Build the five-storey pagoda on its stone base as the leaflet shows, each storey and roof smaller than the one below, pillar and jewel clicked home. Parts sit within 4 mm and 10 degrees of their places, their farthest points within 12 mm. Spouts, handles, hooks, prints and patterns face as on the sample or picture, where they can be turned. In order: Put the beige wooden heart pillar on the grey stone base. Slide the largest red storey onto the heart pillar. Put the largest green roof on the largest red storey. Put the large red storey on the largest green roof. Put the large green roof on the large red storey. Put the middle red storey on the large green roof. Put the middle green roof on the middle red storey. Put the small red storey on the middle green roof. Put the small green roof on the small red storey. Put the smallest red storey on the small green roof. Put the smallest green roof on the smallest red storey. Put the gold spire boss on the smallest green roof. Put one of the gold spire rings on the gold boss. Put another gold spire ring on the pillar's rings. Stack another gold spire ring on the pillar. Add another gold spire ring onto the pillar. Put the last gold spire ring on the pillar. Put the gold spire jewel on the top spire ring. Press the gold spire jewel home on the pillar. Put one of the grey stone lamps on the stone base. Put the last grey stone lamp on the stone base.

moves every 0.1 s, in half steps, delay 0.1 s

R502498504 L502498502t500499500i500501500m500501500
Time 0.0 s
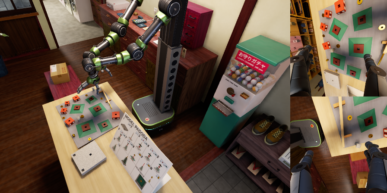C544 R413728537500600500410500456126t500425646i512574647m488574647e449647595 L397720482457588479579548539126t500575645i512426647m488426647e485657526

L506498500500498500500t500491500i500509500m500509500
L512498494500494502500t500488500i500512500m500512500
L524500483500486502500t500489500i500511500m500511500
L537502473500478502500t500489500i500511500m500511500
L551504461500468504500t500489500i500511500m500511500
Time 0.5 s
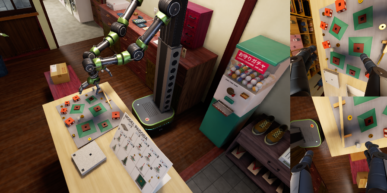C544 R413728537500600500410500456126t500425646i512574647m488574647e448647595 L398720481457588478577548541109t500564646i512438647m488438647e486658526

L565504449500460504500t500489500i500511500m500511500
L573506440498454506500t500489500i500511500m500511500
L577506436498450506500t500489500i500511500m500511500
L581508436500450506500t500489500i500511500m500511500
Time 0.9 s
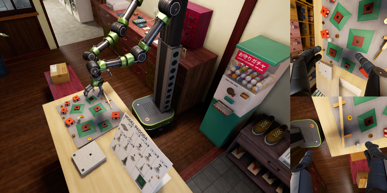C544 R413728537500600500410500456126t500425646i512574647m488574647e448647595 L407721473461587470566550556083t500551646i512450647m488450647e492662525

L581508438500448506500t500495500i500504500m500504500
L583506440500448506500t500478496i500517498m500517498
L583506444500448506500t500494499i500504499m500504499
L585506448500450506500t500477495i500519497m500519497
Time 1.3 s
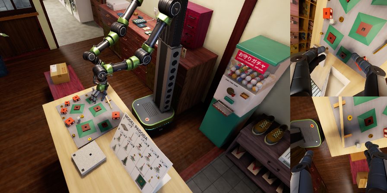C544 R413728537500600500410500456126t500425646i512574647m488574647e448647595 L420723462468586459546551572059t500538645i512461647m488461647e500666524

L587506452500448506500t500508502i500495501m500495501
L589506456502448506500t500510502i500494501m500494501
L589504460502448506500t500514502
L591504464502450506500
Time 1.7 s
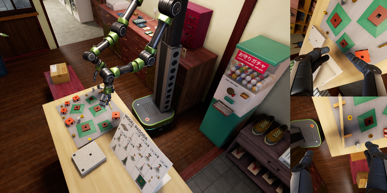C544 R413728537500600500410500456126t500425646i512574647m488574647e448647595 L434724453478585452522552582050t500533645i512466646m488466646e508670523

L591504470502450506500
L593504474502448504500
L594502478504448504500
L594502482504448506500
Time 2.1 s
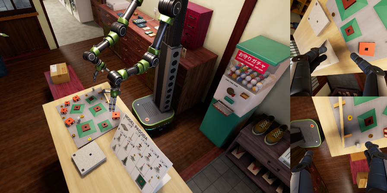C544 R413728537500600500410500456126t500425646i512574647m488574647e448647595 L449725447489585449496551586059t500539646i512463647m488463647e515673525

L594502486504450506500
L594502490504448506500
L590500494504448506500
L590500498506448506500
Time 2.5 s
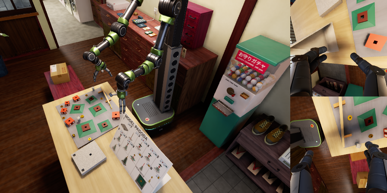C544 R413728537500600500410500456126t500425646i512574647m488574647e448647595 L464726444501587450470548583059t500539646i512462647m488462647e521675527

L588500502506450506500
L588500506506450508500
L586498510506450508500
L584498516506450508500
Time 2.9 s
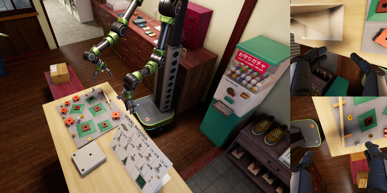C544 R413728537500600500410500456126t500425646i512574647m488574647e448647595 L479726444512588455446544572059t500539646i512462647m488462647e527677530

L582498520508450508500
L581496522508450508500
L579496524508450508500
L577494526508448508500
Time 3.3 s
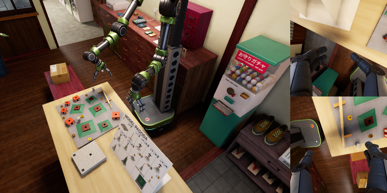C544 R413728537500600500410500456126t500425646i512574647m488574647e448647595 L492726446519591463426538556059t500539646i512462647m488462647e532679534

L573494530508450508500
L571492532510450510500
L567492537510450510500
L563490539510450510500
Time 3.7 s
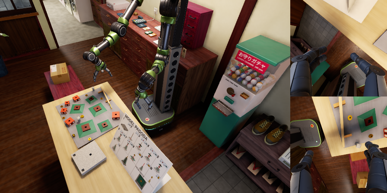C544 R413728537500600500410500456126t500425646i512574647m488574647e448647595 L504725451523594474412532535059t500539646i512462647m488462647e537681540

L561490541510450510500
L557488543510450512500
L553488545510450512500
L549486547510452512500
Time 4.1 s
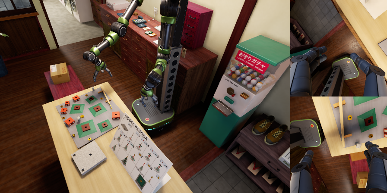C544 R413728537500600500410500456126t500425646i512574647m488574647e448647595 L514724457523596486404525510059t500539646i512462647m488462647e540681545

L545484547510452512500
L543484549510452512500
L539482549510452514500
L535480549510452516500
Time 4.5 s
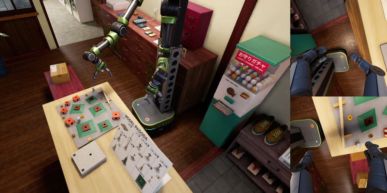C544 R413728537500600500410500456126t500425646i512574647m488574647e448647595 L522722464518598498403518485059t500539646i512462647m488462647e542682552

L533478549512452516500
L529476549512452516500
L527476549512452516500
L523474549512452516500
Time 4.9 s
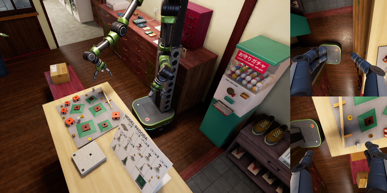C544 R413728537500600500410500456126t500425646i512574647m488574647e448647595 L527719472509599508409511460059t500539646i512462647m488462647e542682559

L519472550512454518500
L515470550510454518500
L513470550510454518500
L511470548510454518500
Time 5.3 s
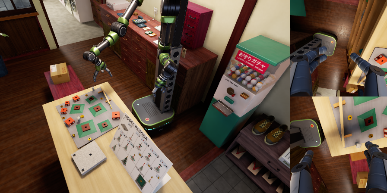C544 R413728537500600500410500456126t500425646i512574647m488574647e448647595 L530715480496599515421506438059t500539646i512462647m488462647e541681566

L511472546510456518500
L509474542510462516500
L509478536508468514500
L507482528506476510500
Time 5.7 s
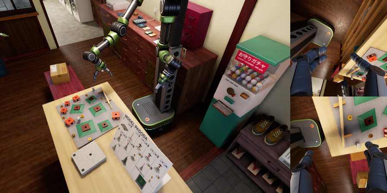C544 R413728537500600500410500456126t500425646i512574647m488574647e448646595 L531710487482597518438504421059t500539646i512462647m488462647e539680573

L504488520504482508500
L504492512
L502496508
hold
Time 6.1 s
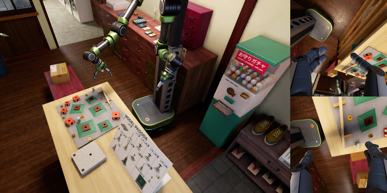C544 R413728537500600500410500456126t500425646i512574647m488574647e448646595 L531708490475595518448503415059t500539646i512462647m488462647e537679576

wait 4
L502498504
L502496506
hold
hold
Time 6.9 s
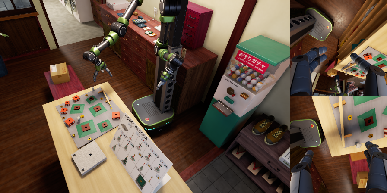C544 R413728537500600500410500456126t500425646i512574647m488574647e448646595 L532708491475595519448503414059t500539646i512462647m488462647e537679576

hold
B501500499
B504501492
B511501479
B519502465
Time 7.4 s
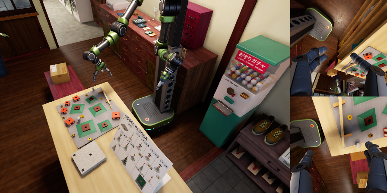C544 R412728538500600500410500457126t500425646i512574647m488574647e447646595 L530708491475595519448503415059t500539646i512462647m488462647e536679576

B526503452
B531503442
B536502435
B538503430
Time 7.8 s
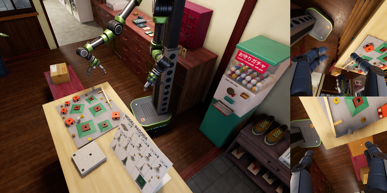C544 R394727550500600500405500469126t500425646i512574647m488574647e437646602 L505708487478595522436503423059t500539646i512462647m488462647e522679571

L502498506 B539503427
B539502427
B537502431
B533503437
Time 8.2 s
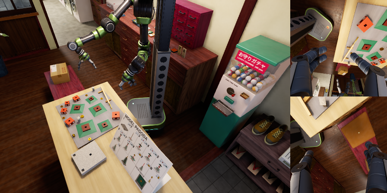C544 R368728575500600500400500491126t500425646i512574647m488574647e422647616 L463708489483595526421503439059t500539646i512462647m488462647e498679567

B528503446
B523502457
B516501470
B508501484
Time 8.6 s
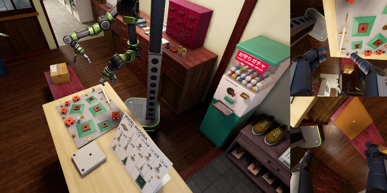C544 R353728597500600500400500508126t500425646i512574647m488574647e413647629 L432708497488595529412503453059t500539646i512462647m488462647e480679568

hold
hold
hold
R502498502
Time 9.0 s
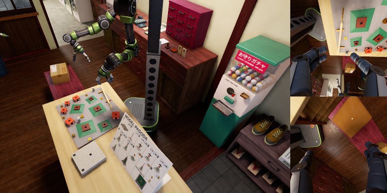C544 R352728601500600500401500510126t500425646i512574647m488574647e412647631 L427708499489595529411503455059t500539646i512462647m488462647e477679568

hold
hold
hold
hold
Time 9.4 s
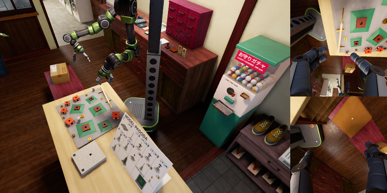C544 R351728601500600500401500510126t500425646i512574647m488574647e412646631 L427708499489595529411503455059t500539646i512462647m488462647e477679568

hold
R504498502
R502506502e496502500 L502506502e502508498
R502518502e496516500 L500518502e502520498
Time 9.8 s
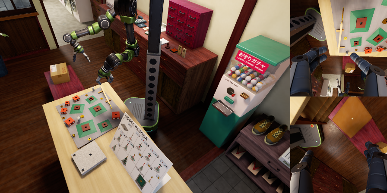C544 R352728601500600500401500510126t500425646i512574647m488574647e412647631 L427708499489595529411503455059t500539646i512462647m488462647e477679568

R502534502e498534500 L500536502e500536498
R502550502e496542498 L502550502e500548500
R502564502e492542498 L502564502e502554502
R502562502e492546498 L504564502e502556502
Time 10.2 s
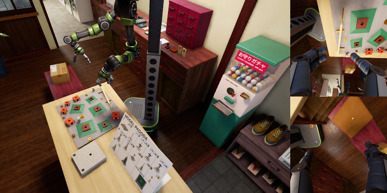C544 R351733601500600500401500510126t500425646i512574647m488574647e412651631 L427713499489595529411503455059t500539646i512462647m488462647e477683568

R502560502e494548498 L504562502e502556502
R504558502e496552500 L502558502e500556500
R504556502e498552500 L502556502e500556500
R504554502e498554500 L502552502e500556498
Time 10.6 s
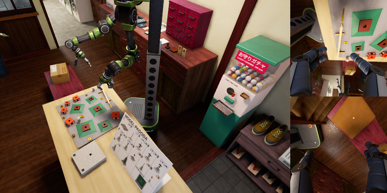C544 R351743601500600500401500510126t500425646i512574647m488574647e411659631 L427723499489595529411503455059t500539646i512462647m488462647e477692569

R502554502e498552500 L502554502e500556498
R502552502e498554500 L502552502e500556498
R502552502e498554500 L502554502e500556498
R504552502e498554500 L502552500e500556498
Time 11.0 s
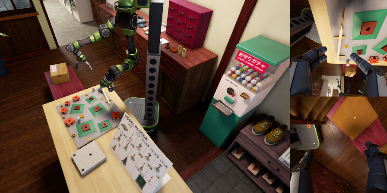C544 R351752601500600500401500510126t500425646i512574647m488574647e411668631 L427732499489595529411503455059t500539646i512462647m488462647e477701569

R504548502e502558502 L502548500e500556496
R502536502e506558502 L502536502e498552494
hold
hold
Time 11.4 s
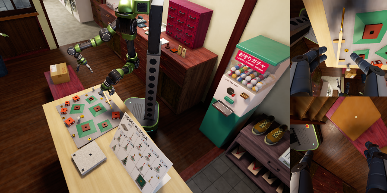C544 R351760601500600500401500510126t500425646i512574647m488574647e411677631 L427740499489595529411503455059t500539646i512462647m488462647e477710568

hold
R504500502
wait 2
L502514502t500495500i500505500m500505500
L502530502t500488500i500512500m500512500
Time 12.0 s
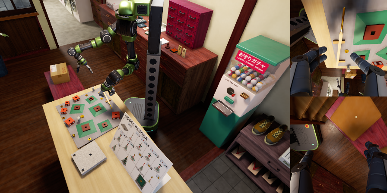C544 R351761601500600500401500510126t500425646i512574647m488574647e412680631 L427741499489595529411503455059t500539646i512462647m488462647e477712568

L502550502500502500500t500488500i500512500m500512500
L500562502t500488500i500512500m500512500
L500556502t500488497i500509498m500509498
L500544504t500497500i500503500m500503500
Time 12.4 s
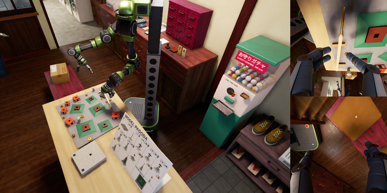C544 R351761601500600500401500510126t500425646i512574647m488574647e412680631 L427748499489595529410503456035t500527646i512474647m488474647e478712570

L502526504t500490497i500508498m500508498
Lt500478491i500518494m500518494
Lt500495499i500504499m500504499
Lt500509503i500494502m500494502
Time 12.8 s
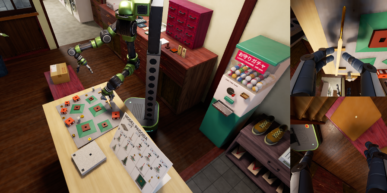C544 R351761601500600500401500510126t500425646i512574647m488574647e412680631 L427754499489595529410503456011t500513642i512485644m488485644e478712571

Lt500515506
hold
L502504500
L500514500
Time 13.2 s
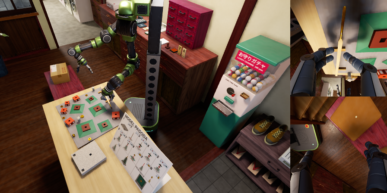C544 R351761601500600500401500510126t500425646i512574647m488574647e412680631 L427754499489595529410503456024t500521645i512480646m488480646e478712571

L500524500
L500532500
L502532502
L502528502
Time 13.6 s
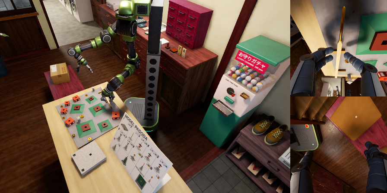C544 R351761601500600500401500510126t500425646i512574647m488574647e412680631 L427757499489595529410503456026t500522646i512479646m488479646e478712571

L502520502498500500500t500495500i500504501m500504501
L502514502
Lt500494500i500505500m500505500
Lt500494500i500506500m500506500
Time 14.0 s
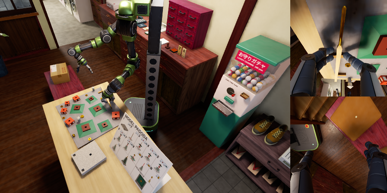C544 R351761601500600500401500510126t500425646i512574647m488574647e412680631 L427761499489595529410503456020t500519646i512481647m488481647e479712571

Lt500500499i500506500m500506500
Lt500502500i500506500m500506500
Li500506500m500506500
Li500506499m500506499
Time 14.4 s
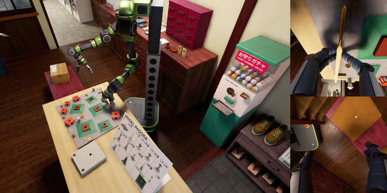C544 R351761601500600500401500510126t500425646i512574647m488574647e412680631 L427761499489595529410503456012t500517645i512488647m488487647e479711571

L502496500i500506499m500506499
L502484500t500498499i500502499m500502499
L502466500t500493497i500503498m500503498
L502438500t500487495i500506497m500506497
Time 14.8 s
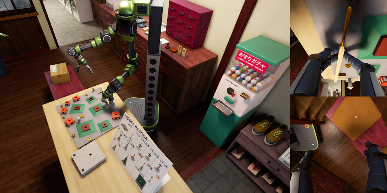C544 R351761601500600500401500510126t500425646i512574647m488574647e412680631 L427761499489595529410503456009t500519646i512492647m488492647e479712571

L502412496t500486494i500509496m500509496
L504396482494498498500t500488495m500510496
L505392462490496496500i500510496
L506406428480494492500t500489496
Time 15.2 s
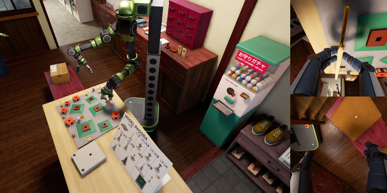C544 R351761601500600500401500510126t500425646i512574647m488574647e412680631 L427749498489595528410503456007t500515644i512492646m488491647e478712569

L506424398474490489500
L507440378468488485500
L507448368464486485500
L509452364460486483500
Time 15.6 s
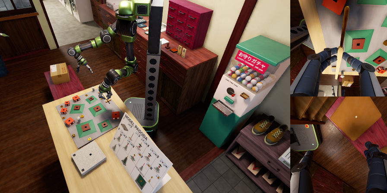C544 R351761601500600500401500510126t500425646i512574647m488574647e412680631 L427736483494599515413502451007t500515644i512492646m488491647e474715558

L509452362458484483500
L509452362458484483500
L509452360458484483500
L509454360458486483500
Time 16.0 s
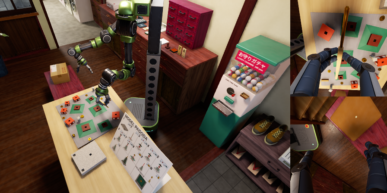C544 R351761601500600500401500510126t500425646i512574647m488574647e412680631 L429729460503600493417498444007t500515644i512492646m488491647e469715545

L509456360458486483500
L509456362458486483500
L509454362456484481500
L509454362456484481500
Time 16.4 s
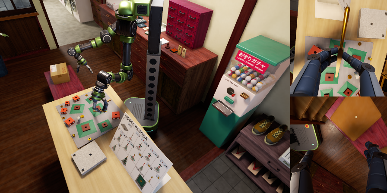C544 R351761601500600500401500510126t500425646i512574647m488574647e412680631 L430722437513595471422492438007t500515644i512492646m488491647e464714533

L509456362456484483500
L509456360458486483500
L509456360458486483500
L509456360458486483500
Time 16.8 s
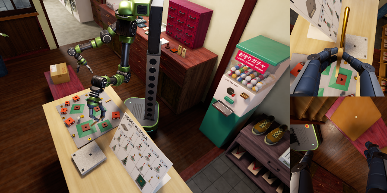C544 R351761601500600500401500510126t500425646i512574647m488574647e412680631 L431715414526584452426485434007t500515644i512492646m488491647e459712522

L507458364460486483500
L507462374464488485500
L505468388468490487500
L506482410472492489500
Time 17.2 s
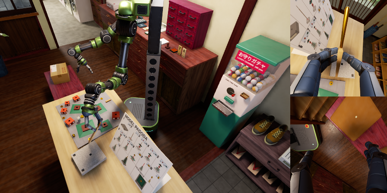C544 R351761601500600500401500510126t500425646i512574647m488574647e412680631 L432708391538569438430478432007t500515644i512492646m488491647e455707511

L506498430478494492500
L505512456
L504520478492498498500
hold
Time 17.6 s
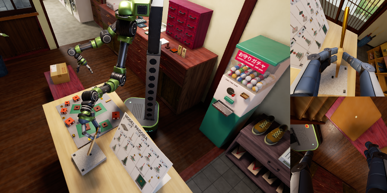C544 R351761601500600500401500510126t500425646i512574647m488574647e412680631 L433706378544558432431473433007t500515644i512492646m488491647e452704504

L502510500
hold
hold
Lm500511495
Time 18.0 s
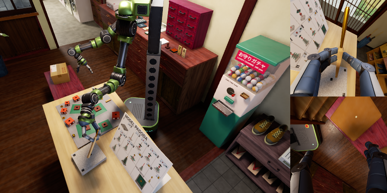C544 R351761601500600500401500510126t500425646i512574647m488574647e412680631 L433709376544557431432472433007t500515644i512492646m488491647e452704504

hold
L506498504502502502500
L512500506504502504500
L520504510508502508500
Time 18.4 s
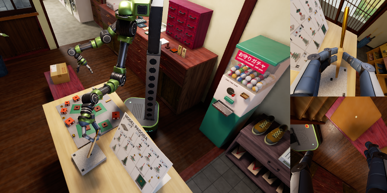C544 R351761601500600500401500510126t500425646i512574647m488574647e412680631 L433709376544557431431472433007t500515644i512492646m488491646e452704504

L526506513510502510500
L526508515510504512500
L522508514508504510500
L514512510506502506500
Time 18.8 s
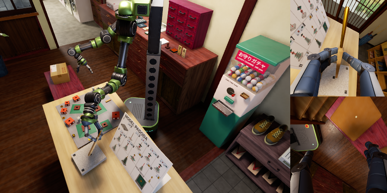C544 R351761601500600500401500510126t500425646i512574647m488574647e412680631 L436710378540563433432472433007t500515644i512492646m488491646e454705505

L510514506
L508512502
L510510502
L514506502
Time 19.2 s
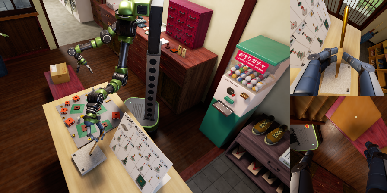C544 R351761601500600500401500510126t500425646i512574647m488574647e412680631 L438712379538565435432472432007t500515644i512492646m488491646e456705506

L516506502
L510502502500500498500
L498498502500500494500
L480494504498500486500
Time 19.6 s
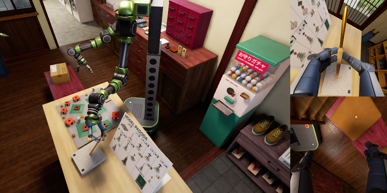C544 R351761601500600500401500510126t500425646i512574647m488574647e412680631 L440714379538565435432472432007t500515644i512492647m488491646e456705506

L460488505498500478500
L444484507497500470500
L428482508497500462500
L422486510497500460500
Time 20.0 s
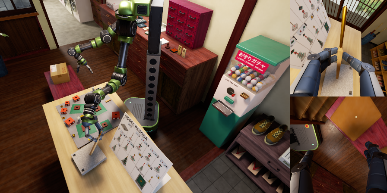C544 R351761601500600500401500510126t500425646i512574647m488574647e412680631 L434713379545560434429479433007t500515644i512492647m488491646e453705506

L420490508497500460500
L428498510497500464500
L438500507497500470500
L452504507498502478500t500490497i500511495
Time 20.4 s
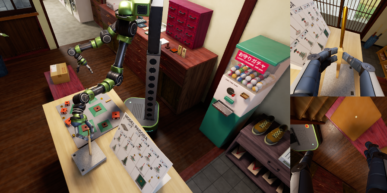C544 R351761601500600500401500510126t500425646i512574647m488574647e412680631 L422711380557548433426494433007t500515644i512492647m488491646e445701503

L468504505498502486500
L484506504
hold
hold
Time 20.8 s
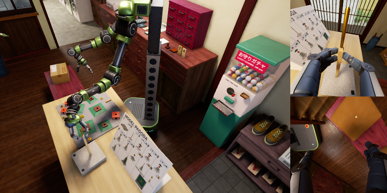C544 R351761601500600500401500510126t500425646i512574647m488574647e412680631 L416712381561541432426501433007t500516645i512492646m488492646e441700503

hold
hold
L502500502500498500500t500478490i500518491m500518491
L502502502500494500500t500465479i500529483m500529483
L502506502t500460472i500533478m500533478
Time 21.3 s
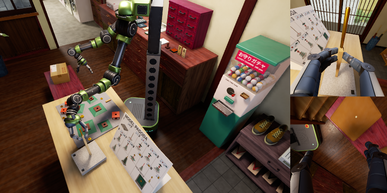C544 R351761601500600500401500510126t500425646i512574647m488574647e412680631 L415713381561541433426501433006t500515645i512492646m488492646e441700503

L502508502500494500500i500534478m500534478
L502512502t500462473m500534477
L502514502500496500500
L502522502t500463474
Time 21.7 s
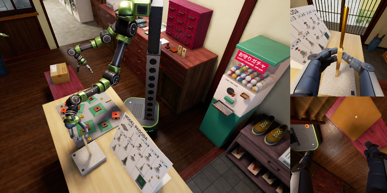C544 R351761601500600500401500510126t500425646i512574647m488574647e412680631 L415714381564541434428501431005t500514644i512492646m488492646e440699502

L502530502
L504534502
L504538502t500462472i500533478m500533478
L502538504
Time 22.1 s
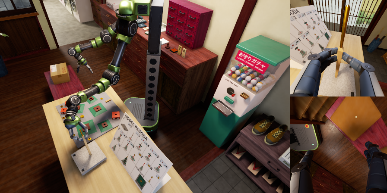C544 R352761601500600500401500510126t500425646i512574647m488574647e412680631 L415714381564539434429500430004t500514644i512492646m488492646e440698501

hold
hold
hold
L504526504
L504518504
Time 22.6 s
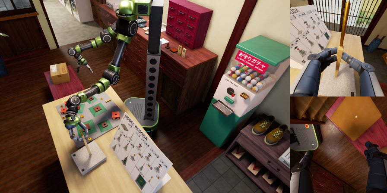C544 R352761601500600500401500510126t500425646i512574647m488574647e412680631 L415715381564539434429500430004t500513643i512492646m488491646e439698501

L504508504
L504500504
L504496504
L504492504
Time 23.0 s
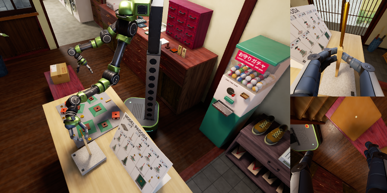C544 R351761601500600500401500510126t500425646i512574647m488574647e412680631 L415715381564540435429501430004t500513643i512492646m488491646e439698501

hold
hold
L502492504
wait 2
L502494504t500479489i500519491m500519491
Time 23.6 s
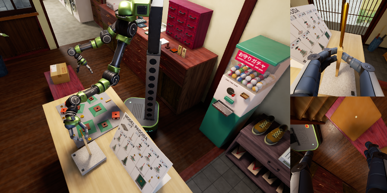C544 R351761601500600500401500510126t500425646i512574647m488574647e412680631 L415714381564541435429501430004t500513643i512492646m488491646e440699501

Lt500501500i500501500m500501500
Lt500501500i500499500m500499500
Lt500502500i500497500m500497500
Lt500502499i500497499m500497499
Lt500505500i500491499m500491499
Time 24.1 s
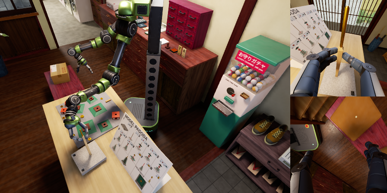C544 R351761601500600500401500510126t500425646i512574647m488574647e412680631 L415714381564541435429501430011t500517644i512489647m488489647e440698501

Lt500507501i500491500m500492500
hold
L498498506t500501502
L490496516t500498501
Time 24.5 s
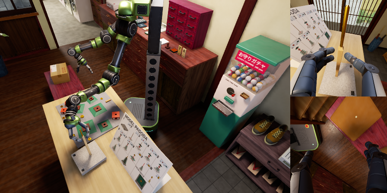C544 R351761601500600500401500510126t500425646i512574647m488574647e412680631 L415714381564541435429501430025t500523644i512481646m488481646e440698501

L475492535m500499500
L459490555
L464496577502506500500t500509500i500490500m500490500
L488512598504514500500t500517500i500482500m500482500
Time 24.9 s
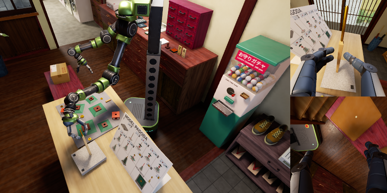C544 R351761601500600500401500510126t500425646i512574647m488574647e412680631 L411713386564541435428501430024t500521645i512480646m488480646e439699504

L520530612508522500500t500521500i500478500m500478500
L547542617508528498500
L561548617510530498500
L567552617510532498500
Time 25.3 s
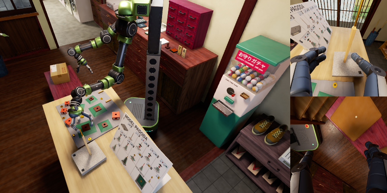C544 R351761601500600500401500510126t500425646i512574647m488574647e412680631 L413718403556543429420504440066t500542645i512459647m488459647e447708518

L569552616510532498500
L569552614510532498500
L569552614510532498500
L569552614510532498500
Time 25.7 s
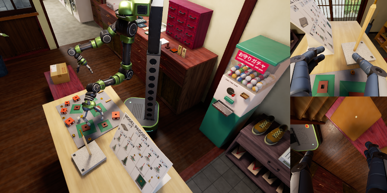C544 R351761601500600500401500510126t500425646i512574647m488574647e412680631 L423727421543547423411508456069t500544645i512457646m488457646e464715538

L569552614510532498500
L569552614510532498500
L567552615512530500500
L567552613512530500500
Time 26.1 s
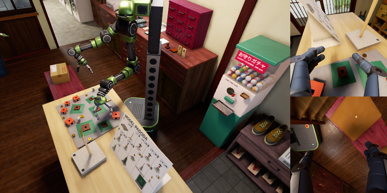C544 R351761601500600500401500510126t500425646i512574647m488574647e412680631 L433736440529551419404511473069t500544645i512457646m488457646e478714560

L562550607510530500500
L558546597508528498500
L548542581506522500500
L535544561504516500500
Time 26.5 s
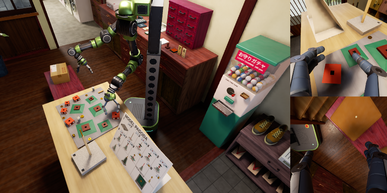C544 R351761601500600500401500510126t500425646i512574647m488574647e412680631 L443745456516556419401513490069t500544645i512457646m488457646e485707581

L523542541502510500500
L514538522502506500500
L508528510
hold
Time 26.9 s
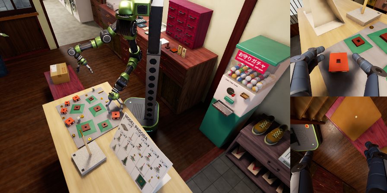C544 R351761601500600500401500510126t500425646i512574647m488574647e412680631 L446751463511557419401513496069t500544645i512457646m488457646e483703590

hold
hold
hold
L502510500
L504522500
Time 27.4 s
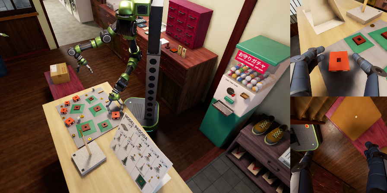C544 R351761601500600500401500510126t500425646i512574647m488574647e412680631 L446753463511558419401513496069t500544645i512457646m488457646e483703590

L504532500
L504536500
L502534500
L502528502t500496500i500504500m500504500
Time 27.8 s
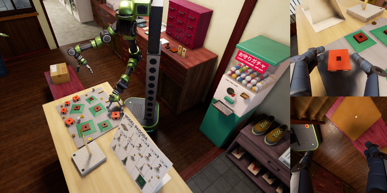C544 R351761601500600500401500510126t500425646i512574647m488574647e412680631 L447757463511558419401513496069t500544645i512457646m488457646e482704590

L502518502t500495500i500505500m500505500
L502510502t500495500i500505500m500505500
Lt500495500i500505500m500505500
Lt500496500i500505500m500505500
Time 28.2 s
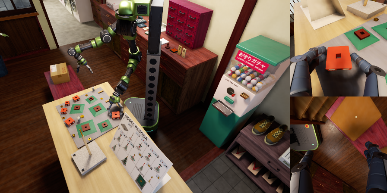C544 R351761601500600500401500510126t500425646i512574647m488574647e412680631 L447761463511558419401513496061t500539645i512461646m488461646e482704589

Lt500488498i500509499m500509499
Lt500498500i500502500m500502500
Lt500491498i500506499m500508499
Lt500484496i500511498m500516497
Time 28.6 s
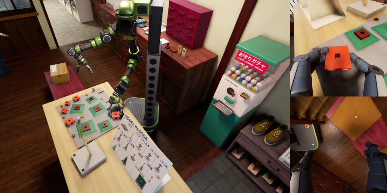C544 R351761601500600500401500510126t500425646i512574647m488574647e412680631 L447761463511558419401513496051t500534645i512468646m488464647e482704589

L502492500t500486497i500509499m500514498
L502478500t500490499i500505500m500513499
L500454492t500495500i500498501m500511499
L494430478500496500500t500497500i500496501m500510499
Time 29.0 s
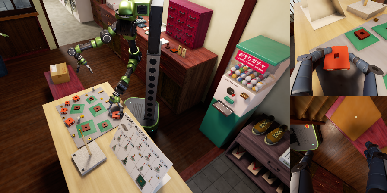C544 R351761601500600500401500510126t500425646i512574647m488574647e412680631 L447760463511558419401513496045t500531644i512476645m488462647e482704589

L485410456500490500500t500498500i500495501m500509499
L477398435500484500500t500499500i500495501m500507499
L470390417498478500500t500499500
L466388407498476500500t500499500i500497500m500506499
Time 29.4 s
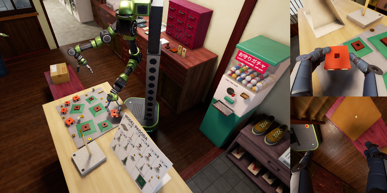C544 R351761601500600500401500510126t500425646i512574647m488574647e412680631 L444747457514558420401513492049t500533645i512472646m488463647e483706584

L464388405500474500500m500505499
L464388405500474500500i500498500
L466386405500476502500t500498500
L466386405498476502500m500504500
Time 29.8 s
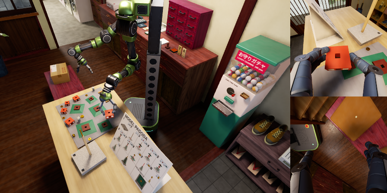C544 R351761601500600500401500510126t500425646i512574647m488574647e412680631 L438730442525557422403514479051t500535646i512469646m488464647e478713565

L466386405500476502500t500499500
L464386407500476500500
L464386407500476500500
L464386407500476500500
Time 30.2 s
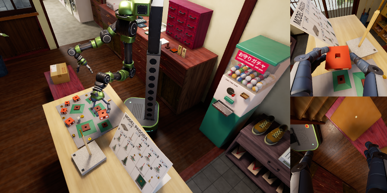C544 R351761601500600500401500510126t500425646i512574647m488574647e412680631 L433712426535558426407513467052t500535646i512468646m488464647e467715542

L464386405500476500500
L464386405500476500500i500499500
L464388403498478500500
L464392401498478502500
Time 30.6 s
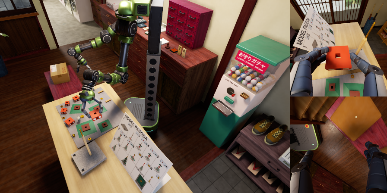C544 R351761601500600500401500510126t500425646i512574647m488574647e412680631 L427695410545558431412514454052t500535646i512468646m488464647e453709518

L462408395498482502500
L458432389500488502500
L460462393500494500500
L466490405
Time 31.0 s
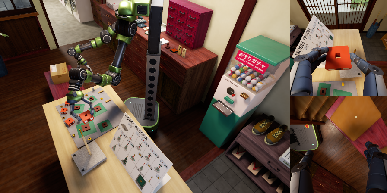C544 R351761601500600500401500510126t500425646i512574647m488574647e412680631 L420680393552558437418513445052t500535646i512467646m488464647e441697498

L476508429
L487520458498500500500
L496520482
hold
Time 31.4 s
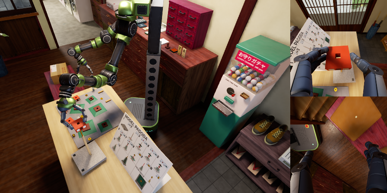C544 R351761601500600500401500510126t500425646i512574647m488574647e412680631 L415680380553557438419514444052t500535646i512467646m488464647e437689490

hold
hold
hold
hold
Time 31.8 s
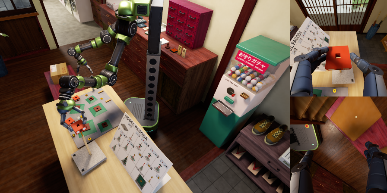C544 R351761601500600500401500510126t500425646i512574647m488574647e412680631 L415682379553557437419513444052t500535646i512467646m488464647e437689490

L504508502
L504518502502500502500
L504528502
L502536502
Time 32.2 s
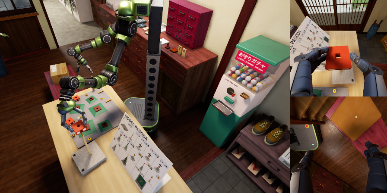C544 R351761601500600500401500510126t500425646i512574647m488574647e412680631 L415684379553558438418513444052t500535646i512467646m488464647e438690490

L502554502500500500500
L502570502
L502574502
L502568502
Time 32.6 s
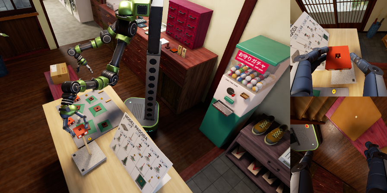C544 R351761601500600500401500510126t500425646i512574647m488574647e412680631 L415693379553558438419513444052t500535646i512467646m488464647e439692492

L502556502
L504550504
L504552502
L504564502
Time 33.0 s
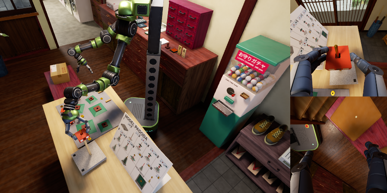C544 R351761601500600500401500510126t500425646i512574647m488574647e412680631 L415702379553558438419513444052t500535646i512467646m488464647e441695495

L502588502
L502608502
L502624502
L502630504
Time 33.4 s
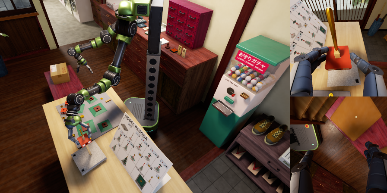C544 R351761601500600500401500510126t500425646i512574647m488574647e412680631 L415717379553558438419513443052t500535646i512467646m488464647e442697498

L502634504
L502632504
L502624504
L502608502
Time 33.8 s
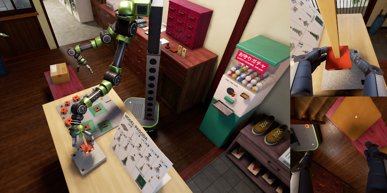C544 R351761601500600500401500510126t500425646i512574647m488574647e412680631 L415739379553558438419514443052t500535646i512467646m488464647e443698499

L502586502
L502564502
L502544504
L502530504m500502500
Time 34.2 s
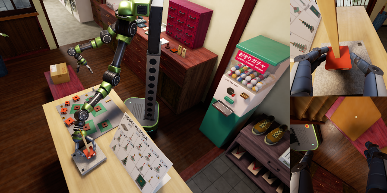C544 R351761601500600500401500510126t500425646i512574647m488574647e412680631 L415753379553558438419514443052t500535646i512467646m488464647e442697497

L502516502t500499500m500501500
L502508502t500501500i500499500m500499500
Lt500502500i500497500m500498500
Lt500504500i500496500m500497500
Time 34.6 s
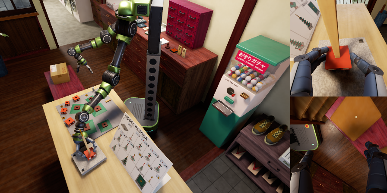C544 R351761601500600500401500510126t500425646i512574647m488574647e412680631 L415756379553558438419513444054t500536646i512467646m488463647e441696496

Lt500505500i500495500m500495500
Lt500507500i500492500m500495500
Lt500505500
hold
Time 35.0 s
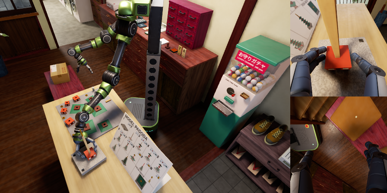C544 R351761601500600500401500510126t500425646i512574647m488574647e412680631 L415757379553558438419513444065t500542646i512460646m488458647e441695496

hold
hold
L502494502
hold
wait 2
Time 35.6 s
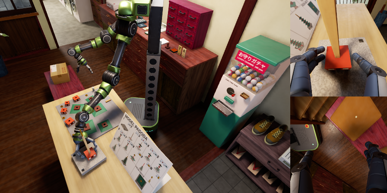C544 R351761601500600500401500510126t500425646i512574647m488574647e412680631 L415756379553558438419513444069t500544646i512458646m488457647e441695496

L496490510
L488480522
L473466541
L461456561500502500500t500499499i500501500m500500499
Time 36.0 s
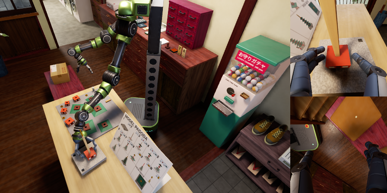C544 R351761601500600500401500510126t500425646i512574647m488574647e412680631 L414755381553558438419513444069t500544646i512458646m488457647e441696497

L454458587500506500500
L454466609500510500500
L457478625500514500500
L461486633500518500500
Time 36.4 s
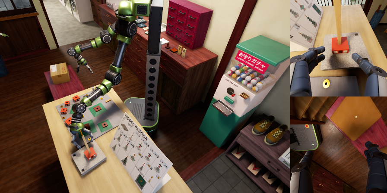C544 R351761601500600500401500510126t500425646i512574647m488574647e412680631 L406749394550558436416513447067t500543645i512458646m488458646e443703508

L463492637500520500500
L463496637498520500500
L465498631498518500500
L469500619500516500500
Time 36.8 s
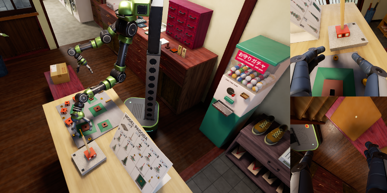C544 R351761601500600500401500510126t500425646i512574647m488574647e412680631 L399748416543558430411513456067t500543645i512458646m488458646e449710524

L476508597500512498500
L482520572500510498500
L489526546
L495526524
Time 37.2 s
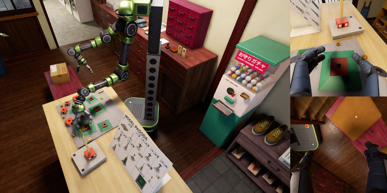C544 R351761601500600500401500510126t500425646i512574647m488574647e412680631 L395750431538557427408513463067t500543645i512458646m488458646e455713534

hold
hold
hold
L502498502
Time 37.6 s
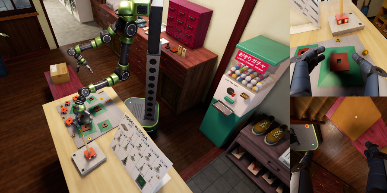C544 R351761601500600500401500510126t500425646i512574647m488574647e412680631 L394753433538557427408514463067t500543645i512458646m488458646e456714535

L502498502
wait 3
L502498500
hold
hold
L502508502
L502520502
L502530502500500502500
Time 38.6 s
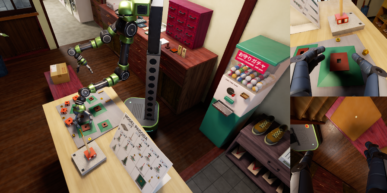C544 R351761601500600500401500510126t500425646i512574647m488574647e412680631 L394754433538557427408514463067t500543645i512458646m488458646e456714535

L502536500
L502532500
L502526502t500495500i500504500m500505500
L502516502i500505500
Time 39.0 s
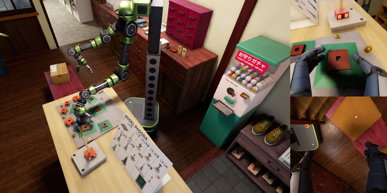C544 R351761601500600500401500510126t500425646i512574647m488574647e412680631 L394759432537558427408513463067t500542645i512458646m488458646e456714535

Lt500495500i500505500m500505500
Lt500495500i500505500m500505500
L502500502i500505500m500505500
Lt500495500
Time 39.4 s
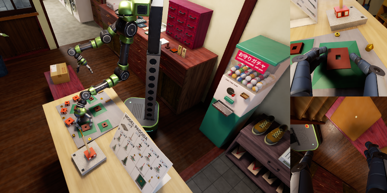C544 R351761601500600500401500510126t500425646i512574647m488574647e412680631 L394761433537558427408513463055t500536645i512464646m488464646e456714535

Lt500481496i500515498m500515498
Lt500469489i500524494m500525494
Lt500472490i500520494
L502490502t500479494i500510497m500525495
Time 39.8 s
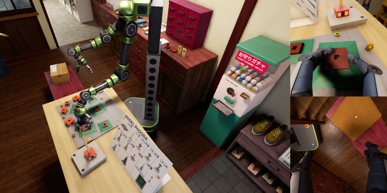C544 R351761601500600500401500510126t500425646i512574647m488574647e412680631 L394761433537558427408513463038t500528643i512482643m488462647e456714535

L502476500t500490499i500497502m500523497
L504452496t500497501i500490504m500518498
L508422490500498500500t500499501i500488504m500515498
L510394480500494500500t500499500i500490502m500512498
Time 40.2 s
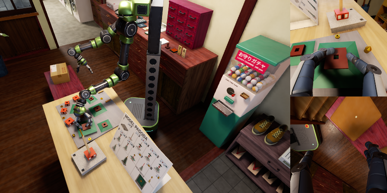C544 R351761601500600500401500510126t500425646i512574647m488574647e412680631 L394757432537558427408513463040t500529645i512481644m488462647e456714535

L513374470498492500500t500498500i500493501m500510499
L517364460498490500500t500498500m500509499
L519360458500488500500t500498500i500497501m500508499
L519356454500488500500m500507499
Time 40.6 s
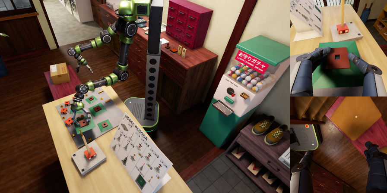C544 R351761601500600500401500510126t500425646i512574647m488574647e412680631 L396738427540558429410513459046t500532646i512473646m488464647e454713533

L521356454500488500500t500498499i500498500m500506499
L521356454500488500500
L521356454500488500500
L519356456500488500500
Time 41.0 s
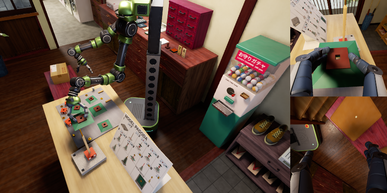C544 R351761601500600500401500510126t500425646i512574647m488574647e412680631 L399715419545558432412513454048t500533645i512471646m488464647e448710525

L519356456500488500500i500499500
L521358452500488500500
L525362443500488500500
L532380425498490500500t500498500
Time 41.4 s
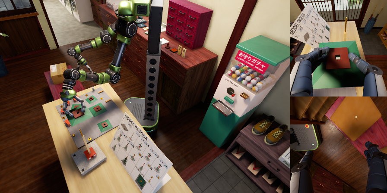C544 R351761601500600500401500510126t500425646i512574647m488574647e412680631 L402693411549558435416513448049t500533645i512470646m488465647e440704513

L542408405500492500500
L549440387m500505500
L551466379
L549488385498498500500
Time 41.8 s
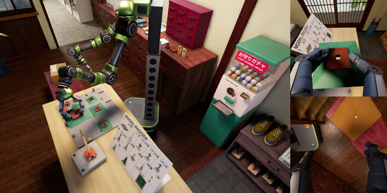C544 R351761601500600500401500510126t500425646i512574647m488574647e412680631 L408679396552558437418513444049t500534646i512470646m488465647e435695499

L544504403t500497500
L532514431498500500500
L519520462
L510518484
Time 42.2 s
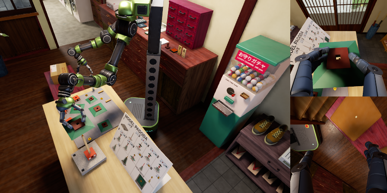C544 R351761601500600500401500510126t500425646i512574647m488574647e412680631 L414679380553558438419513443049t500534646i512470646m488465647e436689490

hold
L504504500
hold
hold
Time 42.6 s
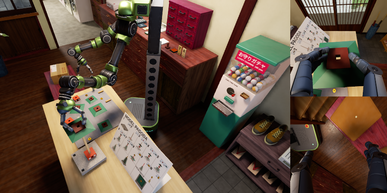C544 R351761601500600500401500510126t500425646i512574647m488574647e412680631 L415681379552558437418513444049t500534646i512470646m488465647e437689490

hold
L504506504500502502500
L504516506
L504526506
L504532504
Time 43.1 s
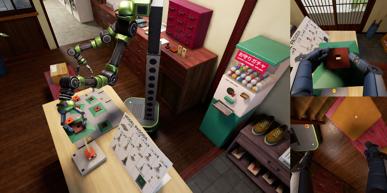C544 R351761601500600500401500510126t500425646i512574647m488574647e412680631 L415683379552558437418513444049t500534646i512470646m488465647e438690490

L504548502
L504564502
L502572502
L502566502
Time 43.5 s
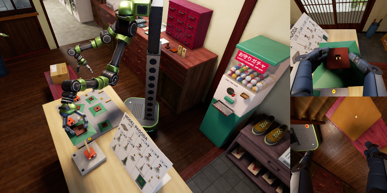C544 R351761601500600500401500510126t500425646i512574647m488574647e412680631 L415690379552558437418513444049t500534646i512470646m488465647e439692492

L502558504
L502550504
L502546504
L502552502
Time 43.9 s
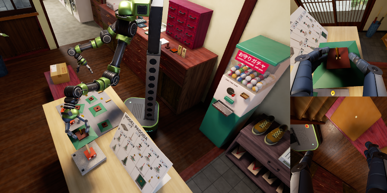C544 R351761601500600500401500510126t500425646i512574647m488574647e412680631 L415701379552558437418513444049t500534646i512470646m488465647e441695495

L502570502
L502590502
L502608502
L502620502
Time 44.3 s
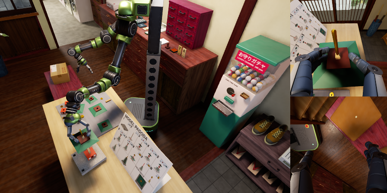C544 R351761601500600500401500510126t500425646i512574647m488574647e412680631 L415711379552558437418513444049t500534646i512470646m488465647e442697498

L502624502
L502624504
L504616504
L502602504
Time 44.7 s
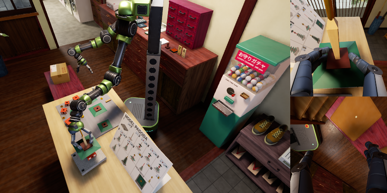C544 R351761601500600500401500510126t500425646i512574647m488574647e412680631 L415731379552558437418513444049t500534646i512470646m488465647e443699500

L502578502
L502558502
L502538502
L502526504m500503499
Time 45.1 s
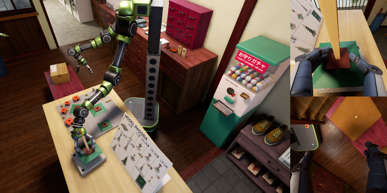C544 R351761601500600500401500510126t500425646i512574647m488574647e412680631 L415746379552558437418513444049t500534646i512470646m488465647e443698499

L502514502t500499500m500501500
L502508502t500501500i500499500m500499500
Lt500502500i500497500m500498500
Lt500504500i500496500m500497500
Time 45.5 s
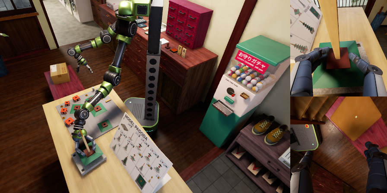C544 R351761601500600500401500510126t500425646i512574647m488574647e412680631 L415750379552558437418512444050t500534646i512470646m488464647e443698498

Lt500505500i500495500m500496500
Lt500509500i500491501m500493500
Lt500509500
Lt500508499i500494500
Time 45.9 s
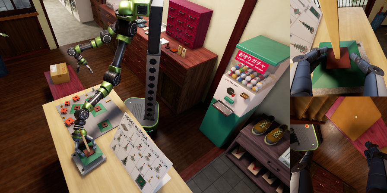C544 R351761601500600500401500510126t500425646i512574647m488574647e412680631 L415750379551558437418512444059t500539646i512465646m488460647e442698498

L502496504
L496488512m500501500
L486478522m500502499
L469462543500502500500t500497500
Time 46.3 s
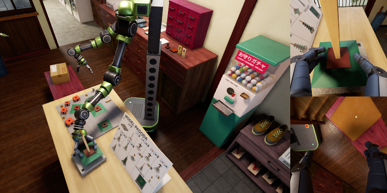C544 R351761601500600500401500510126t500425646i512574647m488574647e412680631 L415750380551558437418512444072t500546645i512459646m488456647e443698499

L455454561500506500500t500495500i500501500m500503499
L444460577502520500500t500494500i500505500m500504500
L440474585502532500500t500482498i500515499m500514499
L438490585504542500500t500494500i500505500m500505500
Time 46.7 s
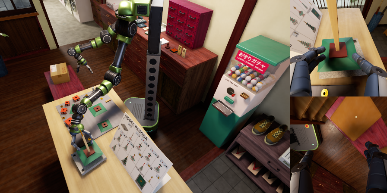C544 R351761601500600500401500510126t500425646i512574647m488574647e412680631 L408744387549558435416512448065t500542645i512460646m488460646e443702506

L440498583504548500500t500503501i500496501m500497501
L442502581504552500500i500492501m500493501
L442504579504552500500
L442504579504552500500
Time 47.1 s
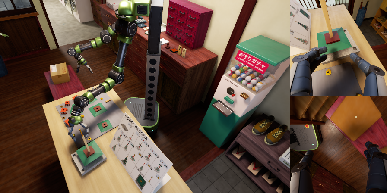C544 R351761601500600500401500510126t500425646i512574647m488574647e412680631 L398743401532560426406514470060t500539645i512462647m488462647e448708517

L444504577506552500500
L446506577506554500500
L446506575506554500500
L444506575504554500500
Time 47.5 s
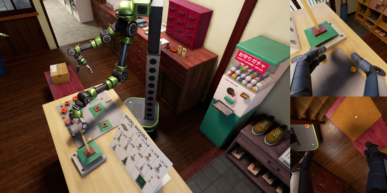C544 R351761601500600500401500510126t500425646i512574647m488574647e412680631 L388745413510562422401515499063t500541646i512460647m488461647e453711525

L444504575504552500500
L444504575504552500500
L444504575504552500500
L444506577506552500500
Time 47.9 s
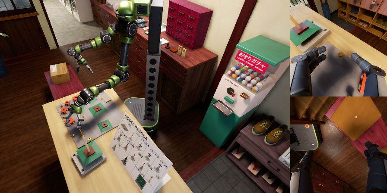C544 R351761601500600500401500510126t500425646i512574647m488574647e412680631 L378746425487564424405515528063t500541646i512460647m488461647e456713530

L444506575506552500500
L446504571506550500500
L449504565504544500500
L459514555504536500500
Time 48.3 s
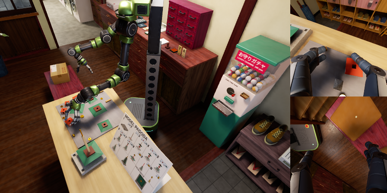C544 R351761601500600500401500510126t500425646i512574647m488574647e412680631 L368747437467566432417514554063t500541646i512460647m488461647e457713531

L469522543502528500500
L483528526502518500500
L490526514
L498518506
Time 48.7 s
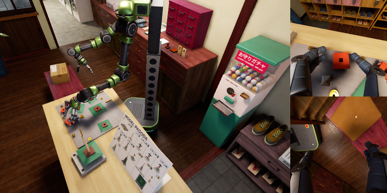C544 R351761601500600500401500510126t500425646i512574647m488574647e412680631 L362750445456567440428513568063t500541646i512460647m488461647e456713531

hold
hold
hold
hold
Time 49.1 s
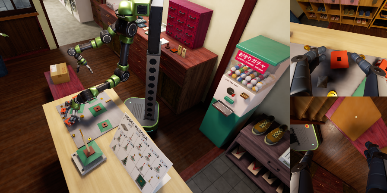C544 R351761601500600500401500510126t500425646i512574647m488574647e412680631 L361753445455567441429513569063t500541646i512460647m488461647e456713531

L502508502
L502518502500500502500
L500528502
L502534502
L502530502
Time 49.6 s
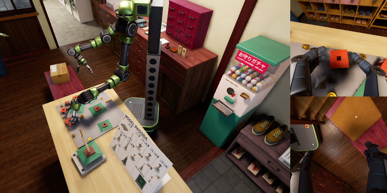C544 R351761601500600500401500510126t500425646i512574647m488574647e412680631 L361756445455567441429513569063t500541646i512460647m488461647e456713531

L502524502t500496500i500504500m500504500
L502514502t500495500i500505500m500505500
L502508502t500495500i500505500m500505500
Lt500495500i500505500m500505500
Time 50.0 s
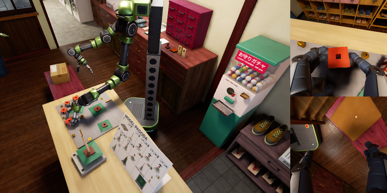C544 R351761601500600500401500510126t500425646i512574647m488574647e412680631 L361760445455567441429512569058t500538646i512463647m488463647e456713531

Lt500499500i500501500m500501500
Lt500487497i500510498m500510498
Lt500497500i500503500m500503500
Lt500488497i500510498m500510498
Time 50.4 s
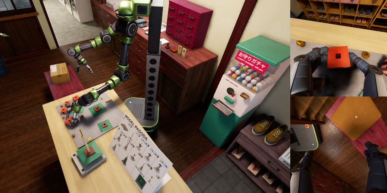C544 R351761601500600500401500510126t500425646i512574647m488574647e412680631 L361761445455567441429512569048t500533645i512468647m488467647e456713531

Lt500480494i500515496m500518495
L502490500t500484495i500512497m500515496
L502476500t500488498i500510498m500512498
L508454494500496500500t500492499i500507499m500509499
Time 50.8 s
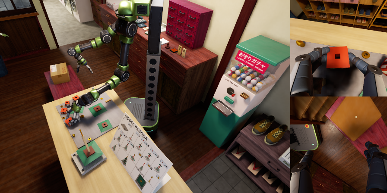C544 R351761601500600500401500510126t500425646i512574647m488574647e412680631 L361761445455567441429512569044t500530644i512470646m488468646e456713531

L516432484500490500500t500494500i500506499m500508499
L531418467500480500500t500495499i500504499m500507499
L545408449500470500500t500496499i500503499m500505499
L559404433498460500500t500497499i500502499
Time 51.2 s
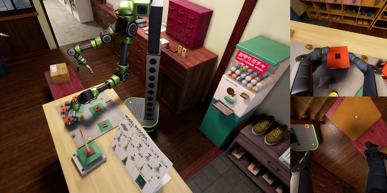C544 R351761601500600500401500510126t500425646i512574647m488574647e412680631 L363752443458567439426512566045t500531645i512470647m488468647e456713531

L564400423498454500500t500498500i500501500m500504500
L568398418500450500500t500496500i500502500m500506499
L570396416500448500500t500493499i500504499m500508499
L570394416500448502500
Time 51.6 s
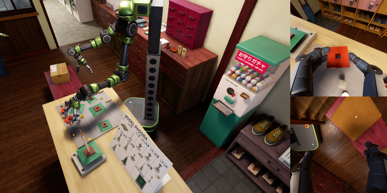C544 R351761601500600500401500510126t500425646i512574647m488574647e412680631 L373737431473567431413513547046t500532645i512470646m488468647e456713528

L570394416498446500500t500495499i500503499m500506499
L570394416498446500500t500496500i500502500m500505499
L570396416500446500500t500497500i500501500m500504499
L570396416500446500500
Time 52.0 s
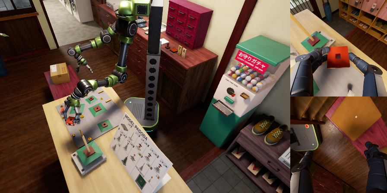C544 R351761601500600500401500510126t500425646i512574647m488574647e412680631 L384720417494567426403512520046t500532645i512470646m488468647e452710521

L570396416500446500500t500498500m500503500
L570396416500446500500i500500499
L572394414498446500500i500499500
L570396416498448500500m500503499
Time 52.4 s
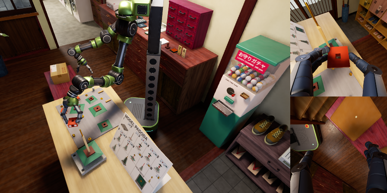C544 R351761601500600500401500510126t500425646i512574647m488574647e412680631 L395704403516567428401512490046t500533646i512470646m488467647e446704509

L568398418498450500500t500498499
L564404423500454500500
L558412431500458500500i500501500
L553428441500464500500t500495499i500503499m500506499
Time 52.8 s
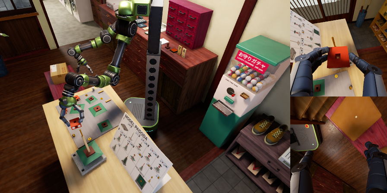C544 R351761601500600500401500510126t500425646i512574647m488574647e412680631 L406688389535567435408512463047t500533645i512470646m488467647e440695495

L543452453500472500500t500492499i500506499m500509499
L531478467498480500500t500489498i500507499m500511498
L520500482t500490498m500509498
L512510492t500493499i500505500m500507499
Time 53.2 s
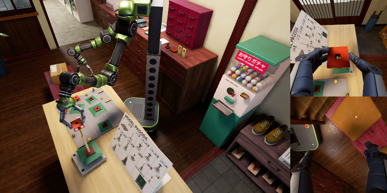C544 R351761601500600500401500510126t500425646i512574647m488574647e412680631 L414680381546568442416512448045t500532645i512471646m488468647e438686486

L506508498t500495499i500503499m500506499
Lt500496499i500502499m500505499
L502500502t500497499i500501499m500504499
Lt500498500i500501500
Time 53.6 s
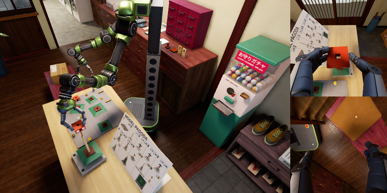C544 R351761601500600500401500510126t500425646i512574647m488574647e412680631 L415681379547567443417512446045t500532645i512471646m488468647e438686486

Lt500496500i500502500m500505499
Lt500493499i500504499m500508499
L504504502500498500500t500491498i500505499m500509498
L504512500500496498500t500493499m500507499
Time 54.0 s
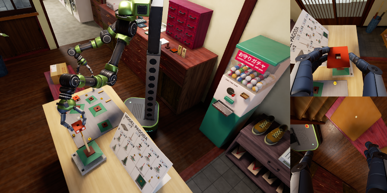C544 R351761601500600500401500510126t500425646i512574647m488574647e412680631 L415681379547567443417512446046t500532645i512471646m488468647e438687486

L504522500t500495499i500503499m500506499
L504530502t500497500i500502500m500505500
L504542502500498500500i500501500m500504500
L504556502t500498500
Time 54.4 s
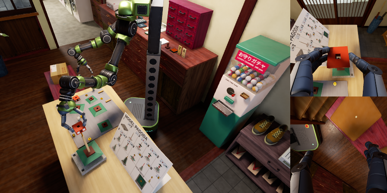C544 R351761601500600500401500510126t500425646i512574647m488574647e412680631 L415685379549567444418513444046t500532645i512471646m488468647e438687487

L502566502m500503499
L502570502
L502564504t500498500i500499500
L502552504
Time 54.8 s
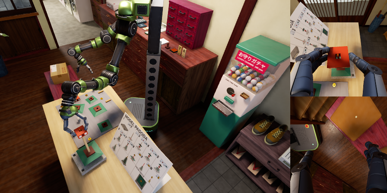C544 R351761601500600500401500510126t500425646i512574647m488574647e412680631 L415695379549567444418513444046t500532646i512471646m488467647e439690490

L504544502
L504544502i500501500
L504558502t500497499m500504499
L502574502
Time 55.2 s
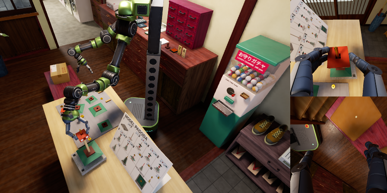C544 R351761601500600500401500510126t500425646i512574647m488574647e412680631 L415703379549567444418513444047t500533646i512470646m488467647e441693492

L502596502
L502610502
L502620504t500495499i500503499m500506499
L502620504t500494499i500504499m500507499
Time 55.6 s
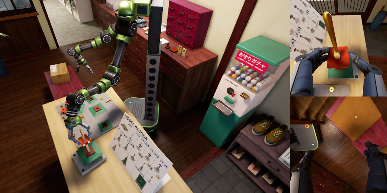C544 R351761601500600500401500510126t500425646i512574647m488574647e412680631 L415717379549567444418513444046t500532645i512470646m488468646e442695495

L502610504
L502596502t500494499
L502576504
L502556502t500495499i500503499m500506499
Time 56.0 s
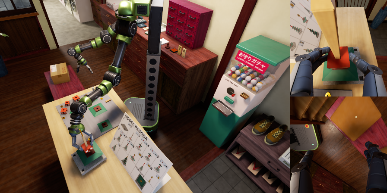C544 R351761601500600500401500510126t500425646i512574647m488574647e412680631 L415736379550567444419513444045t500532645i512471646m488468646e443697497

L502538502
L502526502t500496500i500502500m500504500
L502514502t500499500i500501500m500501500
L502508502t500501500i500499500m500499500
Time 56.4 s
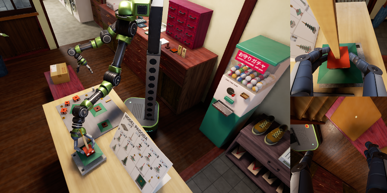C544 R351761601500600500401500510126t500425646i512574647m488574647e412680631 L415744379549567444418513444046t500532645i512471646m488468647e443697496

Lt500502500i500498500m500498500
Lt500504500i500496500m500497500
Lt500504500i500495500m500496500
Lt500506500i500490500m500495500
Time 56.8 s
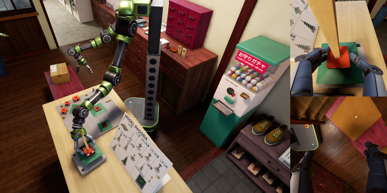C544 R351761601500600500401500510126t500425646i512574647m488574647e412680631 L415745379549567444418513444050t500534645i512469646m488466647e443696496

Li500493500
hold
L502494504
L496486510
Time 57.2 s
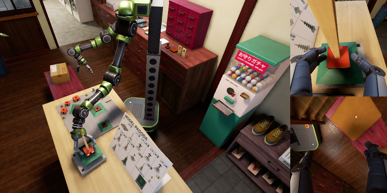C544 R351761601500600500401500510126t500425646i512574647m488574647e412680631 L415745379549567444418513444061t500540645i512461646m488461647e443696496

L486476522
L473460541500502500500
L463450561500508500500
L468456583498520500500
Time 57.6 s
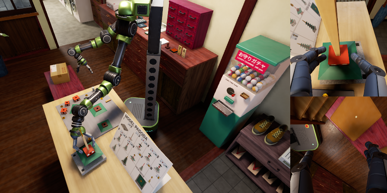C544 R351761601500600500401500510126t500425646i512574647m488574647e412680631 L413743382549567444418513444062t500540645i512461646m488461647e443698498

L480476600498532500500
L492494610496542500500
L501504612496548500500
L502508610496552500500
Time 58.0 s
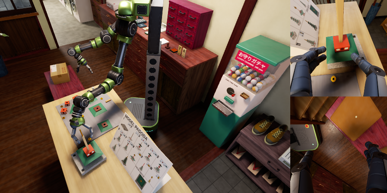C544 R351761601500600500401500510126t500425646i512574647m488574647e412680631 L408738396540566437411512456062t500540645i512461646m488461647e448706512

L504510606496552500500
L504510604496552500500
L504510602496552500500
L504510602496552500500
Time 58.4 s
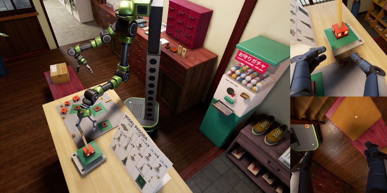C544 R351761601500600500401500510126t500425646i512574647m488574647e412680631 L408740413520565427402512483062t500540645i512461646m488461647e459713530

L504510600496552500500
L504510600494552502500
L504510598496552502500
L504510598496552502500
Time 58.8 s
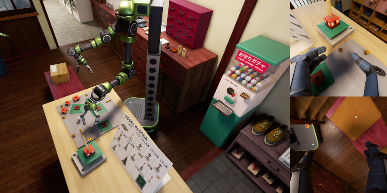C544 R351761601500600500401500510126t500425646i512574647m488574647e412680631 L408742429498563422401512512062t500540645i512461646m488461647e469715545

L504510598496552500500
L502510600494554500500
L502510600494554500500
L502510600496554502500
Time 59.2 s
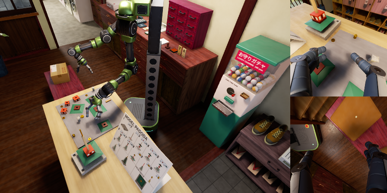C544 R351761601500600500401500510126t500425646i512574647m488574647e412680631 L408744444476561425409512539062t500540645i512461646m488461647e475715557

L504510600496552502500
L502512602496552502500
L502512602496550500500
L502510596496548500500
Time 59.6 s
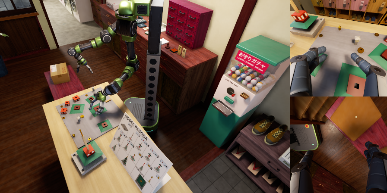C544 R351761601500600500401500510126t500425646i512574647m488574647e412680631 L408746461454559434424513564062t500540645i512461646m488461647e477713567

L502512588496544500500
L504518572498536500500
L503526554498526500500
L503530534500516500500
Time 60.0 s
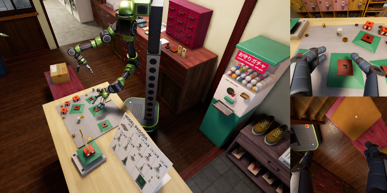C544 R351761601500600500401500510126t500425646i512574647m488574647e412680631 L407748475439558446442515580062t500540645i512461646m488461647e478711574

L502530518
L502520508
hold
hold
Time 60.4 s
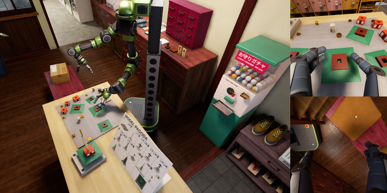C544 R351761601500600500401500510126t500425646i512574647m488574647e412680631 L407752480436558450448515584062t500540645i512461646m488461647e478710575

hold
hold
L502508500
L502520500500500502500
L502532500
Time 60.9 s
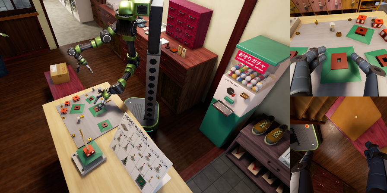C544 R351761601500600500401500510126t500425646i512574647m488574647e412680631 L407753480436558450448515584062t500540645i512461646m488461647e478710575

L502536500
L502532500
L502526502t500496500i500504500m500504500
L502518502t500495500i500505500m500505500
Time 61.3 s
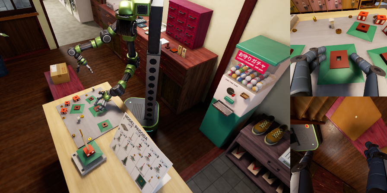C544 R351761601500600500401500510126t500425646i512574647m488574647e412680631 L407759479435557450448514584062t500540645i512461646m488461647e478711574

Lt500495500m500505500
Lt500495500i500505500m500505500
Lt500495500i500505500m500505500
Lt500499500i500501500m500501500
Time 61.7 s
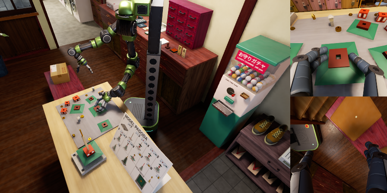C544 R351761601500600500401500510126t500425646i512574647m488574647e412680631 L407761480435557450448514584052t500535645i512466646m488466647e478711574

Lt500487497i500509499m500510498
Lt500471490i500521495m500523494
Lt500462482i500529490m500532489
L502494502t500472489i500518494m500528492
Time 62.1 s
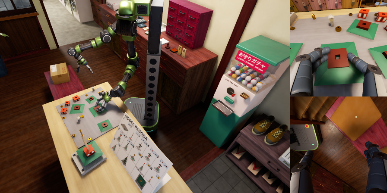C544 R351761601500600500401500510126t500425646i512574647m488574647e412680631 L407761479435557450448514584039t500528644i512475645m488467647e478711574

L502480500t500480493i500506498
L502458492500498500500t500490498i500494504m500528494
L502438478500492500500t500496501i500489505m500523496
L503424458500482500500t500501501i500486505m500518497
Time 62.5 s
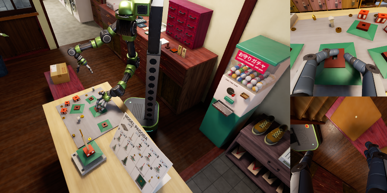C544 R351761601500600500401500510126t500425646i512574647m488574647e412680631 L407759479435558450448514584028t500522642i512491640m488462647e478711574

L505418434500470502500t500504502i500486504m500512499
L508414414500460502500
L508412400500454502500t500499500
L508410394498450500500t500496499
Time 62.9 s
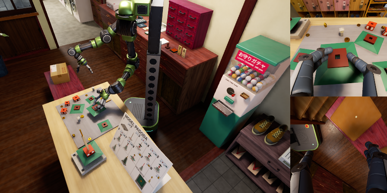C544 R351761601500600500401500510126t500425646i512574647m488574647e412680631 L408747470443558442437514576041t500530646i512476646m488468647e477712571

L508412394498448500500t500496499i500498500m500506499
L508412396498448500500t500497499
L508412396500448502500m500505499
L508412396500448502500i500499500
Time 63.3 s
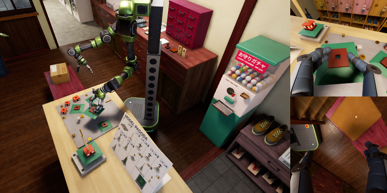C544 R351761601500600500401500510126t500425646i512574647m488574647e412680631 L409733452461558428418515556043t500531646i512473646m488468647e475714562

L506414398500448502500
L506414398498448500500
L506414398498448500500t500498500i500499500
L508414398498448500500
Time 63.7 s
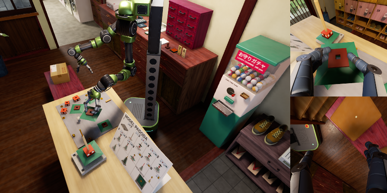C544 R351761601500600500401500510126t500425646i512574647m488574647e412680631 L410720435483558420406514530043t500531645i512472646m488468647e470715547

L508414398500448502500
L508414398500448502500
L506414396500448500500m500504499
L506412396500448500500
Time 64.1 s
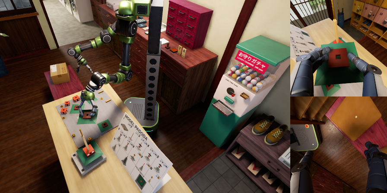C544 R351761601500600500401500510126t500425646i512574647m488574647e412680631 L412706418506558419401514502044t500531646i512472646m488469647e461713530

L506410394498448500500
L508412394498448500500
L508412396498450500500
L508418402500454500500
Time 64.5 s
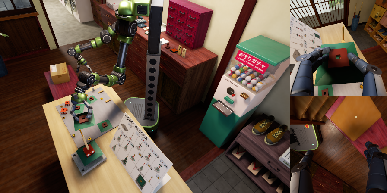C544 R351761601500600500401500510126t500425646i512574647m488574647e412680631 L413693400530558424405514474044t500531646i512472646m488469647e449706510

L508424410500460500500
L506442424500466500500t500501500i500498500m500499500
L507462438498474500500m500498500
L505486458498482500500
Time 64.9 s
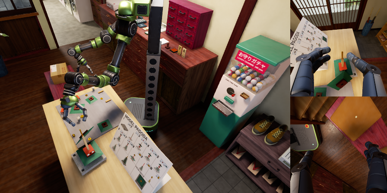C544 R351761601500600500401500510126t500425646i512574647m488574647e412680631 L414681385547558434414515452041t500529646i512471646m488472646e439693494

L505504476
L504512490
hold
hold
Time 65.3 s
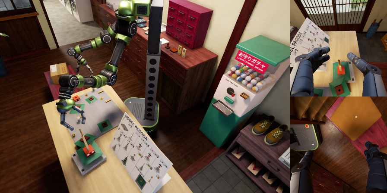C544 R351761601500600500401500510126t500425646i512574647m488574647e412680631 L415681379552558437418515445044t500531646i512470646m488470646e437689489

hold
hold
hold
L502506506500504500500t500509500i500492500m500492500
L500514510500508498500i500491500m500491500
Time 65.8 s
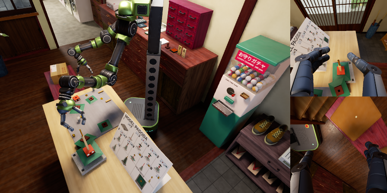C544 R351761601500600500401500510126t500425646i512574647m488574647e412680631 L415682379552558437418514445044t500531646i512470646m488470646e437689489

L496530518498516494500
L493542524498526492500
L489558532498534488500
L489570536496542486500
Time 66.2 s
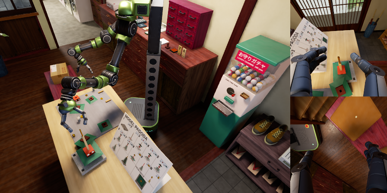C544 R351761601500600500401500510126t500425646i512574647m488574647e412680631 L414686381549556433414516451060t500539646i512462646m488462646e439693493

L487578538496546484500
L487580538496548484500
L487580538496550484500
L487578538496550484500
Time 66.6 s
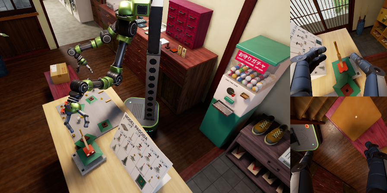C544 R351761601500600500401500510126t500425646i512574647m488574647e412680631 L411698386536551422407523473061t500540646i512461646m488461646e446702503

L487578540496550482500
L489578538496548482500
L489578538496548482500
L487578538496550484500
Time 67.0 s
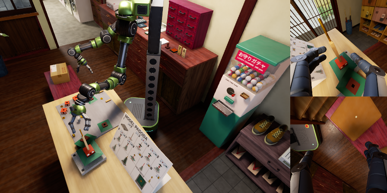C544 R351761601500600500401500510126t500425646i512574647m488574647e412680631 L408710392518546413405532498061t500540646i512461646m488461646e452708513

L487580538496550484500
L487580536496550484500
L487580536496550484500
L487578536496548484500
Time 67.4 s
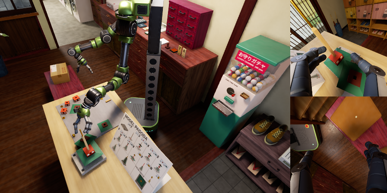C544 R351761601500600500401500510126t500425646i512574647m488574647e412680631 L405724398497544410412541522061t500540646i512461646m488461646e458711521

L489576536498546484500
L489570532498542486500
L491566526498534488500
L492562520498526492500
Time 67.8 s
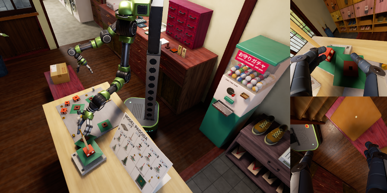C544 R351761601500600500401500510126t500425646i512574647m488574647e412680631 L402736403478543412424549543061t500540646i512461646m488461646e460712524

L496550514
L500538508
L502522504
hold
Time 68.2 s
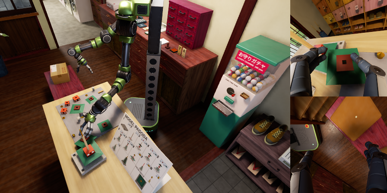C544 R351761601500600500401500510126t500425646i512574647m488574647e412680631 L401745406470543415431552550061t500540646i512461646m488461646e461713525

hold
hold
hold
L502508500
L502518500500502498500
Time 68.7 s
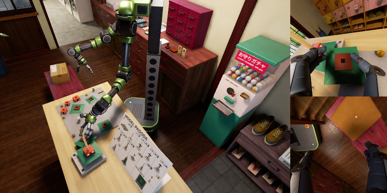C544 R351761601500600500401500510126t500425646i512574647m488574647e412680631 L401747406470543415431552551061t500540646i512461646m488461646e461713525

L500528500
L500532502
L502530502
L502524502t500496500i500504500m500504500
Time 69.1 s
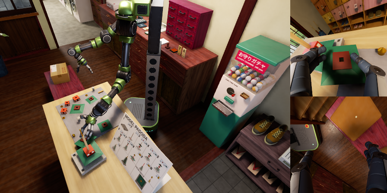C544 R351761601500600500401500510126t500425646i512574647m488574647e412680631 L401751405470543415432553551061t500540646i512461646m488461646e461712524

L502516502t500495500i500505500m500505500
Lt500495500m500505500
Lt500495500i500505500m500505500
Lt500496500i500505500m500505500
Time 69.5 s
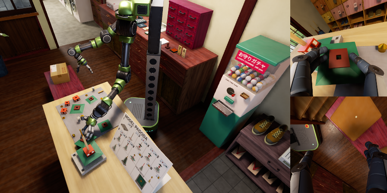C544 R351761601500600500401500510126t500425646i512574647m488574647e412680631 L401754405470543415432553551053t500535646i512465646m488465646e461712524

Lt500494499
Lt500480494i500515497m500515497
Lt500469488i500523493m500525493
Lt500473490i500519494
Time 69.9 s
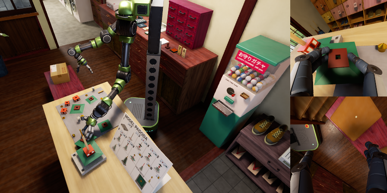C544 R351761601500600500401500510126t500425646i512574647m488574647e412680631 L401755405470543415432553551042t500530645i512472646m488468647e461712524

L502490502t500481494i500508498m500524494
L502476502t500492499i500496503m500521496
L502454502500496502500t500498501i500489505m500516498
L502432502500488504500t500500501i500489504m500513498
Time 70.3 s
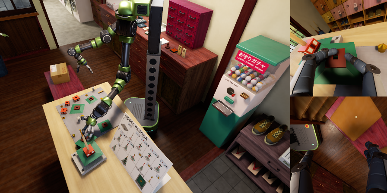C544 R351761601500600500401500510126t500425646i512574647m488574647e412680631 L401754405470543415432553551031t500524643i512488642m488464647e461712524

L500414500500478508500t500499500i500491502m500511498
L500404500502466512500t500499500i500493501m500508499
L500400500502458516500t500499500m500507499
L500400500502454518500
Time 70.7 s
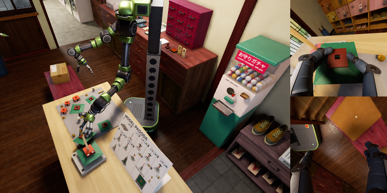C544 R351761601500600500401500510126t500425646i512574647m488574647e412680631 L401742405477543413426550544040t500529645i512476646m488467647e461713526

L498400500502452518500i500498500m500506499
L500402500502450518500m500505499
L500402500502450518500i500498500
L500404500502450518500t500498499
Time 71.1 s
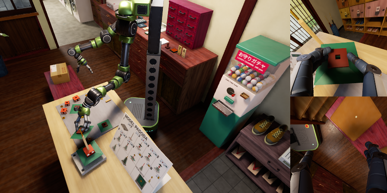C544 R351761601500600500401500510126t500425646i512574647m488574647e412680631 L401726405496544410413542524043t500530646i512473646m488468647e458712525

L500404500502450518500
L500402498502450518500t500498500
L500404500504450518500
L500402498504450518500t500497500i500501500m500506499
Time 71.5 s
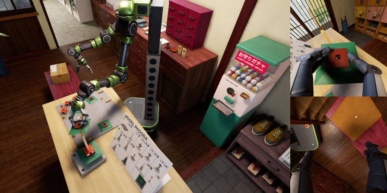C544 R351761601500600500401500510126t500425646i512574647m488574647e412680631 L401711404517546413406533499044t500531645i512472646m488468647e453710521

L500402498502448518500m500505499
L500400498502448518500
L500400498502450518500i500499500m500504499
L502398496502450518500
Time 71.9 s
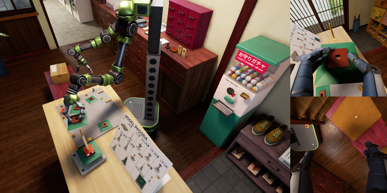C544 R351761601500600500401500510126t500425646i512574647m488574647e412680631 L401696404535550421407524474043t500531646i512473646m488468647e444705513

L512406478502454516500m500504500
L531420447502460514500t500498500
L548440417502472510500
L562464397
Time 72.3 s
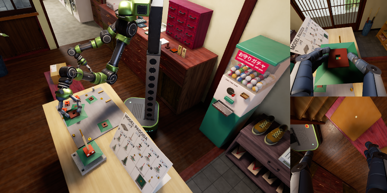C544 R351761601500600500401500510126t500425646i512574647m488574647e412680631 L402682401550555433415517451044t500531646i512472646m488468647e435697502

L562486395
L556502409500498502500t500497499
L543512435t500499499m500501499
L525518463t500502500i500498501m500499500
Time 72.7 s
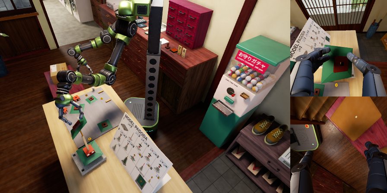C544 R351761601500600500401500510126t500425646i512574647m488574647e412680631 L412678384553557437418515445041t500529646i512472646m488471647e435689491

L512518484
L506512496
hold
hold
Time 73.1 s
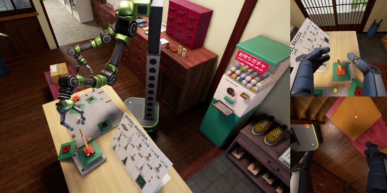C544 R351761601500600500401500510126t500425646i512574647m488574647e412680631 L414681379553557437418515445043t500531646i512470647m488471647e437689489

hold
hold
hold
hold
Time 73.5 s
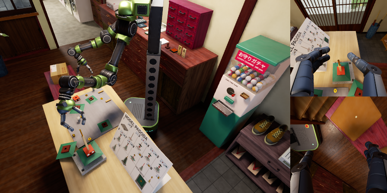C544 R351761601500600500401500510126t500425646i512574647m488574647e412680631 L415682379553557437418515445044t500531646i512470647m488471647e437689490

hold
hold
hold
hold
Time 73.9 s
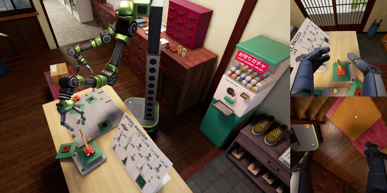C544 R351761601500600500401500510126t500425646i512574647m488574647e412680631 L414682379553557437418515445044t500531646i512470647m488471647e437689490

L502498502m500499500
L494500504500504500500t500509500i500491500m500491500
L484506506500508498500
L466516511500514496500
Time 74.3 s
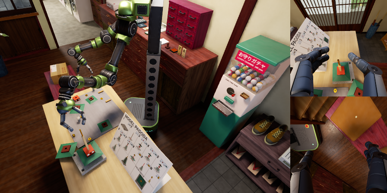C544 R351761601500600500401500510126t500425646i512574647m488574647e412680631 L414682379552557437417515446052t500535646i512466647m488466647e437689490

L450528515500522496500
L432548520500528494500m500498500
L420568522500534492500
L419590524500534492500
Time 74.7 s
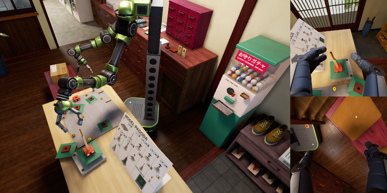C544 R351761601500600500401500510126t500425646i512574647m488574647e412680631 L405687381546556431412517456061t500540646i512461647m488462647e436691492

L422606522500534492500
L426616522502532494500
L430622520502532494500
L432624520500530494500
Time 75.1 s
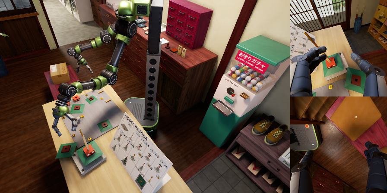C544 R351761601500600500401500510126t500425646i512574647m488574647e412680631 L392704384535554424406522473061t500540646i512461647m488461647e436695499

L434624519500530494500
L434624519500530494500
L436624519500528496500
L446622517500524496500
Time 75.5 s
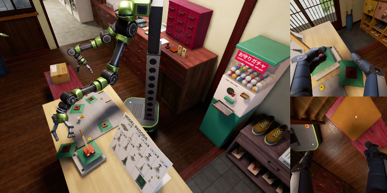C544 R351761601500600500401500510126t500425646i512574647m488574647e412680631 L380725387524553419404526488061t500540646i512461647m488461647e436698503

L458618515500520496500
L472606511502514498500
L484590506
L494566504
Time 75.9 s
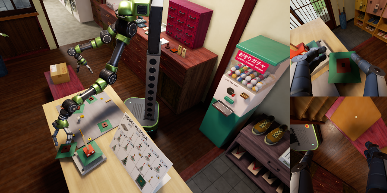C544 R351761601500600500401500510126t500425646i512574647m488574647e412680631 L373744388517553417404528498061t500540646i512461647m488461647e435697503

L500544504500502500500
L502522504
hold
hold
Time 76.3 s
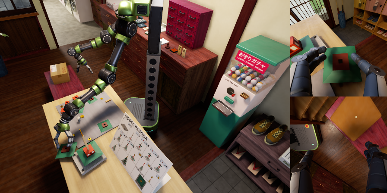C544 R351761601500600500401500510126t500425646i512574647m488574647e412680631 L373751389516553417404528499061t500540646i512461647m488461647e433695501

hold
hold
L502508504
L500520506498502500500
L500530506
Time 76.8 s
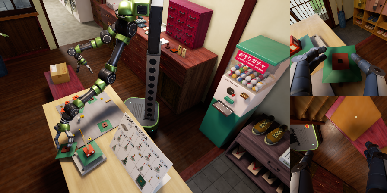C544 R351761601500600500401500510126t500425646i512574647m488574647e412680631 L373752389516553417404528499061t500540646i512461647m488461647e433695501

L502532504
L504530502
L506524500
L506514500
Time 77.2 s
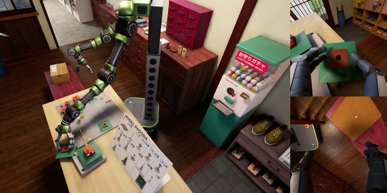C544 R351761601500600500401500510126t500425646i512574647m488574647e412680631 L372758389516552416404528500061t500540646i512461647m488461647e432694500

L504506500
hold
L502500502
hold
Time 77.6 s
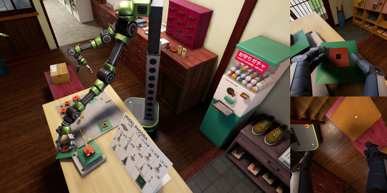C544 R351761601500600500401500510126t500425646i512574647m488574647e412680631 L373760389516552416404528500061t500540646i512461647m488461647e432693499

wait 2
Lt500496500i500504500m500504500
Lt500495500i500505500m500505500
hold
Lt500495500i500505500m500505500
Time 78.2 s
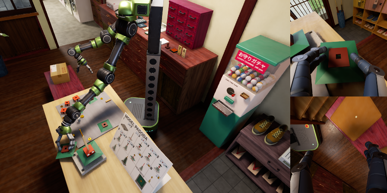C544 R351761601500600500401500510126t500425646i512574647m488574647e412680631 L373760389515552416404528500058t500538646i512464647m488462647e431693498

L504498502t500495500i500505500m500505500
Lm500505500
Lm500505500
Lt500492498i500507499m500506499
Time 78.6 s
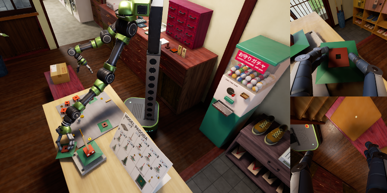C544 R351761601500600500401500510126t500425646i512574647m488574647e412680631 L373759389515552416404528500050t500534646i512469647m488465647e431693499

Lt500475492i500519495m500519496
Lt500464485i500528490m500529491
Lt500474490i500517494m500523494
Lt500483495i500505499m500524495
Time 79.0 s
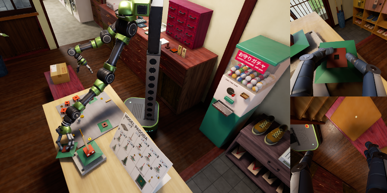C544 R351761601500600500401500510126t500425646i512574647m488574647e412680631 L372759389515552416404528500032t500524643i512486643m488464647e431693499

Lt500494500i500493504m500521497
Lt500499501i500489505m500517498
Lt500500501i500489504m500514498
Lt500499500i500492502m500511498
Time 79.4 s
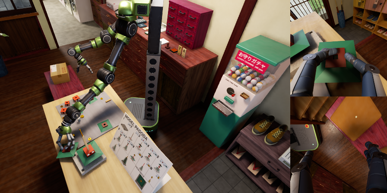C544 R351761601500600500401500510126t500425646i512574647m488574647e412680631 L373759389516552416404528500032t500524644i512487643m488463647e431693499

Lt500500501i500494501m500510499
Lt500499500i500499500m500505500
L502498502i500504499m500499500
Lt500500499i500503499m500498500
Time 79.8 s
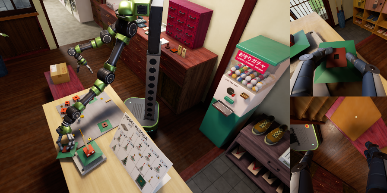C544 R351761601500600500401500510126t500425646i512574647m488574647e412680631 L373759389516552416404528500038t500527645i512479645m488464647e431693499

L502496502t500502500i500500499m500497500
L502496502t500504500i500496500m500497500
Lt500510500i500487501m500492500
Lt500512500i500482502m500491500
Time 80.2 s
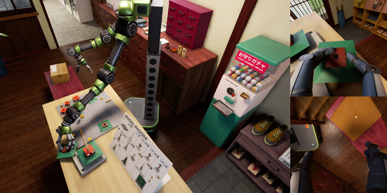C544 R351761601500600500401500510126t500425646i512574647m488574647e412680631 L373760389516553416404528500042t500529645i512479645m488460647e432693499

Lm500496499
Li500490501m500502499
Lm500505499
Lm500506500
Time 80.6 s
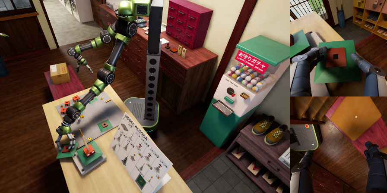C544 R351761601500600500401500510126t500425646i512574647m488574647e412680631 L373759389515552416404528500063t500539645i512463646m488456646e431693499

hold
hold
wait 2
L504496504
hold
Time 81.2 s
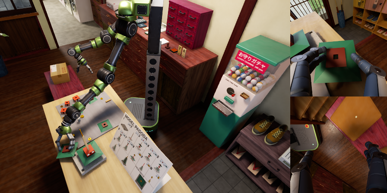C544 R351761601500600500401500510126t500425646i512574647m488574647e412680631 L373759389515552416404528500061t500540645i512462647m488461646e431693499

hold
hold
L508496502
L512496502498502500500
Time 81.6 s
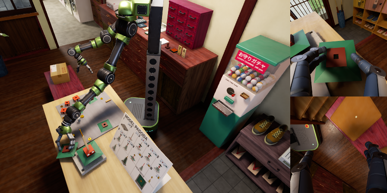C544 R351761601500600500401500510126t500425646i512574647m488574647e412680631 L373759389515552416404528500061t500540645i512462647m488461646e432693499

L512496502
L510496502
hold
L506496502
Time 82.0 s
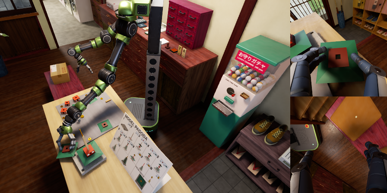C544 R351761601500600500401500510126t500425646i512574647m488574647e412680631 L374759389515552416404528500061t500540645i512462647m488461646e433695500

hold
Lt500496500i500504500m500504500
Lt500495500i500505500m500505500
Li500505500m500505500
Lt500495500i500505500m500505500
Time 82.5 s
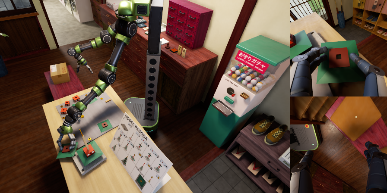C544 R351761601500600500401500510126t500425646i512574647m488574647e412680631 L375759389515552416404528500054t500536645i512465647m488464647e433695500

Lt500495500i500504500m500505500
Lt500497500m500502500
Lt500492499i500506499m500506499
Lt500488497i500509498m500510498
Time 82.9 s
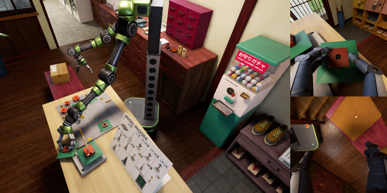C544 R351761601500600500401500510126t500425646i512574647m488574647e412680631 L375759389515552416404528500047t500532645i512469647m488468647e433695500

Lt500488497i500509498m500511498
Lt500489498i500507499m500513498
Lt500494499i500502500m500510498
Lt500497500i500498501m500508499
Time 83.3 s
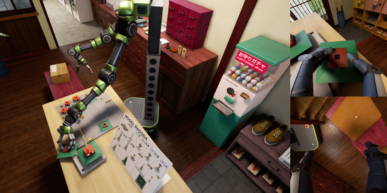C544 R351761601500600500401500510126t500425646i512574647m488574647e412680631 L375759389515552416404528500038t500528644i512479645m488467647e433695500

Lt500498500i500496501m500507499
Lt500499500i500496501m500506499
Lt500499500i500496501
Lt500499500m500505499
L502498502t500499500
L502500502t500499500i500498500m500504500
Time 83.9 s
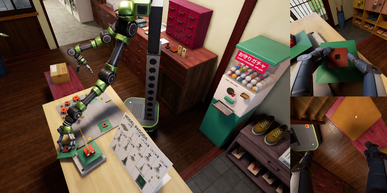C544 R351761601500600500401500510126t500425646i512574647m488574647e412680631 L375759389515552416404528500043t500530645i512473646m488468647e433695500

hold
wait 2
L504494502t500499500
L504484502
L504462502
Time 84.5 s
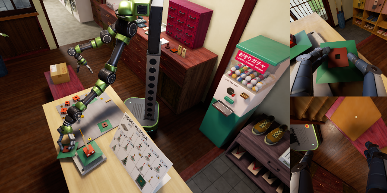C544 R351761601500600500401500510126t500425646i512574647m488574647e412680631 L375759389515552416404528500044t500531645i512472646m488468647e433695500

L504440504500500502500t500499500m500503499
L510426512502494502500
L516422522502490504500
L531426537504480506500
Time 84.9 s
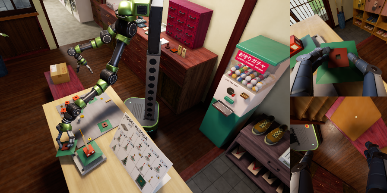C544 R351761601500600500401500510126t500425646i512574647m488574647e412680631 L375751389515553416404527499044t500532646i512472646m488468647e436698503

L541434551504472508500
L549440559504466510500
L549448559504466510500
L543454553504470510500
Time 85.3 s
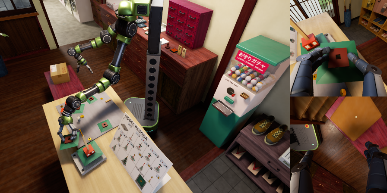C544 R351761601500600500401500510126t500425646i512574647m488574647e412680631 L381741397525556421404523486044t500532646i512472646m488468647e439703510

L535464543504476508500
L527472531502482506500
L520482522502488504500
L512488512
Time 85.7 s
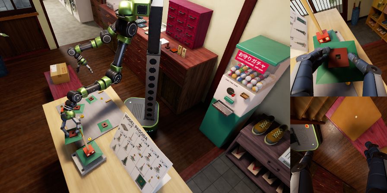C544 R351761601500600500401500510126t500425646i512574647m488574647e412680631 L387735404532559425405519475044t500532646i512472646m488468647e442706515

L506494508500496500500
hold
hold
hold
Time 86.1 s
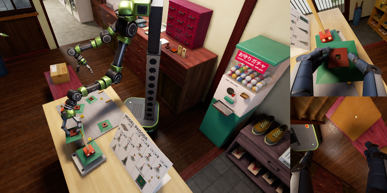C544 R351761601500600500401500510126t500425646i512574647m488574647e412680631 L388735405534559426406519472044t500532646i512472646m488468647e443706516

hold
hold
L502482502
L504464500
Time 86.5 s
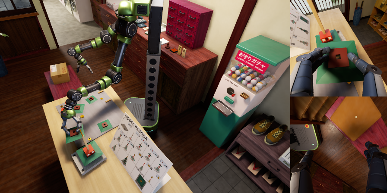C544 R351761601500600500401500510126t500425646i512574647m488574647e412680631 L388735405534559426406519472044t500532646i512472646m488468647e443706516

L504434500
L508408496500496502500
L518386488502492502500
L526372479502486504500
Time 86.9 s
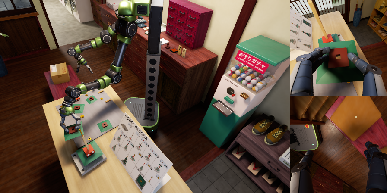C544 R351761601500600500401500510126t500425646i512574647m488574647e412680631 L388724404534559427406519472044t500532646i512472646m488468647e442706515

L535362469502480506500
L541358465502476508500
L545358461502474510500
L547358461502474510500
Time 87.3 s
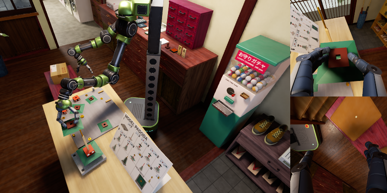C544 R351761601500600500401500510126t500425646i512574647m488574647e412680631 L393703399539561431409516462044t500532646i512472646m488468647e438701508

L551362455502474508500
L557370451502476508500
L573400436502480506500
L584436428
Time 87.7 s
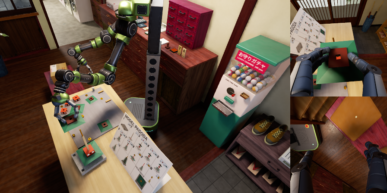C544 R351761601500600500401500510126t500425646i512574647m488574647e412680631 L401682392545564438414512450044t500532646i512472646m488468647e433692496

L582476430
L571504442
L547520463
L526524481
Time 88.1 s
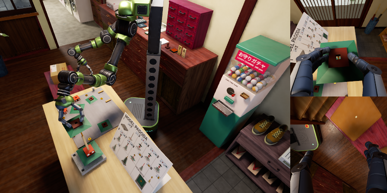C544 R351761601500600500401500510126t500425646i512574647m488574647e412680631 L413678381547565441416512447044t500532646i512472646m488468647e436687487

hold
hold
hold
L504500502
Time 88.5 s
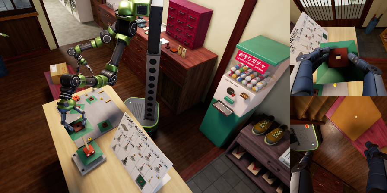C544 R351761601500600500401500510126t500425646i512574647m488574647e412680631 L415681379547565440416512447044t500532646i512472646m488468647e438687487

hold
hold
hold
L500504504500498500500
L500512504502498502500
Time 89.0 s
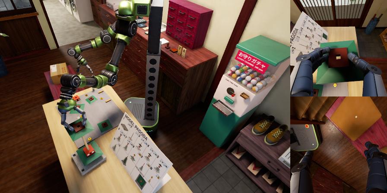C544 R351761601500600500401500510126t500425646i512574647m488574647e412680631 L415681379547565440416512447044t500532646i512472646m488468647e438688487

L502522504
L502528502
L504538502
L502546502
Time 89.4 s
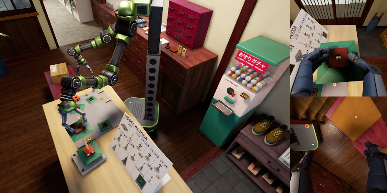C544 R351761601500600500401500510126t500425646i512574647m488574647e412680631 L415685379547566441417512446044t500532646i512472646m488468647e439688488

L502556504
L502558504
L502546502
L504534502
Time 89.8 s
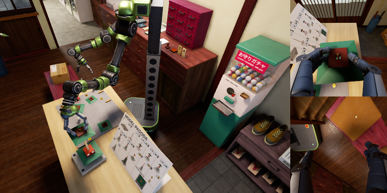C544 R351761601500600500401500510126t500425646i512574647m488574647e412680631 L415694379547566441417512446044t500532646i512472646m488468647e440691491

L504518502
hold
hold
hold
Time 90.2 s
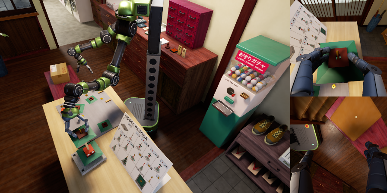C544 R351761601500600500401500510126t500425646i512574647m488574647e412680631 L415698379547566441417512446044t500532646i512472646m488468647e441693492

hold
L502506502
L502518500
L504528500
L504534502
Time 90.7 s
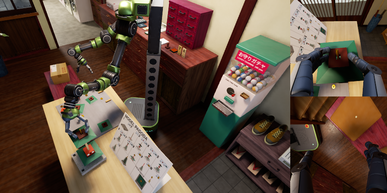C544 R351761601500600500401500510126t500425646i512574647m488574647e412680631 L415699379547566441416512446044t500532646i512472646m488468647e441693492

L504544502
L502554502
L502574502
L502592502
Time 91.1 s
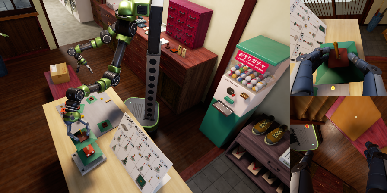C544 R351761601500600500401500510126t500425646i512574647m488574647e412680631 L415707379547566441417512446044t500532646i512472646m488468647e442694494

L502606502
L502610502
L502602504
L502590504m500503500
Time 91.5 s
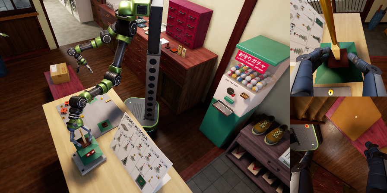C544 R351761601500600500401500510126t500425646i512574647m488574647e412680631 L415724379547566442417512446044t500531646i512472646m488468647e443697497

L502570504
L502552502t500501500i500498500m500500501
L502534502m500499500
L502524502t500504500i500495500m500496500
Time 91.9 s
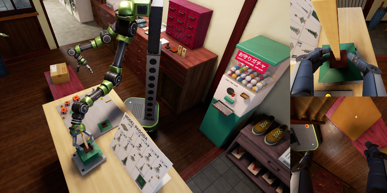C544 R351761601500600500401500510126t500425646i512574647m488574647e412680631 L415736379547566442417512446043t500531646i512471646m488470647e444698498

L502514502t500509500i500491500m500491500
L502508502t500508500m500491500
Lm500494500
Lm500498500
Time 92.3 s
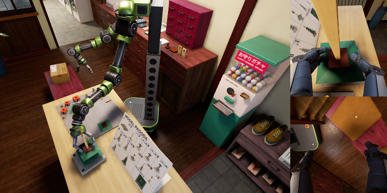C544 R351761601500600500401500510126t500425646i512574647m488574647e412680631 L415738379547566441417512446059t500538646i512463646m488462647e444698498

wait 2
R500498510498504502500t500508500i500492500m500492500 L496488512
R496500522496508502500t500512500i500488500m500488500 L488476522
R487506540494514504500t500511500i500489500m500489500 L473456541
R479510558492520506500t500510499i500490499m500490499 L459436557
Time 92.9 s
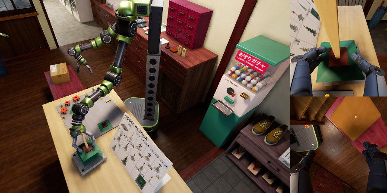C544 R351761602500600500401500512117t500432646i512566647m488566647e412681632 L414737380547566441416512446061t500539646i512462646m488461647e444698499

R470512581488528510500t500511500i500489500m500489500 L446424577500504500500
R464516599486534512500t500511500i500489500m500489500 L438420591502506500500
R461518613484540514500t500512500i500488500m500488500 L434426607504512500500
R461518621484542516500t500511500i500489500m500489500 L435430615504516502500
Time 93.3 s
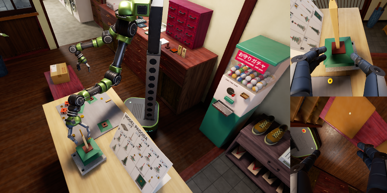C544 R346763613495600494403496526091t500445646i512553647m488553647e414685640 L406727391546566441416512448061t500539646i512462646m488461647e442701505

R463518625484544518500t500511500i500489500m500489500 L435438619506520502500
R467516627484544518500t500505500i500496500m500496500 L435438621506520502500
R471514627486546520500t500521496i500484498m500484498 L433440622506522500500
R477512627486546520500t500504500i500497500m500497500 L433440622506522500500
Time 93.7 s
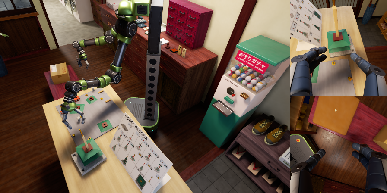C544 R339767632484598488413491548067t500458646i512541647m488541647e418691652 L395716409539568438411512457061t500539646i512462646m488461647e442705514

R483512624488546520500t500521495i500482497m500482497 L433440622506522500500
R485510624490544522500t500493501i500504500m500504500 L435440621506522502500
R489508622492544522500 L435440621506522502500
R493508620492546522500i500509501m500509501 L435440621506522502500
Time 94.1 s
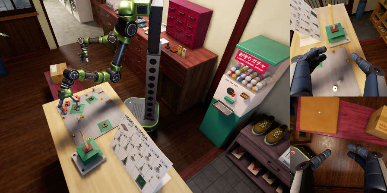C544 R335769652470595487429487569039t500473643i512529645m488529645e424696662 L384707428531570436406513469061t500539646i512462646m488461647e440707520

R499506618494546522500 L433440622506522500500
R503506616495546524500 L433440622508522500500
R507504616497544524500 L433440620508522500500
R513500616497544524500 L435440619506522502500
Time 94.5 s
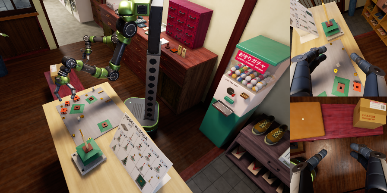C544 R334770671456590493451482585059t500461645i512537646m488537646e432701669 L372698448523572435403514481061t500539646i512462646m488461647e436706525

R525490621497542526500 L435442621506522502500
R539478625497540526500 L435440621506522502500
R555466625497534526500 L435440619506520500500
R565456619495528526500 L435440619506520500500
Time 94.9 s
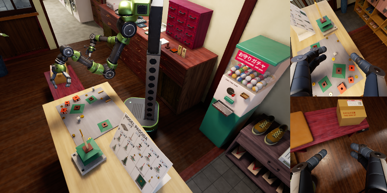C544 R336769691444583503475479595059t500461645i512538646m488538646e442706672 L361688467514574435401513494061t500539646i512462646m488461647e428704529

R575450612495524524500 L433442620508522500500
R582446606495522524500 L433442620508522502500
R588442602496520522500 L437444615506522502500
R592440596496518522500 L440446607506520502500
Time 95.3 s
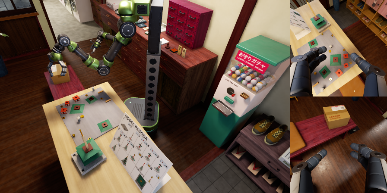C544 R347761710434574510492480598059t500461645i512538646m488538646e455710674 L350679487506577436401513506061t500539646i512462646m488461647e418699534

R594438592496518522500 L450454591504516502500
R596438586496518522500 L460462575504514500500
R594440578498518520500 L471472553504510500500
R588444570498516518500 L481480536
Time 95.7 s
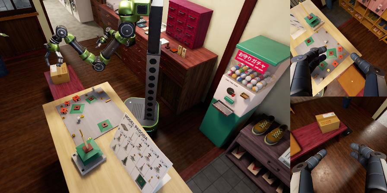C544 R362751725427566515504482598059t500461645i512538646m488538646e465712673 L341672502500578437402512516061t500539646i512462646m488461647e410694540

R575450558498514516500
R561460547498510512500
R545470533500508510500
R530480521
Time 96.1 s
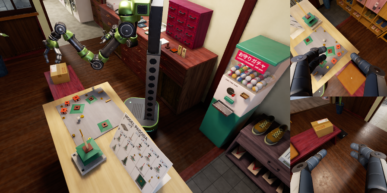C544 R374743735422559520514484598059t500461645i512538646m488538646e470714671 L338669507498579438403512519061t500539646i512462646m488461647e408692542

R518488512
R508494506
hold
hold
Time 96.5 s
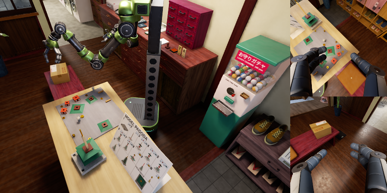C544 R378741738421557522516484597059t500461645i512538646m488538646e472714671 L338669507498579439403512519061t500539646i512462646m488461647e408692542

hold
hold
hold
R504498498 L502500498
R504496498 L502502496
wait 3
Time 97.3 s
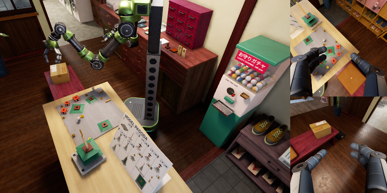C544 R378741738421557522516484597059t500461645i512538646m488538646e472714671 L338670507498579439403512519061t500539646i512462646m488461647e408692542

hold
B498503508
B494510523
B489517540
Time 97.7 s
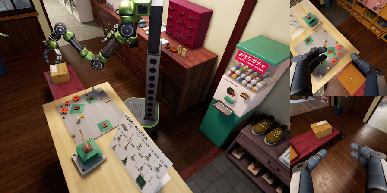C544 R376741736421557521514485598060t500461645i512538646m488538646e471714670 L340669504499579438402513517061t500539646i512462646m488461647e408692541

B486523553
B483527562
B482528566
B483526564
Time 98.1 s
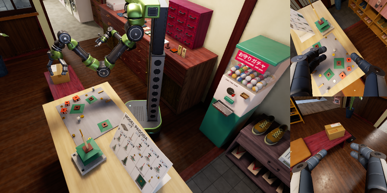C544 R361740702418557507498484599060t500461645i512538646m488538646e466714656 L364670467510579439401512500061t500539646i512462646m488461647e423692518

B485523557
R500504508498500500500 B488518545
B492512529
B497505513
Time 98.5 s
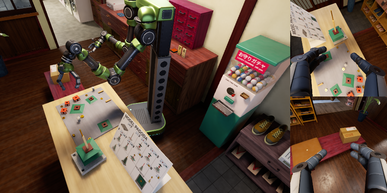C544 R352740670418557495483484597060t500461645i512538646m488538646e463714639 L392670438519579442402512485061t500539646i512462646m488461647e444692497

B499505511
R498502504 B498511524
B496520541
B494527554
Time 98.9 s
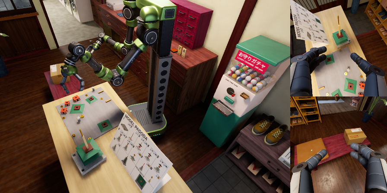C544 R347742659419558489476485596060t500461645i512538646m488538646e461714634 L401669431523578442403513479061t500539646i512462646m488461647e451692490

B493532563
B493533565
B493530562
B494525553
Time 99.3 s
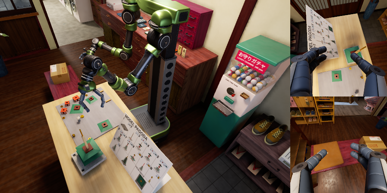C544 R344740613422557474459484590060t500461645i512538646m488538646e459714613 L440670398533579448409512461061t500539646i512462646m488461647e474692469

B495519540
B497511524
B499505512
B502506514
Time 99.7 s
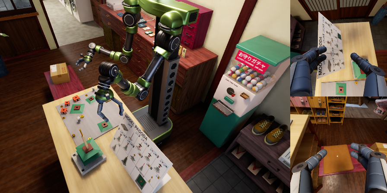C544 R344740589425557466450484585060t500461645i512538646m488538646e459714598 L462670386538579452413512452061t500539646i512462646m488461647e492692458

B503514528
B503523545
B504530557
B504533564
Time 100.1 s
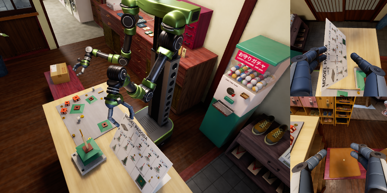C544 R344741566430557458441485580060t500461645i512538646m488538646e458714588 L481669376543578455419513443061t500539646i512462646m488461647e503692451

B504533565
B503531560
L496492512498502500500 B503526550
B502518537
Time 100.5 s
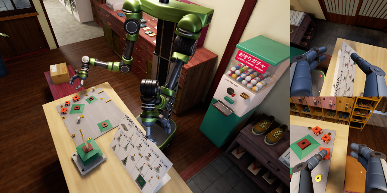C544 R354740518438557446427484567060t500461645i512538646m488538646e461714562 L526670357550579465431512429061t500539646i512462646m488461647e531692437

B501509521
L494496506
hold
hold
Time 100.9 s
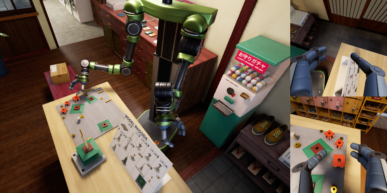C544 R358740507441557443424484563060t500461645i512538646m488538646e463714553 L538670355552579467434512426061t500539646i512462646m488461647e543692433

hold
hold
hold
hold
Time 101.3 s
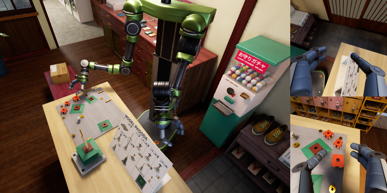C544 R357741507441557443424485563060t500461645i512538646m488538646e463714554 L537670355552579467434512426061t500539646i512462646m488461647e542692433

hold
hold
R500514502t500501500i500499500m500499500
R500528502
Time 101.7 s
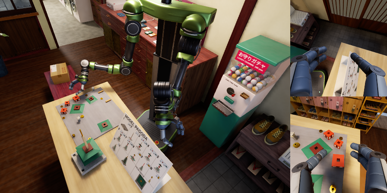C544 R357741507441557443424485563060t500461645i512538646m488538646e463714553 L537669355552579467434512426061t500539646i512462646m488461647e542692433

R498548502
R496560504
R496556504
R498542504
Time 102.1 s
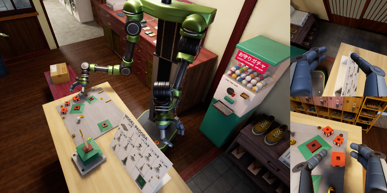C544 R357748507441557443424485563058t500462645i512537646m488537646e463714553 L537670355552579467434512426061t500539646i512462646m488461647e542692433

R500524502
hold
hold
hold
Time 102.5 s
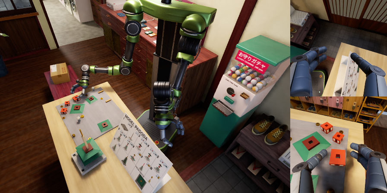C544 R356753507441557443424485563058t500462645i512537646m488537646e462714554 L537670355552579467434512426061t500539646i512462646m488461647e542692433

hold
R502508500502502500500
R502520500
R502530498
R500536500
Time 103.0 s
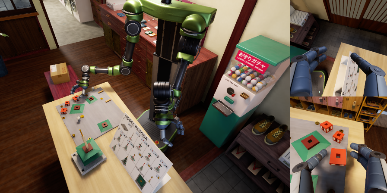C544 R356755507441558444424484564058t500462645i512537646m488537646e462714553 L537670355552579467434512426061t500539646i512462646m488461647e542692433

R500532500
R500526502t500504500i500496500m500496500
R502516502t500505500i500495500m500495500
R502510502t500505500i500495500m500495500
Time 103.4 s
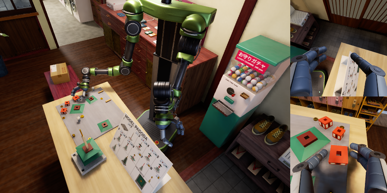C544 R356760507441558444424484564055t500464645i512535646m488535646e462714553 L537670355552579467434512426061t500539646i512462646m488461647e542692433

Rt500505500i500495500m500495500
Rt500505500i500495500m500495500
Rt500502500i500499500m500499500
R502498500t500505499i500496499m500496499
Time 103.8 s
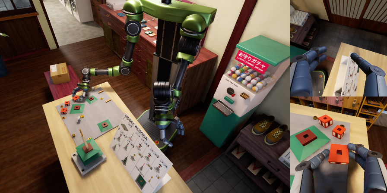C544 R356761507441558444424484564044t500469645i512530646m488530646e462714553 L537670355552579467434512426061t500539646i512462646m488461647e542692433

Rt500508498i500494499m500494499
Rt500508498m500493499
Rt500507499i500495500m500492499
R502496502t500507499m500490499
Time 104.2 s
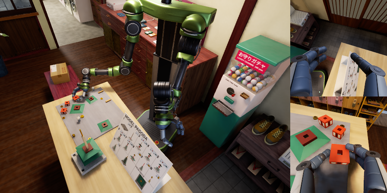C544 R356761507441558444424484564038t500473644i512525646m488530647e462714553 L537670355552579467434512426061t500539646i512462646m488461647e542692433

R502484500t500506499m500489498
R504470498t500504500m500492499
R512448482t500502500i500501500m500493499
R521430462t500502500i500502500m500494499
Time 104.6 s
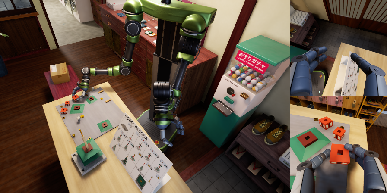C544 R357758507441558444425484564037t500473645i512523646m488530647e462714553 L537670355552579467434512426061t500539646i512462646m488461647e542692433

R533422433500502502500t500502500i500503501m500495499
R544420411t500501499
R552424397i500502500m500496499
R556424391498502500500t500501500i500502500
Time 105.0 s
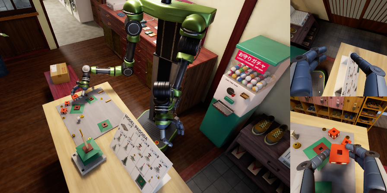C544 R361746496440558445425483564040t500471645i512525646m488530647e466714552 L537670355552579467434512426061t500539646i512462646m488461647e542692433

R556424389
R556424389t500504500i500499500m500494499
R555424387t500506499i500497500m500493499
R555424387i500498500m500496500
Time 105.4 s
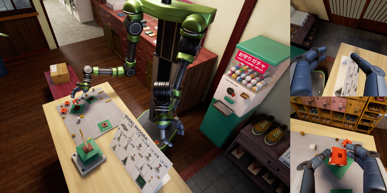C544 R370734478439558446426484565037t500473645i512526646m488527646e470715551 L537670355552579467434512426061t500539646i512462646m488461647e542692433

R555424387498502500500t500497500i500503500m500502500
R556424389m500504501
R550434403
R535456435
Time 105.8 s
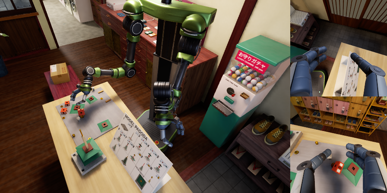C544 R378723459439558446427484566038t500472645i512527646m488527646e469714547 L537670355552579467434512426061t500539646i512462646m488461647e542692433

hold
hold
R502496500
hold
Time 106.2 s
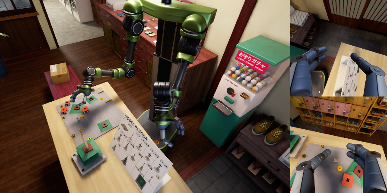C544 R382719453439558446427484566040t500471645i512528646m488528647e467714544 L537670355552579467434512426061t500539646i512462646m488461647e542692433

Rt500499500i500501500m500501500
R502506506500502500500t500491500i500509500m500509500
R502516514500504500500
R507534530498508502500
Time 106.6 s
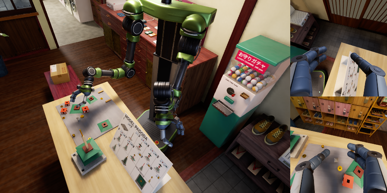C544 R382719454439558446427484566048t500467645i512532646m488532647e467714544 L537670355552579467434512426061t500539646i512462646m488461647e542692433

R509552546496512504500
R511574562494516504500
R512592576492518506500
R514600582492520506500
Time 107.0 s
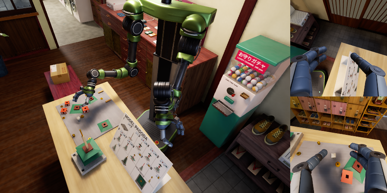C544 R383728461434555449432485571057t500463645i512537646m488536647e474715550 L537670355552579467434512426061t500539646i512462646m488461647e542692433

R514600582494522506500
R512592570494520506500
R509584554496514504500
R507568534
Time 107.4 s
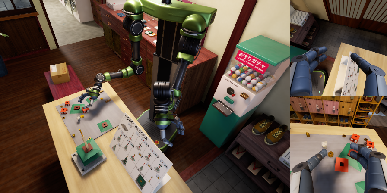C544 R384744473427551454440485579057t500462645i512537646m488536647e486715558 L537670355552579467434512426061t500539646i512462646m488461647e542692433

R504550520498504502500
R502530510
R500516504500502500500
hold
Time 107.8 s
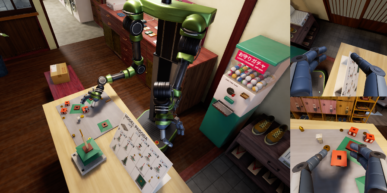C544 R385752476426550456442486581057t500462645i512537646m488536647e490715560 L537670355552579467434512426061t500539646i512462646m488461647e542692433

hold
R502498502
hold
R502500502
R500506502500500504500
R498516504500500508500
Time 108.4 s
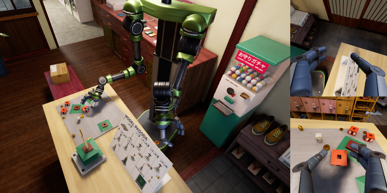C544 R385752476426551456443485581057t500462645i512537646m488536647e490715560 L537670355552579467434512426061t500539646i512462646m488461647e542692433

R498526504500502508500
R498534504500502508500
R498534502
R500530502t500505500i500495500m500495500
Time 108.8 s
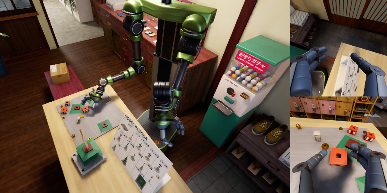C544 R384756476423548457444483581057t500462645i512537646m488536647e490715560 L537670355552579467434512426061t500539646i512462646m488461647e542692433

R500518502t500510500i500490500
R500510502t500505500i500494500m500495500
Rt500505500i500495500m500495500
Rt500503500i500496500m500495500
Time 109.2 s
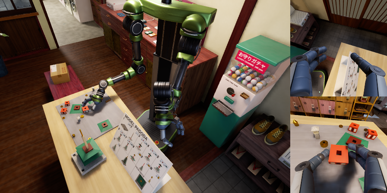C544 R384759476423547457444482581045t500469645i512530646m488532647e490715560 L537670355552579467434512426061t500539646i512462646m488461647e542692433

Rt500502500i500498500m500498500
Rt500505499i500497499m500496499
Rt500506498i500497499m500495498
Rt500507498i500496499m500494498
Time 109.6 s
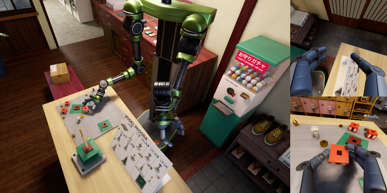C544 R384760476423547457444482581041t500471645i512527646m488530647e489715560 L537670355552579467434512426061t500539646i512462646m488461647e542692433

R502498502t500506499
R502494502m500493499
Rm500492499
Ri500499500
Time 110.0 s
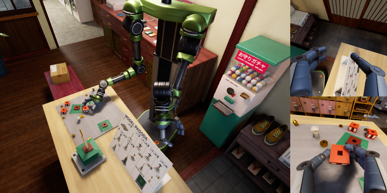C544 R384759476423547457444482581037t500473645i512524645m488531647e490715560 L537670355552579467434512426061t500539646i512462646m488461647e542692433

hold
hold
R500492500
R500486500
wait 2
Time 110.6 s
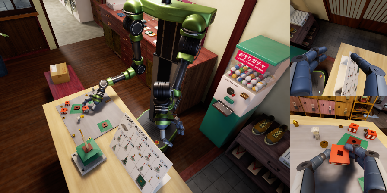C544 R384759476423547457444482581037t500473645i512523645m488531647e490715560 L537670355552579467434512426061t500539646i512462646m488461647e542692433

R502496502
hold
hold
R500488502
R500478502
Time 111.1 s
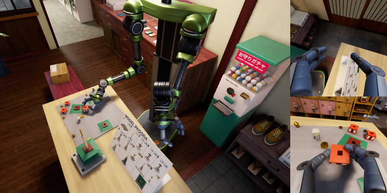C544 R384758476423547457444482581037t500473645i512523645m488531647e490715560 L537670355552579467434512426061t500539646i512462646m488461647e542692433

R500478502
hold
hold
hold
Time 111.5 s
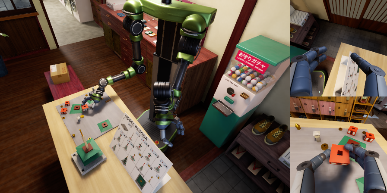C544 R384755476423547457444482581037t500473645i512523645m488531647e490715560 L537670355552579467434512426061t500539646i512462646m488461647e542692433

hold
R502484502
R502468498
R508444484500498500500
R513426466
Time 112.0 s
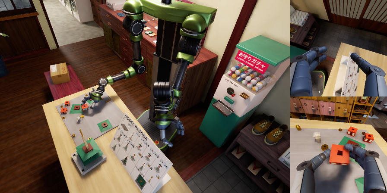C544 R384753476423547457444482581037t500473645i512523645m488531647e490715560 L537670355552579467434512426061t500539646i512462646m488461647e542692433

R521414440500496498500
R528410417502494496500
R534410401502494496500
R536408395502494496500
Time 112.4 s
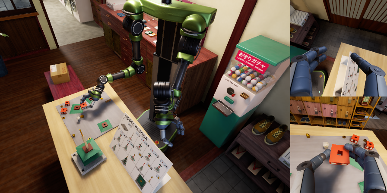C544 R387741468424548456443483580037t500473645i512523645m488531647e487715560 L537670355552579467434512426061t500539646i512462646m488461647e542692433

R538410393502494496500
R538408393502492496500
R538408393502492496500
R538410395502492496500
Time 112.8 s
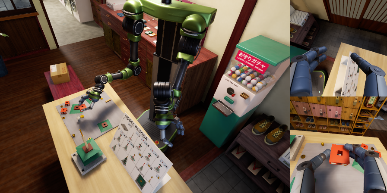C544 R392726450427550454440483578037t500473645i512523645m488531647e479715553 L537670355552579467434512426061t500539646i512462646m488461647e542692433

R538410395502494496500
R538410393502494496500
R538410393502492496500
R538410393502492496500
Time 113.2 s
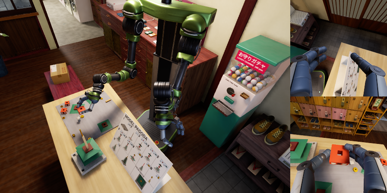C544 R398712433429552452437483575037t500473645i512523645m488531647e471714540 L537670355552579467434512426061t500539646i512462646m488461647e542692433

R538408395502492496500
R538408395502494496500
R538408395502494496500
R538408393502492496500
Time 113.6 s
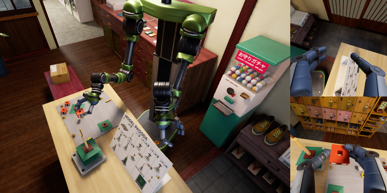C544 R404698415432554450433483573037t500473645i512523645m488531647e464708523 L537670355552579467434512426061t500539646i512462646m488461647e542692433

R538408393502492496500
R538410395502492496500
R538422395
R538438397500496498500
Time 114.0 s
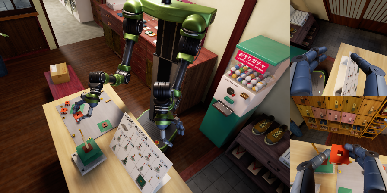C544 R410684398435557449430484570037t500473645i512523645m488531647e460699505 L537670355552579467434512426061t500539646i512462646m488461647e542692433

R532470411500496498500
R526498429
R517518456
R510522478
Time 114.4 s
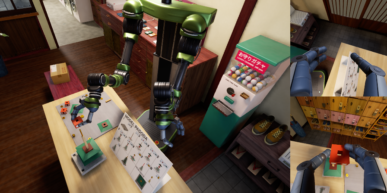C544 R415678382437558448429484568037t500473645i512523645m488531647e460690493 L537670355552579467434512426061t500539646i512462646m488461647e542692433

R502518494
hold
hold
R500500504
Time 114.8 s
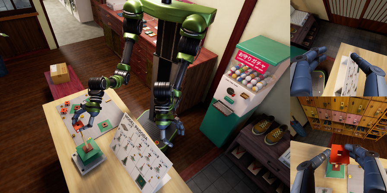C544 R416681379437558447428484568037t500473645i512523645m488531647e461689492 L537670355552579467434512426061t500539646i512462646m488461647e542692433

hold
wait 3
R498498506
hold
hold
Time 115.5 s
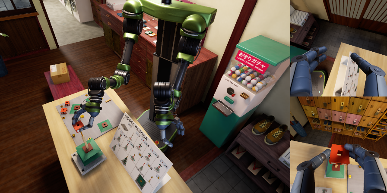C544 R416681379438558447428484568037t500473645i512523645m488531647e461689492 L537670355552579467434512426061t500539646i512462646m488461647e542692433

hold
hold
R500504502502500500500
R500512500504500502500
R500522500
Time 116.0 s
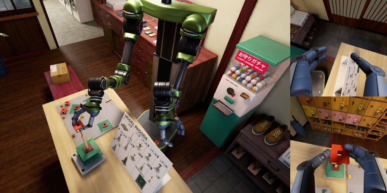C544 R416681379438558448428484568037t500473645i512523645m488531647e461689492 L537670355552579467434512426061t500539646i512462646m488461647e542692433

R500530500
R500544502
R500556502
R500566504
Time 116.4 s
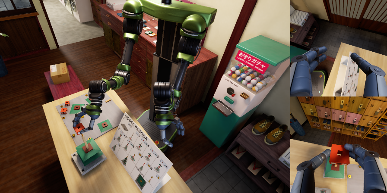C544 R416687379437558448428482568037t500473645i512523645m488531647e461690493 L537670355552579467434512426061t500539646i512462646m488461647e542692433

R500568504
R500564504
R500554504
R500546504
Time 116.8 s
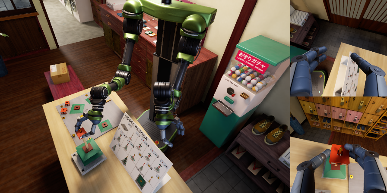C544 R416698379437558448428482568037t500473645i512523645m488531647e462693496 L537670355552579467434512426061t500539646i512462646m488461647e542692433

R500544504
R500556502
R500572504
R500592504
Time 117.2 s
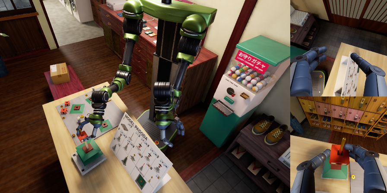C544 R416706379437558448428483568037t500473645i512523645m488531647e463695499 L537670355552579467434512426061t500539646i512462646m488461647e542692433

R500604504
R500604504
R500594504
R500574504
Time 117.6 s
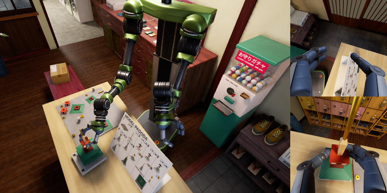C544 R416722379437558448428482568037t500473645i512523645m488531647e464698501 L537670355552579467434512426061t500539646i512462646m488461647e542692433

R500554504
R500538504
R500526504t500503500m500493499
R500516504t500501500m500498500
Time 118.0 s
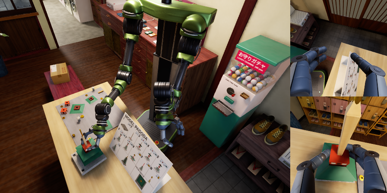C544 R416732379437558448428483568037t500473645i512523645m488531647e464698502 L537670355552579467434512426061t500539646i512462646m488461647e542692433

R500508502t500499500i500501500m500501500
Rt500498500i500502500m500503500
Rt500497500i500504500m500504500
Rt500496500i500505500m500504500
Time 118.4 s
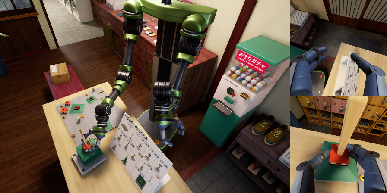C544 R416733379437558448428483568041t500471645i512524645m488533647e464698502 L537670355552579467434512426061t500539646i512462646m488461647e542692433

Rt500493500i500510501m500505500
Rt500494500i500509501m500502500
Ri500507501
R500496504t500498500i500504500
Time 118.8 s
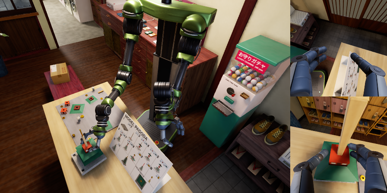C544 R416733379437558448428483568054t500464645i512533646m488536647e464698502 L537670355552579467434512426061t500539646i512462646m488461647e542692433

R504484508
R508468512
R518440520i500501500
R523418530
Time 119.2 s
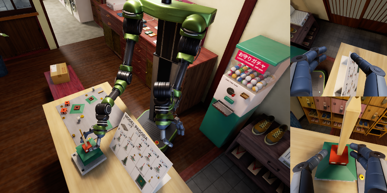C544 R417731379437558448428483568056t500463645i512536646m488536647e465699503 L537670355552579467434512426061t500539646i512462646m488461647e542692433

R515422560500506500500
R500440590500512500500
R481478616500516500500
R465504631500520500500
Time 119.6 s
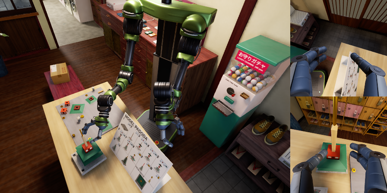C544 R419720389436558450431483570056t500463645i512536646m488536647e467703509 L537670355552579467434512426061t500539646i512462646m488461647e542692433

R455524637500522500500
R451532637498522500500
R451536637500522500500
R451536637500522500500
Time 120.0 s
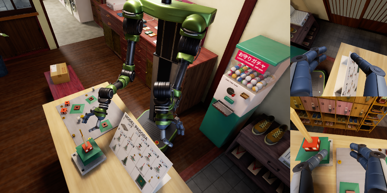C544 R412723410431558458439483577056t500463645i512536646m488536647e469710524 L537670355552579467434512426061t500539646i512462646m488461647e542692433

R453536637500524502500
R453536639500524502500
R453536639500522502500
R451536639500522500500
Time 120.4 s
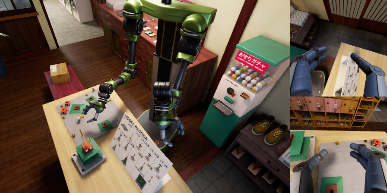C544 R404729433426558467449483584056t500463645i512536646m488536647e473714540 L537670355552579467434512426061t500539646i512462646m488461647e542692433

R449536635500522500500
R445538633500524500500
R437538627500524502500
R425540620500524502500
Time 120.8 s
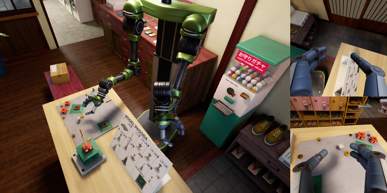C544 R395735454422558476459484590056t500463645i512536646m488536647e479715553 L537670355552579467434512426061t500539646i512462646m488461647e542692433

R408542606500526502500
R398544592500526500500
R392540578498526500500
R395540566500524500500
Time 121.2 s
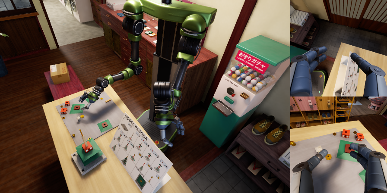C544 R381742471419558486472484595056t500463645i512536646m488536647e482715556 L537670355552579467434512426061t500539646i512462646m488461647e542692433

R413542554500520500500
R433542540500514502500
R461540527
R480532514
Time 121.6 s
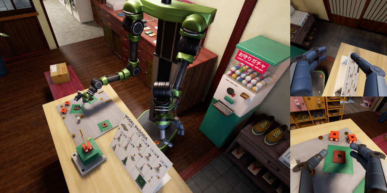C544 R367749479418558494482484597056t500463645i512536646m488536647e478715553 L537670355552579467434512426061t500539646i512462646m488461647e542692433

R494520506500502500500
hold
R500504502
hold
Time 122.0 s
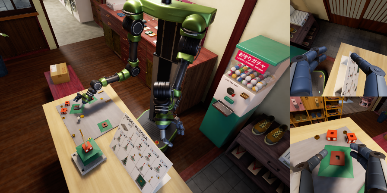C544 R365752481418557495483484597056t500463645i512536646m488536647e477715552 L537670355552579467434512426061t500539646i512462646m488461647e542692433

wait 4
R502498500
hold
hold
hold
R502510500
R502520500
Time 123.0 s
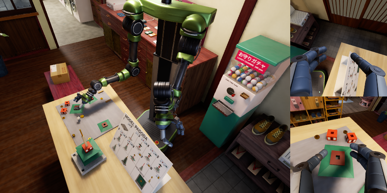C544 R365753480418557496483484597056t500463645i512536646m488536647e477715552 L537670355552579467434512426061t500539646i512462646m488461647e542692433

R504532500
R502534500
R502534500
R502526502t500504500i500496500m500496499
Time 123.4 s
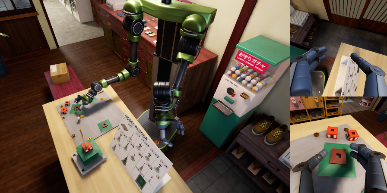C544 R366757480418557496483484597056t500463645i512536646m488536647e477715552 L537670355552579467434512426061t500539646i512462646m488461647e542692433

R502518502t500507501i500493501m500493500
Rt500504500i500497500m500497500
Rt500502500i500498500m500498500
Rt500505500i500495500m500495500
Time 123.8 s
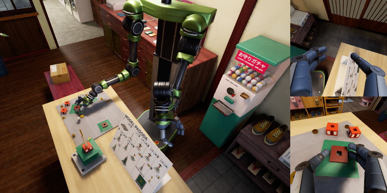C544 R366761480418557496483484597047t500468646i512532647m488532647e477715552 L537670355552579467434512426061t500539646i512462646m488461647e542692433

hold
Ri500495500m500495500
Rt500502499i500499499m500498499
R500500502t500504498i500499499m500497499
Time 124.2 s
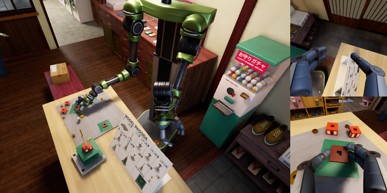C544 R366761480418557495483484597040t500471646i512527647m488529647e477715552 L537670355552579467434512426061t500539646i512462646m488461647e542692433

R500492502
R500478500t500505499i500497500m500494499
R506456492500498500500
R514434478500494500500m500493499
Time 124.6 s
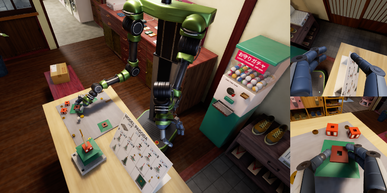C544 R366759480418558496483484597038t500473645i512525646m488529647e477715552 L537670355552579467434512426061t500539646i512462646m488461647e542692433

R525418457500490500500m500494499
R537410433498486500500t500502500i500501500m500495499
R544408415498482500500
R550406405500480500500
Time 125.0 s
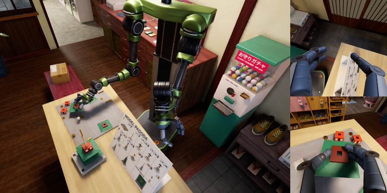C544 R370747472419558491478484596037t500473645i512524646m488529647e477715551 L537670355552579467434512426061t500539646i512462646m488461647e542692433

R552406403500478500500
R554408403500478500500
R552406403500478500500
R552406401500478500500
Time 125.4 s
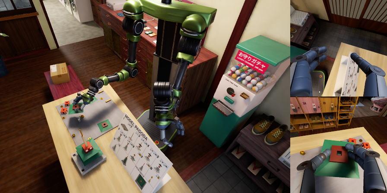C544 R378732456420558481467484593038t500472645i512525646m488529646e473715547 L537670355552579467434512426061t500539646i512462646m488461647e542692433

R552406401500478500500
R554406401498476500500
R554408401498476500500
R552406403500476500500
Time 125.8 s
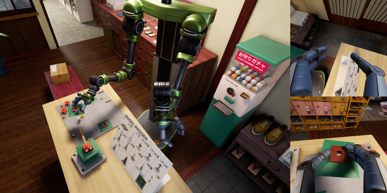C544 R386717440423557472455484588038t500472645i512525646m488529646e469713538 L537670355552579467434512426061t500539646i512462646m488461647e542692433

R552406403500478500500
R552406403500478500500
R552408401500478500500
R552406401500478500500
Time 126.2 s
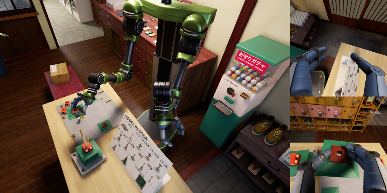C544 R394703423427557462445484582038t500472645i512525646m488529646e464710526 L537670355552579467434512426061t500539646i512462646m488461647e542692433

R552406401498478500500
R552406403498478498500
R554408401500478498500
R554414399500478500500
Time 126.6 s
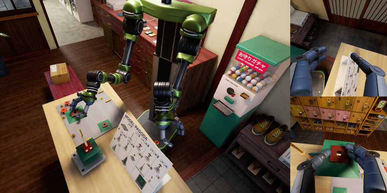C544 R402688407432557454436484575038t500472645i512525646m488529646e460703512 L537670355552579467434512426061t500539646i512462646m488461647e542692433

R556428395500482500500
R558450393
R554476401
R546500417498496500500
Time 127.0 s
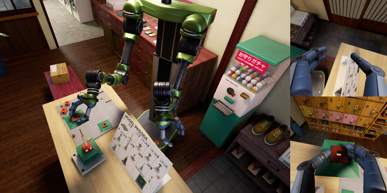C544 R411677389437558448429484569038t500472645i512525646m488529646e458693498 L537670355552579467434512426061t500539646i512462646m488461647e542692433

R533518441
R519524468
R508522488
hold
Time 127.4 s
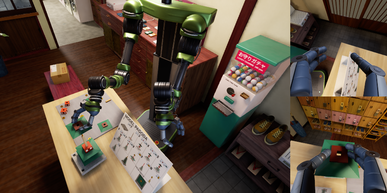C544 R416680379437557447428484568038t500472645i512525646m488529646e461689492 L537670355552579467434512426061t500539646i512462646m488461647e542692433

hold
hold
hold
hold
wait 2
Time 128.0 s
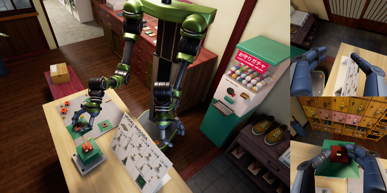C544 R416681379437557447428484568038t500472645i512525646m488529646e461690492 L537670355552579467434512426061t500539646i512462646m488461647e542692433

hold
R500498506
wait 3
R498506504500500502500
R498516504
R500526504
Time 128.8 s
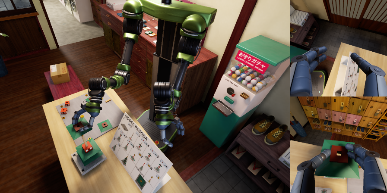C544 R416682379437557447428484568038t500472645i512525646m488529646e461690492 L537670355552579467434512426061t500539646i512462646m488461647e542692433

R500532502
R500546502
R500562502
R500570504
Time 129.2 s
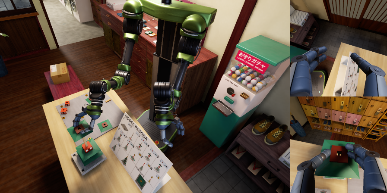C544 R416688379437557447428483568038t500472645i512525646m488529646e462692494 L537670355552579467434512426061t500539646i512462646m488461647e542692433

R500570504
R500560504
R500552504
R500546504
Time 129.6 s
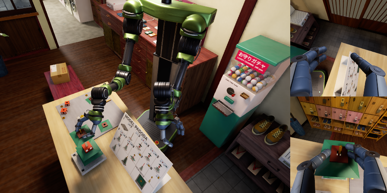C544 R416699379437557447428483568038t500472645i512525646m488529646e463695498 L537670355552579467434512426061t500539646i512462646m488461647e542692433

R500550504
R500566504
R500582504
R500590504
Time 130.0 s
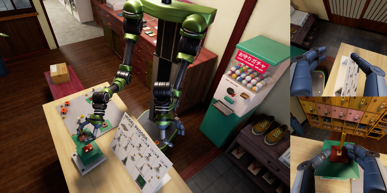C544 R416708379437557447428483568038t500472645i512525646m488529646e464697500 L537670355552579467434512426061t500539646i512462646m488461647e542692433

R500590504
R500574502
R500556504
R500540504
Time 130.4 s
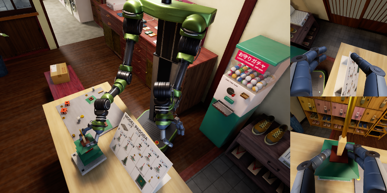C544 R416722379437557447428483568038t500472645i512525646m488529646e464698503 L537670355552579467434512426061t500539646i512462646m488461647e542692433

R500528504m500497500
R500518502t500501500m500499500
Rt500499500i500501500m500501500
Rt500498500i500503500m500502500
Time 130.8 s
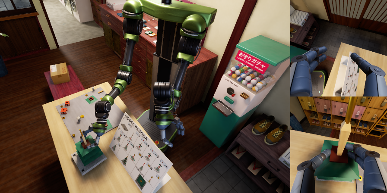C544 R416727379437557447428483568038t500472645i512525646m488529647e465699503 L537670355552579467434512426061t500539646i512462646m488461647e542692433

Rt500496500i500504500m500503500
Rt500495500i500505500m500504500
Rt500492500i500507500m500505500
Rt500492500m500503500
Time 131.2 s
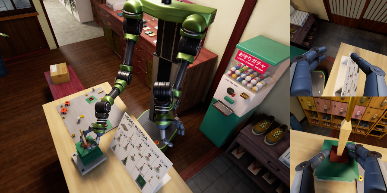C544 R416727379437557447428483568046t500468645i512529646m488533647e464699503 L537670355552579467434512426061t500539646i512462646m488461647e542692433

Ri500505501
R502492506t500499500
R506480508t500501500
R514458516t500502500
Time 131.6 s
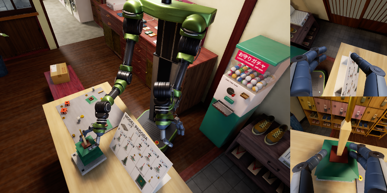C544 R416727379437557447428483568056t500462645i512535647m488535647e465699503 L537670355552579467434512426061t500539646i512462646m488461647e542692433

R522430522
R521418542498502500500t500502500i500498500m500498500
R512426570500506502500t500505499i500495499m500496499
R494456600500510500500t500502500i500498500m500498500
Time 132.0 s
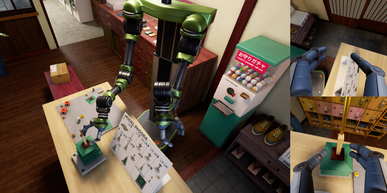C544 R419717383437556447429484568054t500464645i512535647m488534647e466700505 L537670355552579467434512426061t500539646i512462646m488461647e542692433

R477488621500516500500m500501500
R463516631500518500500i500502500
R453530633500518500500t500499500i500501500m500501500
R447536631500518500500
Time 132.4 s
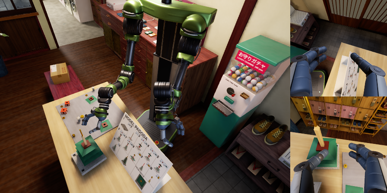C544 R416715402433556452434484573051t500465645i512533647m488534646e468707517 L537670355552579467434512426061t500539646i512462646m488461647e542692433

R439538625500520500500
R431540620502520500500
R420542612502522500500
R410542604500522500500
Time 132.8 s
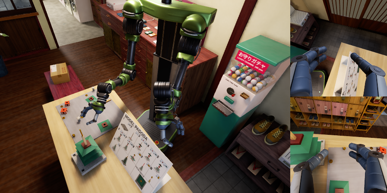C544 R406721422428557459442484580052t500465645i512534647m488534646e470712532 L537670355552579467434512426061t500539646i512462646m488461647e542692433

R402542596500522500500
R396542590500522500500
R392544586502522500500
R390544582502522502500
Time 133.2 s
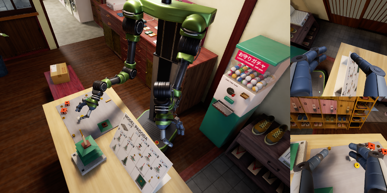C544 R390728437424557468452484586052t500465645i512534647m488534646e471714539 L537670355552579467434512426061t500539646i512462646m488461647e542692433

R388544581500520502500
R388542581500520500500
R388542583500522500500
R388542583502522500500
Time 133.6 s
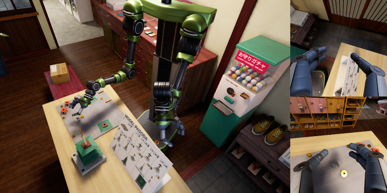C544 R372735450421557477462483591052t500465645i512534647m488534646e468714541 L537670355552579467434512426061t500539646i512462646m488461647e542692433

R390544582502522500500
R392542578500520500500
R398540574500520500500
R411540566500518500500
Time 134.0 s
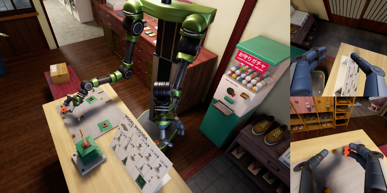C544 R354743463419558487472483595052t500465645i512534647m488534646e463713540 L537670355552579467434512426061t500539646i512462646m488461647e542692433

R431542552500514500500
R455542537
R474536521
R490526510
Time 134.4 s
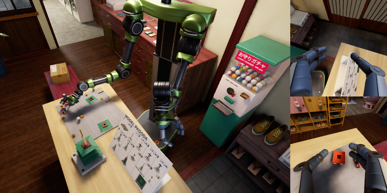C544 R343750471419558493479483596052t500465645i512534647m488534646e457711539 L537670355552579467434512426061t500539646i512462646m488461647e542692433

R498514504500502502500
hold
hold
hold
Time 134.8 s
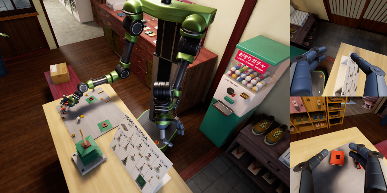C544 R342752472418557493480483596052t500465645i512534647m488534646e457711539 L537670355552579467434512426061t500539646i512462646m488461647e542692433

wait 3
R502498500
hold
hold
R502508500500500498500
R502520500
R502530500
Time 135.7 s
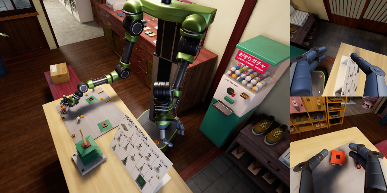C544 R342753471418557494480483596052t500465645i512534647m488534646e457711539 L537670355552579467434512426061t500539646i512462646m488461647e542692433

R502534502
R502530502
R502526502t500504500i500496500m500496500
R502516502t500510500i500495500m500490500
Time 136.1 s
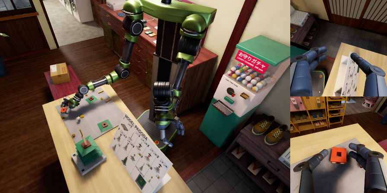C544 R342758471419558494480483596052t500465645i512534647m488534646e456711539 L537670355552579467434512426061t500539646i512462646m488461647e542692433

R502510502t500507500i500495500m500495500
Rt500505500i500495500m500495500
Rt500503500i500495500m500496500
Rt500502500i500499500m500499500
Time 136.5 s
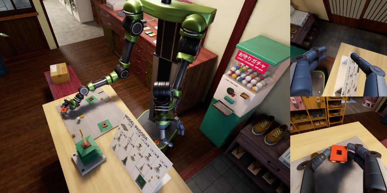C544 R342760471419558494480483596039t500472645i512529647m488527646e456711538 L537670355552579467434512426061t500539646i512462646m488461647e542692433

Rt500504499i500498499m500497499
Rt500505499i500498499m500496499
Rt500506499i500496499m500494499
R502490500
R502476500
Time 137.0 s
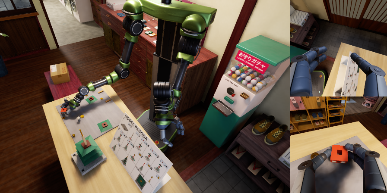C544 R342760471419558494480483596034t500475645i512524646m488527647e456711538 L537670355552579467434512426061t500539646i512462646m488461647e542692433

R508456492500498500500m500492499
R520434480500494500500i500499500
R537420457500490500500m500492498
R555412437500486500500
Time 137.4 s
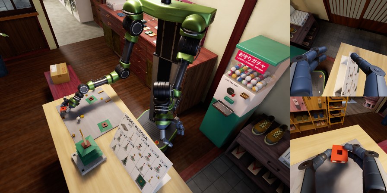C544 R344753469419558492478483596033t500475645i512522646m488527647e457711539 L537670355552579467434512426061t500539646i512462646m488461647e542692433

R568412420500482500500
R576412412500482500500
R578412410500480500500
R578412408500480500500
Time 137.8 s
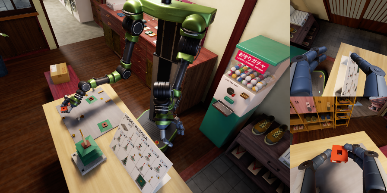C544 R354740456420558485470483594033t500475645i512522646m488527647e459711537 L537670355552579467434512426061t500539646i512462646m488461647e542692433

R578412408500480500500
R578412408500480500500
R578412408498480500500
R576414408498480500500
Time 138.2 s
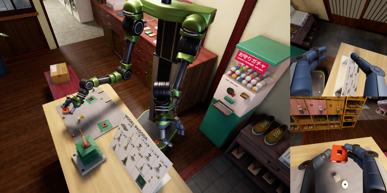C544 R366726441422558476460482590033t500475645i512522646m488527647e460711533 L537670355552579467434512426061t500539646i512462646m488461647e542692433

R576414410498480500500
R578412408500480500500
R578412410500480500500
R578412408500480500500
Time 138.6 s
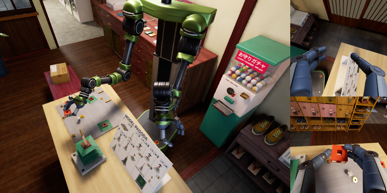C544 R379712426425558468450483585033t500475645i512522646m488527647e459708526 L537670355552579467434512426061t500539646i512462646m488461647e542692433

R576412408500480500500
R578412408500480500500
R576412410500480500500
R578412410500480500500
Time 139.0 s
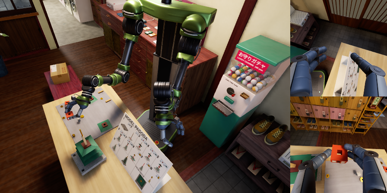C544 R391698410429558460441482579033t500475645i512522646m488527647e458704515 L537670355552579467434512426061t500539646i512462646m488461647e542692433

R576412410498480498500
R578412410498480498500
R576418410500480500500
R576426410500482500500
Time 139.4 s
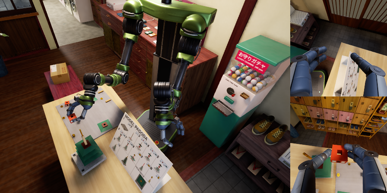C544 R403684395434558452433483572033t500475645i512522646m488527647e457697503 L537670355552579467434512426061t500539646i512462646m488461647e542692433

R570450418500486500500
R560482431
R545508451
R525522473
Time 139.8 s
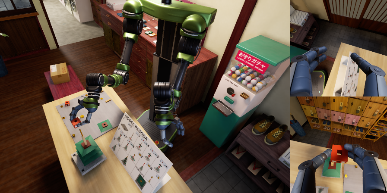C544 R414678382437558448428483567033t500475645i512522646m488527647e459689492 L537670355552579467434512426061t500539646i512462646m488461647e542692433

R512520490
hold
R500506502
hold
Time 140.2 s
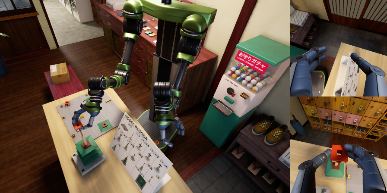C544 R417681379438558448428483567033t500475645i512522646m488527647e461689492 L537670355552579467434512426061t500539646i512462646m488461647e542692433

hold
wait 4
R498498506
hold
hold
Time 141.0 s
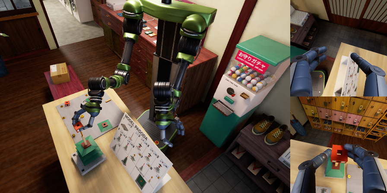C544 R417681379438558447428483567033t500475645i512522646m488527647e461689492 L537670355552579467434512426061t500539646i512462646m488461647e542692433

hold
hold
R500508502
R500518502502502500500
R500528502
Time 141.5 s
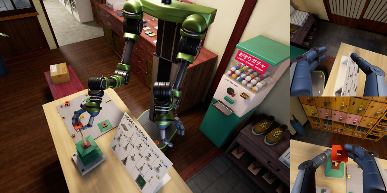C544 R416681379438558447428483567033t500475645i512522646m488527647e461689492 L537670355552579467434512426061t500539646i512462646m488461647e542692433

R500536504
R500554504
R500568504
R500574504
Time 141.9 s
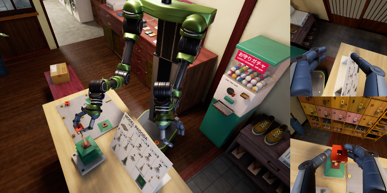C544 R416687379437558449428482567033t500475645i512522646m488527647e461691493 L537670355552579467434512426061t500539646i512462646m488461647e542692433

R500570504
R500558504
R500552504
R500552504
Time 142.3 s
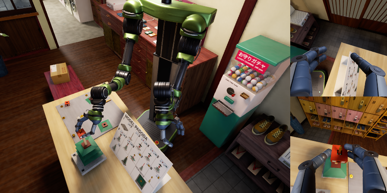C544 R416698379437558449428482567033t500475645i512522646m488527647e463694497 L537670355552579467434512426061t500539646i512462646m488461647e542692433

R500560502
R500574502
R500584504
R500576504
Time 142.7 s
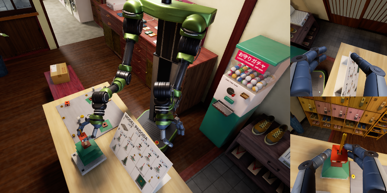C544 R416708379437558449428482567033t500475645i512522646m488527647e463696499 L537670355552579467434512426061t500539646i512462646m488461647e542692433

R500562504
R500546504
R500532504t500503499m500494499
R500518504t500501500m500498500
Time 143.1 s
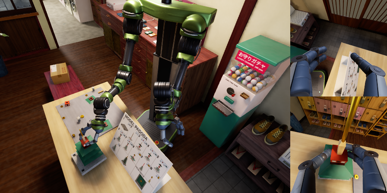C544 R416719379437558449428482567033t500475645i512522646m488527647e464698502 L537670355552579467434512426061t500539646i512462646m488461647e542692433

R500508502t500499500i500501500m500501500
Rt500498500i500502500m500502500
R500500502t500497500i500504500m500503500
Rt500496500i500505500m500504500
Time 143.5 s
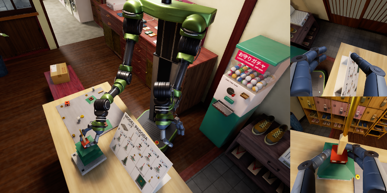C544 R416722379437558449428482567035t500473646i512523646m488528647e464698502 L537670355552579467434512426061t500539646i512462646m488461647e542692433

Rt500493500i500508501m500506500
Ri500507501m500504500
Ri500506501
R500496504i500503500
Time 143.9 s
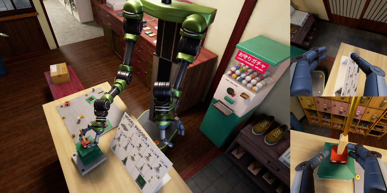C544 R416722379437558449428482567048t500467646i512530646m488533647e464698502 L537670355552579467434512426061t500539646i512462646m488461647e542692433

R504484508
R510468512i500501500
R518440520
R527416531m500499500
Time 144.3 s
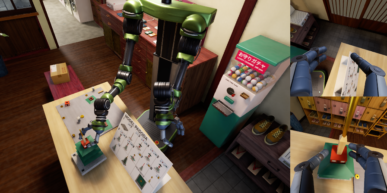C544 R417720380437558448428482567051t500466646i512533647m488533647e464698502 L537670355552579467434512426061t500539646i512462646m488461647e542692433

R531414559500502500500
R532428591500506500500
R529468617500508502500
R523510632498510502500
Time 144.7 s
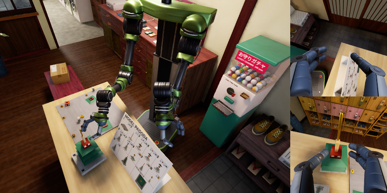C544 R422708387437558449429482568050t500466646i512533647m488533647e467701506 L537670355552579467434512426061t500539646i512462646m488461647e542692433

R517554630500510500500
R515584620500510500500
R512602612500510500500
R512608606
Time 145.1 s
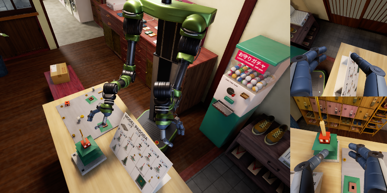C544 R425713407434558452432482571050t500466646i512533647m488533647e472710524 L537670355552579467434512426061t500539646i512462646m488461647e542692433

R512610606500508502500
R512610604500508502500
R514608602500508500500
R512604596498508500500
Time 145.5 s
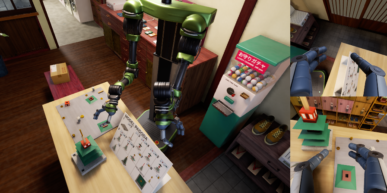C544 R427731424432558455435482574050t500466646i512533647m488533647e477715543 L537670355552579467434512426061t500539646i512462646m488461647e542692433

R510594580
R507584560
R505564536500502500500
R504546520
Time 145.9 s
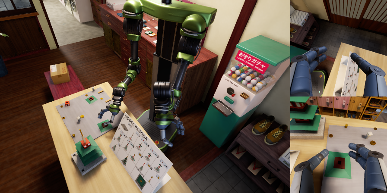C544 R429747437430557457438483577050t500466646i512533647m488533647e481715557 L537670355552579467434512426061t500539646i512462646m488461647e542692433

R502526508
hold
hold
hold
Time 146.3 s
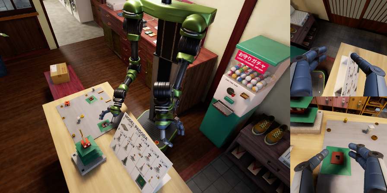C544 R429753439430557457438483577050t500466646i512533647m488533647e482715560 L537670355552579467434512426061t500539646i512462646m488461647e542692433

hold
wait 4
R502510500
R502522500
R502532500
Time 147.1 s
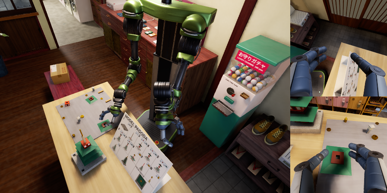C544 R429754439430557457438482577050t500466646i512533647m488533647e482715559 L537670355552579467434512426061t500539646i512462646m488461647e542692433

R500534502
R500532502
R500526502t500504500i500496500m500495500
R500518502t500510500i500490500m500494500
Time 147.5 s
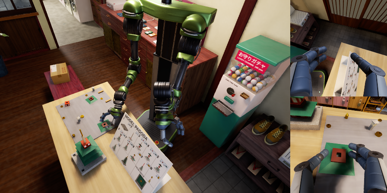C544 R429759439430557457438482577050t500466646i512533647m488533647e482715559 L537670355552579467434512426061t500539646i512462646m488461647e542692433

Rt500505500i500495500m500494500
R500504502t500505500i500495500m500494500
Rm500498499
Rt500506499i500496499m500496499
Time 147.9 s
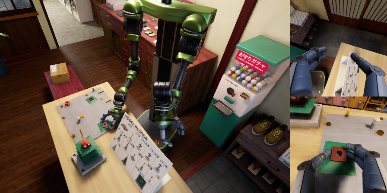C544 R429761439430557457438483577036t500473646i512525647m488526647e482715559 L537670355552579467434512426061t500539646i512462646m488461647e542692433

Rt500504499i500498499m500497499
Rt500504499i500498499m500496499
Ri500498500
R500492502
R500478502t500504499m500495499
R500454496
R498426488t500503499
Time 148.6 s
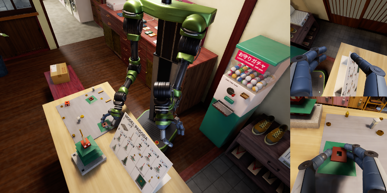C544 R429760439430558457438482577032t500475645i512522646m488526647e482715559 L537670355552579467434512426061t500539646i512462646m488461647e542692433

R495400472500496500500
R491380458
R489370446500494500500
R487368442500494500500
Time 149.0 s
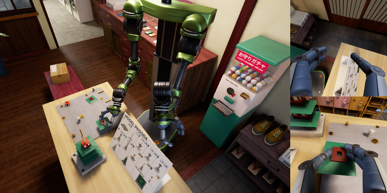C544 R428746435431558456437483576032t500476645i512522646m488526647e481715556 L537670355552579467434512426061t500539646i512462646m488461647e542692433

R487366440500492502500
R487366438500492502500
R487364438500492500500
R487364438500492500500
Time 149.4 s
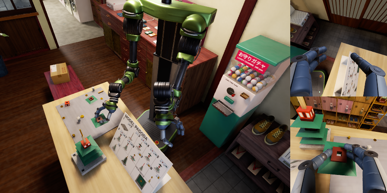C544 R426725425432557454434482573032t500476645i512522646m488526647e477715543 L537670355552579467434512426061t500539646i512462646m488461647e542692433

R487364440500492500500
R487364440500492500500
R485364438500492500500
R485366438500492500500
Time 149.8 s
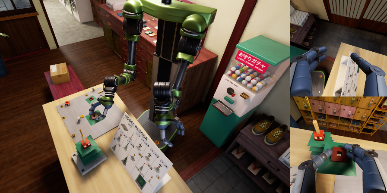C544 R424704415435557451431482570032t500476645i512522646m488526647e471711527 L537670355552579467434512426061t500539646i512462646m488461647e542692433

R484376428
R482390412500494500500
R478418396
R475448385
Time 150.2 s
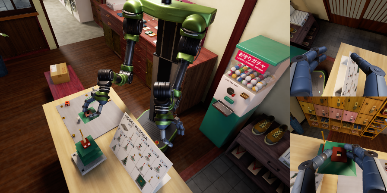C544 R421684403436558449429482568032t500476645i512522646m488526647e465702508 L537670355552579467434512426061t500539646i512462646m488461647e542692433

R475476387
R480498402
R484512430
R491520460i500499500m500494499
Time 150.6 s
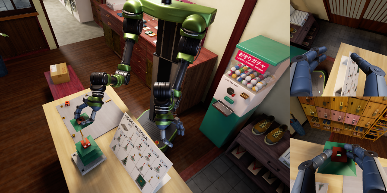C544 R417678384437558448428482567032t500476645i512522646m488526647e461691494 L537670355552579467434512426061t500539646i512462646m488461647e542692433

R496520484t500504500
Rt500502500i500501500m500495499
Ri500501500
hold
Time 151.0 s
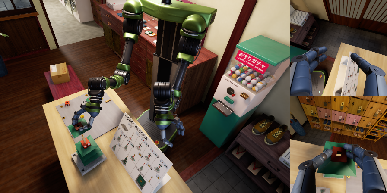C544 R416681379437558448428482567031t500475646i512521646m488526647e461689492 L537670355552579467434512426061t500539646i512462646m488461647e542692433

hold
hold
R500504504496498502500
R500512504494498504500
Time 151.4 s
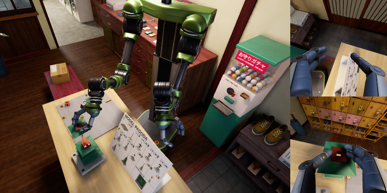C544 R416681379437558448428482567032t500475646i512522646m488526647e461689492 L537670355552579467434512426061t500539646i512462646m488461647e542692433

R500520504
R500528504496498502500
R500540504
R500554504
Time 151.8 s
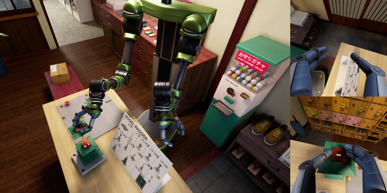C544 R416685379437555446427482567032t500475646i512522646m488526647e462691494 L537670355552579467434512426061t500539646i512462646m488461647e542692433

R500566504
R500572504
R500568504
R500556504
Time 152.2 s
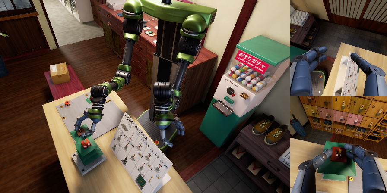C544 R416696379437555445427482566032t500475646i512522646m488526647e462694497 L537670355552579467434512426061t500539646i512462646m488461647e542692433

R500546504
R500546504
R500552502
R500560502
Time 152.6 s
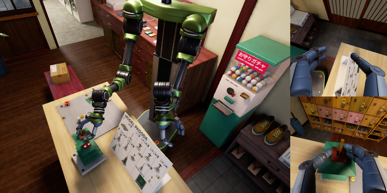C544 R416704379437555445427482566032t500475646i512522646m488526647e463696500 L537670355552579467434512426061t500539646i512462646m488461647e542692433

R500558504
R500550504
R500536504
R500526502m500497499
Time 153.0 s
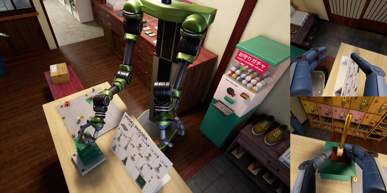C544 R416713379437555445427482566032t500475646i512522646m488526647e464698502 L537670355552579467434512426061t500539646i512462646m488461647e542692433

R500516504t500501500m500499500
R500510502t500499500i500501500m500501500
Rt500498500i500503500m500502500
Rt500496500i500504500m500503500
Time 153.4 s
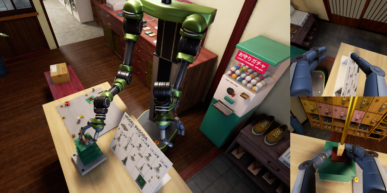C544 R416716379437555445427483566033t500475646i512522646m488527647e464698503 L537670355552579467434512426061t500539646i512462646m488461647e542692433

Rt500495500i500505500m500504500
Rt500491500i500507500m500506500
Rt500492500
Rt500493500i500505501
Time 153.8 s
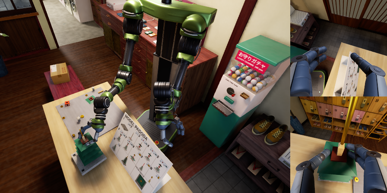C544 R416716379437555445427483566045t500468645i512529646m488532647e464698503 L537670355552579467434512426061t500539646i512462646m488461647e542692433

R502492506m500500499
R506478510m500499500
R512456516t500501500
R520428522t500502500
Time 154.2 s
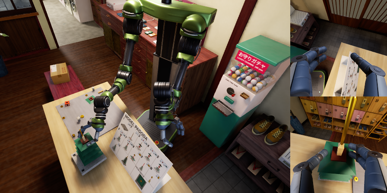C544 R417715379437555445427482566052t500463645i512532647m488533646e464699503 L537670355552579467434512426061t500539646i512462646m488461647e542692433

R515422542500502500500t500501500i500498500
R496434568500504500500t500504499i500495499m500496499
R468466593500508500500t500503500i500499500m500498500
R442500605500510500500t500503500i500498500m500498500
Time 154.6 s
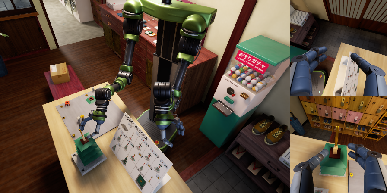C544 R418704386436555446428483567047t500466645i512530647m488531646e465700505 L537670355552579467434512426061t500539646i512462646m488461647e542692433

R428528612502512500500i500501500m500501500
R420542612502512500500
R420546612502512500500
R418548612500514500500
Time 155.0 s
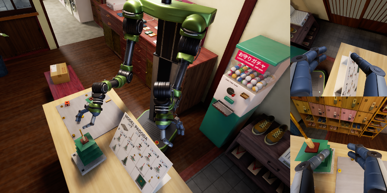C544 R407708404433555450432482571046t500468645i512530647m488531646e464706516 L537670355552579467434512426061t500539646i512462646m488461647e542692433

R418548612500514500500
R419548614500514500500
R419548614500512500500
R419548614502512500500
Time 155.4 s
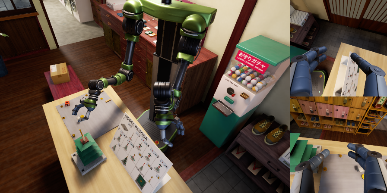C544 R394716422430556455437482576046t500468645i512530647m488531646e465710528 L537670355552579467434512426061t500539646i512462646m488461647e542692433

R420550612502512500500
R420548612502514500500
R420550612500514500500
R418548612500514500500
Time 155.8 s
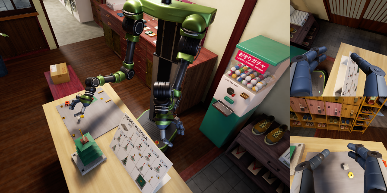C544 R380724440427556460442482580046t500468645i512530647m488531646e466713537 L537670355552579467434512426061t500539646i512462646m488461647e542692433

R418550612500512500500
R418548612502512500500
R420548612502512500500
R420548612502514500500
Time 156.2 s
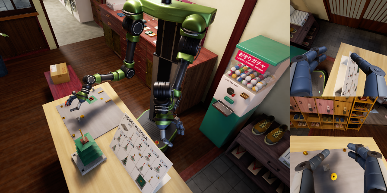C544 R367732457425557465448482583046t500468645i512530647m488531646e467714543 L537670355552579467434512426061t500539646i512462646m488461647e542692433

R420548612500514500500
R420548612500514500500
R420548610500512500500
R424544606502512500500
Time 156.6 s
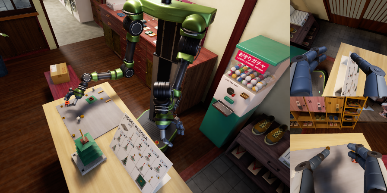C544 R354740475423557471454482587046t500468645i512530647m488531646e466714546 L537670355552579467434512426061t500539646i512462646m488461647e542692433

R434546593502510500500
R448548575502508500500
R465546551500506500500
R481538528
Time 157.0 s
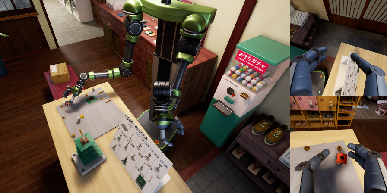C544 R343748490422557475458481589046t500468645i512530647m488531646e462713548 L537670355552579467434512426061t500539646i512462646m488461647e542692433

R494526514
R500514506
hold
hold
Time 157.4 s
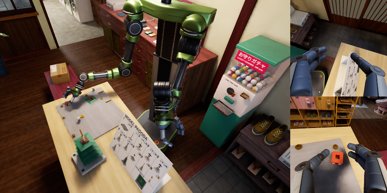C544 R342752492421557476459481589046t500468645i512530647m488531646e461713548 L537670355552579467434512426061t500539646i512462646m488461647e542692433

hold
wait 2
R502508500502500500500
R502518500
R502530500
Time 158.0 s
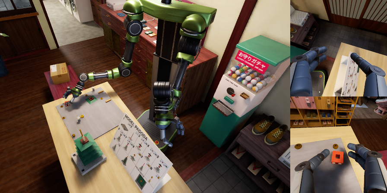C544 R342753492422557476459481589046t500468645i512530647m488531646e461713548 L537670355552579467434512426061t500539646i512462646m488461647e542692433

R502534500
R502532502
R502526502t500504500i500496500m500496500
R502516502t500510500i500495500m500490500
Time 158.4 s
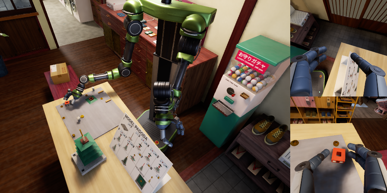C544 R342759492422557476459481589046t500468645i512530647m488531646e460713548 L537670355552579467434512426061t500539646i512462646m488461647e542692433

R502510502t500505500i500495500m500490500
Rt500505500i500495500m500495500
Rt500503500i500495500m500497500
Rt500501500i500499500m500499500
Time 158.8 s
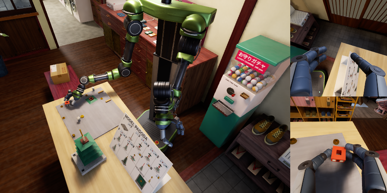C544 R342760492421557476459481589032t500475645i512524647m488523647e460713548 L537670355552579467434512426061t500539646i512462646m488461647e542692433

Rt500504499i500498499m500496499
Rm500495499
Rt500505498i500497499m500494498
R500490500t500505499
R502476500
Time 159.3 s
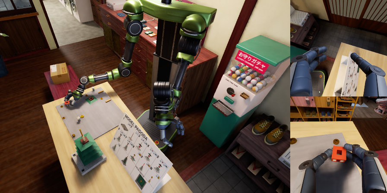C544 R342761492421557477459481589029t500477645i512522646m488523647e460713548 L537670355552579467434512426061t500539646i512462646m488461647e542692433

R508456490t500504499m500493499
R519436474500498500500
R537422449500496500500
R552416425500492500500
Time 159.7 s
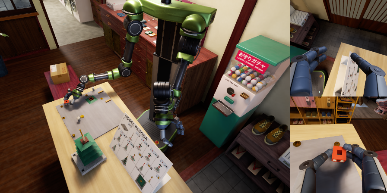C544 R343755490422557476459481589027t500478645i512520646m488523647e461713548 L537670355552579467434512426061t500539646i512462646m488461647e542692433

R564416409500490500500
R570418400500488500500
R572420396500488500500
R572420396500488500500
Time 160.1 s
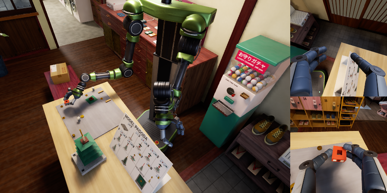C544 R352742477423558473455480587027t500477645i512520646m488523647e464714546 L537670355552579467434512426061t500539646i512462646m488461647e542692433

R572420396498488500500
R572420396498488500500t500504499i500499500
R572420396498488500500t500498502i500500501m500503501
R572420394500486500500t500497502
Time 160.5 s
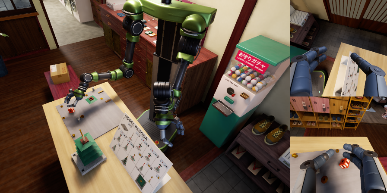C544 R363730460425558468449480584021t500481644i512520646m488517646e464713542 L537670355552579467434512426061t500539646i512462646m488461647e542692433

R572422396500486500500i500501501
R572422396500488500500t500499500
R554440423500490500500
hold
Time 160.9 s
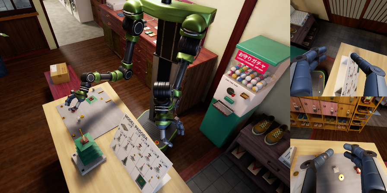C544 R374717442427558463444480580025t500478646i512521647m488520647e462712535 L537670355552579467434512426061t500539646i512462646m488461647e542692433

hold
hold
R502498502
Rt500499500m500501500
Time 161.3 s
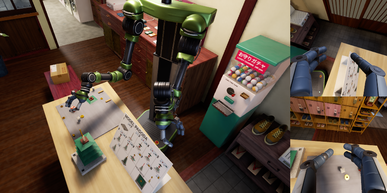C544 R378713437428558461442480579025t500478645i512521647m488520647e461711532 L537670355552579467434512426061t500539646i512462646m488461647e542692433

R498502506502500498500t500491500i500509500m500509500
R494508512504498496500t500490500m500510500
R489518524506496492500i500508500
R481528536510492486500
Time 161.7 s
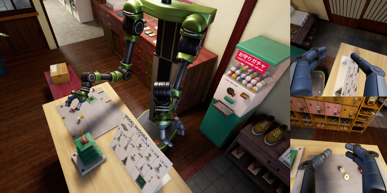C544 R378713437429559461441480578038t500472646i512526647m488527647e461711532 L537670355552579467434512426061t500539646i512462646m488461647e542692433

R471542553514488478500
R463554565519486472500
R456566577523482467500
R454570583525480463500
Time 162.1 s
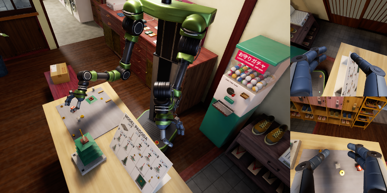C544 R374720444437568462435481573045t500468645i512530647m488530647e457710533 L537670355552579467434512426061t500539646i512462646m488461647e542692433

R452574587525480461500
R452574587525480461500
R452574587525480461500
R452572585525480463500
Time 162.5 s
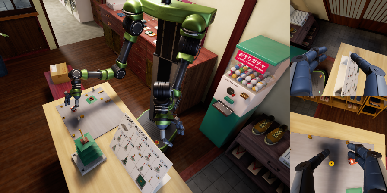C544 R367732457457584467424486563045t500468645i512530647m488530647e447707533 L537670355552579467434512426061t500539646i512462646m488461647e542692433

R458570575525482465500
R465566563525486469500
R475558547523490475500
R487550528522494480500
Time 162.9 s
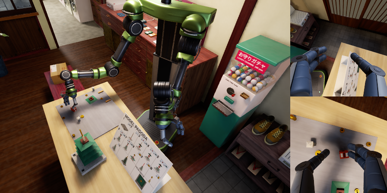C544 R360745470478594476416494554045t500468645i512530647m488530647e435701532 L537670355552579467434512426061t500539646i512462646m488461647e542692433

R494540514518498486500
R498528506514500492500
R500516502508500496500
hold
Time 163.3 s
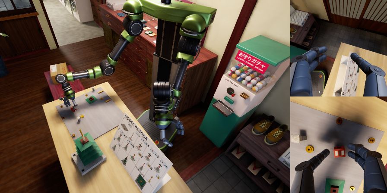C544 R358752473488598485414497551045t500468645i512530647m488530647e428695529 L537670355552579467434512426061t500539646i512462646m488461647e542692433

R502502502
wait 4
R504498500
hold
hold
hold
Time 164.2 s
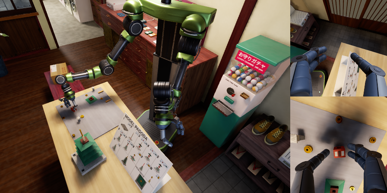C544 R358753474488598487414497551045t500468645i512530647m488530647e427695528 L537670355552579467434512426061t500539646i512462646m488461647e542692433

R502500500502496498500
R502502500506492496500
R500504500510484492500
R500508500516478490500
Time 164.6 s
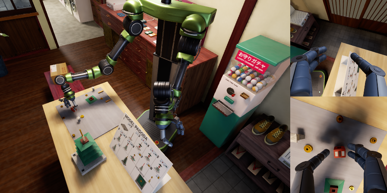C544 R358754473490599488413497549045t500468645i512530647m488530647e427694528 L537669355552579467434512426061t500539646i512462646m488461647e542692433

R500512502518474488500
R500512500518472488500
R502518502514478490500
R502524502510484494500
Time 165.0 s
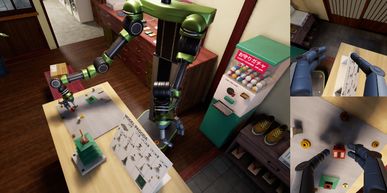C544 R358756473498600497407499536045t500468645i512530647m488530647e420686523 L537670355552579467434512426061t500539646i512462646m488461647e542692433

R504526502
R504522502t500504500i500495500m500495500
R504516502502498500500t500505500m500494500
R504508502t500505500i500495500
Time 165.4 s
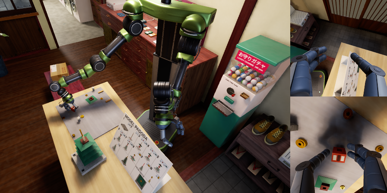C544 R358760474500600500405500531041t500470645i512528647m488528647e415679519 L537670355552579467434512426061t500539646i512462646m488461647e542692433

R504504502t500505500i500495500m500494500
Rt500505500i500495500m500495500
Rt500502500i500498500m500498500
Rt500504499i500497499m500496499
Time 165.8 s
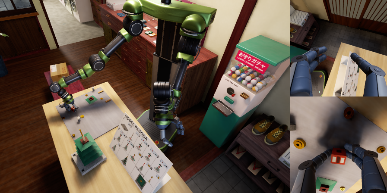C544 R358762474500600500405500531030t500476646i512522647m488523647e414677518 L537670355552579467434512426061t500539646i512462646m488461647e542692433

Rt500505498i500497499
Rt500506498i500496499m500494498
Rt500505499
hold
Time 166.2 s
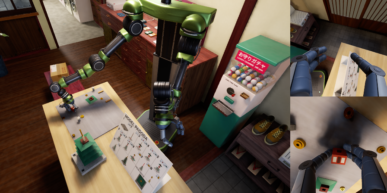C544 R358762474500600500405500531027t500477645i512519646m488523647e414677518 L537670355552579467434512426061t500539646i512462646m488461647e542692433

R504496502
hold
hold
R504496504
hold
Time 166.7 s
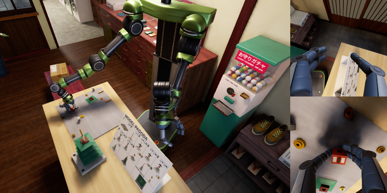C544 R358762474500600500405500531026t500477645i512518646m488523647e414677518 L537670355552579467434512426061t500539646i512462646m488461647e542692433

hold
R504496502
R504488502
R504476500
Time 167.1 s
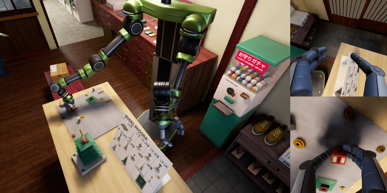C544 R358761474500600500405500531026t500477645i512518646m488523647e414678518 L537670355552579467434512426061t500539646i512462646m488461647e542692433

R504458490498500504500
R503442476496500510500
R503434450494502520500
R502434422491502530500
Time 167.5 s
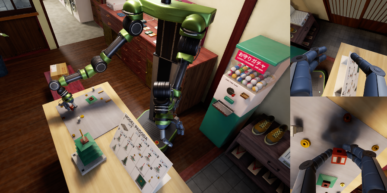C544 R358755471497600499405497531026t500477645i512518646m488523647e417681519 L537669355552579467434512426061t500539646i512462646m488461647e542692433

R502434398487504540500
R503432382485504544500
R509430376481504546500
R513424374479504546500
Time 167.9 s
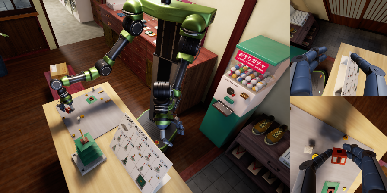C544 R357745455476597493408479533026t500477645i512518646m488523647e424687516 L537670355552579467434512426061t500539646i512462646m488461647e542692433

R521424377475504545500
R525418379473504543500
R533418383471502541500
R539416387469502541500
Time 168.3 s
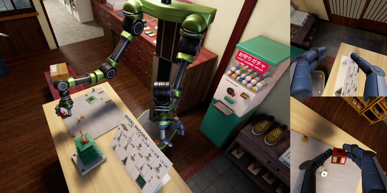C544 R360732435453586482416462539026t500477645i512518646m488523647e433690511 L537670355552579467434512426061t500539646i512462646m488461647e542692433

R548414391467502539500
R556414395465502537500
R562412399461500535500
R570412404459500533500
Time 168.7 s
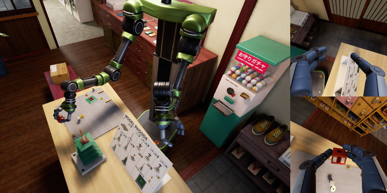C544 R366718416436570469426453548026t500477645i512518646m488523647e441693508 L537670355552579467434512426061t500539646i512462646m488461647e542692433

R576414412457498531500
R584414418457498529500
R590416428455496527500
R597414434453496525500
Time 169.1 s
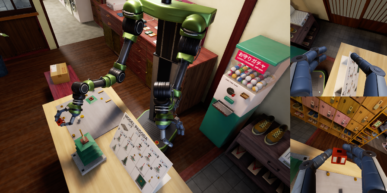C544 R378704401426549454434453558026t500477645i512518646m488523647e450697507 L537670355552579467434512426061t500539646i512462646m488461647e542692433

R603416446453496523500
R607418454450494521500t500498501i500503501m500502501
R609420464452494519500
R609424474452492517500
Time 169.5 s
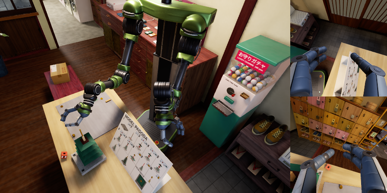C544 R395690391422526443437462568022t500480645i512519646m488519646e459701508 L537670355552579467434512426061t500539646i512462646m488461647e542692433

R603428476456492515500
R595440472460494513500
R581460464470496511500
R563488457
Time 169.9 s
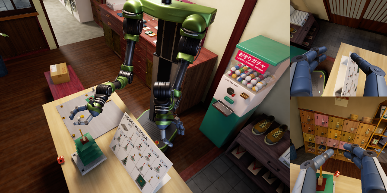C544 R411679386423505437438474574025t500479645i512521647m488520646e466704511 L537670355552579467434512426061t500539646i512462646m488461647e542692433

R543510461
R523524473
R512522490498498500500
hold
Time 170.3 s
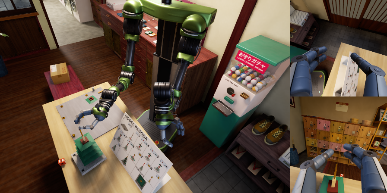C544 R418680380423500436438476575025t500479645i512521647m488520646e469703509 L537670355552579467434512426061t500539646i512462646m488461647e542692433

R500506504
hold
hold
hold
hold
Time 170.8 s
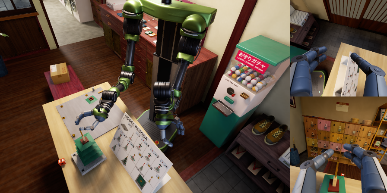C544 R418682380424500435437477574025t500479645i512521647m488520646e469703509 L537670355552579467434512426061t500539646i512462646m488461647e542692433

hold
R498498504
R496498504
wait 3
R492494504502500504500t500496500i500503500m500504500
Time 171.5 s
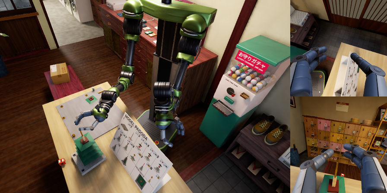C544 R417682380424500435437476574025t500479645i512521647m488520646e469703509 L537670355552579467434512426061t500539646i512462646m488461647e542692433

R484488506504502508500t500488500i500512500m500512500
R470478511508502516500t500483500i500517500m500517500
R456468515511502524500
R440458519515502534500
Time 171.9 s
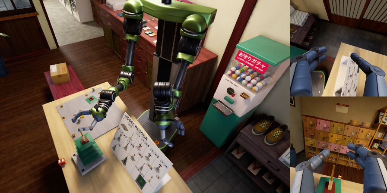C544 R414680380423498436439471574050t500466645i512533647m488532647e468703509 L537670355552579467434512426061t500539646i512462646m488461647e542692433

R428450522519504540500
R421444524521504544500
R417442526521504546500
R417444526521504548500
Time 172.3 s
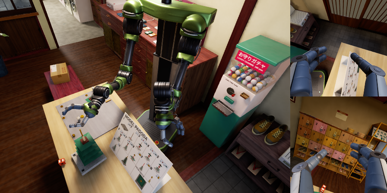C544 R403672383424487436449451571059t500461645i512538647m488537646e464702508 L537670355552579467434512426061t500539646i512462646m488461647e542692433

R417444528523504547500
R417448528523504547500
R417452530525504545500
R419458532525502545500
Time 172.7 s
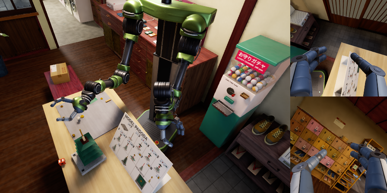C544 R390663387428476435466431564060t500461645i512538647m488537646e459700507 L537670355552579467434512426061t500539646i512462646m488461647e542692433

R421460534527502545500
R423466536529500543500
R425470536529500543500
R427474536531500541500
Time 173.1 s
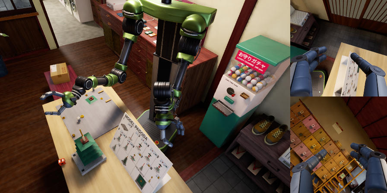C544 R377657392434468432486416552060t500461645i512538647m488537646e452698507 L537670355552579467434512426061t500539646i512462646m488461647e542692433

R429480538531500541500
R431484540533498541500
R431488542533498541500
R433496546533498539500
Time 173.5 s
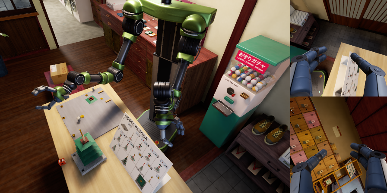C544 R366654398442467425506407537060t500461645i512538647m488537646e446696507 L537670355552579467434512426061t500539646i512462646m488461647e542692433

R433502548535496539500
R433508552535496537500
R435514553537496537500
R435520555537496537500
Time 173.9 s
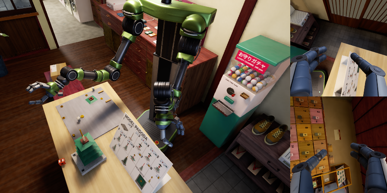C544 R355655405451470418526405519060t500461645i512538647m488537646e440694510 L537670355552579467434512426061t500539646i512462646m488461647e542692433

R437526557539494535500
R439534561539494533500
R439540563541494533500
R441546567541492533500
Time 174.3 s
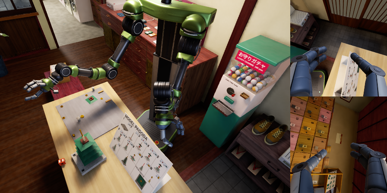C544 R345659414459480411544410500060t500461645i512538647m488537646e435693514 L537670355552579467434512426061t500539646i512462646m488461647e542692433

R442548569541492531500
R444556575543492529500
R446560579543492529500
R448566585543490529500
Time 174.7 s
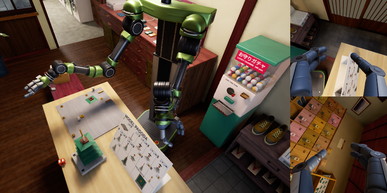C544 R335668424465494406560422483060t500461645i512538647m488537646e430693519 L537670355552579467434512426061t500539646i512462646m488461647e542692433

R448574589545488527500
R450580593545488525500
R452584597545488525500
R454590599545488523500
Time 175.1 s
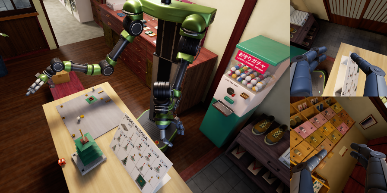C544 R327681438471513405572438470060t500461645i512538647m488537646e427693524 L537670355552579467434512426061t500539646i512462646m488461647e542692433

R456592603545488523500
R460594605544488521500
R462592607544486519500
R466592609544486517500
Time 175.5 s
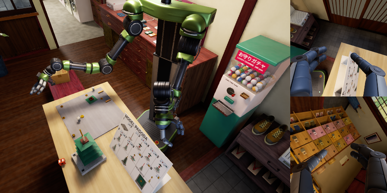C544 R320697455475532409581456462060t500461645i512538647m488537646e425694531 L537670355552579467434512426061t500539646i512462646m488461647e542692433

R468590611542486515500
R473590613542486515500
R475590613540486513500
R479592613540486513500
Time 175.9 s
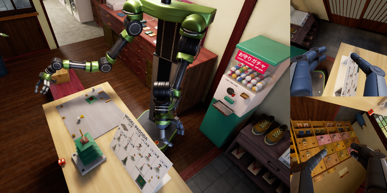C544 R314712473478551417587472460060t500461645i512538647m488537646e424694536 L537669355552579467434512426061t500539646i512462646m488461647e542692433

R479590615540486511500
R481590614540486511500
R482586610538486509500
R484580602536488509500
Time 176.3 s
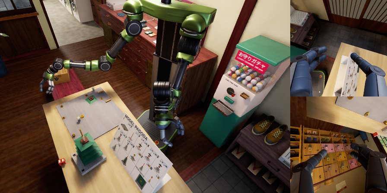C544 R311727491481567428592487463060t500461645i512538647m488537646e422694542 L537669355552579467434512426061t500539646i512462646m488461647e542692433

R486572592532488507500
R490560576526490507500
R491548564522492506500
R495534546516494504500
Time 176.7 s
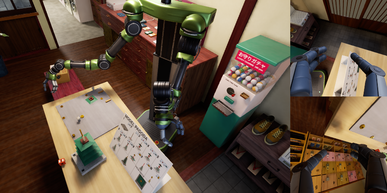C544 R308739506482578440595496468060t500461645i512538647m488537646e421694546 L537669355552579467434512426061t500539646i512462646m488461647e542692433

R499522532
R500512516506498502500
hold
hold
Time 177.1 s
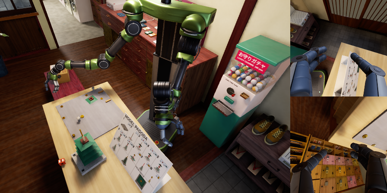C544 R307743511483581444595499470060t500461645i512538647m488537646e420693547 L537669355552579467434512426061t500539646i512462646m488461647e542692433

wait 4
R506496500
R506496498
hold
hold
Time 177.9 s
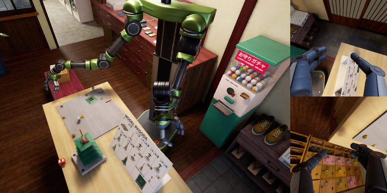C544 R307744511482581444595500470060t500461645i512538647m488537646e420693547 L537669355552579467434512426061t500539646i512462646m488461647e542692433

hold
hold
B500500506
R504498502 B501500516
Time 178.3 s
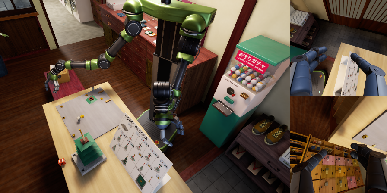C544 R308744510483581444595500470060t500461645i512538647m488537646e420693547 L537669355552579467434512426061t500539646i512462646m488461647e542692433

B501499529
B502498541
B502498552
B503499560
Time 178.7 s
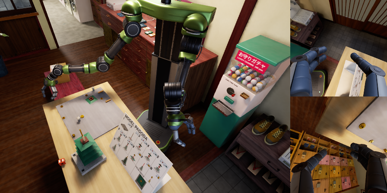C544 R311744487488581443598500480060t500461645i512538647m488537646e419694537 L554669356555579472442512419061t500539646i512462646m488461647e550692434

B503498567
B503498572
B503498576
R502496502 B504498576
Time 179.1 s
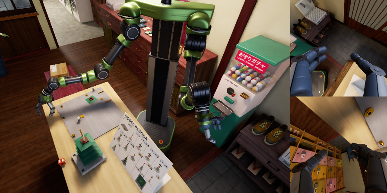C544 R325744441501581442600500500060t500461645i512538647m488537646e420694513 L590670363560579484460512409061t500539646i512462646m488461647e569692438

B504498574
B503498570
B502498565
B502498557
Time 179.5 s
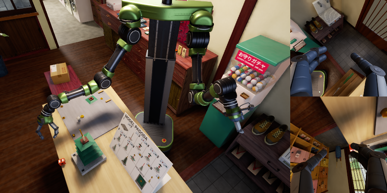C544 R350744396513581443597500522060t500461645i512538647m488537646e427693487 L626670378562579498481512403061t500539646i512462646m488461647e589692447

B502499548
B502499537
B501499524
B501500511
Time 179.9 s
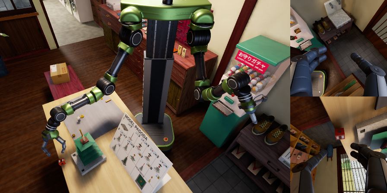C544 R370743372521581445594500535060t500461645i512538647m488537646e435694471 L646670392561579506494512401061t500539646i512462646m488461647e601692456

hold
hold
hold
hold
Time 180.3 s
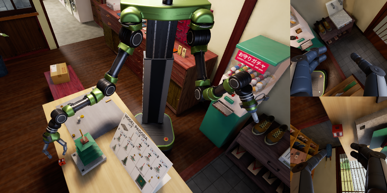C544 R371744370521581446593500536060t500461645i512538647m488537646e436694469 L647669393561579507495512401061t500539646i512462646m488461647e603692457

R504510500500498500500t500502500i500498500m500498500
R506524498500496500500t500505500i500495500m500495500
R506546496500494500500
R506558494500494500500t500505500i500495500m500495500
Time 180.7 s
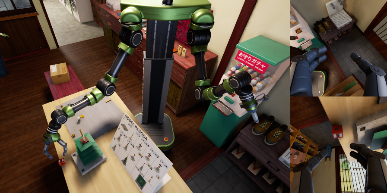C544 R372746369522581446593500537054t500464645i512535647m488535646e436693469 L647669393561579507495512401061t500539646i512462646m488461647e603692457

R504554498i500498500m500498500
R504540500t500506499i500496499m500496499
R504524502t500502500i500498500m500499500
Rt500499500i500499500
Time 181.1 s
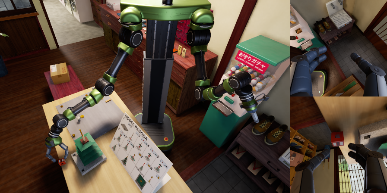C544 R372755369523581447592499540045t500469645i512531646m488531646e434691467 L647669393561579507495512401061t500539646i512462646m488461647e603692457

Rt500498501
hold
hold
R502506502498498500500
R502518502
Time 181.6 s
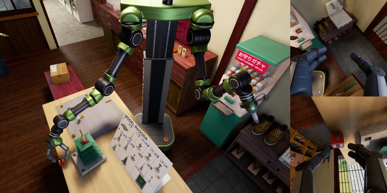C544 R372756369523581447592500539046t500468646i512531646m488531646e434691466 L647669393561579507495512401061t500539646i512462646m488461647e603692457

R502528502
R502534502
R502530502
R502524502t500505499i500496500m500496500
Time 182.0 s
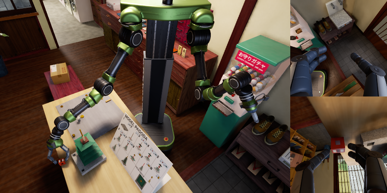C544 R372760368524581446592500540046t500468646i512531646m488531646e433689465 L647669393561579507495512401061t500539646i512462646m488461647e603692457

R502514502i500495500m500490500
R502508502t500505500m500495500
Rt500504500i500495500m500495500
R502500502498500500500t500504500i500496500m500497500
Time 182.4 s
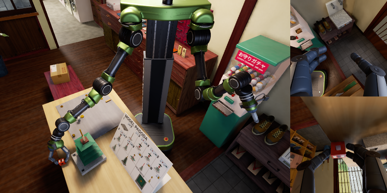C544 R372763368524581446592500540036t500473645i512526646m488525646e432687464 L647669393561579507495512401061t500539646i512462646m488461647e603692457

Rt500504500i500496500
Ri500499500
Rt500506498i500497499m500496499
Rt500508497i500495498m500494498
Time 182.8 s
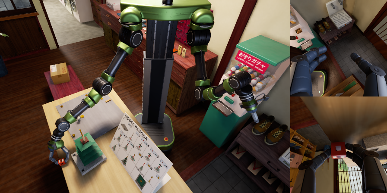C544 R372763368524580446592500540032t500475646i512524647m488524647e431687464 L647669393561579507495512401061t500539646i512462646m488461647e603692457

R502492504
R502482504500502496500t500508498i500493498m500492498
R502466506498508490500
R502450512494516484500
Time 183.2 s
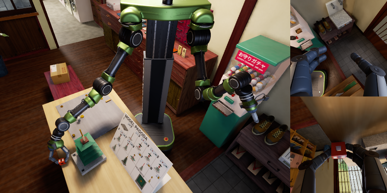C544 R372762368525580445592499540030t500477645i512524646m488523646e432688464 L647669393561579507495512401061t500539646i512462646m488461647e603692457

R504448522488522478500
R507456538483528474500
R509466548479534470500
R511474554475536471500
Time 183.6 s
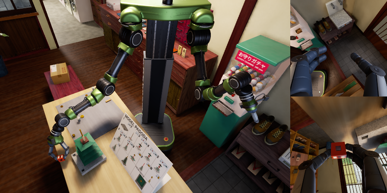C544 R373755372526573437595490528030t500476645i512523646m488523646e435693470 L647669393561579507495512401061t500539646i512462646m488461647e602692457

R511476554475536471500
R511478554475536471500
R513476554475536469500
R515478554475536469500
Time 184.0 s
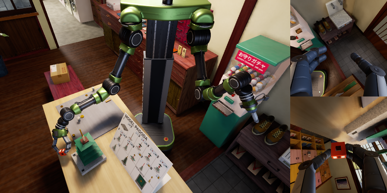C544 R374751380523560423597477511030t500476645i512523646m488523646e442702480 L647669393561579507495512401061t500539646i512462646m488461647e602692457

R515476552475536469500
R517476550475534469500
R517474550475534467500
R519472548477534465500
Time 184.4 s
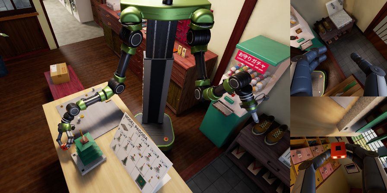C544 R376747388516545412592460496030t500476645i512523646m488523646e450708489 L647669393561579507495512401061t500539646i512462646m488461647e603692457

R519472546477532465500
R521470546477532465500
R521470544475532465500
R523468541477532465500
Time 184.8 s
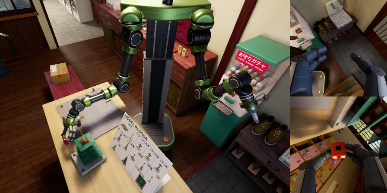C544 R379743395506531405580442486030t500476645i512523646m488523646e458712496 L647669393561579507495512401061t500539646i512462646m488461647e602692457

R523468537477532465500
R525466535477530465500
R525464533475530465500
R525462531475530463500
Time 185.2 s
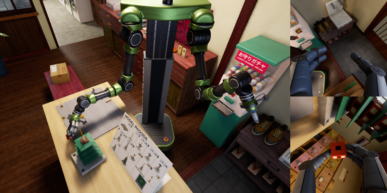C544 R383737400494519402564426482030t500476645i512523646m488523646e466714503 L647670393561579507495512401061t500539646i512462646m488461647e602692457

R525460529475530463500
R527458525475530463500
R527458523475528463500
R526456521475528463500
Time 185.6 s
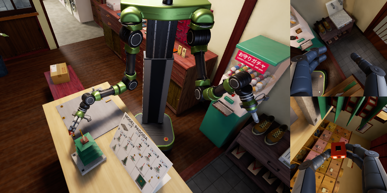C544 R386731405480508402544412483030t500476645i512523646m488523646e473715508 L647670393561579507495512401061t500539646i512462646m488461647e602692457

R526454519475526463500
R528452517475526461500
R528450513475526461500
R528450511475526461500
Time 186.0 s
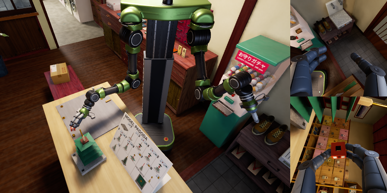C544 R390724407466501406522403491030t500476645i512523646m488523646e479715512 L647670393561579507495512401061t500539646i512462646m488461647e602692457

R528448509475524461500
R528446505473524461500
R528444501473524461500
R528444499475522459500
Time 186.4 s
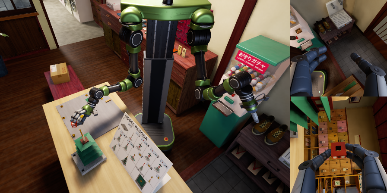C544 R394715409453497412500400503030t500476645i512523646m488523646e483715516 L647670393561579507495512401061t500539646i512462646m488461647e602692457

R528442495475522459500
R528442493475520459500
R528442489475520459500
R526442487475520457500
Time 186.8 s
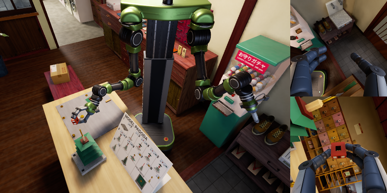C544 R399706408441498419479404518030t500476645i512523646m488523646e484715517 L647670393561579507495512401061t500539646i512462646m488461647e602692457

R526442483475520457500
R526444481475518457500
R526444479475518457500
R526448477475516457500
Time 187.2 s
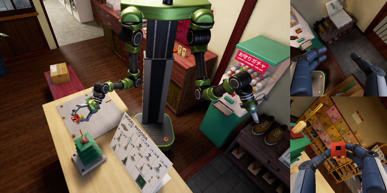C544 R403697405433502426459415534030t500476645i512523646m488523646e481715516 L647670393561579507495512401061t500539646i512462646m488461647e602692457

R525448473477516455500
R525450471479516454500
R525452467479516454500
R525456465481516452500
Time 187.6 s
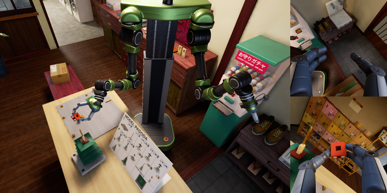C544 R407689400428511432444433549030t500476645i512523646m488523646e478715511 L647670393561579507495512401061t500539646i512462646m488461647e602692457

R523458463481516452500
R523462463483516452500
R523466461485516452500
R523470459487516450500
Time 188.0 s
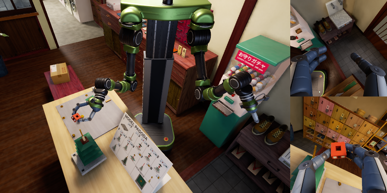C544 R410683394426523437434455560030t500476645i512523646m488523646e473715502 L647670393561579507495512401061t500539646i512462646m488461647e602692457

R523476457489516450500
R523480455491516450500
R523484455493516450500
R521486456495516452500
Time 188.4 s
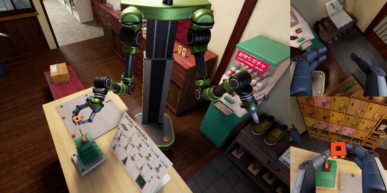C544 R414680387429540442431477569030t500476645i512523646m488523646e469713491 L647670393561579507495512401061t500539646i512462646m488461647e602692457

R517494462495514456500
R513506472495512462500
R508514484497510472500
R504518494498508482500
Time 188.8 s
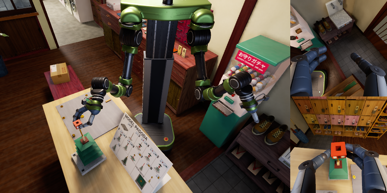C544 R417680381436555446433496574030t500476645i512523646m488523646e465709482 L647670393561579507495512401061t500539646i512462646m488461647e602692457

R502514500498506490500
hold
hold
R500500502
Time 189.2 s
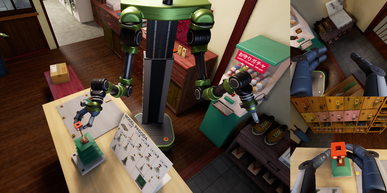C544 R417683380438558448436500577030t500476645i512523646m488523646e465709481 L647670393561579507495512401061t500539646i512462646m488461647e603692457

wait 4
R498498502
hold
hold
hold
R500508502504500498500
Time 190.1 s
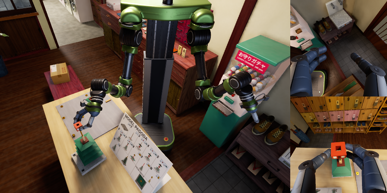C544 R417683380438558448436500577030t500476645i512523646m488523646e465709481 L647670393561579507495512401061t500539646i512462646m488461647e603692457

R500516502506500498500
R500524502
R500532502
R500542502
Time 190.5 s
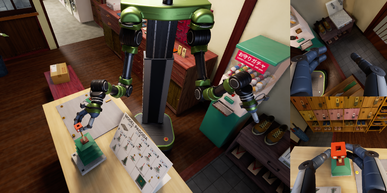C544 R417685380438560449436499577030t500476645i512523646m488523646e465709481 L647670393561579507495512401061t500539646i512462646m488461647e603692457

R500554502
R500566502
R500572502
R500570504
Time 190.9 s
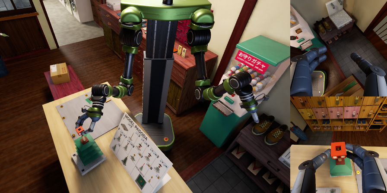C544 R417695380438560449436499577030t500476645i512523646m488523646e467711486 L647670393561579507495512401061t500539646i512462646m488461647e603692457

R500560504
R500550504
R500546502
R500544502
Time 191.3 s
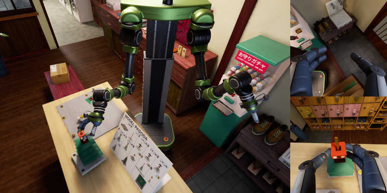C544 R417704380438560449436499577030t500476645i512523646m488523646e469713491 L647670393561579507495512401061t500539646i512462646m488461647e603692457

R500546502
R500540502
R500530502t500505499i500496499m500494498
R500518502t500502500i500499500m500498500
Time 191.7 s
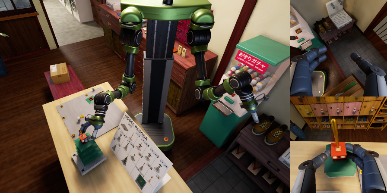C544 R417712380438560449436499577030t500476645i512523646m488523646e471713494 L647670393561579507495512401061t500539646i512462646m488461647e603692457

R500510502t500499500i500501500m500501500
Rt500498500i500502500m500502500
Rt500497500i500503500m500504500
Rt500496500i500504500m500504500
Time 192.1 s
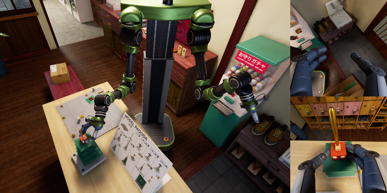C544 R417713380438560449436499577034t500474645i512525646m488525646e471714495 L647670393561579507495512401061t500539646i512462646m488461647e603692457

Rt500495500i500505500m500506500
Rt500496500
Rt500497500
R506496508
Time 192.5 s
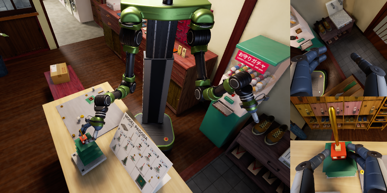C544 R417713380438560449436499577044t500469645i512530646m488530647e471714495 L647670393561579507495512401061t500539646i512462646m488461647e602692457

R514490516i500501500
R531482531
R549474553500504498500
R550482571500512492500t500493500i500508500m500507500
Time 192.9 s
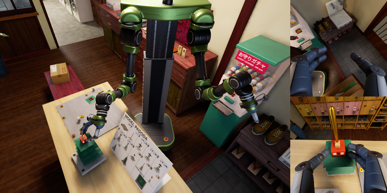C544 R420712383438560449436499577046t500468645i512531646m488531647e472714497 L647670393561579507495512401061t500539646i512462646m488461647e603692457

R534502583500524484500
R514522590498534478500t500494500
R498536590497542474500
R490542588497544472500
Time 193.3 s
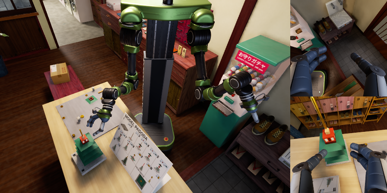C544 R425713396438565457446504584059t500462645i512538646m488537647e476715506 L648670393561579507495512401061t500539646i512462646m488461647e603692457

R488542586497546472500
R488544586497546472500
R488542586497546472500
R486542586497544470500
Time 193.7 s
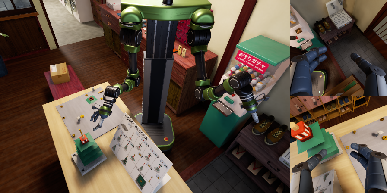C544 R423720410440574471471512595060t500461645i512538646m488538647e480715516 L647670393561579507495512401061t500539646i512462646m488461647e602692457

R484540586497544470500
R480538586497544470500
R476538587497544470500
R470536589497544470500
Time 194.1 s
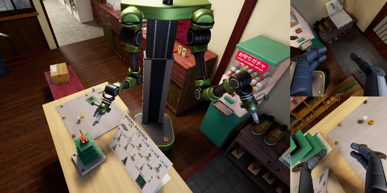C544 R421727424448584484497517598060t500461645i512538646m488538647e483715523 L647670393561579507495512401061t500539646i512462646m488461647e602692457

R466534589497544470500
R464532589499544470500
R460530589499542468500
R456528589497542468500
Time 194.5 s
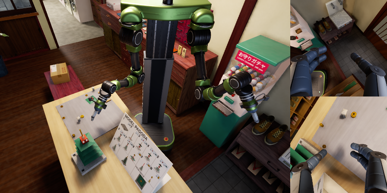C544 R416733438460591494524517596060t500461645i512538646m488538647e487714526 L647670393561579507495512401061t500539646i512462646m488461647e602692457

R452528589497542468500
R448526589497542468500
R444522589497540466500
R442518585497538468500
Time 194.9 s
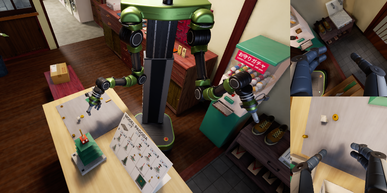C544 R409738452477597499548512587060t500461645i512538646m488538647e490714523 L648670393561579507495512401061t500539646i512462646m488461647e603692457

R442516579497536470500
R450514571497530474500
R457510559498526478500
R467508547500520484500
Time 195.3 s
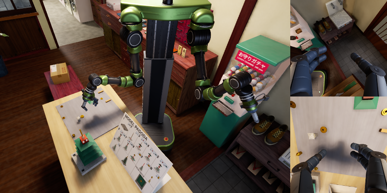C544 R400740465494600500565504576060t500461645i512538646m488538647e487715517 L647670393561579507495512401061t500539646i512462646m488461647e603692457

R477504533500514488500
R486502520
R492500512
hold
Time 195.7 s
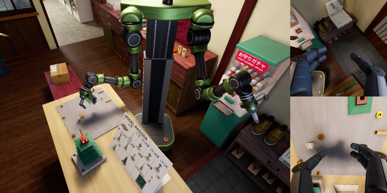C544 R397741470500600500570500571060t500461645i512538646m488538647e483715514 L647670393561579507495512401061t500539646i512462646m488461647e603692457

hold
hold
hold
B496499500
B486497501
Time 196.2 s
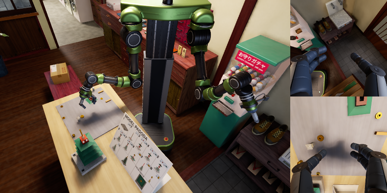C544 R396741470500600500571500571060t500461645i512538646m488538647e483715514 L647670393561579507495512401061t500539646i512462646m488461647e602692457

B471495502
B457492503
B448490503
R498498510 B445490504
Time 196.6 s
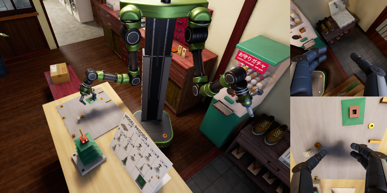C544 R394741483500600500570500571060t500461645i512538646m488538647e481715525 L645670407561579507496512401061t500539646i512462646m488461647e600693469

B447491504
B454492503
B465493502
B480496501
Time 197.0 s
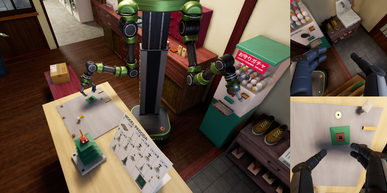C544 R389741505500600500569500572060t500461645i512538646m488538647e475715547 L641669432561579507497512401061t500539646i512462646m488461647e596692492

hold
hold
hold
hold
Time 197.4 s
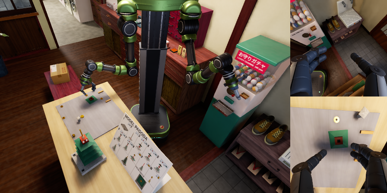C544 R388741506500600500569500572060t500461645i512538646m488538647e474715552 L641670433561579508497512401061t500539646i512462646m488461647e594692497

hold
hold
hold
hold
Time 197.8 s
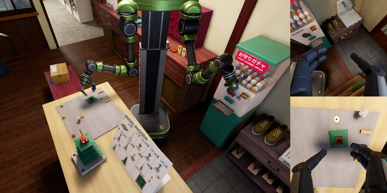C544 R388741507500600500569500572060t500461645i512538646m488538647e474715552 L641669434561579508497512401061t500539646i512462646m488461647e595692497

hold
hold
hold
hold
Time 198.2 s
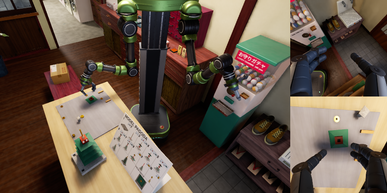C544 R388741506500600500569500572060t500461645i512538646m488538647e474715552 L641670433561579508497512401061t500539646i512462646m488461647e595692497

hold
R500514504t500502500i500498500m500498500
R500528504t500505500i500495500m500495500
R500548506
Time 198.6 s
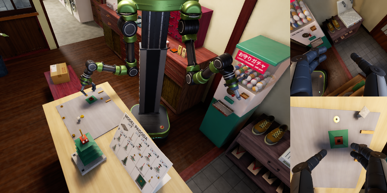C544 R388742507500600500569500572058t500462645i512537646m488537647e474715552 L641669434561579508497512401061t500539646i512462646m488461647e595692497

R498560508t500505500i500495500m500495500
R498556510t500501500i500500501m500499500
R498542508t500504500i500497500m500497500
R500524506t500502500m500498500
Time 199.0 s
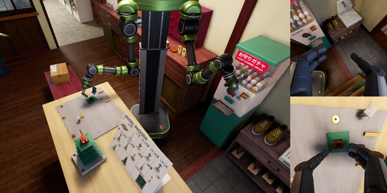C544 R388751507501600500569499572050t500467645i512534647m488532647e477715553 L641670434561579508497512401061t500539646i512462646m488461647e595692497

Rt500503500
Rt500501500
Rt500499500
R500500502t500499500
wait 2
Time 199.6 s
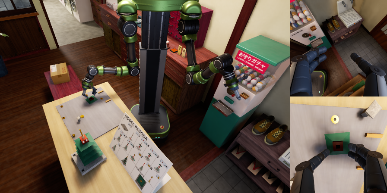C544 R388753508500600500569500572046t500468645i512531646m488531647e478715553 L641670434561579508497512401061t500539646i512462646m488461647e595692497

R500510500
R500520498500502500500
R502532498
R500536500
R500534500
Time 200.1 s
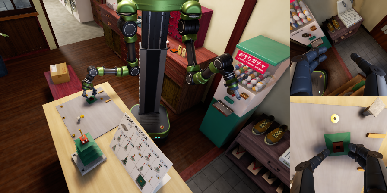C544 R388756507500600500570500572046t500468645i512531646m488531647e478715553 L641670434561579508497512401061t500539646i512462646m488461647e595692497

R500526502t500504500i500496500m500496500
R500518502t500510500i500489500m500490500
R500510502t500504500i500498500m500497500
Rt500502500i500498500m500498500
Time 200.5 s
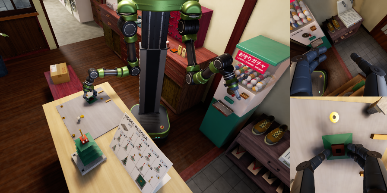C544 R388761507500600500570499572038t500472646i512527646m488527647e479715554 L641670434561579508497512401061t500539646i512462646m488461647e595692497

Rt500501500m500499500
Rt500505499i500496499m500496499
Rt500503500i500497500m500497500
Rt500503500i500496500m500496500
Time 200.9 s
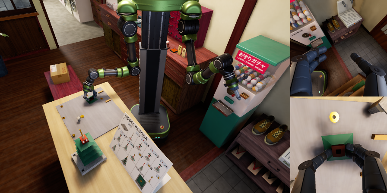C544 R388761507500600500570500572032t500476645i512525646m488524647e479715554 L641670434561579508497512401061t500539646i512462646m488461647e595692497

Rt500501500i500501500m500499500
Rt500505498i500498499m500497499
Rt500508497i500496499m500495498
Rt500508497i500495499m500493498
Ri500494499
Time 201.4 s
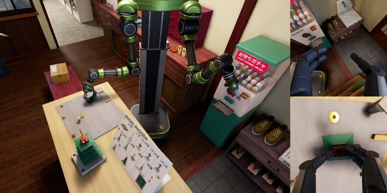C544 R388761507500600500570499572028t500478645i512523646m488523646e479715554 L641670434561579508497512401061t500539646i512462646m488461647e595692497

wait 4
R500502500
hold
hold
R500486502
R500468502t500506499i500496499m500494499
R500438500t500505499m500495499
R500412496
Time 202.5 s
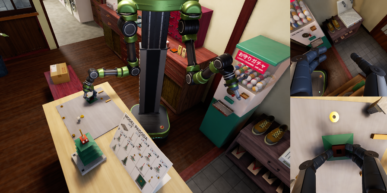C544 R388760507501600500570499572028t500478645i512523646m488523646e479715554 L641670434561579508497512401061t500539646i512462646m488461647e595692497

R504396484498496500500t500505499
R507390468500490500500i500497499
R515396440500478500500m500496499
R520408412500470500500t500504499
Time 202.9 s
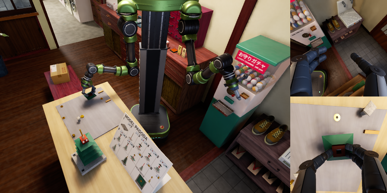C544 R389745505500600500569500573029t500478645i512523646m488523646e475715552 L641670434561579508497512401061t500539646i512462646m488461647e595692497

R526418389500462498500
R527426377500458498500
R529428371500456498500
R529430371500454500500
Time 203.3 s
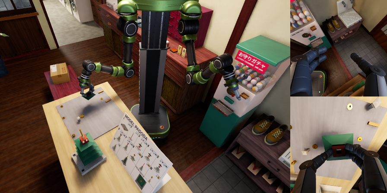C544 R392731489500600501554499584029t500478645i512523646m488523646e464715546 L641670433561579508497512401061t500539646i512462646m488461647e595692497

R529430371500454500500
R529430371500454500500
R529430369498452500500
R529430369498452500500
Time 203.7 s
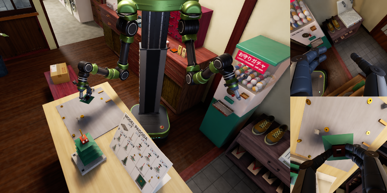C544 R396720468500600501531499595029t500478645i512523646m488523646e453712534 L641670433561579508497512401061t500539646i512462646m488461647e595692497

R531430369498452498500
R531430371500452498500
R531430371500452498500
R529428371500452500500
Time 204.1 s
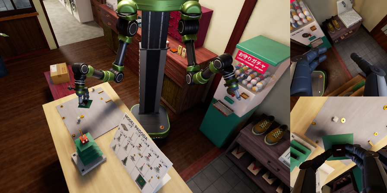C544 R401709446500600501504499600029t500478645i512523646m488523646e444706517 L640670433561579508497512401061t500539646i512462646m488461647e595692497

R529428371498452500500
R529428371498454500500
R531428371498454500500
R531428371498454500500
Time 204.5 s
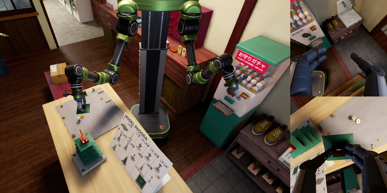C544 R405698425500600502478498597029t500478645i512523646m488523646e438694500 L640670433561579508497512401061t500539646i512462646m488461647e595692497

R531430373498454500500
R529432377500456500500
R527436387498460500500
R526442399498466500500
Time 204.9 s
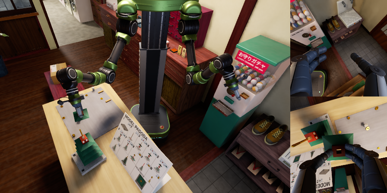C544 R410688404499600502454498589029t500478645i512523646m488523646e435678483 L640670433561579508497512401061t500539646i512462646m488461647e595692497

R522450415498472500500
R519460434498478500500
R513470452498484500500
R509480470498488500500
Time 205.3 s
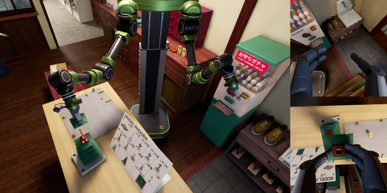C544 R413680388499600502439498579029t500478645i512523646m488523646e435662472 L640670433561579508497512401061t500539646i512462646m488461647e595693497

R506486484
hold
hold
hold
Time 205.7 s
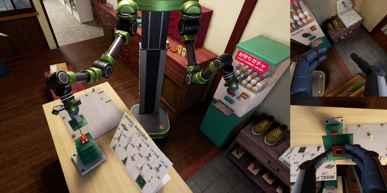C544 R414677384499600501435498576029t500478645i512523646m488523646e435656470 L640670434561579508497512401061t500539646i512462646m488461647e595693497

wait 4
R502496504
hold
hold
R502498504
hold
hold
R504498494
R508500484
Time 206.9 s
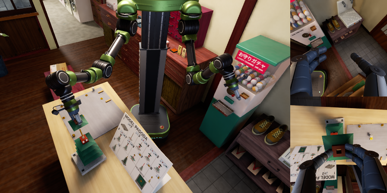C544 R414677384499600501435498576029t500478645i512523646m488523646e435656470 L640670433561579508497512401061t500539646i512462646m488461647e595692497

R509510476502500500500
R509520476
R508524482
R504520492
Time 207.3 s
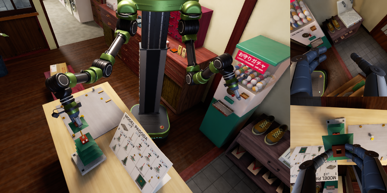C544 R415679381499600502435498576029t500478645i512523646m488523646e435653468 L640669434561579508497512401061t500539646i512462646m488461647e595692497

R502514498
hold
hold
R502498504
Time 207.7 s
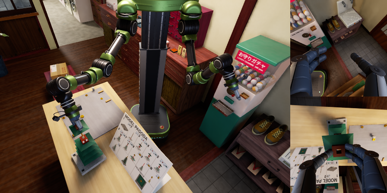C544 R416682379499600502435498576029t500478645i512523646m488523646e436653468 L640669433561579508497512401061t500539646i512462646m488461647e595693497

hold
hold
R502506504498498500500
R502514504
R502522504
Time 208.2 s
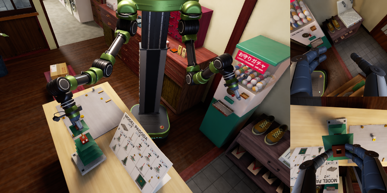C544 R416682379499600502435498576029t500478645i512523646m488523646e436653468 L641670433561579508497512401061t500539646i512462646m488461647e595692497

R502528502
R502540502
R502552502
R502562504
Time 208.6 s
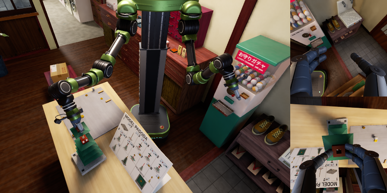C544 R416688379499600501434498575029t500478645i512523646m488523646e436655469 L640669434561579508497512401061t500539646i512462646m488461647e595692497

R502566504
R502558504
R502550504
R502538504
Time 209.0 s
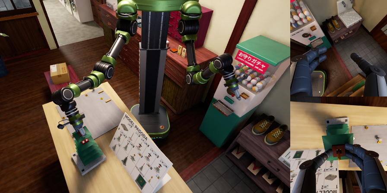C544 R416698379499600502434498575029t500478645i512523646m488523646e437659470 L640670433561579508497512401061t500539646i512462646m488461647e595692497

R502532504
R502528504
R500522504t500503499i500498500m500497499
R500514504t500501500i500499500m500499500
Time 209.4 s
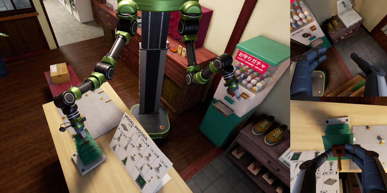C544 R416704379499600502434498575029t500478645i512523646m488523646e437661471 L640669433561579508497512401061t500539646i512462646m488461647e595692497

Rt500499500i500501500m500501500
R502502502t500498500i500502500m500502500
Rt500497500i500504500m500504500
Rt500496500i500505500m500505500
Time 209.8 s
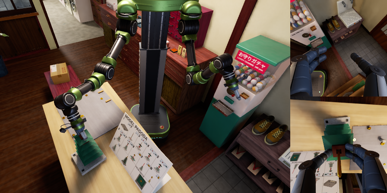C544 R416705379499600501434498575032t500476645i512525646m488524647e437662471 L640669434561579508497512401061t500539646i512462646m488461647e595692497

Rt500494500m500506500
Rm500503500
hold
R502492504i500501500
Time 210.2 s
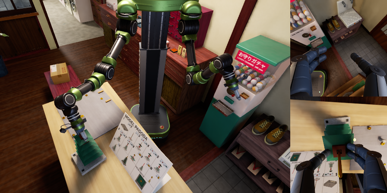C544 R416705379499600501434498575043t500470645i512529646m488530647e437662471 L640670433561579508497512401061t500539646i512462646m488461647e595692497

R502482504t500499500
R502462504
R500440504
R500422504
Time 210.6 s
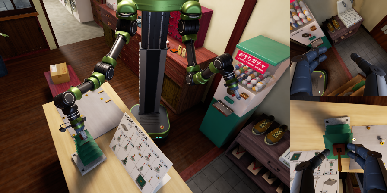C544 R416702379499600501434498575044t500469645i512530646m488530647e437661471 L640670433561579508497512401061t500539646i512462646m488461647e595692497

R500410504
R502410504
R502418504
R502436504
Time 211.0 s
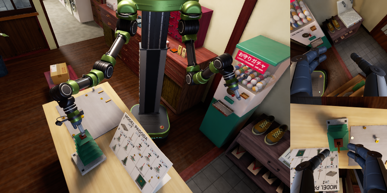C544 R416689379499600501434498575044t500469645i512530646m488530647e436657469 L640669434561579508497512401061t500539646i512462646m488461647e595692497

R502452502
R502472504
R502484504
hold
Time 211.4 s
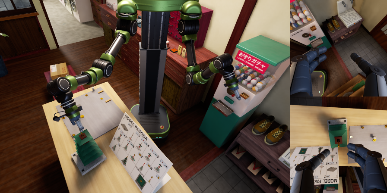C544 R416682379499600501434498575044t500469645i512530646m488530647e436653468 L641670433561579508497512401061t500539646i512462646m488461647e595692497

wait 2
Rm500501500
Rt500494502i500506502m500507502
Rt500479504i500521504m500521504
Rt500466502i500533502m500531502
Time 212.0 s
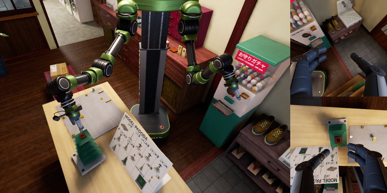C544 R416681379499600501434498575047t500468646i512531647m488531647e436653468 L640669433561579508497512401061t500539646i512462646m488461647e595692497

Rt500466499i500533499m500533499
Rt500475496i500525496m500526496
Ri500514497
hold
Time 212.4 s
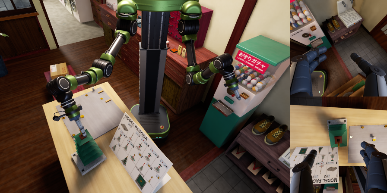C544 R416681379499600501434498575120t500430647i512567649m488568649e436653468 L640670433561579508497512401061t500539646i512462646m488461647e595692497

Rm500502499
R500498504t500504500i500496500m500496500
R500504514t500512500i500488500m500488500
R499512528t500512500m500489500
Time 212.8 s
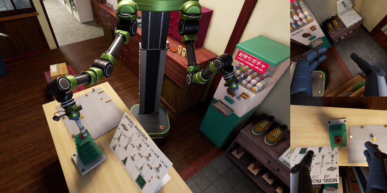C544 R416681379499600501434498575126t500428646i512571647m488571647e436653468 L640670433561579508497512401061t500539646i512462646m488461647e595692497

R499526554498500498500t500511499i500490499m500490499
R496538576t500511499i500490499m500490499
R492552598t500512500i500489500m500489500
R490562610t500513500i500488500m500488500
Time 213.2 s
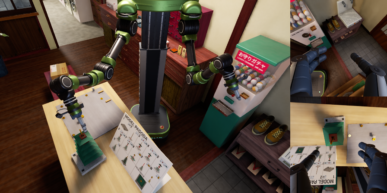C544 R415686387500600500434499575096t500443645i512556647m488556646e436662472 L641670433561579508497512401061t500539646i512462646m488461647e595692497

R487570616500500498500t500513496i500488498m500488498
R481574618498500498500t500512491i500488493m500488493
R477578617t500514485i500487488m500487488
R471580615t500512488i500488487m500488487
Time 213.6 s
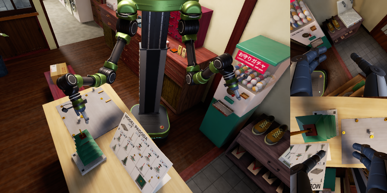C544 R413697405500600499434501575064t500460640i512540642m488540642e436681485 L640669434561579508497512401061t500539646i512462646m488461647e595692497

R466584611500500498500t500511492i500489490m500489490
R462586605t500499500i500501500m500501500
R458588601498500498500t500503498i500499498m500499498
R452590597t500504500i500498499m500495499
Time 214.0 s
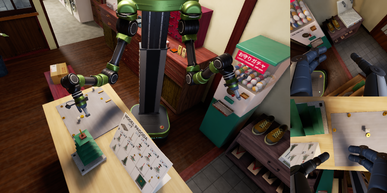C544 R407711423501600498434502575045t500469631i512531633m488531633e437694499 L640669434561579508497512401061t500539646i512462646m488461647e595692497

R448592593498500498500t500503499i500497498m500497498
R444594589t500503500i500496499m500496499
R442594585498498498500t500502499i500498499
R440596583t500504498i500497498m500496498
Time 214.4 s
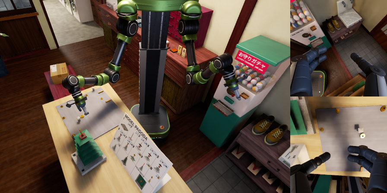C544 R398726437502600497434504575037t500473630i512528631m488527631e438702512 L640669434561579508497512401061t500539646i512462646m488461647e595692497

R438596583498500498500t500501500i500498500m500499500
R438596581498500498500t500499500
R440592579498500498500t500498501
R446588573
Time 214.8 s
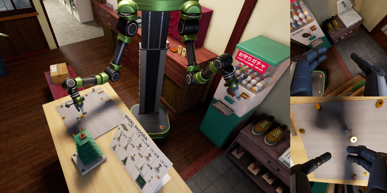C544 R388742450504600496434505575034t500475629i512526631m488525631e438705521 L640669434561579508497512401061t500539646i512462646m488461647e595692497

R457580559498500500500
R469570543
R483554526
R492538514
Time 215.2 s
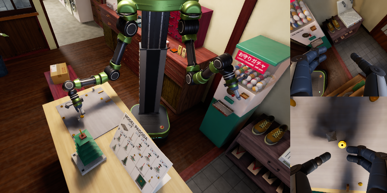C544 R381755459504600495434507575035t500474629i512525631m488525631e437706526 L640669434561579508497512401061t500539646i512462646m488461647e595692497

R498522506
hold
hold
hold
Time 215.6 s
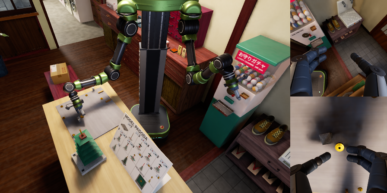C544 R381759460504600495434506575035t500474629i512525631m488525631e437706526 L640669433561579508497512401061t500539646i512462646m488461647e595692497

hold
R502506500
R502516500
R500526500
R500530500500502500500
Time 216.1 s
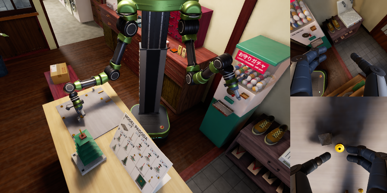C544 R381761460504600495434506575035t500474629i512525631m488525631e437706526 L640669434561579508497512401061t500539646i512462646m488461647e595692497

R500528502
R502522502
R502514502500500500500
hold
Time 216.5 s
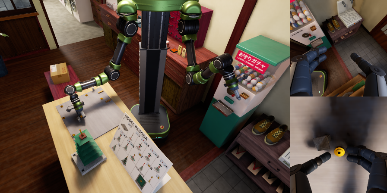C544 R380765460504600495435506575035t500474629i512525631m488525631e437706526 L640669433561579508497512401061t500539646i512462646m488461647e595692497

hold
R500500502
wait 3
R500500502
R500504502t500504500i500496500m500496500
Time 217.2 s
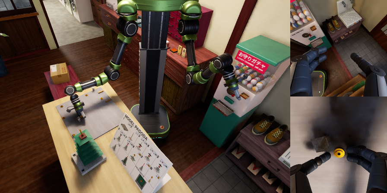C544 R380766460504600495434506575035t500474629i512525631m488525631e437706526 L640669434561579508497512401061t500539646i512462646m488461647e595692497

Rt500505500i500495500m500495500
R500504502t500505500i500495500m500495500
Rt500505500i500495500m500495500
Rt500505500i500495500m500495500
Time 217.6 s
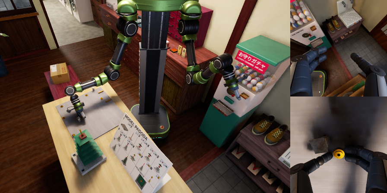C544 R380767460504600495434506575025t500479629i512521631m488521631e436706526 L640669434561579508497512401061t500539646i512462646m488461647e595692497

Rt500505500i500495500m500495500
Rt500505500i500495500m500495500
Rt500501499i500499499m500499499
Rt500504497i500497498m500498498
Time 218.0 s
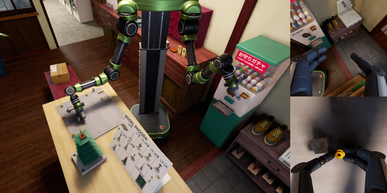C544 R380767460504600495434506575018t500482630i512517631m488517631e436706526 L640669434561579508497512401061t500539646i512462646m488461647e595692497

Rt500506496i500495497m500496497
Rt500507496m500495497
Ri500494497
Rt500505498m500495498
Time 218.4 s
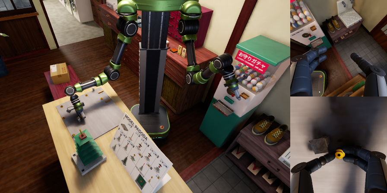C544 R380767460504600495434506575015t500485627i512517631m488517630e436706526 L640669434561579508497512401061t500539646i512462646m488461647e595692497

hold
hold
R502494502
R502488502
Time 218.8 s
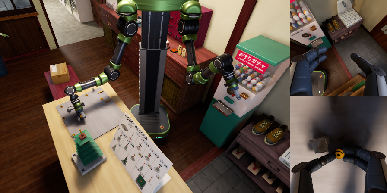C544 R380767460504600495434506575014t500485627i512517630m488516630e436706526 L641670434561579508497512401061t500539646i512462646m488461647e595692497

R502484502
R502482502t500506498
R502486502
hold
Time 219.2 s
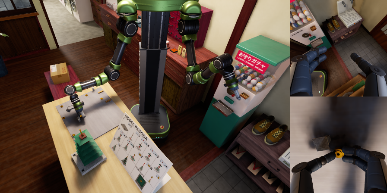C544 R380765460504600495434506575014t500485628i512516630m488515630e437706526 L640669433561579508497512401061t500539646i512462646m488461647e595692497

hold
Rt500506496i500495499m500496499
hold
hold
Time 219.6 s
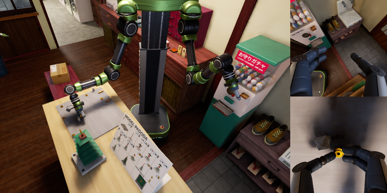C544 R380764460504600495434506575014t500485628i512516631m488515630e437706526 L640669434561579508497512401061t500539646i512462646m488461647e595692497

R500482502
R502464500
R504436496
R508414486
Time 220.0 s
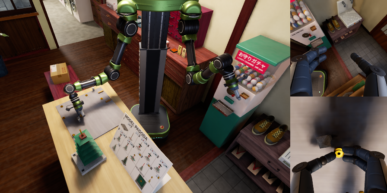C544 R380761460504600495434506575013t500486628i512516631m488516631e437706526 L640669433561579508497512401061t500539646i512462646m488461647e595692497

R517398466
R527392441
R536392421
R544396407
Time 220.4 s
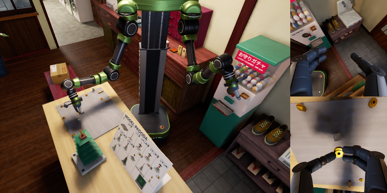C544 R383746453504600495434506575013t500486628i512516631m488516631e436705524 L640669434561579508497512401061t500539646i512462646m488461647e595692497

R548400401
R548400399
R548400397500502500500
R548400397
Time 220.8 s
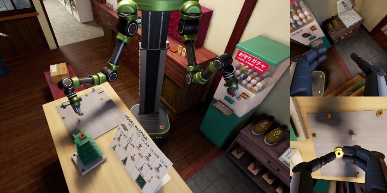C544 R390730437504600496434506575013t500486628i512516631m488516631e434701514 L640670433561579508497512401061t500539646i512462646m488461647e595692497

R550400397
R550400397
R548400397
R548400397
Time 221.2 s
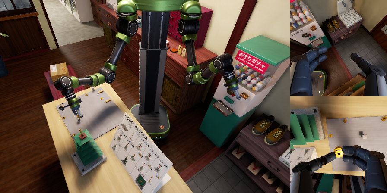C544 R397714420504600496435506576013t500486628i512516631m488516631e432693502 L640669433561579508497512401061t500539646i512462646m488461647e595692497

R548400397
R548400399498502500500
R548400399
R550400399
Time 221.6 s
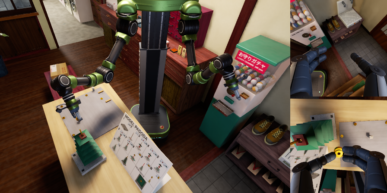C544 R405699403504600496435506576013t500486628i512516631m488516631e431681488 L640670433561579508497512401061t500539646i512462646m488461647e595692497

R550406399
R548418401
R542452413
R534486431
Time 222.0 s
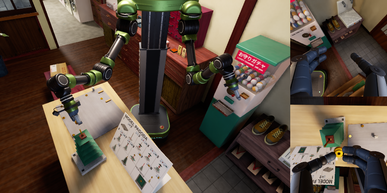C544 R412685386504600496436506576013t500486628i512516631m488516631e433666476 L640670433561579508497512401061t500539646i512462646m488461647e595692497

R523512457
R512522480
hold
hold
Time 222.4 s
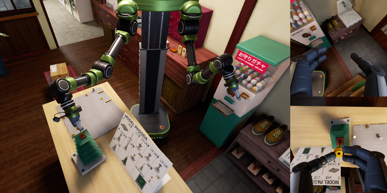C544 R416686379504600496436506576013t500486628i512516631m488516631e435658470 L641670433561579508497512401061t500539646i512462646m488461647e595693497

R502502502
hold
hold
hold
R502500506504500502500t500506496
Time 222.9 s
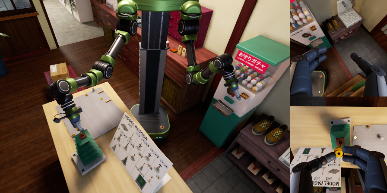C544 R416687378504600495436506576013t500486628i512516631m488516631e435659471 L641670434561579508497512401061t500539646i512462646m488461647e595692497

R504504506508500504500
R504512506508500506500
R504520506
R502530504504500504500
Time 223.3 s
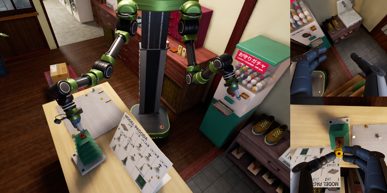C544 R416688379502600499436502576013t500486628i512517632m488516631e435658470 L640669434561579508497512401061t500539646i512462646m488461647e595692497

R502538504
R502546504
R502550504
R502552504
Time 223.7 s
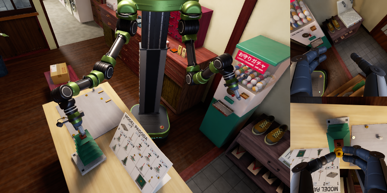C544 R416695379501600500436500576013t500486628i512517632m488516631e436659470 L640669433561579508497512401061t500539646i512462646m488461647e595692497

R502550504
R502544504
R502534504t500505497i500496498m500496498
R502520502t500502499i500498499m500499499
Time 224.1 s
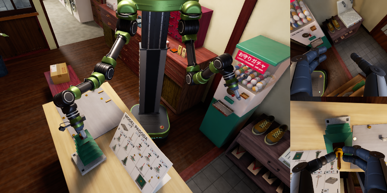C544 R416703379501600500436500576013t500486628i512517632m488516631e437662471 L640669433561579508497512401061t500539646i512462646m488461647e595692497

R502510502t500499500i500501500m500501500
Rt500498500i500502500m500502500
Rt500496500i500504500m500504500
R500500504t500495500i500505500m500505500
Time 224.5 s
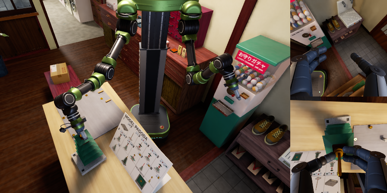C544 R416705379501600500436500576016t500485628i512518632m488517631e437663472 L641669434561579508497512401061t500539646i512462646m488461647e595692497

Rt500493501i500506500m500506500
Rt500494502
Ri500502499
R502488504t500497501
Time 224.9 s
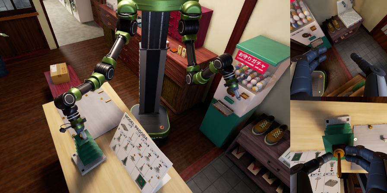C544 R416705379501600500436500576029t500478629i512524632m488523631e437663472 L640670433561579508497512401061t500539646i512462646m488461647e595692497

R502476504
R502450504
R502420502
R498396512500502500500t500501500i500499500m500499500
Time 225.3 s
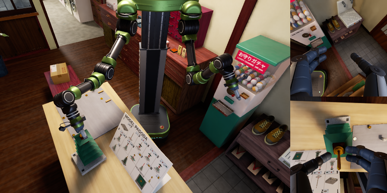C544 R416701379501600500436500576031t500475629i512524631m488523631e437662472 L640670433561579508497512401061t500539646i512462646m488461647e595692497

R493388530500504500500
R485416558500508498500
R476468591498514498500
R469520615498518498500
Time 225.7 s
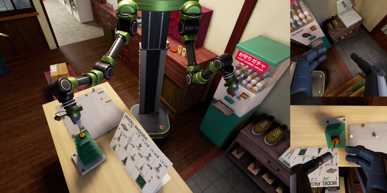C544 R414686384501600500438501578029t500476629i512523631m488523631e435661471 L641670433561579508497512401061t500539646i512462646m488461647e595692497

R465550627498520500500
R463562631500520500500
R463566631500520500500
R465566633500518498500
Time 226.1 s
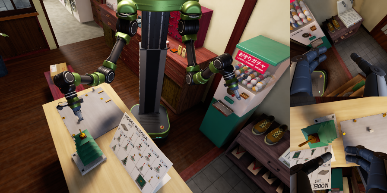C544 R408693403501600498447502584029t500476629i512523631m488523631e434678484 L640669434561579508497512401061t500539646i512462646m488461647e595692497

R465566631500520498500
R465566633500520498500
R463566631500520500500
R463566631500520500500
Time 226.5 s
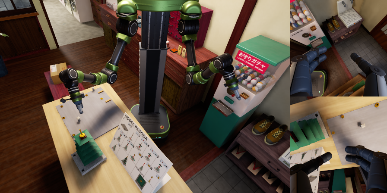C544 R403704424502600497456503590029t500476629i512523631m488523631e435693500 L640669434561579508497512401061t500539646i512462646m488461647e595692497

R463566631500520500500
R463566631500520500500
R465564631500520500500
R465564631498520500500
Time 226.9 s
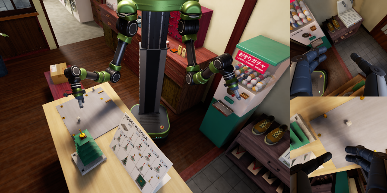C544 R396715445501600496467504594029t500476629i512523631m488523631e439704516 L640669434561579508497512401061t500539646i512462646m488461647e595692497

R465564631498520500500
R463566631498520500500
R463566629500520500500
R463566629500520500500
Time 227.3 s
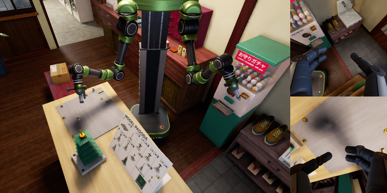C544 R390725466501600495477506597029t500476629i512523631m488523631e445710531 L640669434561579508497512401061t500539646i512462646m488461647e595692497

R463566629500520500500
R463566631500520500500
R463566631500520500500
R465566631498520500500
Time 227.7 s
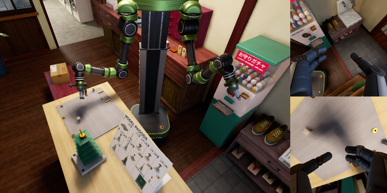C544 R384736486501600494488506599029t500476629i512523631m488523631e453713541 L641670434561579508497512401061t500539646i512462646m488461647e595692497

R465566629498520500500
R465564627500520500500
R465562621500518500500
R470560607500516500500
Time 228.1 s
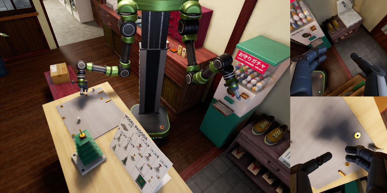C544 R378747507501600493499507600029t500476629i512523631m488523631e458715547 L641670434561579508497512401061t500539646i512462646m488461647e595692497

R476558585500512500500
R485552558500508500500
R493544532
R498530516
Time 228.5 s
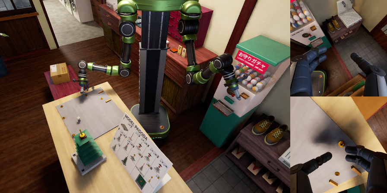C544 R374756520501600492506508600029t500476629i512523631m488523631e460715549 L641669434561579508497512401061t500539646i512462646m488461647e595692497

hold
hold
R500502502
hold
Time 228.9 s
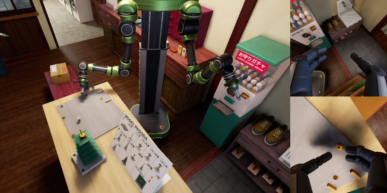C544 R374759521500600492506508600029t500476629i512523631m488523631e460715549 L641670433561579508497512401061t500539646i512462646m488461647e595692497

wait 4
R500498500
hold
hold
R500508502500502500500
R498518502500502502500
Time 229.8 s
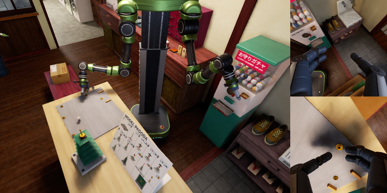C544 R374759520500600492506508600029t500476629i512523631m488523631e460715549 L641670434561579508497512401061t500539646i512462646m488461647e595692497

R498528502
R500532502
R500530502
R500522500
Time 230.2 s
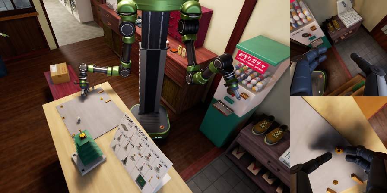C544 R374764520500600493507507599029t500476629i512523631m488523631e461715549 L641670434561579508497512401061t500539646i512462646m488461647e595692497

R500514500
R500508502
hold
hold
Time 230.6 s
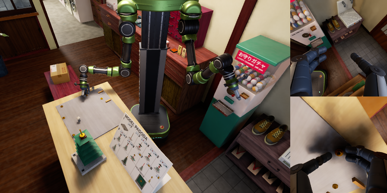C544 R374766520499600493507507599029t500476629i512523631m488523631e461715549 L641670434561579508497512401061t500539646i512462646m488461647e595692497

hold
R500502502
R500504504t500504500i500496500m500495500
R500504504t500505500i500495500
R500504504t500505500i500495500m500495500
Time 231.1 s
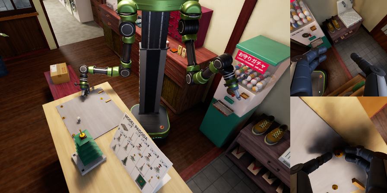C544 R374767521499600493507508599026t500478629i512521631m488520631e461715549 L641670434561579508497512401061t500539646i512462646m488461647e595692497

Rt500505500i500495500m500494500
Rt500505500i500495500m500495500
Rt500505500i500495500m500495500
Rt500505500i500495500m500495500
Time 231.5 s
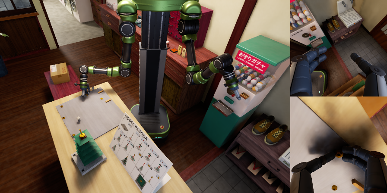C544 R373767521499600493507508599013t500484629i512515631m488514631e461715549 L641670434561579508497512401061t500539646i512462646m488461647e595692497

Rt500499500i500495500m500499500
Rt500499500i500495500m500500499
R502498500t500501500i500499499m500498499
R502494500t500505498i500499498m500496498
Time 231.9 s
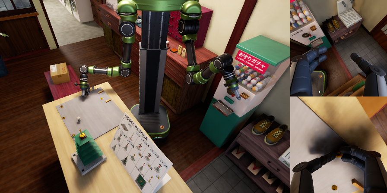C544 R373767521499600492507508599010t500485629i512511631m488513631e461715549 L641670434561579508497512401061t500539646i512462646m488461647e595692497

R502484502
R500470502i500498499
R504450490500498500500t500504498i500497499m500496498
R509430466500496500500i500496498
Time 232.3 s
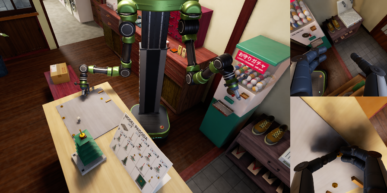C544 R374764521499600493507508599008t500487629i512512630m488512631e461715549 L641670433561579508497512401061t500539646i512462646m488461647e595692497

R519416440500494500500t500505497m500496498
R526406415500492500500
R532404401500490500500
R534402393500488500500t500506497i500495498m500495498
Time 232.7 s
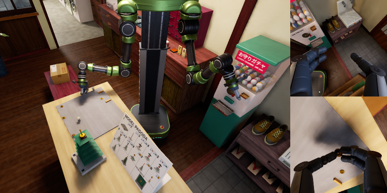C544 R376751511499600493504507600007t500487629i512511630m488512631e460715548 L641669434561579508497512401061t500539646i512462646m488461647e595692497

R536404389498488500500i500495497
R533404387498488500500t500507496i500494497m500494497
R535408385498488498500
R535410383498488498500
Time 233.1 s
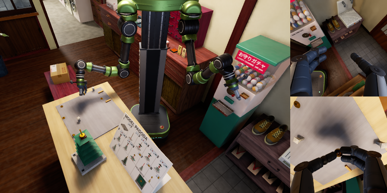C544 R382736493499600493497507600007t500487629i512511630m488512631e456714545 L641670433561579508497512401061t500539646i512462646m488461647e595692497

R537414381498488498500i500495497m500495497
R539418379500488500500t500506497m500495498
R539422377500486500500t500505497i500496498m500496498
R541426375498486500500
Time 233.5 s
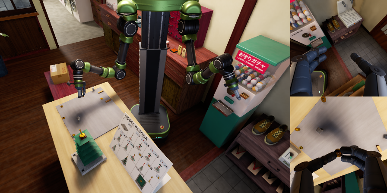C544 R387722473500600493490507599007t500487629i512511630m488512631e448712537 L640669433561579508497512401061t500539646i512462646m488461647e595692497

R541430373498486498500
R541432371498486498500
R541434369498486500500
R541436369498488500500
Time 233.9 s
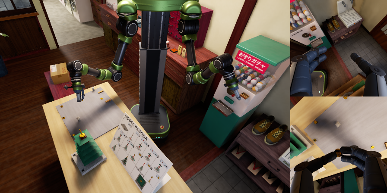C544 R394711452501600493482507598007t500487629i512511630m488512631e441707524 L640669433561579508497512401061t500539646i512462646m488461647e595692497

R541438367498488500500
R541438369500486500500
R543436369500486500500
R543436369498486500500t500506496i500495497m500495497
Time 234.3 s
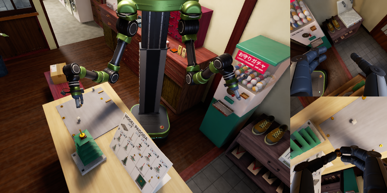C544 R400702430502600494475507597007t500487629i512511630m488512631e437699509 L640670433561579508497512401061t500539646i512462646m488461647e595692497

R541436369498486500500t500505497m500496498
R541438369498486500500t500506496m500495497
R541436369498486500500t500507496i500494497
R543436369498486500500t500508496m500494497
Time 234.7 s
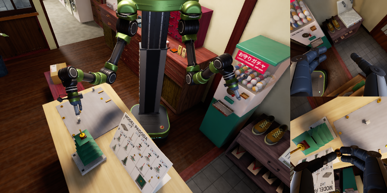C544 R406692409503600494468507594007t500487629i512511630m488512631e435688493 L640670433561579508497512401061t500539646i512462646m488461647e595692497

R541438371498486500500
R541440375498488502500
R536462395498490502500
R526498423498492502500
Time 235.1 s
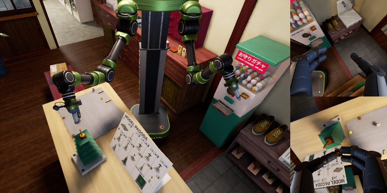C544 R412683387503600494461507592007t500487629i512511630m488512631e435672478 L640670433561579508497512401061t500539646i512462646m488461647e595692497

R515526454
R508536478
R502526492
R500516500
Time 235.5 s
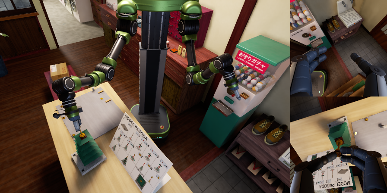C544 R415686379503600494458506591007t500487629i512511630m488512631e437664473 L641670433561579508497512401061t500539646i512462646m488461647e595693497

hold
hold
R502498504
hold
R502498504
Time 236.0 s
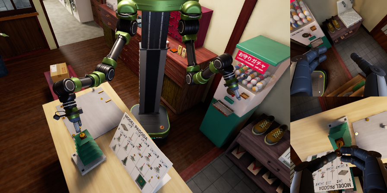C544 R415688379503600494458507591007t500487629i512511630m488512631e437665473 L641670434561579508497512401061t500539646i512462646m488461647e595692497

R502504504498500496500
R504510504496500494500
R502520504
R502528504
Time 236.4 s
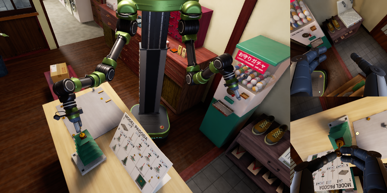C544 R415689379504600492458509591007t500487629i512511630m488512631e437666474 L641670433561579508497512401061t500539646i512462646m488461647e595692497

R502536504
R502544504
R502548504
R502550504
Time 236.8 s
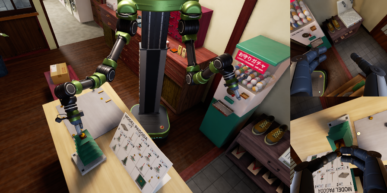C544 R415695379505600492458510590007t500487629i512511630m488512631e437669475 L641670433561579508497512401061t500539646i512462646m488461647e595692497

R502544504
R500534504t500506497i500495498m500495498
R500522502t500502499i500498499m500498499
Rt500499500i500501500m500501500
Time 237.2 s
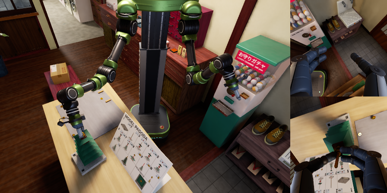C544 R415702379505600492458510590007t500487629i512511630m488511631e438671477 L641670433561579508497512401061t500539646i512462646m488461647e595692497

Rt500498500i500503500m500503500
R502500504t500496500i500504500m500504500
Rt500495500i500505500m500505500
Rt500493500i500507500m500507500
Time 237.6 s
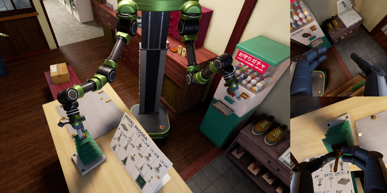C544 R415703379505600492458510590013t500484629i512514630m488514631e438672477 L640670434561579508497512401061t500539646i512462646m488461647e595692497

Ri500506500
hold
hold
hold
R502496504
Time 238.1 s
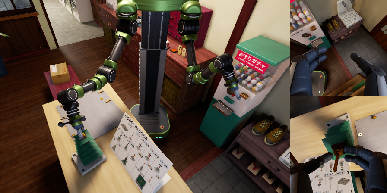C544 R415703379505600492458510590025t500478629i512521630m488521631e438672477 L640670433561579508497512401061t500539646i512462646m488461647e595692497

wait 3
R502484502
R502466502
R502434502
R498410506t500498500i500502500m500502500
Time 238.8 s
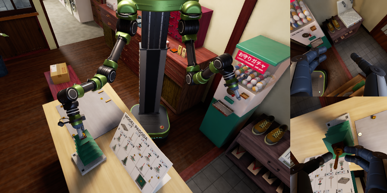C544 R416701379505600492458510590025t500478629i512521631m488521631e438672477 L640670433561579508497512401061t500539646i512462646m488461647e595692497

R485404524500502500500
R467418547500506500500
R448466571500508500500
R432512590500512500500
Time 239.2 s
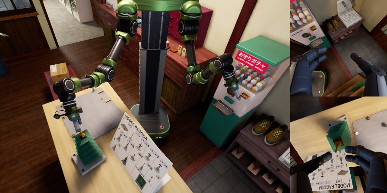C544 R414688382505600492459510591029t500477629i512522631m488522631e436668475 L641670433561579508497512401061t500539646i512462646m488461647e595692497

R424548600500512500500
R420564604502514500500
R420568606502514500500
R420570606502514500500
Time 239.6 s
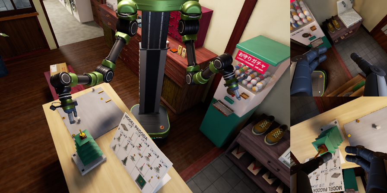C544 R402692396504600491465510593029t500476629i512522631m488522631e432678485 L640669434561579508497512401061t500539646i512462646m488461647e595692497

R420570606500514500500
R420570606500514500500
R420570606502514500500
R420568606502514500500
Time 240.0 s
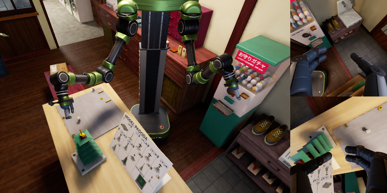C544 R389704413504600491473510596029t500476629i512522631m488522631e429688497 L640669434561579508497512401061t500539646i512462646m488461647e595692497

R420568606502514502500
R420568604500514502500
R420570604500514502500
R420570606500514500500
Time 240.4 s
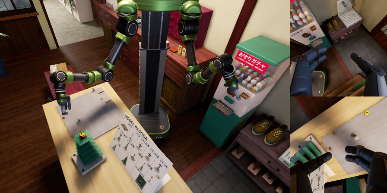C544 R376715430503600491481509598029t500476629i512522631m488522631e427694508 L640669434561579508497512401061t500539646i512462646m488461647e595692497

R422570606502514500500
R422568606502514500500
R422570606502514502500
R420568604500514502500
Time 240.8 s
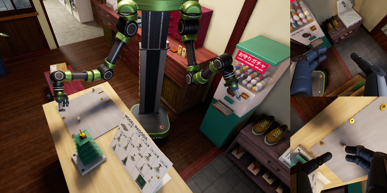C544 R363727446503600492488509599029t500476629i512522631m488522631e426698518 L640669434561579508497512401061t500539646i512462646m488461647e595692497

R420570604500514502500
R420568604500514500500
R420568606500514502500
R420568606502512502500
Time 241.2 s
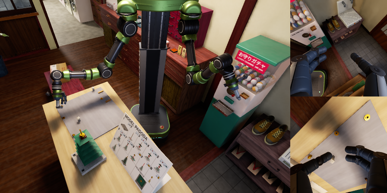C544 R350738463502600491496509600029t500476629i512522631m488522631e423699525 L640669434561579508497512401061t500539646i512462646m488461647e595692497

R424566602502512502500
R430564596500512500500
R444560577500510500500
R457558559500508502500
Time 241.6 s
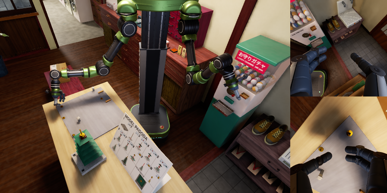C544 R337749479501600492503508600029t500476629i512522631m488522631e418698531 L640669434561579508497512401061t500539646i512462646m488461647e595692497

R475548537
R488536520
R496520508
hold
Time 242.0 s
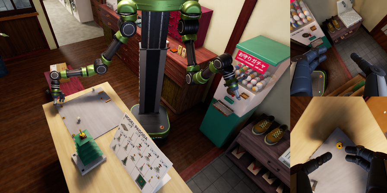C544 R331758486500600492506508599029t500476629i512522631m488522631e415696533 L640669434561579508497512401061t500539646i512462646m488461647e595692497

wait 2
R502498502
hold
R502502502
R502510500500502500500
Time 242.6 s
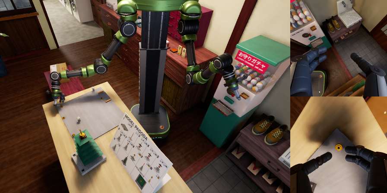C544 R331759486500600492506508599029t500476629i512522631m488522631e414696533 L640669434561579508497512401061t500539646i512462646m488461647e595692497

R502520500
R500528500
R500530500
R502526500
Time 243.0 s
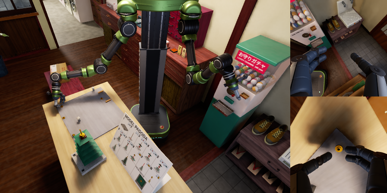C544 R331762486500600492507508599029t500476629i512522631m488522631e414696533 L640669434561579508497512401061t500539646i512462646m488461647e595692497

R502518502
R502510502
hold
hold
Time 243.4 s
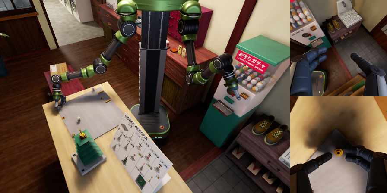C544 R331766486500600492507508599029t500476629i512522631m488522631e413695533 L640669433561579508497512401061t500539646i512462646m488461647e595692497

hold
R500500502
R500504502t500504500i500496500m500495500
Rt500505500i500495500
R500504504t500505500i500495500m500495500
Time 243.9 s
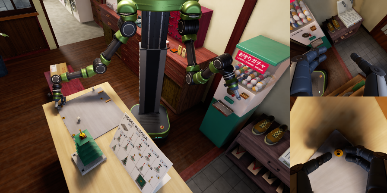C544 R331767486500600492507508599028t500477629i512522631m488522631e413695533 L640669434561579508497512401061t500539646i512462646m488461647e595692497

Rt500505500i500495500m500495500
Rt500505500i500495500m500495500
Rt500505500i500495500m500495500
Rt500505500i500495500m500495500
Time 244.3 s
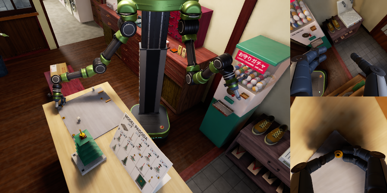C544 R331767486500600492507508599015t500484629i512516630m488515631e413694533 L640669434561579508497512401061t500539646i512462646m488461647e595692497

R502498500t500499500i500495500m500499500
Rt500501499i500499499m500499499
R502498500t500504497i500498498m500498498
R502492502
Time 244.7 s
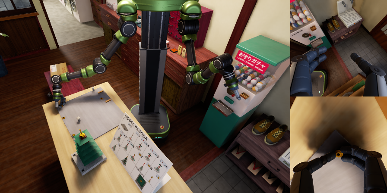C544 R331767486500600492507508599011t500485630i512512631m488513631e413694533 L640669434561579508497512401061t500539646i512462646m488461647e595692497

R502480502t500504499m500498499
R502468502t500502499m500498499
R510450492500498500500t500503499i500498499m500497499
R525432471500496500500t500504498i500497499
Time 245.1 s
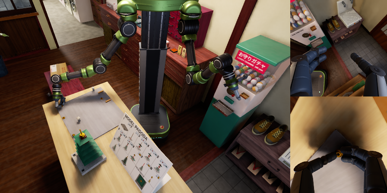C544 R331765486500600492507508599008t500488628i512512630m488512630e413695533 L640669433561579508497512401061t500539646i512462646m488461647e595692497

R545420449500492500500m500496499
R562412429500490500500t500505497i500496498m500496498
R572410416500488500500t500506497m500495498
R578408408500486500500i500495498
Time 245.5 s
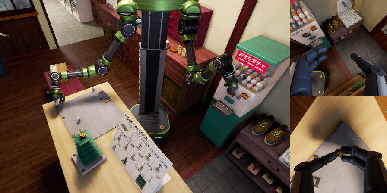C544 R336754479500600492504508600008t500488628i512512630m488512630e418698531 L640669434561579508497512401061t500539646i512462646m488461647e595692497

R578408406500486500500t500507496m500494497
R578408406500486500500
R578408406500486498500i500494497
R578408406500486498500
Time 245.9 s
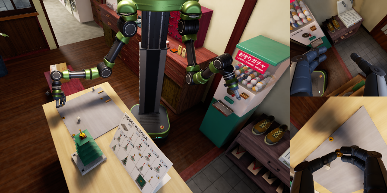C544 R348740464500600493496507600007t500488629i512512630m488512630e423699526 L640669433561579508497512401061t500539646i512462646m488461647e595692497

R578408408500486500500
R580408408500486500500
R580408406500486500500
R580406406498486500500
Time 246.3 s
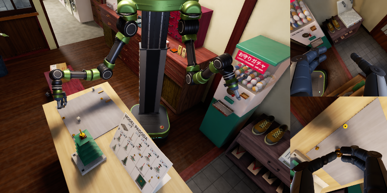C544 R360725449501600493488507599007t500488629i512512630m488512630e425698518 L640669433561579508497512401061t500539646i512462646m488461647e595692497

R578408406500486498500
R578408406498486500500
R578410406500486498500
R580412406500486500500
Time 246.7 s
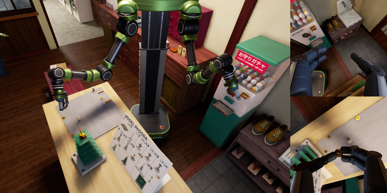C544 R373711433501600493481507598007t500488629i512512630m488512630e425693508 L640669433561579508497512401061t500539646i512462646m488461647e595692497

R582416402500486500500
R586422400498486500500
R588428396498486500500
R590436394498484500500
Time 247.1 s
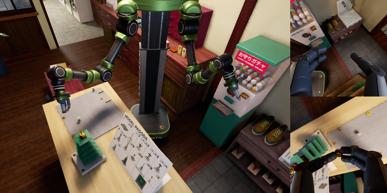C544 R385697417502600493473507596007t500488629i512512630m488512630e426686497 L640669433561579508497512401061t500539646i512462646m488461647e595692497

R590444392500484500500
R592450392500484500500
R592454392498484500500
R590458396498486500500
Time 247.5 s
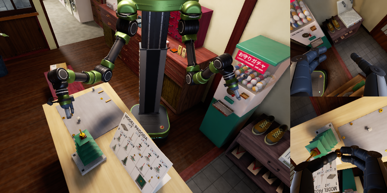C544 R399688399503600494465507593007t500488629i512512630m488512630e430676484 L640669433561579508497512401061t500539646i512462646m488461647e595692497

R580472406498488500500
R566494424
R547514447
R527522471
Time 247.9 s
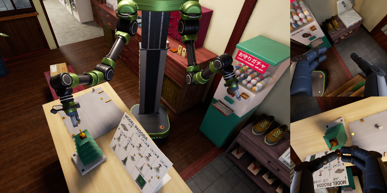C544 R412684383503600494458507591007t500488629i512512630m488512630e435666475 L641670433561579508497512401061t500539646i512462646m488461647e595692497

R512522490
hold
hold
hold
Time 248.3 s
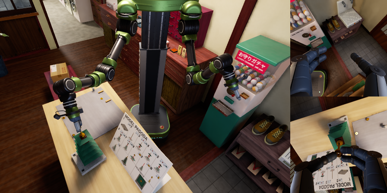C544 R415687379503600493458507590007t500488629i512512630m488512630e437666473 L640670433561579508497512401061t500539646i512462646m488461647e595693497

R502498502
hold
R502498502
R500504502498500498500
R500510502498500496500
R500520502
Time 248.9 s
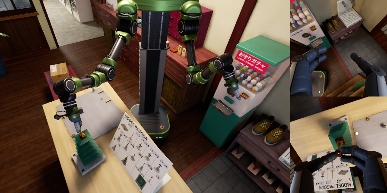C544 R416688379503600493458508590007t500488629i512512630m488512630e437666473 L641670433561579508497512401061t500539646i512462646m488461647e595692497

R502526502
R502532502
R502536502
R502540502
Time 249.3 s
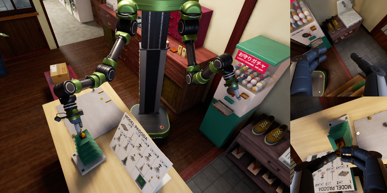C544 R415692379505600492458509590007t500488629i512512630m488512630e437667474 L640669434561579508497512401061t500539646i512462646m488461647e595692497

R502542504
R502538504
R502528504t500506496i500496498m500495498
R500518502t500502499i500499499m500498499
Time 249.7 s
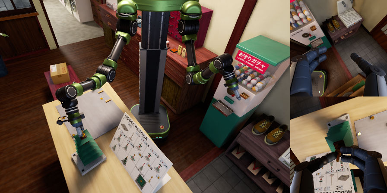C544 R416699379505600492458509590007t500488629i512512630m488512630e438670476 L640670433561579508497512401061t500539646i512462646m488461647e595692497

Rt500499500i500501500m500501500
Rt500498500i500502500m500502500
Rt500496500i500504500m500504500
Rt500495500i500505500m500505500
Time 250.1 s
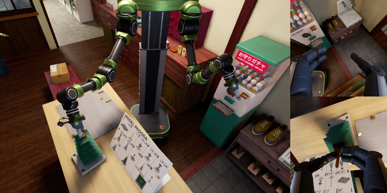C544 R415701379505600492458509590009t500487628i512513630m488513631e438671476 L641669434561579508497512401061t500539646i512462646m488461647e595692497

Rt500493500i500507500m500507500
R502498504t500494501
hold
R502496504
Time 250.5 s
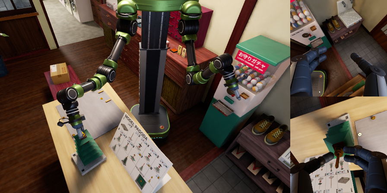C544 R415701379505600492458509590022t500480629i512519630m488519631e438671476 L640670433561579508497512401061t500539646i512462646m488461647e595692497

R502484502
R502468502
R502438502
R500416508t500498500i500502500m500502500
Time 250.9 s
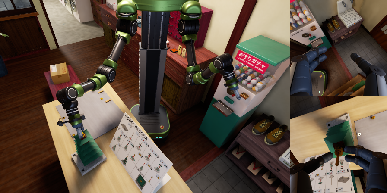C544 R416700379505600492458509590025t500479629i512521630m488521631e438670476 L640670433561579508497512401061t500539646i512462646m488461647e595692497

R499412532500502500500
R497432562
R496476592500504500500
R497520614500506500500
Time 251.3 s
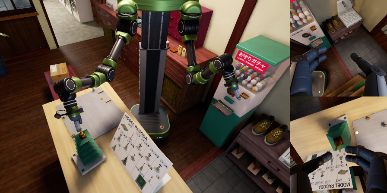C544 R415687382505600492459509591029t500477630i512522630m488523631e437669476 L641670433561579508497512401061t500539646i512462646m488461647e595692497

R495550624
R495564628502506500500
R495570630502506500500
R495572630502508500500
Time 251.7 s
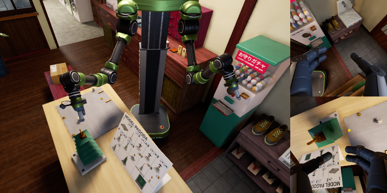C544 R414692401504600491461510592029t500477630i512523630m488523631e438684487 L640669434561579508497512401061t500539646i512462646m488461647e595692497

R497570630502508500500
R497570630
R495568630502506500500
R495570630502506500500
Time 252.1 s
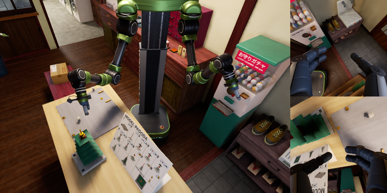C544 R414704421504600492465509593029t500477630i512523630m488523631e442699504 L641669434561579508497512401061t500539646i512462646m488461647e595692497

R495570628502508500500
R495570628
R495568628502506500500
R495568628502506500500
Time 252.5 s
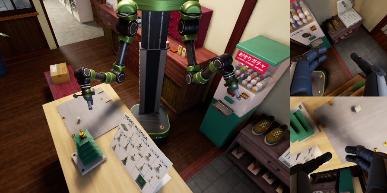C544 R412715442503600492469509595029t500477630i512523630m488523631e448708521 L641669434561579508497512401061t500539646i512462646m488461647e595692497

R495568628502508500500
R497570628
R497570628500506500500
R495570628500506500500
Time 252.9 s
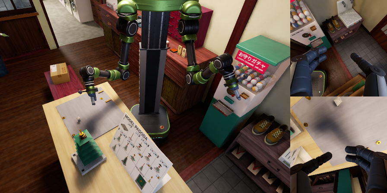C544 R412727462503600492472508596029t500477630i512523630m488523631e458714538 L641670434561579508497512401061t500539646i512462646m488461647e595692497

R495568628500508500500
R495568628502508502500
R495570628
R495570626502506502500
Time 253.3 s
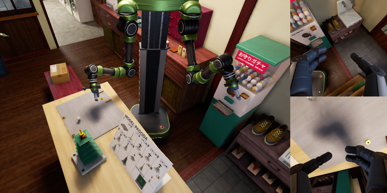C544 R411738482503600492476509597029t500477630i512523630m488523631e470715550 L641670434561579508497512401061t500539646i512462646m488461647e595692497

R497568622502506500500
R497564614502506500500
R498562594
R498560570500504500500
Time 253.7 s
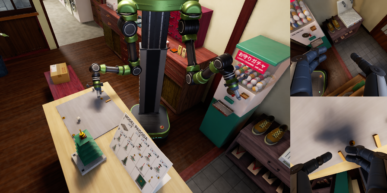C544 R410749502502600492479508597029t500477630i512523630m488523631e483714555 L641670434561579508497512401061t500539646i512462646m488461647e595692497

R499550542
R498538522
R498522510
hold
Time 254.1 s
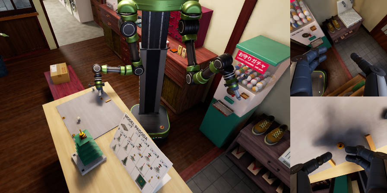C544 R410758511502600492481508598029t500477630i512523630m488523631e488713554 L641670434561579508497512401061t500539646i512462646m488461647e595692497

hold
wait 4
R498500500
hold
hold
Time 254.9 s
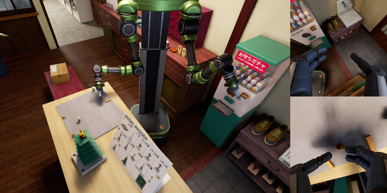C544 R409759511502600492481508598029t500477630i512523630m488523631e488713554 L641670434561579508497512401061t500539646i512462646m488461647e595692497

hold
hold
R500510502
R500520502502500502500
R500530502
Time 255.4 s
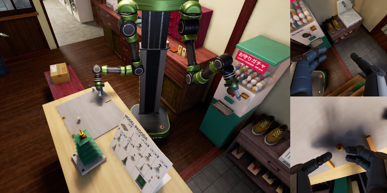C544 R409759511502600492481508598029t500477630i512523630m488523631e488713554 L641670434561579508497512401061t500539646i512462646m488461647e595692497

R500534502
R500530502
R498524502
R498516502
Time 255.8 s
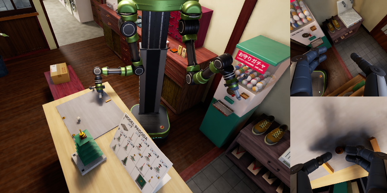C544 R409764511501600493481507598029t500477630i512523630m488523631e488713555 L641670434561579508497512401061t500539646i512462646m488461647e595692497

hold
R500504502
hold
hold
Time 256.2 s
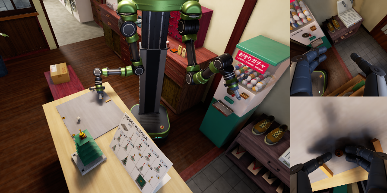C544 R409767511501600493481507598029t500477630i512523630m488523631e488713555 L641670434561579508497512401061t500539646i512462646m488461647e595692497

hold
R500502502
R502504504t500504500i500496500m500496500
R502506504t500505500i500495500m500495500
Rt500505500i500495500m500495500
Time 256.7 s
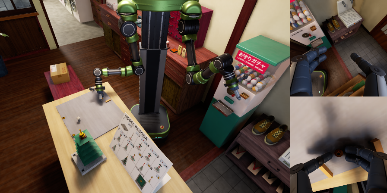C544 R409767511501600493481507598026t500478630i512521630m488521631e488713555 L641670434561579508497512401061t500539646i512462646m488461647e595692497

Rt500505500i500495500m500495500
Rt500505500i500495500m500495500
Rt500505500i500495500m500495500
Rt500505500i500495500m500495500
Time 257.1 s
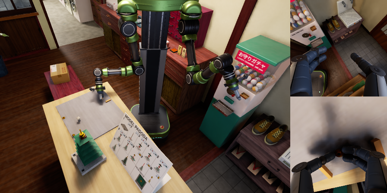C544 R409767511501600493481507598014t500485630i512515630m488515630e488713555 L641670434561579508497512401061t500539646i512462646m488461647e595692497

Rt500500499i500501500m500495500
Rt500502499i500499499m500499499
R500500502t500504497i500497498m500498498
R498494502t500504498
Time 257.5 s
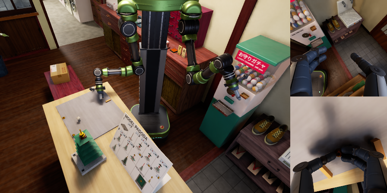C544 R409767511501600493481507598011t500486629i512515631m488512631e488713555 L641670434561579508497512401061t500539646i512462646m488461647e595692497

R498484502t500503499
R500470502t500503499
R500448496i500496498m500498499
R502422488t500504498
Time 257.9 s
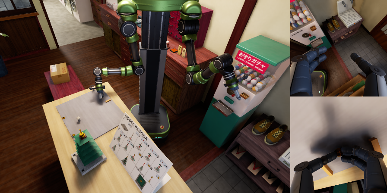C544 R409765511501600493481507598009t500488629i512514630m488512630e488713555 L641670434561579508497512401061t500539646i512462646m488461647e595692497

R501408464500498500500t500505497i500495498m500497499
R502406430500496500500
R504412400500494500500t500506497m500496499
R505420380498494500500i500494497
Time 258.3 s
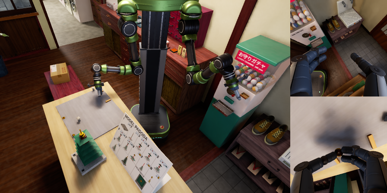C544 R410751504501600494479506598009t500488629i512514631m488512630e485714555 L641670434561579508497512401061t500539646i512462646m488461647e595692497

R507422372498494500500t500507496m500495498
R507424370498492498500i500493496m500495497
R509422370498492498500
R509424370498492498500t500508495
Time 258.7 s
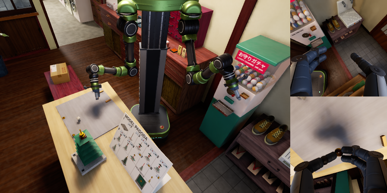C544 R410738484501600494476506597009t500488629i512514631m488512630e473715552 L641670433561579508497512401061t500539646i512462646m488461647e595692497

R509422370498494500500
R507424368498494500500
R507422370498494500500
R507422370498492500500
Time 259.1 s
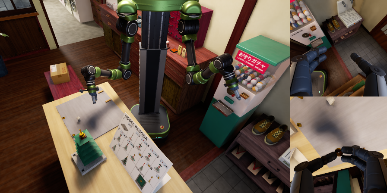C544 R411726462502600494472507596009t500488629i512514631m488512630e459714540 L641670433561579508497512401061t500539646i512462646m488461647e595692497

R509422370498492500500
R509422370498492500500
R509422370498494500500
R507422370498494500500
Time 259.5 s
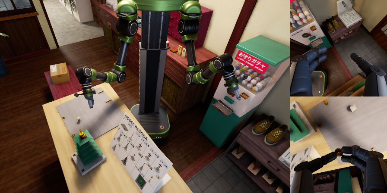C544 R412714441502600494468507595009t500488629i512514631m488512630e449709522 L641670433561579508497512401061t500539646i512462646m488461647e595692497

R507422370498494500500
R509422370498492500500
R509422370498492500500
R509422372500494500500
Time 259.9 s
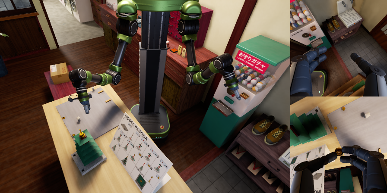C544 R413702419502600494465507593006t500489628i512516631m488508628e442698504 L640670433561579508497512401061t500539646i512462646m488461647e595692497

R507422372500494500500
R509420372498494500500t500506497i500490495m500499500
R509422372498492500500
R509424376
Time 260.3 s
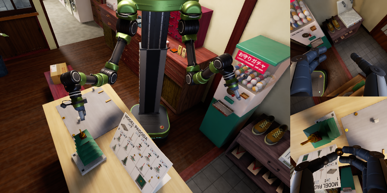C544 R415690398503600494461506592005t500489628i512516631m488507628e438683486 L640670433561579508497512401061t500539646i512462646m488461647e595692497

R508448394498494502500
R504486422
R503518452
R502532478498498500500
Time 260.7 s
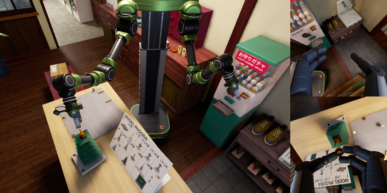C544 R415683381503600494458506591005t500489628i512516631m488507628e437666474 L641670433561579508497512401061t500539646i512462646m488461647e595692497

R500526492
R500516500
R500506502498500500500
hold
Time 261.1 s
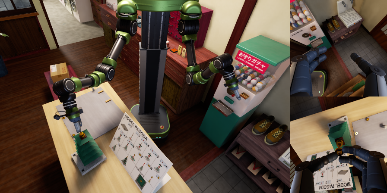C544 R415688379503600494458507590005t500489628i512516631m488507628e437665473 L640669434561579508497512401061t500539646i512462646m488461647e595693497

hold
hold
Rt500505497i500489494
R502498504
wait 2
R504498504504500502500
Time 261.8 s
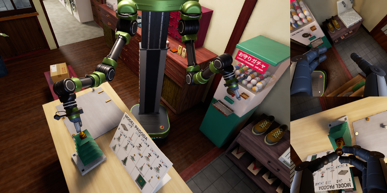C544 R415688379503600493458507590005t500489628i512516631m488507628e437666473 L640669433561579508497512401061t500539646i512462646m488461647e595692497

R506500504510500504500
R508502502514500508500
R508506500516500510500
R506514500514500508500
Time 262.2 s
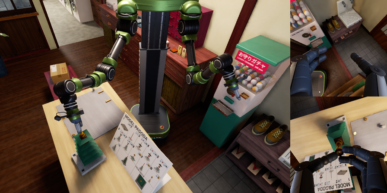C544 R416688379501600499458501591005t500489628i512516631m488507628e438664472 L640669434561579508497512401061t500539646i512462646m488461647e595692497

R504526502
R502536502
R500544504
R500542504
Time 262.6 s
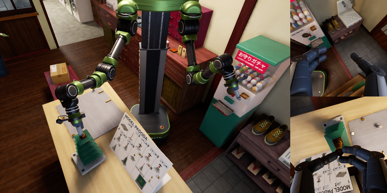C544 R416693379498600504458496590005t500489628i512516631m488507628e439662470 L641670433561579508497512401061t500539646i512462646m488461647e595692497

R502534504t500504498i500491495
R502522504t500501500i500497499
R502512502t500499500i500501500m500501500
Rt500498500i500503500m500502500
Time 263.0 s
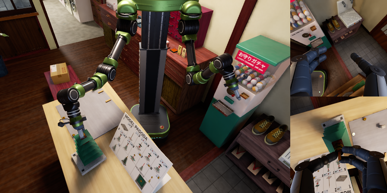C544 R416699379498600504458496590006t500489628i512516631m488507628e440664472 L640670433561579508497512401061t500539646i512462646m488461647e595692497

Rt500496500i500504500m500504500
Rt500495500i500505500m500505500
Rt500492501i500505500m500510502
Rt500493501i500502500m500510503
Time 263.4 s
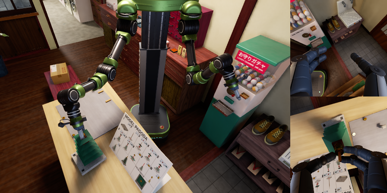C544 R416699379498600504458496590014t500485628i512520631m488511628e440664472 L641670434561579508497512401061t500539646i512462646m488461647e595692497

Ri500500499
R502496504
R502484504m500502500
R502468504
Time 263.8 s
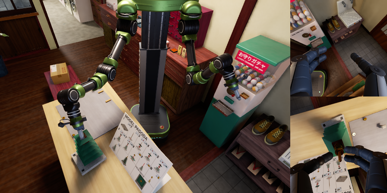C544 R416699379498600504458496590025t500479629i512521631m488519630e440664472 L641670433561579508497512401061t500539646i512462646m488461647e595692497

R500440504t500499500m500501500
R496420508t500498500i500501500m500502500
R477432529498506500500
R455460553498510500500
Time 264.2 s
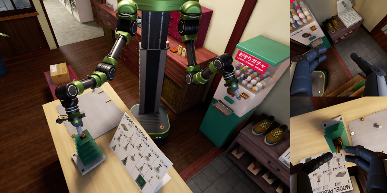C544 R416690379498600504458496591027t500478629i512521630m488521630e439662471 L641670433561579508497512401061t500539646i512462646m488461647e595692497

R436508573498514498500i500501500m500501500
R426544584496514498500
R422568588496516498500
R422578590496516500500
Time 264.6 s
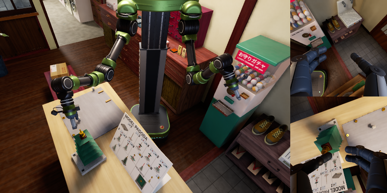C544 R406691390499600502464498593029t500477629i512522631m488522630e435668476 L641669434561579508497512401061t500539646i512462646m488461647e595693497

R422580590498516500500
R422580590498516500500
R422580590496516498500
R422580588496516498500
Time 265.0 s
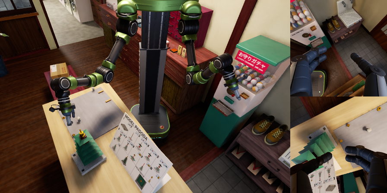C544 R393704404499600500473500596029t500477629i512522631m488522630e431681487 L640669434561579508497512401061t500539646i512462646m488461647e595692497

R422582588496516500500
R422582588496516500500
R422582590496516500500
R422580590496516500500
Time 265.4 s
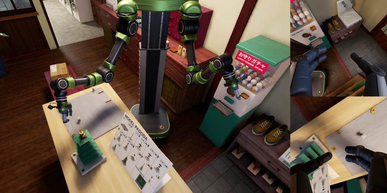C544 R380718418500600498482502598029t500477629i512522631m488522630e429689499 L640669434561579508497512401061t500539646i512462646m488461647e595692497

R424580590498516500500
R424580588498516500500
R424582590496516500500
R422580588496516500500
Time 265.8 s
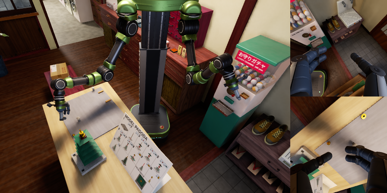C544 R368731432500600496491504599029t500477629i512523631m488522630e427695509 L640669434561579508497512401061t500539646i512462646m488461647e595692497

R422580590496516500500
R422578588496516500500
R426576586496516500500
R432574578496516500500
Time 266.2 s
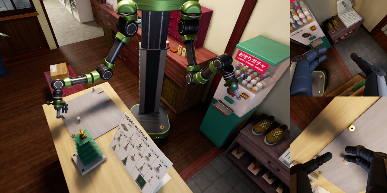C544 R355744446500600494499506600029t500477629i512523631m488522630e425697517 L640669434561579508497512401061t500539646i512462646m488461647e595692497

R447568563498512500500
R463562547498508500500
R479548528
R490536514
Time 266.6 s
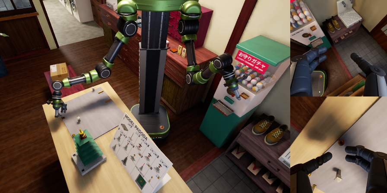C544 R346756455500600492506508600029t500477629i512523631m488522630e422697521 L640669434561579508497512401061t500539646i512462646m488461647e595692497

R498520506
hold
hold
hold
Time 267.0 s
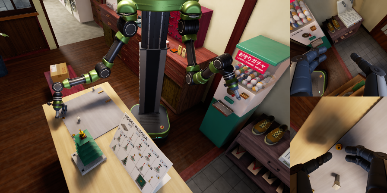C544 R345759456500600492506508599029t500477629i512523631m488522630e421697522 L640669433561579508497512401061t500539646i512462646m488461647e595692497

hold
hold
hold
R502496500
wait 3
R500506502500502500500
R500516500
R500526500
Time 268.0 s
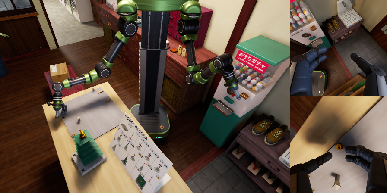C544 R345760456500600492506508599029t500477629i512523631m488522630e421697522 L640669434561579508497512401061t500539646i512462646m488461647e595692497

R500530500500500502500
R502528502
R502520502
R502512502
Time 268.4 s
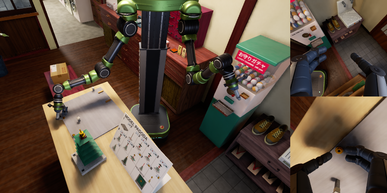C544 R345764456500600492507508599029t500477629i512523631m488522630e420696521 L640669433561579508497512401061t500539646i512462646m488461647e595692497

R502506502
hold
hold
hold
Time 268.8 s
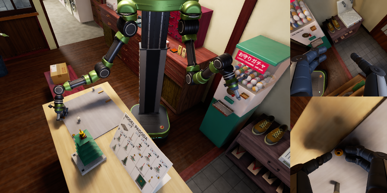C544 R345766456499600492507508599029t500477629i512523631m488522630e420696521 L640669434561579508497512401061t500539646i512462646m488461647e595692497

R500500502
R500502504t500504500i500496500m500496500
R500504504t500505500i500495500m500495500
Ri500495500
R500502502t500505500i500495500m500495500
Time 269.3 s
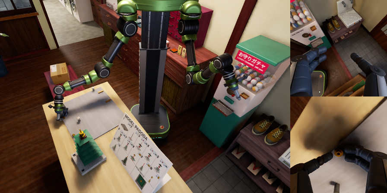C544 R345767456499600492507508599023t500480629i512520631m488520630e420696521 L640669433561579508497512401061t500539646i512462646m488461647e595692497

Rt500505500i500495500m500495500
Rt500505500i500495500m500495500
R502498502t500505500i500495500m500495500
Rt500499500i500495500m500500501
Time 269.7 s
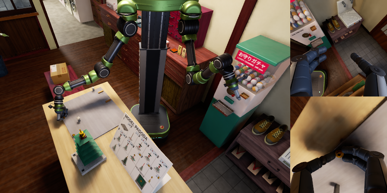C544 R345767456499600492507508599012t500485629i512514630m488514630e419695521 L640669434561579508497512401061t500539646i512462646m488461647e595692497

Rt500501499i500499499m500499499
R502496502t500503498i500498498m500498498
R502492502
R502480502i500498499m500497499
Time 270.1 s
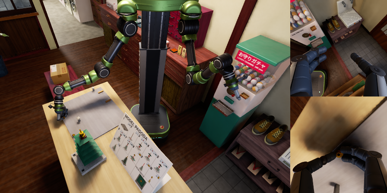C544 R345767456499600492507508599010t500486629i512512630m488513631e419696521 L640669434561579508497512401061t500539646i512462646m488461647e595692497

R502468502t500503499
R512448492500498500500i500498499m500497499
R527432475500496500500t500504498i500497499m500496498
R545418453500492500500t500505498
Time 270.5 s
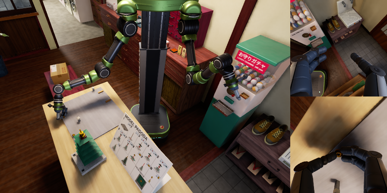C544 R345763456499600492507508599008t500488628i512512630m488513631e420696521 L640669433561579508497512401061t500539646i512462646m488461647e595692497

R563410435500488500500i500496498
R574406424500486500500
R582406418500484500500t500505497m500495498
R584404416500484500500
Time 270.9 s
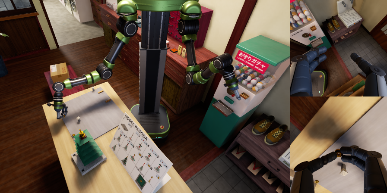C544 R353750446499600492501508600008t500488629i512512630m488513631e425698518 L640669434561579508497512401061t500539646i512462646m488461647e595692497

R584404414500482498500
R582404414500482498500m500495497
R582404414500484498500
R582404414500484500500t500506497
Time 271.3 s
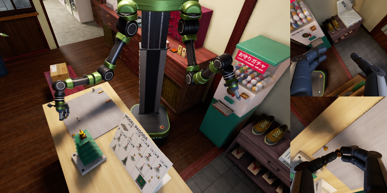C544 R366735432500600493492507599008t500488629i512512630m488513631e428696512 L640669433561579508497512401061t500539646i512462646m488461647e595692497

R584404414500484500500
R584406414500482500500
R584406416500482500500
R582404416500484500500
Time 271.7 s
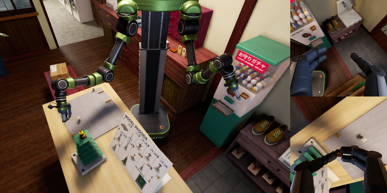C544 R379720418501600493483507598007t500488629i512512630m488513631e429692503 L640669433561579508497512401061t500539646i512462646m488461647e595692497

R582404416500484500500
R584404414500484498500
R584404414498484498500
R584404414498482498500
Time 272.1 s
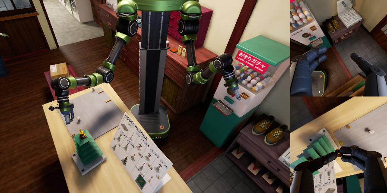C544 R392705404501600493474507596007t500488629i512512630m488513631e431684492 L640669433561579508497512401061t500539646i512462646m488461647e595692497

R584404416498482500500
R582406416500484500500
R578410420500484500500
R569436432500486500500
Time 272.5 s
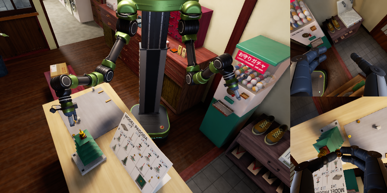C544 R406690390503600493465507593007t500488629i512512630m488513631e433673480 L640669433561579508497512401061t500539646i512462646m488461647e595692497

R551476449
R533512469498494500500
R518528486
R508524496
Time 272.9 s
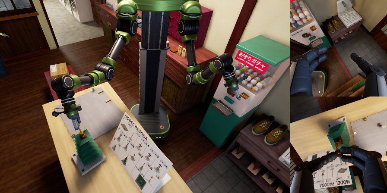C544 R415684380503600494459507591007t500488629i512512630m488513631e437664473 L641670433561579508497512401061t500539646i512462646m488461647e595693497

hold
hold
hold
hold
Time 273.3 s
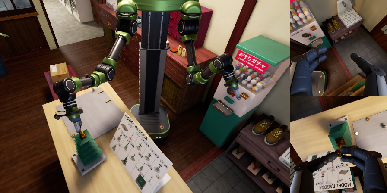C544 R415687379503600493458508591007t500488629i512512630m488513631e437666473 L640669434561579508497512401061t500539646i512462646m488461647e595692497

hold
hold
R500500504
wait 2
R500498504
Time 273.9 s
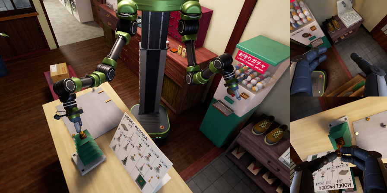C544 R415688379503600493458508591007t500488629i512512630m488513631e437666473 L640669433561579508497512401061t500539646i512462646m488461647e595692497

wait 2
R502502504502500498500
R502508502504500496500
R502518502
R502524502
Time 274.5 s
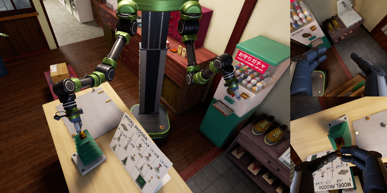C544 R415689379504600494458507591007t500488629i512512630m488513631e437666473 L641669434561579508497512401061t500539646i512462646m488461647e595692497

R502532502
R502536504
R502534504
R502526504t500505497i500497499m500496498
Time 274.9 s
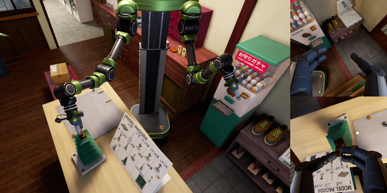C544 R416694379505600495458507591007t500488629i512512630m488513631e437667474 L640670433561579508497512401061t500539646i512462646m488461647e595692497

R500516504t500502499i500499500m500499499
R500510504t500499500i500501500m500501500
Rt500498500i500502500m500502500
Rt500496500i500504500m500504500
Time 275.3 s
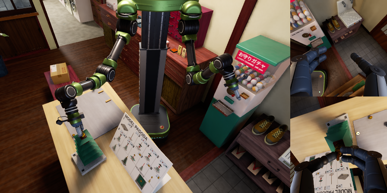C544 R415697379505600495458507591008t500488629i512512630m488513631e438668475 L641670433561579508497512401061t500539646i512462646m488461647e595692497

R502500502t500495500i500505500m500505500
Rt500491501i500507500m500506500
Rt500491501
Rt500495500
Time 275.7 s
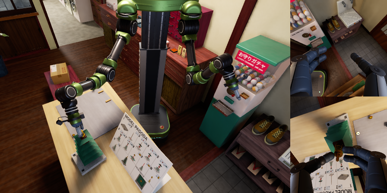C544 R415698379505600495458507591021t500480629i512518630m488519631e438668475 L640670434561579508497512401061t500539646i512462646m488461647e595693497

Rt500499500i500502500
hold
R502496504
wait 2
R502484502
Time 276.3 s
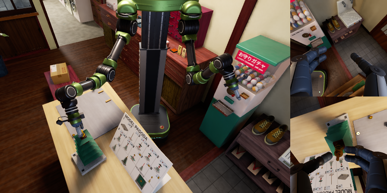C544 R416697379505600495458507591026t500478629i512521630m488520631e438668475 L640669434561579508497512401061t500539646i512462646m488461647e595692497

R502468504
R502438504
R500422512500502500500t500499500i500502500m500502500
R501438540500512500500
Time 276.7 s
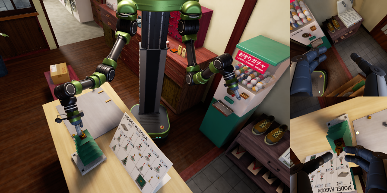C544 R416692379505600495458507591026t500478629i512521630m488521631e437667474 L640670433561579508497512401061t500539646i512462646m488461647e595692497

R502472574500522500500
R502518602500532500500t500499500
R503548616500536500500
R503568620500538502500
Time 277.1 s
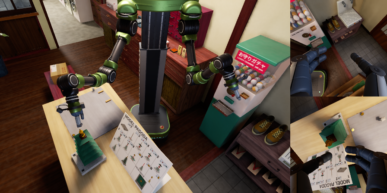C544 R416688390504600494470507595029t500477629i512523631m488522631e438674478 L641670433561579508497512401061t500539646i512462646m488461647e595693497

R503576620500538502500
R500588610500538502500
R496600596500536500500
R490614570502534500500
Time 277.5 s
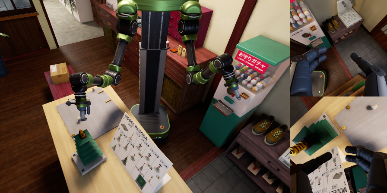C544 R416701408502600492491508599029t500476629i512523631m488522631e443692494 L641669434561579508497512401061t500539646i512462646m488461647e595692497

R481624546502532500500
R476632519502528502500
R472634499500524502500
R470636485500520502500
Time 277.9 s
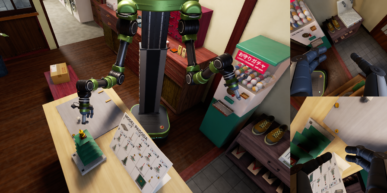C544 R413721415501600493508507599029t500476629i512523631m488522631e448702506 L641669434561579508497512401061t500539646i512462646m488461647e595692497

R470634479498518502500
R476630479498514502500
R480624484498512502500
R488608490
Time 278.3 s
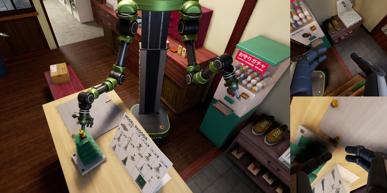C544 R408743411499600493517507598029t500476629i512523631m488522631e449704509 L641670433561579508497512401061t500539646i512462646m488461647e595692497

R494588496
R498564498
R500542500
R500522500500502500500
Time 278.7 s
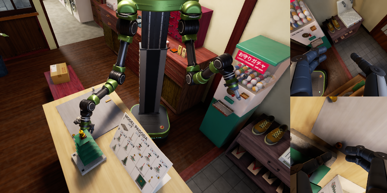C544 R407757410499600493520507598029t500476629i512523631m488522631e449704509 L641670433561579508497512401061t500539646i512462646m488461647e595692497

R500510502
R500502502
hold
hold
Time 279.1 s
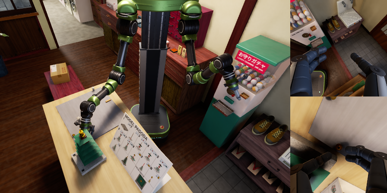C544 R407759410499600493521507598029t500476629i512523631m488522631e449704509 L641670434561579508497512401061t500539646i512462646m488461647e595692497

hold
hold
R500498502
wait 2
R498508500
R498518500498500500500
R498528500
R500532500
R500528500
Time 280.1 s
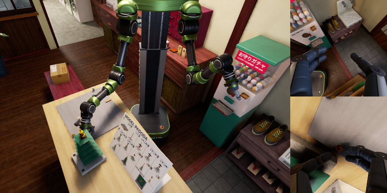C544 R406762410499600492521508598029t500476629i512523631m488522631e449704509 L641670434561579508497512401061t500539646i512462646m488461647e595692497

R500522500
hold
R502508502
hold
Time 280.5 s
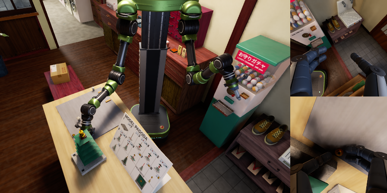C544 R406766410499600492520508598029t500476629i512523631m488522631e449703509 L641670433561579508497512401061t500539646i512462646m488461647e595692497

hold
hold
R500498502
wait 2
R500500504
R502502504t500504500i500496500m500496500
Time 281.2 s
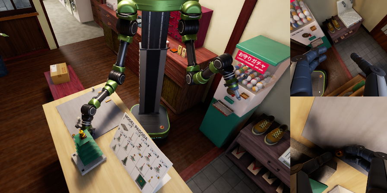C544 R406767410499600492520508598029t500476629i512523631m488522631e449703509 L641670434561579508497512401061t500539646i512462646m488461647e595692497

R502504504t500505500i500495500m500495500
Rt500505500i500495500m500495500
Rt500505500i500495500m500495500
R500500502t500505500i500495500m500495500
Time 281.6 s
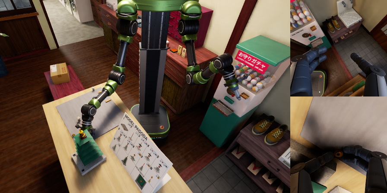C544 R406767410499600492520508598020t500481629i512518630m488518631e449703509 L641670434561579508497512401061t500539646i512462646m488461647e595692497

Rt500505500i500495500m500495500
Rt500505500i500495500m500495500
Rt500505500i500495500m500495500
Rt500501499i500499499m500499499
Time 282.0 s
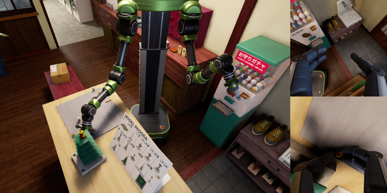C544 R406767410499600492520508598010t500486630i512513631m488513631e449703509 L641670434561579508497512401061t500539646i512462646m488461647e595692497

R500498502t500502498i500498498m500498498
R502494502t500502498
R500484502t500504499i500496499m500496499
R500468502t500505498m500496499
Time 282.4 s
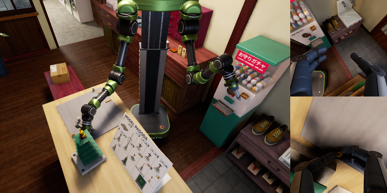C544 R406767410499600492521508598008t500488628i512512630m488512630e449703509 L641670433561579508497512401061t500539646i512462646m488461647e595692497

R500446502
R502420502500498502500t500506497i500495498m500495498
R502396500500494502500t500507496m500495497
R504374496500488500500i500494497m500494497
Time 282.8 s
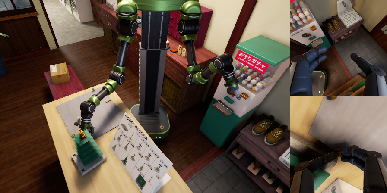C544 R406758410498600492520508598007t500488629i512512631m488512631e449704509 L641669434561579508497512401061t500539646i512462646m488461647e595692497

R504360492500482500500
R504354490500478500500t500508495
R504352488500474500500
R506350486502470500500
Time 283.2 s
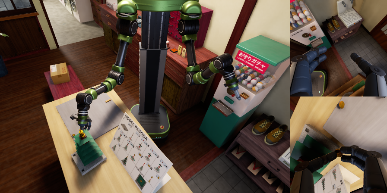C544 R407736408499600492510508599007t500488629i512512631m488512631e448702507 L641670433561579508497512401061t500539646i512462646m488461647e595692497

R508350482502464500500
R508350480502460500500
R508350478500456500500
R509350476500452500500
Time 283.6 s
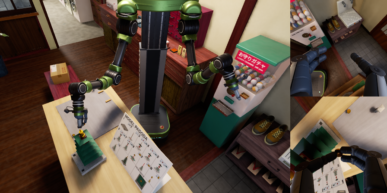C544 R408713405500600492491508599007t500488629i512512631m488512631e443696498 L641670433561579508497512401061t500539646i512462646m488461647e595692497

R511356468500450500500
R515366454500454498500
R522392431500462498500
R530428407500476500500
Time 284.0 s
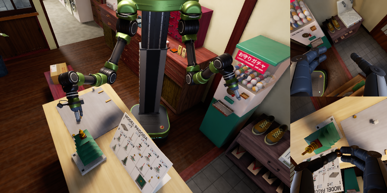C544 R410690399502600493465508594007t500488629i512512631m488512631e437683487 L640669434561579508497512401061t500539646i512462646m488461647e595692497

R534464399500486500500
R532492405
R524508429
R513520460
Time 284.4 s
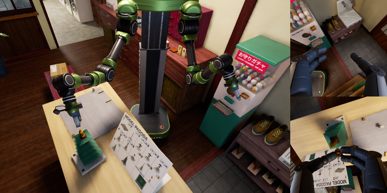C544 R414685383503600494457507590007t500488629i512512631m488512631e436668475 L641670433561579508497512401061t500539646i512462646m488461647e595692497

R506520484
hold
hold
R502500502
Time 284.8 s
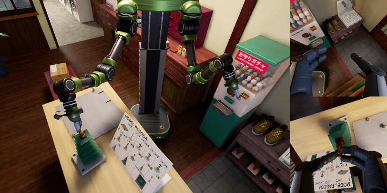C544 R415687379503600493457507590007t500488629i512512631m488512631e437666473 L640669434561579508497512401061t500539646i512462646m488461647e595693497

hold
hold
hold
R502508502
R502516502
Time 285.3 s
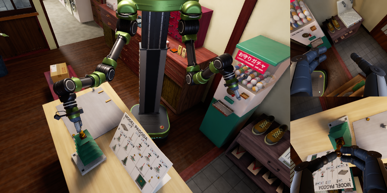C544 R416688379503600493457508590007t500488629i512512631m488512631e437666473 L641670433561579508497512401061t500539646i512462646m488461647e595692497

R502526502
R502532504
R502532504
R502526502t500506496i500495497m500495497
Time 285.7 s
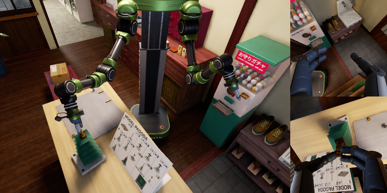C544 R416691379503600493457508590007t500488629i512512631m488512631e438667474 L640669434561579508497512401061t500539646i512462646m488461647e595692497

R500518502t500502499i500498499m500498499
R500510504502500500500t500499500i500501500m500501500
Rt500498500i500502500m500502500
Rt500496500i500504500m500504500
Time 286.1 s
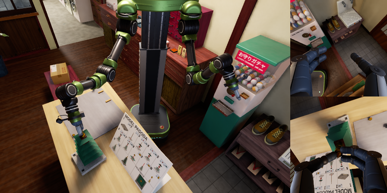C544 R416695379503600493457507590008t500487629i512512631m488512631e438669475 L640669434561579508497512401061t500539646i512462646m488461647e595692497

R502500502t500495500i500505500m500505500
Rt500491501i500507500m500508500
Rt500491501m500506500
Rt500495500i500504500
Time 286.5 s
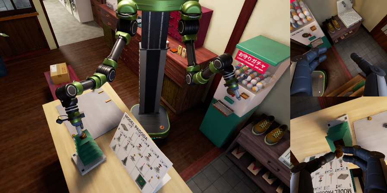C544 R416696379503600494457507590018t500482629i512517631m488517631e438668475 L641670433561579508497512401061t500539646i512462646m488461647e595692497

R502494504t500499500
R500484504
R500472504
R500454502
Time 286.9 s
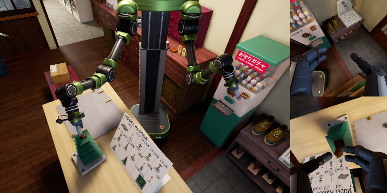C544 R416695379503600494457507590027t500477629i512521631m488521631e438668475 L640670434561579508497512401061t500539646i512462646m488461647e595692497

R502444502
R502446502
R502460504
R502476504
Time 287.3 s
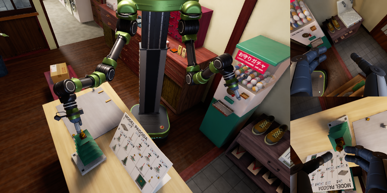C544 R416688379503600494457507590026t500478630i512521631m488521631e437665473 L640669433561579508497512401061t500539646i512462646m488461647e595692497

hold
hold
hold
hold
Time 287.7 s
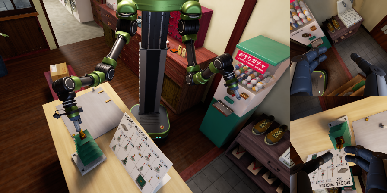C544 R416685379503600494457507590026t500478630i512521631m488521631e437664472 L640670433561579508497512401061t500539646i512462646m488461647e595692497

Rt500498502i500502502m500502502
Rt500487511i500513510m500513510
Rt500468517i500532517m500532517
Rt500456514i500541514m500541514
Rt500462505i500535506m500535506
Ri500522499m500523499
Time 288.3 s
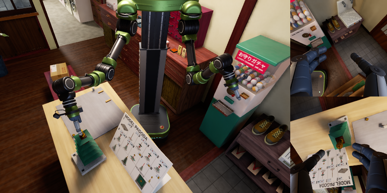C544 R416685379503600494457507590085t500448647i512550648m488550648e437664472 L640670434561579508497512401061t500539646i512462646m488461647e595692497

Rt500490498i500512498m500513498
hold
hold
R488500508500502500500t500509500i500491500m500491500
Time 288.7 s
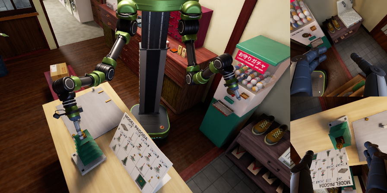C544 R416685379503600494457507590126t500425645i512573647m488574647e437664472 L640670433561579508497512401061t500539646i512462646m488461647e595692497

R474506517500504500500t500512500i500488500m500488500
R451514531500508500500t500511500i500489500m500489500
R431526544500510500500t500511499i500490499m500490499
R413542558500512500500t500511500i500489500m500490500
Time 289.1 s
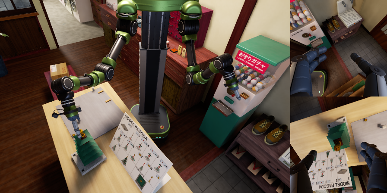C544 R412686381503600494459507591110t500436646i512562647m488563647e436665474 L641670433561579508497512401061t500539646i512462646m488461647e595692497

R403560568500514500500t500511500i500489500m500489500
R408578574500514500500t500512500i500488500m500489500
R416594574500514500500t500511500i500488500m500489500
R428606574500514500500t500511500i500488500m500489500
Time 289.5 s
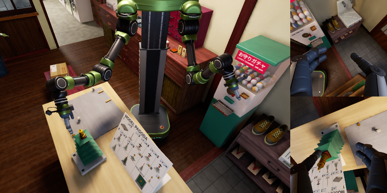C544 R398695390503600494466507594084t500449646i512549647m488550647e430672481 L640669434561579508497512401061t500539646i512462646m488461647e595692497

R438612569500514502500t500512500i500488500m500488500
R446618569502512502500t500512500i500488500m500488500
R451622567502512502500t500512500i500488500m500488500
R455624567500510500500t500512500i500488500m500488500
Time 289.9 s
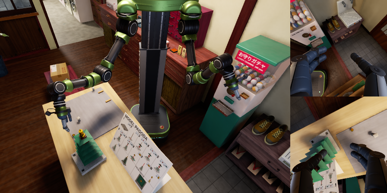C544 R386713402502600494473506596056t500463646i512535647m488537647e428682491 L640669434561579508497512401061t500539646i512462646m488461647e595692497

R461628565500510500500t500512500i500489500m500487500
R467628557500508502500t500503499i500497499m500497499
R475624547500508502500t500507498i500494499m500494499
R483612532t500502500i500499500m500498500
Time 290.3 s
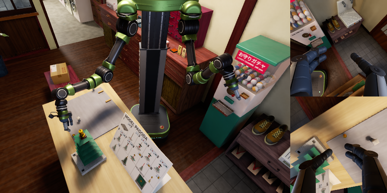C544 R380733411502600494478506597031t500476646i512523647m488524647e429689499 L640669434561579508497512401061t500539646i512462646m488461647e595692497

R490596520t500507499i500495499m500494499
R496570510t500501501i500499500m500498500
R500548506t500503499i500497499m500497499
R502524504t500498501i500501501m500500501
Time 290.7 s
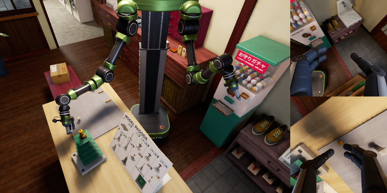C544 R377750415501600494481506598022t500481645i512519646m488520646e429691502 L640669433561579508497512401061t500539646i512462646m488461647e595692497

R502510504
R502502504500500500500i500501501
hold
hold
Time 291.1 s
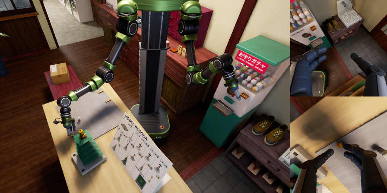C544 R377754416501600494481506598024t500479646i512520647m488520647e429692502 L640669434561579508497512401061t500539646i512462646m488461647e595692497

hold
R502506502
R502516502
R502528502
R502532502502500500500
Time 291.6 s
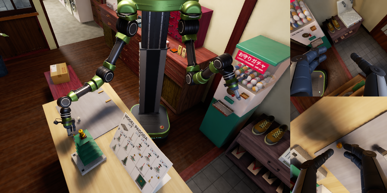C544 R377755416501600494481506598024t500479646i512520647m488520647e429691502 L640669434561579508497512401061t500539646i512462646m488461647e595692497

R500530502
R502524502t500505500i500495500m500495500
R502514502m500494500
R502506502t500506500i500494500m500494500
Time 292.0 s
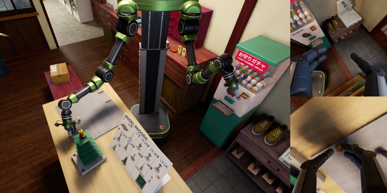C544 R377760416501600495481505598023t500480646i512519647m488519647e428690501 L640669433561579508497512401061t500539646i512462646m488461647e595692497

Rt500506500i500494500m500494500
Rt500506500i500494500m500494500
Rt500506500i500494500m500494500
Rt500502499i500498499m500498499
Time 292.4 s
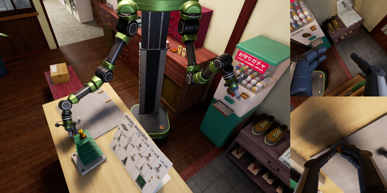C544 R377761416501600495481505598010t500486646i512513647m488512647e428690501 L640669434561579508497512401061t500539646i512462646m488461647e595692497

Rt500505497i500496498m500496498
R502500502t500508496i500494497m500495497
hold
hold
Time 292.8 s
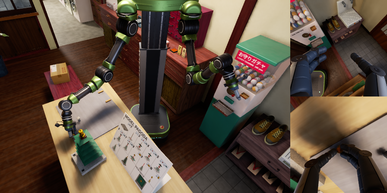C544 R377761416501600495481505598007t500487645i512512647m488511647e428690501 L640669433561579508497512401061t500539646i512462646m488461647e595692497

Ri500494498
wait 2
Rt500504499i500497499m500498500
Rt500501500i500499500m500500501
Rt500498500i500502500m500502500
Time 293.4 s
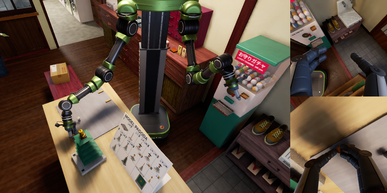C544 R377761416501600495481505598007t500488645i512512647m488510646e428690501 L640669434561579508497512401061t500539646i512462646m488461647e595692497

Rt500497500i500503500m500503500
Rt500496500i500504500m500504500
Ri500504500m500504500
Rm500503500
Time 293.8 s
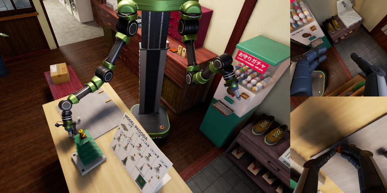C544 R377761416501600496481505598013t500484646i512515647m488513647e428690501 L640669434561579508497512401061t500539646i512462646m488461647e595692497

Ri500501500m500502500
Rm500502500
hold
R500498502t500499500
R500500502502500502500
hold
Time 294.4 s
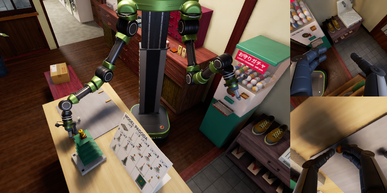C544 R377761416501600496481505598018t500482646i512518647m488517647e428690501 L640669434561579508497512401061t500539646i512462646m488461647e595692497

R500502502
hold
hold
R502498502
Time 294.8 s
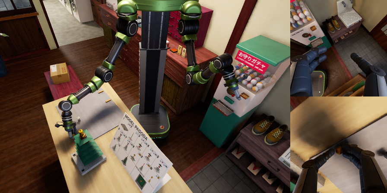C544 R377762416501600497481504598019t500482646i512518647m488517647e428689500 L640669433561579508497512401061t500539646i512462646m488461647e595692497

hold
Rt500506500i500494500m500495500
hold
Rt500506500i500493500m500494500
Rt500501499i500493499m500499499
Rt500504498i500497498m500497498
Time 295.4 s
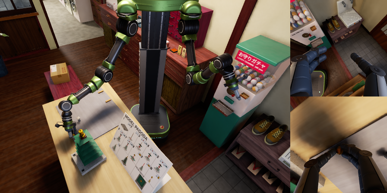C544 R377762415501600496481504598011t500486646i512513648m488514647e428689500 L640669433561579508497512401061t500539646i512462646m488461647e595692497

Rt500508497i500496498m500495498
hold
Rt500506498i500497499m500496499
hold
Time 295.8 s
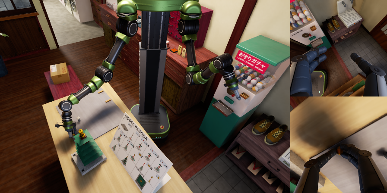C544 R377762415501600496481504598009t500487646i512512647m488513647e428689500 L640669433561579508497512401061t500539646i512462646m488461647e595692497

Ri500496498
Rm500495498
hold
hold
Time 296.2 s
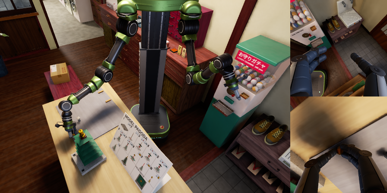C544 R377762416501600496481504598009t500487646i512512647m488513647e428689500 L640669434561579508497512401061t500539646i512462646m488461647e595692497

R502482502t500506498
R504464500
R512434494500498500500
R522410484500496500500
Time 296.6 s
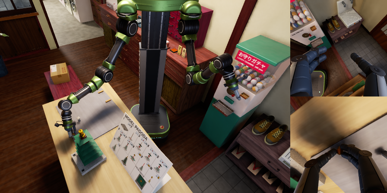C544 R377759415500600496481504598009t500487646i512512647m488513647e428690500 L640669433561579508497512401061t500539646i512462646m488461647e595692497

R535388469500494500500i500495498m500495498
R547376459502492500500
R555370451502490500500t500507497m500494498
R559368449500488500500
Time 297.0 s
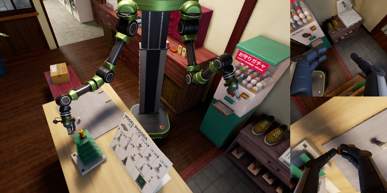C544 R382742410501600497477503597009t500487646i512512646m488513646e430690499 L640669434561579508497512401061t500539646i512462646m488461647e595692497

R561370449500488500500
R561368449500488500500
R559368449500488500500
R559368449500488500500
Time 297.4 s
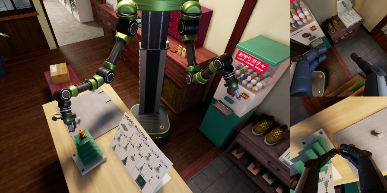C544 R392721401500600497471503596009t500487645i512512646m488513646e432686492 L640669433561579508497512401061t500539646i512462646m488461647e595692497

R561368449500488498500
R559368449500490498500
R559368447500488500500
R559370447500488500500
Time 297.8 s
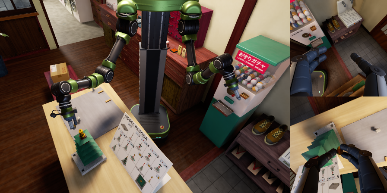C544 R401700392501600497465503594009t500487645i512512646m488513646e433677483 L640670433561579508497512401061t500539646i512462646m488461647e595692497

R561374449500488500500
R561388449500490500500
R557428453
R551472457
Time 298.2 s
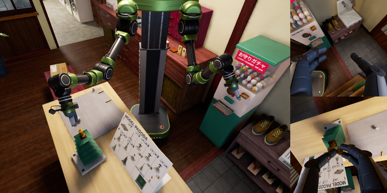C544 R410681383501600497459503591009t500487645i512512646m488513646e434664474 L640670433561579508497512401061t500539646i512462646m488461647e595692497

R535506471
R520518486
R508514496
R502508502
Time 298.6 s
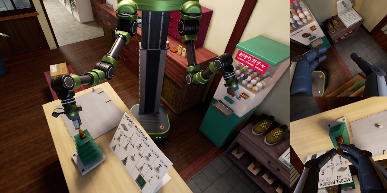C544 R416681378501600497458503591009t500487645i512512646m488513646e437660470 L641670433561579508497512401061t500539646i512462646m488461647e595693497

hold
hold
hold
R502506502498500500500
R502514502
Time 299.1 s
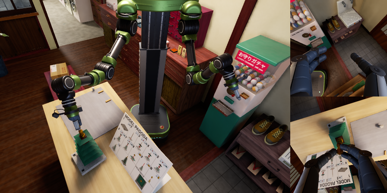C544 R416682378501600497458503591009t500487645i512512646m488513646e437661470 L640669434561579508497512401061t500539646i512462646m488461647e595692497

R502518504
R502518504498500500500
R502516504
R502512502
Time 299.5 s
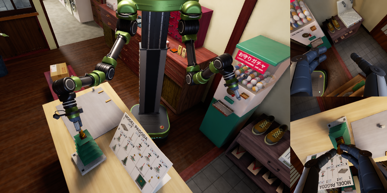C544 R416685378501600496458504591009t500487645i512512646m488513646e438662471 L640670433561579508497512401061t500539646i512462646m488461647e595692497

R502508502
hold
hold
hold
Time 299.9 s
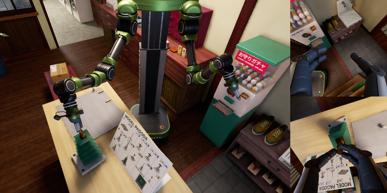C544 R416687378501600496458504591009t500487645i512512646m488513646e438663472 L640670433561579508497512401061t500539646i512462646m488461647e595692497

R500498504
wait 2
Rt500505498i500497499m500495499
R502500504t500502500i500499500m500498500
Rt500499500i500501500m500501500
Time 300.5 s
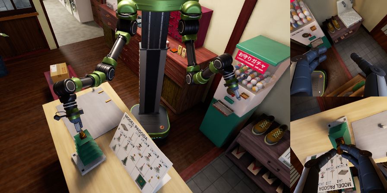C544 R416687378501600496458504591009t500487645i512512647m488513647e438664472 L640670433561579508497512401061t500539646i512462646m488461647e595692497

Rt500498500i500502500m500502500
Rt500497500i500503500m500503500
Rt500496500i500504500m500504500
R500504502500496500500t500488500i500512500m500512500
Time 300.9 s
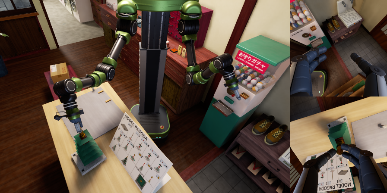C544 R416687378501600496458504591014t500484646i512515647m488516647e438664472 L641670434561579508497512401061t500539646i512462646m488461647e595692497

R500510502500494500500t500481500i500519500m500519500
R500518504500490500500t500475500i500525500m500525500
R500522504502490500500t500473500i500527500m500527500
R502524504502490500500t500478499i500522499m500521499
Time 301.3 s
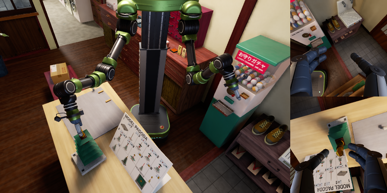C544 R416689378501600496455504589057t500462646i512536647m488537647e438664472 L641670434561579508497512401061t500539646i512462646m488461647e595692497

R502522504502488500500t500487499i500514499
R502522504500488502500
R500524504500488502500i500503500
R500524504502490502500m500501500
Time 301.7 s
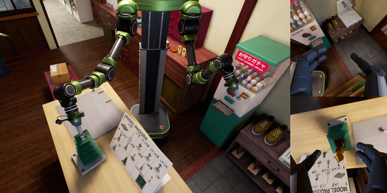C544 R416693379501600497449503586091t500446645i512553646m488553646e438664472 L640670433561579508497512401061t500539646i512462646m488461647e595692497

R500524504502490500500
R502522504502488500500
R502524506502488500500
R500524506502488500500
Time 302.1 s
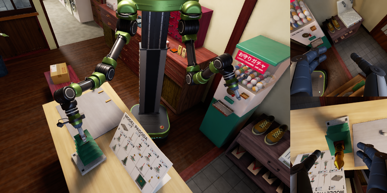C544 R416698379501600498444502583092t500445645i512554647m488554646e437664472 L640670433561579508497512401061t500539646i512462646m488461647e595692497

R500524504500488500500
R500524504500490500500
R502522504500490502500
R502520504502490502500
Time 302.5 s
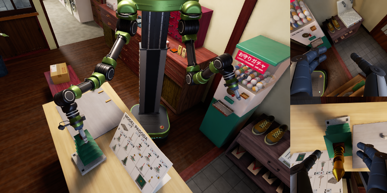C544 R416702379501600499439501579092t500445645i512554647m488554646e437664472 L640670434561579508497512401061t500539646i512462646m488461647e595692497

R502516504
R502510504500494500500
hold
hold
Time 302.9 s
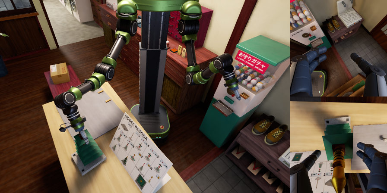C544 R416705379500600500436500577092t500445645i512554647m488554646e437663472 L641670433561579508497512401061t500539646i512462646m488461647e595692497

hold
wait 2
R500502502
R500506502
R500510504
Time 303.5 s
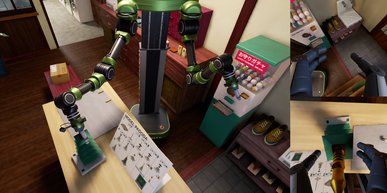C544 R416705379500600500435501576092t500445645i512554647m488554646e437663472 L641670434561579508497512401061t500539646i512462646m488461647e595692497

R502512504
R502514504
R502514504
R502518504
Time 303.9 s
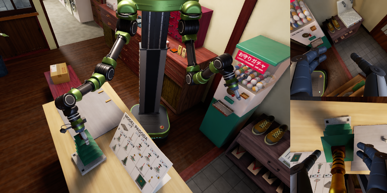C544 R416708379501600500435501576092t500445645i512554647m488554646e437664472 L640669434561579508497512401061t500539646i512462646m488461647e595692497

R502524504
R502532504
R502540504502500500500
R500546504
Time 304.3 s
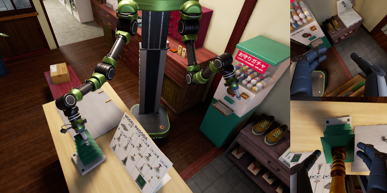C544 R416708379500600499436501576092t500445645i512554647m488554646e437664472 L641669434561579508497512401061t500539646i512462646m488461647e595692497

R502550504
hold
R502550506
hold
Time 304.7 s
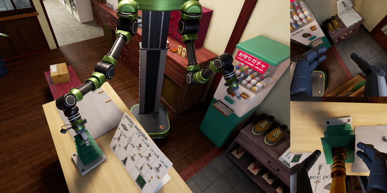C544 R416709379500600498436502576092t500445645i512554647m488554646e437663472 L641669434561579507497512401061t500539646i512462646m488461647e595692497

hold
R500536508
R500522508
R500502506
R500484506
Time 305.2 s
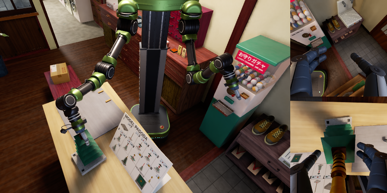C544 R416709379500600498435502576092t500445645i512554647m488554646e437663472 L641670434561579508497512401061t500539646i512462646m488461647e595692497

R502476506
R502474506
R502476506
hold
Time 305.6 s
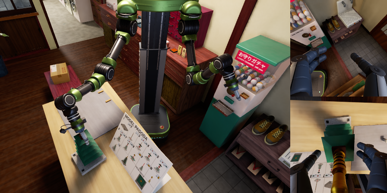C544 R416707379501600500435501576092t500445645i512554647m488554646e437664472 L640670433561579508497512401061t500539646i512462646m488461647e595693497

hold
hold
hold
R502486502498500500500t500505500i500496500m500495500
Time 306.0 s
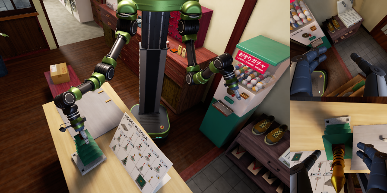C544 R416705379500600500435500576092t500445645i512554647m488554646e437663472 L641669434561579508497512401061t500539646i512462646m488461647e595692497

R502468504496500502500t500513500i500488500m500488500
R502438506492500502500i500488500m500487500
R502410506488500504500t500512500i500488500m500488500
R502382506484500504500t500511500i500488500m500489500
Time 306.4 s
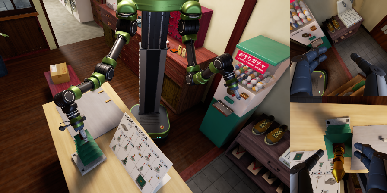C544 R416701379500600498435501576073t500455645i512545647m488544646e437664472 L640669433561579508497512401061t500539646i512462646m488461647e595692497

R500372512482502506500t500503500i500498500m500498500
R495404544486508504500t500502500i500498500m500498500
R488454582492514500500t500509500i500491500m500491500
R481504614498518498500t500512500i500488500m500488500
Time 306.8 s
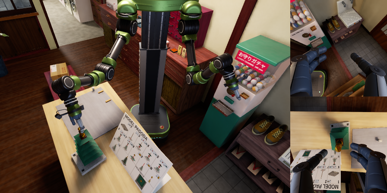C544 R415683381497599489436506577058t500463645i512538647m488537646e437665473 L641669433561579508497512401061t500539646i512462646m488461647e595692497

R479534631502522496500t500507500i500488500m500489500
R477550639504524496500t500504499i500497499m500497499
R477558641506524494500t500502500i500497500m500497500
R477560641506526494500t500503500i500498500
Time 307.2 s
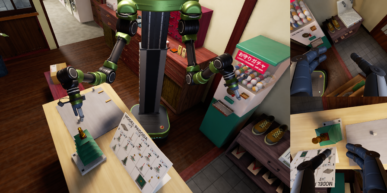C544 R412685399497599488445508583037t500472645i512526647m488526646e436680484 L640669434561579508497512401061t500539646i512462646m488461647e595692497

R477560643506526494500t500505499i500495499m500496499
R477560641506526494500t500501500i500499500m500499500
R477560641506524494500
R477560641506526494500t500498501
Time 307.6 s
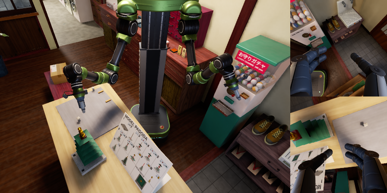C544 R408695422498600491458508590030t500476645i512523646m488524646e438695500 L641669434561579508497512401061t500539646i512462646m488461647e595692497

R477558641506526496500
R477558641506526496500
R477558641506526496500
R477558639506524494500
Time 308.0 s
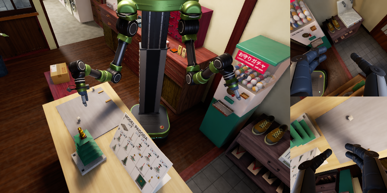C544 R404705444500600494472506596033t500475646i512524646m488524646e442705516 L640669434561579508497512401061t500539646i512462646m488461647e595692497

R477558639504524494500
R477558639504526494500
R477558641506526496500
R477558639506526496500
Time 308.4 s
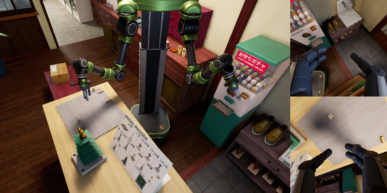C544 R400714466503600495485505599033t500474646i512524646m488524646e448711532 L641669434561579508497512401061t500539646i512462646m488461647e595692497

R477558639506526496500
R477558639506526496500
R477558639506524494500
R477558639506524494500
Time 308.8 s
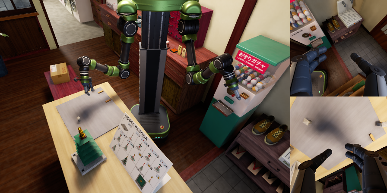C544 R396724488505600497500503600033t500474646i512524646m488524646e458714543 L641669434561579508497512401061t500539646i512462646m488461647e595692497

R477558641506524496500
R477560641506526496500
R477560639504526496500
R477556633504524496500
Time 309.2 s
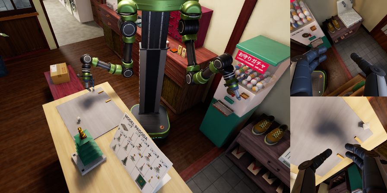C544 R393733511508600499514500599033t500474646i512524646m488524646e466715549 L641670434561579508497512401061t500539646i512462646m488461647e595692497

R479554623504522496500
R482554600506516498500
R486554576504512498500
R491546548504508498500
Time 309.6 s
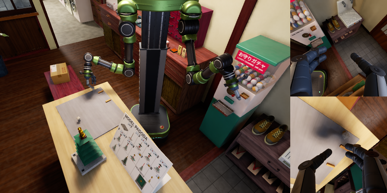C544 R389742531510599499526498596033t500474646i512524646m488524646e469715550 L641670434561579508497512401061t500539646i512462646m488461647e595692497

R495536526
R498522512
hold
hold
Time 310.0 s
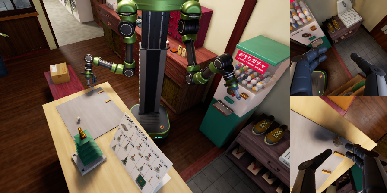C544 R388749536511599500530496595033t500474646i512524646m488524646e470715550 L641670434561579508497512401061t500539646i512462646m488461647e595692497

hold
R500500502
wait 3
R500500500
hold
hold
R500512502
R500522500500500502500
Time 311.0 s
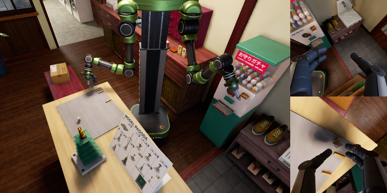C544 R388750536511599500530496595033t500474646i512524646m488524646e470715550 L641670434561579508497512401061t500539646i512462646m488461647e595692497

R500534500
R498538500
R500534500
R500528502t500505500i500496500m500496500
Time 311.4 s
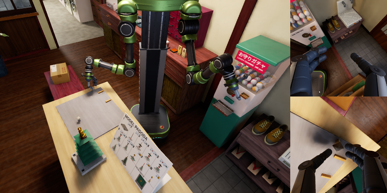C544 R388754536511599501530496595033t500474646i512524646m488524646e471715550 L641670434561579508497512401061t500539646i512462646m488461647e595692497

R500518502t500512500i500488500m500489500
R500512502t500513500m500489500
Rt500502499i500499500m500499500
Rt500505498i500497499m500496499
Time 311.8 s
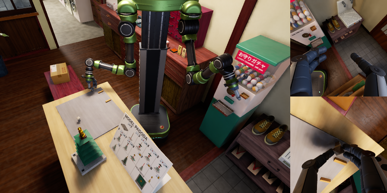C544 R388758536510599501530496595015t500484646i512516647m488517647e472715550 L641670434561579508497512401061t500539646i512462646m488461647e595692497

Rt500507497i500494498m500495498
hold
Rm500496499
hold
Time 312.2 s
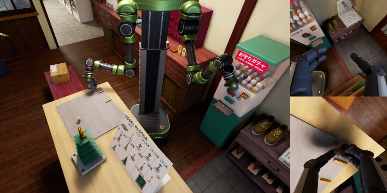C544 R388758536510599501530496595009t500488644i512515646m488512645e472715550 L641670434561579508497512401061t500539646i512462646m488461647e595692497

R500490502t500503499
R500476500
R494458488498498500500
R487440468498494498500
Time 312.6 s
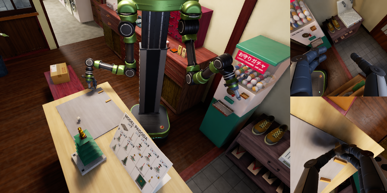C544 R388757536510599501530496595008t500488644i512515647m488510645e472715550 L641670434561579508497512401061t500539646i512462646m488461647e595692497

R475430441498488496500
R462428413498482492500
R454430393498478490500
R451432381496476490500
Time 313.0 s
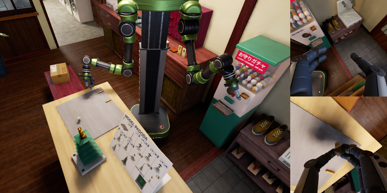C544 R385747528512599500525497597008t500488644i512515647m488510645e465715550 L641670434561579508497512401061t500539646i512462646m488461647e595692497

R449432375496476490500
R449432373496476490500
R449432375496476490500
R449432375496476490500
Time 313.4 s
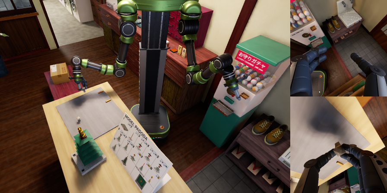C544 R376737508518598501511497599008t500488644i512515647m488510645e446712544 L640669433561579508497512401061t500539646i512462646m488461647e595692497

R451432375494476490500
R449432375494476490500
R451434377496476490500
R453436385496476492500
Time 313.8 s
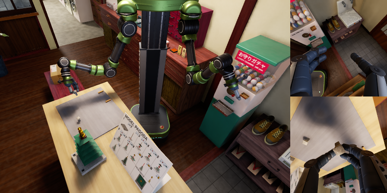C544 R368726488523597502497499600008t500488644i512515647m488510645e429705534 L640669433561579508497512401061t500539646i512462646m488461647e595692497

R462442397496480492500
R468450415496482494500
R477462435496488496500
R483472454498492498500
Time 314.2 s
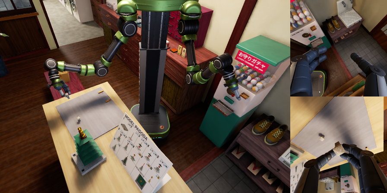C544 R361717470528596504485501599008t500488644i512515647m488510645e415693523 L640669433561579508497512401061t500539646i512462646m488461647e595692497

R491482474498494498500
R496488488
hold
hold
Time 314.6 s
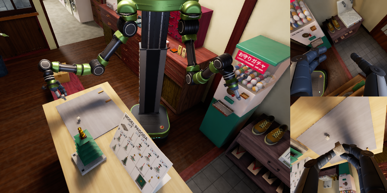C544 R358714464529596504481502598008t500488644i512515647m488510645e411688519 L640669433561579508497512401061t500539646i512462646m488461647e595692497

hold
Ri500493497
hold
hold
R504496504
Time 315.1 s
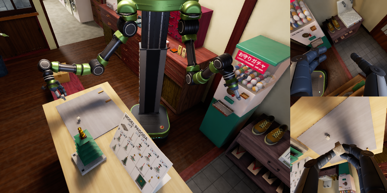C544 R358714464529596504481502598008t500488644i512515646m488510645e411688518 L640669434561579508497512401061t500539646i512462646m488461647e595692497

hold
hold
hold
R502498502
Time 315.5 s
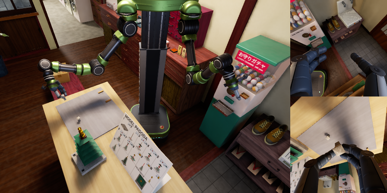C544 R359713464529596504481502598008t500488644i512515646m488510645e411688518 L640669434561579508497512401061t500539646i512462646m488461647e595692497

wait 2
B505501500
B514504500
B524507500
B532510499
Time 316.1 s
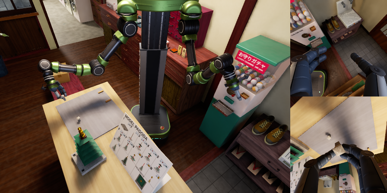C544 R359713461529596503481503598008t500488644i512515646m488510645e412688516 L641669431561579507497512401061t500539646i512462646m488461647e595692495

B540512499
B546514500
B550515500
B552516499
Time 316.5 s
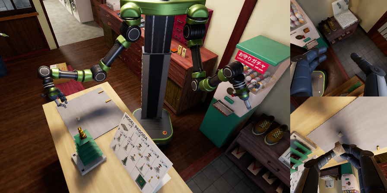C544 R367713442529596504481502598008t500488644i512515646m488510645e418688500 L648670412561579508497512401061t500539646i512462646m488461647e602692478

B552516499
B551515499
B549514500
B544513500
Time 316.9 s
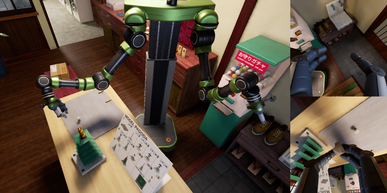C544 R374713421529596504481502598008t500488644i512515646m488510645e426688478 L656670389561579507497512401061t500539646i512462646m488461647e609692456

B537511500
B530509499
B522506499
B512503500
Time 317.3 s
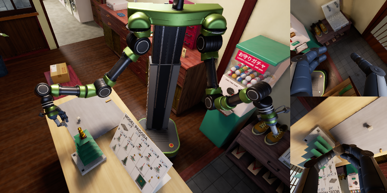C544 R380713405529596504481502598008t500488644i512515646m488510645e432688461 L661670373561579508496512401061t500539646i512462646m488461647e615692439

hold
hold
hold
hold
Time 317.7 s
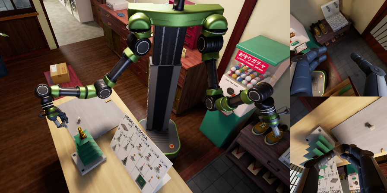C544 R380713405529596503481502598008t500488644i512515646m488510645e433688458 L662669373561579507497512401061t500539646i512462646m488461647e616693436

hold
R504498498
R502506502e500506500 L502508502e500508500
R500518506e500520500 L502518506e500522500
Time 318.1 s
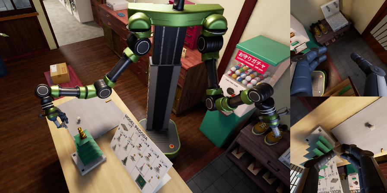C544 R380714404529596504481502598008t500488644i512515646m488510645e433688458 L662670372561579508497512401061t500539646i512462646m488461647e616692436

R500536506e500538500 L500538506e500538500
R502554504e502550498 L502556504e498552502
R502562500e502556498 L502564502e498560504
R502562500e502558498 L502564502e498560504
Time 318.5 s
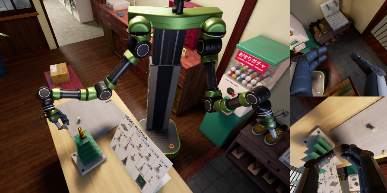C544 R380720404529596503481502598008t500488644i512515646m488510645e433693458 L662676372561579507497512401061t500539646i512462646m488461647e616697436

R502558500e500558498 L502562502e498558502
R502556502e500556498 L502558504e500558500
R502554504e500556498 L502556504e500556500
R502554504e500556498 L502554504e500554498
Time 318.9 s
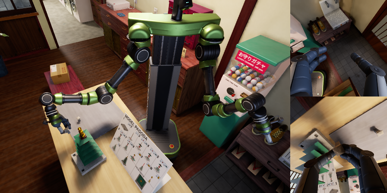C544 R380730404529596504481502598008t500488644i512515646m488510645e433702458 L662686372561579507497512401061t500539646i512462646m488461647e616707437

R502548502e498554498 L502550502e500552496
R502536502e496548496 L502538502e502544490
hold
hold
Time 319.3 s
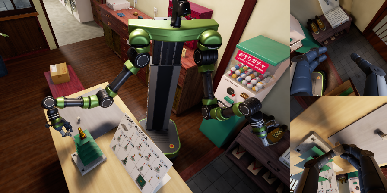C544 R380738404529596504481502598008t500488644i512515646m488510645e433711458 L662694372561579507497512401061t500539646i512462646m488461647e616716437

hold
hold
R504502492500498500500
R508504478500496500500
R511506454500492500500
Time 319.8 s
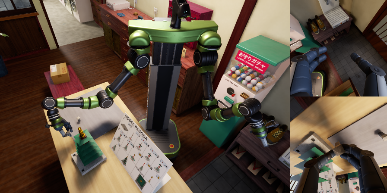C544 R380738404529596504481502598008t500488644i512515646m488510645e433713458 L662694372561579507497512401061t500539646i512462646m488461647e616717436

R514510432500490498500
R518516412500488498500
R522520399500486498500
R524526401498488500500
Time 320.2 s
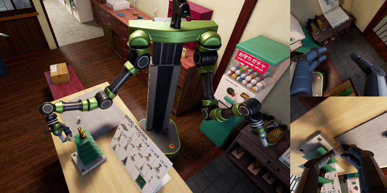C544 R382740394530595505476502597008t500488644i512515646m488510645e432709453 L662694372561579507497512401061t500539646i512462646m488461647e616717436

R528530411498492500500
R528532425498494500500
R527532439
R521526458
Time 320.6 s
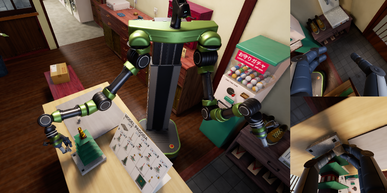C544 R386745379530595507471502596008t500488644i512515646m488510645e432703444 L662694372561579507497512401061t500539646i512462646m488461647e616717436

R515518474
R510508486
R506504494
hold
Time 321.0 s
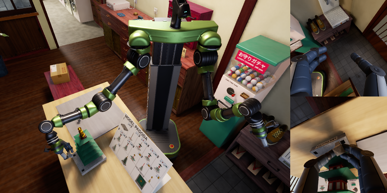C544 R388749373530595507470503595008t500488644i512515646m488510645e433702441 L662694372561579507497512401061t500539646i512462646m488461647e616717436

hold
hold
R504502512498502498500
R504506522498502494500
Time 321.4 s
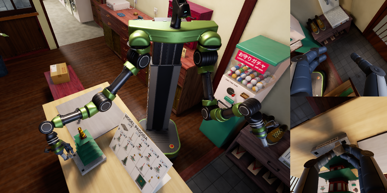C544 R388749373530595507470503595008t500488644i512515646m488510645e433702441 L662694372561579507497512401061t500539646i512462646m488461647e616717436

R505510530498502492500
R505512530498502492500
R503514524498502494500
R500514516
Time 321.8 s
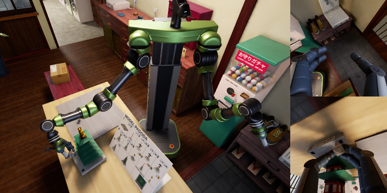C544 R389751377534594505471505596008t500488644i512515646m488510645e433704444 L662694372561579507497512401061t500539646i512462646m488461647e616717436

R494510508
R494506504500500502500
R498502502500500510500
R504502502500500518500
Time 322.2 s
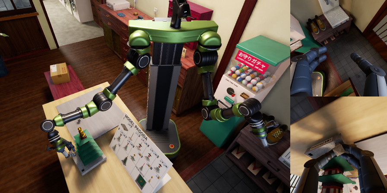C544 R388753378535594505472506596008t500488644i512515646m488510645e433705445 L662694372561579507497512401061t500539646i512462646m488461647e616717436

R510502502503500526500
R514504502503500528500
R512504502503500524500
R510504502500500516500 L502500502
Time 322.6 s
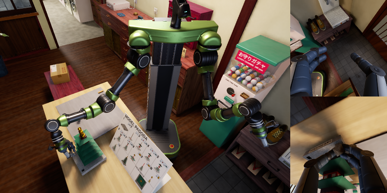C544 R389754378522597506471501596008t500488644i512515646m488510645e437710446 L662694372561579507497512401061t500539646i512462646m488461647e616717436

R506502502
R504500502500500504500
hold
Rt500501500m500501500
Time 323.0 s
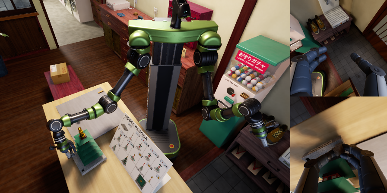C544 R389755378517598506471499596008t500488644i512515646m488510645e440713446 L662694372561579507497512401061t500539646i512462646m488461647e616717436

Ri500494498
hold
R502500504500500502500i500495499m500501501
R504500502500500506500i500496499
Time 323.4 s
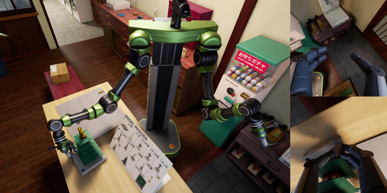C544 R389755378517598506471499596009t500487645i512514646m488511645e440713446 L662694372561579507497512401061t500539646i512462646m488461647e616717436

R508504504498500508500t500501499i500498499
R510506504496500510500t500501500i500500499m500500499
R510506506492500510500t500499500i500502500m500501499
R510504504492500508500t500497500i500503500m500503499
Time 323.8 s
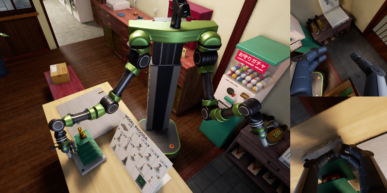C544 R390755378512599505471499596010t500486645i512515646m488512645e442714447 L662694372561579507497512401061t500539646i512462646m488461647e616717436

R508502504t500496500i500504500m500504500
Ri500503500
R502500502498500502500i500501500
Rt500497500m500502501
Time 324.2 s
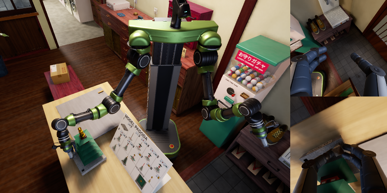C544 R391756378510600502471501596017t500483645i512518646m488516645e445717449 L662694372561579507497512401061t500539646i512462646m488461647e616717436

Ri500500501m500502501
Rm500503501
Ri500501500m500502501
Rm500502501
Rt500495501i500505500m500506501 Lm500501500
R502496502t500490500i500510500m500510500 L498504502496500502500
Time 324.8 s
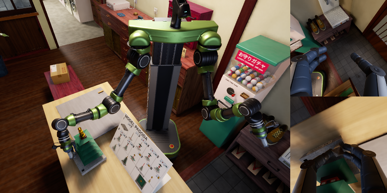C544 R391756378509600502471501596022t500480645i512519646m488519646e445718449 L662694372561579507497512401061t500539646i512462646m488461647e616717436

R502494502t500491500 L494512504490502502500
Rt500494500m500506500 L488524504480504504500
R500490502 L484536506470506505500
R496482500 L476546507462506507500
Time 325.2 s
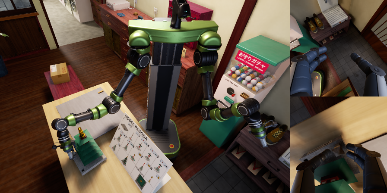C544 R391756378509600502471501596040t500471645i512528646m488528646e445718449 L661696372560580503496507400060t500539646i512462646m488462647e616719438

R490468498 L472554507456508509500
R484448496 L470556507454508511500
R476430497 L470554507454508511500
R462410503498502502500 L474546505460506509500
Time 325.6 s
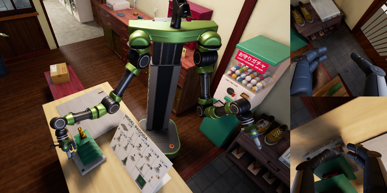C544 R389752377509600502471501596042t500470645i512529646m488529647e443716448 L656704372557581483492485401060t500539646i512462646m488462647e613729452

R448398511494504506500 L478538504468506507500
R441400523486510516500 L484528504476504505500
R445408537479514524500 L490518504484504504500
R467420561473518529500 L496510504490502502500
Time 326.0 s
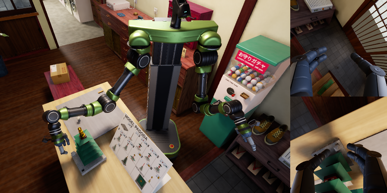C544 R382738378506600499473503596042t500470645i512529646m488529647e438711447 L652711372552578466490466407060t500539646i512462646m488462647e610735466

R496428584473516529500
R530444599477514525500 L502502502
R554458603482510518500
R562472593488508512500
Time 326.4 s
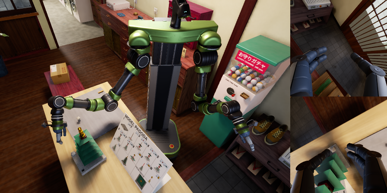C544 R378726389490598484481514597042t500470645i512529646m488529647e442719456 L651712372551577462489462408060t500539646i512462646m488462647e609736469

R558480579492506508500
R545486557
R531490539498502504500
R517494524
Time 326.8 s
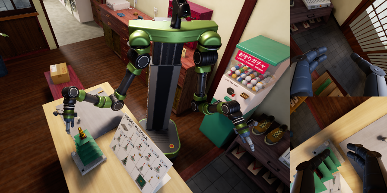C544 R387722402483596479483518597042t500470645i512529646m488529647e450727465 L651712372551577462489462408060t500539646i512462646m488462647e609736469

hold
hold
hold
hold
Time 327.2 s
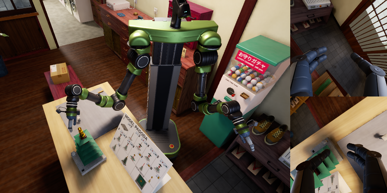C544 R389721405482596479483518597042t500470645i512529646m488529647e452728466 L651712372551577462489462408060t500539646i512462646m488462647e609736469

R502496502 L502496502
R502486502e500488500 L502486502e500488498
R502472502e500474500 L502472502e500472498
R502454502e500458500 L502456502e500456498
R502440502e498446498 L502442504e502446494
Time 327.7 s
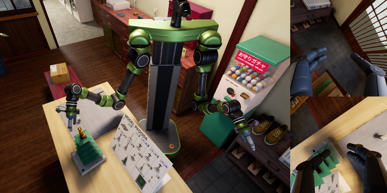C544 R389719405482596479483518597042t500470645i512529646m488529647e452727466 L651710372551577462489462408060t500539646i512462646m488462647e609735469

R502430502e494440496 L502432504e502442490
R502434502e496440496 L502434502e502442492
R502438502e498442498 L502440502e502442494
R502442502e500444500 L502444502e500444498
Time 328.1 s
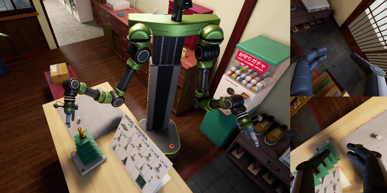C544 R389709405482596479483518597042t500470645i512529646m488529647e451718466 L651699372551577462489462408060t500539646i512462646m488462647e609726468

R502442502e500444500 L502444502e500444498
R502442502e500444500 L502444502e500444498
R502442502e500444500 L502444502e500444498
R502444502e500444500 L502446502e500444500
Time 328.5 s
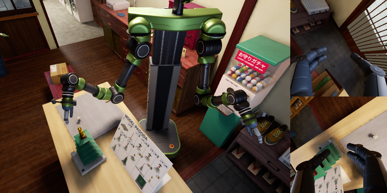C544 R389700405482596479483518597042t500470645i512529646m488529647e451709466 L651690372551577462489462408060t500539646i512462646m488462647e609717468

R502444502e500444500 L502446502e500444500
R502444502e500444500 L502444504e500444500
R502442502e500444500 L502444504e500444498
R502446502e502446500 L502446504e500444500
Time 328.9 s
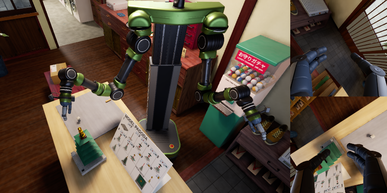C544 R389691405482596479483518597042t500470645i512529646m488529647e451700466 L651682372551577462489462408060t500539646i512462646m488462647e609708468

R502454502e506448504 L502456502e498448506
R502468504e506462504 L502470502e498460508
hold
hold
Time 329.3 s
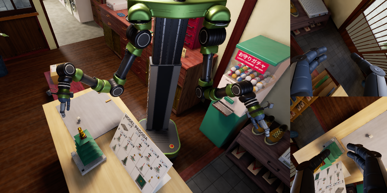C544 R389684405482596479483518597042t500470645i512529646m488529647e452692466 L652675372551577462489462408060t500539646i512462646m488462647e609700469

hold
R500498502
hold
hold
hold
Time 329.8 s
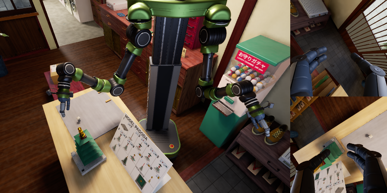C544 R389684405482596479483518597042t500470645i512529646m488529647e452691466 L652675372551577462489462408060t500539646i512462646m488462647e609699469

B500500497
B500502493
B499503487
R504496502 B499505482
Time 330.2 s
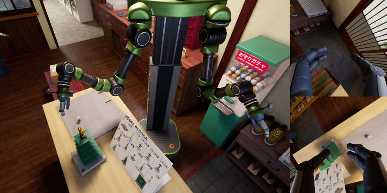C544 R388684407482596479485518597042t500470645i512529646m488529647e452691467 L650675371551577461488462408060t500539646i512462646m488462647e609699469

B500506477
B500507472
L502500502 B500508466
B500509461
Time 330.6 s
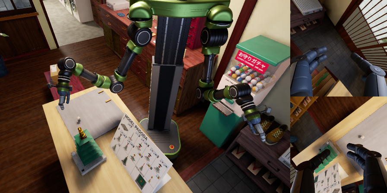C544 R383684420480596481492518598042t500470645i512529646m488529647e451691474 L642675364548577458481462410060t500539646i512462646m488462647e608699465

B501511457
B500512453
B500513448
B500513444
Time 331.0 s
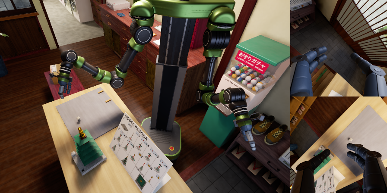C544 R377684443478596484506518598042t500470645i512529646m488529647e452691487 L625675352541577451469462413060t500539646i512462646m488462647e606699457

B501515440
B500516436
B500517433
B501517430
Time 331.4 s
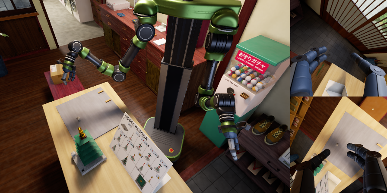C544 R373684476475596488524518595042t500470645i512529646m488529647e455691504 L600675340532577445453462420060t500539646i512462646m488462647e601699447

B501518427
B501518424
B501519422
B501520420
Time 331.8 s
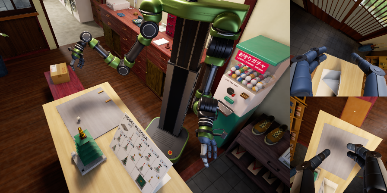C544 R377684515473596494545518587042t500470645i512529646m488529647e463691524 L568675332518577439436462433060t500539646i512462646m488462647e593699436

B500520418
B501520417
B501521416
B501521415
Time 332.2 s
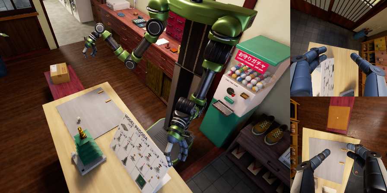C544 R392684557472596501565518573042t500470645i512529646m488529647e477691544 L531675332503577436422462451060t500539646i512462646m488462647e582699426

B501521414
B501521414
B501521415
B501521416
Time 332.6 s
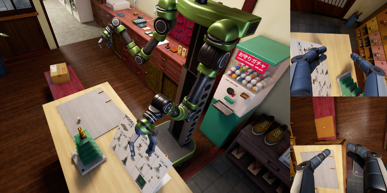C544 R418684595473596508582518554042t500470645i512529646m488529647e497691560 L493675341486577438412462473060t500539646i512462646m488462647e567699420

B501521416
B501520417
B501519419
B501519421
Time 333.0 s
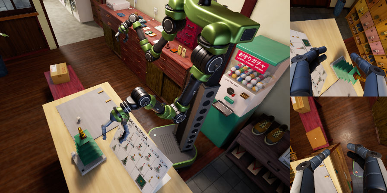C544 R452684624476596515593518531042t500470645i512529646m488529647e520691571 L461675360471577443408462496060t500539646i512462646m488462647e552699417

B500519424
B500519426
B500519428
B500518431
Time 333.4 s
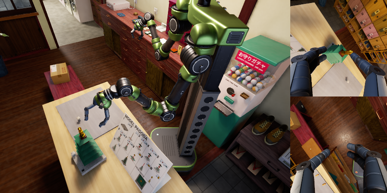C544 R487685644481596519598518509042t500470645i512529646m488529647e542691575 L434675385459577451409462518060t500539646i512462646m488462647e538699418

B500516435
B500515439
B501514443
B501512447
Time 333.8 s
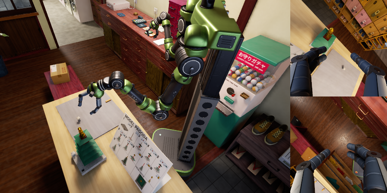C544 R523683650484596523598519490042t500470645i512529646m488529647e563691573 L421674406450577461414462535060t500539646i512462646m488462647e527699420

B501511451
B501511455
B500510460
B500509465
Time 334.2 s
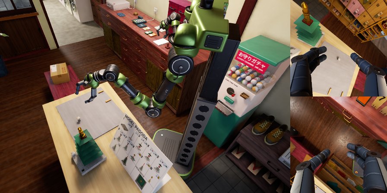C544 R547684653488596525595518476042t500470645i512529646m488529647e577691570 L411674427444577468420462547060t500539646i512462646m488462647e518699425

B500507470
B500506474
B500505479
B500504485
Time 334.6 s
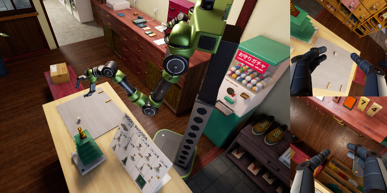C544 R563684652490596526593518467042t500470645i512529646m488529647e586691567 L407674439442577474425462554060t500539646i512462646m488462647e513699428

B500502491
hold
hold
hold
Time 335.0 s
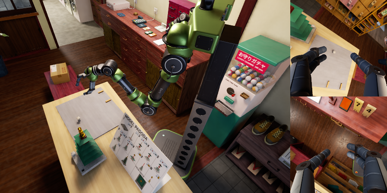C544 R567684652491596526592518465042t500470645i512529646m488529647e588691566 L406674442441577475426462556060t500539646i512462646m488462647e512699429

hold
L498510498502500498500t500493500i500507500m500507500
L492522498504498494500t500488500i500512500m500512500
L484542500508498488500t500488500i500512500m500512500
L476560503510496484500t500497500i500502500m500502500
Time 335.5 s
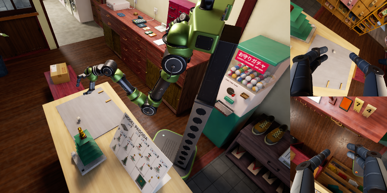C544 R567684652491596526592518465042t500470645i512529646m488529647e588691566 L406676442442578475426462555050t500534646i512467646m488467647e512699429

L466584505513496476500t500494499i500505500m500505499
L458604507517494472500t500498500i500501500m500502500
L450618509521494466500t500495499i500504499m500505499
L448626509523492463500t500499500i500502500m500502500
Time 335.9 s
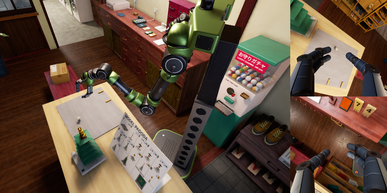C544 R567684652491596526592518465042t500470645i512529646m488529647e588691566 L401688444452585479420468551035t500526645i512474646m488474647e509698429

L446630509523492461500t500497500i500502500m500502500
L446632509523492461500t500501500m500500501
L446632511523492463500
L446632511523492463500
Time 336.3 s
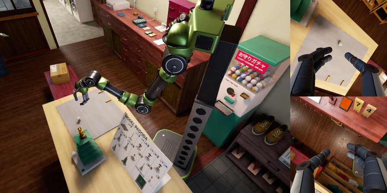C544 R567684652491596526592518465042t500470645i512529646m488529647e588691566 L392709446473596489413480544031t500524645i512476646m488476647e501695429

L448630509521492464500m500500499
L450626509521494466500
L456614507519494468500
L462602507517494472500
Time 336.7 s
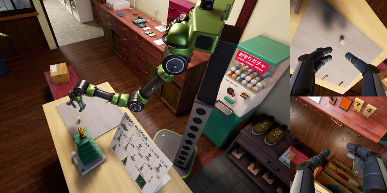C544 R567684652491596526592518465042t500470645i512529646m488529647e588691566 L384730449493600500408494539033t500526645i512476646m488476646e489689429

L472588505514496480500
L480576502510496486500
L490558498
L496540498
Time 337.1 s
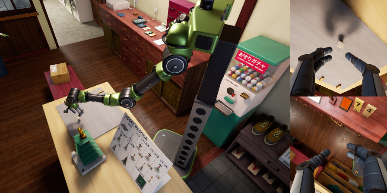C544 R567684652491596526592518465042t500470645i512529646m488529647e588691566 L379745450507599508407504536033t500526645i512476646m488476646e478681429

L502524498
hold
hold
L502502496
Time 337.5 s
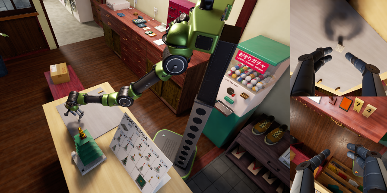C544 R567684652491596526592518465042t500470645i512529646m488529647e589691566 L378750451509599509407505536033t500526645i512476646m488476646e475679429

hold
hold
L502510498
L502520498
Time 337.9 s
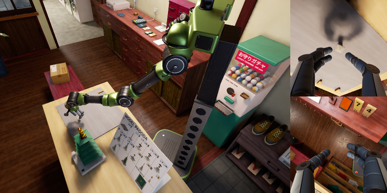C544 R567684652491596526592518465042t500470645i512529646m488529647e588691566 L378751450508599509407505536033t500526645i512476646m488476646e475679429

L502530498
L502534498
L502532498
L502526498t500497500i500503500m500503500
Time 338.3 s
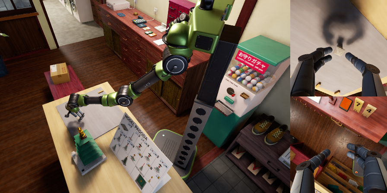C544 R567684652491596526592518465042t500470645i512529646m488529647e588691566 L378755451509599509407505536033t500526645i512476646m488476646e474678429

L502516498t500489500i500511500m500511500
L504510498i500511500
Lt500490500i500510500m500510500
L504502496t500497499i500502499m500502499
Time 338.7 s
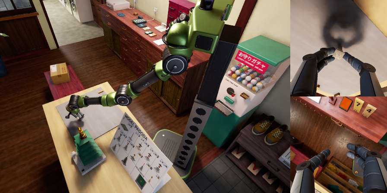C544 R567684652491596526592518465042t500470645i512529646m488529647e588691566 L378758451508599509407505536014t500516645i512485646m488485646e473677429

Lt500495498i500504499m500503499
Li500504498m500502499
Li500505498m500503499
hold
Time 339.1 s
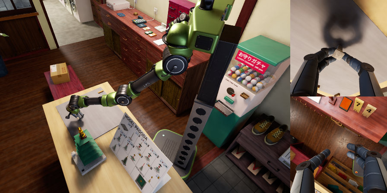C544 R567684652491596526592518465042t500470645i512529646m488529647e588691566 L378758451508599509407505536009t500513644i512486646m488488645e473677429

R502494496 L502494498
R502480496e496478506 L502482498e488470506
R502462496e496460508 L504462498e490454506
R502446496e496444508 L504446498e490440506
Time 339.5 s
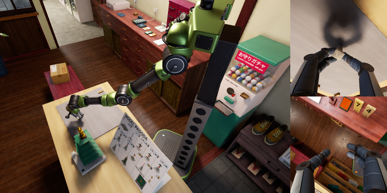C544 R567682652491596526592518465042t500470645i512529646m488529647e589691566 L378757451508599509407505536008t500513644i512486646m488490645e473676429

R502440496e496440508 L504438496e492436506
R502442496e496440508 L504442496e490434506
R502454496e496446502 L504456496e484434506
L502474498
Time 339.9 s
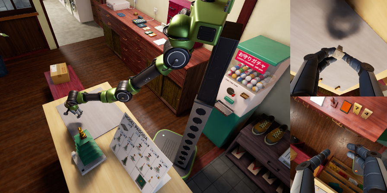C544 R567673652491596527592518465042t500470645i512529646m488529647e589682566 L378748451508599509407505536008t500513644i512486646m488490645e473669429

hold
hold
hold
hold
hold
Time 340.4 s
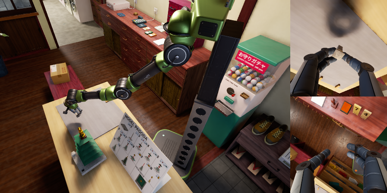C544 R567671652491596526592518465042t500470645i512529646m488529647e589679566 L378745451508599509407505536008t500513644i512486646m488490645e473664429

L504484494502502500500
L502468492
L498438486502504502500
L496412484502506502500
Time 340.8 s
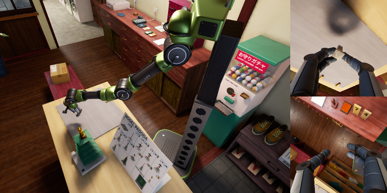C544 R567671652491596526592518465042t500470645i512529646m488529647e589679566 L378743450508599510407504536008t500513644i512486646m488490645e473664429

L494384480502508502500
L496368478502508500500
L493360472502510500500
L493356468502510500500
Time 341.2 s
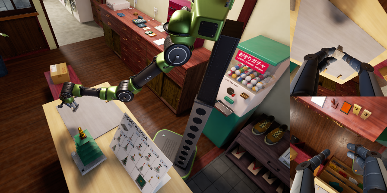C544 R567671652491596526592518465042t500470645i512529646m488529647e589679566 L376725448508599510408503540008t500513644i512486646m488490645e476667427

L495358458502510500500
L497362448502512502500
L500370432504512502500
L506378418504514504500
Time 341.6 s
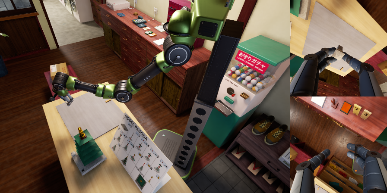C544 R567671652491596526592518465042t500470645i512529646m488529647e589679566 L375702441507599511411501546008t500513644i512486646m488490645e473664424

L512396398504514506500
L515412382504514508500
L519434370504516508500
L523454359504516510500
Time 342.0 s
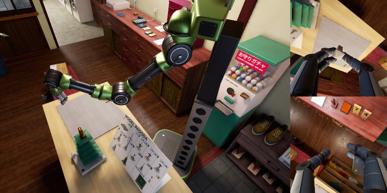C544 R567671652491596526592518465042t500470645i512529646m488529647e589679566 L377685426504599512415497552008t500513644i512486646m488490645e470662417

L525474355504514510500
L527490351504514512500
L529502351504514512500
L531510351504512512500
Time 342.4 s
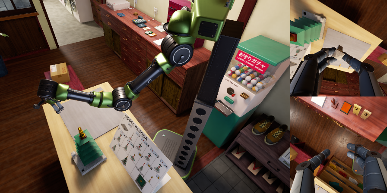C544 R567671652491596526592518465042t500470645i512529646m488529647e589679566 L380681403499599514420491559008t500513644i512486646m488490645e472661405

L533522353504510512500
L535534357504508510500
L537554365502506510500
L537570375500504510500
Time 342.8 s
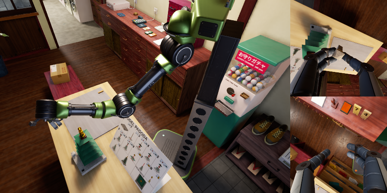C544 R567671652491596526592518465042t500470645i512529646m488529647e589678566 L385684380494598517424484563008t500513644i512486646m488490645e475661394

L538590389498498510500
L540606405498494508500
L540620425498490506500
L539630441496488504500i500506498
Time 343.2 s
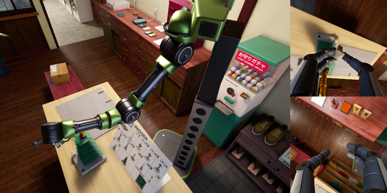C544 R567671652491596526592518465042t500470645i512529646m488529647e589678566 L391698363489598517425481563008t500513644i512486646m488490645e481662387

L537638455494484504500
L537642465494482502500
L537644469494482502500
L535640471494482502500
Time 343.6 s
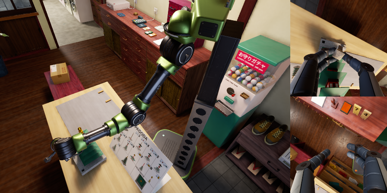C544 R567671652491596526592518465042t500470645i512529646m488529647e589678566 L396720356486598513420481556008t500513644i512486646m488490645e488668387

L539632475496484502500
L543618477496486502500
L550598481
L552576485498494502500
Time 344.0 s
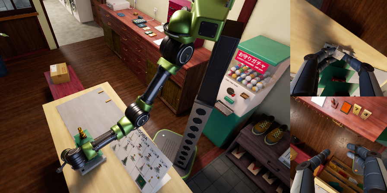C544 R567671652491596526592518465042t500470645i512529646m488529647e589678566 L403740352484598510415481550008t500513644i512486646m488490645e493671388

L546554491
L534532493
L520518496
L510510496
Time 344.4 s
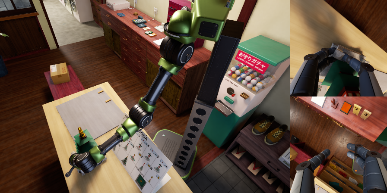C544 R567671652491596526592518465042t500470645i512529646m488529647e589678566 L409749351483598509415481548008t500513644i512486646m488490645e498674389

hold
hold
hold
hold
hold
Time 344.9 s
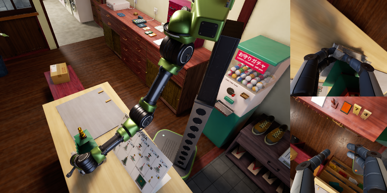C544 R567671652491596526592518465042t500470645i512529646m488529647e588678566 L410749351483598509415481548008t500513644i512486646m488490645e498675389

hold
L500504496
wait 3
L504508506500498502500
L508514514502494502500
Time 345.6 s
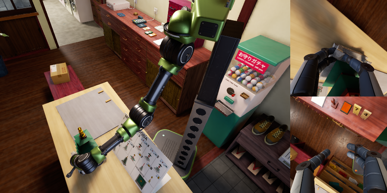C544 R567671652491596526592518465042t500470645i512529646m488529647e588678566 L410750350483598509415481548008t500513644i512486646m488490645e498675389

L510520520504492504500
L512520520504492504500
L510520514
L510520506
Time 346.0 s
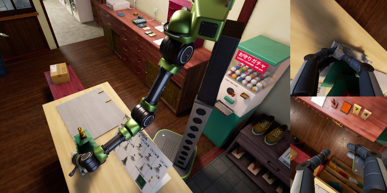C544 R567671652491596526592518465042t500470645i512529646m488529647e588678566 L411752353481598510413479545008t500513644i512486646m488490645e501677391

L510514500
L510512498500500496500
L504508496500500488500
L498506498498500480500
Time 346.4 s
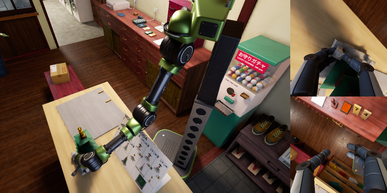C544 R567671652491596526592518465042t500470645i512529646m488529647e588678566 L413754354481598510413479544008t500513644i512486646m488490645e502678392

L492506498497500474500
L490506498497500474500
L492506496498500478500
L494506496500500484500
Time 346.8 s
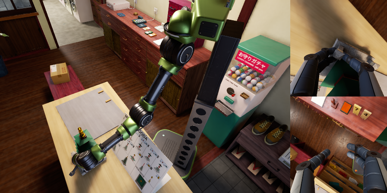C544 R567671652491596526592518465042t500470645i512529646m488529647e588678566 L412755355493599509411490544008t500514644i512487646m488490645e497675391

L496504496500500490500
hold
hold
hold
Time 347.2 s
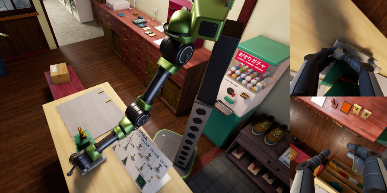C544 R567671652491596526592518465042t500470645i512529646m488529647e588678566 L412755354500600508410496544008t500514644i512487646m488490645e493672389

hold
L500504498500500498500
L498504498500500494500t500498500i500505498
L496506496502500492500t500499500i500502499
L494508496504500492500t500501500i500499500m500499500
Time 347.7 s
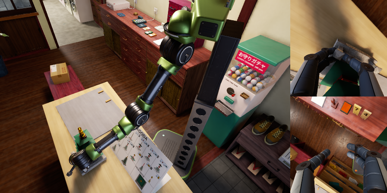C544 R567671652491596526592518465042t500470645i512529646m488529647e588678566 L411755355501600508410497544008t500514644i512487646m488490645e492671389

L494508494504500494500t500502500i500497500m500498500
L496508496504500496500t500503500i500496500m500496500
L498506496t500503500
L500506496m500496500
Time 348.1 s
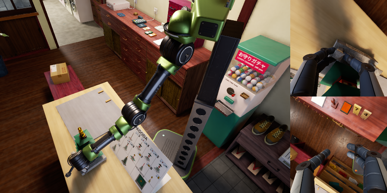C544 R567671652491596526592518465042t500470645i512529646m488529647e588678566 L411756354505599510410500544013t500516645i512484646m488488645e488668386

L500504496i500498500m500497501
Lt500501500m500497501
hold
hold
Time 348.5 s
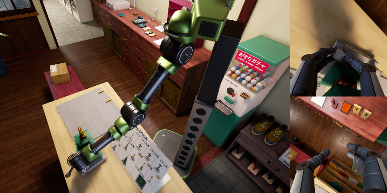C544 R567671652491596526592518465042t500470645i512529646m488529647e589678566 L411757354505599510410500544018t500518645i512482646m488484645e488667386

Lt500501501m500498501
Lt500510501i500491501m500490501
L500500498t500511501i500490501m500489501
L498498498t500509500i500491500
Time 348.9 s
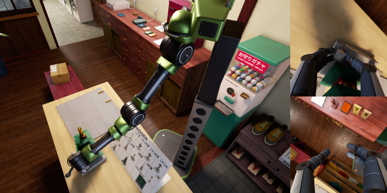C544 R567671652491596526592518465042t500470645i512529646m488529647e589678566 L411757354505599510410500544024t500521645i512480646m488481646e488667386

Lm500495500
L496490496
L494478492
L490460484t500508500i500492500m500492500
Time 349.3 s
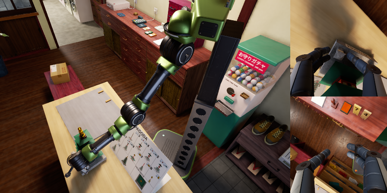C544 R567671652491596526592518465042t500470645i512529646m488529647e589678566 L410756354505599510410500544041t500530646i512471646m488472647e488667386

L487440476t500509500i500491500m500491500
L493424460m500492500
L505412442
L520408424t500506500i500494500m500493500
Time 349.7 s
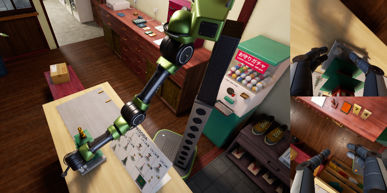C544 R567671652491596526592518465042t500470645i512529646m488529647e589678566 L408747351505599510410500544056t500538646i512464646m488464647e488667385

L534410413t500506500i500494500
L540418415
L540430425
L533446439
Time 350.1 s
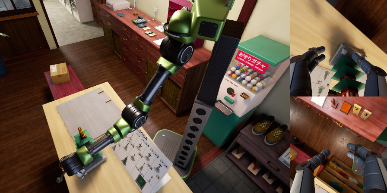C544 R567671652491596526592518465042t500470645i512529646m488529647e589678566 L412733339505599510410500544068t500543646i512458646m488458647e490665380

L525462455
L515478472
hold
hold
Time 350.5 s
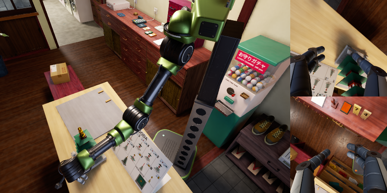C544 R567671652491596526592518465042t500470645i512529646m488529647e588678566 L417725331505599510410500544069t500544646i512457646m488457647e492664377

hold
hold
hold
L500502496
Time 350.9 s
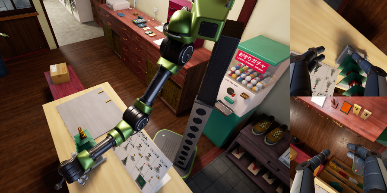C544 R567671652491596526592518465042t500470645i512529646m488529647e588678566 L417724331505599510410500544069t500544646i512457646m488457647e492664376

hold
hold
hold
hold
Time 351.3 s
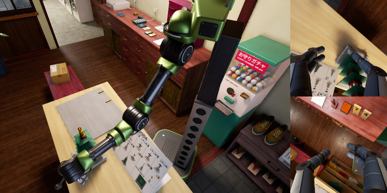C544 R567671652491596526592518465042t500470645i512529646m488529647e588678566 L417724331505599510410500544069t500544646i512457646m488457647e492664376

done
